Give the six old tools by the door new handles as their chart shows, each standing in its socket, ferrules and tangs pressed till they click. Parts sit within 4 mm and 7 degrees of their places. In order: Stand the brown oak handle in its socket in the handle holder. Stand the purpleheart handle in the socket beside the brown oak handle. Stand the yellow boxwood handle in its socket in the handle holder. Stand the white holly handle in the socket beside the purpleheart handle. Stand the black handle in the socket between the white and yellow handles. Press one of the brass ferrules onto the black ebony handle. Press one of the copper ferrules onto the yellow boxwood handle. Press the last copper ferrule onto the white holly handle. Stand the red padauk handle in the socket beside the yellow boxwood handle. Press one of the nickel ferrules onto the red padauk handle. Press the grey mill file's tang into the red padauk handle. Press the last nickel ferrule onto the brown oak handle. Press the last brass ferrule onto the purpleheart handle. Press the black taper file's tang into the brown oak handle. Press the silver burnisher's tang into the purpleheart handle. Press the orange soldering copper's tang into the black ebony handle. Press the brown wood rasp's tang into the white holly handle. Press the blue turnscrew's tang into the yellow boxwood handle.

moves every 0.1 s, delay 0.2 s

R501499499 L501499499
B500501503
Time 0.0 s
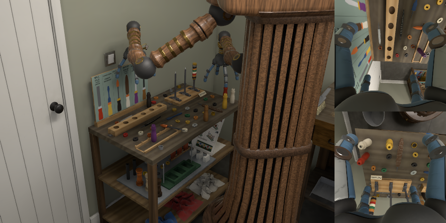C527 R591719802500600500401500485195t500390679i609500679m500609679r391500679e603656699 L453692750500600500599500515195t500610679i610500679m500390679r390500679e476644651

B501502511
B501504522
B501506533
B502509543
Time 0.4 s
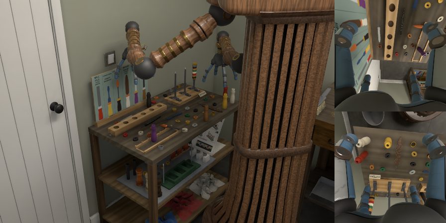C527 R586719801500600500402500482195t500390679i609500679m500609679r391500679e600656698 L450692744500600499598500518195t500610679i610500679m500390679r390500679e476644646

B502511553
B502512560
B502513566
B503514571
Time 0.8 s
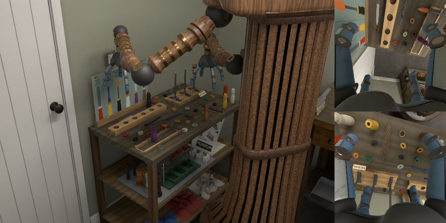C527 R559719792500600500406500467195t500390679i609500679m500609679r391500679e590656692 L434692715500600500594500533195t500610679i610500679m500390679r390500679e475644622

B503514575
B503514577
B502515577
B502515576
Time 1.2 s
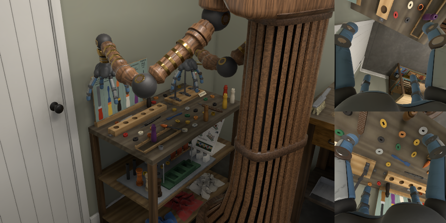C527 R525719773500600500416500446195t500390679i609500679m500609679r391500679e578656683 L420692669500600500584500554195t500610679i610500679m500390679r390500679e482644588

B503514572
B503513568
B502512561
B502511553
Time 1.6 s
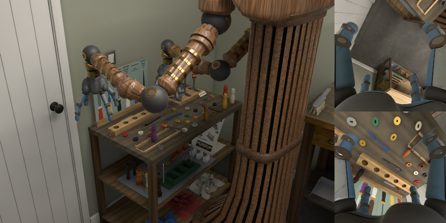C527 R496719746501600500430500429195t500390679i609500679m500609679r391500679e568656670 L418692621500600500570500571195t500610679i610500679m500390679r390500679e496644556

B502509545
B502507536
B501504525
B500502513
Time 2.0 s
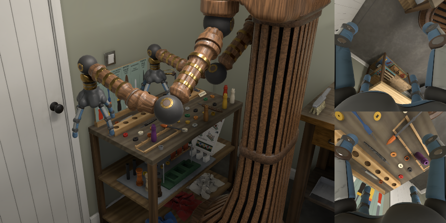C527 R481719726500600500441501420195t500390679i609500679m500609679r391500679e563656661 L421692591500600500559499580195t500610679i610500679m500390679r390500679e508644538

hold
hold
hold
hold
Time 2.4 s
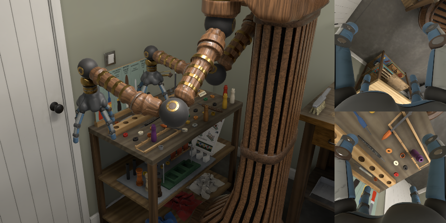C527 R480719723500600500442500418195t500390679i609500679m500609679r391500679e562656660 L423692587500600500558500582195t500610679i610500679m500390679r390500679e510644535

hold
hold
hold
hold
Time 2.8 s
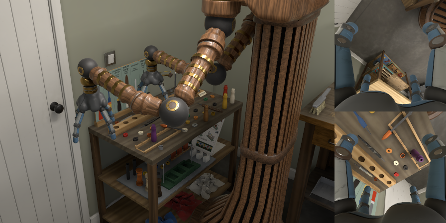C527 R480719723500600500442500418195t500390679i609500679m500609679r391500679e562656660 L422692587500600500558500582195t500610679i610500679m500390679r390500679e510644535

Rt500502500i498500500m500498500r502500500 L513496501508505502500t500498500i498500500m500502500r502500500
Rt500508500i493500500m500492500r508500500 L525493502517510505500t500492500i492500500m500508500r508500500
Rt500512500i488500500m500488500r512500500 L530488502520512507500t500488500i488500500m500512500r512500500
Rt500511500i489500500m500489500r511500500 L531485504521511507500t500489500i489500500m500511500r511500500
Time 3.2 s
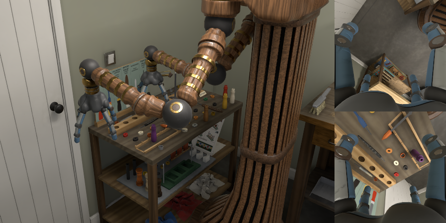C527 R479719723500600500442500418188t500396679i604500679m500604679r396500679e562656660 L429690588496599516566490575189t500604679i604500679m500396679r396500679e519648533

Rt500508500i489500500m500489500r511500500 L532481508521510508500t500492500i489500500m500511500r511500500
Rt500505500i489500500m500489500r511500500 L532478511521509510500t500495500i489500500m500511500r511500500
Rt500505500i489500500m500489500r511500500 L532472513522508512500t500495500i489500500m500511500r511500500
Rt500506500i489500500m500489500r511500500 L533467514523507514500t500494500i489500500m500511500r511500500
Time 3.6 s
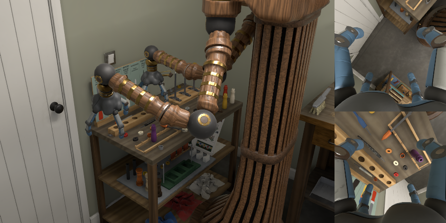C527 R480719723500600500442500418166t500406679i592500679m500592679r409500679e562656660 L440683592488590543577481561166t500594679i592500679m500408679r408500679e541659535

Rt500507500i489500500m500489500r511500500 L534462514523506516500t500493500i489500500m500511500r511500500
Rt500508500i489500500m500489500r511500500 L533457514524504518500t500492500i489500500m500511500r511500500e539535542
Rt500508500i489500500m500489500r511500500 L530453513524502519500t500492500i488500500m500511500r511500500e532536550
Rt500509500i489500500m500489500r511500500 L527450512523500520500t500491500i488500500m500512500r512500500e524534556
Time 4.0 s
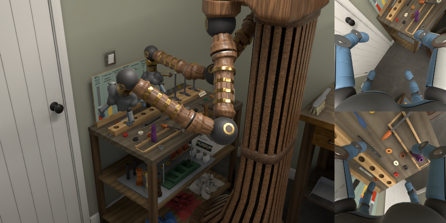C527 R480719723500600500442500418144t500414679i578500679m500578679r422500679e562656660 L453665599473565571586483548145t500586679i579500679m500422679r422500679e562673549

Rt500509500i489500500m500488500r512500500 L524449508521498521500t500491500i488500500m500512500r512500500e515530558
Rt500509500i488500500m500488500r512500500 L521450505520497521500t500491500i488500500m500512500r512500500e504528560
Rt500509500i488500500m500488500r512500500 L517455503517497518500t500491500i488500500m500512500r512500500e495523556
Rt500510500i488500500m500488500r512500500 L512463501514497515500t500490500i488500500m500512500r512500500e489516546
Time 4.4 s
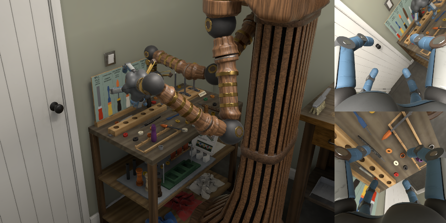C527 R480719723500600500442500418120t500425679i565500679m500565679r435500679e562656660 L463642603455528585588497548120t500575679i565500679m500435679r435500679e569687576

Rt500512500i487500500m500487500r513500500 L510469499512497514500t500488500i488500500m500513500r512500500
Rt500512500i487500500m500487500r513500500 L510471499511497514500t500488500i487500500m500513500r513500500
Rt500512500i487500500m500487500r513500500 L510470499510497514500t500488500i487500500m500513500r513500500
Rt500513500i487500500m500487500r513500500 L510470498509497514500t500487500i487500500m500513500r513500500
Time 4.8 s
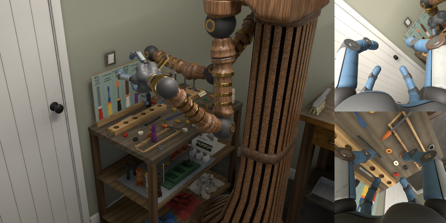C527 R480719723500600500442500418091t500439679i551500679m500550679r450500679e562656660 L467627603446501584584507553091t500561679i550500679m500450679r450500679e561694597

Rt500513499i487500499m500487499r513500499 L510470498509498515500t500487500i487500500m500513500r513500500e460501543
Rt500513499i486500499m500487499r513500499 L510470498510498516500t500487500i487500500m500513500r513500500e471499534
Rt500513500i487500500m500487500r513500500 L510470497510498517500t500487499i487500499m500513499r513500499e477498529
Rt500512500i493500500m500495500r505500500 L514460497512499525500t500487499i493500499m500507499r507500499e472495532
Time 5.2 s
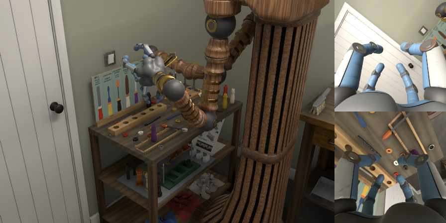C527 R479719723500600500442500418060t500455679i535500679m500535679r465500679e562656660 L470612601445477580579518559060t500545679i535500680m500465680r465500680e545695616

Rt500511500i495500500m500495500r505500500 L518449499515501533500t500487500i494500500m500506500r506500500
Rt500512500i497500500m500497500r503500500 L517450504513505534500t500489500i497500500m500503500r503500500
Rt500506497i487500495m500487495r513500495 L514455509508509532500t500495497i489500495m500511495r511500495
Rt500501500i498500500m500498500r502500500 L512461510505510529500t500498500i499500500m500501500r501500500
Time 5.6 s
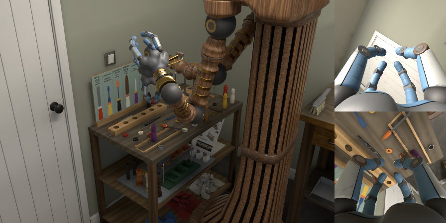C527 R480719723500600500442500418038t500470679i527500679m500527679r473500679e562656660 L477592601464443574568538563036t500529679i527500679m500474679r473500679e532692628

Rt500502500i497500499m500497499r503500499 L510469509501509521500t500495498i492500497m500508497r508500497
Rt500513495i485500492m500485492r515500492 L507475510498508513500t500483492i479500488m500521488r521500488e459485500
Rt500501501i503500501m500503501r497500501 L507477511496507510500t500500501i503500501m500497501r497500501
Rt500499501 L507477511495506510500t500504503
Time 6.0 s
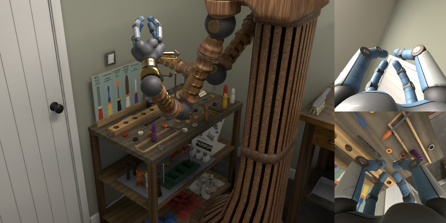C527 R479719723500600500442500418024t500476677i519500676m500519676r481500676e562656660 L482577605495435576560558555017t500521675i516500675m500484675r484500675e517687628

L507477510495506510500e462481496
Rt500499501 L507477509495506510500e468483491
L510471510490505508500r498500501e457473485
L513463512484504505500e443459478
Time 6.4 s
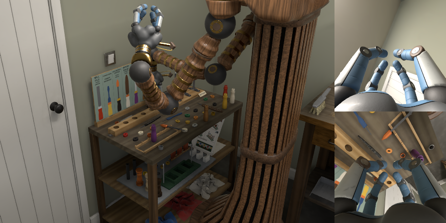C527 R480719723500600500442500418030t500475678i524500678m500525678r475500678e562656660 L484568610512442580555571544029t500525678i524500678m500476678r476500678e500679626

L515459513482503503500e439450473
L517460513482501502500e446447469
L520463513481497498500e455447462
L522465514481493494500e464446455
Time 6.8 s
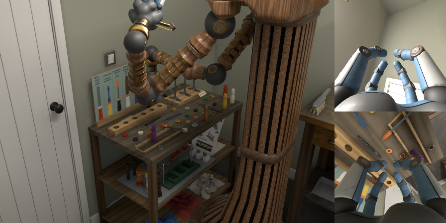C527 R480719723500600500442500418030t500475679i525500679m500525679r475500679e563656660 L490552616519466592552583520030t500525678i525500678m500475678r475500679e474657614

L523466514481492493500e469442451
L523469516481491491500e476440450
L521475521482488489500e485441451
L520479525483486488500e491439453
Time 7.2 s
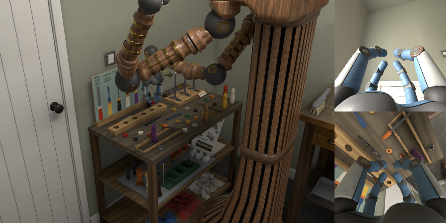C527 R480719723500600500442500418030t500475679i525500679m500525679r475500679e563656660 L498538622506495600560580501030t500525678i525500678m500475678r475500679e459630592

L516485530482485487500
L510492536481484485500
L503498542481483484500
L493506548479483483500
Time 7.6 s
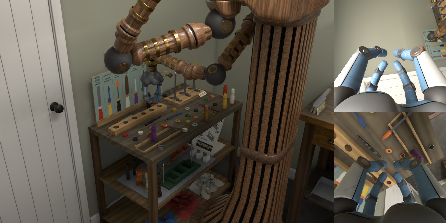C527 R480719723500600500442500418030t500475679i525500679m500525679r475500679e562656660 L503533635485526595576565495030t500525678i525500678m500475678r475500679e457600571

Re498499501 L484513552478485482500e496452505
L476519551479488484500e492467519
L472524547481491487500e493483516
L472527541483494489500e501488498
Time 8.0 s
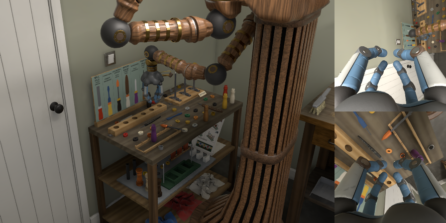C527 R480719723500600500442500418030t500475679i525500679m500525679r475500679e562656660 L495540656476561575591541496030t500525678i525500678m500475678r475500679e456576571

L473528535485496490500e511482481
L475529531487497492500e514478477
L477530528488497494500e515472481
L477531527489498494500e512472490
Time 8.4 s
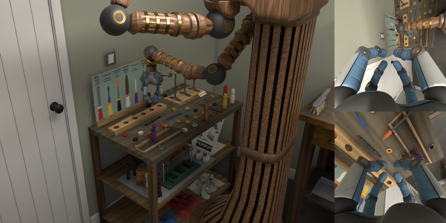C527 R479719723500600500442500418030t500475679i525500679m500525679r475500679e563656659 L482554672482582555597524496030t500525678i525500678m500475678r475500679e459565566

L477532525489499495500e501485505
L478533523490499495500e492498517
Rt500497500i503500500m500503500r497500500 L480534521490499496500t500503500i503500500m500497500r497500500
L481534517490499497500
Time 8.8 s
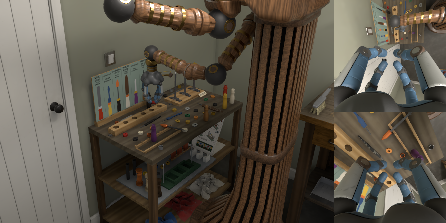C527 R480719723500600500442500418030t500475679i525500679m500525679r475500679e562656660 L471569682488592538599514496030t500525678i525500678m500475678r475500679e461556568

L486530513492500497500
L495516508496500498500
hold
L504498501
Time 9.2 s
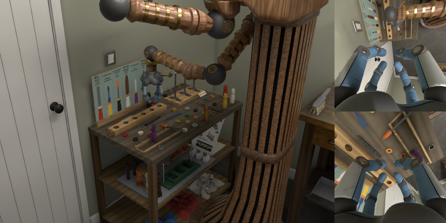C527 R479719723500600500442500418036t500472679i527500679m500528679r472500679e563656659 L464582686493596526600508496035t500528679i527500678m500473678r472500679e457558575

L504498501500501501500
hold
hold
L502499502
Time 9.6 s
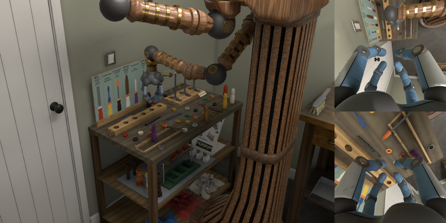C527 R480719723500600500442500418036t500472679i528500679m500528679r472500679e563656659 L464582686492596526599509495035t500528679i528500678m500473678r472500679e457557576

R502499501 L503498502
L504498502
hold
R502499500
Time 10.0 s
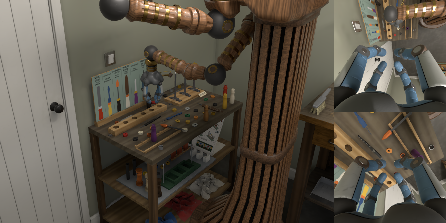C527 R480719723500600500442500418036t500472679i528500679m500528679r472500679e563656660 L464582687492596526599509495035t500528679i528500678m500473678r472500679e457557576

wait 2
R501499500
R500498500500500501500
R498497500
R497497499499500502500e498502506
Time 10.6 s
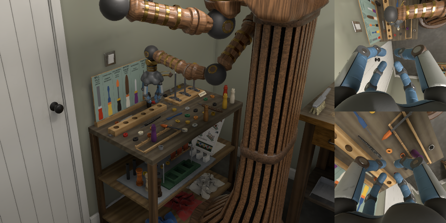C527 R480719723500600500442500418036t500472679i528500679m500528679r472500679e563656659 L464582687492596526599509495035t500528679i528500678m500473678r472500679e457557577

R495496499498499503500e499504508
R494495499499499503500e498504508
R492494498498499503500e497503508
R491494498498499504500e497504509
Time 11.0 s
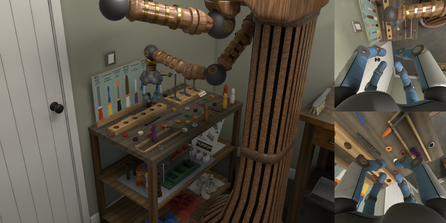C527 R477718722497600499443497418036t500472679i528500679m500528679r472500679e563658661 L465582687492596526599509495035t500528679i528500678m500473678r472500679e457557576

R490494497498499504500e498505509
R490493495497499505500e499506510
R489492494496498505500e499507512
R489492493496497505500e499507513
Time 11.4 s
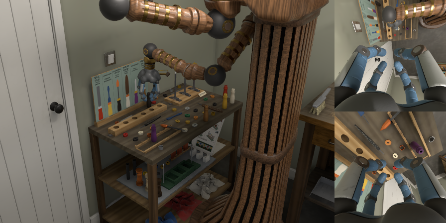C527 R472715721492600496445492417036t500472679i528500679m500528679r472500679e563660665 L464582687492596526599509495035t500528679i528500678m500473678r472500679e457557576

R489492491496497505500e500508513
R489491489496497505500e501508513
R491492488496496505500e501509515
R492492485495495505500e502509515
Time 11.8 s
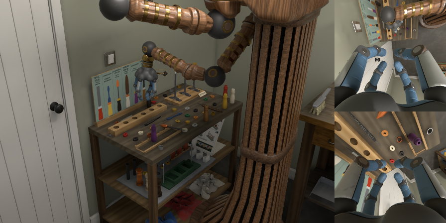C527 R466712717486598490449484416036t500472679i528500679m500528679r472500679e564664670 L465582687492596526599509495035t500528679i528500678m500473678r472500679e457557576

R494493483494494504500e502509516
R495493480493494504500e502509517
R498495478493493503500e504510517
R502496476493492502500e505511517
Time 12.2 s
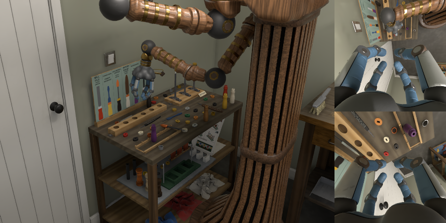C527 R462709709481596482457475413036t500472679i528500679m500528679r472500679e566669677 L465582687492596526599509495035t500528679i528500678m500473678r472500679e457557576

R504497473492492502500e505511518
R507498471492492501500e506511518
R510499471492491500500e506510519
R512499472492492499500e505509519
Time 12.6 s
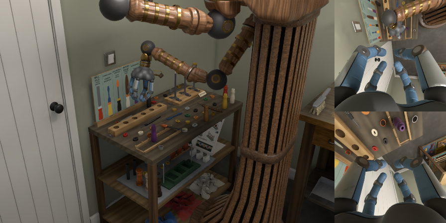C527 R462707697481593470468465412036t500472679i528500679m500528679r472500679e569674684 L464582687492596526599509495035t500528679i528500678m500473678r472500679e457557576

R512498475492494498500e503507519
R511497478493496497500e501505519
R508495483494499496500e498503518
R503494489495502496500e495501518
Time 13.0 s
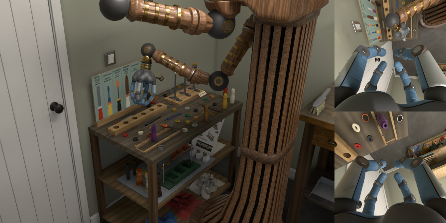C527 R467707685488590459476457413036t500472679i528500679m500528679r472500679e572678692 L465582687492596526599509495035t500528679i528500678m500473678r472500679e457557576

R499492495496505496500e493499518
R496491500498507496500e491497517
R494491503499508496500e490497517
R494492505499509496500e490497518
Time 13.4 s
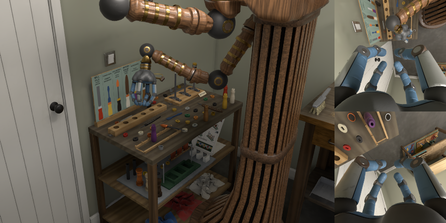C527 R467704680491589454469454417036t500472679i528500679m500528679r472500679e570679700 L464582687492596526599509495035t500528679i528500678m500473678r472500679e457557576

R494493506499510496500e491496518
R494494507500510496500e492496519
R496495508500510496500e492496520
R497497509500510495500e493496520
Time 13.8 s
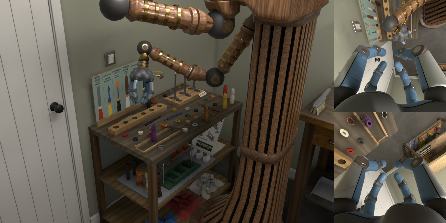C527 R464702682491589455454456422036t500472679i528500679m500528679r472500679e567678708 L464582687492596526599509495035t500528679i528500678m500473678r472500679e457557576

R498498509501510495500e493496520
R499499509501510495500e494496520
R499499508501509496500e494496521
R499498507501506497500e494495521
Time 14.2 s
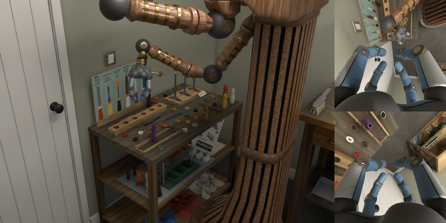C527 R462701686491590458440462430036t500472679i528500679m500528679r472500679e565677717 L465582687492596526599509495035t500528679i528500678m500473678r472500679e457557576

R498496506501504498500e492493522
R497492504501501500500e491491522
R496489503502496503500e490489522
R495487500503493505500e489488523
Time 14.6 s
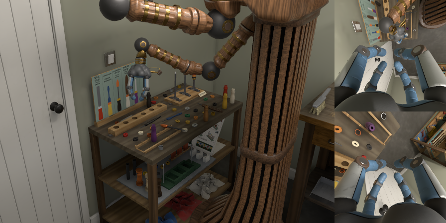C527 R461700689491592461432466435036t500472679i528500679m500528679r472500679e563674726 L465582687492596526599509495035t500528679i528500678m500473678r472500679e457557576

R495486499503490505500e487487523
R496487499503488506500e488486523
R497488500503487506500e489485524
R499491501504487505500e490484524
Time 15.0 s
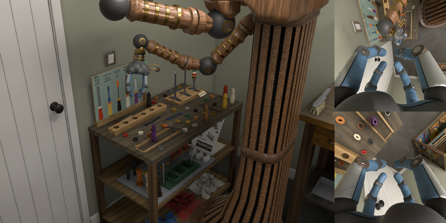C527 R458695689490593464443465426036t500472679i528500679m500528679r472500679e559669736 L465582687492596526599509495035t500528679i528500678m500473678r472500679e457557576

R502495503504487505500e492485524
R504498505504487504500e494485524
R506500507504487503500e494485524
R508503508505488502500e495485524
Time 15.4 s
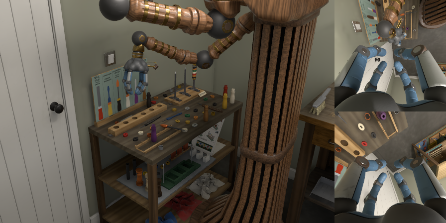C527 R457692690489594469462467414036t500472679i528500679m500528679r472500679e556663747 L464582687492596526599509495035t500528679i528500678m500473678r472500679e457557576

R510507510505489501500e497486524
R511509512504490500500e498486523
R512510514504490499500e499486522
R513512515504490499500e500486522
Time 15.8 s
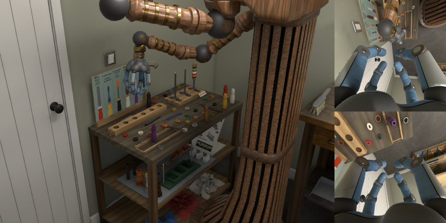C527 R460695694491596474479473406036t500472679i528500679m500528679r472500679e556658758 L465582687492596526599509495035t500528679i528500678m500473678r472500679e457557576

R514513516504491499500e501487521
R515514517504492498500e501487520
R515514518504492498500e501487519
R515514517504491498500e501488517
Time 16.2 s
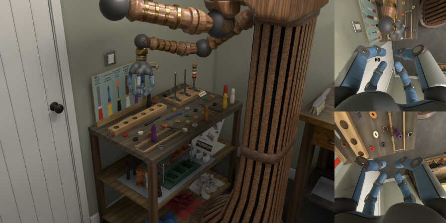C527 R466701701496598480493479402036t500472679i528500679m500528679r472500679e557653767 L465582687492596526599509495035t500528679i528500678m500473678r472500679e457557576

R514514517504491499500e502488516
R512513516504492499500e502488515
R512512515504492500500e501488514
R511511515504491500500e501489513
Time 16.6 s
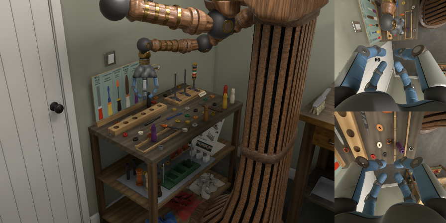C527 R471708709500599486505486401036t500472679i528500679m500528679r472500679e559648775 L464582687492596526599509495035t500528679i528500678m500473678r472500679e457557576

R510510514504491500500e501490511
R509509513504492501500e501490510
R508509512503492501500e501491509
R507508511503492501500e500491508
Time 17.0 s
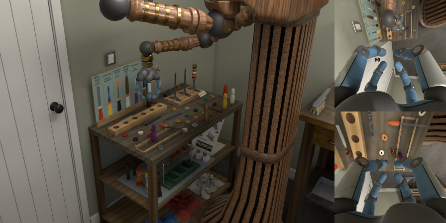C527 R476713715502600492519492402036t500472679i528500679m500528679r472500679e561644781 L465582687492596526599509495035t500528679i528500678m500473678r472500679e457557576

R507507509503493501500e500492507
R506505509503494501500e500493506
R505504508502495501500e500494505
R505504507502495500500e500496503
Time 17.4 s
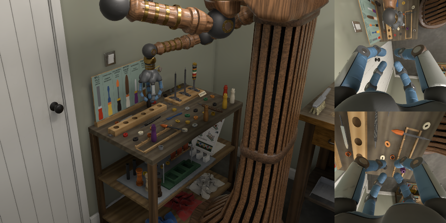C527 R478717720500600497530497405036t500472679i528500679m500528679r472500679e561641785 L465582687492596526599509495035t500528679i528500678m500473678r472500679e457557576

R504503506501496500500e499496502
R504503504501497500500
R503501503
R502500501
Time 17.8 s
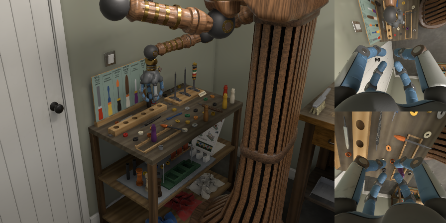C527 R479719723500600499536499407036t500472679i528500679m500528679r472500679e562639787 L465582687492596526599509495035t500528679i528500678m500473678r472500679e457557576

hold
hold
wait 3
R502499500
hold
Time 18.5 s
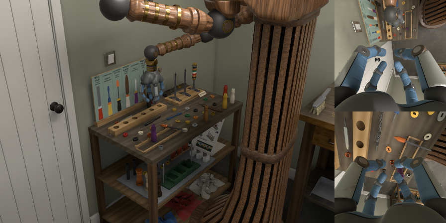C527 R480719723500600500537500407036t500472679i528500679m500528679r472500679e562639787 L465582687492596526599509495035t500528679i528500678m500473678r472500679e457557576

R502499500
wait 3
L502500500
R502498500e498500500 L502502500e500505501
Re497502501 L503505500e500507501
L503506501e499509501
Re498505501 L502507501e499511502
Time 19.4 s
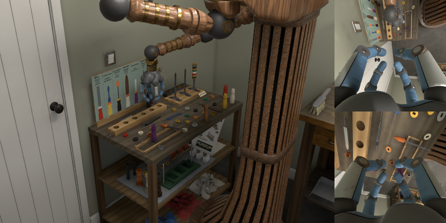C527 R480719723500600500537500407036t500472679i528500679m500528679r472500679e562639787 L465583687492596526599509495035t500528679i528500678m500473678r472500679e457558576

Re498506501 L502510501e499513501
Re497507501 L502512500e499514501
Re497508501 L502513500e499516501
Re497509502 L502514500e499518502
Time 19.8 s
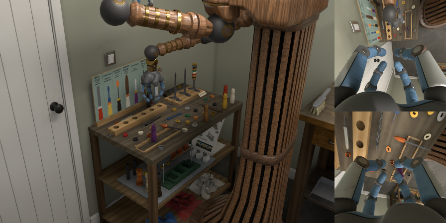C527 R480719723500600500537500407036t500472679i528500679m500528679r472500679e561642788 L465588687492596526599509495035t500528679i528500678m500473678r472500679e457563576

Re496510502 L502516500e499519502
Re496510502 L502517501e499520502
Re496511502 L503518501e499521502
Re496511502 L503519500e499522501
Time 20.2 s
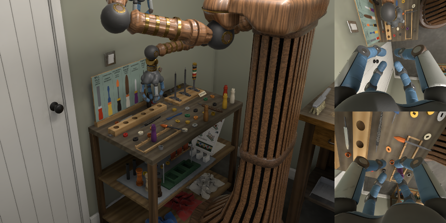C527 R480719723500600500537500407036t500472679i528500679m500528679r472500679e560647790 L464596687492596526599509495035t500528679i528500678m500473678r472500679e457571576

Re496511502 L502520500e499522501
Re496511501 L502520500e499523501
R501499500e496511501 L502521500e499523501
Re495510501 L502521501e499523501
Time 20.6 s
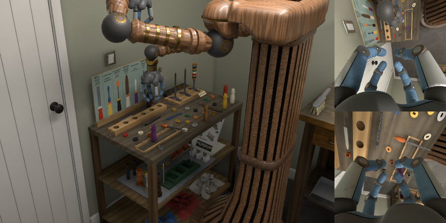C527 R480719723500600500537500407036t500472679i528500679m500528679r472500679e559652791 L465605687492596526599509495036t500528679i528500678m500473678r472500679e457580576

Re495511501 L502521501e499523502
Re496512501 L503521500e499524501
Re496511501 L503521500e499524501
Re496510501 L502520500e499523501
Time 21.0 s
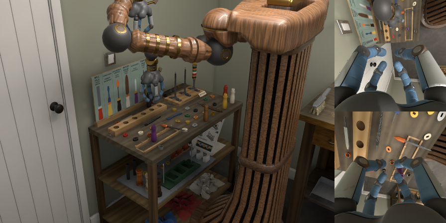C527 R480719723500600500537500407036t500472679i528500679m500528679r472500679e558657792 L465615687492596526599509495036t500528679i528500678m500473678r472500679e457590575

Re496510501 L502519500e499521501
Re496510501 L502518500e499521501
Re496511501 L502518501e499521502
Re495511500 L502517501e499521502
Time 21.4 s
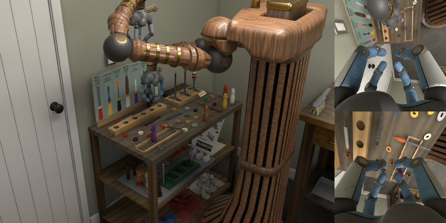C527 R480719723500600500537500407036t500472679i528500679m500528679r472500679e556661793 L465624687492596526599509495036t500528679i528500678m500473678r472500679e457599575

Re495511500 L502515500e499520502
Re496510500 L502514500e499518502
R502500500e497508500 L502513501e499516502
Re497506500 L502511501e499514501
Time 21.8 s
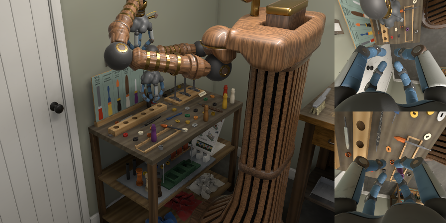C527 R480719723500600500537500407036t500472679i528500679m500528679r472500679e555666793 L465631687492596526599509495036t500528679i528500678m500473678r472500679e457607576

Re497505500 L502509500e499512501
L502507500e499510501
L502506500e499508501
L502504500e499506501
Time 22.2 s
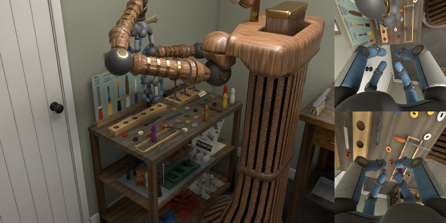C527 R480719723500600500537500407036t500472679i528500679m500528679r472500679e554668794 L465636687492596526599509495036t500528679i528500678m500473678r472500679e457611576

Le498506502
L502500501
hold
hold
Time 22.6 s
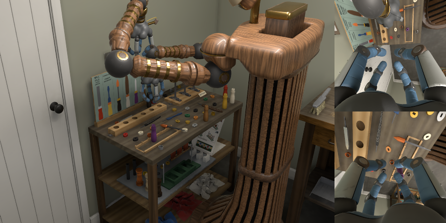C527 R480719723500600500537500407036t500472679i528500679m500528679r472500679e554668794 L465637687492596526599509495036t500528679i528500678m500473678r472500679e457613576

hold
R510502503500505500500e506496507
R521504508499513499500e513488516
R537506515498523498500e526483527
R550509519498531496500e538498530
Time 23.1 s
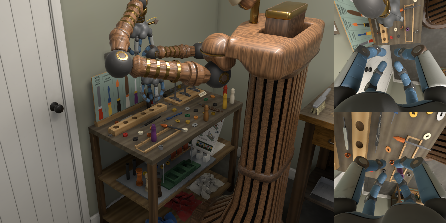C527 R482720724501600500531500405036t500472679i528500679m500528679r472500679e557666797 L464637687492596526599509495036t500528679i528500678m500473678r472500679e457613576

R558511522498536495500e546513528
R561512523498538494500e550504529
R561512522499539493500e552500528
R561512522499539492500e555509522
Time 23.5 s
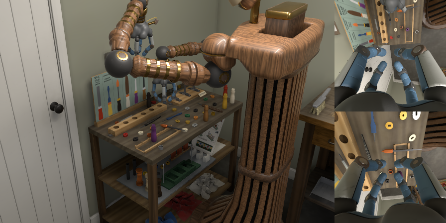C527 R504724732504600496483496401036t500472679i528500679m500528679r472500679e576666811 L465637687492596526599509495036t500528679i528500678m500473678r472500679e457613576

R561512522500538492500e560517518
R561512523501538492500e563517514 L502499500
R562512523501538491500e566513511
R560512522501538490500e564494512
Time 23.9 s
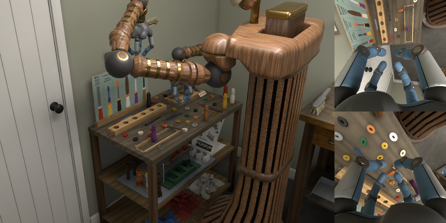C527 R531729742510599491431500428036t500472679i528500679m500528679r472500679e603671819 L465637687492596526599509495036t500528679i528500678m500473678r472500679e457613576

R555511520502535491500e558486509
R547509518502529492500e553494503
R534506513502521493500
R521504507501513495500
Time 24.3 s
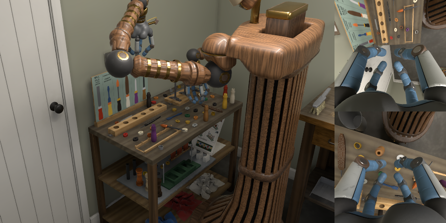C527 R555735751515598486404511474036t500472679i528500679m500528679r472500679e631670823 L465637687492596526599509495036t500528679i528500678m500473678r472500679e457613576

R510502503
hold
hold
hold
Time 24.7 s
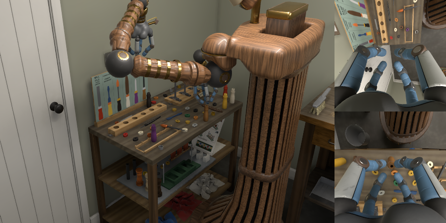C527 R563736754518597484402516490036t500472679i528500679m500528679r472500679e638670822 L465637688492596526599509495036t500528679i528500678m500473678r472500679e457613576

hold
hold
R500500499
hold
hold
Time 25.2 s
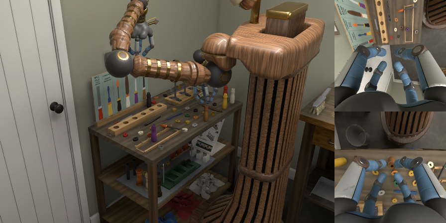C527 R563736754518597484402517490036t500472679i528500679m500528679r472500679e637670822 L465637687492596526599509495036t500528679i528500678m500473678r472500679e457613576

hold
R501502498501501500500 L503508500499506501500
R501507497 L505519500498514503500e497511500
R500515496 L507535501496525506500e500506496
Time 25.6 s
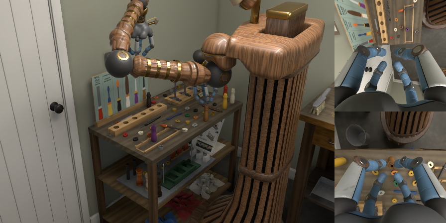C527 R563737754518597485402517491036t500472679i528500679m500528679r472500679e637670822 L465639688492596525599510492036t500528679i528500678m500473678r472500679e456614576

R500522495t500503500i498500500m500498500r502500500 L509549501494535508500e496518500
R501526497t500505500i495500500m500495500r505500500 L511557501493540508500e490536510
R501527499t500505500 L511560502493542507500e490540513
R501519500t500505500i495500500m500495500r505500500 L511560502493543507500
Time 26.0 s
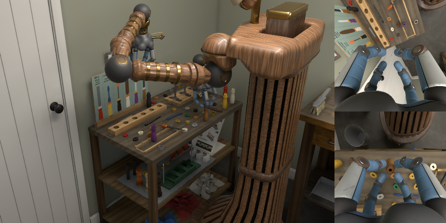C527 R563746752518597485402517491032t500475679i526500679m500526679r474500679e636675821 L469659688494598521582517445036t500528679i528500678m500473678r472500679e454623577

R501510500t500505500i495500500m500495500r505500500 L512559502493544506500
R501504499t500505500i495500500m500495500r505500500e500502499 L513559502493544505500e495537513
R501501499t500501499i499500499m500499499r501500499 L512560501494544505500e498533512
Rt500505497i493500496m500492496r507500496 L511560502494544504500e498531510
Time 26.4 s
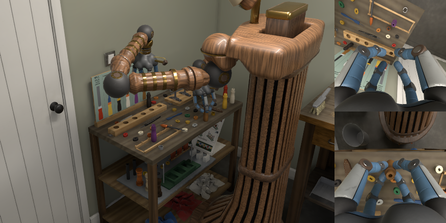C527 R563752752518597485402517491023t500479680i522500680m500522680r478500679e637678820 L473686689497599513528514405036t500528679i528500678m500473678r472500679e452641582

R501499499t500510494i486500492m500486492r514500492 L512559502494544503500e498528511
R501490500t500512493i482500490m500482490r518500490 L512559502495544503500e500526513
R500480500i483500491r517500491 L511558502495543502500e500523513
R494470502i484500491 L510552501496539501500e500518513
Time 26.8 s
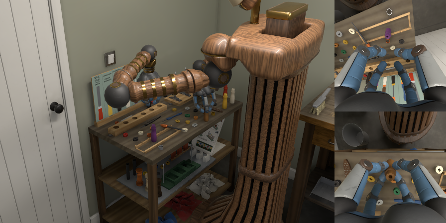C527 R563750752518597485402517491021t500481678i520500678m500521679r479500678e637677820 L478714690498600506461505408036t500528679i528500678m500473678r472500679e451653586

R487464506 L509545501497533500500e499513510
R474470513t500510495 L506531501498524500500e499508508
R462483519 L504518500499514500500e500506507
R452494524 L502507499499506500500
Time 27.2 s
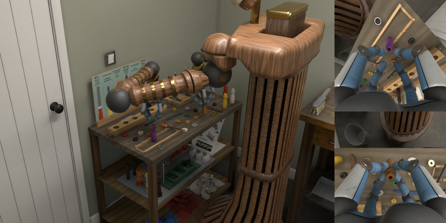C527 R557737755518597485402517491020t500481678i520501678m500521678r480500678e631670822 L482734691500600501421501439036t500528679i528500678m500473678r472500679e451659591

R446501527 L501501499
R444504528e457495497
R444504528e457493496
R444503528e458494494
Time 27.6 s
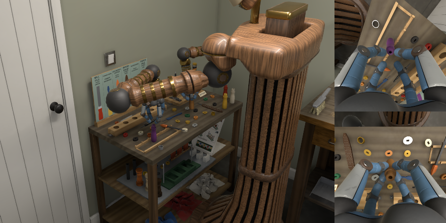C527 R533737767519597484402518491021t500481678i520500678m500521678r480500678e614668822 L482736691500600500418500443036t500528679i528500678m500473678r472500679e451660592

R445504528e457495492
R444504529e457495490
R445503529e455495487
R450502526i485499492r517501491e458494486
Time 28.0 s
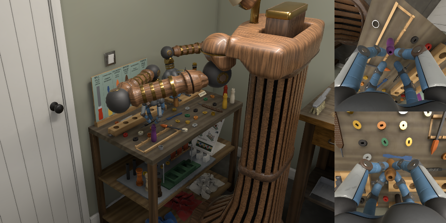C527 R508738780519597484402518491021t500481678i520500678m500521678r480500678e595665819 L482736691500600500418500443036t500528679i528500678m500473678r472500679e451660592

R458503522e463495486
R471502515e472498488
R483501509e483499492
R493500505
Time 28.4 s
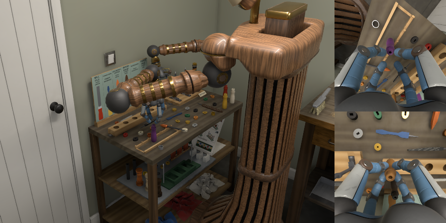C527 R489740789519597484402518491021t500481678i520500678m500521678r480500678e580663813 L482736691500600500418500443036t500528679i528500678m500473678r472500679e451660592

hold
hold
hold
hold
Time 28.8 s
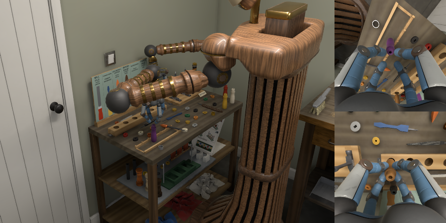C527 R487740791518597485402517491021t500481678i520500678m500521678r480500678e578663813 L482736691500600500418500443036t500528679i528500678m500473678r472500679e451660591

hold
L500500498
hold
hold
L501499499
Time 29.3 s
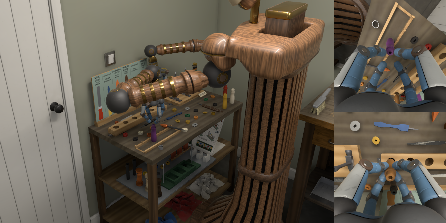C527 R487740791518597485402517491021t500481678i520500678m500521678r480500678e578663813 L482736690500600500418500443036t500528679i528500678m500473678r472500679e451660591

R501501499501501501500
R502503498502501502500
R502508497503500503500
R502513496503499504500
R502518497502500503500
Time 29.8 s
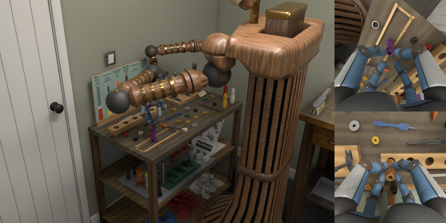C527 R487741790516598487401515492021t500481678i520500678m500521678r480500678e580664813 L482736690500600500418500443036t500528679i528500678m500473678r472500679e451660591

R502519499
R501514500
R501508500e497501498
Re497498499
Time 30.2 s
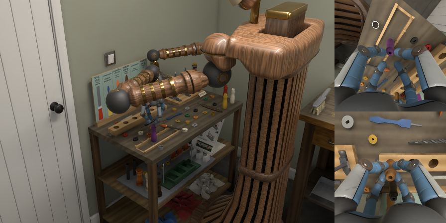C527 R488749789513599489401512493021t500481678i520500678m500521678r480500678e581668813 L482736690500600500418500443036t500528679i528500678m500473678r472500679e451660591

R501500499
hold
hold
Rt500508496i489499494m500486493r513501493 L501504500
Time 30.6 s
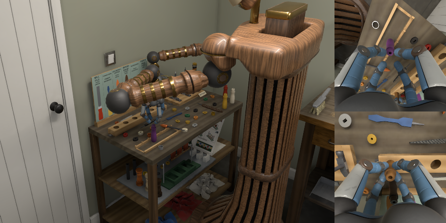C527 R487750789513599489401512493020t500481678i520500678m500521678r480500678e581668813 L482736690500600500418500443036t500528679i528500678m500473678r472500679e451660591

R501499499t500503499i496500498m500495498r504501498 L501510500
Rt500499500i501500500m500501500r499500500 L501519499
Rt500499500i501500500m500501500r499500500 L501526499t500498500i498500500m500502500r502500500
Rt500498500i502500500m500502500r498500500 L501526499501501501500t500496500i496500500m500504500r505500500
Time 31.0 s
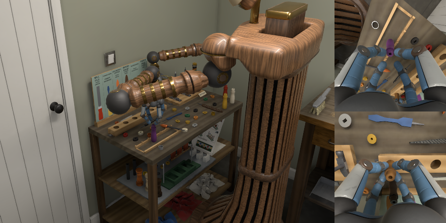C527 R487750789513599489401512493022t500480679i521500678m500521679r479500678e581668813 L482739690500600500418500443036t500528679i528500678m500473678r472500679e452663591

R501498500t500498500i502500500m500502500r498500500 L501523499t500496500
R502490500t500494500i506500500m500506500r494500500 L502516499500500500500t500496500i496500500m500504500r505500500
R502478500t500494500 L501508500t500496500i496500500m500504500r505500500
R501461500t500495500 L501502500t500496500i496500500m500504500r505500500
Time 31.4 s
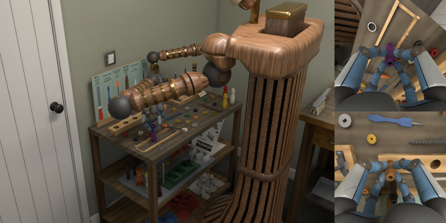C527 R487750789513599489401512493027t500477679i523500678m500524679r476500679e581667813 L482750690500600500417500444029t500524679i524500678m500476679r476500679e453669590

R502447500500499500500e498474505 Lt500496500i496500500m500505500r505500500
R507446500500497500500i501500500e503471507 Lt500498499i497500498m500503498r504500498
R515453500499494501500e508477508 L501498499t500494496i490500494m500510494r510500494
R530469502498489501500e522489511 L501490500t500490494i484500491m500516491r516500490
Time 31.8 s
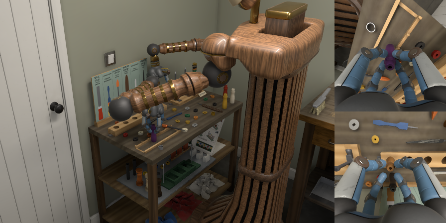C527 R488731790512599490401512491037t500472679i528500678m500529679r472500679e583657816 L482752690500600500417500444023t500521679i522500679m500478680r479500680e453669590

R544485503498484502500e536496514 L502479502t500489494i483500491m500517491r517500490
R555499504497479502500 L504469508500498500500m500516491
R562507505497476502500 L504463516500494501500r516499491
R565510505497474502500 L506472531500490500500e491490537
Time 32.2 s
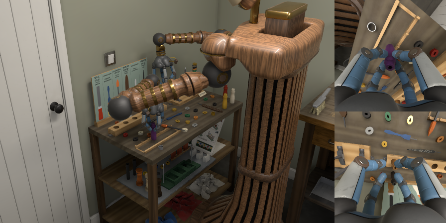C527 R502720790511599491404508472037t500472679i528500678m500529679r472500679e599654822 L482746690500600500418500443020t500520678i521500678m500480678r481501678e452665592

R565511504497474502500e559509506 L508485545500486500500m501515492
R565512504496475502500e560507502 L506496555499483500500
R565511504497475502500e563505499 L504502561500482500500
R565510504497474502500e563504495 L502504562501482500500
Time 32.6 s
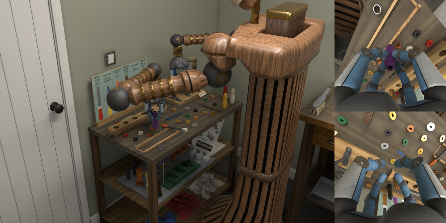C527 R530724793510599491422503438037t500472679i528500678m500529679r472500679e628658825 L484736706500600500429500430020t500520678i521500678m500480678r481501678e449663612

R565510503497474502500 L499504562501482500500
R564509502497475502500 L495503561501483501500
R563510502498475501500 L491503561501485501500e513501556
R563510503498475501500 L488503561502486501500e515498554
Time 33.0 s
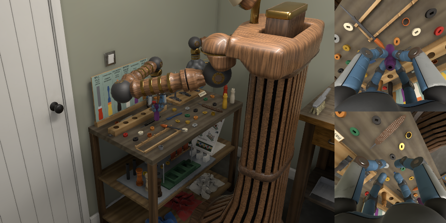C527 R559729795509599491452496412037t500472679i528500678m500529679r472500679e658660821 L484737734500600499451499413020t500520678i521500678m500480678r481501678e452667639

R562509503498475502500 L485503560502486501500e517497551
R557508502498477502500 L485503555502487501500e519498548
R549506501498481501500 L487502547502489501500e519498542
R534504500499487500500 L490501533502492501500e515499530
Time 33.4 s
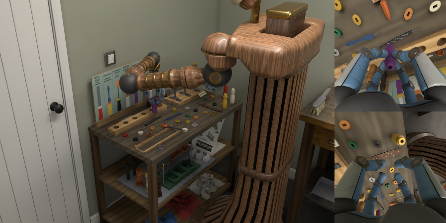C527 R586734797509599492488493401037t500472679i528500678m500529679r472500679e687657808 L479739762500600499471499404020t500520678i521500678m500480678r481501678e460665662

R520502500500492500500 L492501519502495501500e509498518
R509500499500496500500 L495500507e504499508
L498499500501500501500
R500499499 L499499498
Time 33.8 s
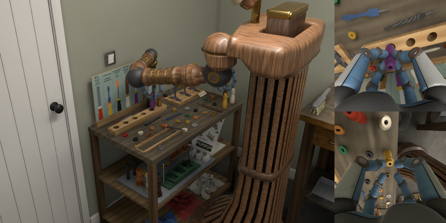C527 R600736797509599492507491401037t500472679i528500678m500529679r472500679e697655802 L476740775500600500482500402020t500520678i521500678m500480678r481501678e464665671

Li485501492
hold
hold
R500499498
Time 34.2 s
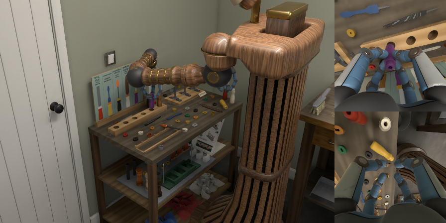C527 R600736797509599492507491401037t500472679i528500678m500529679r472500679e697655802 L475740775500600500481500402020t500520678i521500678m500480678r481501678e464665671

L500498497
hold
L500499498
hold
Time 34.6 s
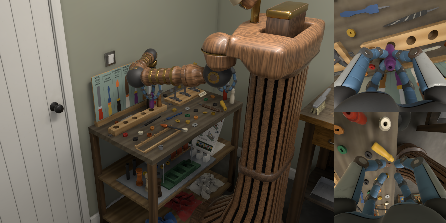C527 R600736797509599492507491401037t500472679i528500678m500529679r472500679e697655802 L475740775499600500481500402020t500520678i521500678m500480678r481501678e464665671

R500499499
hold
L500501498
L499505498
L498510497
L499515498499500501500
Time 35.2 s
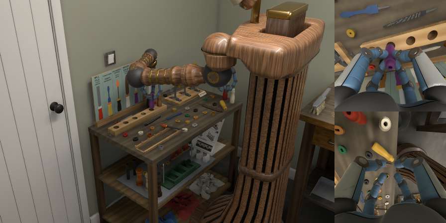C527 R600735797509599492507491401037t500472679i528500678m500529679r472500679e697655802 L475741775499600500481500402020t500520678i521500678m500480678r481501678e464665671

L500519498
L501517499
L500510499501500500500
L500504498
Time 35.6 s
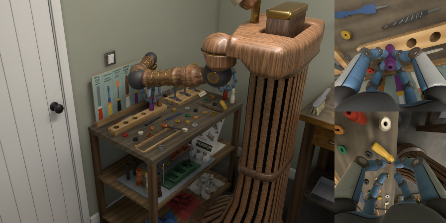C527 R600736797509599492507491401037t500472679i528500678m500529679r472500679e697655802 L475748774499600499481499402020t500520678i521500678m500480678r481501678e465669671

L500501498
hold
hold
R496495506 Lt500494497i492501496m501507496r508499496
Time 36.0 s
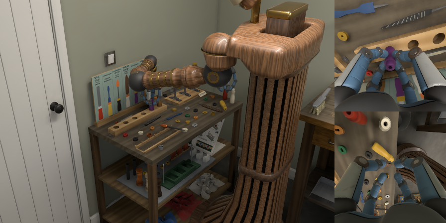C527 R600735797509599492507491401037t500472679i528500678m500529679r472500679e697655802 L474750774499600500481499402020t500520678i521500678m500480678r481501678e465670671

R491490515 L501498498t500501500i499500500m500501500r501500500
R483483528501500501500 Li501500500m500499500r499500500
R477477539502500502500 Lt500502500i501500500m500499500r499500500
R474473546502500502500e475483519 Lt500502499i502500499m500498499r498500499
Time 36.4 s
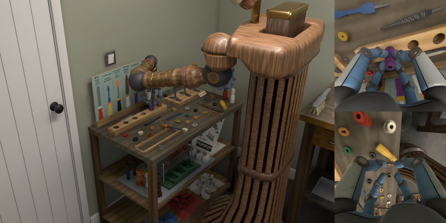C527 R595731805509599492507492401038t500472679i528500678m500529679r472500679e693653805 L475750774499600500481499402023t500522678i522500679m500479678r479501679e465670671

R473472548502500502500e474481519 L500497499t500502499i503500499m500498499r498500499
R472472548502500502500 L500490499t500506500i507500500m500494500r492500500
R472472548503500503500 L501482498t500505501m500494501e498489503
R473472548503500503500 L506472498t500504501i504500501r495500501e497485503
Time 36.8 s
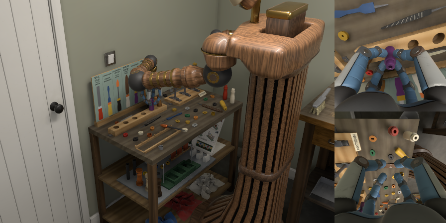C527 R583720826506600494507494400038t500472679i528500678m500529679r472500679e682646813 L475748775499600500481499402029t500525678i525500678m500476678r476501678e465669671

R473471549503500502500 L512465499501501500500t500503501i503500501m500496501r496500501e498486504
R473471548503500502500 L524471499502503500500t500508500i508500500m500491500r492499500e500491505
R473473547503500502500 L536483499502504500500t500508500i507500500m500492500e502496505
R476475543503500502500 L549496500503504500500e505503507
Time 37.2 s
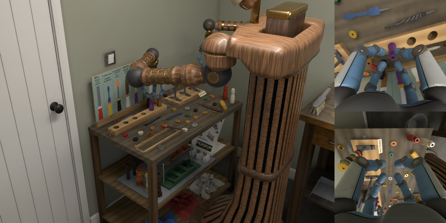C527 R570707849503600497507496400038t500472679i528500678m500529679r472500679e668639819 L480736775498600501479501402042t500531679i531500679m500470679r469500679e463664670

R479478537503500502500 L556504500504505500500r497500500e508509510
R486485526 L559508499504506500500e510512511
R492490515 L559508499504506500500e512511514
R497495506 L559508500504506500500e515512517
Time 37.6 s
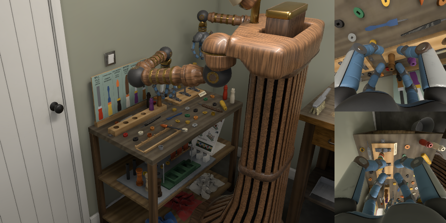C527 R561698865500600498507498400038t500472679i528500678m500529679r472500679e656635823 L503737775498600507472506404053t500537679i536500678m500464679r463500679e466666673

L559508500504506500500e516511518
L559509501504506501500e518509521
L558509503504506501500e521509523
L558509506505506501500e524509525
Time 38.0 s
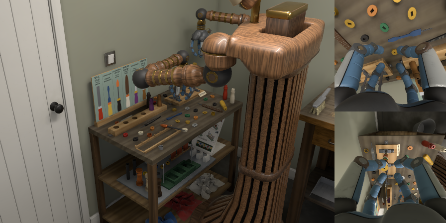C527 R560698867500600499507499400038t500472679i528500678m500529679r472500679e655634824 L530741776497599513463511408053t500537679i536500678m500464679r463500679e472670681

L557509508505506501500e526508526
L557510509505507501500e529508527
L556510511505507501500e532507527
L556510513505507501500e534506527
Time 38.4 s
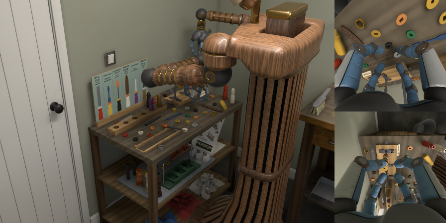C527 R560698867500600499507499400038t500472679i528500678m500529679r472500679e655634824 L555745781497598520454516413053t500537679i536500678m500464679r463500679e484673693

L555510515506507502500e537506527
L555510516506507502500e539505526
L554510516506507502500e541504525
L548509514505506502500e538503521
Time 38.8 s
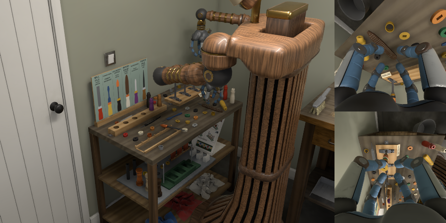C527 R560698867500600500507499400038t500472679i528500678m500529679r472500679e655634824 L580750788496596527445521419053t500537679i536500678m500464679r463500679e500676705

L540507512505505501500e532503516
L527504509504503501500
L515502504502502501500
L506500501
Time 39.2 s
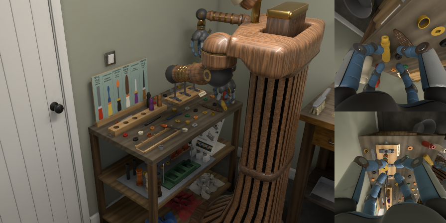C527 R560698867500600499507499400038t500472679i528500678m500529679r472500679e655634824 L598754794496594533438524425053t500537679i536500678m500464679r463500679e514676713

hold
L500499499501500499500
L500499499
L500500499
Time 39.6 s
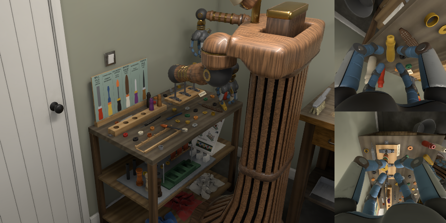C527 R560698867500600500507499400038t500472679i528500678m500529679r472500679e654634824 L599754795496594534438524426053t500537679i536500678m500464679r463500679e516677713

L500505499
L499512499499500500500
L499520499498500500500
L499524499
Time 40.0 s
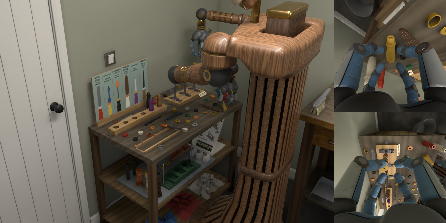C527 R560698867500600500507499400038t500472679i528500678m500529679r472500679e655634824 L599757795496594534438524426053t500537679i536500678m500464679r463500679e516678713

L500519499499500500500e507507500
L500511499e504502501
hold
hold
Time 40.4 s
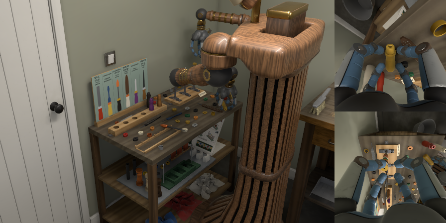C527 R560698867500600500507499400038t500472679i528500678m500529679r472500679e655634824 L599765795496595532438523425053t500537679i536500678m500464679r463500679e518681712

Lt500498500i498500500m500502500r502500500
Lt500496500i496500500m500504500r505500500
Lt500496500
Lt500496500i496500500m500504500r505500500
Lt500496500i496500500m500504500r505500500
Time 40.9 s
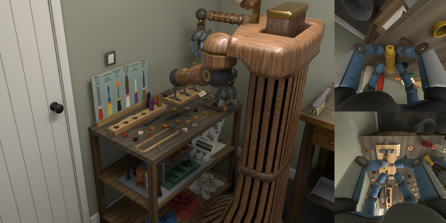C527 R560698867500600500507499400038t500472679i528500678m500529679r472500679e655634824 L599765795496595532438523425048t500534679i534500679m500466679r466500679e518682712

Lt500496500i495500500m500504500r505500500
Lt500501500i501500500m500504500r505500500
Lm500505500r505500500
Lr505500500
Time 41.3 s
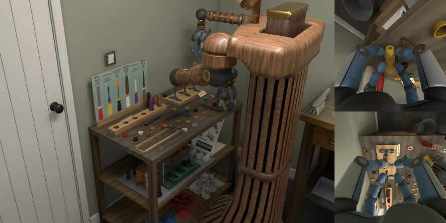C527 R560698867500600499507499400038t500472679i528500678m500529679r472500679e655634824 L599765795496595532438523425040t500530679i531499679m500470679r471500679e518682712

Lm500505500r500500499
Lt500495498i493500497m500506497r507500496
Lt500491496i486500494m500512493r513500493
Lt500487495i481500492m499517491r519499491
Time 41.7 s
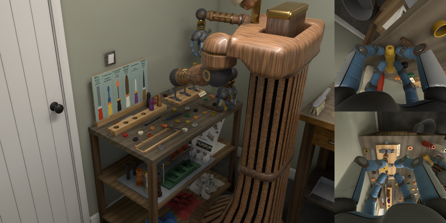C527 R560698867500600499507499400038t500472679i528500678m500529679r472500679e655634824 L599765795496595532438523425038t500532679i532500679m501474679r473501679e518681712

Lt500489495m498515492
Li485503493m496513493r515496492
L500500499i485506493m494512493r513493493
Li486507493m494512494r511491494
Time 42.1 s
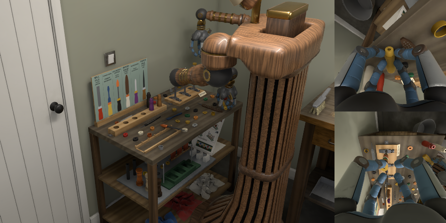C527 R560698867500600500507499400038t500472679i528500678m500529679r472500679e655634824 L599765795496595532438523425029t500527677i528496677m504478676r479506676e518682712

Li485508493m493511494r511490494
hold
R501499498501500500500 L500498499i485509493r511488494
R503500497505503500500 L500491499
R506503496510507499500 L500480499t500494497i488510494m492509496r509487495
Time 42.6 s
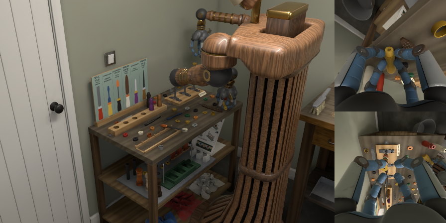C527 R560698867500600500507500400038t500472679i528500678m500529679r472500679e655634824 L599765795496595532438523425029t500527677i528496677m504478676r479506677e518682712

R510506493517512498500 L501463498t500496498i491510496m492507497r507488496
R514510491524517498500 L500450498i492509496m492508496r509490495e494476506
R516512490528519499500 L495446497501502501500t500495497i492500496m501505497r505504497e489471505
R516514490530519501500 L489450494502506502500t500493497i490499495m503505497r506506497e484473502
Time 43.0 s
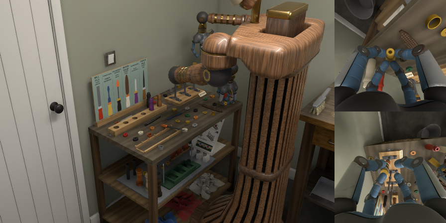C527 R565701866505597524490525404038t500471679i528500678m500529679r472500679e662632822 L599751795497595532438523425024t500527677i526501676m497483674r484494673e515675714

R516515490531518503500 L477463489503513504500t500492496i489499494m502505497e473478494
R516515491531517505500 L464477485504519507500t500493497i490503495m500504498r505501498e461482484
R518516491528514506500 L453491479506525510500i490505496e451485474
R521518490524510507500 L447499476508529513500i491507496e445484466
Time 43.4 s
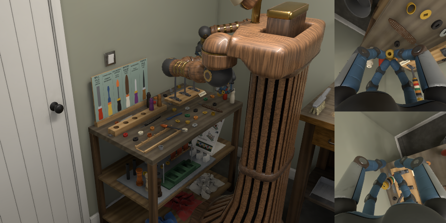C527 R572707864513576563464563431038t500471679i528500678m500529679r472500679e665633821 L589734791497593537424522439017t500524676i523496675m500487671r488500672e502665710

R528522489517505506500 L444503474508531514500e446482461
R535526488509500504500 L444502474508530515500e447476457
R541529485499495502500 L444503474508529516500e453473456
R542529481490491499500 L444503474508529518500e457470454
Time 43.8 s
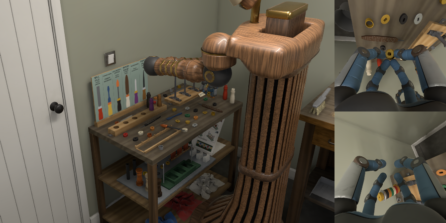C527 R584717860513559580452574453038t500471679i528500678m500529679r472500679e673642818 L565735781498586550402508483016t500524676i523496676m500488671r488500672e478656693

R539525476483488496500 L444502474508528519500i491508495
R534520471478487494500 L443503474508527519500
R529514465474486493500 L442503474508526520500
R524509461471485493500 L442503474508526521500
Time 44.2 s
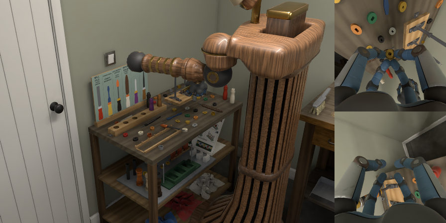C527 R601729850504575566465563431038t500471679i528500678m500529679r472500679e693635806 L540736770499579562405479525016t500524676i523497676m500488671r488500672e460643671

R521506458469484493500 L443503475509525522500e481470453
R520505458469483494500 L444503475509524522500e483477450
R518504462471484497500 L444503475509524523500e486484449
R515503468475486499500 L444503474510523524500i490509495e488492446
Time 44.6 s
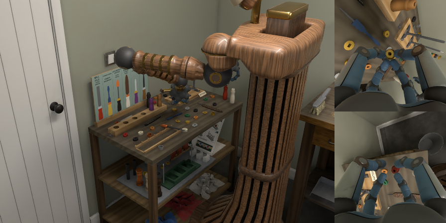C527 R611734831502596529491529405038t500471679i528500678m500529679r472500679e700617797 L514737760501570572434446553017t500524676i524497676m500488671r489500672e451631648

R511502477482490500500 L444503474510521525500e490501444
R506500486488494500500 L443503475510520526500e493509443
R502499493494497500500 L443502475510520527500e496515440
L443503475511519527500e499525434
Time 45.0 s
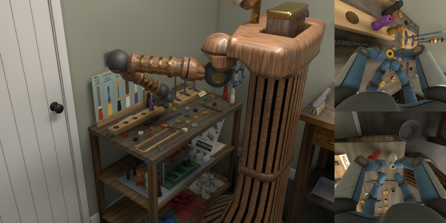C527 R616736819500600502507502400038t500471679i528500678m500529679r472500679e703612794 L489738749502559581480421558017t500525676i524498676m501488671r489500672e447630623

L446503476511517526500
L449502477510516526500
L458502480508512522500
L468502484507508517500
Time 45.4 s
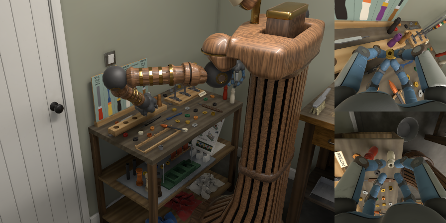C527 R616735819500600500508500400038t500471679i528500678m500529679r472500679e703612794 L465740739504547588529415544017t500525676i524498676m501488671r489500672e448644595

L474501488506507514500t500493497
L474501489505507514500
L472501488506506515500e539575466
L469501486507506516500e540570476
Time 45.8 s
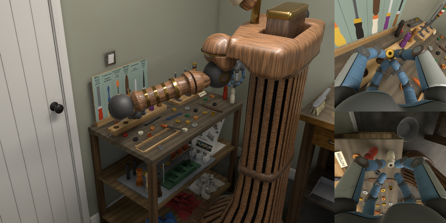C527 R616736819500600500508500400038t500471679i528500678m500529679r472500679e703612794 L452741733504541591554422532017t500525676i524498676m501488671r489500672e458669575

L469500485507507516500e534556488
L476500488506506513500e524539496
L484500493504503509500e516526500
L493500497502501505500t500492496i490509495e508514502
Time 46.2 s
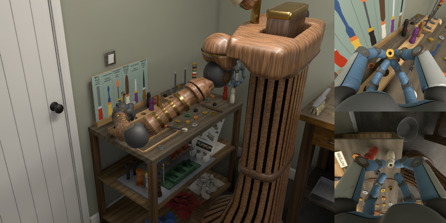C527 R616735819500600500508500400038t500471679i528500678m500529679r472500679e702612794 L439741728505533594573435519017t500525676i524498676m501488671r489500672e473693567

Le502504502
hold
hold
L500499499500498500500
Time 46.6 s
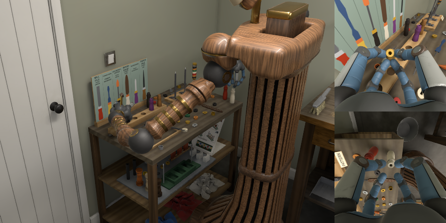C527 R616736819500600500508500400038t500471679i528500678m500529679r472500679e702612794 L437741727505532595576438517017t500525676i524498676m501488671r489500672e475696567

L501499499499495500500
L502498499498493500500
L503498500498491499500
L503497500498491499500
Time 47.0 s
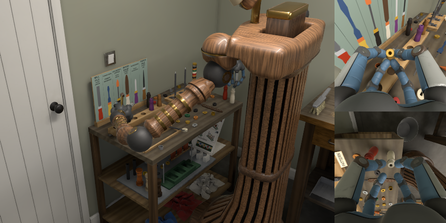C527 R616735819500600500508500400038t500471679i528500678m500529679r472500679e702612794 L437741727499534594575438523017t500525676i524498676m501488671r489500672e472690566

L505497500498491499500
L504497499498491500500e466434526
L502497499498491500500e473443528
L501497500498490499500
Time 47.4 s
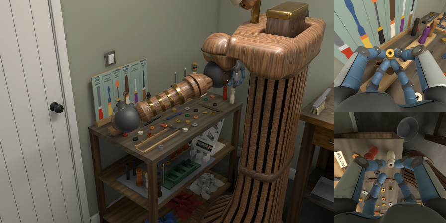C527 R616736819500600500508500400038t500471679i528500678m500529679r472500679e702612794 L438740727486536592570438535017t500525676i524498676m501488671r489500672e458664572

L503497500498487499500e483462533
L504497499498484500500
L504498499497483500500
L504498500497483500500
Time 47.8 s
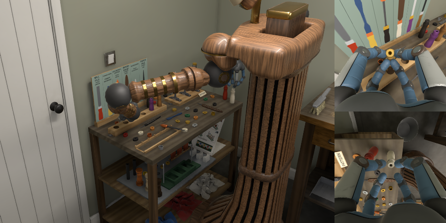C527 R616735819500600500508500400038t500471679i528500678m500529679r472500679e702612794 L438739727469539587561438550017t500525676i524498676m501488671r489500672e451647585

L504498501498483500500t500491495i490509495
L503498501498483500500
R500499498 L503497501497484498500
L504496501496486497500
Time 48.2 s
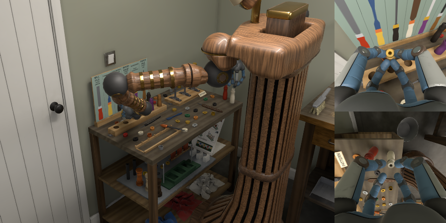C527 R616736819500600500508500400038t500471679i528500678m500529679r472500679e702612794 L438739727448542574546440566016t500524676i524498676m501488671r489500672e448644598

L503496501495488495500
L503496501494490493500
L502496501492491491500
L501495501490493490500
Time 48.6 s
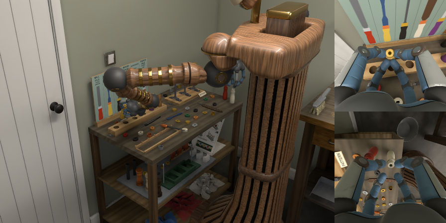C527 R616736819500600500508500400038t500471679i528500678m500529679r472500679e702612794 L439738727439552560528443577016t500524676i524498676m501488671r489500672e446640608

L501494501489493489500
L501494501490493488500
L501495501491494489500
L501496500492496491500
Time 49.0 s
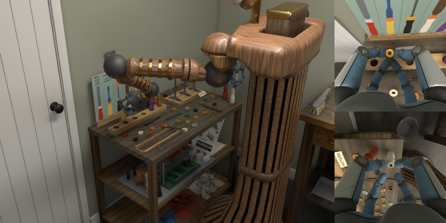C527 R616736819500600500508500400038t500471679i528500678m500529679r472500679e702612794 L440737727444569545510452587016t500524676i525498677m501488671r489500672e447627618

L501497500495497494500
L501498499497498497500
hold
hold
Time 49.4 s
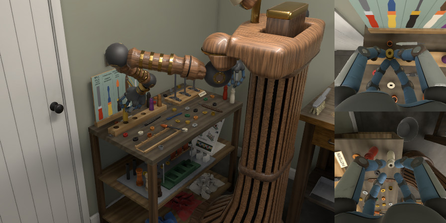C527 R616736819500600500508500400038t500471679i528500678m500529679r472500679e702612794 L440736728449578536501459591016t500524676i525498677m501488671r489500672e448619623

hold
hold
L500501498499500500500
L500504498
L500509499499500501500
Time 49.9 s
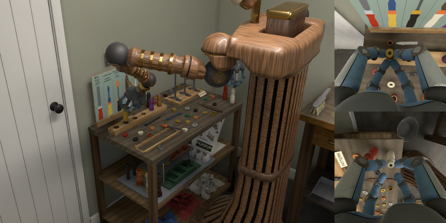C527 R616736819500600500508500400038t500471679i528500678m500529679r472500679e703612794 L440736727449578535501460592016t500524676i525498677m501488671r489500672e448619624

L500514499499500501500
L501517499
L501518499
L501514498t500493497i489509494
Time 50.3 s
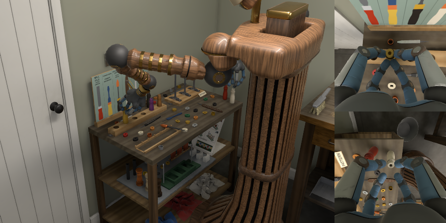C527 R616736819500600500508500400038t500471679i528500678m500529679r472500679e702612794 L440742728448579534502462592016t500524676i525498677m501488671r489500672e447624626

L500508498
hold
L501501499
hold
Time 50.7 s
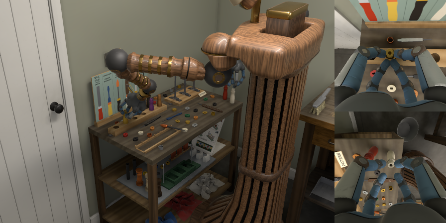C527 R616736819500600500508500400038t500471679i528500678m500529679r472500679e703612794 L440747727448578534502461592016t500524676i525499677m501488671r489500672e447628626

hold
R500502498 Lt500494497i491504496m499501500r502500499
R500507498 L500500499t500498499i497502499m500501500r501500500
R501515498 Lt500501500i501500500m500499500r499500500
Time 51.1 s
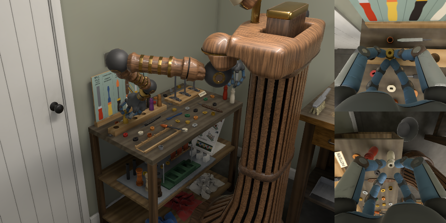C527 R616736819500600500508500400038t500471679i528500678m500529679r472500679e702612794 L440747727448578534502461592016t500524676i525499677m501488671r489501672e447628627

R501523498500499500500t500502500i498500500m500497500r502500500 Lt500502500m500498500r498500500
R501527498t500505500i496500500m500495500r505500500 L501499499t500502500i502501500m500497500r498500500
R501526499m500495500e494521509 L501497499t500502500i502501500m500497500r497500500
R500518498t500505500i496500500m500495500r505500500e495513507 L500490498t500506501i506501500m500490502r491499502
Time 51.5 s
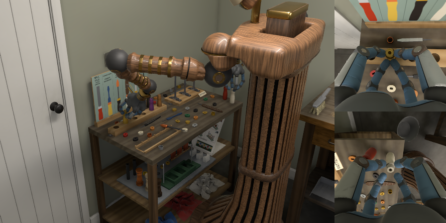C527 R616746819500600500508500400034t500473679i527500678m500527679r473500679e702620797 L440747728448578534502461592020t500527676i527498677m501487671r488501672e447628627

R500509498t500505500i496500500m500495500r505500500 L501481498t500509502i509502501m499485505r483499505
R500503498i496500500m500495500r505500500 L506469496500498497500m499484506r482499506
Rt500505500i496500500m500494500r505500500 L513461494500495494500t500499501i500501502m499493506r494500505
R501499499t500501500i499500500m500498499r501500500 L525464490500489488500t500492501i491500501r499500503
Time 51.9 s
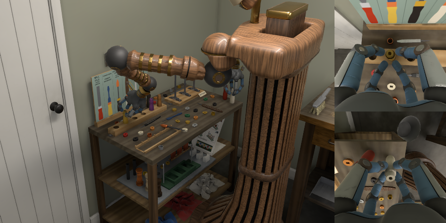C527 R616752818500600500508500400023t500479679i522500679m500522680r479500679e701624798 L441739727449579533500461592042t500535678i535500678m501473675r474500676e448621625

R501498499t500505497i493500496m500491495r507500496 L537473486500484482500t500490500
R500492499t500510494i487500493m500485491r514500492 L547482483499480478500t500495500i494500500m500504500r503500500
R499482498t500513492i483500490m500481489r518500489 L553489480498476476500i498500499m500504499r503500499
R495470496t500512493i484500491r517500490 L556491479496474476500t500496498i493500496m500510496r510500496
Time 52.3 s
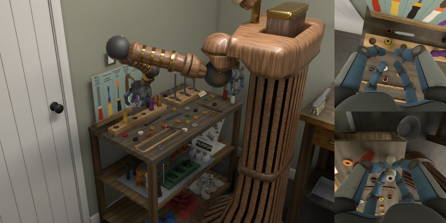C527 R616750819500600500508500400021t500480679i521500678m500521679r480500679e701623798 L457727721463590523471465589035t500526679i527500679m500472679r473500679e450611621

R489462493 L556491479494474477500t500499499i497500499m500503499r502500499
R478467486t500511494r516500491 L551493481493476480500t500495498i492500497m500507497r507500497
R467477480e476489517 L543495484492479483500t500494498i492500497m500507497r507500497e499506507
R457487476e466498526 L530496489493485488500t500497499i495500498m500504498r504500498
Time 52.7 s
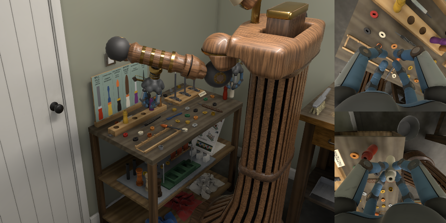C527 R611737815500600500508500400020t500480678i521500678m500520679r481500678e700614797 L481723712488599508431486571026t500524677i522500677m500478677r479500677e449613620

R450494472e458507532 L518497493496491493500t500503501i504500501m500496501r495500501
R447498469e451512534 L509499496498495496500t500508503i510500504m500490504r489500504
R448498469e447512532 Li510500504m500490504
R448497469e445513529
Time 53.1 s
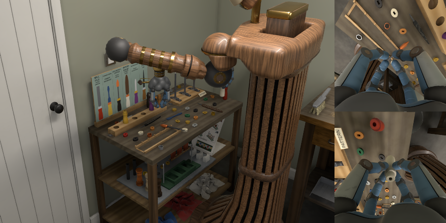C527 R590733804500600500508500400020t500480678i521500678m500520679r481500678e682615810 L491722709500600500420500559026t500524677i521500676m500478676r478500676e449613621

R448497469e441513526
R447497470e438513523 L501499498
R447498472e438514519
R446497474e436514514
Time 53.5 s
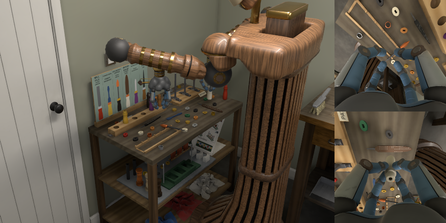C527 R566733791501600500508500400020t500480678i521500678m500520679r481500678e656620822 L491722709500600500419500559035t500528679i527500679m500472679r473500678e449613622

R446497475e434512509
R445497477e436510505
R444497479e438510501
R444498480e439510497
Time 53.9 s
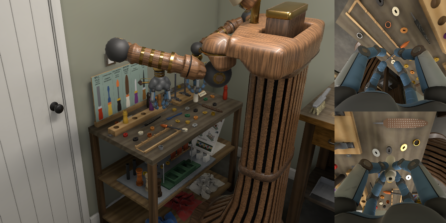C527 R542732781501600500508500400020t500480678i521500678m500520679r481500678e628625826 L491722709500600500419500559035t500528679i527500679m500472679r473500678e449613622

R443497482e442510494
R443497484e443510490
R442498485e444509487
R442498485e445509484
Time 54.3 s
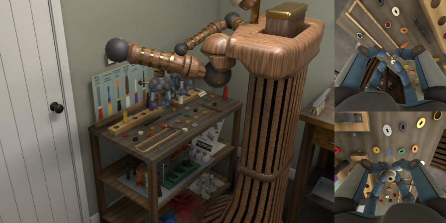C527 R516731773501600500508500400020t500480678i521500678m500520679r481500678e601629823 L491722709500600500419500559035t500528679i527500679m500472679r473500678e449613621

R443497485e449510482
R443498485e449510478
R443498485e450509475
R444498486e454510474
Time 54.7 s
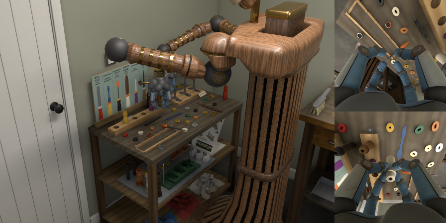C527 R490731766501600499508499400020t500480678i521500678m500520679r481500678e578632815 L491722709500600500419500559035t500528679i527500679m500472679r473500678e449613622

R448500487e456511472
R458506490e466512476
R470511492e473515480
R484515497e485514488
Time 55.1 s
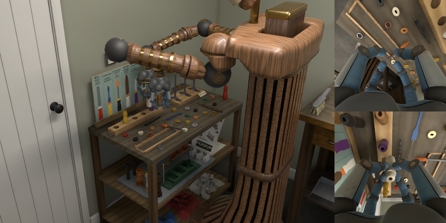C527 R467732761501600500508499400020t500480678i521500678m500520679r481500678e559636803 L491722709500600500419500559035t500528679i527500679m500472679r473500678e449613621

R494517500e493514494
R500514501e497509497
R502508501e499507499
R502503501e499504499
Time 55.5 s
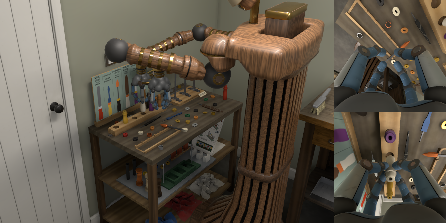C527 R462739759501600500508500400020t500480678i521500678m500520679r481500678e554641800 L491722709500600500419500559035t500528679i527500679m500472679r473500678e449613621

hold
hold
Ri485499492
hold
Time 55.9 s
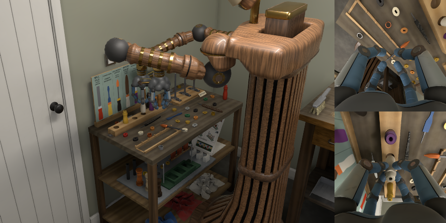C527 R462740760500600500508500400020t500480678i521500678m500520679r481500678e555641800 L491722709500600500419500559035t500528679i527500679m500472679r473500678e449613621

hold
L502500501
R502499500
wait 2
L502499500
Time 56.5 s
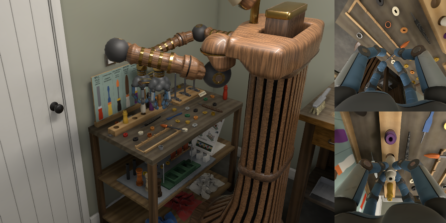C527 R462740760500600500508500400020t500480678i521500678m500520679r481500678e555641800 L491723709500600500419500559035t500528679i527500679m500472679r473500678e449613622

hold
R501502500
R501507500
R501514500
R500520500500500501500
R500519501
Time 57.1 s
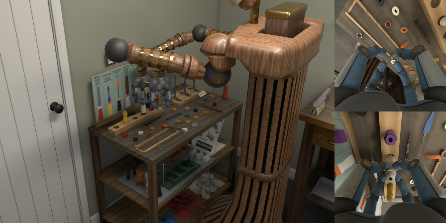C527 R462742760500600500508500400020t500480678i521500678m500520679r481500678e554644800 L491722709500600500419500559035t500528679i527500679m500472679r473500678e449613622

R501513501
R502506500
hold
hold
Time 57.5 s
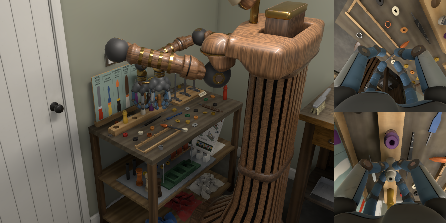C527 R462750760500600500508500400020t500480678i521500678m500520679r481500678e554648799 L491722709500600500419500559035t500528679i527500679m500472679r473500678e449613622

hold
Rt500509496i488499494m500487493r512500494
R501499500t500503499i496500498m500495498r504500498
Rt500499500i501500500m500501500r499500500
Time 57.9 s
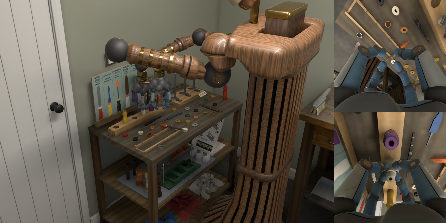C527 R462750760499600500508500400020t500480678i521500678m500520679r481500678e554648799 L491722709500600500419500559035t500528679i527500679m500472679r473500678e449613622

Ri501500500m500501500r499500500
Rt500498500i502500500m500502500r499500500
R501497500t500498499i502500499m500502499r498500499 L501498500
R501490500t500494500i506500500m500506500r494500500e498495499 L501491500
R502481500t500494500i506500501m500506500r493500500e499489500 L501481500
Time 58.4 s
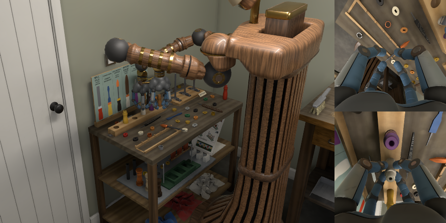C527 R462750760500600500508500400026t500478679i523500678m500523679r478500679e554648799 L491722709500600500419500559035t500528679i527500679m500472679r473500678e449613622

R507471500500502500500i504500501e505486505 L501464500
R514466501499505500500t500503500i498500501m500497500r503500500e511483510 L501451500
R527474502499508500500t500505500i496500500m500495500r504500500e518484515 L502449504500498500500e502494492
R538485505500512500500i495500500r505500500e526488519 L500454510500493500500e499500499
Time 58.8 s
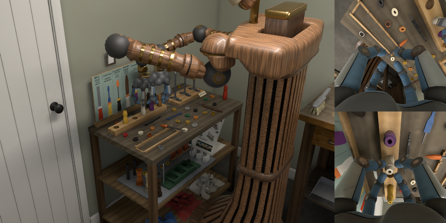C527 R465739760499600500505500400035t500473679i528500679m500528679r472500679e558641802 L491708709500600500419500559035t500528679i527500679m500472679r473500678e452605618

R549500506500516499500t500502499i496500498m500496498r503500498e532496522 L496473521500485501500
R556509507499518499500t500506497i490500496m500491495r509500496e537500523 L493491533501478502500
R559513508499519499500t500502499i497500499m500497499r502500499e541500523 L492508543502470502500
R560513508499519499500t500505498i493500497m500493497r507500497 L490520550503465502500
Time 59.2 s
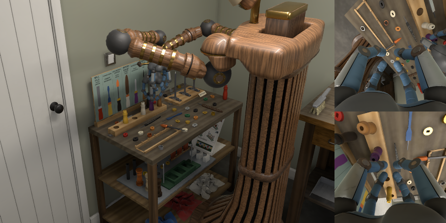C527 R485737762499600500482500402023t500478678i521500677m500521677r479500677e572636812 L489695718499600501409498541035t500528679i527500679m500472679r473500678e452603623

R560512507499519499500t500507497i490500495m500489495r510500495 L490525553505463502500e502513548
R560512506500519499500t500497502i504500502m500505502r496500502 L489526552505462502500e505514549
R560512505500519499500m500508504r493500504 L489526552506462502500e507517547
R560513506500519499500i509500505 L489527552507462502500e508522545
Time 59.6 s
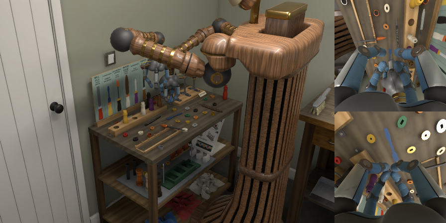C527 R511743766499600500454499411009t500484675i514500674m500513674r486500674e592636821 L484705741495600504401496486035t500528679i527500679m500472679r473500678e454607643

R559512507500519499500 L489526552507462502500e510523544
R559512506500519499500 L488526552507462501500e513525545
R559512505499519499500 L488527552508462500500e514527542
R558512506499519499500 L488527552509462500500e516528540
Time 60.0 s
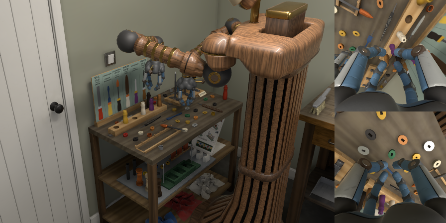C527 R537748769499600500430499429025t500477679i522500679m500522678r478500678e615638826 L478717765490599508426498433035t500528679i527500679m500472679r473500678e459617663

R558512506500519499500 L488526551509463500500e520528542
R558512505500518499500 L489526550509464500500
R552510504500516499500 L490523545509467500500
R543508503500514499500t500497500i503500500m500503500r497500500 L491520538508472500500
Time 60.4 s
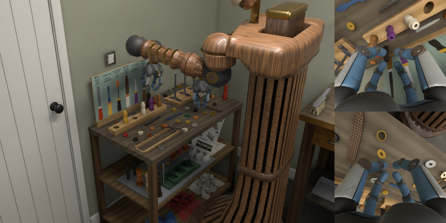C527 R563754772499600499412499452025t500477679i522500679m500522679r478500678e643641826 L473729788486598512474508404035t500528679i527500679m500472679r473500678e467628681

R530506502501510499500 L493514526507481500500
R518503501501506499500t500498500 L495508514505489500500e511510514
R508501500 L497503505503494500500
hold
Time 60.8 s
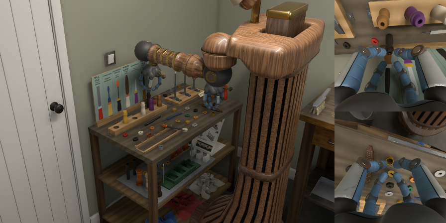C527 R577757774499600500406499466030t500475679i525500679m500525678r476500678e659643823 L470736801482597515505516401035t500528679i527500679m500472679r473500678e474636690

hold
hold
hold
hold
R499499498 L500499498
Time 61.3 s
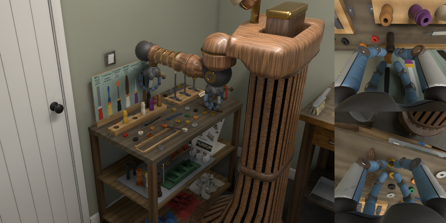C527 R578757774500600500406500467031t500475679i525500679m500525679r475500678e659643823 L469736802482597515507517402035t500528679i527500679m500472679r473500678e474636691

R499499497
L500499498
hold
hold
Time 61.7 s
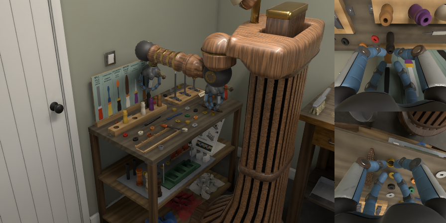C527 R578757774500600500406500467031t500475679i525500679m500525679r475500678e658643823 L469736802482597516507517402035t500528679i527500679m500472679r473500678e474636691

L501503498
L501509498
L500518498
L500525499t500497500i497500500m500503500r502500500
L500527499500501501500t500495500i495500500m500505500r504500500
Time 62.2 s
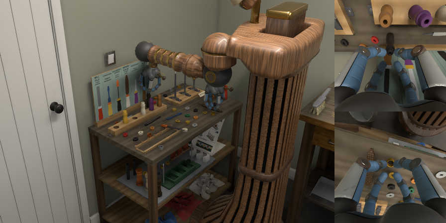C527 R578757774500600500406500467031t500475679i525500679m500525679r475500678e658643823 L469739802482597515507517402035t500528679i527500679m500472679r473500678e474639691

L501523498t500495500i495500500m500506500e507514507
L500515498t500495500i495500500m500506500r504500500
L500506499t500495500i495500500m500506500r505500500
L501502498t500499500i495500500m500501499
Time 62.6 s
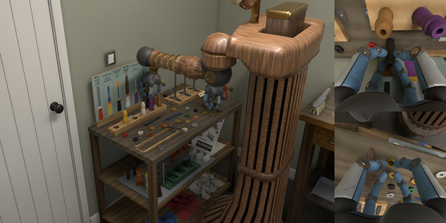C527 R578757774500600500406500467031t500475679i525500679m500525679r475500678e658643823 L469750802482597515506517402026t500523679i523500679m500477679r476500679e476645693

Lt500498499i498500499m500504498r501500499
Lt500494496i492500495m500510494r507500495
L500499499t500489494i486500491m500517491r514500492
L500493499i485500491m500517491r515500492
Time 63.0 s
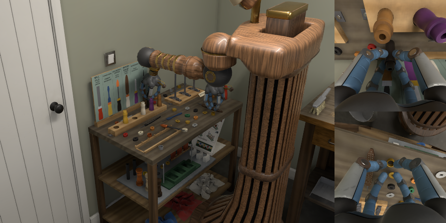C527 R578757774500600500406500467031t500475679i525500679m500525679r475500678e658643823 L469751802481597515506517402023t500521679i521500680m500478680r477500679e476646693

L500484497t500490495
L498472491
L495463484t500489495m501516492r514499493e487477487
L491462472t500488494i484501491m501518491r516499492e481472477
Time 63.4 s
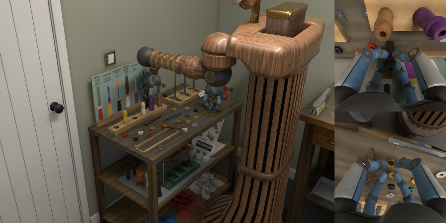C527 R578757774500600500406500467031t500475679i525500679m500525679r475500678e658643823 L469747801481597515506517402021t500520678i520500678m500480678r479501678e474642690

L486465459e475471465
L483469450e473473457
L481470445e474474452
L481471443e477475450
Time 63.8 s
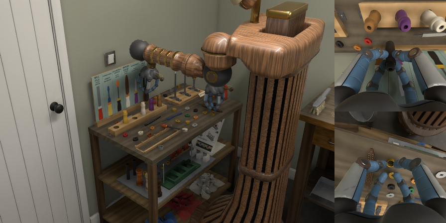C527 R578757774500600500406500467031t500475679i525500679m500525679r475500678e658643823 L464732787481597516505518402020t500520679i520500678m500480679r479500678e463627675

L481471443e481475449
L482472445e485477450
L482476447e489479452
L485489455e492488461
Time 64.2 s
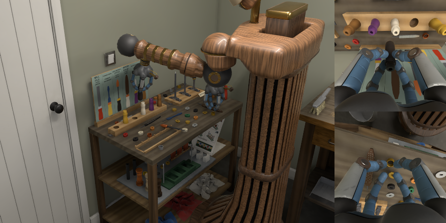C527 R578757774500600500406500467031t500475679i525500679m500525679r475500678e659643823 L456719763481597516505518402020t500520679i520500678m500480679r479500678e454615651

L489505466e493501473
L493526480e494515489
L496541491e495525502
L499545497e496529508
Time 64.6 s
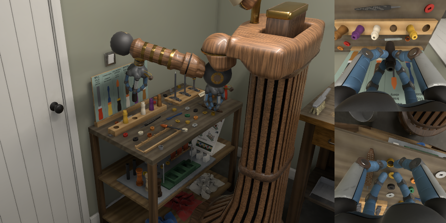C527 R578757773500600500406500467031t500475679i525500679m500525679r475500678e659643823 L450718746481597516505517402020t500520679i520500678m500480679r479500678e451614637

L500540498e497527508
L501529497e498521506
L501517497e499513504
L501506498e500507504
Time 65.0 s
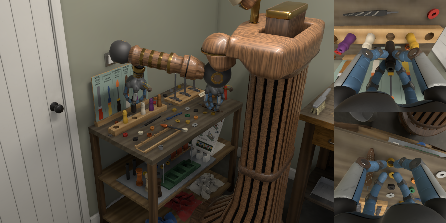C527 R578757774500600500406500467031t500475679i525500679m500525679r475500678e659643823 L450737745482597515506516402020t500520679i520500678m500480679r479500678e450625640

Le500504502
hold
L500499499
hold
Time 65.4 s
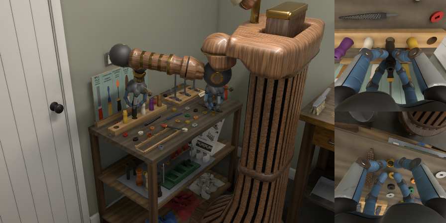C527 R578757774500600500406500467031t500475679i525500679m500525679r475500678e659643823 L450740745481597515506517402020t500520679i520500678m500480679r479500678e449626640

hold
L500500499500500499500
L500503499499500499500
L500507499498500498500
L500512499497500498500
L500517498e501513509
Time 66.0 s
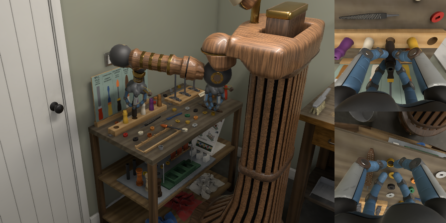C527 R578757774500600500406500467031t500475679i525500679m500525679r475500678e659643823 L450741745483597514506515401020t500520679i520500678m500480679r479500678e450628641

L500519498499500499500e501513508
L500514499t500487493i484501492r515498492e501509506
L500507499e501506505
L501502498e500505501
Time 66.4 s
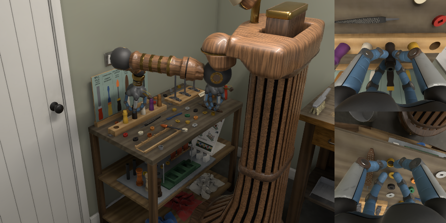C527 R578757774500600500406500467031t500475679i525500679m500525679r475500678e659643823 L449749745485598511506512401020t500520679i520500678m500480679r479500678e450632644

hold
hold
hold
R500502499 Lt500491495i488501494m501514493r512499494
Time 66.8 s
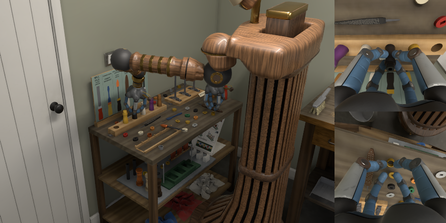C527 R578757774500600500406500467031t500475679i525500679m500525679r475500678e659643823 L450750745485598512506513401020t500520679i520500678m500480679r479500678e450633644

R500506499 L501499499t500497498i496500498m500505498r504500498
R500512498 Lt500501500i501500500m500499500r499500500
R500516497 Lt500501500i501500500m500499500r499500500
R500516498 Lt500502500i502500500m500498500r498500500
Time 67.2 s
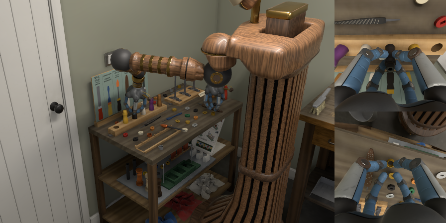C527 R578759774500600500406500467031t500475679i525500679m500525679r475500678e658646823 L450750745485598511506513401022t500521679i521500679m500479679r478500678e450632644

R501514499t500503500i497500500m500498500r502500500 L500498498t500502500i502500500m500498500r498500500
R501510498t500505500i495500500m500496500r504500500 L500490498t500506500i506500500m500494500r494500500
R500506498t500505500i495500500m500496500 L501479498t500506500i506500500r494500500
Rt500505500i494500500m500495500r504500500 L504467493e500479492
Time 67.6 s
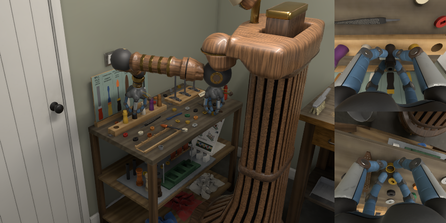C527 R578767773500600500406500467029t500476679i524500679m500525679r476500678e658651822 L450749745485598511506512401027t500523679i523500679m500477679r476500678e450632644

R500500499t500501500i499500500m500499500r500501500 L508459485499500499500m500498500r499500501e500473487
Rt500504498i494500497m500494497r506500497 L516464472498500497500e499474478
R501499499t500507495i488500493m500488493r511500494 L523473461497500496500e499477473
R500492498t500510494i485500491m500485491r515500492 L528482452497500495500e499482468
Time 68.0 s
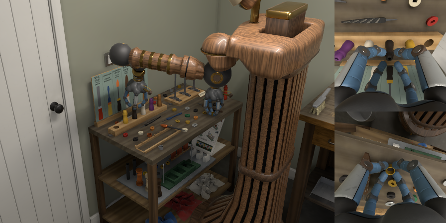C527 R577767773500600500406500467023t500479680i521500680m500522679r478500679e657652822 L452734740486598511506512401037t500528679i528500679m500472679r471500679e450620636

R499482498 L532487447496500495500e499485465
R495470498m500487493 L533489445496500495500e501486466
R488462497500498500500i487501493r513500493 L533490445496500494500e502487465
R475466493500495500500 L530491450496500494500e503489468
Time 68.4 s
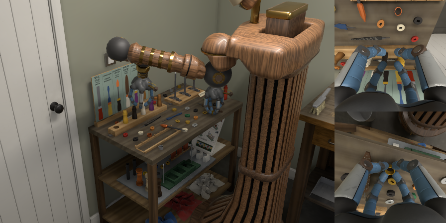C527 R577762773500600500406500467020t500480678i519499678m500521678r479500678e657647823 L465727719492599506507507400037t500529679i528500679m500472679r472500679e450611621

R462474491500493500500 L526492457496500495500e503491473
R451484489500492500500 L518495469497500496500e503495482
R444491488500491500500e435500507 L511497481498500497500
R442493486500490500500e432503502 L506499491
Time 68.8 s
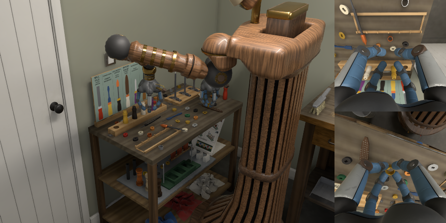C527 R564749771500600500409500459020t500480678i519499678m500521678r479500678e640641826 L478723699498600502507502400037t500529679i528500679m500472679r472500679e451606608

R442493486500489500500e435502498
R443493486500489500500e438502494 L501499499
R443493486500490501500e443504491
R442493487500490501500e445504488
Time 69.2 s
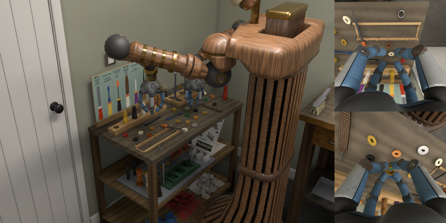C527 R538746765501600500416501445020t500480678i519499678m500521678r479500678e611641826 L480723696500600501507501400037t500529679i528500679m500472679r472500679e452606607

R443494487500490501500e448503486
R443493487500490501500e449501483
R442493487500490501500e451501481
R442493487500490502500e451504477
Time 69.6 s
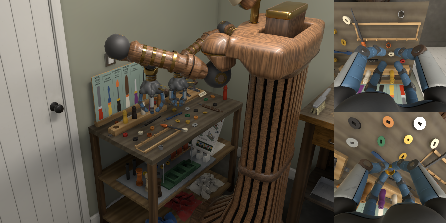C527 R512743759501600500426501433020t500481678i519499678m500521678r479500678e587642819 L480723696500600500507500400037t500529679i528500679m500472679r472500679e452605607

R443493487500490502500e453504475
R444493488500490501500 L501499499
R443493488500490501500
R443493488501490502500
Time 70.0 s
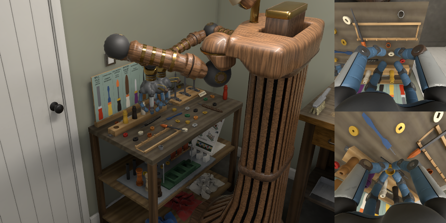C527 R483740753501600499439500421020t500481678i519499678m500521678r479500678e566643809 L480723696500600500507500400037t500529679i528500679m500472679r472500679e451605607

R444494488501490502500e458504465
R450494489500491501500e463502466
R459494491500492502500e471503471
R472496495501495502500
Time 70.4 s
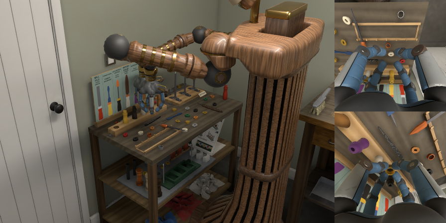C527 R461738748501600499450500413020t500481678i519499678m500521678r479500678e548644794 L479723696500600500507500400037t500529679i528500679m500472679r472500679e452605606

R484497499501497502500i487502493m499487494r513499493
R494499501
R500499501
hold
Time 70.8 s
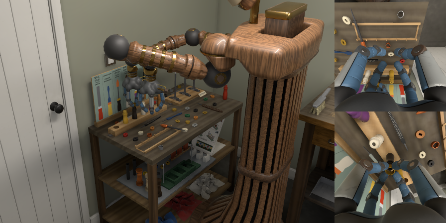C527 R449737745501600500457500410021t500481678i519500678m500521678r479500678e542645787 L479723695500600501507501400037t500529679i528500679m500472679r472500679e452605606

hold
hold
hold
R502499501 L502499501
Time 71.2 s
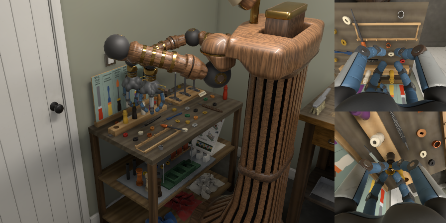C527 R449737745500600500457500410021t500481678i519500678m499521678r479499678e543645788 L480723696500600501507501400037t500529679i528500679m500472679r472500679e452605606

R503499502 L502500502
hold
hold
L502499500
hold
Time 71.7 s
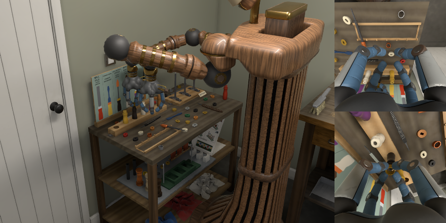C527 R449737746500600500456500410021t500481678i519500678m499521678r479499678e543645788 L480723696500600501507500400037t500529679i528500679m500472679r472500679e452606607

Rt500517491i476500486m500475485r525500485
R501500499t500527482i462500472m500461471r538500471
R502501499t500531478i457500465m500457465r543500465
R502503498m500457465
R502504499m500457466r542500467
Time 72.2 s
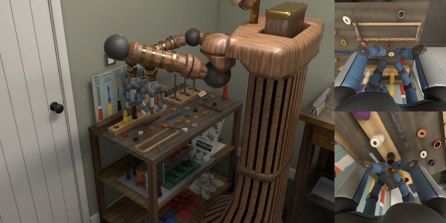C527 R449737745500600500456500410019t500482678i519500678m500520677r480500677e543645788 L480723696500600501507501400037t500529679i528500679m500472679r472500679e452606607

R502506499
R501506500
R501505500
R502506500
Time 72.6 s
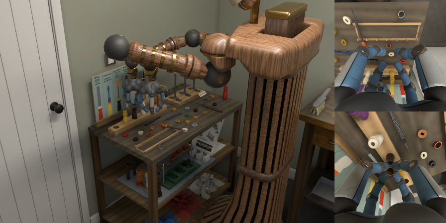C527 R449740745500600500456500410018t500482678i519500678m500520677r481500677e543647787 L480723696500600501507501400037t500529679i528500679m500472679r472500679e452606607

R502509500
R501512500e498507496
R502516500e497509495
R502520500e499513496
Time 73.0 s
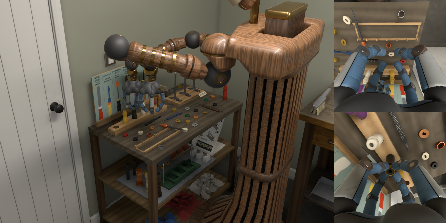C527 R449743745499600500456500410018t500482677i519500677m500520677r481500677e542648787 L480723696500600501507501400037t500529679i528500679m500472679r472500679e452606607

R502522500e499514496
R501522500e499513496
Re499513496
R502517500
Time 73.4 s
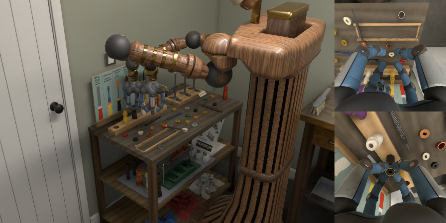C527 R449743745499600500456499410018t500482677i519499677m501520677r481500676e542649787 L480723696500600501507501400037t500529679i528500679m500472679r472500679e451606607

R502509500
R502503500
R502499499
R502497499e499497499
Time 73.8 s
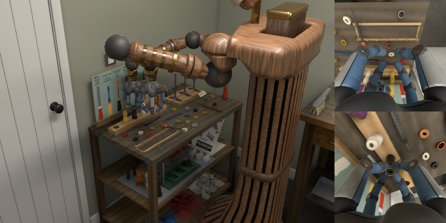C527 R449743745500600500456500410018t500482677i519499677m501520677r481500676e542649787 L480723696500600501507500400037t500529679i528500679m500472679r472500679e451606607

hold
hold
hold
R502498501
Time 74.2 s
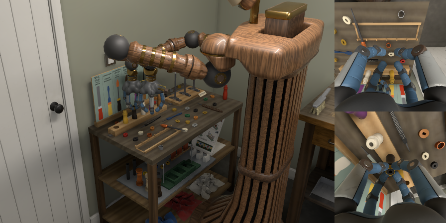C527 R449743745500600500456500410018t500482677i519499677m501520677r481500677e542648787 L480723696500600501507501400037t500529679i528500679m500472679r472500679e452606607

hold
Rt500523485i466501476m499466476r533500477
R501500500t500508496i487500494m500487494r512500494
R501501500t500499500i501500500m500500501r499500500
Rt500499500m500501500
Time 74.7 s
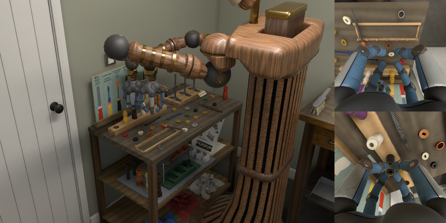C527 R449742745500600500456500410019t500481678i519499678m501520677r480501677e542648787 L480723696500600501507501400037t500529679i528500679m500472679r472500679e452606607

R502501500t500499499i501500499m500502499r499500499
Rt500499499i501500499m500502499r499500499
Rt500494500i506501500m500506500r494500500 L501498500
Rt500492501i508501501m499508501r492500502 L501490500
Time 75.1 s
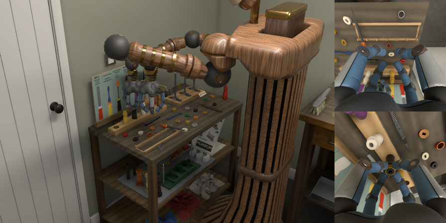C527 R449743745500600500456500410024t500479678i522499678m501523678r478500677e542648787 L480723696500600501507501400037t500529679i528500679m500472679r472500679e452606607

R502497500m499505501 L502480500e500504492
R502489500m499503501 L502463500e501504487
R502480500 L501450500e500507481
R507469502500499500500 L498449502500503500500e502501489
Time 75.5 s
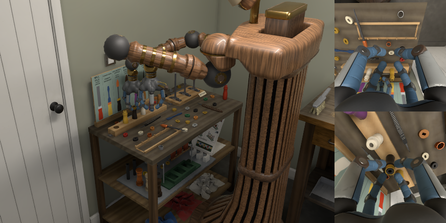C527 R449741745500600500456500410038t500471679i529500678m500529678r471500679e543647787 L480714696500600501507501400037t500529679i528500679m500472679r472500679e452605603

R515464506499498500500t500502500i498500500m500498500r502500500 L494459506499507500500t500497500i497500500m500504500r503500500
R528470512499497500500t500503499i496500498m500496498r504500498 L485478514499513500500t500495500i495500500m500506500r506500500
R540482518500495500500t500513494i481500491m500480491r519500491e529487528 L476499521500519500500t500495500i495500500e495507508
R550494522500493500500t500502501i497500501m500497501r503500501e537490532 L468519527500525500500i497500500m500502500r502500500e489527520
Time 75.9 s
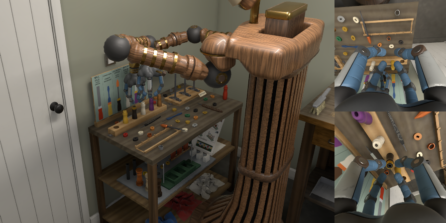C527 R456728747499600500459499409036t500472678i528500678m500528678r472500678e549639794 L476697699500600501496501400032t500526679i526500679m500474679r474500679e453604600

R557500524500493499500t500509496i487500494m500487494r513500494e543495534 L463530530499530501500t500496498i494500497m500506497r506500497e486539527
R559503525500493499500t500495504i508500505m500508505r493500505e546498533 L461536531500531501500t500498500i498500500m500502500r502500500e489538530
R560503524499492499500i506500503m500506503e548498530 L461537531500531501500t500497499i495500498m500505498r505500498e492534530
R560503524499492499500e550498527 L461536530501531501500t500495498i492500496m500509496r508500496e494533532
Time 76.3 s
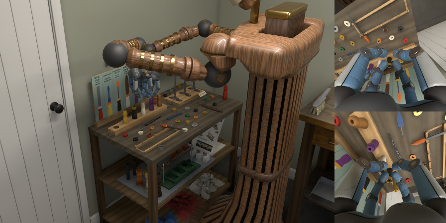C527 R479727758499600500469500405017t500480676i517500674m500517674r483500674e568635810 L459708712501600500455501411022t500521678i521500678m500480678r479500678e448617610

R560503524500492499500t500498501e551498524 L461536530501531502500t500500501i500500501m500499501r499500501e496533532
R560503524500492498500e553498521 L461536531501531502500i503500502r497500502e498533534
R559503524500493498500e554497518 L461537531501532502500m500494503e501531537
R558504526500493499500e557497515 L460537530501531502500t500501500e502533538
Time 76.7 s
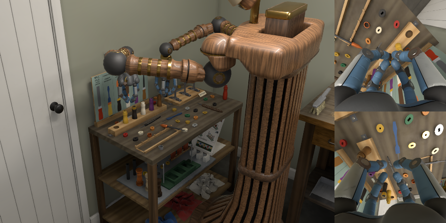C527 R505728768499600500481500402030t500475679i525500679m500525679r475500679e592633821 L442724725502600499419501442019t500520679i519500678m500481678r481500678e447631623

R558504527500492499500e559498511 L462537528501529502500m500499500e506533538
R557503527500492499500e558496507 L469538523501524502500e507531536
R556503529500492499500e560494503 L477540518501518502500e509530529
R554503531500492499500e560494500 L487538510501511502500e507526522
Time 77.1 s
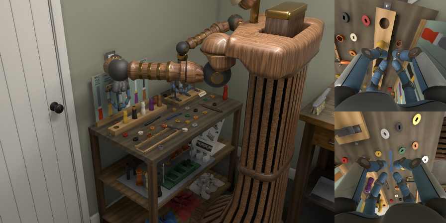C527 R530730780499600500492500400030t500475679i525500679m500525679r475500679e620631826 L426741737502600499402502481023t500521679i521500679m500479679r479500679e449644639

R553503532500493499500e559495496 L494535504501505502500t500503500i503500500m500497500r497500500e506523514
R552502533500492499500e558493492 L498525500e504517508
R551502535500492499500e555493489 L500515499501501501500t500502500m500498500e503511505
R550503536500492499500e552493486
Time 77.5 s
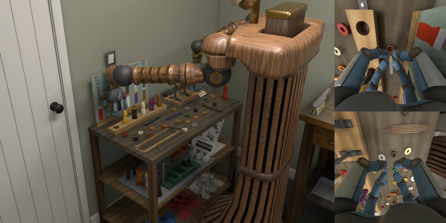C527 R554731795499600500505500400030t500475679i525500679m500525679r475500679e649627824 L422755741501600500400500492027t500523679i523500679m500477679r478500679e451653645

R549503537501492499500e548493484 L500501499
R549503537501492500500e546494481
R549502537500492500500e545494479
R550502536500492499500e540495479
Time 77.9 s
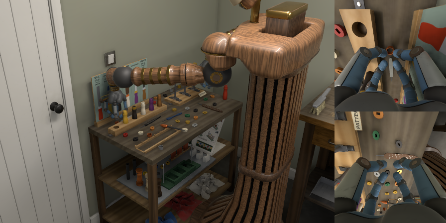C527 R576733812500600500517500401030t500475679i525500679m500525679r475500679e673624816 L422757741500600500400500493028t500524679i524500679m500476679r476500679e451654645

R549503536501492499500e534496480
R544503533501493500500e528497482
R537502527501494500500t500498500i502500500m500503500r497500500
R526500519501495499500i503500500
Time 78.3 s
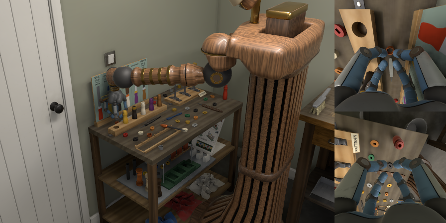C527 R597735828500600499529499404030t500475679i525500679m500525679r475500679e691622806 L422757741500600500400500492028t500524679i524500679m500476679r476500679e451655645

R516500511
R507499504
R502499500
hold
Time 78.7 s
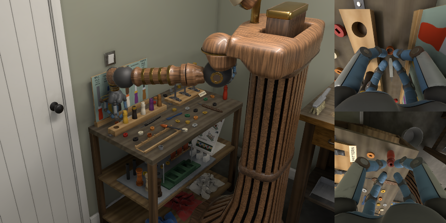C527 R605735834500600500533500406035t500473679i528500679m500527679r472500679e695622803 L422757741500600500400500492028t500524679i524500679m500476679r476500679e451655645

hold
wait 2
R499499497 L500499498
L499499497
hold
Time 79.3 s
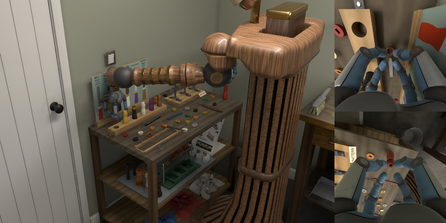C527 R605735834501600500533500406035t500473679i528500679m500528679r472500679e695622803 L422757741500600500400500492028t500524679i524500679m500476679r476500679e451655645

hold
L501499499
hold
L500502499
L500505499
L500510498501499501500
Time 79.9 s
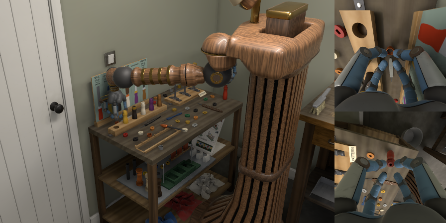C527 R605735834501600500533500406035t500473679i528500679m500528679r472500679e695622803 L421757740500600500400500492028t500524679i524500679m500476679r476500679e451655645

L499515498
L500517498501500501500
L501515499t500499500i499500500m500502500r502500500
L500511499t500495500i496500500m500505500r505500500
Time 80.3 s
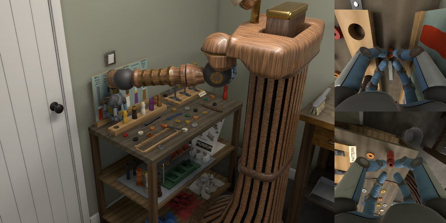C527 R605735834501600500533500406035t500473679i528500679m500528679r472500679e695622803 L421763740499600501400499492028t500524679i524500679m500476679r476500679e452659645

L500506499i496500500e502503507
L500503498t500495500i501500500m500502500r505500500
Lt500498498i496500498m500505497r505500497
L501501498t500494496i490500495m500511494r510500494
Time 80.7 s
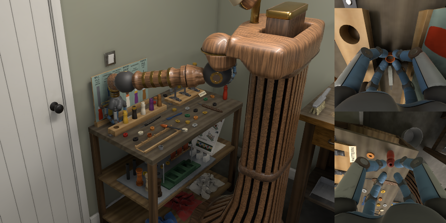C527 R605735834501600500533500406035t500473679i528500679m500528679r472500679e695622803 L421767741499600501400499492022t500521679i522500679m500479680r479500680e452660646

Lt500491494i485499492m500516491r515500491
L501494498r514500492
L501485498
R500498498 L502470497500498500500t500494497i491499495m499510495r509500495
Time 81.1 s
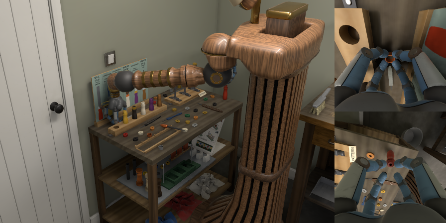C527 R605735834501600500533500406035t500473679i528500679m500528679r472500679e695622803 L421767740499600501400499492020t500520678i521501678m500480678r480500678e452660646

L506456496500495500500t500495497e495475491
L512449492500489500500t500494497i490499495r510500495e493467488
L518449487500484499500t500493497i489499495m500512494r512500494e493468483
L523453485500479499500t500492496i488499494m500513493r513500493e495472480
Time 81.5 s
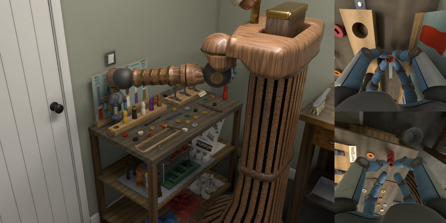C527 R605735834501600500533500406035t500473679i528500679m500528679r472500679e695622803 L423752739498600501401498486021t500520678i521501678m500480678r480500678e449649640

L526457483500475499500t500491495i487499493m500514492e495474481
L524471484500478499500r514500493
L519488487499483499500
L510499493499489499500
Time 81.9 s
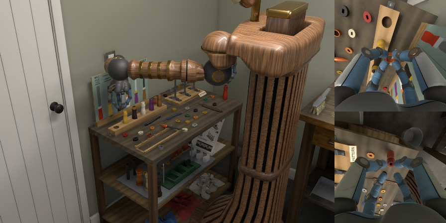C527 R605735834500600500533500406035t500473679i528500679m500528679r472500679e695622803 L433733733498600501411498455020t500520678i520501678m500480678r480500678e447637630

L505511496500495499500
L502513498t500493496i489499494m499512494r512500494
L501509499t500495498i491499496m499509496r509500496
L501504499
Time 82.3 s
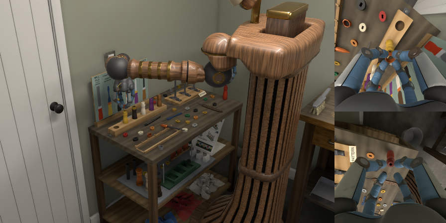C527 R605735834501600500533500406035t500473679i528500679m500528679r472500679e695622803 L437735730498600501418499443020t500520678i520501678m500480678r480500678e447639629

Lt500494497m500510495r509500495
L500499498r510500495
hold
hold
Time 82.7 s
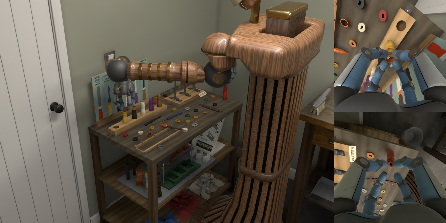C527 R605735834501600500533500406035t500473679i528500679m500528679r472500679e695622803 L437737731498600501418499443021t500520678i521500678m500480679r480500679e447640629

hold
Lt500492496i487499493m500513493r513500493
L500500498t500485491i477499486m500524486r523500486
L499502498499500499500t500478487i468499479m500533478r532500478
L498503497t500478487i468499479m500533478r532500478e500500507
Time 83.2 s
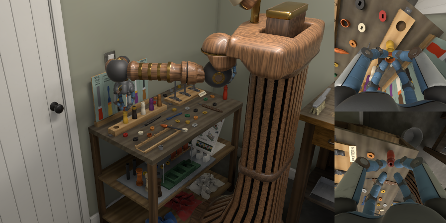C527 R605735834501600500533500406035t500473679i528500679m500528679r472500679e695622803 L437737730498600501418499443020t500520678i520500678m500480678r480500678e447640629

L499505498r532500478
L500505499t500479487
L500505499500500500500i469499479
L500506498
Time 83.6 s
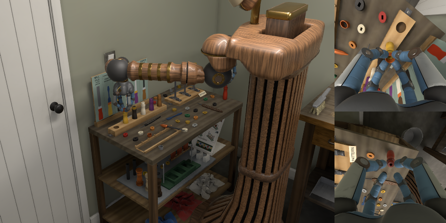C527 R605735834501600500533500406035t500473679i528500679m500528679r472500679e695622803 L436739730499600500418499443019t500519678i520500677m500481678r481500678e447640630

L501508498
L501511499
L500514499
L500518498t500476484i465499475m499536474r535501475
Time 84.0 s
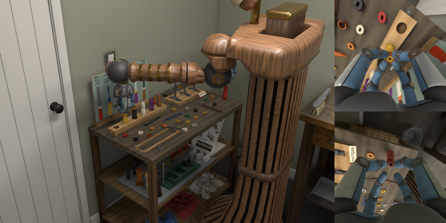C527 R605735834501600500533500406035t500473679i528500679m500528679r472500679e695622803 L436742730499600499418499443019t500519677i520500677m500481678r481500678e447642630

R499500499500499500500 L500521498t500473481i461500471m500540469r539500470
L500522498t500470479i458499467m500543466r543500466
R498499500500500500500 Li458499467
L500519498
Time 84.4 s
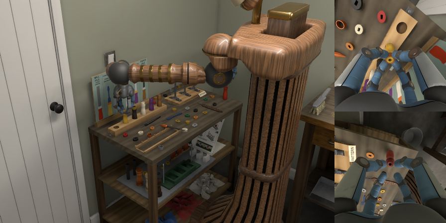C527 R605735834500600500534500406035t500473679i528500679m500528679r472500679e695622803 L436743730499600500418499443018t500519677i519501677m501481677r482500677e447644631

L500512498r542500467e501504503
L501505498e500499502
R500499499e499499500 L501500498e501498501
L501496497e500497499
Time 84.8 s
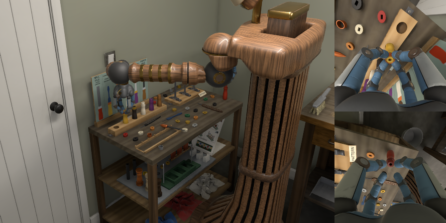C527 R605735834500600500533500406035t500473679i528500679m500528679r472500679e695622803 L436743730499600499418499443018t500519677i519501677m501481677r482500677e447643631

Le500499502
L501497498t500475483i463499473m499538472r537500472
Lt500479487i469499480m499532479r531500479
hold
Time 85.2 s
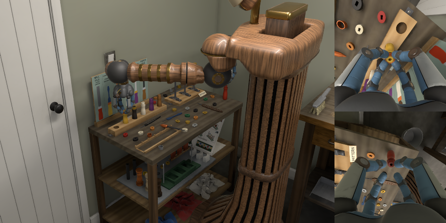C527 R605735834500600500533500406035t500473679i528500679m500528679r472500679e695622803 L436742730499600499418499443018t500519677i519501677m501481677r481500677e447642630

Li469499479m499532478
hold
L501500499t500487492i480499488m500521488r520500488
L501501499t500498499i496500499m500504499r504500499
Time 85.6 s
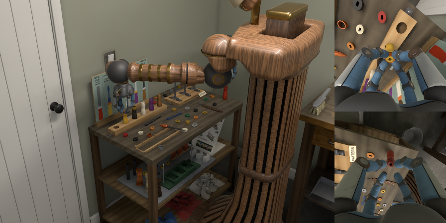C527 R605735834500600500533500406035t500473679i528500679m500528679r472500679e695622803 L436742730499600499418499443019t500519677i520501677m501481678r481500677e447642630

L500502498t500501500i501500500m500499500r499500500
L500501498t500501500i501500500m500499500r499500500
Lt500501499i501500499m500498499r499500499
Lt500502499i502500499m500498499r498500499
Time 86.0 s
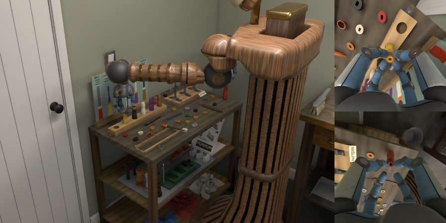C527 R605735834500600500533500406035t500473679i528500679m500528679r472500679e695622803 L436742730499600499418499443023t500522678i522501678m501479679r479500678e447642630

Lt500507500i507499500m500492500r492500500
Lt500507501i509499501m499492501r490500501
L501496499i506499501r493500501
L501487499r497500501
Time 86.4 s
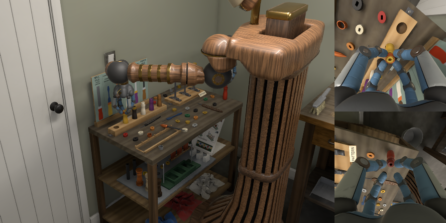C527 R605735834500600500533500406035t500473679i528500679m500528679r472500679e695622803 L436742730499600499418499443035t500528678i527501678m501473678r473500678e447643630

L502478497
Re498502502 L506471494500502499500e500484497
L512474490499505499500t500496500i497500500m500504500r504500500
L523491484498509498500m500505500r505500500
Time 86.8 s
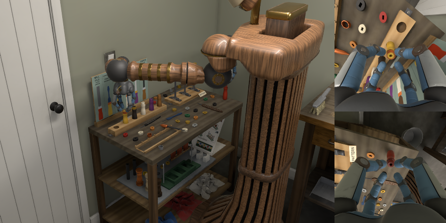C527 R605735834500600500533500406035t500473679i528500679m500528679r472500679e695622803 L438734729500600499417499444039t500529678i530500678m500470679r470500679e447638628

L531510478498513497500t500496500i496500500m500505500r505500500
L537526473498515496500t500496500i496500500m500505500r505500500e498514487
L541534471498516495500i496500500m500503500e499516488
L543536470498517495500t500499499i498500499m500504498r504500498e500520491
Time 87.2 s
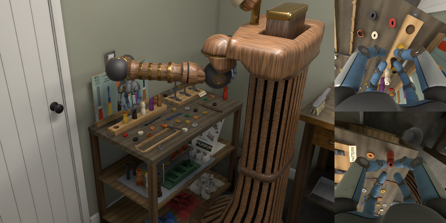C527 R605735834500600500533500406035t500473679i528500679m500528679r472500679e695622803 L451737721503600496408501460030t500525678i526500678m500475679r475500679e446638622

L542534471498517495500t500491495i486500493m500515492r515500492e500520490
L537529475499515495500t500501500i500499500m500501500r501500500e501518493
L530525479499511496500t500501501i500500501m500499501r499500501e501518496
L520516486499507497500i506500503m500493503r493500503e501511500
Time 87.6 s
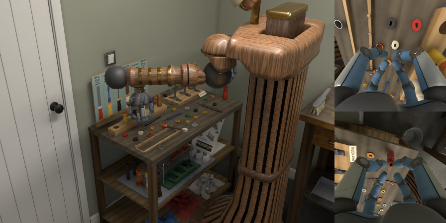C527 R605735834500600500533500406035t500473679i528500679m500528679r472500679e695622803 L469752708508599492402507484014t500519676i517500675m500485675r485500675e446646617

L512510491499505498500t500503502i504500502m500494502r494500502
L504502496t500503501i504500501m500495501r495500501
Lr496500501
hold
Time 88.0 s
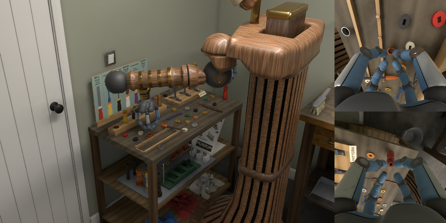C527 R605735834500600500533500406035t500473679i528500679m500528679r472500679e695622803 L475757705510599491401510492027t500524679i524500678m500477678r477500678e447649616

hold
L500503498
L500507498
L499512498
L499516497
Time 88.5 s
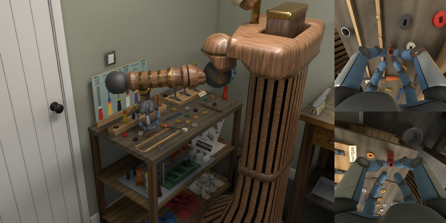C527 R605735834500600500533500406035t500473679i528500679m500528679r472500679e695622803 L475758704510599491401510492030t500525679i525500678m500475678r475500679e447650616

L500517497
L500514499501499500500t500497500i498500500m500502500r502500500
L501510499t500495500i496500500m500504500r505500500
L501506498t500495500e500502504
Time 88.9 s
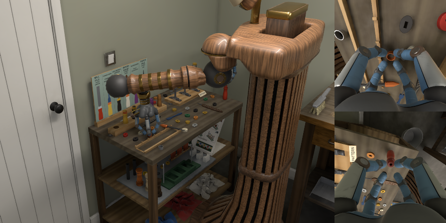C527 R605735834500600500533500406035t500473679i528500679m500528679r472500679e695622803 L474765704511599491401510491030t500525679i525500678m500475678r475500679e447655616

L500503499t500495500i496500500m500504500r505500500
Lt500500499i495500500m500499500r501500500
Lt500498499i498500499m500503499r503500499
L501499499t500495497i493500496m500509495r509500495
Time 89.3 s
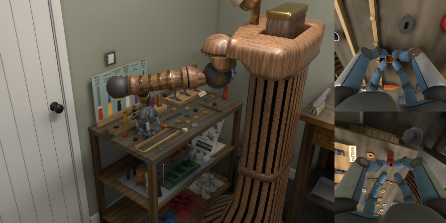C527 R605735834500600500533500406035t500473679i528500679m500528679r472500679e695622803 L474767704511599491401510491023t500520679i522500679m500477679r478500679e447655617

L501491498t500490496i488500493m500515493r514500493
L500480500t500490495i486500492m500515492r515500492
L498467506500496500500
L497458514500489501500m499514493e498479506
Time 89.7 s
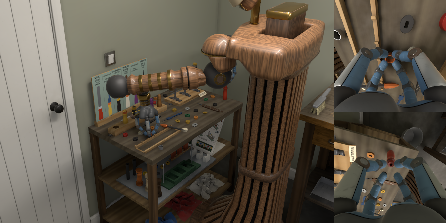C527 R605735834500600500533500406035t500473679i528500679m500528679r472500679e695622803 L474763704511599491401510491021t500519679i521500678m500479678r480500678e447653616

L494462528500480501500e499483518
L490471541500471501500r514501493e500490526
L488479552501464501500e502498535
L487482558501460501500e504501540
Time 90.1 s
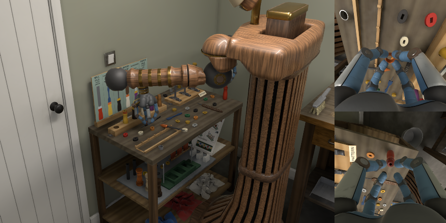C527 R605735834500600500533500406035t500473679i528500679m500528679r472500679e695622803 L471747716511599495408508463020t500519678i520500678m500479678r480500678e446646622

L486484559501459500500e506501543
L487485557501459499500i488499494r514501492e508501542
L488486552502462499500e508501537
L490488545502468499500e508501532
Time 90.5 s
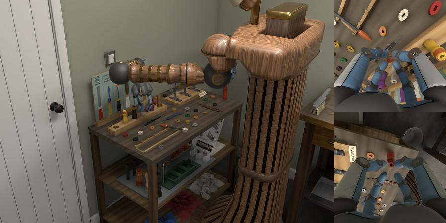C527 R605735834500600500533500406035t500473679i528500679m500528679r472500679e695622803 L465740743512599502447508416020t500519678i520500678m500479678r480500679e449645640

L492492532501477500500
L495493519501486500500
L498497507501494500500
L499499500
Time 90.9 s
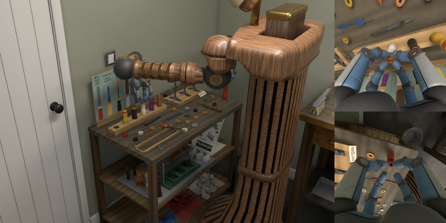C527 R605735834500600500533500406035t500473679i528500679m500528679r472500679e695622802 L462736759512599507481509402021t500519678i520500678m500479678r480500678e452645651

hold
hold
L500500499501500500500
L500500499500500501500t500483489i476498485m499525485r525501484
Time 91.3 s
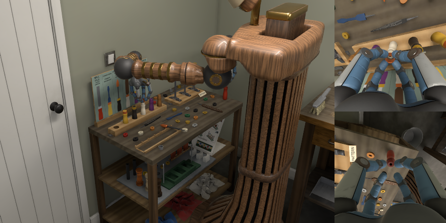C527 R605735834500600500533500406035t500473679i528500679m500528679r472500679e695622802 L462736759512599508483510402021t500519678i520500678m500479678r480500678e452645651

L501500498t500472481i462499472m499539472r539501471
L501501499499500502500t500469477i458499466m500544465r543501465
L501503499498500503500t500470478r543501465
L501505499498500502500i459499467
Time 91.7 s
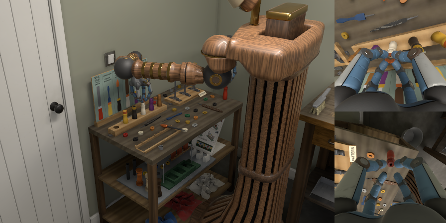C527 R605735834500600500533500406035t500473679i528500679m500528679r472500679e695622802 L462737759510599507482509402019t500518677i519500677m500480678r481500678e452645652

L500506499498500501500
L500506499i459500468
L500505499
L500507498
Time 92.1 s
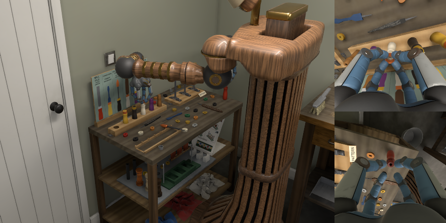C527 R605735834500600500533500406035t500473679i528500679m500528679r472500679e695622802 L462740760508600504482505402018t500518677i519499677m500479678r481499678e453646654

L501510498e502505503
L501513499e503506505
L501517499
L501520498500500500500i458500467r542501466
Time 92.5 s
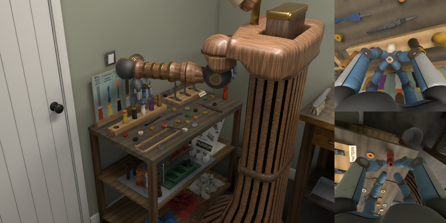C527 R605735834500600500534500406035t500473679i528500679m500528679r472500679e695622803 L462742760508600504482506402018t500517677i519500677m501480677r481499677e453647655

L500522498
L500522498
L501522498
L501518498
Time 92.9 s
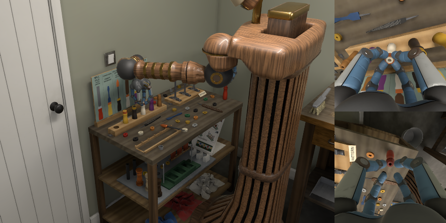C527 R605735834500600500533500406035t500473679i528500679m500528679r472500679e695622803 L461743760508600505482506402018t500517676i520500677m501480677r482499676e453648655

L501510498
L501504498
L501499498
L501497498
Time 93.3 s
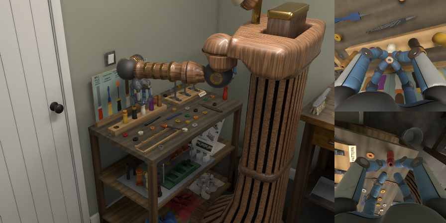C527 R605735834500600500533500406035t500473679i528500679m500528679r472500679e695622803 L461743760508600504482506402018t500518676i520500677m501480677r482499676e453648655

Le500497501
hold
hold
hold
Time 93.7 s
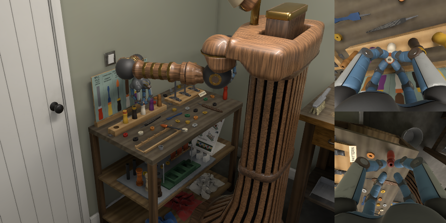C527 R605735834500600500533500406035t500473679i528500679m500528679r472500679e696623802 L461742760508600504482506402018t500518677i520501677m502480677r482499677e453647655

R500504499 L501501498t500484491i476499486m499524486r523501486
R500509499 Lt500500499i499500500m500501500r501500500
R501517498 L501500499t500501500i501500500m500499500r499500500
R501524498t500504500i498500500m500497500r503500500 L500501499t500501499i501500499m500499499r499500499
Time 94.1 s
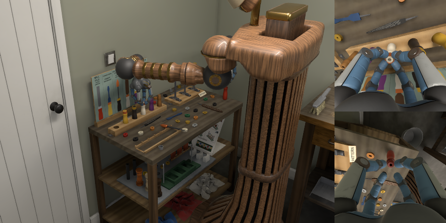C527 R605737834500600500533500406035t500473679i528500679m500528679r472500679e695624803 L462742759508600504482506402020t500519677i521501678m502479678r481498677e453647655

R501528498t500506500i495500500m500495500r506500500 Lt500501499i501500499m500499499r499500499
R500526499t500506500m500495500e496517506 Lt500502499i502500499m500498499r498500499
R500519498t500506500i495500500m500495500r506500500e495513505 Lt500508501i506499500m499494500r492501501
R501510498t500506500i495500500m500494500r506500500e497508503 L500498498t500509502i508499501m498493501r491501502
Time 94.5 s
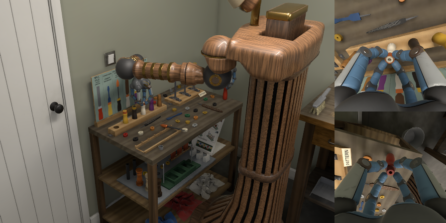C527 R605749834500600500533500406026t500478679i525500679m500524679r476500679e694632805 L462742760508600504482506402025t500521676i523501677m502477677r479498677e453647655

R501503498t500501499i495500500m500500499r506500499e498504502 L501489498i506499501
Rt500503498i498500499m500497498r503500498 L501479497r497501501
R500500499t500507496i492500496m500490495r509500495 L503472492500499501500i500500501
R500498499t500512494i486500492m500483492r515500492e497502502 L505468485t500498501i499500501m500501501r502501501e496480487
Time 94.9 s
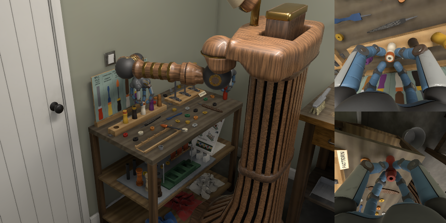C527 R605752834500600500533500406023t500480679i522500680m500523679r480500680e694633805 L462738759508600504482506402040t500530678i530500678m500470678r471499678e453645654

R500492499t500514493i482500490m500480490r518499490e498497501 L510479471500498501500t500496500i496500500m500504500r504500500e492482475
R499485498m500481490e499492500 L514494459501497502500t500495500i495500500m500504500r505500500e490489466
R495476493500502500500e497487501 L517508449501496502500t500495500i495500500m500505500r505500500e491496460
R488471487500504500500e494484502 L519518444500495502500t500499500i498500500m500502500r501500500e491500458
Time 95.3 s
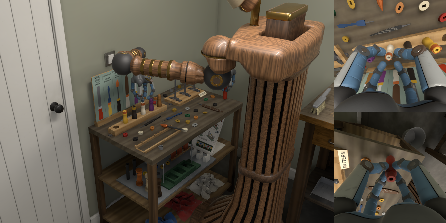C527 R605749834500600500533500406020t500482679i521500679m500521679r481501679e694631805 L466730748505600505485506401034t500526679i527500679m500473679r474500679e449637642

R476472480500508500500 L520521442500495502500t500497499i495500498m500506498r506500498e494503459
R466480471500511500500 L521521442500495502500t500499500i498500500m500502500r501500500e496504460
R458486465500513500500 L521521442501495503500t500497499i495500498m500504498r505500498e498503460
R454489461500515500500 L521521442501496503500t500493496i490500495m500509495r510500495e500504461
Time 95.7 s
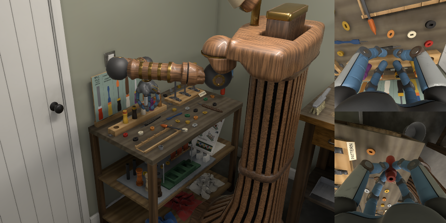C527 R595738825500600500522500403020t500482679i521500679m500521679r481501679e689625807 L474738723500600507493507400026t500523678i523500678m500477678r478500678e446637622

R452490459500516500500 L521520442500496502500t500500501i500500501m500500501r499500501e501507461
R452491458499516500500 L520520442500495502500i503500502r496500502e502509459
R451491459499515500500 L520520442501495503500e504511459
R452492459500515500500 L521521443501495503500t500501500
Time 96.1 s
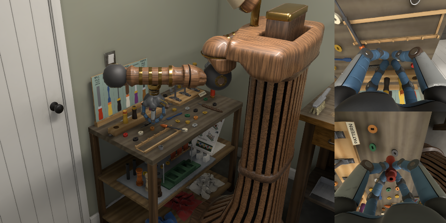C527 R574733808500600500499500400020t500482679i521500679m500521679r481501679e671626817 L483747698495599509500509400022t500522678i520500678m500479678r480500678e447639603

R452491458500516501500 L519519448500496502500
R452490458500516501500e440507514 L516516456500497502500t500502500i503500500m500497500r497500500e508511468
R452491459499516500500e435504510 L511511469500497501500t500503500e507506478
R452491460499516500500e433505506 L507506481500498501500
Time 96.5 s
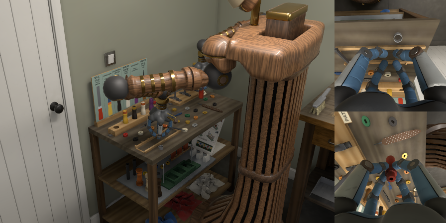C527 R553730790500600501475501403020t500482679i521500679m500521679r481501679e646629825 L491756676490599510506511401026t500523679i523500679m500477679r477500679e450646586

R451491461500515501500e434506502 L504503491
R451490463500515501500e434504497
R451491464499515501500e436505493
R449491465500515501500e436504489
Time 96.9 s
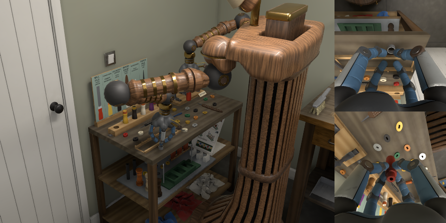C527 R531726773501600501453501412020t500482679i521500679m500521679r481501679e616630826 L493758671489599510507511401031t500525679i525500679m500475679r475500679e452647582

R448491466500515500500e436505485
R447491467500515501500e439503481
R447491470500515501500e444502479
R446491471500515501500e445502475
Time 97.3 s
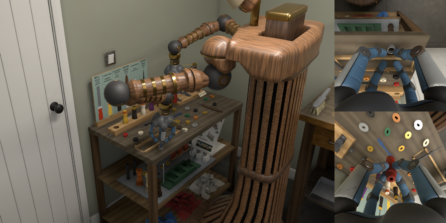C527 R504722756501600501431501427020t500482679i521500679m500521679r481501679e588631819 L493758671489599510507511401031t500525679i525500679m500475679r475500679e452647582

R446491471500514501500e447503472
R446491472500514501500e451503470
R445491472500515502500e453502467
R445490472500515502500e453503463
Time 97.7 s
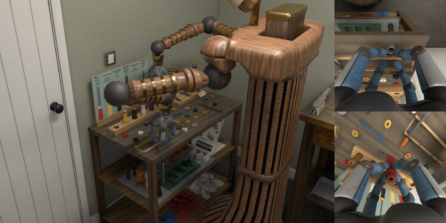C527 R482719745502600500418501443020t500482679i521500679m500521679r481501679e564632807 L493758670489599510507511401031t500525679i525500679m500475679r475500679e452647582

R446490472500514501500t500512493i482501490m499482490e454502459
R446491473500514501500e458503457
R446492473501515502500e459505453
R446492473501515502500e460504448
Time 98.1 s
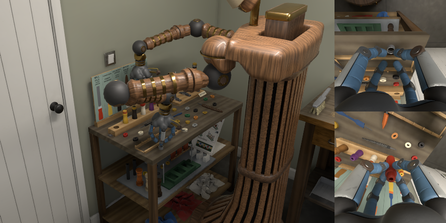C527 R457715732502600500407502463020t500482679i521500678m500521679r481500679e544632788 L493758670489599510507511401031t500525679i525500679m500475679r475500679e452647582

R447492474500514502500e463505445
R450496475500513502500e468508443
R459506480501511502500e473511446
R470518486501508502500
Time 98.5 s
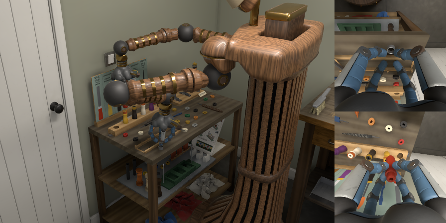C527 R433713720502600499401502484020t500482679i521500678m500521679r481500679e527634764 L493758670489599510507511401031t500525679i525500679m500475679r475500679e452647582

R484533494501504502500
R495545500501502502500
R499546502
R501540502e499522492
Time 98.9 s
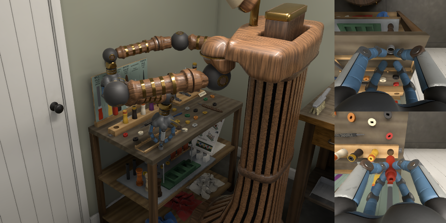C527 R424726715501600500400501492020t500482679i521500678m500521679r481500679e521643751 L493758670489599510507511401031t500525679i525500679m500475679r475500679e451647582

R502528502
R502516501 L501499499
R502506500
R502501500
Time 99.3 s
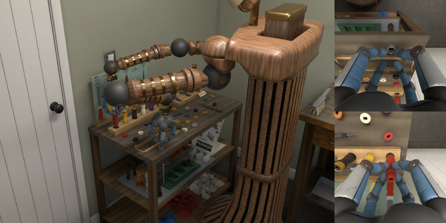C527 R424740715500600501400500492020t500482679i521500678m500521679r481500679e521650749 L493758670489599510507511401031t500525679i525500679m500475679r475500679e452647582

hold
hold
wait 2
R503498501 L502499501
R504498502
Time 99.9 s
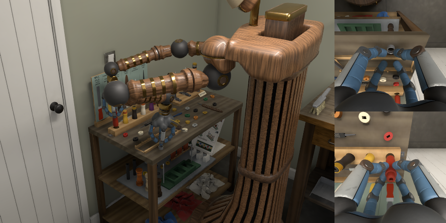C527 R424740715500600501400500492020t500482679i521500678m500521679r481500679e521651749 L493758670489599510507511401031t500525679i525500679m500475679r475500679e452647582

L502500501
hold
hold
Rt500512494m501482490r517500490
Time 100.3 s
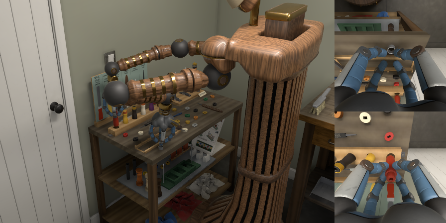C527 R424740716500600501400500492020t500482679i521500678m500521679r481500679e522651750 L493758671489599510507511401031t500525679i525500679m500475679r475500679e451647582

R502501500e498501492
R502506500e500503492
R503512499500500501500e498508493
R503519499e501513494
R502519500500500502500e499514495
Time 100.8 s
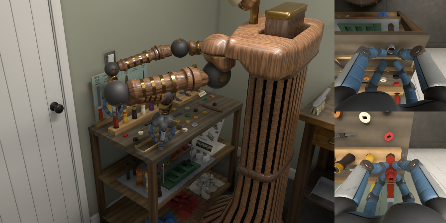C527 R424742716500600500400500492020t500482679i521500678m500521679r481501679e522651749 L493758671489599510507511401031t500525679i525500679m500475679r475500679e452647583

R502514500e501510496
R502507500
R502501500
hold
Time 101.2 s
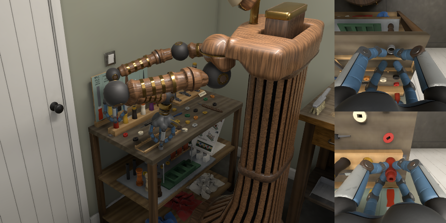C527 R424750716498600501400498492020t500482679i521500678m500521679r481501679e522655749 L493758671489599510507511401031t500525679i525500679m500475679r475500679e452647583

hold
R502500500t500510495i484500491m500484492r514500492 L501502500
R502499500t500504498i493500497m500493497r506500497 L501505499
Rt500499500i501500500m500501500r499500500 L501509498499500500500
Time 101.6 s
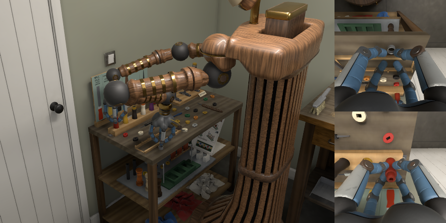C527 R424750716498600500400498492020t500482679i521500678m500521679r481501679e522655749 L493758671489599510507511401031t500525679i525500679m500475679r475500679e452647583

Rt500499500 L501513498499500499500
Rt500498500i502500500m500502500r499500500 L501515499
R502498500t500498500i502500500m500502500r498500500 L501514499t500497500i498500500m500503500r502500500
R502490500t500495500i504500500m500504500r496500500 L502510500t500495500i496500500m500505500r504500500
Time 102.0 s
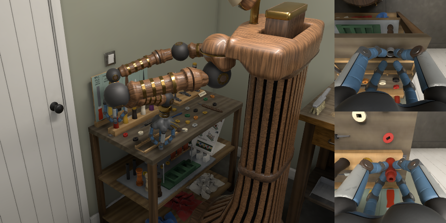C527 R424750716498600500400498492024t500480679i522500679m500523679r479501679e522655749 L493763670490599509507510401031t500525679i525500679m500475679r475500679e452651582

R502478500t500492500i507500500m500507500r492500500 L502506500t500495500i496500500m500505500r504500500
R502461501i505500500m500504500r494500500 Lt500495500i495500500m500505500r505500500
R503448502r496499500e499472505 Lt500501500i495500500m500501499r505500500
R506445503499501499500e502470508 Lt500499499i499500499m500503498r502500499
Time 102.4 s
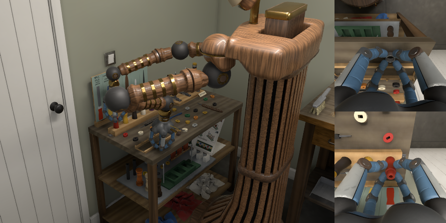C527 R424744715498600501400498492035t500473679i527500679m500528679r474501679e522650752 L493767670490599509507510401023t500521679i522500679m500478680r478500679e452654582

R513449505499502499500t500498500i502500500m500502500r497499500e503473514 L501499500t500495497i494500496m500509495r507500496
R525461511500504498500t500493500i507500500m500507500r492500500 L501491500t500490495i489500493m500514493r512500493
R537472518501507497500t500487500i513500500m500513500r487500500 L500481502t500489495i486500492m500516492r514500492
R549483524500509497500t500484500i517500500m500517500r483500500e523487543 L496469505500496500500e498475501
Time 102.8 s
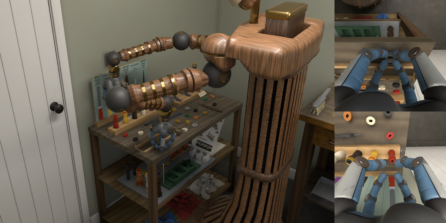C527 R428721717498600500400498495040t500470679i530500679m500530679r470500679e526637762 L493767669490599509507510401022t500521679i521500678m500479679r479500679e452653582

R555490527500510496500t500482500i519500500m500518500r482500500e529487546 L490460509500490499500
R558493528500511496500t500482500i519500500m500519500r481500500e531490544 L478464516499482498500
R558493527501511496500t500482500i519500500m500519500r481500500e531492540 L466473523499474498500
R558494527501511495500t500483500i519500500m500519500r481500500e534493538 L457482530499466498500
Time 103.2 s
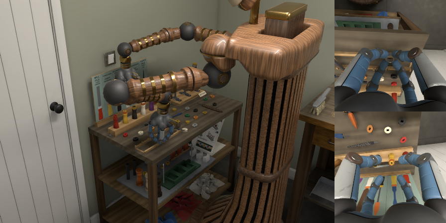C527 R449714728502600502400502508078t500450679i548500679m500548679r452500679e539630783 L489753672490599508518510402020t500520679i520500678m500480678r480500678e451642582

R557494528501511495500t500487500i514500500m500515500r485500500e534491534 L451488534499462498500
R557494528501511495500m500509500r491500500e537491533 L449490536499461499500
R558493528501511496500e539490531 L450489535499460500500
R558494528501511496500e541491529 L451489535499460501500
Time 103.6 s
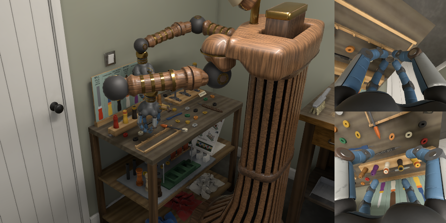C527 R474712740507600503403506525118t500431679i569500679m500569679r431500679e556625800 L469745686492600501565506424020t500520679i520500678m500480679r480500678e449644591

R557494528501511496500e542491526 L450489535499461501500e495505537
R553493531501511496500e542491523 L450489535499461502500e496503541
R548494535502510496500e542492521 L451490534498462503500e496503544
R542495539502510496500e540493517 L455491531498465504500e499503543
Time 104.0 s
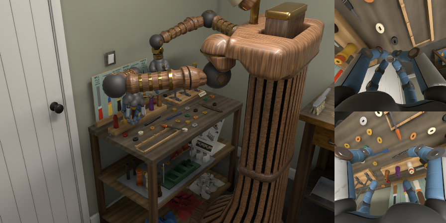C527 R499709752511599504409509541122t500429679i570500679m500571679r429500679e576619812 L446741701494600494597504476020t500520679i520500678m500480678r480500678e447646606

R537494543502511496500e540493515 L462492527499470504500e500502539
R531494548502511496500e538493512 L474494519499479504500
R525494551502510496500e533494509 L484496510499488503500
R519493554503510497500e529496507 L493498503500495502500
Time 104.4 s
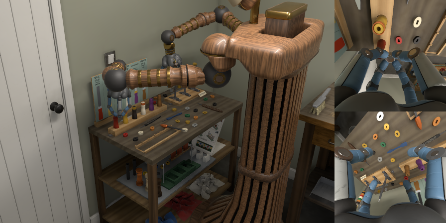C527 R517706770517599504417512555122t500429679i571500679m500571679r429500679e595615819 L427737714496599488596507526020t500520679i520500678m500480678r480500678e446646622

R514493557503510497500e523497505 L498499500
R512494560503510497500e518498503
R511494561504510497500e514498502
R510495561504509497500e509498501
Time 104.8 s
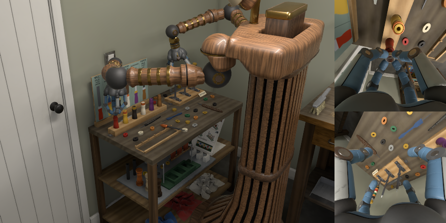C527 R524704795522598504427513568122t500429679i571500679m500571679r429500679e608613822 L424737716495599487594509533020t500520679i520500678m500480678r480500678e447646624

R510494561505509498500e506499501 L501499499
R511493561505509498500e504501501
R510494560505509498500e499501500
R510494560505510498500e494503500
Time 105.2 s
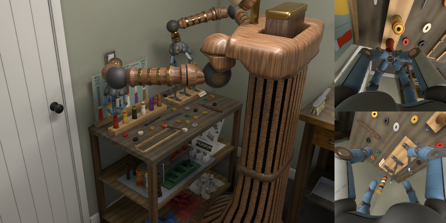C527 R529702823526596505439512578122t500429679i571500679m500571679r429500679e614612823 L424737716495599487594509533020t500520679i520500678m500480678r480500678e447646624

R510493560505510498500e491504500
R510495559505509498500e487506500 Lt500489494i487501493m500514493
R509497556505508498500e483509500
R507505546505507498500
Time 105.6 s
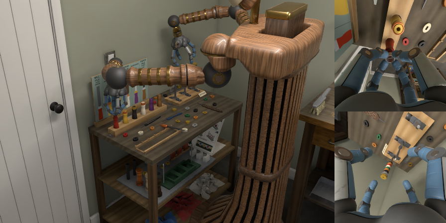C527 R534699850530595506452510587122t500429679i571500679m500571679r429500679e613613823 L424737716494599487594510533020t500520679i520500678m500480678r480500678e447646623

R505516534504505499500
R503529520503502499500
R501538508e487524502
R499543501502500500500e487526502
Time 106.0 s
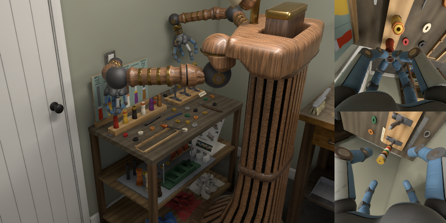C527 R537704870534594506461508592122t500429679i571500679m500571679r429500679e608620824 L424737716494599487594510533020t500520678i520500678m500480679r480500678e447646623

R499544498e491527501
R500545497e489528501
R500544498e489529500
R500543498e490529499
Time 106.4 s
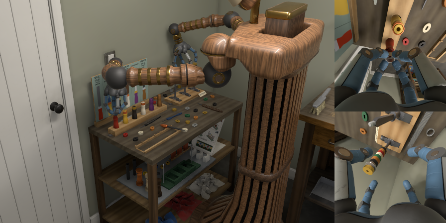C527 R537723871534594507462507592122t500429679i571500679m500571679r429500679e606630824 L424737716495599487594510533020t500520678i520500678m500480679r480500678e447646623

R501543498
R500539498
R500532498
R500522498e489516497
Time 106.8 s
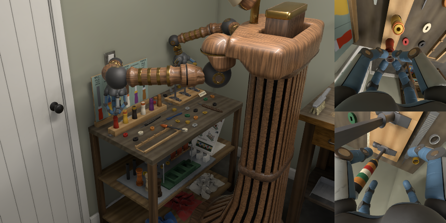C527 R537743871534594507462507592122t500429679i571500679m500571679r429500679e603642824 L424737716495599487594510533020t500520678i520500678m500480679r480500678e447646623

R501512498e490509498
R501504499
hold
hold
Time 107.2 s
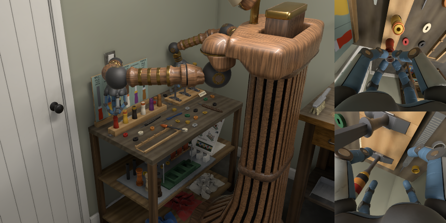C527 R537752871534594508461506592122t500429679i571500679m500571679r429500679e602646824 L424737716494599487594510533020t500520678i520500678m500480679r480500678e446646623

hold
hold
hold
R499498498 L500499498
R499498497
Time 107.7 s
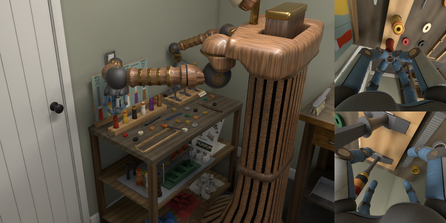C527 R537752871534594508461506592122t500429679i571500679m500571679r429500679e602646824 L424737716495599487594509533020t500520678i520500678m500480679r480500678e447646623

L500499498
hold
hold
hold
L500500498501500500500t500481489i476501486m500525486r524500485
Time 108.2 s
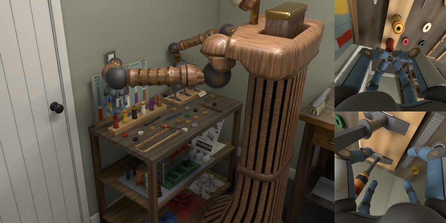C527 R537752870534594508461506592122t500429679i571500679m500571679r429500679e602646824 L424737715495599487594509533020t500520678i520500678m500480679r480500678e446646623

L500501498502500500500t500471480i462501473m500539472r538500472
L499502498503500499500t500467476i457501466m499544466r543500466
L499503498503500499500
L499505498502500499500m499544465
L500506499i458501467m500544465
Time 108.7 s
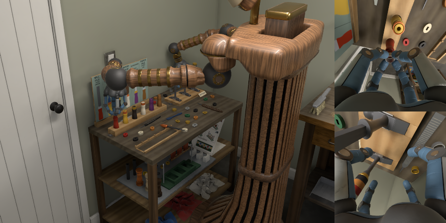C527 R537752870534594508461506592122t500429679i571500679m500571679r429500679e602646824 L424738715495599490594508533018t500518678i519500677m500480678r481500677e446648621

L501506499501500500500
L501506499
L500508498
L500511498e501506506
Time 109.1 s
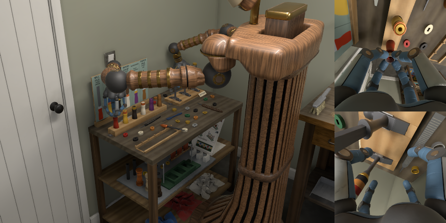C527 R537752870534594508461506592122t500429679i571500679m500571679r429500679e602646824 L424741715496600492594507533018t500518677i519500677m500480678r481500677e447650620

L501514499e501506508
L501519498
L500522498t500470479i458501466m500545464
L499522498
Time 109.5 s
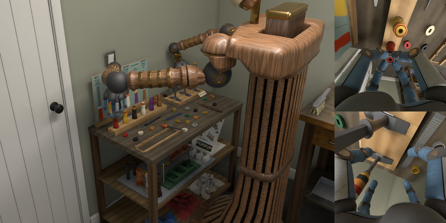C527 R537752870534594508461506592122t500429679i571500679m500571679r429500679e601646824 L424742716495600492594507533018t500518677i519499677m500480678r481499677e447651621

L499523497
L500521497
L500514497
L500506497
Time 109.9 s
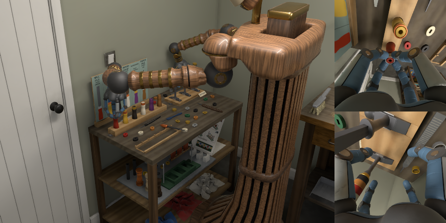C527 R537752870534594508461506592122t500429679i571500679m500571679r429500679e600646823 L424743716495600492594507533018t500518677i518499676m500480678r480499677e447651621

L500502497
L500498497
L501498497
hold
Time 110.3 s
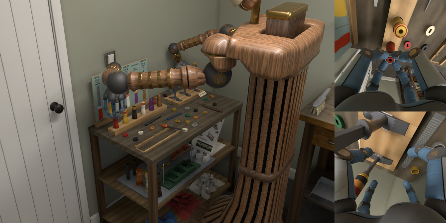C527 R537753870534594508461506592122t500429679i571500679m500571679r429500679e601646824 L424742716496600492594506533018t500518677i518499677m500480678r481500677e447651620

L501498498
hold
hold
hold
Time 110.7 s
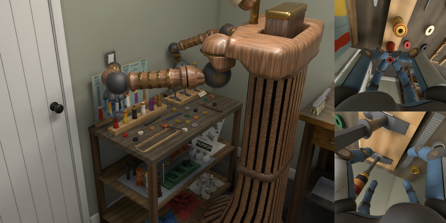C527 R537752870534594508461506592122t500429679i571500679m500571679r429500679e601646824 L424742715496600492594506533018t500518677i519499677m500480678r481500677e447651620

R500502498
R501505497
R502509497
R502514497
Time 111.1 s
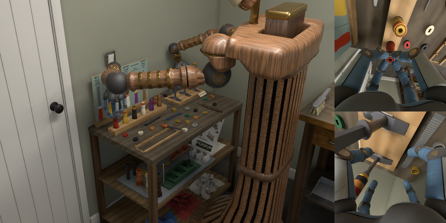C527 R537753870534594508461506592122t500429679i571500679m500571679r429500679e601647824 L424742715496600492594506533018t500518677i519499677m500480678r481500677e447651620

R501516497
R500515498
R500510499
R500506499
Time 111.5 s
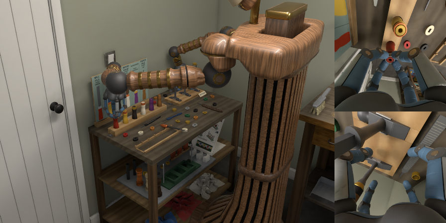C527 R537760870534594508461506592122t500429679i571500679m500571679r429500679e600651823 L424742715496600492594506533018t500518677i519499677m500480678r481500677e447651620

R500501502
R500499504
R500499506i501501500
R500499507
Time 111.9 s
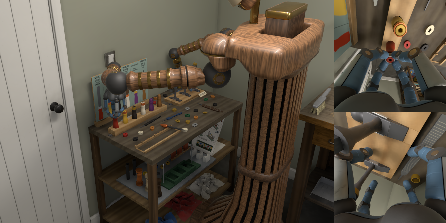C527 R537762871534594508461506592122t500429679i570499679m500571679r429500679e599653823 L424742715496600492594506533018t500518677i519499677m500480678r481500677e447651620

R500499506
R500499504
hold
Ri501502501
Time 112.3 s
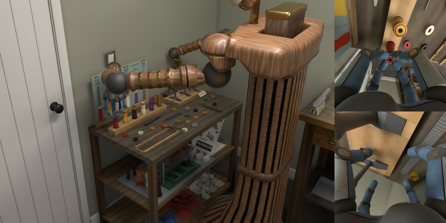C527 R537762874534594508461506592122t500429679i571499679m500571679r429500679e598654822 L424742715496600492594506533018t500518677i519499677m500480678r481500677e447651620

hold
R501499499
R501499499i502502500 Lt500477485i466500476m500536475r534500476
R501497499 L500500499t500492495i487500493m500514493r513500493
R501495499 L500501499t500501500i501500500m500499500r499500500
R501491498e494495499 L501501499t500501500
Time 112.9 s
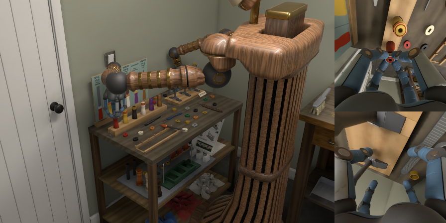C527 R537762874534594508461506592122t500429679i571501679m500571679r429500679e598654822 L424742715496600492594506533019t500519677i519499677m500480679r480500678e447651620

R502487498i500499500 Lt500501500i501500500m500499500r499500500
R501485498i499499500 Lt500502499i501500499m500499499r499500499
R501487498 Lt500506500i505500500m500494500r495500500
R500490499 Lt500508500i508501500m500492499r493500500
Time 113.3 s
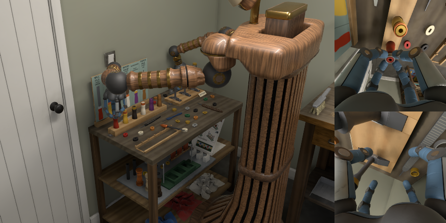C527 R537757874534594508461506592122t500429679i572501679m500571679r429500679e599650823 L424742715496600492594507533024t500521678i521499678m500477679r478500678e447651620

R500493499t500503500i498499500m500497500r503500500 L501498499t500506501i508501501m500494500
R499496498500501501500t500508500i492499500m500492500r508500500 L501491499t500503501i504501501r497500501
R497498499500502503500t500512500i488500500m500488500r512500500 L500481498i501500501e499489503
R495500499501504505500t500512500i488500500m500488500r512500500 L500466498500501500500i500500501e499482500
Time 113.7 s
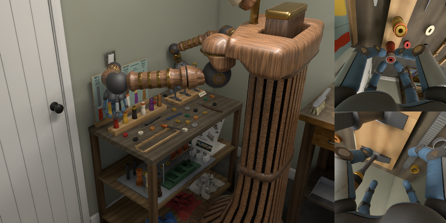C527 R537754874533594508462506592117t500432679i570500679m500568679r432500679e600648823 L424741715496600492594507533038t500529678i529500678m500471678r471500678e447650620

R492500498501506506500t500513500i488500500m500488500r512500500 L501452499501502500500t500498500i499500500m500502500r502500500e498476500
R491500498500507507500t500513500i487500500m500487500r512500500e499505499 L501445499501503499500t500492500i493500500m500507500r507500500e498472499
R491500499500507508500t500514500i487500500m500487500r513500500 L501441498501505498500t500489500i489500500m500511500r511500500e500474499
R490498500501507509500t500514500i487500500m500487500r513500500 L501439499502507498500t500497499i494500498m500505498r506500498e501472497
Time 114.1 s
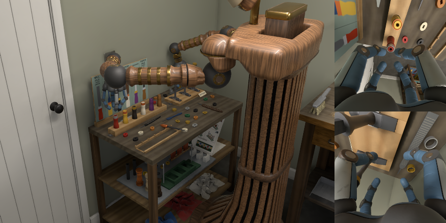C527 R533755873526596506469503595086t500448679i555500679m500554679r446500679e602649824 L424722715496600493595506530034t500526679i528500679m500473678r473500679e446640618

R491501497500507508500t500514500i487500500m500487500r513500500 L501442499502508498500t500487493i479500489m500521489r522500488e502474498
R490500498500507508500t500514499i487500499m500487499r513500499 L500440499502509498500t500498500i497500500m500503500r503500500e502476501
R490500499500507508500t500512499i487500499m500487499r513500499 L500442499503509498500t500493497i491500496m500509496r510500496e503476499
R491500499499507508500t500506500i487500500m500488500r512500500 L501449498503507498500t500486492i480500487m500520487r520500487
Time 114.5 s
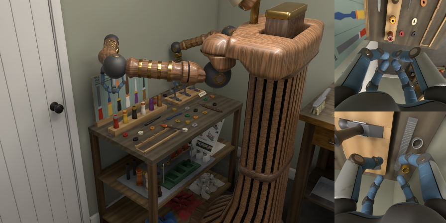C527 R528756873514599504480499598053t500466679i539500679m500538679r461500679e605650824 L424696715498600497598503518007t500514675i512500674m500487674r489500673e447627615

R491500498499506508500t500504500i495500500m500495500r505500500 L501457498502506499500t500503502i504500503m500495503r496500503
R491500499499506507500i495500500m500495500r505500500 L501470499501505499500t500501501i501499501m500500501r500500501
R492500499499506506500t500503498i497500498m500497498r503500498 L501482499t500505504i508499505m500492505r492500505
R495500499500504504500t500501499i498500499m500498499r502500499 L500492499t500499499i498500499m500502499r502500499
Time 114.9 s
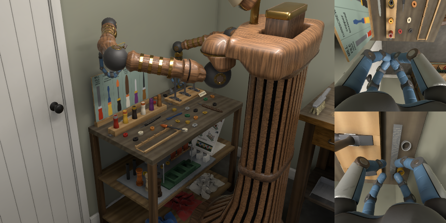C527 R523756873504600501490499599035t500473679i529500679m500529679r471500679e608652825 L424677715499600500600501509009t500515677i513500676m500486676r488500676e448619613

R497499499500502503500t500498500i500500499m500501500r499500500 Lt500489493i484500490m500516490r517500489
R499499498t500496501i502500501m500503501 Lt500502501i503500502m500498502r496500502
Rr498500501
hold
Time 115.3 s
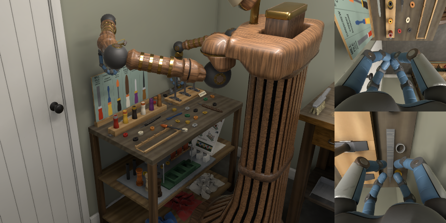C527 R521757873499600501494499600035t500473678i528500678m500527678r473500678e610653825 L424675715500600500600500508005t500513675i511500674m500488675r490500675e448618614

hold
R500504499
R500511499
R500518498
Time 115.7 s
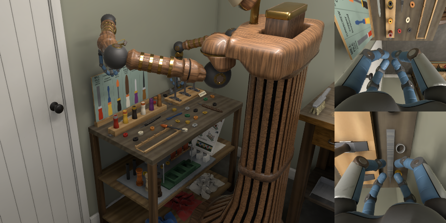C527 R521757873499600501494499600038t500471679i529500679m500529679r472500679e610654825 L424675715500600500600500508016t500518679i517500678m500483679r482500679e448618614

R500522499
R500518499e488512495
R501510499
hold
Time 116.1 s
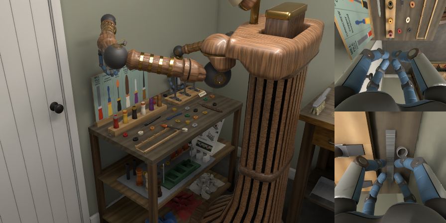C527 R521766873499600500494500600038t500471679i529500679m500529679r472500679e607659823 L424675716500600500600500508016t500518679i518500679m500483679r482500679e448618614

R501500498
hold
R500499499500501500500t500503500i497500500m500498500r502500500 L501499499500501500500
Rt500505500i495500500m500495500r504500500
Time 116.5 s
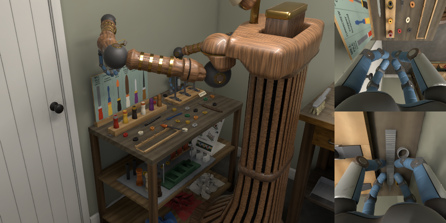C527 R521767873499600501494499600038t500471679i529500679m500529679r472500679e607660823 L424675715500600500600500508016t500518679i518500679m500483679r482500679e448618614

Rt500505500r505500500
Rt500505500i495500500m500495500r505500500
Rt500502499i497500499m500497499r503500499
Rt500505498i492500497m500493497r507500497
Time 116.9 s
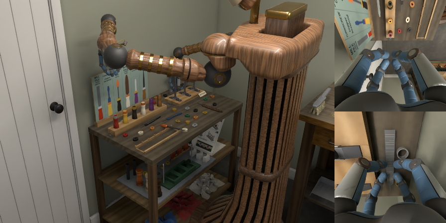C527 R521767873499600501495499600028t500476679i524500679m500524679r476500679e607660823 L424675716500600500600500507016t500518679i518500679m500483679r482500679e448618614

Rt500505497i491500496m500492496r508500496
Ri492500496r508501496
Rt500505498i492499496m499492496r508501496
L500499498
Rr509501496
R501498499i492499496m499492496
R501495499
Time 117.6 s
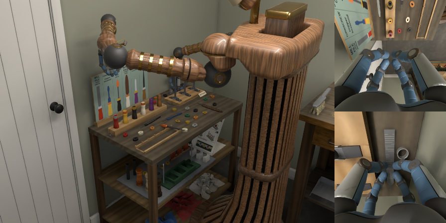C527 R521767873499600501495499600023t500479678i521501678m501522678r478499678e607660823 L424675715500600500600500507016t500518679i518500679m500483679r482500679e448618614

R501489499t500505497i491498495r509502495
R501478498m498492496
R502467497
R505455496501500500500t500506497i490498495m498491495r510502495e509474505
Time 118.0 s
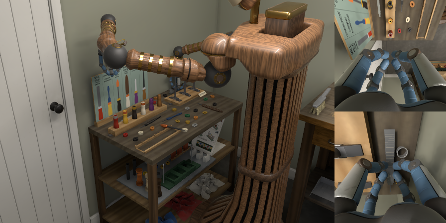C527 R521763873499600501495499600023t500479678i521502678m502521678r478498678e609657824 L424675716500600500600500507016t500518679i518500679m500483679r482500679e448618614

R506447494m498490495e511468505
R507441494501500500500e512467504
R507438493501500500500e512466503
R508437493501501500500e511465501
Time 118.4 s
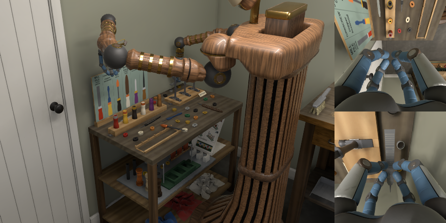C527 R523741872499600503495497600023t500479678i521502678m502521678r478498678e616643826 L424675715500600500600500507016t500518679i518500679m500483679r482500679e448618614

R507436494501501500500e509465499
R506437496501500499500e505467497
R505436497e501468496
R504436498500500500500e500468495
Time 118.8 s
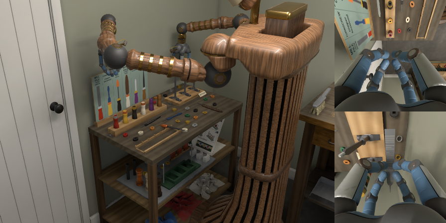C527 R527714870499600506496494600022t500479678i521502678m502521678r479498678e623627826 L424675715500600500600500507016t500518679i518500679m500483679r482500679e448618614

R503436499501500500500e497471495
R502438498501498500500e497473494
R500444494502495501500e497475494
R495456486504487502500e502482495
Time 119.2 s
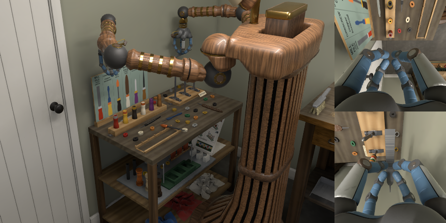C527 R528687870499600507494493600022t500479678i521502678m502521678r479497678e626612824 L424675715500600500600500507016t500518679i518500679m500483679r482500679e448618614

R489471476505478504500e507487496
R483487465508469505500
R478499457511462505500
R476508453513458505500e509511503
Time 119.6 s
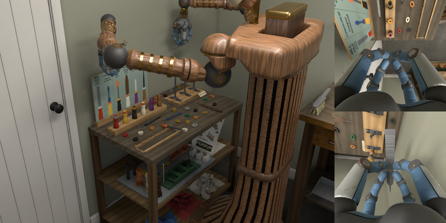C527 R523674860490598514464483592022t500479678i521502678m502521678r479497678e631605822 L424675715500600500600500507016t500518679i518500679m500483679r482500679e448618614

R475511452513457505500e508512503
R475513451513457506500e506515504
R475516451514458506500e505519505
R476518452515458507500e501522505
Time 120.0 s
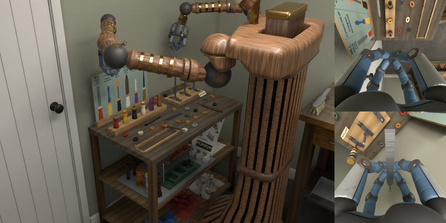C527 R511679840470593521419464546022t500479678i521502678m502521678r479497678e637609823 L424675715500600500600500507016t500518679i518500679m500483679r482500679e448618614

R476519452516459507500e502526506
R476518453516460509500e501529506
R477518454516461510500e500529505
R478517456516462511500e501531505
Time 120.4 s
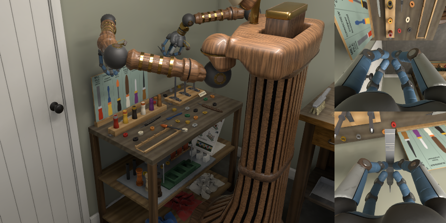C527 R499686819448583518415451480022t500479678i521502678m502521678r479497678e638619825 L424675715500600500600500507016t500518679i518500679m500483679r482500679e448618614

R478516457516463513500e500531504
R478516457517465515500e497531503
R478515457518466517500
R478514457520468519500
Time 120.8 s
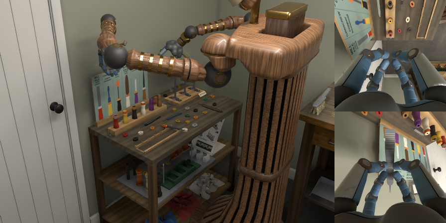C527 R488694799427569502452451427022t500479678i521502678m502521677r479497678e639631826 L424675715500600500600500507016t500518679i518500679m500483679r482500679e448618614

R477514457521470521500
R476513455521473523500
R476512455522476524500
R478511457523482523500
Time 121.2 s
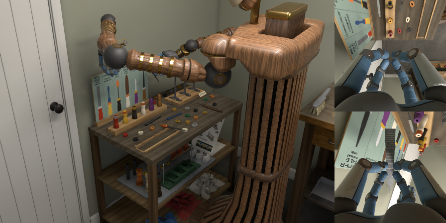C527 R477698780413546483504473404022t500479678i521502678m502520677r479497678e635649826 L424675715500600500600500507016t500518679i518500679m500483679r482500679e448618614

R479511459523487521500
R479509459524490519500
R478508458526494519500
R477508457528497519500
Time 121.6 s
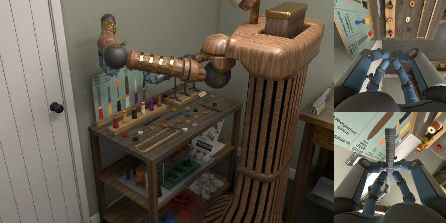C527 R467702761407524474530515406021t500479678i521502678m502520677r479497678e628676821 L424675715500600500600500507016t500518679i518500679m500483679r482500679e448618614

R476508453533500517500
R474508449537504516500
R474507447540508514500e450542462
R475505449542510510500e443528465
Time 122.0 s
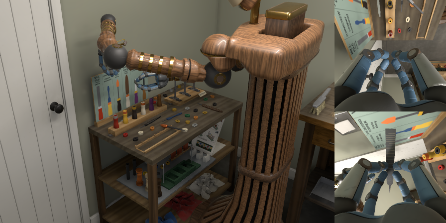C527 R456704740402510481521565427021t500479678i521502678m502521677r479497678e613701808 L424675715500600500600500507016t500518679i518500679m500483679r482500679e448618614

R477502451542512506500e443527459
R480502454540513503500e449535448
R484503460537514500500e458537440
R488503466534515499500e465535437
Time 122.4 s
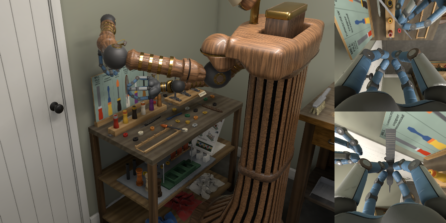C527 R444705718400505505504599485021t500480678i521502678m502521677r479497678e590714790 L424675715500600500600500507016t500518679i518500679m500483679r482500679e448618614

R492504472531517497500e467525442
R496506478527518495500e462509453
R498506482525519494500
R499505485523520493500
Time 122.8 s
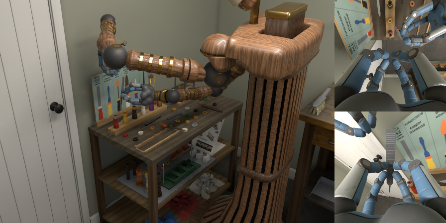C527 R440706708404503528510596524021t500480678i521502678m502521677r479497678e574724766 L424675715500600500600500507016t500518679i518500679m500483679r482500679e448618614

R500505486522521491500
R498505490520520490500
R494506495517517491500
R488506504512513493500
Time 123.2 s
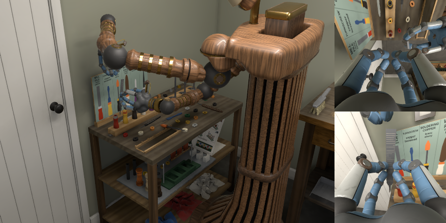C527 R440708703417501555533581549021t500480678i521502678m502521677r479497678e557719750 L424675715500600500600500507016t500518679i518500679m500483679r482500679e448618614

R483508512506508495500
R480507517502503498500
R482507517
R486505515500500500500
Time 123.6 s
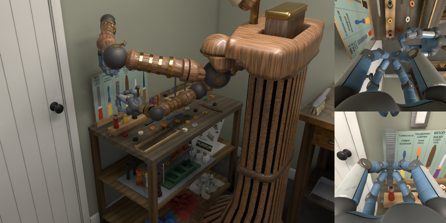C527 R432712707425499566545572553021t500480678i521502678m502521677r479497678e549714744 L424675715500600500600500507016t500518679i518500679m500483679r482500679e448618614

R491503510
R496501504
R500499501
hold
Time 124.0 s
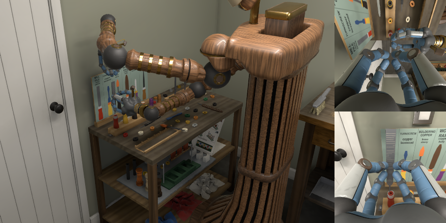C527 R427714712425499566546572553021t500480678i521502678m502521677r479497678e549713744 L424675715500600500600500508016t500518679i518500679m500483679r482500679e448618614

hold
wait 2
R502499501
R503499501
R503499501
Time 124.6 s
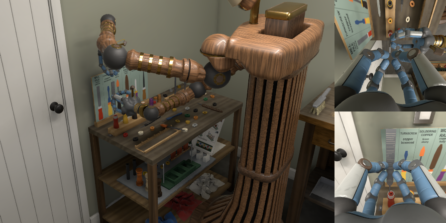C527 R427714712425499566545572553021t500480678i521502678m502521677r479497678e549713745 L424675715500600500600500507016t500518679i518500679m500483679r482500679e448618614

hold
hold
Lr501500500
R501499500 L502503500t500496500i496500500m500505500r505500500
R501500500501500500500 L502507501
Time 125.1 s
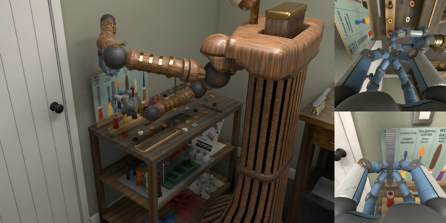C527 R427714712425499566545572553021t500480678i521502678m502521677r479497678e549714745 L424675715500600500600500507016t500518679i518500679m500483679r482500679e448618614

R501502500502501499500 L502512501t500495500i495500500m500505500r505500500e499506502
R501503500503501499500 L502514500t500495500i495500500m500505500r506500500
R501502500 L501509500500499500500t500496500i495500500m500505500r506500500
R501501500 L501505500t500495500i494500500m500506500r506500500
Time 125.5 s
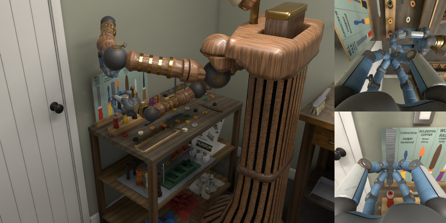C527 R427715712425499566547570554021t500480678i521502678m502521677r479497678e549713744 L424679715500600500600500507007t500514679i514500679m500487679r487500679e448620614

R502503501 L502506500t500494499i493500499m500506499r506500498
R502505501 L503510500t500496499i496500498m500505498
R502507500 L502513501t500494497i491500495m500510495r511500495
R502508500 L501514500t500494497i491500495
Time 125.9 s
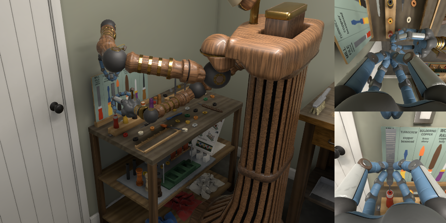C527 R427717712425498566547569555021t500480678i521502678m502521677r479497678e549714744 L424683715500600500600500508003t500511681i512500681m500488681r489500681e447622614

R501506501 L502511500m500510495
R501503501 L502507500t500494497
R502501500 Lr509500495
Lm500509495
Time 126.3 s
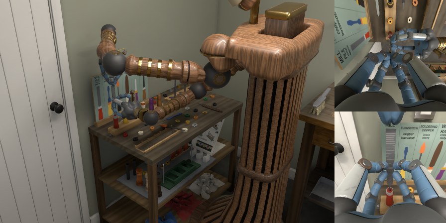C527 R427720712425498566547569555021t500480678i521502678m502520677r479497678e549715743 L424689715500600500600500508002t500511680i512500681m500489681r489500681e447626613

Lr509499495
Lt500495497
Li492500496m501509495
Li492501496
L502499501t500495497
L503498502m501508495r508500495
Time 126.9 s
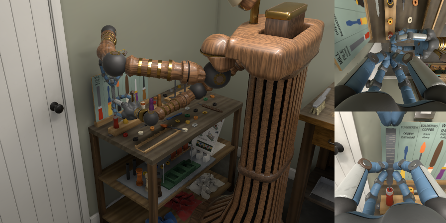C527 R427720712425498566547569555021t500480678i520503678m503520677r479496678e549715743 L424689715500600500600500508002t500511680i512500681m501489681r489500681e447626613

hold
hold
Lt500495497
Lr508499496
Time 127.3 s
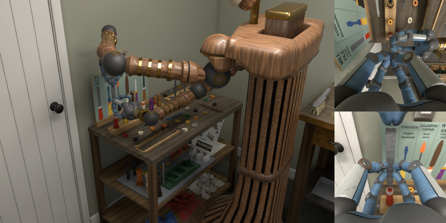C527 R427720712425498566547569555021t500479678i519504677m503520677r479496678e549715743 L424689715500600500600500508003t500512680i511501681m501489680r489500681e447626614

L502500500t500496497
R502499500500499500500 L502503500i493501496e500501501
R503500500500498500500 L502507500e500502501
R503503501500497500500 L502510500m501507496r507499496
R502507501 L502514500i493501496
R502510500 L501517501r508500497
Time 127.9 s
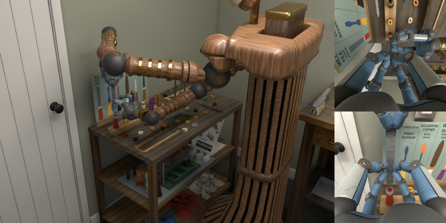C527 R428721712423498564545569556021t500480678i519504677m503520677r479496678e551716745 L424692715500600500600500508002t500512679i511501680m500490680r490500680e447626614

R501509500 L501519500
R501509499 L501521500t500484490i477500485m502523485r526499485
R501504499 L501519500t500472480i461499468m501539468r542499468
R501499500500499501500 L501516500t500465473i452499456m501547456r551499455
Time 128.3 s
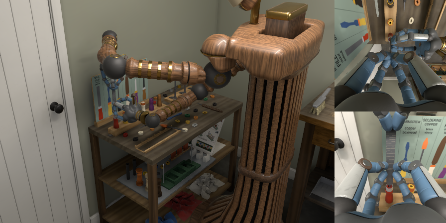C527 R428726712423498564545569556021t500480678i519504677m502520677r479496678e552717744 L424698716500600500600500508001t500511679i510502679m501491679r490501681e447630614

L502515500t500466474i453498458m500547457
hold
Lr551499456
hold
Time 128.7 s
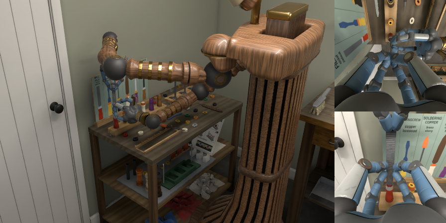C527 R428726713423498564545569556021t500480678i519504677m503520677r479496678e552717744 L424698716499600500600501509000t500510678i510502679m502491679r491501680e446631614

Lm499548457r551499455
R501499499t500504498i494496497m497494497r507504496 L502513500t500470478i456498463m498544463r547499461
Rt500497499i502496499m497501499r499504498 L502509500t500486489i476498481m498523481r525499480
Rt500490501i511496501m497510501r491504501 L501505500t500506498i502498496m498496496r496499495e500501500
Rt500488502i514496502m497513502r488504502 L502501500t500513501i513498500m498486500r486499498e500499501
Ri514497502m498513502r488502502 L502497500t500512502m499486501r486500500e500500501
Ri507499501m500506501r494500501 L503493500r486500502e500499502
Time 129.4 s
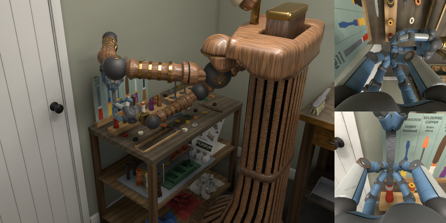C527 R427726712423498564545569556031t500474678i524501677m501524677r475499677e552717744 L424699716500600500600500509003t500512676i511502676m501489677r489500678e447630614

R504497499i502500500 L503490500m500496501r494500501e500498503
R506498497 L503487500i501500500r499500500e501495501
R510499494500501501500i499500500 L501478498e501490501
R515499489499502503500 L500466496e502484499
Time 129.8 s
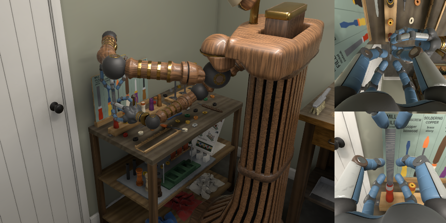C527 R428726712423498563544570557046t500467679i534500679m500533679r467500679e552717744 L424696716500600500600500508026t500523679i523500679m500477679r476500679e447628613

R520498486496504507500 L498460491t500505500i505500500m500495500r496500500e502483498
R524497485494505511500 L496463484e503485491
R524495488491502513500t500506499i496500500m500495500r505500500 L494469479e503486488
R524496491487495515500 L493478477e503491485
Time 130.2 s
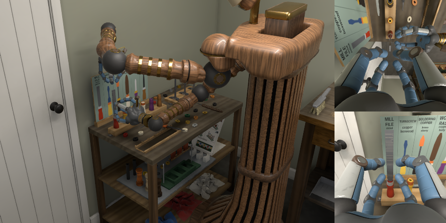C527 R435726707426495567541575552046t500467679i533500679m500533679r467500679e554720739 L423682713500600500600500508030t500525679i524500679m500476679r475500679e448620610

R522498497485489515500t500506500i495500500m500495500r505500500 L494486482
R518498502484485512500t500505500i495500500m500495500r506500500e537519525 L498492490
R515497505484483509500t500505500i495500500m500495500r505500500e532508536 L499495495
R514498509485482506500t500505500i495500500m500495500r506500500e520492550 L500497497
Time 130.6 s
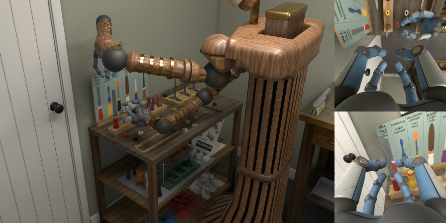C527 R444724703420492560519591537035t500474679i529500679m500528679r472500679e566728746 L420673704500600500600500508035t500528679i527500679m500472679r472500679e449617604

R513501515485483502500t500505500i495500500m500495500r506500500e514481559 L501499498
R512502520484484499500t500505500i495500500m500495500r506500500e514473561
R513502527484486496500t500505500i495500500m500495500r506500500e521473559
R513503536484488492500t500505500i495500500m500494500r506500500e531477555
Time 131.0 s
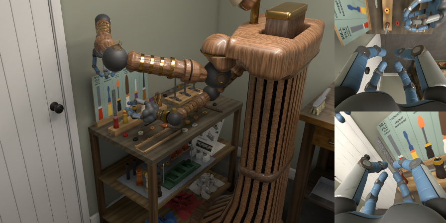C527 R450724707408499538506598517023t500480679i523500679m500523679r478500679e574721770 L419672702500600500600500508035t500528679i527500679m500472679r472500679e449616603

R513504542483490488500t500505500i495500500m500494500r506500500e537478550
R513502551482496485500t500505500i494500500m500494500r507500499e535476545
R514502560482503482500t500505500i494500500m500494500r507500499
R515500566483507479500t500505499i494500499m500494499r507500499
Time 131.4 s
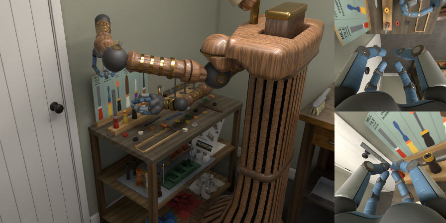C527 R455727723404519521518598493011t500486679i517500679m500516679r485500680e589712792 L419672702500600500600500508035t500528679i527500679m500472679r472500679e449616603

R515498569485509478500t500506499i494500499m500493499r506500499
R516497570487509479500i494500499m500493499r506500499
R517495571488508480500t500505499i493500499
R518493570489509482500t500504498i495500498m500494497r506499497
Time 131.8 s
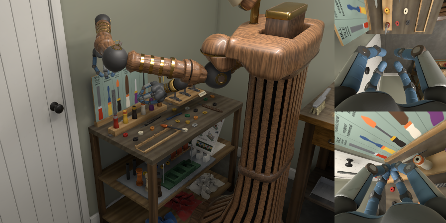C527 R462728752417551522543584466003t500490680i513500680m500512680r488501681e600697807 L419672702500600500600500508035t500528679i527500679m500472679r472500679e449617603

R520491569489510485500t500507497i492500496m500491495r510499495e519469520
R521490568490512488500i492500495m500490495r511499495e521477515
R523489568491513490500
R524490567491515492500t500506496m500491495r510500495
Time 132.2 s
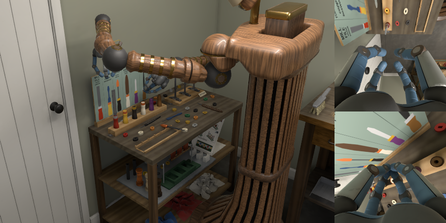C527 R470726783435573521555564446002t500490681i512500681m500511681r489500681e610683816 L419672702500600500600500508035t500528679i527500679m500472679r472500679e449616603

R525490566491516493500m500492495r509500495
R527492565491518494500
R528494565491520495500r509501495
R528500564490522495500r508501495
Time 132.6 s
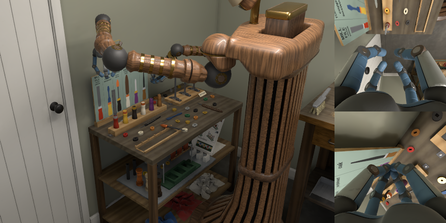C527 R481722813449583523546549426002t500490680i512500680m501511681r489501681e619677820 L420672702500600500600500508035t500528679i527500679m500472679r472500679e449616603

R527505563490524496500
R526512561492523497500t500505497m501491496
R524519557494520497500m501492496e500501500
R521526548496514498500e499503499
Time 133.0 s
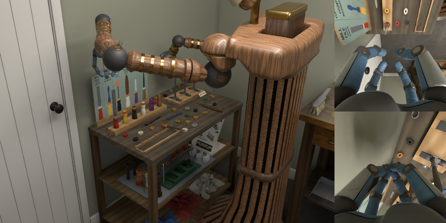C527 R494723842463590524520533408001t500490680i512500680m500511680r489501681e623677821 L420672703500600500600500508035t500528679i527500679m500472679r472500679e449616603

R518532540499508499500i493501496r508501496
R515537531
R513540523
R510539516501500500500r507502496
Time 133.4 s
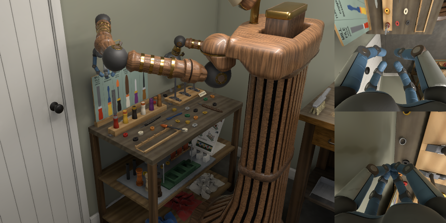C527 R503736863470592524504527404002t500490680i512500680m501511681r489501681e626680819 L420672703500600500600500508035t500528679i527500679m500472679r472500679e449616603

R507535511
R505526506t500504497
R503515502i493500496m501493495
R502506500r507501496
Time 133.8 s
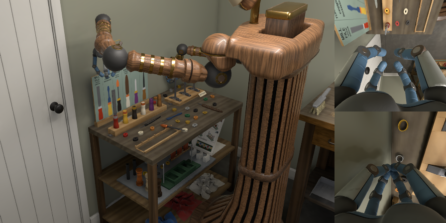C527 R507753870470592525503527404001t500490680i512501680m501511681r489501681e626687816 L420672703500600500600500508035t500528679i527500679m500472679r472500679e449616603

R500501499m502493496
R500499499i494500496
hold
Rm501493496
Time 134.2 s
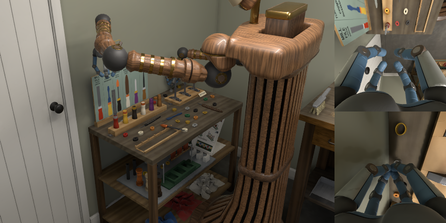C527 R507756871470592525504527404002t500490679i512500680m501512680r489501680e626688816 L420672703500600500600500508035t500528679i527500679m500472679r472500679e449616603

Ri494500497r506501496
hold
R499498498 L500500497
Ri494499497
Rt500503498
hold
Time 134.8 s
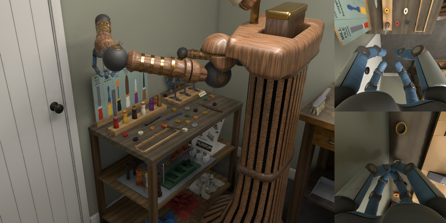C527 R507756870470592525504528404001t500490679i513500679m501511680r489501680e626688816 L419672702500600500600500508035t500528679i527500679m500472679r472500679e449617603

hold
R501501499m500494497r506501497
R501505499
R502509499e495501500
R502512498
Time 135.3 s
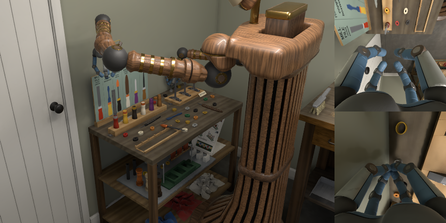C527 R507757870470592525504528404002t500490679i513500679m501511680r489501680e626689816 L419672702500600500600500508035t500528679i527500679m500472679r472500679e449617603

R502513499m501494497
R501513499
R501509499
R503504500r505501497
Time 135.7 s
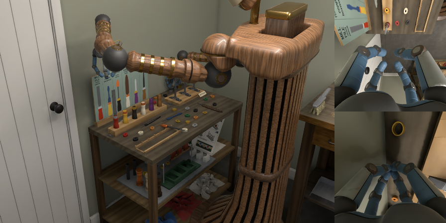C527 R507763870470592525504527404002t500490679i513500679m501511680r489501680e626690815 L419672702500600500600500508035t500528679i527500679m500472679r472500679e449617603

R508501503
R513501505i496500498m501495497
R516501507
R517501508
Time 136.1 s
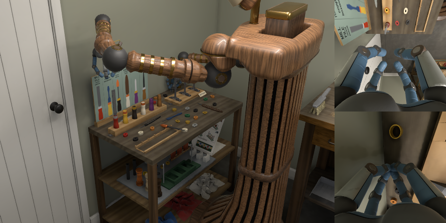C527 R510764872470592525504528404002t500490679i512500679m501511680r488501680e628691814 L419672702500600500600500508035t500528679i527500679m500472679r472500679e449617603

R517501508t500503498m501495497
R516500507i497500498
R511498504
R506495502t500503498m500495497
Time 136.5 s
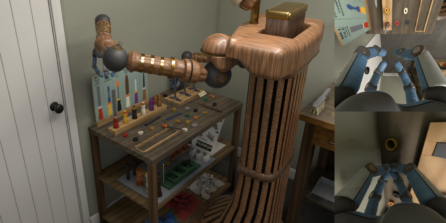C527 R516764875470592525504528404002t500489679i512500679m501511679r488501680e633692814 L419672702500600500600500508035t500528679i527500679m500472679r472500679e449617603

R503491501
R501488500500500499500t500491500i506501500m500507500r492500500
R501489499498500497500t500486500i512501500m500513500r486500500
R501492498495500494500t500482500i516501500m500517500r482501500
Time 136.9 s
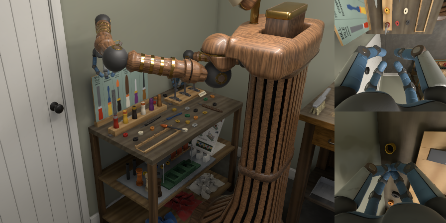C527 R518761876471592525504527404004t500488678i513500679m501512679r488501679e634690815 L419672702500600500600500508035t500528679i527500679m500472679r472500679e449617603

R501493498491500490500t500488500m500513500r487500500
R500491499490500488500t500495500i507500500m500507500r493500500
R500492499492500490500i501500500m499502500r499499500
R500494498494500493500t500501500m499499500
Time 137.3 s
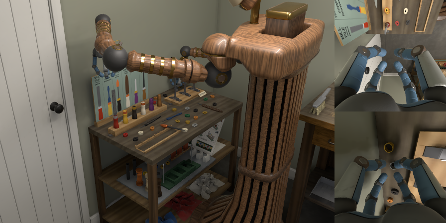C527 R519758875483597514507516401037t500471678i528501679m501528679r472502679e624683818 L419672702500600500600500508035t500528679i527500679m500472679r472500679e449617603

R501496498497500496500t500502500r502499500
Ri499500500
Rm500499500
Rt500501500i499499500
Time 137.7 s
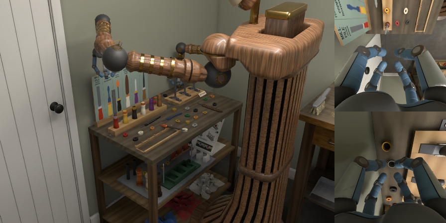C527 R519757875490599509507510401034t500473678i527501679m500527679r473501679e619680819 L419672702500600500600500508035t500528679i527500679m500472679r472500679e449617603

R500500499m500499500r501500500
R500503499i499500500
R500506498t500501500i499500500m499499500r501499500e494500499
R499511498e493502498
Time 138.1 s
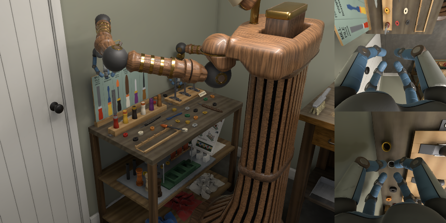C527 R519758875490599509507510401033t500474678i527500678m501526679r474501679e618680819 L419672702500600500600500508035t500528679i527500679m500472679r472500679e449617603

R499515498e493506496
R499516498r501500500e493508495
R500513499t500502500i498500500m500498500r503500500e491505497
R501510499t500504500i496500500m500496500r505500500
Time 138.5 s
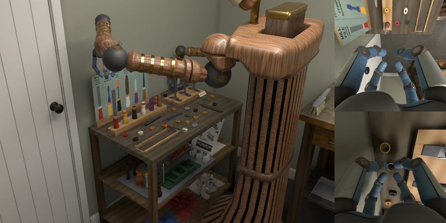C527 R518764875490599509507510401031t500475678i526500678m500526679r474500679e617682818 L419672702500600500600500508035t500528679i527500679m500472679r472500679e449617603

R501506498i496500500m500496500r505500500
Rt500504500i496500500m500495500r505500500
Rt500504500i495500500m500495500r505500500
Rt500499500i499500500m500499500r501500499
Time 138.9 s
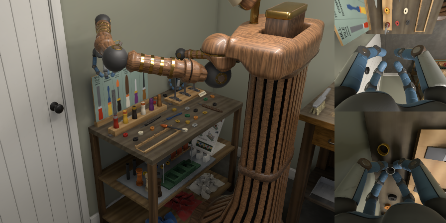C527 R518767874490599509507510401024t500478679i522500679m500522679r479500679e617683818 L419672702500600500600500508035t500528679i527500679m500472679r472500679e449617603

R500498499t500503498i494500497m500494497r507500496
R500491499t500507496i489500494m500489494r512500493
R501479499t500510495i485500492m500486492r515500492
R501461500i486500492
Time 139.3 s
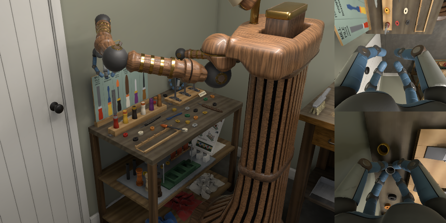C527 R518766874490599509507510401022t500479678i521500679m500521679r480500679e617683818 L419672702500600500600500508035t500528679i527500679m500472679r472500679e449617603

R501445499
R501437499e501471510
R500435499e499467510
R500434499e496467509
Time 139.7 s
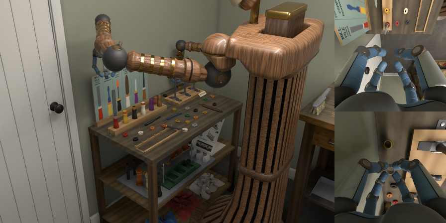C527 R518745875489599510507510401021t500480678i520500678m500520678r480499678e620674821 L419672702500600500600500508035t500528679i527500679m500472679r472500679e449616602

R500435499e495468507
R500435499e493468506
R500437497e492468505
R497447490499497500500e490472504
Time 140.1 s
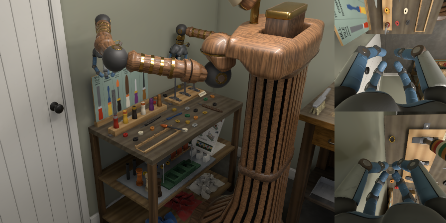C527 R518716875489599510507510401020t500480678i520500678m500520678r480499678e621660825 L419672702500600500600500508035t500528679i527500679m500472679r472500679e449617603

R494461481500494499500
R489482468500490499500
R485500457499485499500
R482514449499482499500e489511498
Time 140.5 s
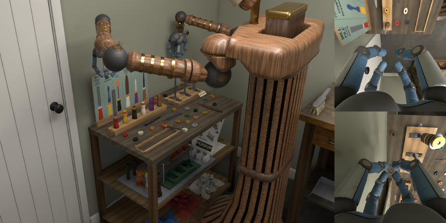C527 R515699867489599509516510402020t500480678i520500678m500520678r480499678e620652826 L419672702500600500600500508035t500528679i527500679m500472679r472500679e449617603

R481520445499481499500e489514497
R481522443499480500500e488517496
R481522443499480500500e485515496
R480521443499480500500
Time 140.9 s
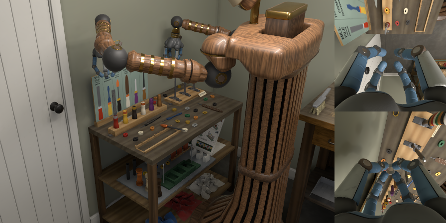C527 R507708843488599505544509411020t500480678i520500678m500520678r480499678e617658825 L419672702500600500600500508035t500528679i527500679m500472679r472500679e449616603

R480522443499480500500
R481521444499480500500
R481522443499480501500e477514493
R481522444499480501500e476512492
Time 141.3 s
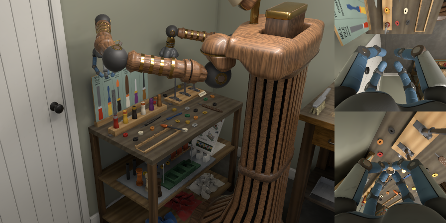C527 R498718818488599501569509428020t500480678i520500678m500520678r480499678e610664823 L419672702500600500600500508035t500528679i527500679m500472679r472500679e449617603

R482522447500481501500e475513491
R485522455500485501500e478514491
R489522466499488501500e483513492
R494519479499493501500
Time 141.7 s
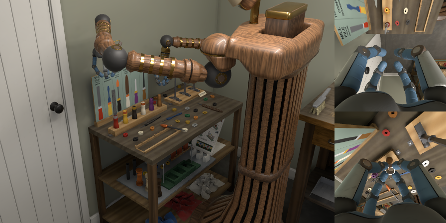C527 R490728795488599497586510450020t500480678i520500678m500520678r480499678e600670819 L419673702500600500600500508035t500528679i527500679m500472679r472500679e449617603

R498517490499497501500
R500512497
R501507500
R501503500
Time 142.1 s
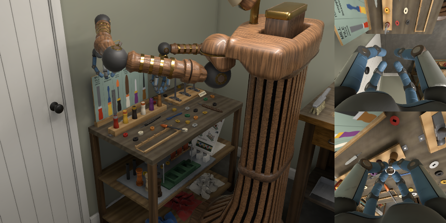C527 R487736789487599495589510456020t500480678i520500678m500520678r480499678e598674817 L419672702500600500600500508035t500528679i527500679m500472679r472500679e449617603

hold
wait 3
R502499500
hold
R502500500
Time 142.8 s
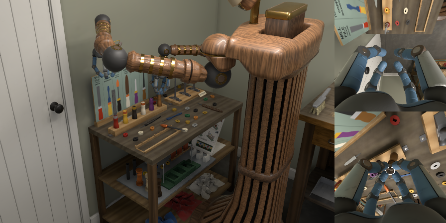C527 R487737789487599495589510456020t500480678i520500678m500520678r480499678e598675817 L419672702500600500600500508035t500528679i527500679m500472679r472500679e449617602

hold
R501499500
hold
Rt500512493i482499490m501483490r518501490
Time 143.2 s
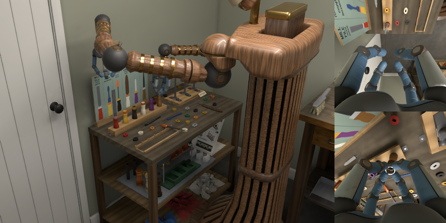C527 R488737790487599495589510456020t500480678i520500678m500520678r480499678e599675817 L419672702500600500600500508035t500528679i527500679m500472679r472500679e449617603

R501500499501500499500t500522486i469499479m501469479r532501479
R501500499502500498500t500531478i457499466m501458466r543501466
R500501499502500498500i457500465m500457465r543500465
R500503498502500497500r542500466
R501505498
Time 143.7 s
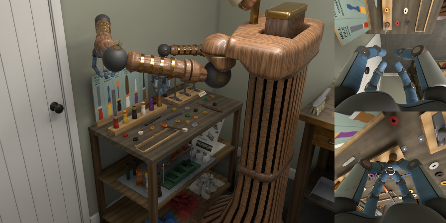C527 R488737789489599497590509456018t500481677i520499678m501519678r482500678e597674817 L419672702500600500600500508035t500528679i527500679m500472679r472500679e449617603

R501506499501500499500r542499467
R501506500
R501505500
R502508500
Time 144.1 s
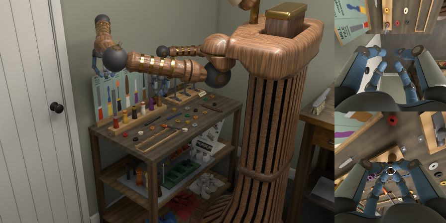C527 R487740789492600499590507457018t500481677i520500677m500519678r482500678e595674816 L419672702500600500600500508035t500528679i527500679m500472679r472500679e449617603

R502511500
R501514500
R501518500
R501520500t500529479i458501467m500458467r543500465
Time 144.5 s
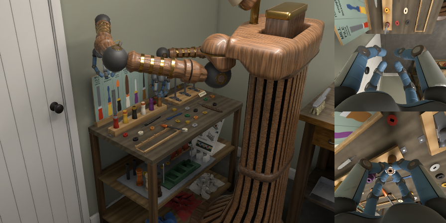C527 R488743789491600499590508457018t500481677i520499677m500519677r482500678e595676816 L420672702500600500600500508035t500528679i527500679m500472679r472500679e449617603

R501522500
hold
R501520500
R501513500
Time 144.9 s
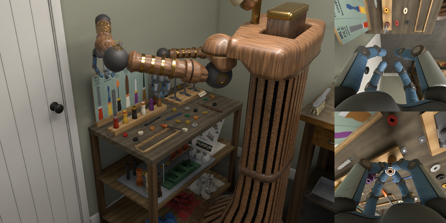C527 R488743789491600499590508456018t500481677i520499677m500518676r482499677e595676816 L420672701500600500600500508035t500528679i527500679m500472679r472500679e449617603

R501505500
R502501500
R502497499
R502497499
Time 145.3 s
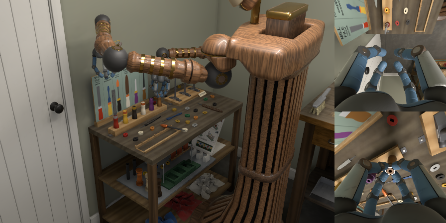C527 R487743789492600499590507457018t500481677i520499677m500519677r482500677e595676816 L419673702500600500600500508035t500528679i527500679m500472679r472500679e449617603

hold
hold
hold
hold
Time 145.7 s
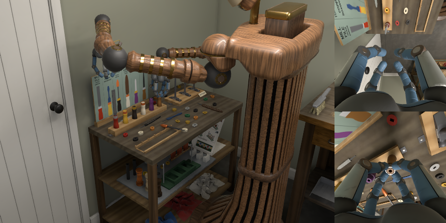C527 R488742789492600499590507457018t500481677i520499677m500519677r482500677e595676816 L419672702500600500600500508035t500528679i527500679m500472679r472500679e449617602

hold
R501500500t500519489i472500482m500472482r528500482e498497500
R501502500t500503499i495500498m500495498r505500498
Rt500499500i501500500m500501500r499500500
Rt500499500i501500500m500501500
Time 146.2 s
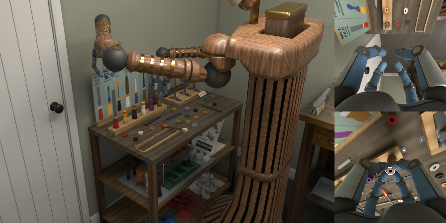C527 R488742789492600499590507457019t500480677i520499677m500519677r482500678e595675816 L419672702500600500600500508035t500528679i527500679m500472679r472500679e449616603

Rt500499499i501500499m500501499r499500499
Rt500498499i502500499m500502499r498500499
Rt500493500i506501500m500507500r492500500
R501499499t500491501i508501501m500510501r490501501
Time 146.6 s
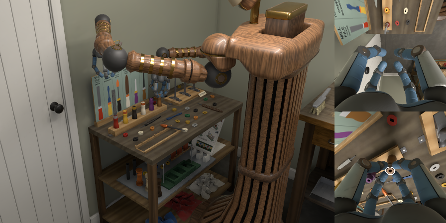C527 R488742789491600499590507457024t500478677i522499678m500521677r479500678e595675816 L419672702500600500600500508035t500528679i527500679m500472679r472500679e449616603

R501492499t500494501m500507501r492500501
R501484501t500498501i503500501m500504501r496500501
R502475507500503501500m500501501
R503470515501507502500t500501501i499500501m500499501r502500501
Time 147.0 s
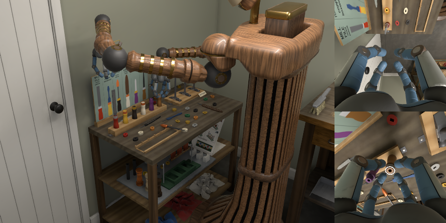C527 R488740789491600499590507457040t500470678i530500678m500530678r470500678e595674817 L419672702500600500600500508035t500528679i527500679m500472679r472500679e449616602

R503471530502512502500t500504500i496500500m500497500r504500500
R504477543502518503500t500505500i495500500m500496500r505500500
R505483553502522505500t500505500i495500500m500495500r506500500e516491507
R507487559502525506500t500505500i495500500r505500500
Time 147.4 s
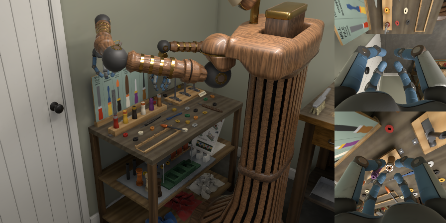C527 R488728799489599502582511444037t500472679i528500679m500528679r472500679e599669819 L419672702500600500600500508035t500528679i527500679m500472679r472500679e449616602

R510492561502526506500i496500500m500495500r504500500
R513498559501527506500t500504498i494500497m500494497r506500497
R518505558500528505500t500512494i482500491m500482491r518500491
R522511557500528505500t500502499i496500498m500497498r504500498e519509500
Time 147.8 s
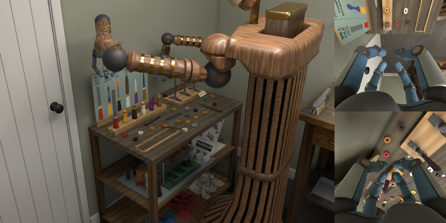C527 R491724826483598510554518418026t500478679i523500679m500524679r477500679e609668822 L419672702500600500600500508035t500528679i527500679m500472679r472500679e449617602

R525515555500525505500t500506497i491500495m500491496r510500495e519509500
R527516554500520505500t500493504i509500505m500508505r490500505
R530519552500513504500t500495503
R532522549501507503500r491500505
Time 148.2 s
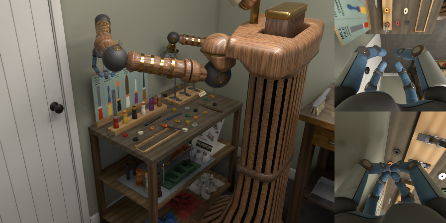C527 R501729851481597516517519403010t500484675i513500674m500514674r488500674e618673822 L419672702500600500600500508035t500528679i527500679m500472679r472500679e449617602

R533524547502503502500i504500502
R533526543502501501500e515508497
R529527537502500501500e509507498
R523527530e506509496
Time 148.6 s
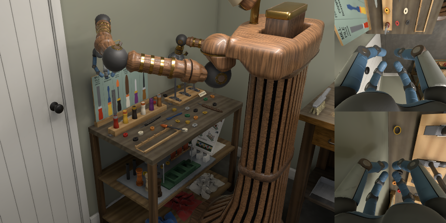C527 R515740874479596518506520402023t500479679i521500679m500521678r479500679e627678820 L419672702500600500600500508035t500528679i527500679m500472679r472500679e449616602

R516527520
R510524511t500497500i503500500m500503501r497500500
R505517505
R503509502
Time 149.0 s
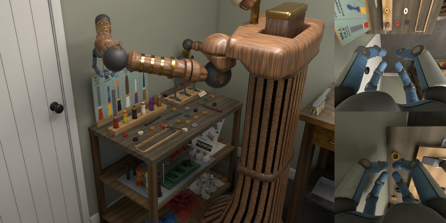C527 R524752886478596519506520402023t500478679i521500679m500521678r478500679e629682819 L419672702500600500600500508035t500528679i527500679m500472679r472500679e449617603

R501503499
Rm500501500
hold
R500499499
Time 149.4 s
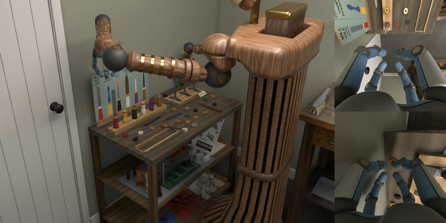C527 R525756887478596519506521402028t500476679i524500679m500524679r476500679e629683818 L419672702500600500600500508035t500528679i527500679m500472679r472500679e449617603

R500500499
R500504498501500501500
R500510498501501502500
R501516499
R501518499501500501500
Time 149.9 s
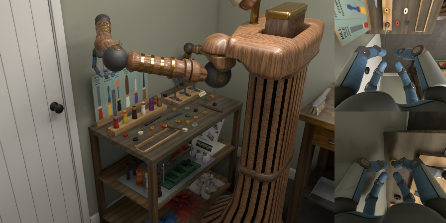C527 R525758887477595520506522403029t500476679i524500679m500524679r476500679e630685817 L419672702500600500600500508035t500528679i527500679m500472679r472500679e449617603

R500516498
R500511499
R500506499
R501503498
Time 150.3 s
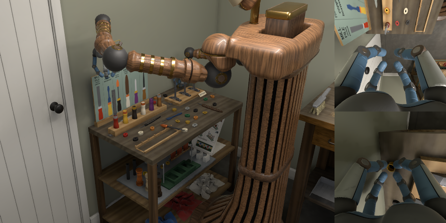C527 R525765887476595521505522403029t500476679i524500679m500524679r476500679e629689816 L419672702500600500600500508035t500528679i527500679m500472679r472500679e449617603

R502501497498500498500
R504500496496500495500
R505500495494500493500
R506500495493500492500t500503500i498501501m500498501r503500500
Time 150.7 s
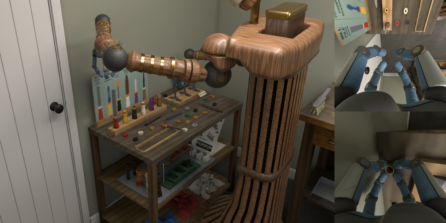C527 R525767887478596519505520402028t500476679i524499678m500523678r475500679e627688816 L420672702500600500600500508035t500528679i527500679m500472679r472500679e449617603

R505500495492500491500t500501500i496501501m500496501r501500500
R505501495493500492500m500495500e471486504
R503501496496500495500t500499500i495500500m501494500
Ri495500500m501500500
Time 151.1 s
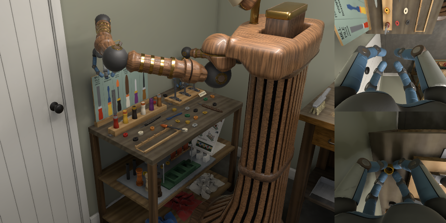C527 R528767885490599508507509401024t500476679i521500679m499520679r476500680e618683818 L419672702500600500600500508035t500528679i527500679m500472679r472500679e449617603

Rt500503499i498501499m501498499r504500498
R501499499t500507497i493501496m501493496r510500496
R501493499t500511495i489501493m500487493r516500492
R500485498t500511495i486500492m499485492r517500492
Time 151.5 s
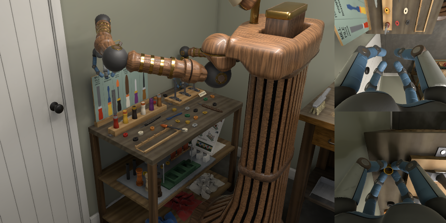C527 R528768884493600506507506400023t500476679i518499679m500518679r476500679e617682818 L419672702500600500600500508035t500528679i527500679m500472679r472500679e449617603

R498472496t500510495r516499492
R495463492i487500493
R488460483
R480464474e490486505
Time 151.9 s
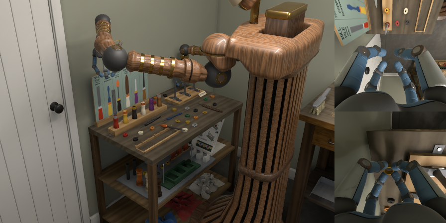C527 R527759883493600506507507400020t500478679i517500678m500517678r477500679e619678820 L419672702500600500600500508035t500528679i527500679m500472679r472500679e449616602

R472467466e486487503
R467470460e481491501
R466473456e478492500
R467475454e477493499
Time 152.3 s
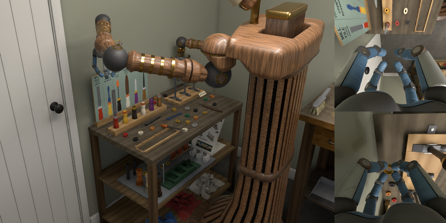C527 R517744871493600506507507401020t500478679i517500678m500517678r477500679e617674821 L419672702500600500600500508035t500528679i527500679m500472679r472500679e449616603

R469478452e476495498
R471482450m497486492e475498497
R472485449e475498496
R472487447e473499495
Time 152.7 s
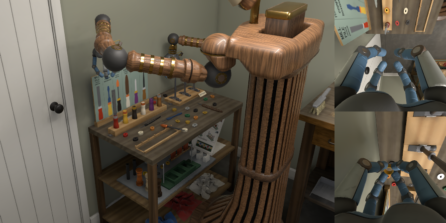C527 R503734851493600507507507401020t500478679i517500678m500517678r477500679e609671821 L419672702500600500600500508035t500528679i527500679m500472679r472500679e449616603

R474489446e473499494
R476492445
R480495444
R483498442
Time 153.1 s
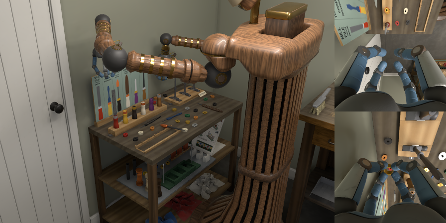C527 R491729828493600507507507401020t500478679i517500678m499517678r477500679e599671818 L419672702500600500600500508035t500528679i527500679m500472679r472500679e449616603

R484500441e474506489
R485501441e473503489
R486502443
R487503445
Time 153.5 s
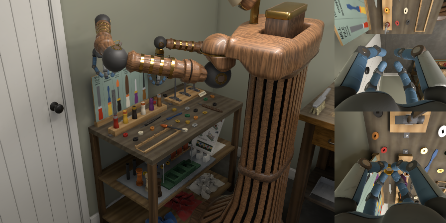C527 R483728802493600507507507401020t500478679i517500678m499517678r477500679e588673814 L419672702500600500600500508035t500528679i527500679m500472679r472500679e449616603

R489506454
R491510465
R493513477
R496514487
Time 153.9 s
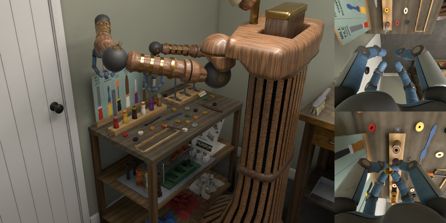C527 R477731780493600507507507401020t500478679i517500678m499517678r477500679e579677808 L419672702500600500600500508035t500528679i527500679m500472679r472500679e449617603

R498511495
R500506499
R501502500
hold
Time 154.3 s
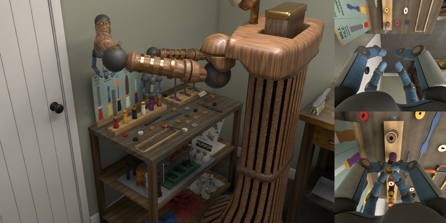C527 R474736775493600506507507401020t500478679i517500678m499517678r477500679e577680806 L419673702500600500600500508035t500528679i527500679m500472679r472500679e449617602

hold
R502500499t500513493i484499490m497482489r520498489
R503501498499500500500t500523486i470499479m497468478r534498478
R503502498t500532477i459500466m498457464r546499464
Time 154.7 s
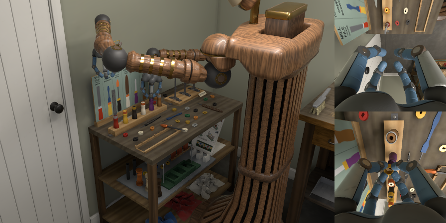C527 R475737774493600506508507400020t500478679i517500678m499517678r477500679e577680806 L419672702500600500600500508035t500528679i527500679m500472679r472500679e449617602

R504504498499500501500
R503506498i461499468r546499463
R502506500
R502507500t500531479i462498470r547499463
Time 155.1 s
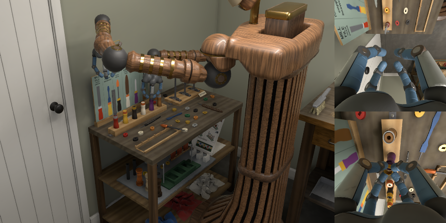C527 R475739773492600505507505400017t500479677i514501676m499516677r477500679e578682806 L419672702500600500600500508035t500528679i527500679m500472679r472500679e449617602

R502509500e498501499
R501514500
R501520500i461499468m502458465r547500464
R502525500499500499500
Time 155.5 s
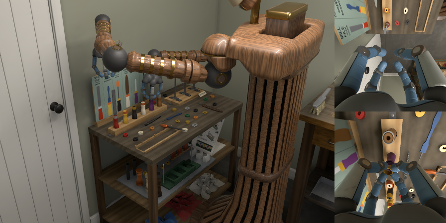C527 R475740773492600505507506400017t500479677i513501675m497516677r476500679e578681806 L419672702500600500600500508035t500528679i527500679m500472679r472500679e449617603

R501520500
R502521499
R502522500
R501522500
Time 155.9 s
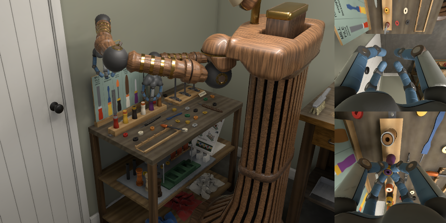C527 R476743773491600505507505400017t500479678i513501675m498515676r476500679e579684806 L420672702500600500600500508035t500528679i527500679m500472679r472500679e449617603

R500521500
R500514500
R501506499
R501501499
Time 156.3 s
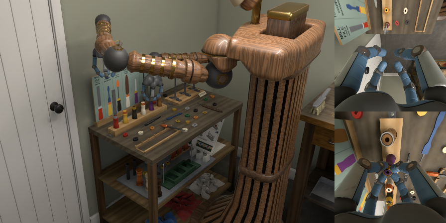C527 R475743774491600505507505400017t500478678i513501674m498515676r476500679e579684806 L419673702500600500600500508035t500528679i527500679m500472679r472500679e449617603

R502498499
R502497499
hold
hold
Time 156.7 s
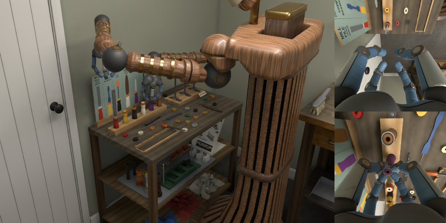C527 R475743774493600504507505400017t500478678i513501675m499515676r476501679e578684806 L419673702500600500600500508035t500528679i527500679m500472679r472500679e449617603

hold
R502500500t500524484i469500477m501467476r538499474
R501502500t500509495i489500493m500488493r514500493
R501502500t500499500i501500500m500501500r499500500
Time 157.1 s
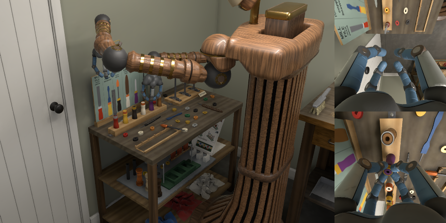C527 R475743773493600504508505400017t500478678i513501675m499515677r476501679e578683806 L419672702500600500600500508035t500528679i527500679m500472679r472500679e449617602

Rt500499500
Rt500499500i501500500m500501500r499500500
Rt500498499i501500499m500501499r499500499 L501499501
Rt500495500i508500500m501507500r496500499 L501495500
R501499500t500493500i513500502m501512501r495500499 L502491501500501500500
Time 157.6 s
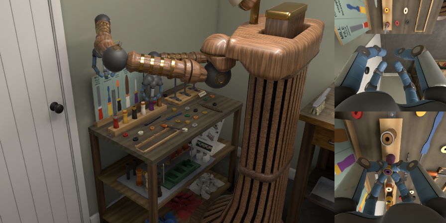C527 R475743773493600504507505400022t500475678i516501676m498518677r473501680e578684806 L419672702500600500600500508035t500528679i527500679m500472679r472500679e449617603

R502490500t500495501i513500503r497500500 L505487504500505500500
R502481499t500499501i508500503m501507502 L509484508500511500500t500497500i497500500m500503500r503500500
R501474495e493486502 L515487516500522500500t500495500i495500500m500505500r508500500e499496518
R500472489t500502500i499499501m501499501r503499500e489485501 L521492525500532500500t500495500m500505500r505500500e497499525
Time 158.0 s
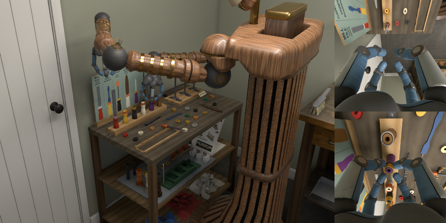C527 R475740773493600504508505400039t500469679i528501677m499528678r470501679e578682806 L420668703500600500600500503035t500528679i527500679m500472679r472500679e449615605

R500484479500499499500t500506500i496499501m500496501r506499500 L526496532500540501500t500495500i495500500m500505500r505500500e497504532
R500503468500498499500i495500500m500495500 L530500537500546501500t500495500i495500500m500505500r505500500e497509537
R498520459500498499500t500505500i494500500m500494500r506500500 L531502538500548500500t500498500i498500500m500503500r502500500e498510539
R498531456500498499500t500503499i494500498m500494498r505500498 L531502537500548500500t500491495i487500493m500513493r513500493e500508538
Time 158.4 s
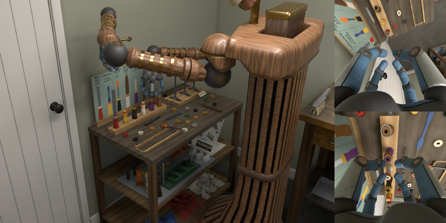C527 R475732766493600504508505400035t500473679i527500679m500528679r473500679e573679805 L429665715500600500588500452024t500521679i522500679m500478679r479500679e449615616

R499535462500498499500t500514493i480500489m500480489r520500489 L530501537500548500500t500498500i498500500m500502500r502500500e502506538
R500533472t500504499i495500498m500495498r506500498 L531501537500548500500t500493497i490500495m500510495r510500495e503507540
R501528483t500511494i484500491m500484491r516500491 L531501538500548500500t500488493i483500489m500518489r518500489e506499538
R502523493499500500500t500510494i485500491m500484491r516500491 L531501538500549500500t500503501i503500502m500497502r496500502e509492537
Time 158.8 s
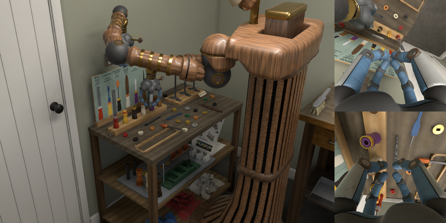C527 R474746749495600504511505401011t500483676i514500674m500514674r486500674e567686797 L442666732500600500532500405010t500515677i515500677m500485677r486500677e449618632

R501516498t500506496i490500494m500490494r510500494 L531501537501549500500e509498538
R501509499t500496502i505501502m500504502r495501502 L532501537501548500500e510504540
R501504499t500490505i513501506m500513506r487501506 L531501537501548501500e511508540
Rt500490504i514501506m501513506r486501506 L530501537501548501500e513508541
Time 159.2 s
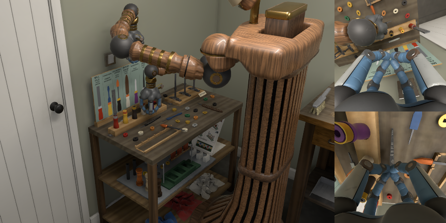C527 R474755746495600504511504401004t500486674i510499672m500510673r490499672e568690795 L455667749500600500458500409013t500517678i516500678m500484678r484500678e453616648

Rt500493503i510500505m500510504 L530502536500548500500e515508540
L531502536500548500500e518506542
Rr499500501 L531501537501549500500e520505542
L530501537501549501500e522505541
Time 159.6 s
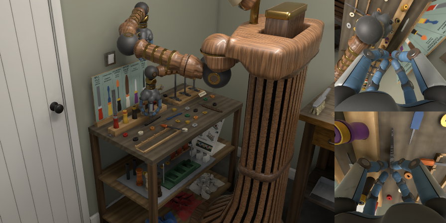C527 R474756746495600504511504401027t500476679i523500678m500523678r477500678e568690795 L468668765500600499408500461016t500518678i517500679m500483679r482500679e460618666

L529501535501547501500e523505538
L528503533501544500500e523506534
L523507526501536500500e519507527
L517511519501527501500
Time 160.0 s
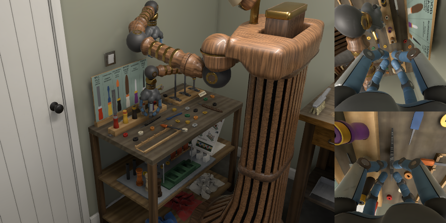C527 R474756746495600504511504401029t500475679i524500679m500524679r476500679e568690795 L481669782500600499406500533016t500518678i517500679m500483679r482500679e470620683

L509513510501516500500
L504513503501507500500
L501510500501503500500
L501506498
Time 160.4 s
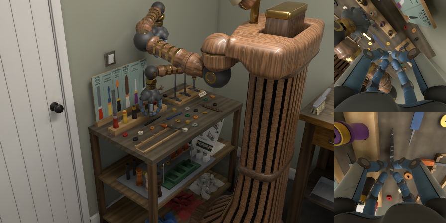C527 R474756746495600503511504401029t500475679i524500679m500524679r476500679e568690795 L488674790500600499423501564016t500518678i517500679m500483679r482500679e474623688

R501499499 L501502498
hold
hold
hold
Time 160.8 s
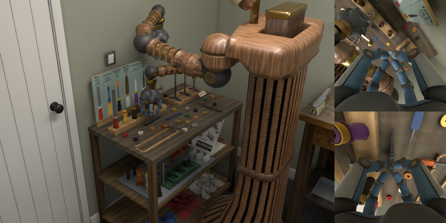C527 R474756746495600504511504401029t500475679i524500679m500524679r476500679e568690795 L488677790500600500424500565016t500518678i517500679m500483679r482500679e474624688

hold
hold
R500499498 L500499498
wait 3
R500503498500500499500
R500508498499500498500
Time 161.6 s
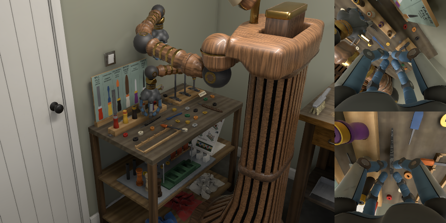C527 R474756746495600503511504401029t500476679i524500679m500524679r476500679e568690795 L488677790500600500424500565016t500518678i517500679m500483679r482500679e473624688

R501514497498500497500 L500499498
R501517497498500497500
R500517498499500498500
R500515498
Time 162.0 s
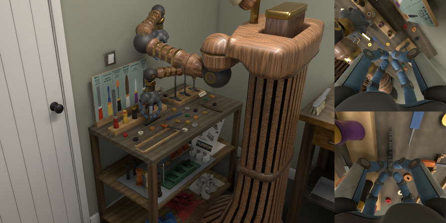C527 R474762745499600501511501401029t500476679i524500679m500524679r476500679e567692793 L488677790500600500424500565016t500518678i517500679m500483679r482500679e473624688

R501510499
R501505499
R501502500
hold
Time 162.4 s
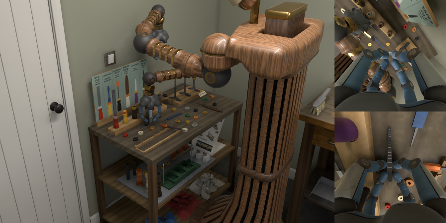C527 R474767745500600501511501401029t500476679i524500679m500524679r476500679e567695791 L488677790500600500424500565016t500518678i517500679m500483679r482500679e473624688

R500499499
Rt500503500i497500500m500498500r503500500
Rt500505500i495500500m500496500r505500500
Rt500505500i495500500m500496500r506500500
Rt500505500i494500500m500495500r506500500
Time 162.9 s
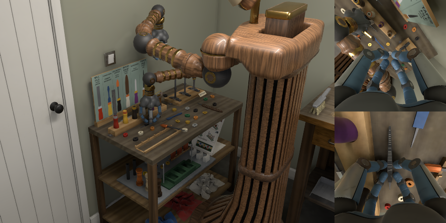C527 R474767745500600501511501401027t500477679i523500679m500524679r477500679e567695791 L488677790500600500424500565016t500518678i517500679m500483679r482500679e473624688

Rt500504500m500495500r501500499
Rt500501499i498500498m500499499r503500498
Rt500503498i494500496m500495497r507500496
Rt500506497i491500495m500492496r510500496
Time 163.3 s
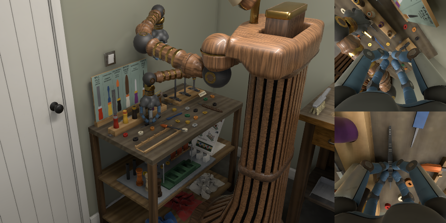C527 R474767745500600501511501401016t500482679i518500679m500519679r482500679e567695791 L488677790500600500424500565016t500518678i517500679m500483679r482500679e473624688

Rt500505498i492500497m500493497
Rt500505498i491500496m499492496r510501496
hold
hold
R501496499
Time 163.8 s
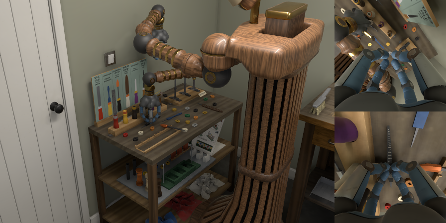C527 R474767745500600501511501401013t500485678i516501678m502518678r485498679e567695791 L488677790500600500424500565016t500518678i517500679m500483679r482500679e473624688

R501491499500499500500
R506479498499497503500
R511468497499493506500 L501499498
R516461501500487511500e525490524
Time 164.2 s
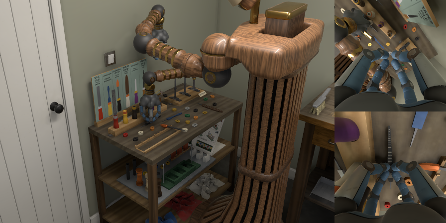C527 R475763745498600500514500401013t500485678i516501678m502517678r485498679e569694793 L487677790500600500424500565016t500518678i517500679m500483679r482500679e473624688

R518460506501481516500t500505497i490499495m498491495r510502494e537490530
R520463513505477520500t500506497i489499494m498490495r511502494e548491531
R521467518510476522500i488499494r512502494
R522471521515478522500
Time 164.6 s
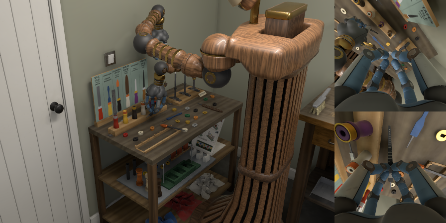C527 R482746748475597500538510408012t500485678i516502678m502517678r485498679e585690806 L488677790500600500424500565016t500518678i517500679m500483679r482500679e473625688

R521475524520481521500i489497494
R519477525524484520500t500505497
R517480526527486518500t500496502i505499503m496501502r498504500
R515482527530488515500r496504501
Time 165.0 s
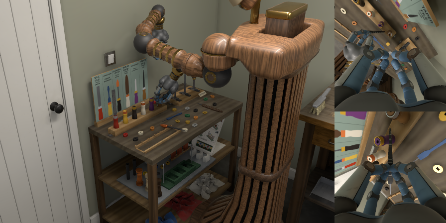C527 R490734759443581514554550432007t500488676i510500676m502515677r487497678e609684816 L488677790500600500424500565016t500518678i517500679m500483679r482500679e473625688

R513483529532491513500r496501501
R509484528534493511500i503500501m501501500
R506486525536496509500e498489504
R502488520537498506500e484493501
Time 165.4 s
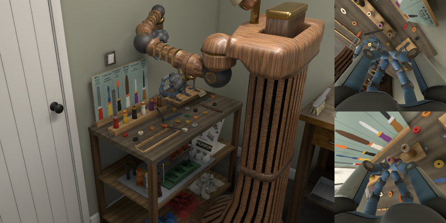C527 R495725773425555537548584474012t500484679i515500679m499516679r484500679e620676821 L488677790500600500424500565016t500518678i517500679m500483679r482500679e473625688

R500489516537500504500
R500487510537502503500
R500487503536504502500e464508492
R498490502530505501500e480525488
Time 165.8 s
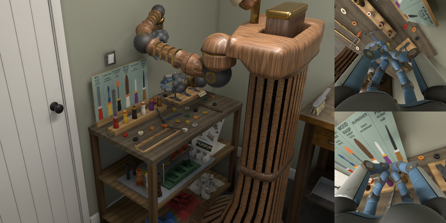C527 R496719782421522557542587524013t500484679i516500679m500516678r484500679e610672821 L488677790500600500424500565016t500518678i517500679m500483679r482500679e473624688

R495495505522505500500e496532487
R491501507513504500500e505530489
R490505508506502500500e508525490
R492505506503501500500e506514495
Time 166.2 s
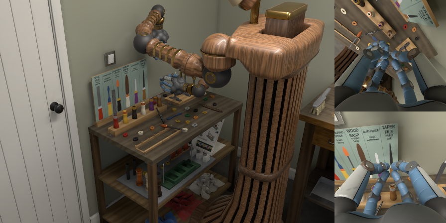C527 R494716784424501565544575550013t500484679i516500679m500516678r484500679e607683816 L488677790500600500424500565016t500518678i517500679m500483679r482500679e473625688

R495503503
R497501500
hold
hold
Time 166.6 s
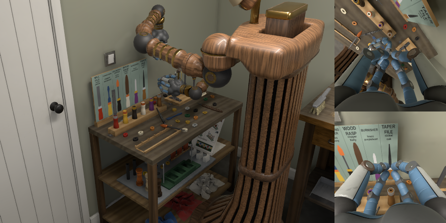C527 R491718787425499566545573551013t500484679i516500679m500516678r484500679e608687815 L488677790500600500424500565016t500518678i517500679m500483679r482500679e473625688

R501499499
hold
hold
hold
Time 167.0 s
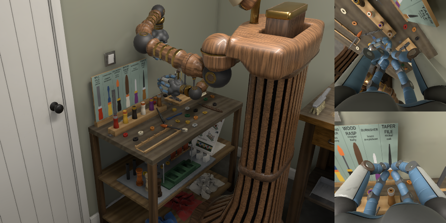C527 R491718787425499566545573551013t500484679i516500679m500516678r484500679e608686815 L488677790500600500424500565016t500518678i517500679m500483679r482500679e473625688

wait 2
R502499496 L495498491t500505500i506500500m500494500r494500500
R505499494 L489497481t500510500i510500500m500490500r490500500
R508498491497500499500 L478496468e480499474
R509497490494500496500t500497500i503500500m500503500r497500500 L470495456e474497463
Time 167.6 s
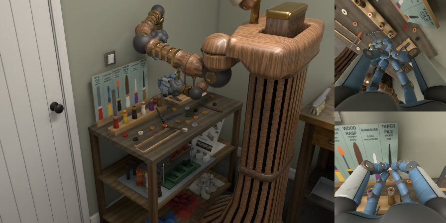C527 R492718786425500566545573551013t500484679i516500679m500516678r484500679e608687815 L485677787500600500424500565024t500523678i521500678m500479678r478500678e470625685

R507496493489501493500t500491500i509500500m500509500r491500500 L466494449e472500455
R503495497484501490500t500486500i514500500m500514500r486500500 L465494448e474503453
R500494500480502487500t500485500i516500500m500516500r484500500e515505500 L465495450m500499500e478502455
R498493501477502485500m500512501e511507499 L467495452e482501457
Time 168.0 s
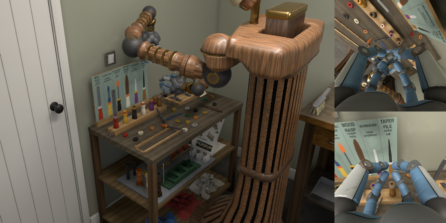C527 R495717783426518565553576538028t500476679i523500678m500523678r477500678e612686815 L471675766500600501424499565035t500528678i527500679m500473679r473500679e458624664

R498493502477503485500 L470495457e487496462
R497493502478503485500 L474495463e491487464
R496494503477504484500t500499500 L480497471e495486473
R496494503477505484500 L487497479
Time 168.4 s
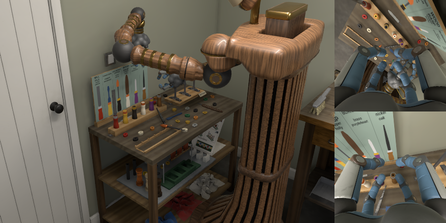C527 R494716784437555555570570510049t500466679i534500679m500535679r466500678e614688815 L457673748500600501424500565036t500528678i527500679m500472679r472500679e451621645

R496495503477506483500 L493498488
R496495504477507481500 L497499495
R496495503477507480500e468482500
R496495503477508480500e470463506 L501499499
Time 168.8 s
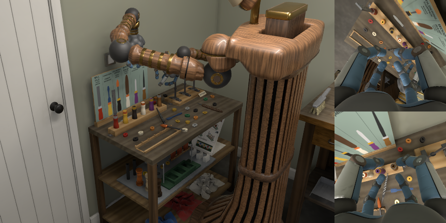C527 R492715786461585535586548481050t500465679i535500679m500535679r465500678e604685815 L453672742500600500424500565036t500528678i527500679m500472679r472500679e450619639

R496494503479508481500e473451509
R496494503482507483500e476453507
R498496502486506486500e481462504
R499497501491504490500e486475501
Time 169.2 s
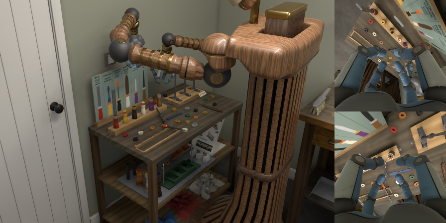C527 R491713786490599508591512461050t500465679i535500679m500535679r465500678e593667818 L453672742500600500424500565036t500528678i527500679m500472679r472500679e450619639

R500498500495502495500
hold
hold
hold
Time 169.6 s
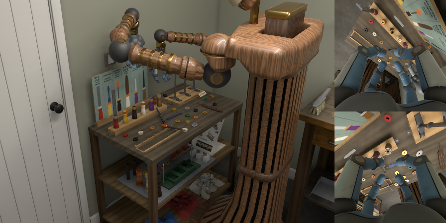C527 R491713787500600499590499457050t500465679i535500679m500535679r465500678e589660818 L453672742500600500424500565036t500528678i527500679m500472679r472500679e450619639

hold
hold
L501500500
hold
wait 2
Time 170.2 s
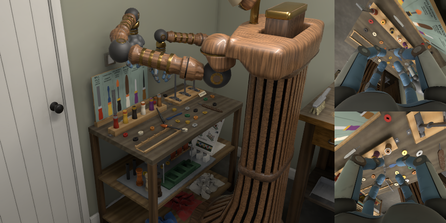C527 R491713787500600499590500457050t500465679i535500679m500535679r465500678e589660818 L453672742500600500424500565036t500528678i527500679m500472679r472500679e450619639

R501505495501500500500t500504500i496500500m500495500r504500500e497500499 L501495498
R501512489502500501500t500510500i490500500r510500500 L502490499
R501523481504499503500t500504500i496500500m500495499 L505487505
R501533473505499505500t500505500i495500500m500494500r505500500 L511487513t500498500i498500500m500502500r502500500
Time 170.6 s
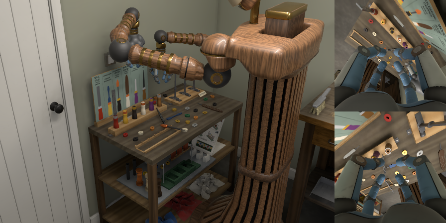C527 R491716785499600501590501457043t500469679i531500679m500532679r469500679e589661818 L454671742500600500424500565036t500528678i527500679m500472679r472500679e450619639

R501540468505499506500t500503500i497500500r503500500 L520493525t500492500i492500500m500508500r508500500e509495531
R501543467506499506500m500496500 L528501537t500497499i496500498m500504498r504500498e512500540
R502544467506499505500t500507497i489500495m500489495r512500495 L534508546t500488494i481500490m500520490r520500490e516504549
R502542467505499505500t500501500i499500500m500498500r501500500 L537512549t500498500i497500500m500503500r503500500e520505553
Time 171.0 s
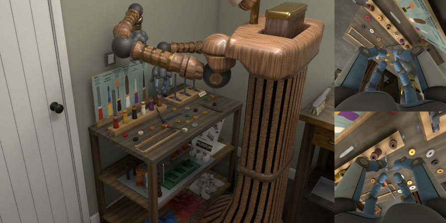C527 R491733772491599509590512459032t500475679i526500679m500527679r475500679e588671815 L461668753500600500424500565026t500523678i523500678m500477679r477500679e454616651

R501537471505499505500t500499501r498500501 L538513550t500499502i501500503e524506554
R501530475504500505500t500495501i506500502m500506502r492500502 L538513550i505500505m500495505r495500505e526510551
R502520483503500503500t500496501i504500501 L535512545t500499501m500498501r498500501e527509547
R501511489502499502500 L530510539t500487493i481500489m500519489r519500489e526507539
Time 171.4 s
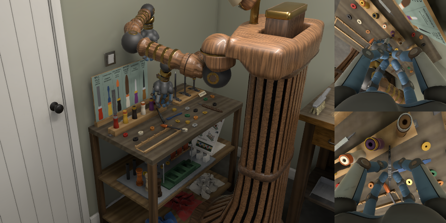C527 R491750760484597516590521461029t500475679i525500678m500524679r476500678e585681810 L477674776501600499424501565020t500520679i519500678m500481678r481500678e464619674

R500504494 L521506527t500498500i499500500m500501500r501500500
R500500497 L512504515t500493497i490500495m500510495r510500495
L505501505t500492496i488500493m500512493r511500493
Lt500500501i500500501m500500501r500500501
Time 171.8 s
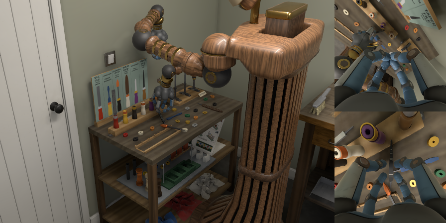C527 R491753757483597518590523462034t500473679i527500679m500527679r473500678e584682809 L487677789500600499424501565008t500515677i513500676m500487676r487500676e473621687

Lt500505503i507500504m500493504r493499504
hold
R501500499
R501505499
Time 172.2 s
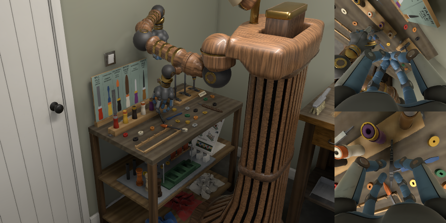C527 R491753757483597518590523462035t500473679i527500679m500527679r473500678e584682809 L487677790500600500424500565013t500517678i516501678m500484678r484500677e473621687

R500512499 Lr499500501
R500520499500501500500
R501524498
R501519498
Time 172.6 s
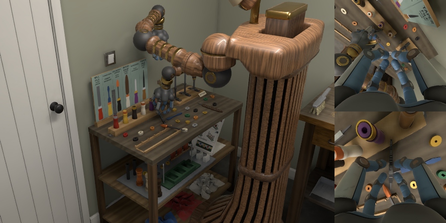C527 R491758757483597518589523461035t500473679i527500679m500527679r473500678e585685808 L487677790500600500424500565015t500518679i517501678m500482678r482500679e473621687

R500511499
R500504499
hold
hold
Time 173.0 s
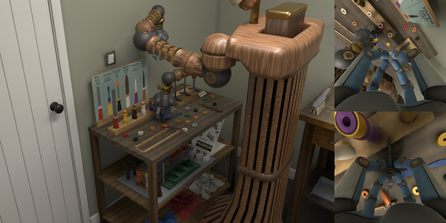C527 R491764757483597518589523461035t500473679i527500679m500527679r473500678e586688807 L487677790500600500424500565016t500518679i517501678m500482678r482500679e473621687

Rt500506499i495500500m500495500r505500500
Rt500511499i489500500m500489500r510500500
Rt500503499i496500499m500497499r503500499
Rt500503498i494500496m500494496r506500496
Rt500503496i493500494m499493494r507500494
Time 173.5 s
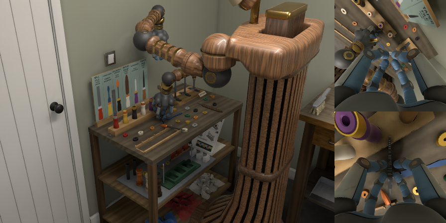C527 R491764757483597518589523461023t500479679i521500679m501522680r477500679e586688807 L487677790500600500424500565016t500518679i517501678m500482678r482500679e473621687

Rt500503498i495500497m499495497r505500497
Rt500503499m499495498r505501498
hold
hold
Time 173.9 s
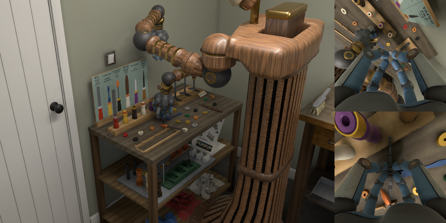C527 R491764757483597518589523461022t500479677i520500677m501521677r478499677e586688807 L487677790500600500424500565016t500518679i517501678m500482678r482500679e473621687

Rt500503499
Ri496499499
R501495500
R502488504
R503476506502499502500
R503462504504498504500i496498498
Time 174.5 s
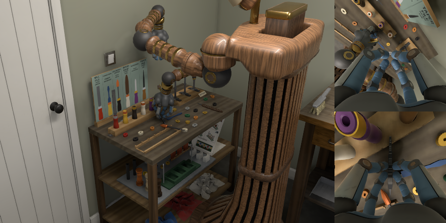C527 R491763758483597518589523461021t500480678i520501677m501521677r478499677e586687808 L487677790500600500424500565016t500518679i517501678m500482678r482500679e473621687

R504455504508496507500t500504498i495498497m498493497r506502497
R503454506513494511500t500505498i494498497m498492497r508502497
R503459509518492515500t500506497i493499496m498491496r509502496
R503465512522491517500
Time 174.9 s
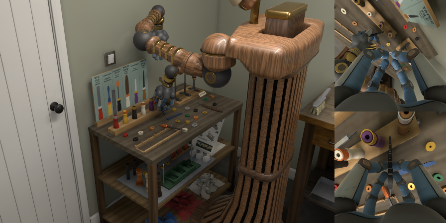C527 R492746761473593526588534468021t500480678i519500677m501521677r478500677e588677813 L487677790500600500424500565016t500518679i517501678m500482678r482500679e473621687

R504470515525491518500i493498496
R505472517527492518500
R505472517527493517500
R504472518527493517500
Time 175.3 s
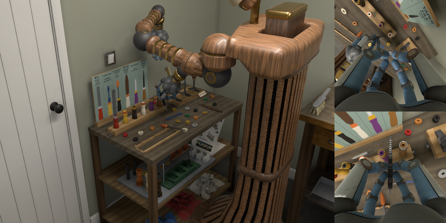C527 R493731768446569548578563497020t500481677i519501677m501520678r479500677e591666817 L487677790500600500424500565016t500518679i517501678m500482678r482500679e473621687

R504473518528494517500
R503473518528496516500e491488499
R500477518525498514500e498502499
R497484518520499512500e506513499
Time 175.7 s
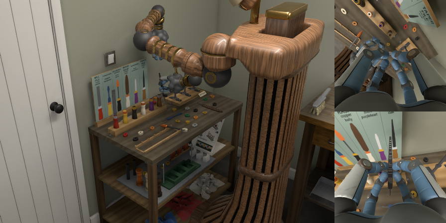C527 R494717777427529563558575533020t500481677i519501677m501520678r479500677e588658818 L487677790500600500424500565016t500518679i517501678m500482678r482500679e473621687

R494493516514500508500e511518500
R491500514508500504500e514520500
R490503510504500502500e514518501
R493503505e511515500
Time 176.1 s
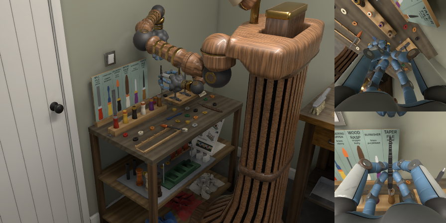C527 R492711786424501565547571553020t500481677i519501677m501520678r479500677e593664819 L487677790500600500424500565016t500518679i517501678m500482678r482500679e473621687

R496502501i494497497m498491495r509503496e508510500
hold
R500499499
hold
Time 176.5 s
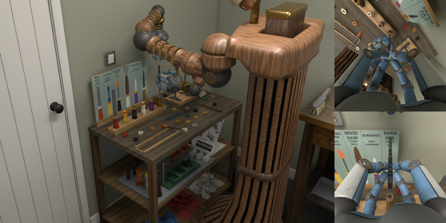C527 R489713788424499565546570554020t500481677i519500677m501520677r479500677e596669818 L487677790500600500424500565016t500518679i517501678m500482678r482500679e473621687

hold
R500500498e504504501 L500505498
R500501499e509511500 L500511498
R500503500500499501500e511513499 L500517497
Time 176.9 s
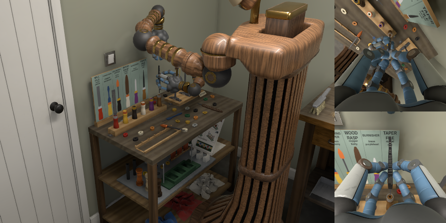C527 R489713788424499565546570554020t500481677i519500677m501520677r479500677e597669818 L487678790500600500424500565016t500518679i517501678m500482678r482500679e473621687

R499503500499499501500e510512499 L500520497
R499503498e509513498 L500517497
R500504498e509514497 L500514498
R501505498e509514497 L500516498
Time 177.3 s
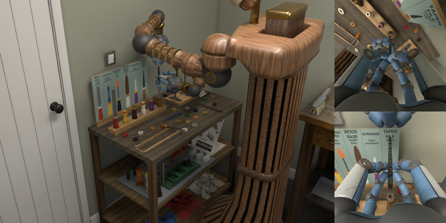C527 R488714789424499565545571554020t500481677i519500677m501520677r479500677e601675818 L487686789500600500424500565016t500518679i517501678m500482678r482500679e472626686

R501506499e509514497 L501521498500500501500
R501507499 L500523498
R500506499 L501522499t500497500i498499500m500502500r503500500
R500504498i495497498m497491496r509503495 L500517498t500495500i496499500m500504500r505500500
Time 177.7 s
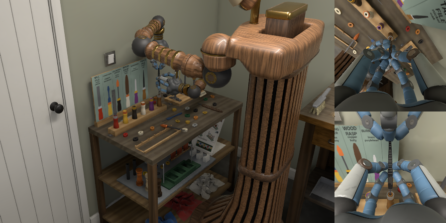C527 R489717789424499565545571554020t500481677i519500677m501520677r479500677e605681817 L487695789499600500424500565016t500518679i517501678m500482678r482500679e471630686

R500502498 L500511498t500495500r505500500
R501501498 L501505498t500495500i495500500m500504500r506500500
Lt500495500i495500500m500504500r506500500
Lt500497500i495500500m500504500r506500499
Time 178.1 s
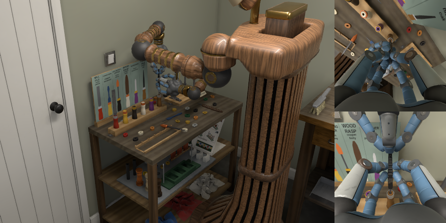C527 R488719788424499565545571554020t500481677i520500677m501520678r480500677e604681816 L487701789499600500424500565007t500513679i514500679m500486679r487500679e471634686

Lt500500499i494500500m500501500r502500499
Lt500497499i497500499m500503499r505500498
R500501499 L500501498t500484491i480500487m500520487r522500486
R500502499 L500504498t500474483i468500474m500533475r536500473
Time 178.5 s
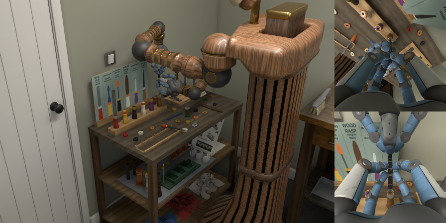C527 R489719789424499565545571554020t500481677i520500677m501520678r480500677e605681816 L487701789499600500424500565006t500512680i511500680m500486680r488500680e471634686

R500505499 L500509498t500474482i466500473m500535474r537501471e501504501
R499508499500501499500i494498497m496492495r508504496 L500513499t500473480i463501469m500538470r540501467e502506503
R499509499 L500516499t500470478i460501466m500541466r543501463e502509503
R500509499 L500519498t500468474i457501460m500544461r547501458e501511501
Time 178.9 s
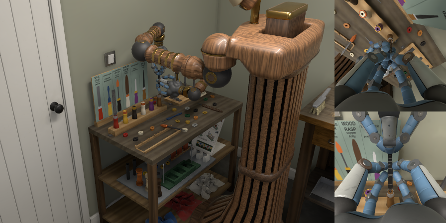C527 R488721789424499565545571554019t500481677i520500677m502520677r480499677e604683816 L487704790499600500424499565001t500509679i509499678m500488678r490499679e471635686

R499508499 L500521498i456501460
R499504499500501500500 L500519498
L500517497t500468475
L500516497
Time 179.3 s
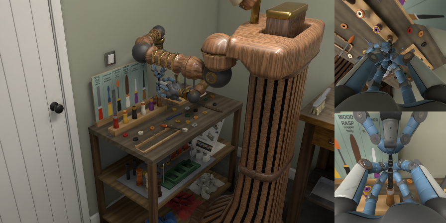C527 R488725789425499566546571553020t500482677i519501677m501521677r479500677e603685814 L487708790499600500424499565000t500509678i509499678m500489678r490499679e471637686

L500517498
hold
hold
Rt500503498i495497498m497492496r506503497 L500512497t500475482i465500472m500535473r537501471
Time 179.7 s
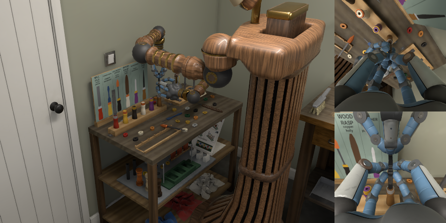C527 R488725789425499566546571553020t500482677i519501677m501521677r479500677e603685814 L487708790499600501424499565000t500509678i509499678m500489678r490499679e471637686

Rt500501499i498499499m499497499r502501499 L500508497t500491495i487500492m500513492r514500492
Rt500499500i501500500m500501500r499500500 L500504497t500501500i501500500m500499500r499500500
Rt500499500i501500500m500502500r499500500 L500501497t500501500
Rt500498500i502500500m499502500r498501500 L501501497t500501500i501500500m500499500r499500500
Rt500498500i503500500m499503500r497501500 L501500498t500502499i502500499m500498499r499500499
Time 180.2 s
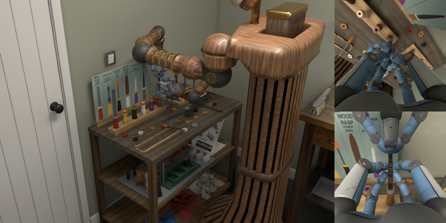C527 R488725789425499566546571553022t500480677i520501677m502522678r478500677e603685814 L487708790499600500424499565004t500511679i511499679m500487678r489499680e471637686

Rt500496500i505500500m499504500r495501500 L501499498t500505499i506500499m500495499r494500499
Ri504500500 L501496498t500512499i512500500m500488500r488500499
Rt500497500m500502500 L501489498m500490501
R501499498t500497501i502499501m500502501r499500501 L500482498t500506501i507500501m500495501r493501500e502490502
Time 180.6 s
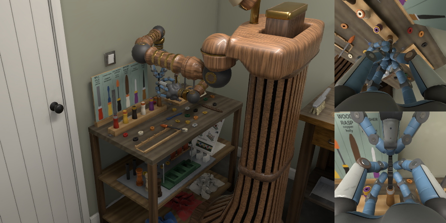C527 R488725789425499566546571553028t500477677i524501677m501525677r475500677e603685815 L487708790499600500424500565011t500514678i514499678m500484677r485499679e471637686

R504499496t500496501i503499501m499502501r499500501 L497475496500498500500m500500501r498501501e501486500
R507500493499500499500t500497501r499500501 L493473493500496500500i499501500m500501500r501501500e499486497
R512499489497499498500t500498501r499500501 L487486489501494500500i500501500r500500501
R515497489494497496500t500501501i499500501m500499501r501500501 L479503486501491500500t500501500
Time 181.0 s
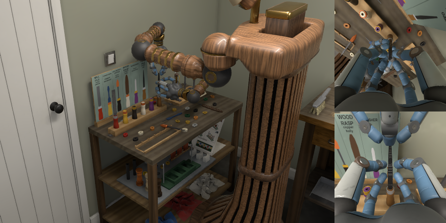C527 R489725788425500566546571553034t500473678i527500678m500527678r473500678e604685815 L486700789499600500423499563026t500523679i523499678m500477679r477500679e470631685

R516496492489494491500t500507501i493500501m500493501r507500501 L471523482501487500500
R514494495483493487500t500504500i498500500m500498500r503500499e532472516 L468536479501485501500r500500499
R511492496480493485500t500509495i486500493m500486493r515500493e536473514 L469539479501486501500r500500499
R507490496479494485500t500502500i497500500m500497500r503500500e530470513 L470536481501487501500
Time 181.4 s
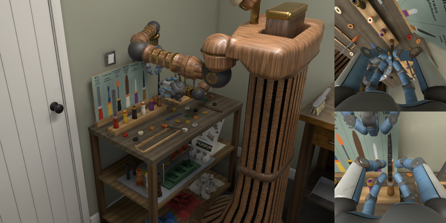C527 R495725784422516560550573547029t500476679i525500679m500525679r475500680e614678819 L476704783499600501413498550026t500524679i523500678m500477678r476500679e464636676

R504488496479496485500t500503501i498500501m500498501r502500501e516465511 L471534483501487501500
R500486495480499486500t500500502i501500503m500501503r499500503e502466508 L472533483501488500500
R497485493480502486500t500502499i496500498m500496498r504500498e494469507 L473532484501488500500
R494484491480505486500t500515491i477500486m500476486r523500486e482474503 L474531484501488501500
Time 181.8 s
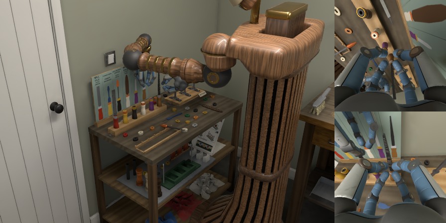C527 R498721783426550544564572527020t500480679i520500678m500520678r480500678e622664824 L462720775497600502405497531027t500524679i523500678m500477678r477500679e459644668

R491482490481508486500t500501500i497500499m500497499r503500499e473477501 L475530484501489501500
R489481490482510485500t500510495i486500492m500486492r514500492e467481499 L475530483501489501500
R485478490482513484500t500510494i485500490m500484490r515500490e459483496 L474531482502488501500
R482475490481516483500t500496503i506500504m500506504r494500504e452483492 L473534481502488501500
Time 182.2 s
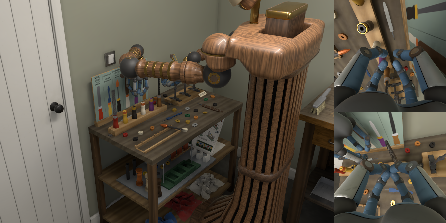C527 R495715779442575532579561501007t500486676i512500675m500512675r488500675e612654825 L451735769497600502401496514027t500524679i523500678m500477678r477500679e457652662

R477471492481518482500t500496502i505500503m500504502r495500503e447482488 L475532481501488501500
R472467495480520481500m500503502e444483484 L478530482501489501500
R470466498482521481500t500498502i504500503m500504503r496500503e443482480 L484523485501491500500
R470466499485521482500m500503502e444480477 L489515489501494500500
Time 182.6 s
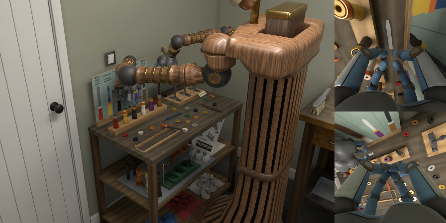C527 R487704775471594518587534465010t500484677i514500676m500514677r486500677e590646820 L439749761495600503400495495027t500524679i523500678m500477678r477500679e455659656

R476473499489517486500 L495507494501497501500e500505500
R485481500494510491500 Le501500503
R494489501497505496500
R499498500499502499500
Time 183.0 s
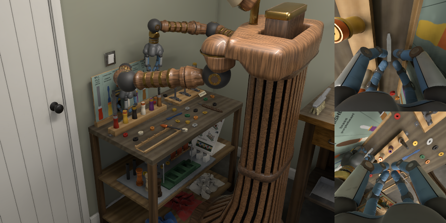C527 R476691775497600501578503438015t500482679i518500679m500517679r483500679e572638812 L434756757495600504401496488027t500524679i523500678m500477678r477500679e455661654

R501500500
hold
hold
hold
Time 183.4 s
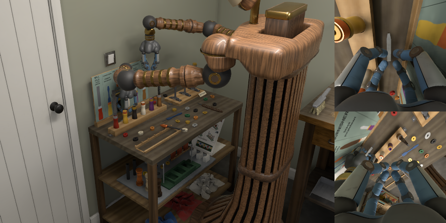C527 R475690775500600500576500435015t500482679i518500679m500517679r482500679e571638812 L435756758495600504401495488027t500524679i523500678m500477678r477500679e455661654

hold
R501500500
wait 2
L501500499
L501505499
L501512499499500499500
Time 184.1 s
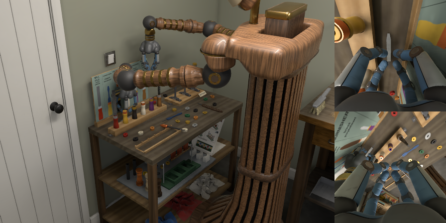C527 R475690775500600500576500435015t500482679i518500679m500517679r482500679e571638812 L435756757495600504401495488027t500524679i523500678m500477678r477500679e455661654

L501520500
L502524500
L502519499500500500500
L501511499
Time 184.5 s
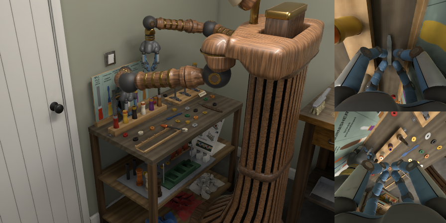C527 R475690775500600500576500435015t500482679i518500679m500517679r482500679e571638812 L435764758496600503401496488027t500524679i523500678m500477678r477500679e457666656

hold
L501500499i501499501m500499501
Lt500497500i499499501m500502501r502500500
R501499499 L501499499500500500500t500495500i497499500m500504500r504500500
Lt500495500i496499500m500505500r504500500
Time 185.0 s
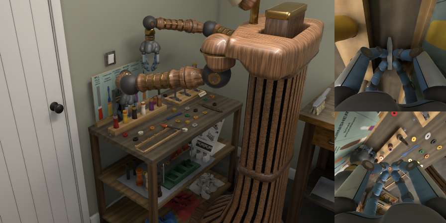C527 R475690775500600500576500435015t500482679i518500679m500517679r482500679e571638812 L435767758496600503401496488027t500523679i522501679m500477679r477500679e457668656

Lt500495500i501499500m500506500r505500500
Lr505500500
Lt500498498i496500498m500504497r503500498
Lt500497497i492500496m500506495r505500496
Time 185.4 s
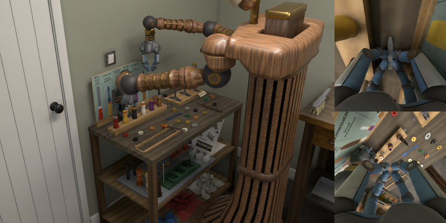C527 R475690775500600500576500435015t500482679i518500679m500517679r482500679e571638812 L435767758496600503401497488016t500518679i521500679m500482680r482500679e457668657

hold
Li495500498
L501499499t500497499i495500498m499505497r505499497
hold
hold
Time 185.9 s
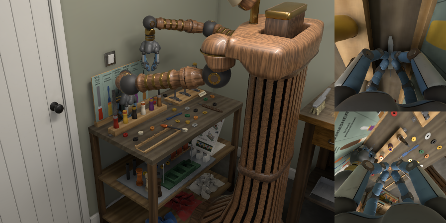C527 R475690775500600500576500435015t500482679i518500679m500517679r482500679e571638812 L435767758496600503401496488012t500516677i516499677m501484677r483501677e458668656

L501495499
L501489499
L502477499502503500500
L504464498504507500500e491482489
L508452496507513500500i495501497m499505497r506498497
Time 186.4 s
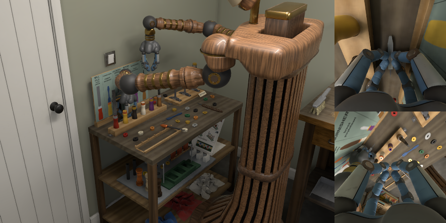C527 R475690775500600500576500435015t500482679i518500679m500517679r482500679e571638812 L435762758496600504401497490012t500516677i516499677m501484677r483502677e456666655

L514446495510520500500t500496498i494501497m499507497r507498497
L521446492512524502500t500496497i493501496m499508496r508498496e487484462
R501499499 L527450490513526504500t500495497i492501496e489485459
L536461487513527507500e492491458
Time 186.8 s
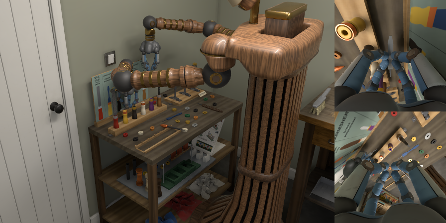C527 R475690775500600500576500435015t500482679i518500679m500517679r482500679e571638812 L441740756497598519402494516011t500516677i516498677m502485677r483502677e450656639

L544474483512526510500e495497461
L552487480510524513500e497499465
L557496478509522516500e499501473
L557500478507521518500e500500484
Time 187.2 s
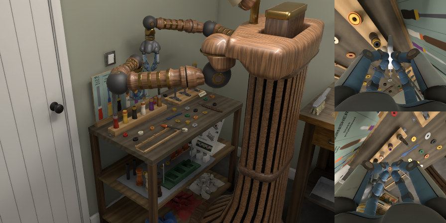C527 R475690775500600500576500435015t500482679i518500679m500517679r482500679e571638812 L459728750492592538418473550010t500515677i515498677m503485677r483502677e447652621

L554502480505519519500
L547500485503518519500
L539498491503517520500
L530496498503516521500
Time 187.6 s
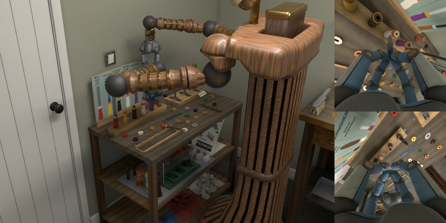C527 R475690775500600500576500435015t500482679i518500679m500517679r482500679e571638812 L482728742479584550447447567010t500515677i515498677m503485677r483502677e447652617

L523495503504515521500
L515494509505514522500
L508494514506513523500
L500493519508511525500
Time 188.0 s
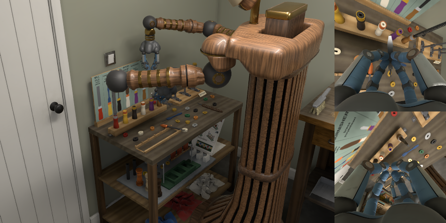C527 R475690775500600500576500435015t500482679i518500679m500517679r482500679e571638812 L491725744466571561484431571010t500515677i515498677m503485677r483502677e447650627

L494492523510507526500
L492492525511503526500
L492491525512499527500
L491491524513494528500
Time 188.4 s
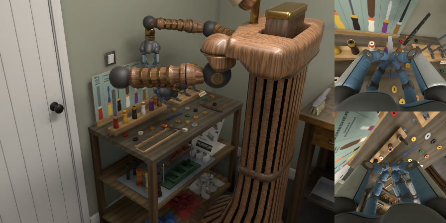C527 R475690775500600500576500435015t500482679i518500679m500517679r482500679e571638812 L489722754451546574521424561010t500515677i515498677m503485677r483502677e449652640

L490491523513491526500
L490495521510492522500e519524538
L489499519508493517500e515527522
L487503515505495510500e509526506
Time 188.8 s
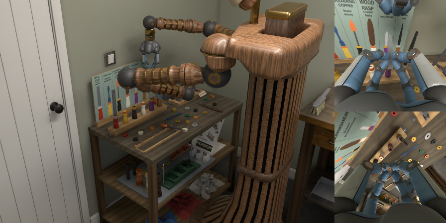C527 R475690775500600500576500435015t500482679i518500679m500517679r482500679e571638812 L484717765433510574545427551010t500515677i515498677m502485677r483502677e457662659

L487505511502497504500e505519499
L490505507501499501500e502508499
L494503504
hold
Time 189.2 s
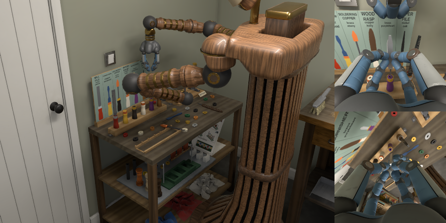C527 R475690775500600500576500435015t500482679i518500679m500517679r482500679e571638812 L479719770429500570549429550010t500515677i515498677m502485677r483502677e460669661

hold
hold
R501503498t500506500i494500500m500496501r506500500 L500501499500499501500e501507498
R500507498 L501502499500498502500e503514497
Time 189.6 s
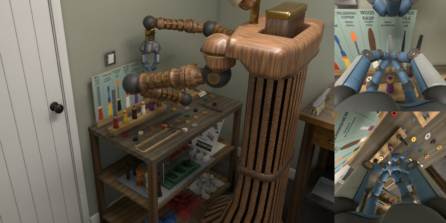C527 R475690775500600500576500435015t500482679i518500679m500517679r482500679e571638812 L478719771429500570549429550010t500515677i515498677m502485677r483502677e460669661

R500512498501501500500t500506499i494500499m500495500r507500499 L501503500501497502500e505518498
R500514498t500506499i493500499m500493499r507500499 L501503500501497503500e507519499
R501510498t500506499i494500499m500494499r507500499 L501503499501498502500e505516497
R501505498500500500500i493500499m500493499 L501502499501499501500e503514495
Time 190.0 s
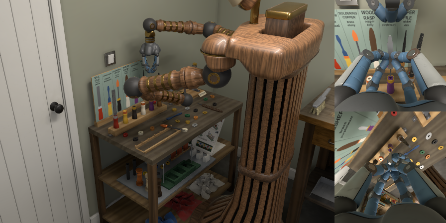C527 R475695775500600500576500435005t500488679i513500680m500513680r488500680e571640812 L478721771426497568550430552010t500515677i515498677m502485677r483502677e462676660

R501506498t500504498i494500497m500494497r507500497 L501504499e503515493
R500510498t500506497i491500496m500491496r510500495 L501506499e503514493
R500514499t500507497i491500495m500491495 L500507499e503509496
R501515499 L500508499
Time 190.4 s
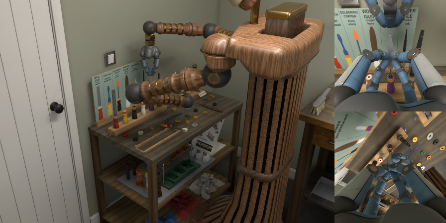C527 R475699774500600500576500435003t500489680i511500681m500512681r489500681e571643812 L478723771426496567550430552010t500515677i515498677m502485677r483502677e463683658

R501511499 L501506499
R501507499r509500495 L501504499
Rt500506496
hold
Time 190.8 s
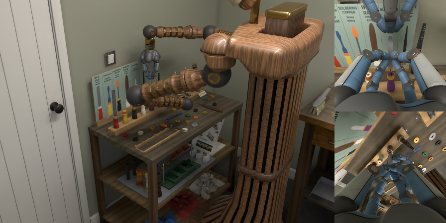C527 R475704775500600500576500435002t500490681i511500681m500512681r489500681e572646812 L478726771426496567550430551010t500515677i515498677m503485677r483502677e464684657

hold
Rt500505497i492501496
Rr508501496
Rm501492496
R500499498i493501496
hold
Rt500505497
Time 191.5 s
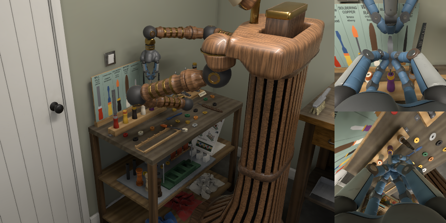C527 R475704774500600500576500435002t500489680i511500681m500512681r489501681e572646812 L478726771426496567550430551010t500515677i515498677m503485676r484502677e464684657

hold
Rm500493496r507501496
R501500499
R501503499r507502496
R501507499t500504497i493501496 L501501499500499499500
R500510499 L502503499
R500513499 L502506499
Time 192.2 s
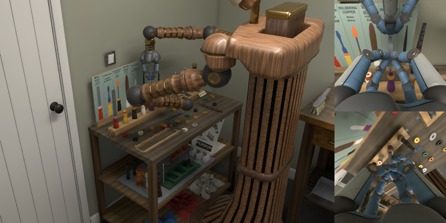C527 R475706774500600500576500435003t500490680i511501680m500512681r489501681e572647812 L478726771426496567550430551010t500515677i515498677m503485676r484502677e464685657

R501515499t500506497i491500495m500490495r509500495 L501509499
R501517499t500506497 L501510498
R501519499r510499495 L501510498
R500519500t500506497 L500507499
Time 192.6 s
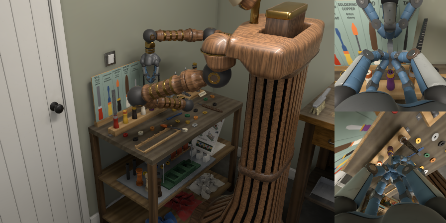C527 R475710774500600500576500435000t500491678i509501679m500510679r491502680e572650812 L478729771425496566549430552010t500515677i515498677m503486676r484503677e466687658

R500518500t500507497m500490495 L500503499m497507496
R501516500i491500496
R502517500r510499495
R501518500
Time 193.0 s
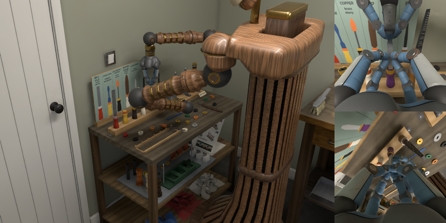C527 R475714774499600500576501435000t500491679i509501679m500510680r491502680e572652811 L478732771425497566549430552010t500515677i515497677m503485677r484502677e466688658

hold
hold
R501513500t500505498i493499496m500492496r508498496 Lt500496498
R501508500t500502500i497500499m500497499r503499499 Lt500500499i498503498m497502498r503498498
R501504499t500499500i501500500m500501500r499500500e500500500 Lt500508501i507503501m497493501r494498500
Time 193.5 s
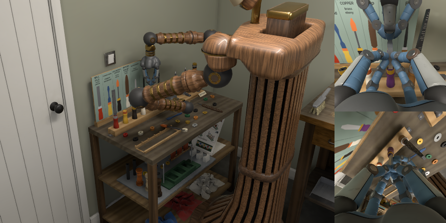C527 R475714774499600501576501435000t500491679i509501679m500510680r491502680e572652811 L478732771425497566549430552010t500515677i515497677m503485677r484502677e466688658

R502500499i502500500m500501500r499500500e499497500 Lt500513502i513503502m497487502r488498502
R502498499t500498500i502500500m500502500r498500500 Lt500512502i514502503m498486503r487497502
R501496499t500497500i503500500m500503500r497500500 L502498498i509500502r491499502
R501488498t500494499i506500499m500506499r493500499 L504499497m500496501e502505497
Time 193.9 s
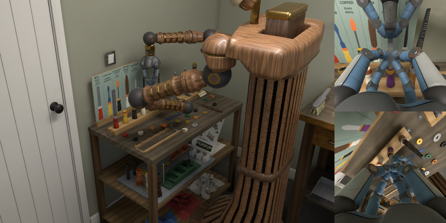C527 R475714775500600500576500435002t500490679i510501679m500512680r490502680e572651812 L478732771425497566549430552027t500525678i523500678m500478677r477501678e466688658

R500478497t500489499i510499499m500510499r489499499 L506499494499500500500r499500500e502510492
R497465493t500490500i510499500r489498499 L509500489498500498500e502514486
R492455487t500498501i502499501m500501500r498498500 L512502485496500495500t500503500i503500500m500497500r497500500e501511485
R482455478m500498500 L513503481493500491500t500504500i504500500m500496500r496500500
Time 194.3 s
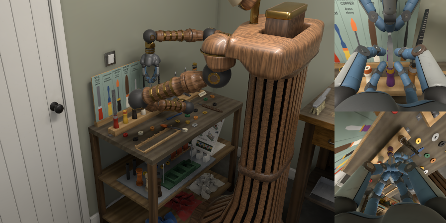C527 R475707774500600500576500435017t500482678i517501678m500518679r482502679e571646811 L480732770425498566549430553037t500528679i529500679m500471679r471500679e466692654

R474461469i497500500 L513506479489500487500t500504500m500496500
R467467461e458479468 L511508477485500482500e497499490
R464470458e457479463 L510508476482500479500e491497477
R466473460e461483463 L510508475481500477500e493499474
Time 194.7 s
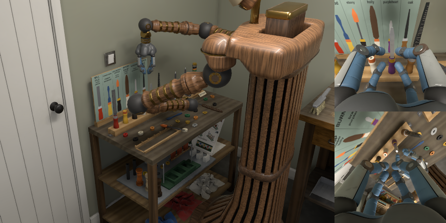C527 R466688764500600500576500435016t500482679i518500679m500518679r482500679e557635802 L486735762426519565537431563045t500532679i532500679m500468679r468500679e464692647

R472477465e468486466 L511509475480500477500e495499478
R482484476e479491476 L512510477480500477500
R490490487e486496484 L511510478480500477500
R496496495e493500492 L511510478480499477500
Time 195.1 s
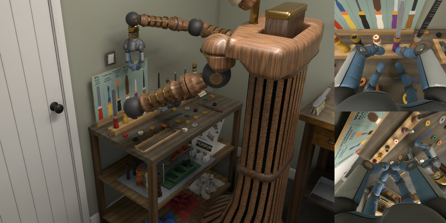C527 R451677747501600500576500435016t500482679i518500679m500518679r482500679e543628788 L490741750440560553515444581046t500533679i533500679m500467679r467500679e462692637

R500499499e496500496 L510511478480499477500
L510511478480499477500
L510511477480500477500
L509511478480500478500e494487501
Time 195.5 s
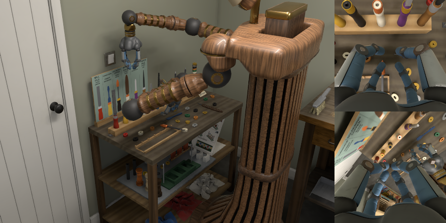C527 R449676745500600501576500435016t500482679i518500679m500518679r482500679e542628786 L496747740466589530499468595046t500533679i533500679m500467679r467500679e461693633

L509512478480499478500e494486504
L508510481482499480500e496491504
L507509484485499483500e495488505
L504506489489499488500e496489505
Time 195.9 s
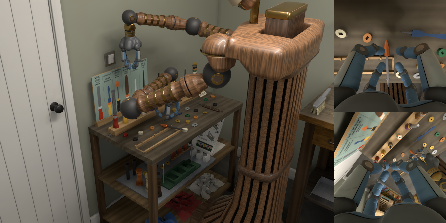C527 R449676745500600501576500435016t500482679i518500679m500518679r482500679e542628787 L501752729498600502493498600046t500533679i533500679m500467679r467500679e459689633

L503503494494500493500e499497504
L502502497497500497500
hold
hold
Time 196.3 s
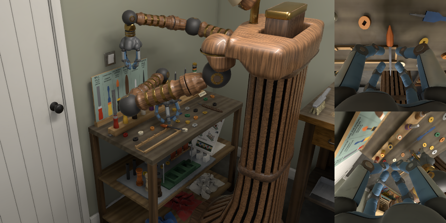C527 R449676745500600501576500435016t500482679i518500679m500518679r482500679e542628787 L504755724514598489494512599046t500533679i533500679m500467679r467500679e458687634

hold
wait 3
R503500500 L501500501
hold
hold
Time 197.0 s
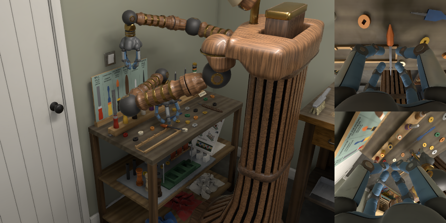C527 R449676745500600501576500435016t500482679i518500679m500518679r482500679e542628787 L503755724514598488494513599046t500533679i533500679m500467679r467500679e458687635

hold
L501505499
L501512499500499500500
R501499500 L500519500
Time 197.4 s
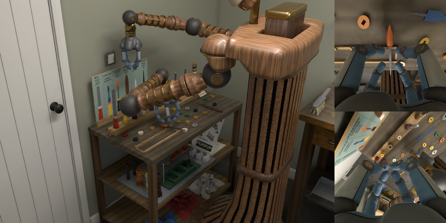C527 R449676745500600500576500435016t500482679i518500679m500518679r482500679e543628787 L503755724514598488494513599046t500533679i533500679m500467679r467500679e458687635

L501522500500499501500
L501518499
L501510500
L501504500
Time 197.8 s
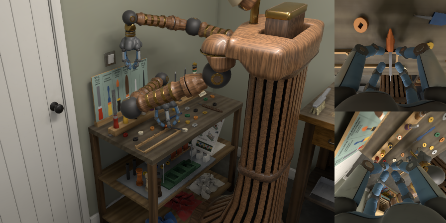C527 R449676745500600500576500435016t500482679i518500679m500518679r482500679e542628787 L503764724514598488492513599046t500533679i533500679m500467679r467500679e460691634

hold
hold
Lt500498500i497500500m500503500r502500500
Lt500492500i491500500m500509500r508500500
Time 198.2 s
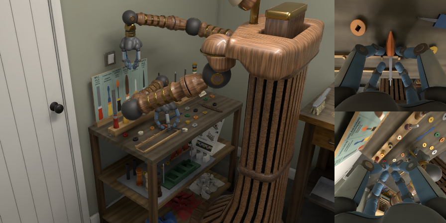C527 R449676745500600501576500435016t500482679i518500679m500518679r482500679e543628787 L503766724514598488492513599046t500533679i533500679m500467679r467500679e460691634

Lt500489500i487500500m500512500r511500500
Lt500488500i487500500m500513500r512500500
Lt500502500i499500499m500512500r512500500
Lt500497498i493503496m500503498r502500498
Lt500493496i488504493m500505495r505500496
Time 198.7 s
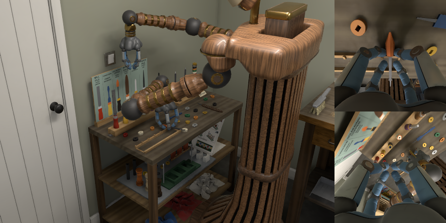C527 R449676745500600500576500435016t500482679i518500679m500518679r482500679e543628787 L503766724513598488492513599026t500525680i525497681m500479680r478500679e460691634

Lt500489495i484503492m500507493r506500494
Lt500492496i487503494m500504496r504500497
Li488504494m500502498r503499498
Li488505494r502498499
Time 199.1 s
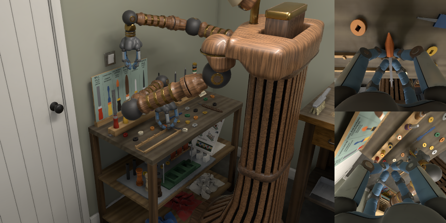C527 R449676745500600500576500435016t500482679i518500679m500518679r482500679e542628787 L503766724513598488492513599020t500525679i524497679m500484676r482501676e460691634

Li488506494m499502499
hold
hold
hold
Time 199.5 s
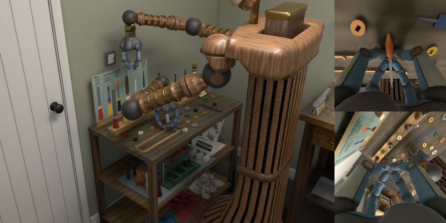C527 R449676745500600501576500435016t500482679i518500679m500518679r482500679e543628787 L503766724513598488492513599021t500524679i524497679m501484675r482500676e460691634

L502498500
Lt500492496i487507494r501498499
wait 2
L501490499
L501479499i487508493m498502499
L499466500502500502500t500491495i485508492m498503499r502498499
L495456502505500505500
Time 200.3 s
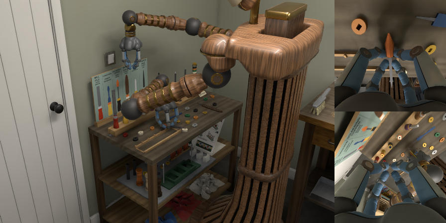C527 R449676745500600500576500435016t500482679i518500679m500518679r482500679e543628787 L503762724513598488492513599021t500524679i524497679m500484675r482500676e460690634

L490456503509501510500t500490495i484509492m499504498r504497498
L484461504513501515500t500489495i483510491m499506497r505497498
L479467505517501519500
L477472506519501521500m499505497
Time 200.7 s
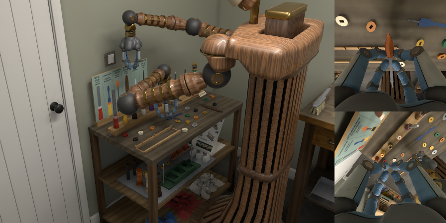C527 R449676745500600500576500435016t500482679i518500679m500518679r482500679e543628787 L498744726499600502492498600020t500524678i523497679m500484676r482500676e455681631

L476474506520501523500t500489494
L475474506520502524500
L475474507520502524500
L475475507520501524500
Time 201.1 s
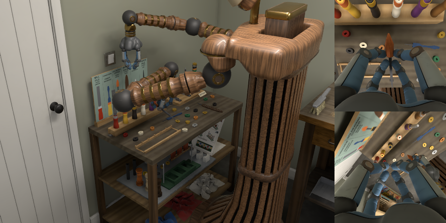C527 R449676745500600500576500435016t500482679i518500679m500518679r482500679e543628787 L485731729466589531501467594020t500524678i523497679m500484675r482500676e451673622

L476476507520501524500
L475476507520501524500
L475476507520501524500
L474477507520500524500e502504488
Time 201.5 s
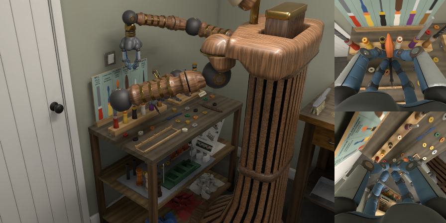C527 R449676745500600500576500435016t500482679i518500679m500518679r482500679e542628787 L473719734440558555518443580020t500524678i523497679m500484675r482500676e450670615

L474478508519500524500e502507490
L475480509518500523500e502507496
L476486510515500519500
L478491512512500514500
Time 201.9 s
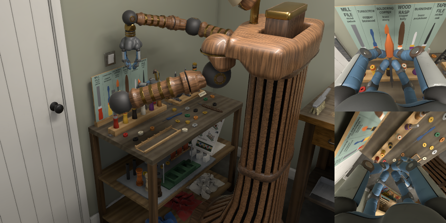C527 R449676745500600501576500435016t500482679i518500679m500518679r482500679e543628787 L460708737427517566541433562020t500524678i523497679m500484675r482500676e451672611

L483498511507500509500
L488503510503500505500t500489494m498504498r504497498
L492504508
L496502505
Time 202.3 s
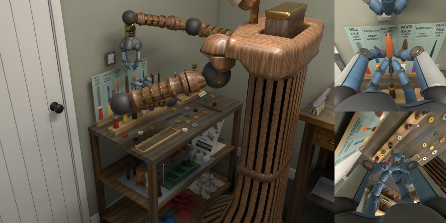C527 R449676745500600501576500435016t500482679i518500679m500518679r482500679e543628787 L452707742426498567551433554020t500523678i523497679m500484675r482500676e451674613

L499500502
hold
hold
R502503500t500506500i495500500m500495500r505500500 L502500500
R502509500 L502501501499500500500
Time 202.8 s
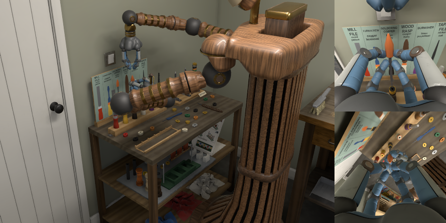C527 R449676745500600501576500435016t500482679i518500679m500518679r482500679e543628787 L450707743426497567551433554020t500523678i523496679m500484676r482499676e452674613

R502514500499500500500t500506500i495500500m500495500r505500500 L502502502
R502515500t500506500i494500500m500495500r506500500 L502502502499500500500
R503514500t500506500i494500500m500495500r506500500 L502504501
R503512499t500506499i493500499m500494500r507500499 L501506500
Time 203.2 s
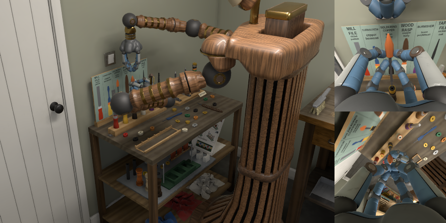C527 R449682745500600500576500435005t500488680i513500680m500513679r487500680e543632788 L450709744426498567551433555020t500523678i523496679m500484676r482499676e452674614

R502513499t500504498i495500498r505500498 L501507499
R501515500t500508496i490499495m500492496r509499495e500507500 L502508500
R501513500 L502507500
R502508500m500492495r509499495 L502505500
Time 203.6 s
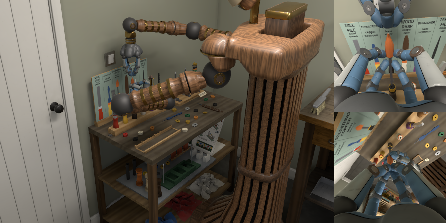C527 R449688745500600500576500435002t500490681i512500681m500512681r488501681e543635788 L450712744426498567551433555020t500523678i523496679m500484676r482499676e452676614

R502503500
hold
R502499500t500507496i491500495r508500496
hold
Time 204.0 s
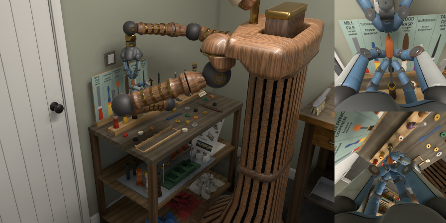C527 R449691745500600500576500435001t500490681i511501681m500512680r489501681e543636789 L451714744426498567551433555020t500523678i523497679m500484676r482499676e453677614

Rt500506496
R501501500i492500496m499492496
R502503500m499493496r508500496 L501500500
R502507500 L501501500
R502511501 L501503500
R502514501i493501496r507500496 L501506500
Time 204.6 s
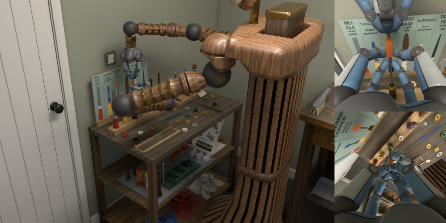C527 R450692745500600500576500435002t500490680i511501681m500512680r489501681e543637789 L450714744426498567551433555020t500524678i523497679m500484676r482499676e452677614

R502516500m500493496 L501509500499501500500
R502518500t500508496i489500494m500489494r510501494 L501509500
R502520500i490499494r510500494 L501510500500500500500
R502521501t500508497i489498494m500488494r511499494 L500507501
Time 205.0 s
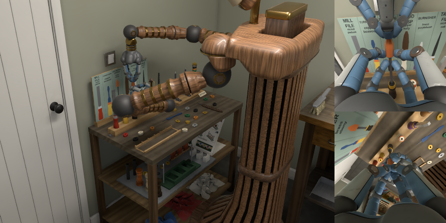C527 R449698745500600500576500435000t500493679i510502680m500511680r491501679e544641789 L451717744426499568551434555020t500523678i523497679m500484676r482500676e453678614

R502520501t500508496i487498493m500487493r513499493e499508499 L500503501
R502518501t500509495i486498492m500485492r514499493
R502520501t500510494i484498491m500484491r515499492 L500500501
Rt500511494i483498490m500483490r517499491
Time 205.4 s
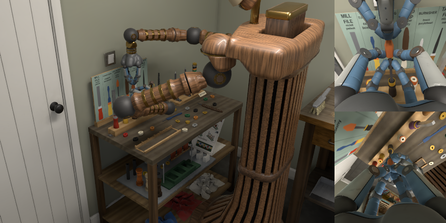C527 R449701745499600500576500435000t500494679i509502679m500511680r491501679e544642789 L451720744426498567551434554020t500523678i523496679m500483676r482499676e453680615

Rt500512493i482498489m500481489r518499489
R502520501t500513493i481498488m500480488r519499489
Ri479498488m500479488r520499488
Rt500510494i484498491m500484491r515499491 Lt500491496i487508494m499503499r504498499
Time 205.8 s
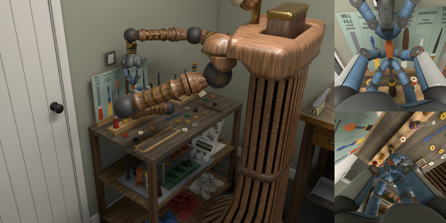C527 R449701745499600500576500435000t500494679i509502679m500511680r492501679e544642789 L451720744426498567551434554020t500523678i523496679m500483676r482499676e454680615

R502515501t500503498i494499497m500494497r505500497 Lt500497498i496503498m499501499r501499499
R502510501t500499500i501500500m500501500r499500500 Lt500501500i501500500m500499500r499500500
R503505500t500499500i502500500r499500500 Lt500501500i501500500m500499500r498500500
R503500500t500498500i502500500m500502500r498500500 Lt500502500i501500500m499498500r497499500
R503498500t500497500i503500500m500502500r498500500 Li502501499m499497500r497499500
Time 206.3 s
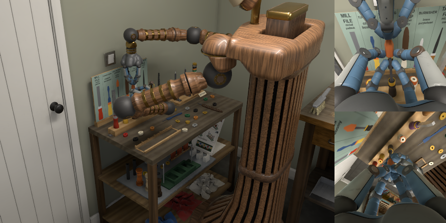C527 R449701745500600500576500435000t500493679i510503680m500512680r490501679e544642789 L450720744426498567551434554023t500525678i525495679m501483676r481500676e453680615

R503496499t500493500i506499500m500505500r495500500 Lt500506500i507501500m499491501r492499501
R503488499t500486499i511499499m500511499r488500499 Lt500508500i508503500m500488502r490500502
R503479500t500487500i511498500r487499500 Li506503500m500489502r491501502
R508472503500503500500t500492500i507498500m500506500r492499500e502484502 Lt500502500i503503500m500493502r494501501
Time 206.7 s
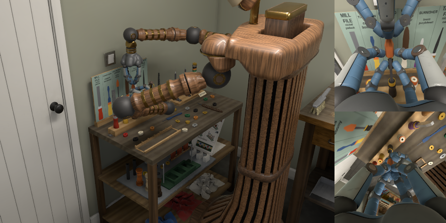C527 R449699745500600500576500435012t500485679i515502679m500517679r485501679e544641789 L450720744426499567551434555036t500531678i530497679m500475676r474499677e453679615

R515470506500507500500t500498501m500501501r498499501 Lm500496502r496501501
R526483510500513500500t500495500i506499500m500505500r495500500
R537501515500518500500t500490500i511500500m500510500r490500500
R546517520500523499500t500485500i516500500m500515500r484500500e534515532 L504500499
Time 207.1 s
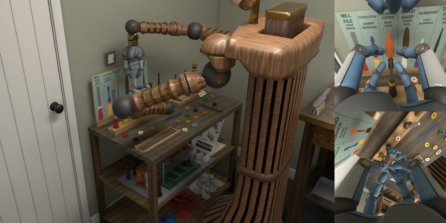C527 R456688747500600500568500427027t500476679i523500679m500523679r477500679e548636794 L450720744426498567551434554045t500533678i533500679m500468679r468500679e453679615

R552526522499527499500e540518533 L507498496t500500501
R554530521499528499500 L510492492
R554530521500528499500r497500500 L511483491500500500500
R554530521500528499500 L509468493500501499500
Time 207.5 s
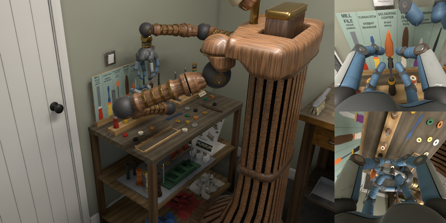C527 R477698756499600500535500406055t500462679i538500679m500537679r462500679e566643809 L453719742426499568551434555045t500533679i533500679m500468679r467500679e453679614

R554530521499527499500e549524522 L505455495499502499500
R554530521499527499500e551523519 L503448498499502497500
R554531521500528499500e553524516 L502446501498502495500t500496500i498500500m500504500r503500500
R553531520500528499500e553524512 L502454505496502488500t500491500i492500500m500509500r508500500
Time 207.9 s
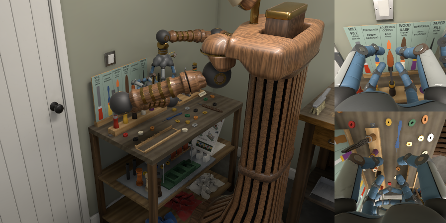C527 R500711766499600500494500400057t500462679i539500679m500538679r461500679e589654819 L455701740428502569550433554045t500533679i533500679m500468679r467500679e450668609

R552529520500527499500 L502464508495501482500t500487500i488500500m500513500r512500500
R547526519500524499500 L503476509494499478500t500489500i488500500m500512500r512500500e498487502
R543524516500522499500 L503486509492498476500i494500499m500507499r506500499e499494506
R541523515500521499500 L504490509492497475500i495500499m500504499r505500499
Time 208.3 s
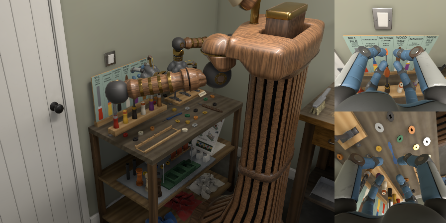C527 R522724775499600500454499411057t500462679i539500679m500538679r461500679e615664823 L456685743432525569533427559022t500521679i523500679m500479680r477500679e448656608

R541523516500521499500 L504490510492495475500i497500500r503500500
R542523516500522499500 L504491511491494475500
R545524518500524499500 L503490512489492474500
R548526519500525499500e557517485 L504489513488489472500
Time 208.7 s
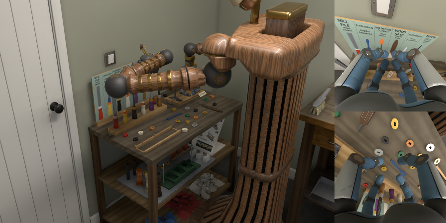C527 R541735782499600500427499431057t500462679i539500679m500538679r461500679e637673821 L458682748443557559501428570016t500518679i519500679m500482679r482500679e447651616

R551528519500526499500e559517480 L505488513486487471500
R552529519500527499500e560517475 L504489514485485472500
R547526517500525500500 L504489514484483473500
R541522516501522499500 L504489514484482475500
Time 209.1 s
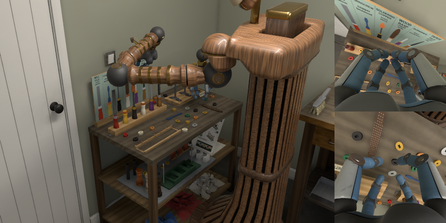C527 R563748791500600499406499466057t500462679i539500679m500538679r461500679e665681812 L460678754465587535459452578016t500518679i518500679m500482679r482500679e448644635

R530516511501516499500 L503490513484483478500e513467545
R519510506500510500500 L502492511485485481500e513457535
R510504502 L501492507489488487500e512467526
R503500500501501499500 L501495503493492493500e509483518
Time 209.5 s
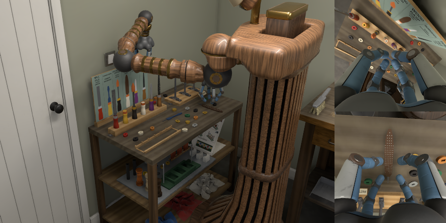C527 R576756797499600499400499491057t500462679i539500679m500538679r461500679e681686802 L462675759493600507429491570016t500518679i518500679m500482679r482500679e453631654

L500498500497496497500e505493511
hold
hold
hold
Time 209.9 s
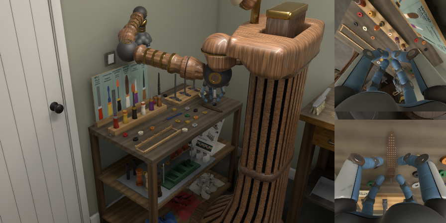C527 R577756797500600500400500492057t500462679i539500679m500538679r461500679e681686802 L463674760500600500424500565016t500518679i518500679m500482679r482500679e455626658

hold
hold
hold
R499499498 L499500497
hold
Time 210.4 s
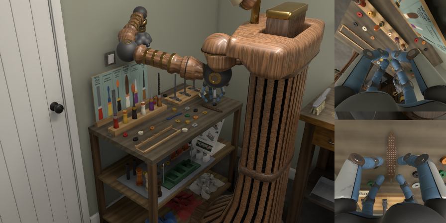C527 R577756797500600500400500492057t500462679i539500679m500538679r461500679e681686802 L463674760500600500424500565016t500518679i518500679m500482679r482500679e455626658

hold
hold
R500503498
R500508498
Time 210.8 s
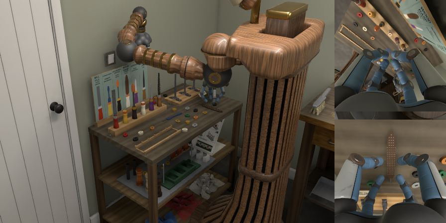C527 R577756797500600500400500492057t500462679i539500679m500538679r461500679e681686802 L462674760500600500424500565016t500518679i518500679m500482679r482500679e455626658

R501513497
R501518496500501500500
R500518497
R500515498
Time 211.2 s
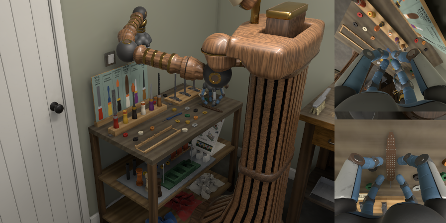C527 R577762796500600500400500492057t500462679i539500679m500538679r461500679e681688800 L462674760500600500424500565016t500518679i518500679m500482679r482500679e455626658

R500510499
R500506498
hold
hold
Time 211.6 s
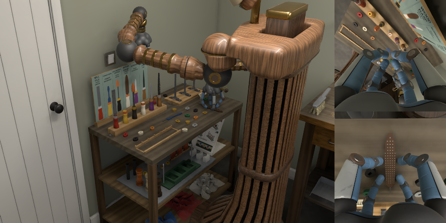C527 R577767796500600500400500493057t500462679i539500679m500538679r461500679e681691799 L462674760500600500424500565016t500518679i518500679m500482679r482500679e455626658

Rt500503500i497500500m500496500r503500500
Rt500509500i492500500m500494500r508500500
Rt500511500i489500500r511500500
Rt500505500i495500500m500494500r505500500
Rt500504500i495500500m500494500r505500500
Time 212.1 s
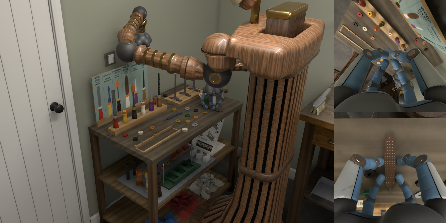C527 R577767796500600500400500493045t500469679i533500679m500533679r467500679e681691799 L462674760500600500424500565016t500518679i518500679m500482679r482500679e455626658

Rt500504498i496500498m500494498r505500498
Rt500506498i493500497m500493497r508500497
Rt500507497i492500496m500491496r509500496
Ri492500497
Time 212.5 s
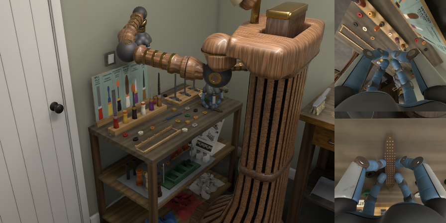C527 R577767796500600500400500493035t500474678i528501678m501528679r471499679e681691799 L462674760500600500424500565016t500518679i518500679m500482679r482500679e455626658

Rm500492496r509501496
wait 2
R500497499t500506498i492498497m498492497r509501496
R500493499t500507497i491498496m498491496r511501495
R500487499t500506497i492498496m498492496r509501496
R501483499
R501484499t500504498i494498497m498494497r506502497
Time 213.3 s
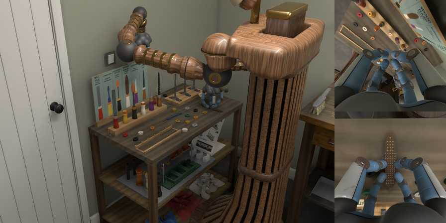C527 R577765796500600500400500493033t500474678i527502678m502527678r473498678e681690800 L462674760500600500424500565016t500518679i518500679m500482679r482500679e455626658

R500489499r507502497
Rt500506497i491498496m498492496r509502496
hold
R501498499
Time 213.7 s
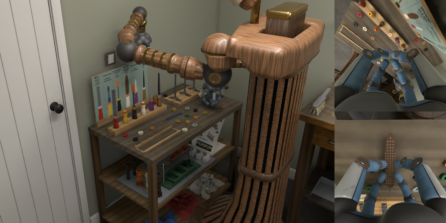C527 R577760796500600500400500493033t500474678i527502678m502527678r473498678e681688801 L462674760500600500424500565016t500518679i518500679m500482679r482500679e455626658

hold
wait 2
R500494498
R499490498500499501500
R495484497499495503500
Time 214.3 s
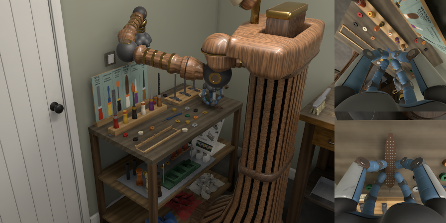C527 R577760796500600500400500493033t500474678i527502678m502527678r473498678e681688801 L462674760500600500424500565016t500518679i518500679m500482679r482500679e455626658

R490479496498490505500
R481480493496482509500
R471483490495474514500
R464485487495468518500
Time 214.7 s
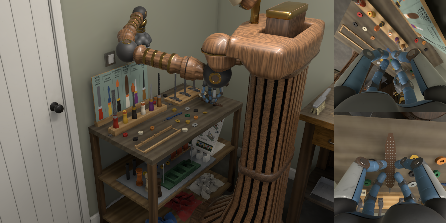C527 R573753795494600497402494481033t500474678i527502678m502527678r473498678e681685802 L462674760500600500424500565016t500518679i518500679m500482679r482500679e455626658

R461486486497465522500
R459487486500464525500
R458487485503465526500
R457486484508468526500
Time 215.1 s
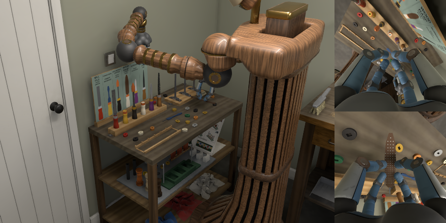C527 R556747789472594483428467439033t500474678i527502678m502527678r473498678e680687801 L462674760500600500424500565016t500518679i518500679m500482679r482500679e455626658

R455485483513470527500
R454484480519473527500
R453483479524476526500
R452481478530480524500i490498495m498491496r510503495
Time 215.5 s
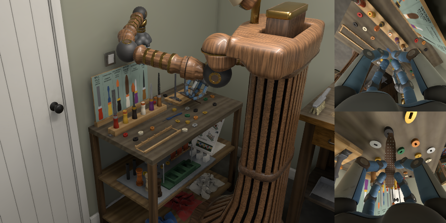C527 R536741782448582476481461410032t500474678i527502678m502526678r473497678e676694800 L462674760500600500424500565016t500518679i518500679m500482679r482500679e455626658

R453481478533483521500
R458482478534487517500
R463483480534490514500t500506497
R466484481536493510500e457523499
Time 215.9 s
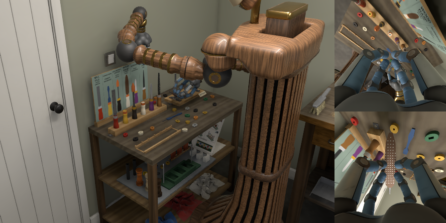C527 R514733774428569491517505402032t500475678i527502678m503526678r473497678e664701801 L462674760500600500424500565016t500518679i518500679m500482679r482500679e455626658

R468485482537495506500e448522500
R469485482538497504500e443527492
R469484483538498502500e442541475
R470484482539499500500e444548460
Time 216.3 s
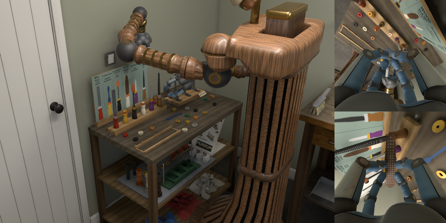C527 R499726768420558517525558422032t500475678i527503678m503526678r473498678e643710801 L462674760500600500424500565016t500518679i518500679m500482679r482500679e455626658

R472484482541499498500e448545453
R474483481542499496500e455537455
R477483481541498495500e456515476
R478482482541498494500e454492501
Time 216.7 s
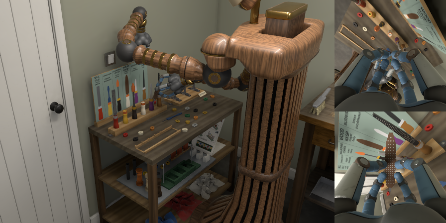C527 R486719762420541545529591469032t500475678i527503678m503527678r473498678e620728783 L462674760500600500424500565016t500518679i518500679m500482679r482500679e455626658

R478481484542498493500e450479513
R479482485540499492500
R480487489533500493500
R481492495525501495500
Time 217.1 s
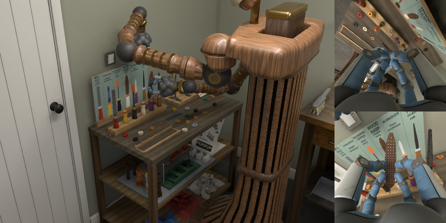C527 R476711756422516560539587528032t500475678i527503678m503527678r473498678e599721786 L462674760500600500424500565016t500518679i518500679m500482679r482500679e455626658

R483499502515501497500
R487503506507500499500
R492504506
R496503504
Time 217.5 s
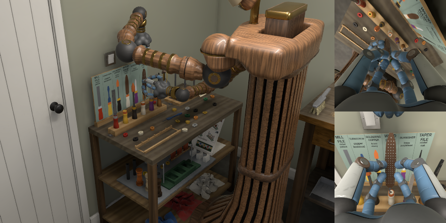C527 R467709755423501564546571554032t500475678i527503678m502527678r473498678e589715788 L462674760500600500424500565016t500518679i518500679m500482679r482500679e455626658

hold
R500499500
hold
hold
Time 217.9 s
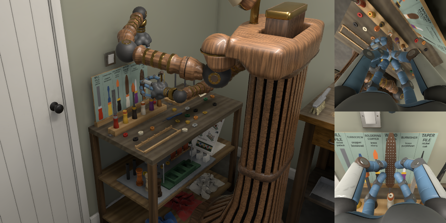C527 R465710757423500564545570555032t500475678i527503678m502527678r473498678e589715788 L462674760500600500424500565016t500518679i518500679m500482679r482500679e455626658

R501500499 L501503499t500496500i496500500m500503500r504500500
R502501500501500499500 L501507499t500494500i495500500m500505500r505500500
R502503500502501499500 L501512499t500494500i494500500r506500500
R501504500 L501514499t500494500i494500500m500505500r506500500
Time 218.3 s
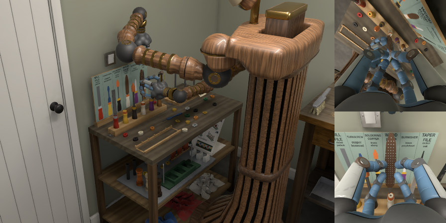C527 R465710757423500564546570555032t500475678i527503678m502527678r473498678e589715788 L462676760500600500424500565011t500515679i516500679m500484679r485500679e455627658

R501504499 L501510499t500494500i494500500m500505500r506500500
R501502500 L501505499t500494499i493500499m500506500r507500499
R501503499 L501506499m500507499
R501505499 L501510499t500492496i491501495m500508496r510500495e500504501
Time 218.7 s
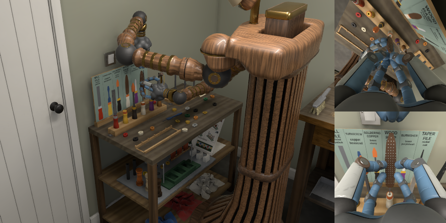C527 R465712757423500564547569555032t500475678i527503678m502527678r473498678e589715788 L462680760500600500424500565004t500511681i512499681m500487681r488500681e454630658

R501507499 L501514499i491501495
R501508499 L501514499
R501506499 L501511499m500508495
R501503499 L501506499500500500500
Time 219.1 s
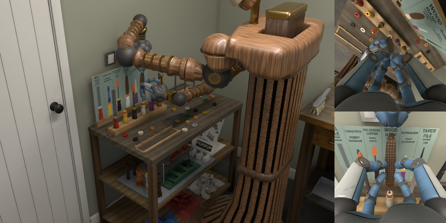C527 R465716757424500564546569555032t500475678i527503678m502527678r473498678e590716787 L462686760500600500424500565002t500510681i511499681m500488681r489499681e454632657

R501501499 L501503499i491500496m501508496r509500495
Lt500493496
L501499499i492500495
Lt500494496i492500495r508500495
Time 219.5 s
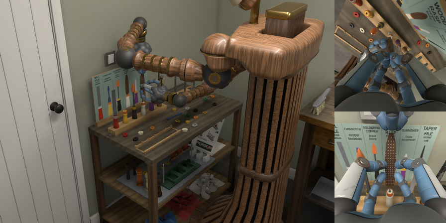C527 R465717757424500564546569555032t500475678i527503678m502526678r473498678e590716787 L462688760500600500424500565002t500510680i511499681m500488681r489499681e454634657

hold
Lm500508496
Lr508499496
Lm500507496
Li493500496
Lt500495497r508499496
Li493499496m501507496
hold
L501500500r507499496
L501502500i493500496
R501501500500501500500 L502507499
R502503500 L501512499m500507496
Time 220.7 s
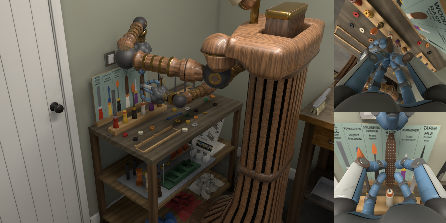C527 R465717757423500564546569555032t500475678i527503678m502526678r473498678e590716787 L462689760500600500424500565002t500510680i511499680m500488680r489499680e454634657

R501507499 L501515499
R501510499 L501517499t500493496i490500494m500510494r510499494e500508500
R501510500 L501518499i490501495m501508496r509501495
R501509500 L501520499
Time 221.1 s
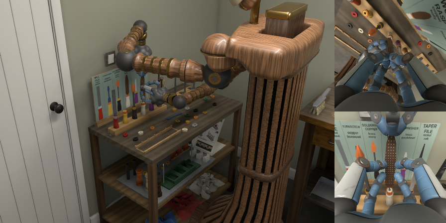C527 R466720757424499565547569555031t500475677i527503678m502526678r473497678e591718786 L462694760500600500424500565000t500507678i510498679m500490679r491498679e454637657

R500505500 L500519499t500494498i489502495r509502496
L500516498i490501495m500509495r510501495
L500515498r511501495
L500516498i491501495r510501495
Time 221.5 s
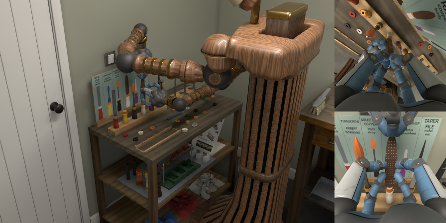C527 R466723757424500565547569555031t500476677i526504678m502527678r473497678e591718786 L463698760500600501424500565000t500507679i510498679m500490679r490498680e454639657

R500499500 Lt500494497i490502495r511502495
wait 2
Rt500503498i492496496m498492496r508503496 L500512498t500497499i494501498m500505498r506501498
Rt500496500i500496499m498500499r500503499 L500508498t500501500i499500500m499500500r500500499
Rt500488501i509496500m498509500r491503500 L500504498i500500499m500499500r499500500
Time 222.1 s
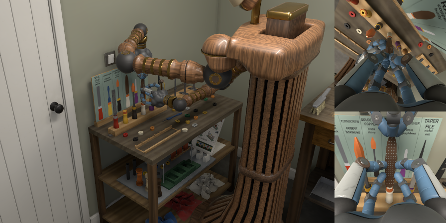C527 R466723757424500565547569555031t500476677i526504678m502526678r473497678e591718786 L462697760500600501424500565000t500506679i510497680m500489679r491498680e454639657

Rt500486502i512496501m498512501r488503501 L501500498t500502499i502500499m500498499r498500499
Ri513497502m498512502r488503502 L502498498t500502500i503500500m500498500r498500500
R502499499i506499501m499506501r494500501 L502496499t500503500i503500500m500497500r497500500
R504499496 L501489499t500511500i508501499m500492500r491501499
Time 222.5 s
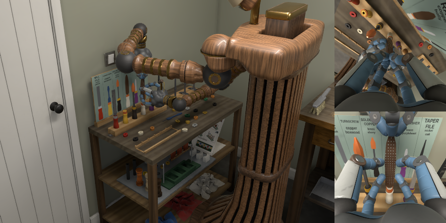C527 R465723757424500565547569555054t500463679i537500678m500536678r463500678e591718786 L462697760500600500424500565001t500508678i512497679m500487679r489497680e454639657

R508500494 L501480498500499500500t500514500i511502499m500488500r489502499e501488502
R514503494497497501500 L498470494500497500500i509502500m500491500e500483499
R520506496493495501500t500503500i498500500m500497500r503500500 L493464489500493500500t500501501i500502501m500501501r499501501e499481495
R525513503487491500500t500509500i492500500m500492500r508500500e532492523 L485472481500486500500m500504500r503501500e496486487
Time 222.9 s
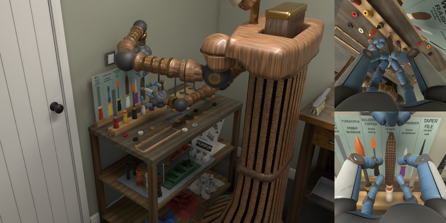C527 R469723755423501564545570555057t500461679i539500679m500538679r461500679e594718787 L462689759500600500423500564024t500521678i521499678m500478679r479499678e453634656

R527518509482488499500t500512500i488500500m500488500r512500500e544483533 L478482474500480500500t500496500e494492479
R528521515477487498500t500512500i488500500m500488500r512500500 L472492467499475500500e492498473
R527523517473487497500t500506500i489500500m500493500r511500500 L468500462499471500500r501500500e491503467
R526521516469489496500t500505500i495500500m500494500r506500500 L468502461500471500500e492503466
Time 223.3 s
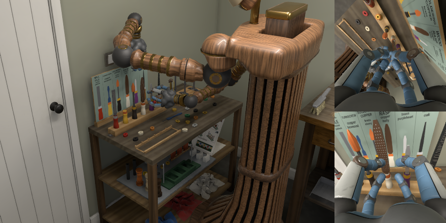C527 R480732758414516548538583541036t500473679i529500679m500528679r471500679e613713798 L452681748500600500408500539017t500518679i518500679m500481679r482500679e451629646

R525519514466491493500t500504499i496500498m500495498r505500498e552466525 L470503463500473500500e494503468
R523515510465494491500t500513494i484500491m500482491r517500491 L477503471500479500500e496503476
R519509508464499489500t500501500i499500500m500499500r501500500 L485501481500486500500
R515506505465502487500 L492502489499492500500
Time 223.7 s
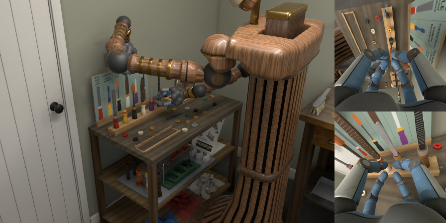C527 R490741763412541523543590503019t500481677i520500677m500519677r481500677e636701809 L439682733500600501400500500017t500518679i518500679m500481679r482500679e447630630

R511502503467505485500t500494503
R509502501469507484500
R509501500471510482500
R510501501472512480500
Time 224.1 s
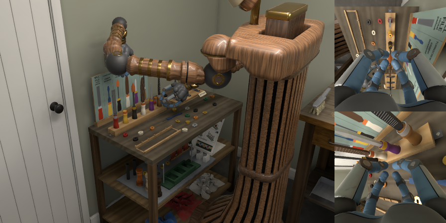C527 R496744764424564502558569457023t500479679i522500678m500522679r479500679e638686817 L437682731500600500400500492017t500518679i518500679m500481679r482500679e447631628

R510503501475515478500e478473510
R510505501478519476500e474483506
R511508501483523475500e466487504
R512510502489525474500e461492502
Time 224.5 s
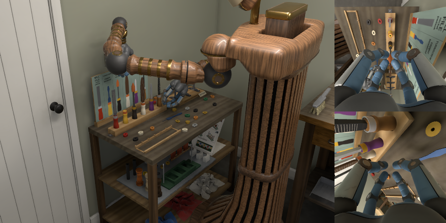C527 R502747764446583488558526423024t500478679i522500679m500522679r479500679e631675821 L437682731500600500400500493017t500518679i518500679m500481679r482500679e447630628

R512511501494528473500e456495500
R512512501498529473500
R511511501501527476500
R510509502503524480500t500497500i502500500m500502500r497500500
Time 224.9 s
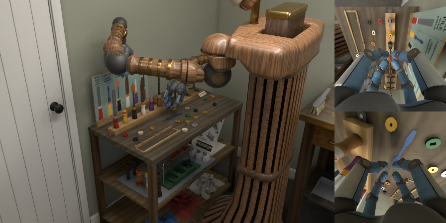C527 R508753765478597493525498403024t500478679i522500679m500522679r479500679e614673821 L437682731500600499400500493017t500518679i518500679m500481679r482500679e447630628

R507507501504518485500
R504504501503511491500i502500500m500502500
R502502500502505496500
hold
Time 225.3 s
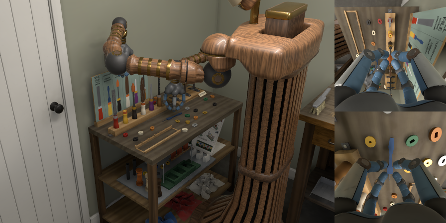C527 R512756766499600499497499400028t500476679i524500679m500524679r476500679e603673819 L437682731500600500400500493017t500518679i518500679m500481679r482500679e447630628

L501499499
R501499500
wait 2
R500505499
R500512499
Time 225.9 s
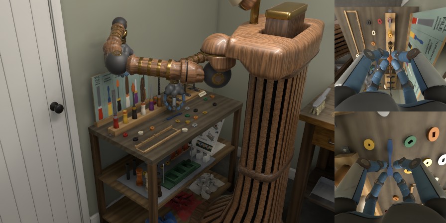C527 R513756766500600500496500400029t500475679i524500679m500524679r476500679e602673819 L437682731500600500400500493017t500518679i518500679m500481679r482500679e447630628

R500520499
R500524500e497510496
R501519500500500500500
R501510499
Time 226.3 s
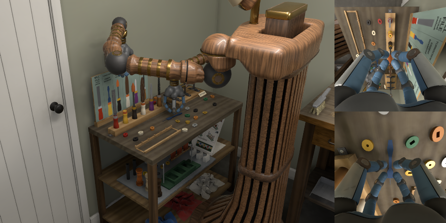C527 R512763766500600500496500400029t500475679i524500679m500524679r476500679e601676817 L437682731500600500400500493017t500518679i518500679m500481679r482500679e447630628

R501504499
hold
R501499499
Rt500503500i498500500m500497500r503500500
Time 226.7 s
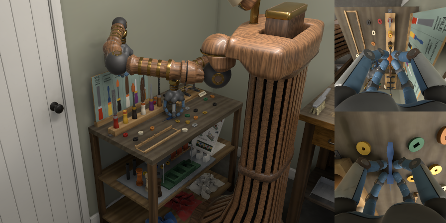C527 R512768766500600500496500400029t500475679i524500679m500524679r476500679e601678817 L437682731500600500400500493017t500518679i518500679m500481679r482500679e447630628

Rt500508500i492500500m500492500r508500500
Rt500505500i496500500m500496500r504500500
Rt500504498i493500497m500493497r506500497
Rt500502500i498500500m500498500r502500500
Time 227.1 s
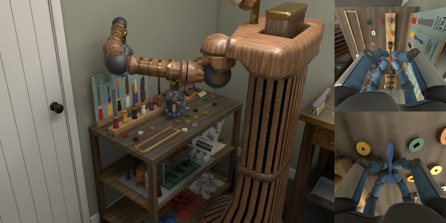C527 R512768766500600500496500400020t500480679i521500679m500520679r480500679e601678817 L437682731500600500400500493017t500518679i518500679m500481679r482500679e447630628

Rt500504501i496500501m500496501r504500501
Rt500503501
Ri498500500m500498500r502500500
Rt500505497i493500496m500493496r507500496
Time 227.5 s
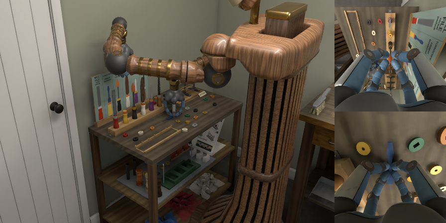C527 R512768766500600500496500400011t500485679i516500679m500516680r484500679e601678817 L437682731500600500400500493017t500518679i518500679m500481679r482500679e447630628

Rt500502500i498500500m500498500r502500500
Rt500503499i495500498m500494498r506500498
Rt500506497i491500495m500490494r511501494
Rt500508495i487500492m500486491r514501491
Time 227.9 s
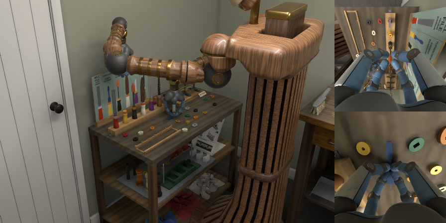C527 R512767766500600500496500400006t500487678i513500678m500513679r486499679e601678817 L437682731500600500400500493017t500518679i518500679m500481679r482500679e447630628

Rt500506496i489500494m499489493r511501493
Rt500506496r511501493
Rt500507495i488499492m499487492r513501492
Rt500508495i487499492
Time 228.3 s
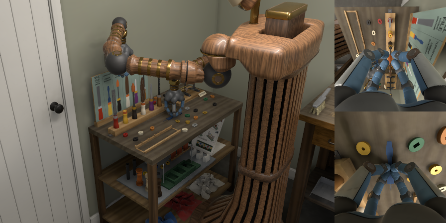C527 R512768766500600500496500400005t500488678i512501678m501512678r487499678e601678817 L437682731500600500400500493017t500518679i518500679m500481679r482500679e447630628

Rr514501492
R501495499
R501490499
R501484500500498502500
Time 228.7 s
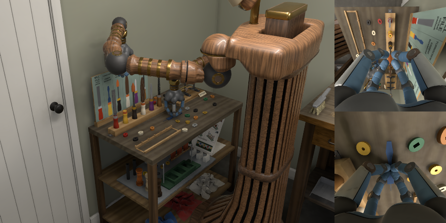C527 R512767766500600500496500400005t500487677i513500678m501512678r487499678e601677817 L437682731500600500400500493017t500518679i518500679m500481679r482500679e447630628

R501478501500495504500
R501475501501490508500
R500476501502486513500
R495478497504481517500
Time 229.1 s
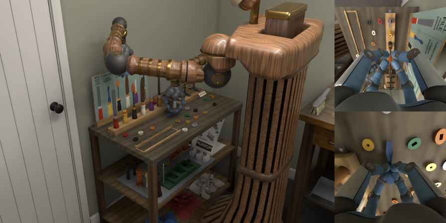C527 R512758767493600500505501400005t500487677i513500678m501512678r487499678e605673819 L437682731500600500400500493017t500518679i518500679m500481679r482500679e447630628

R489480493506477520500
R481482487510476522500
R476484482513475524500
R474485478515475524500
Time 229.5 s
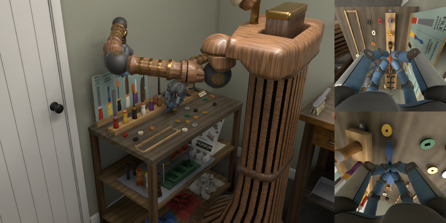C527 R506749764465593503534516408005t500487677i513500678m502512678r487499678e615671822 L437682731500600500400500493017t500518679i518500679m500481679r482500679e447630628

R475485476517477524500
R474484474520479525500
R473483473522481525500
R472484474523484525500
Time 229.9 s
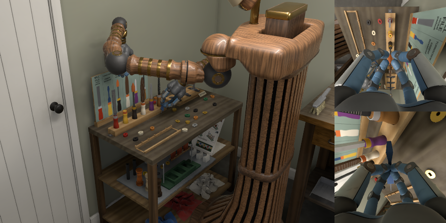C527 R493742755432573507551554433005t500487677i513500678m502512678r487499678e615675821 L437682731500600500400500493017t500518679i518500679m500481679r482500679e447630628

R470484474523487524500
R468483474525490522500
R467482473528494521500e465530478
R467480473530499517500e463542468
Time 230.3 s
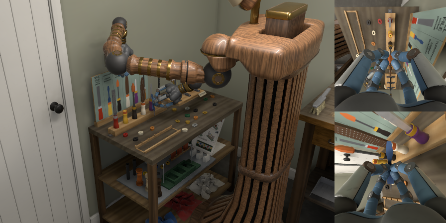C527 R479733744410542511537588469005t500488677i513500678m502512678r487499678e607686815 L437682731500600499400500493017t500518679i518500679m500481679r482500679e447630628

R468480474531504512500e460546459
R468480475531510506500e457548450
R469479476530514501500e458551439
R472481478527515498500e463548435
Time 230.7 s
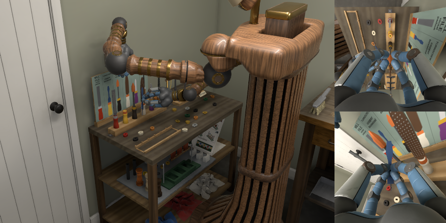C527 R464723734406517529521597513005t500488677i513500678m502512678r487499678e589704798 L437682731500600500400500493017t500518679i518500679m500481679r482500679e447630628

R475484481524515497500e468538437
R477485484522514496500e470528440
R477488488520514495500e471518447
R474493493518513494500e465502459
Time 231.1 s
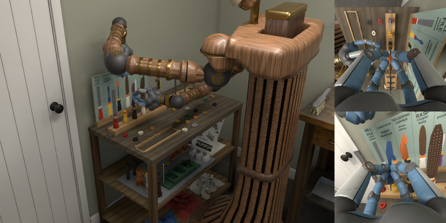C527 R452715726415506552532585542005t500488677i513500678m502512678r487499678e575720772 L437682730500600500400500493017t500518679i518500679m500481679r482500679e447630628

R476498499513509496500e469492476
R482502504507505498500
R490504507
R495503506
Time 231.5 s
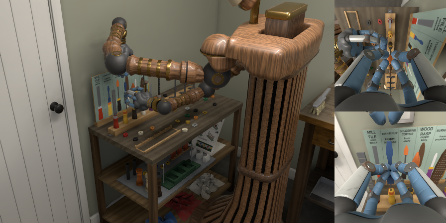C527 R441714726424500565544573552005t500488677i513500678m502512678r487499678e563719759 L436682730500600500400500493017t500518679i518500679m500481679r482500679e447630629

R498502503500500500500
hold
hold
hold
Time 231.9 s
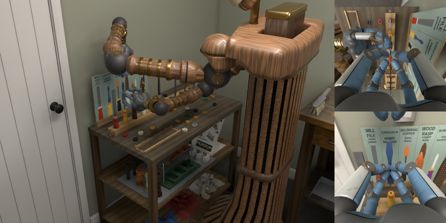C527 R439715728424500565545573552005t500488677i513500678m502512678r487499678e562719759 L437682730500600500400500493017t500518679i518500679m500481679r482500679e447630628

hold
hold
R502499501
R503499501
R503499501
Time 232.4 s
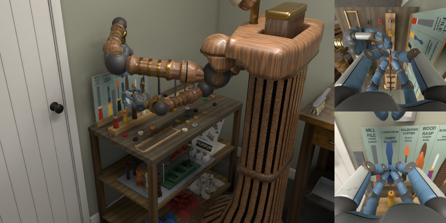C527 R439715727424500565545573552005t500488677i513500678m502512678r487499678e562719759 L437682730500600500400500493017t500518679i518500679m500481679r482500679e447630628

hold
hold
Li499500500
R502500500 L502503500t500495500i494500500m500505500r505500500
R502501500500501500500 L502509500
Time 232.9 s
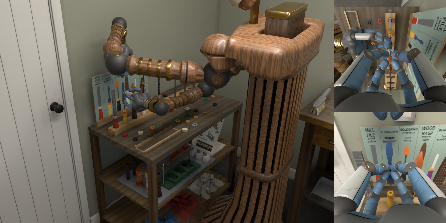C527 R440715728424500565545573552005t500488677i513500678m502512678r487499678e562719760 L437682730500600500400500493017t500518679i518500679m500481679r482500679e447630628

R501503499500502501500 L501514499t500495500i494500500m500505500r505500500
R501504499500502501500 L500515499t500495500i494500499m500505500r506500500
R501505499 L501513499t500495500i493500499m500505500r506500500
R501505500 L502512500t500494500m500506500r506500500
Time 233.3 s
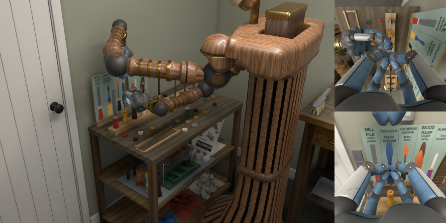C527 R440716728425500566545573551005t500488677i513500678m502512678r487499678e562719758 L437687730500600500400500493007t500513679i512500680m500486679r487500679e447634628

R502507500 L502514501t500494499m500507499r507500499
R502508500 L502515501t500494497i491500496m500508496r509500496
R502507500 L502512500t500493496i490501495m500509495r510500495
R501504500 L502508499i491501495
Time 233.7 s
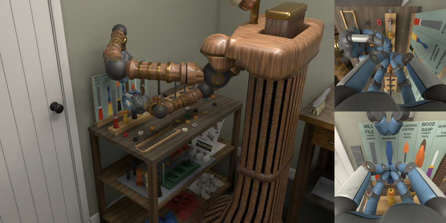C527 R440720727426500567546573551005t500488677i513500678m502512678r487499678e562720757 L436694730500600500400500493003t500511681i511499681m500488681r488500682e447638627

L502503500t500492496i490501495m500509495r510500495
R502500500 Lt500493496i491500495
Lm501509495
Lr509500495
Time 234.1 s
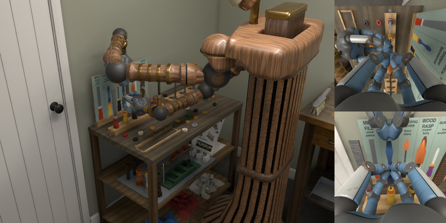C527 R440721727426500567546573551005t500487677i513500678m502512678r487499678e563721757 L437697730500600500400500493003t500510681i511499681m500488681r489499681e447639627

hold
Lt500494497
Li491500495m500509495
L502499501r509499495
Li492499495m500508495r508499495
hold
Lm500508496
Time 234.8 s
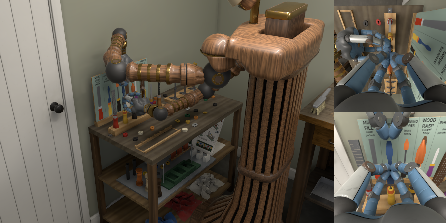C527 R440721727426499567545573551005t500487677i513500678m502512678r487499678e563721757 L437697730500600500400500493003t500510680i511499681m500488681r489499681e447639627

Lt500495497
L502500500i492500496
R501499500499500500500 L502501500m499508496r508499496
L501504500
R501501500 L501508500e500502502
R501504500500500499500 L502512500
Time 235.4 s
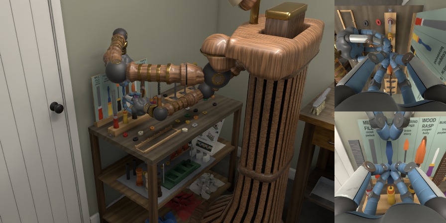C527 R440721727426500567546573551005t500487677i513500678m502512678r488499678e563721757 L437698730500600500400500493003t500510680i511499680m500487681r489499681e447640627

R502507500 L502513500t500493496i488499496m500511494r511500494
R502508500 L502516500m500512494r512500494
R501508500 L501518500i488500496
R501508500 L501521500t500493497r512501494
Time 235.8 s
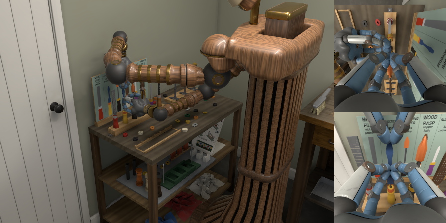C527 R440724727426501567546573551005t500488677i512501678m502512678r488498678e563722756 L437702730500600500400500493001t500509679i508499680m499488681r489498681e447642627

R501504500 L501520501m501513493r513501493
R501500500 L501518500
L502518500
L502519500t500493497i488502495r514502493
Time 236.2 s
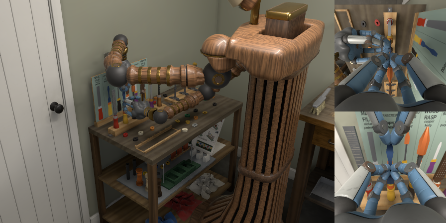C527 R440728727426501567547573551005t500488677i512501678m502513678r488499678e563722756 L436706730500600500400500493001t500508679i507498681m498487681r488498681e447644627

L501519501500499499500
hold
R501498500
L502519500
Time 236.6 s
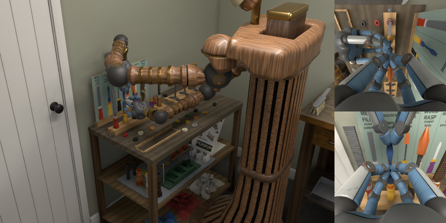C527 R440728727426501567546573551005t500488677i512501678m502512678r488499678e563722756 L436706730499600500400499492002t500508680i507498682m498486681r488498681e447645627

Rt500505497i490499494m498489493r510501493 L502516500t500495497i491502495m502513494r512502494
Rt500496499i500499497m498500497r500501497 L502512500t500503498i501502497m502504496r503502496
Rt500487501i512499500m498512500r488501500 L502507500t500515501i516502500m502495497r493502497e500500502
Rt500484502i516499502m498516502r484502502 L502501500t500515500i519502500m502491497r489502497
Rm499516503r484501503 L502497500t500514500i516501498r488501499
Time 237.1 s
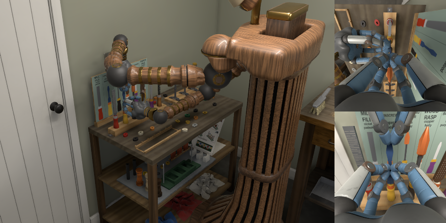C527 R439728728426501567546573551007t500486677i513501677m501513677r487498677e563723756 L436706730500600500400500492004t500510679i508499681m498486681r488499680e447644627

Rm500509502r491501502 L503493500t500505499r493500501
R504497499m500503500r497500500 L503489500t500501500i501500499
R505499497 L502484500t500499501
R509500494 L504475498t500499500
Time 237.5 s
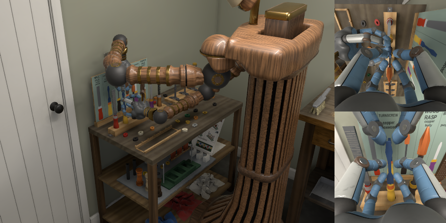C527 R440727727426501567546573551038t500472679i528500679m500529679r471500679e564723756 L436705730500600500400500492027t500524679i524500678m500478678r477500679e447643627

R515499488 L509464494t500499500
R523499482t500495500i506500500m500505500r495500500 L517461487t500505500i506500500m500494501r494500500e499480491
R530500475t500489500i511500500m500511500r489500500e507507491 L528466478t500511500i511500500m500488501r489500500e499483482
R533500473 L537475470t500516500i516500500m500484500r484500500e500478473
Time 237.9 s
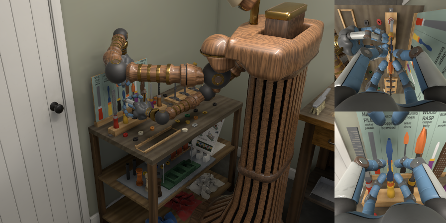C527 R444727723425501567546573551038t500471679i528500679m500529679r471500679e566724754 L439692728500600500400500492026t500523679i523500679m500477678r477500679e446636624

R532501474i507500500 L543484464e502475468
R525498480 L544487464e503481470
R518500486e507510489 L540492467e502494474
R510499494e508506491 L531493475e501498481
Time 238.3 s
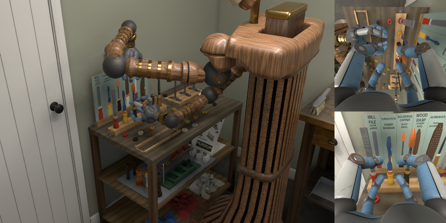C527 R458727712425501566546573551058t500461679i539500679m500539679r461500679e569729751 L455682714499600501400499492057t500539679i538500679m500462679r462500679e447626610

R504500498 L521495484
L512498492
L505499498
hold
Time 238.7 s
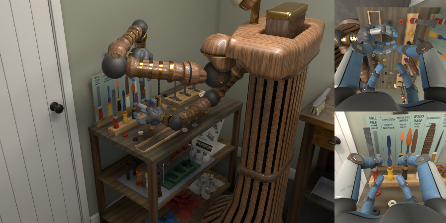C527 R461727709426501567546573551059t500461679i540500679m500540679r461500679e571730749 L466680705499600501400499492060t500540679i540500679m500461679r461500679e448625603

hold
hold
hold
hold
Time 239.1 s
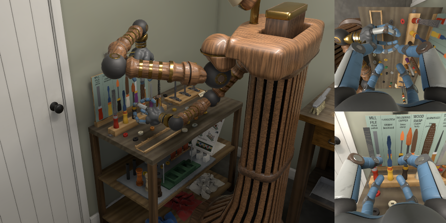C527 R461727709426501567546573551059t500461679i540500679m500540679r461500679e571730748 L467680704500600500400500492060t500540679i540500679m500461679r460500679e448625604

hold
hold
hold
hold
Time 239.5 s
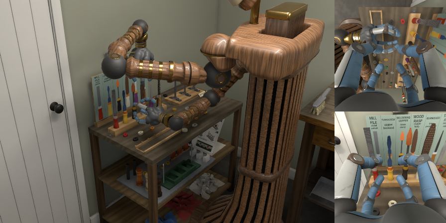C527 R461727709426501567546573551059t500461679i540500679m500540679r461500679e571730748 L467680704500600500400500492060t500540679i540500679m500461679r460500679e448625604

hold
hold
hold
hold
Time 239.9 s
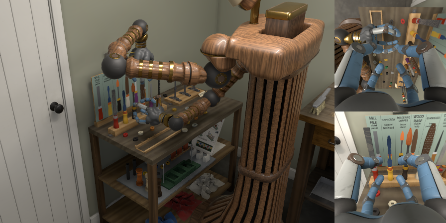C527 R461727709426501567546573551059t500461679i540500679m500540679r461500679e571730748 L467680704500600500400500492060t500540679i540500679m500461679r460500679e448625604

done
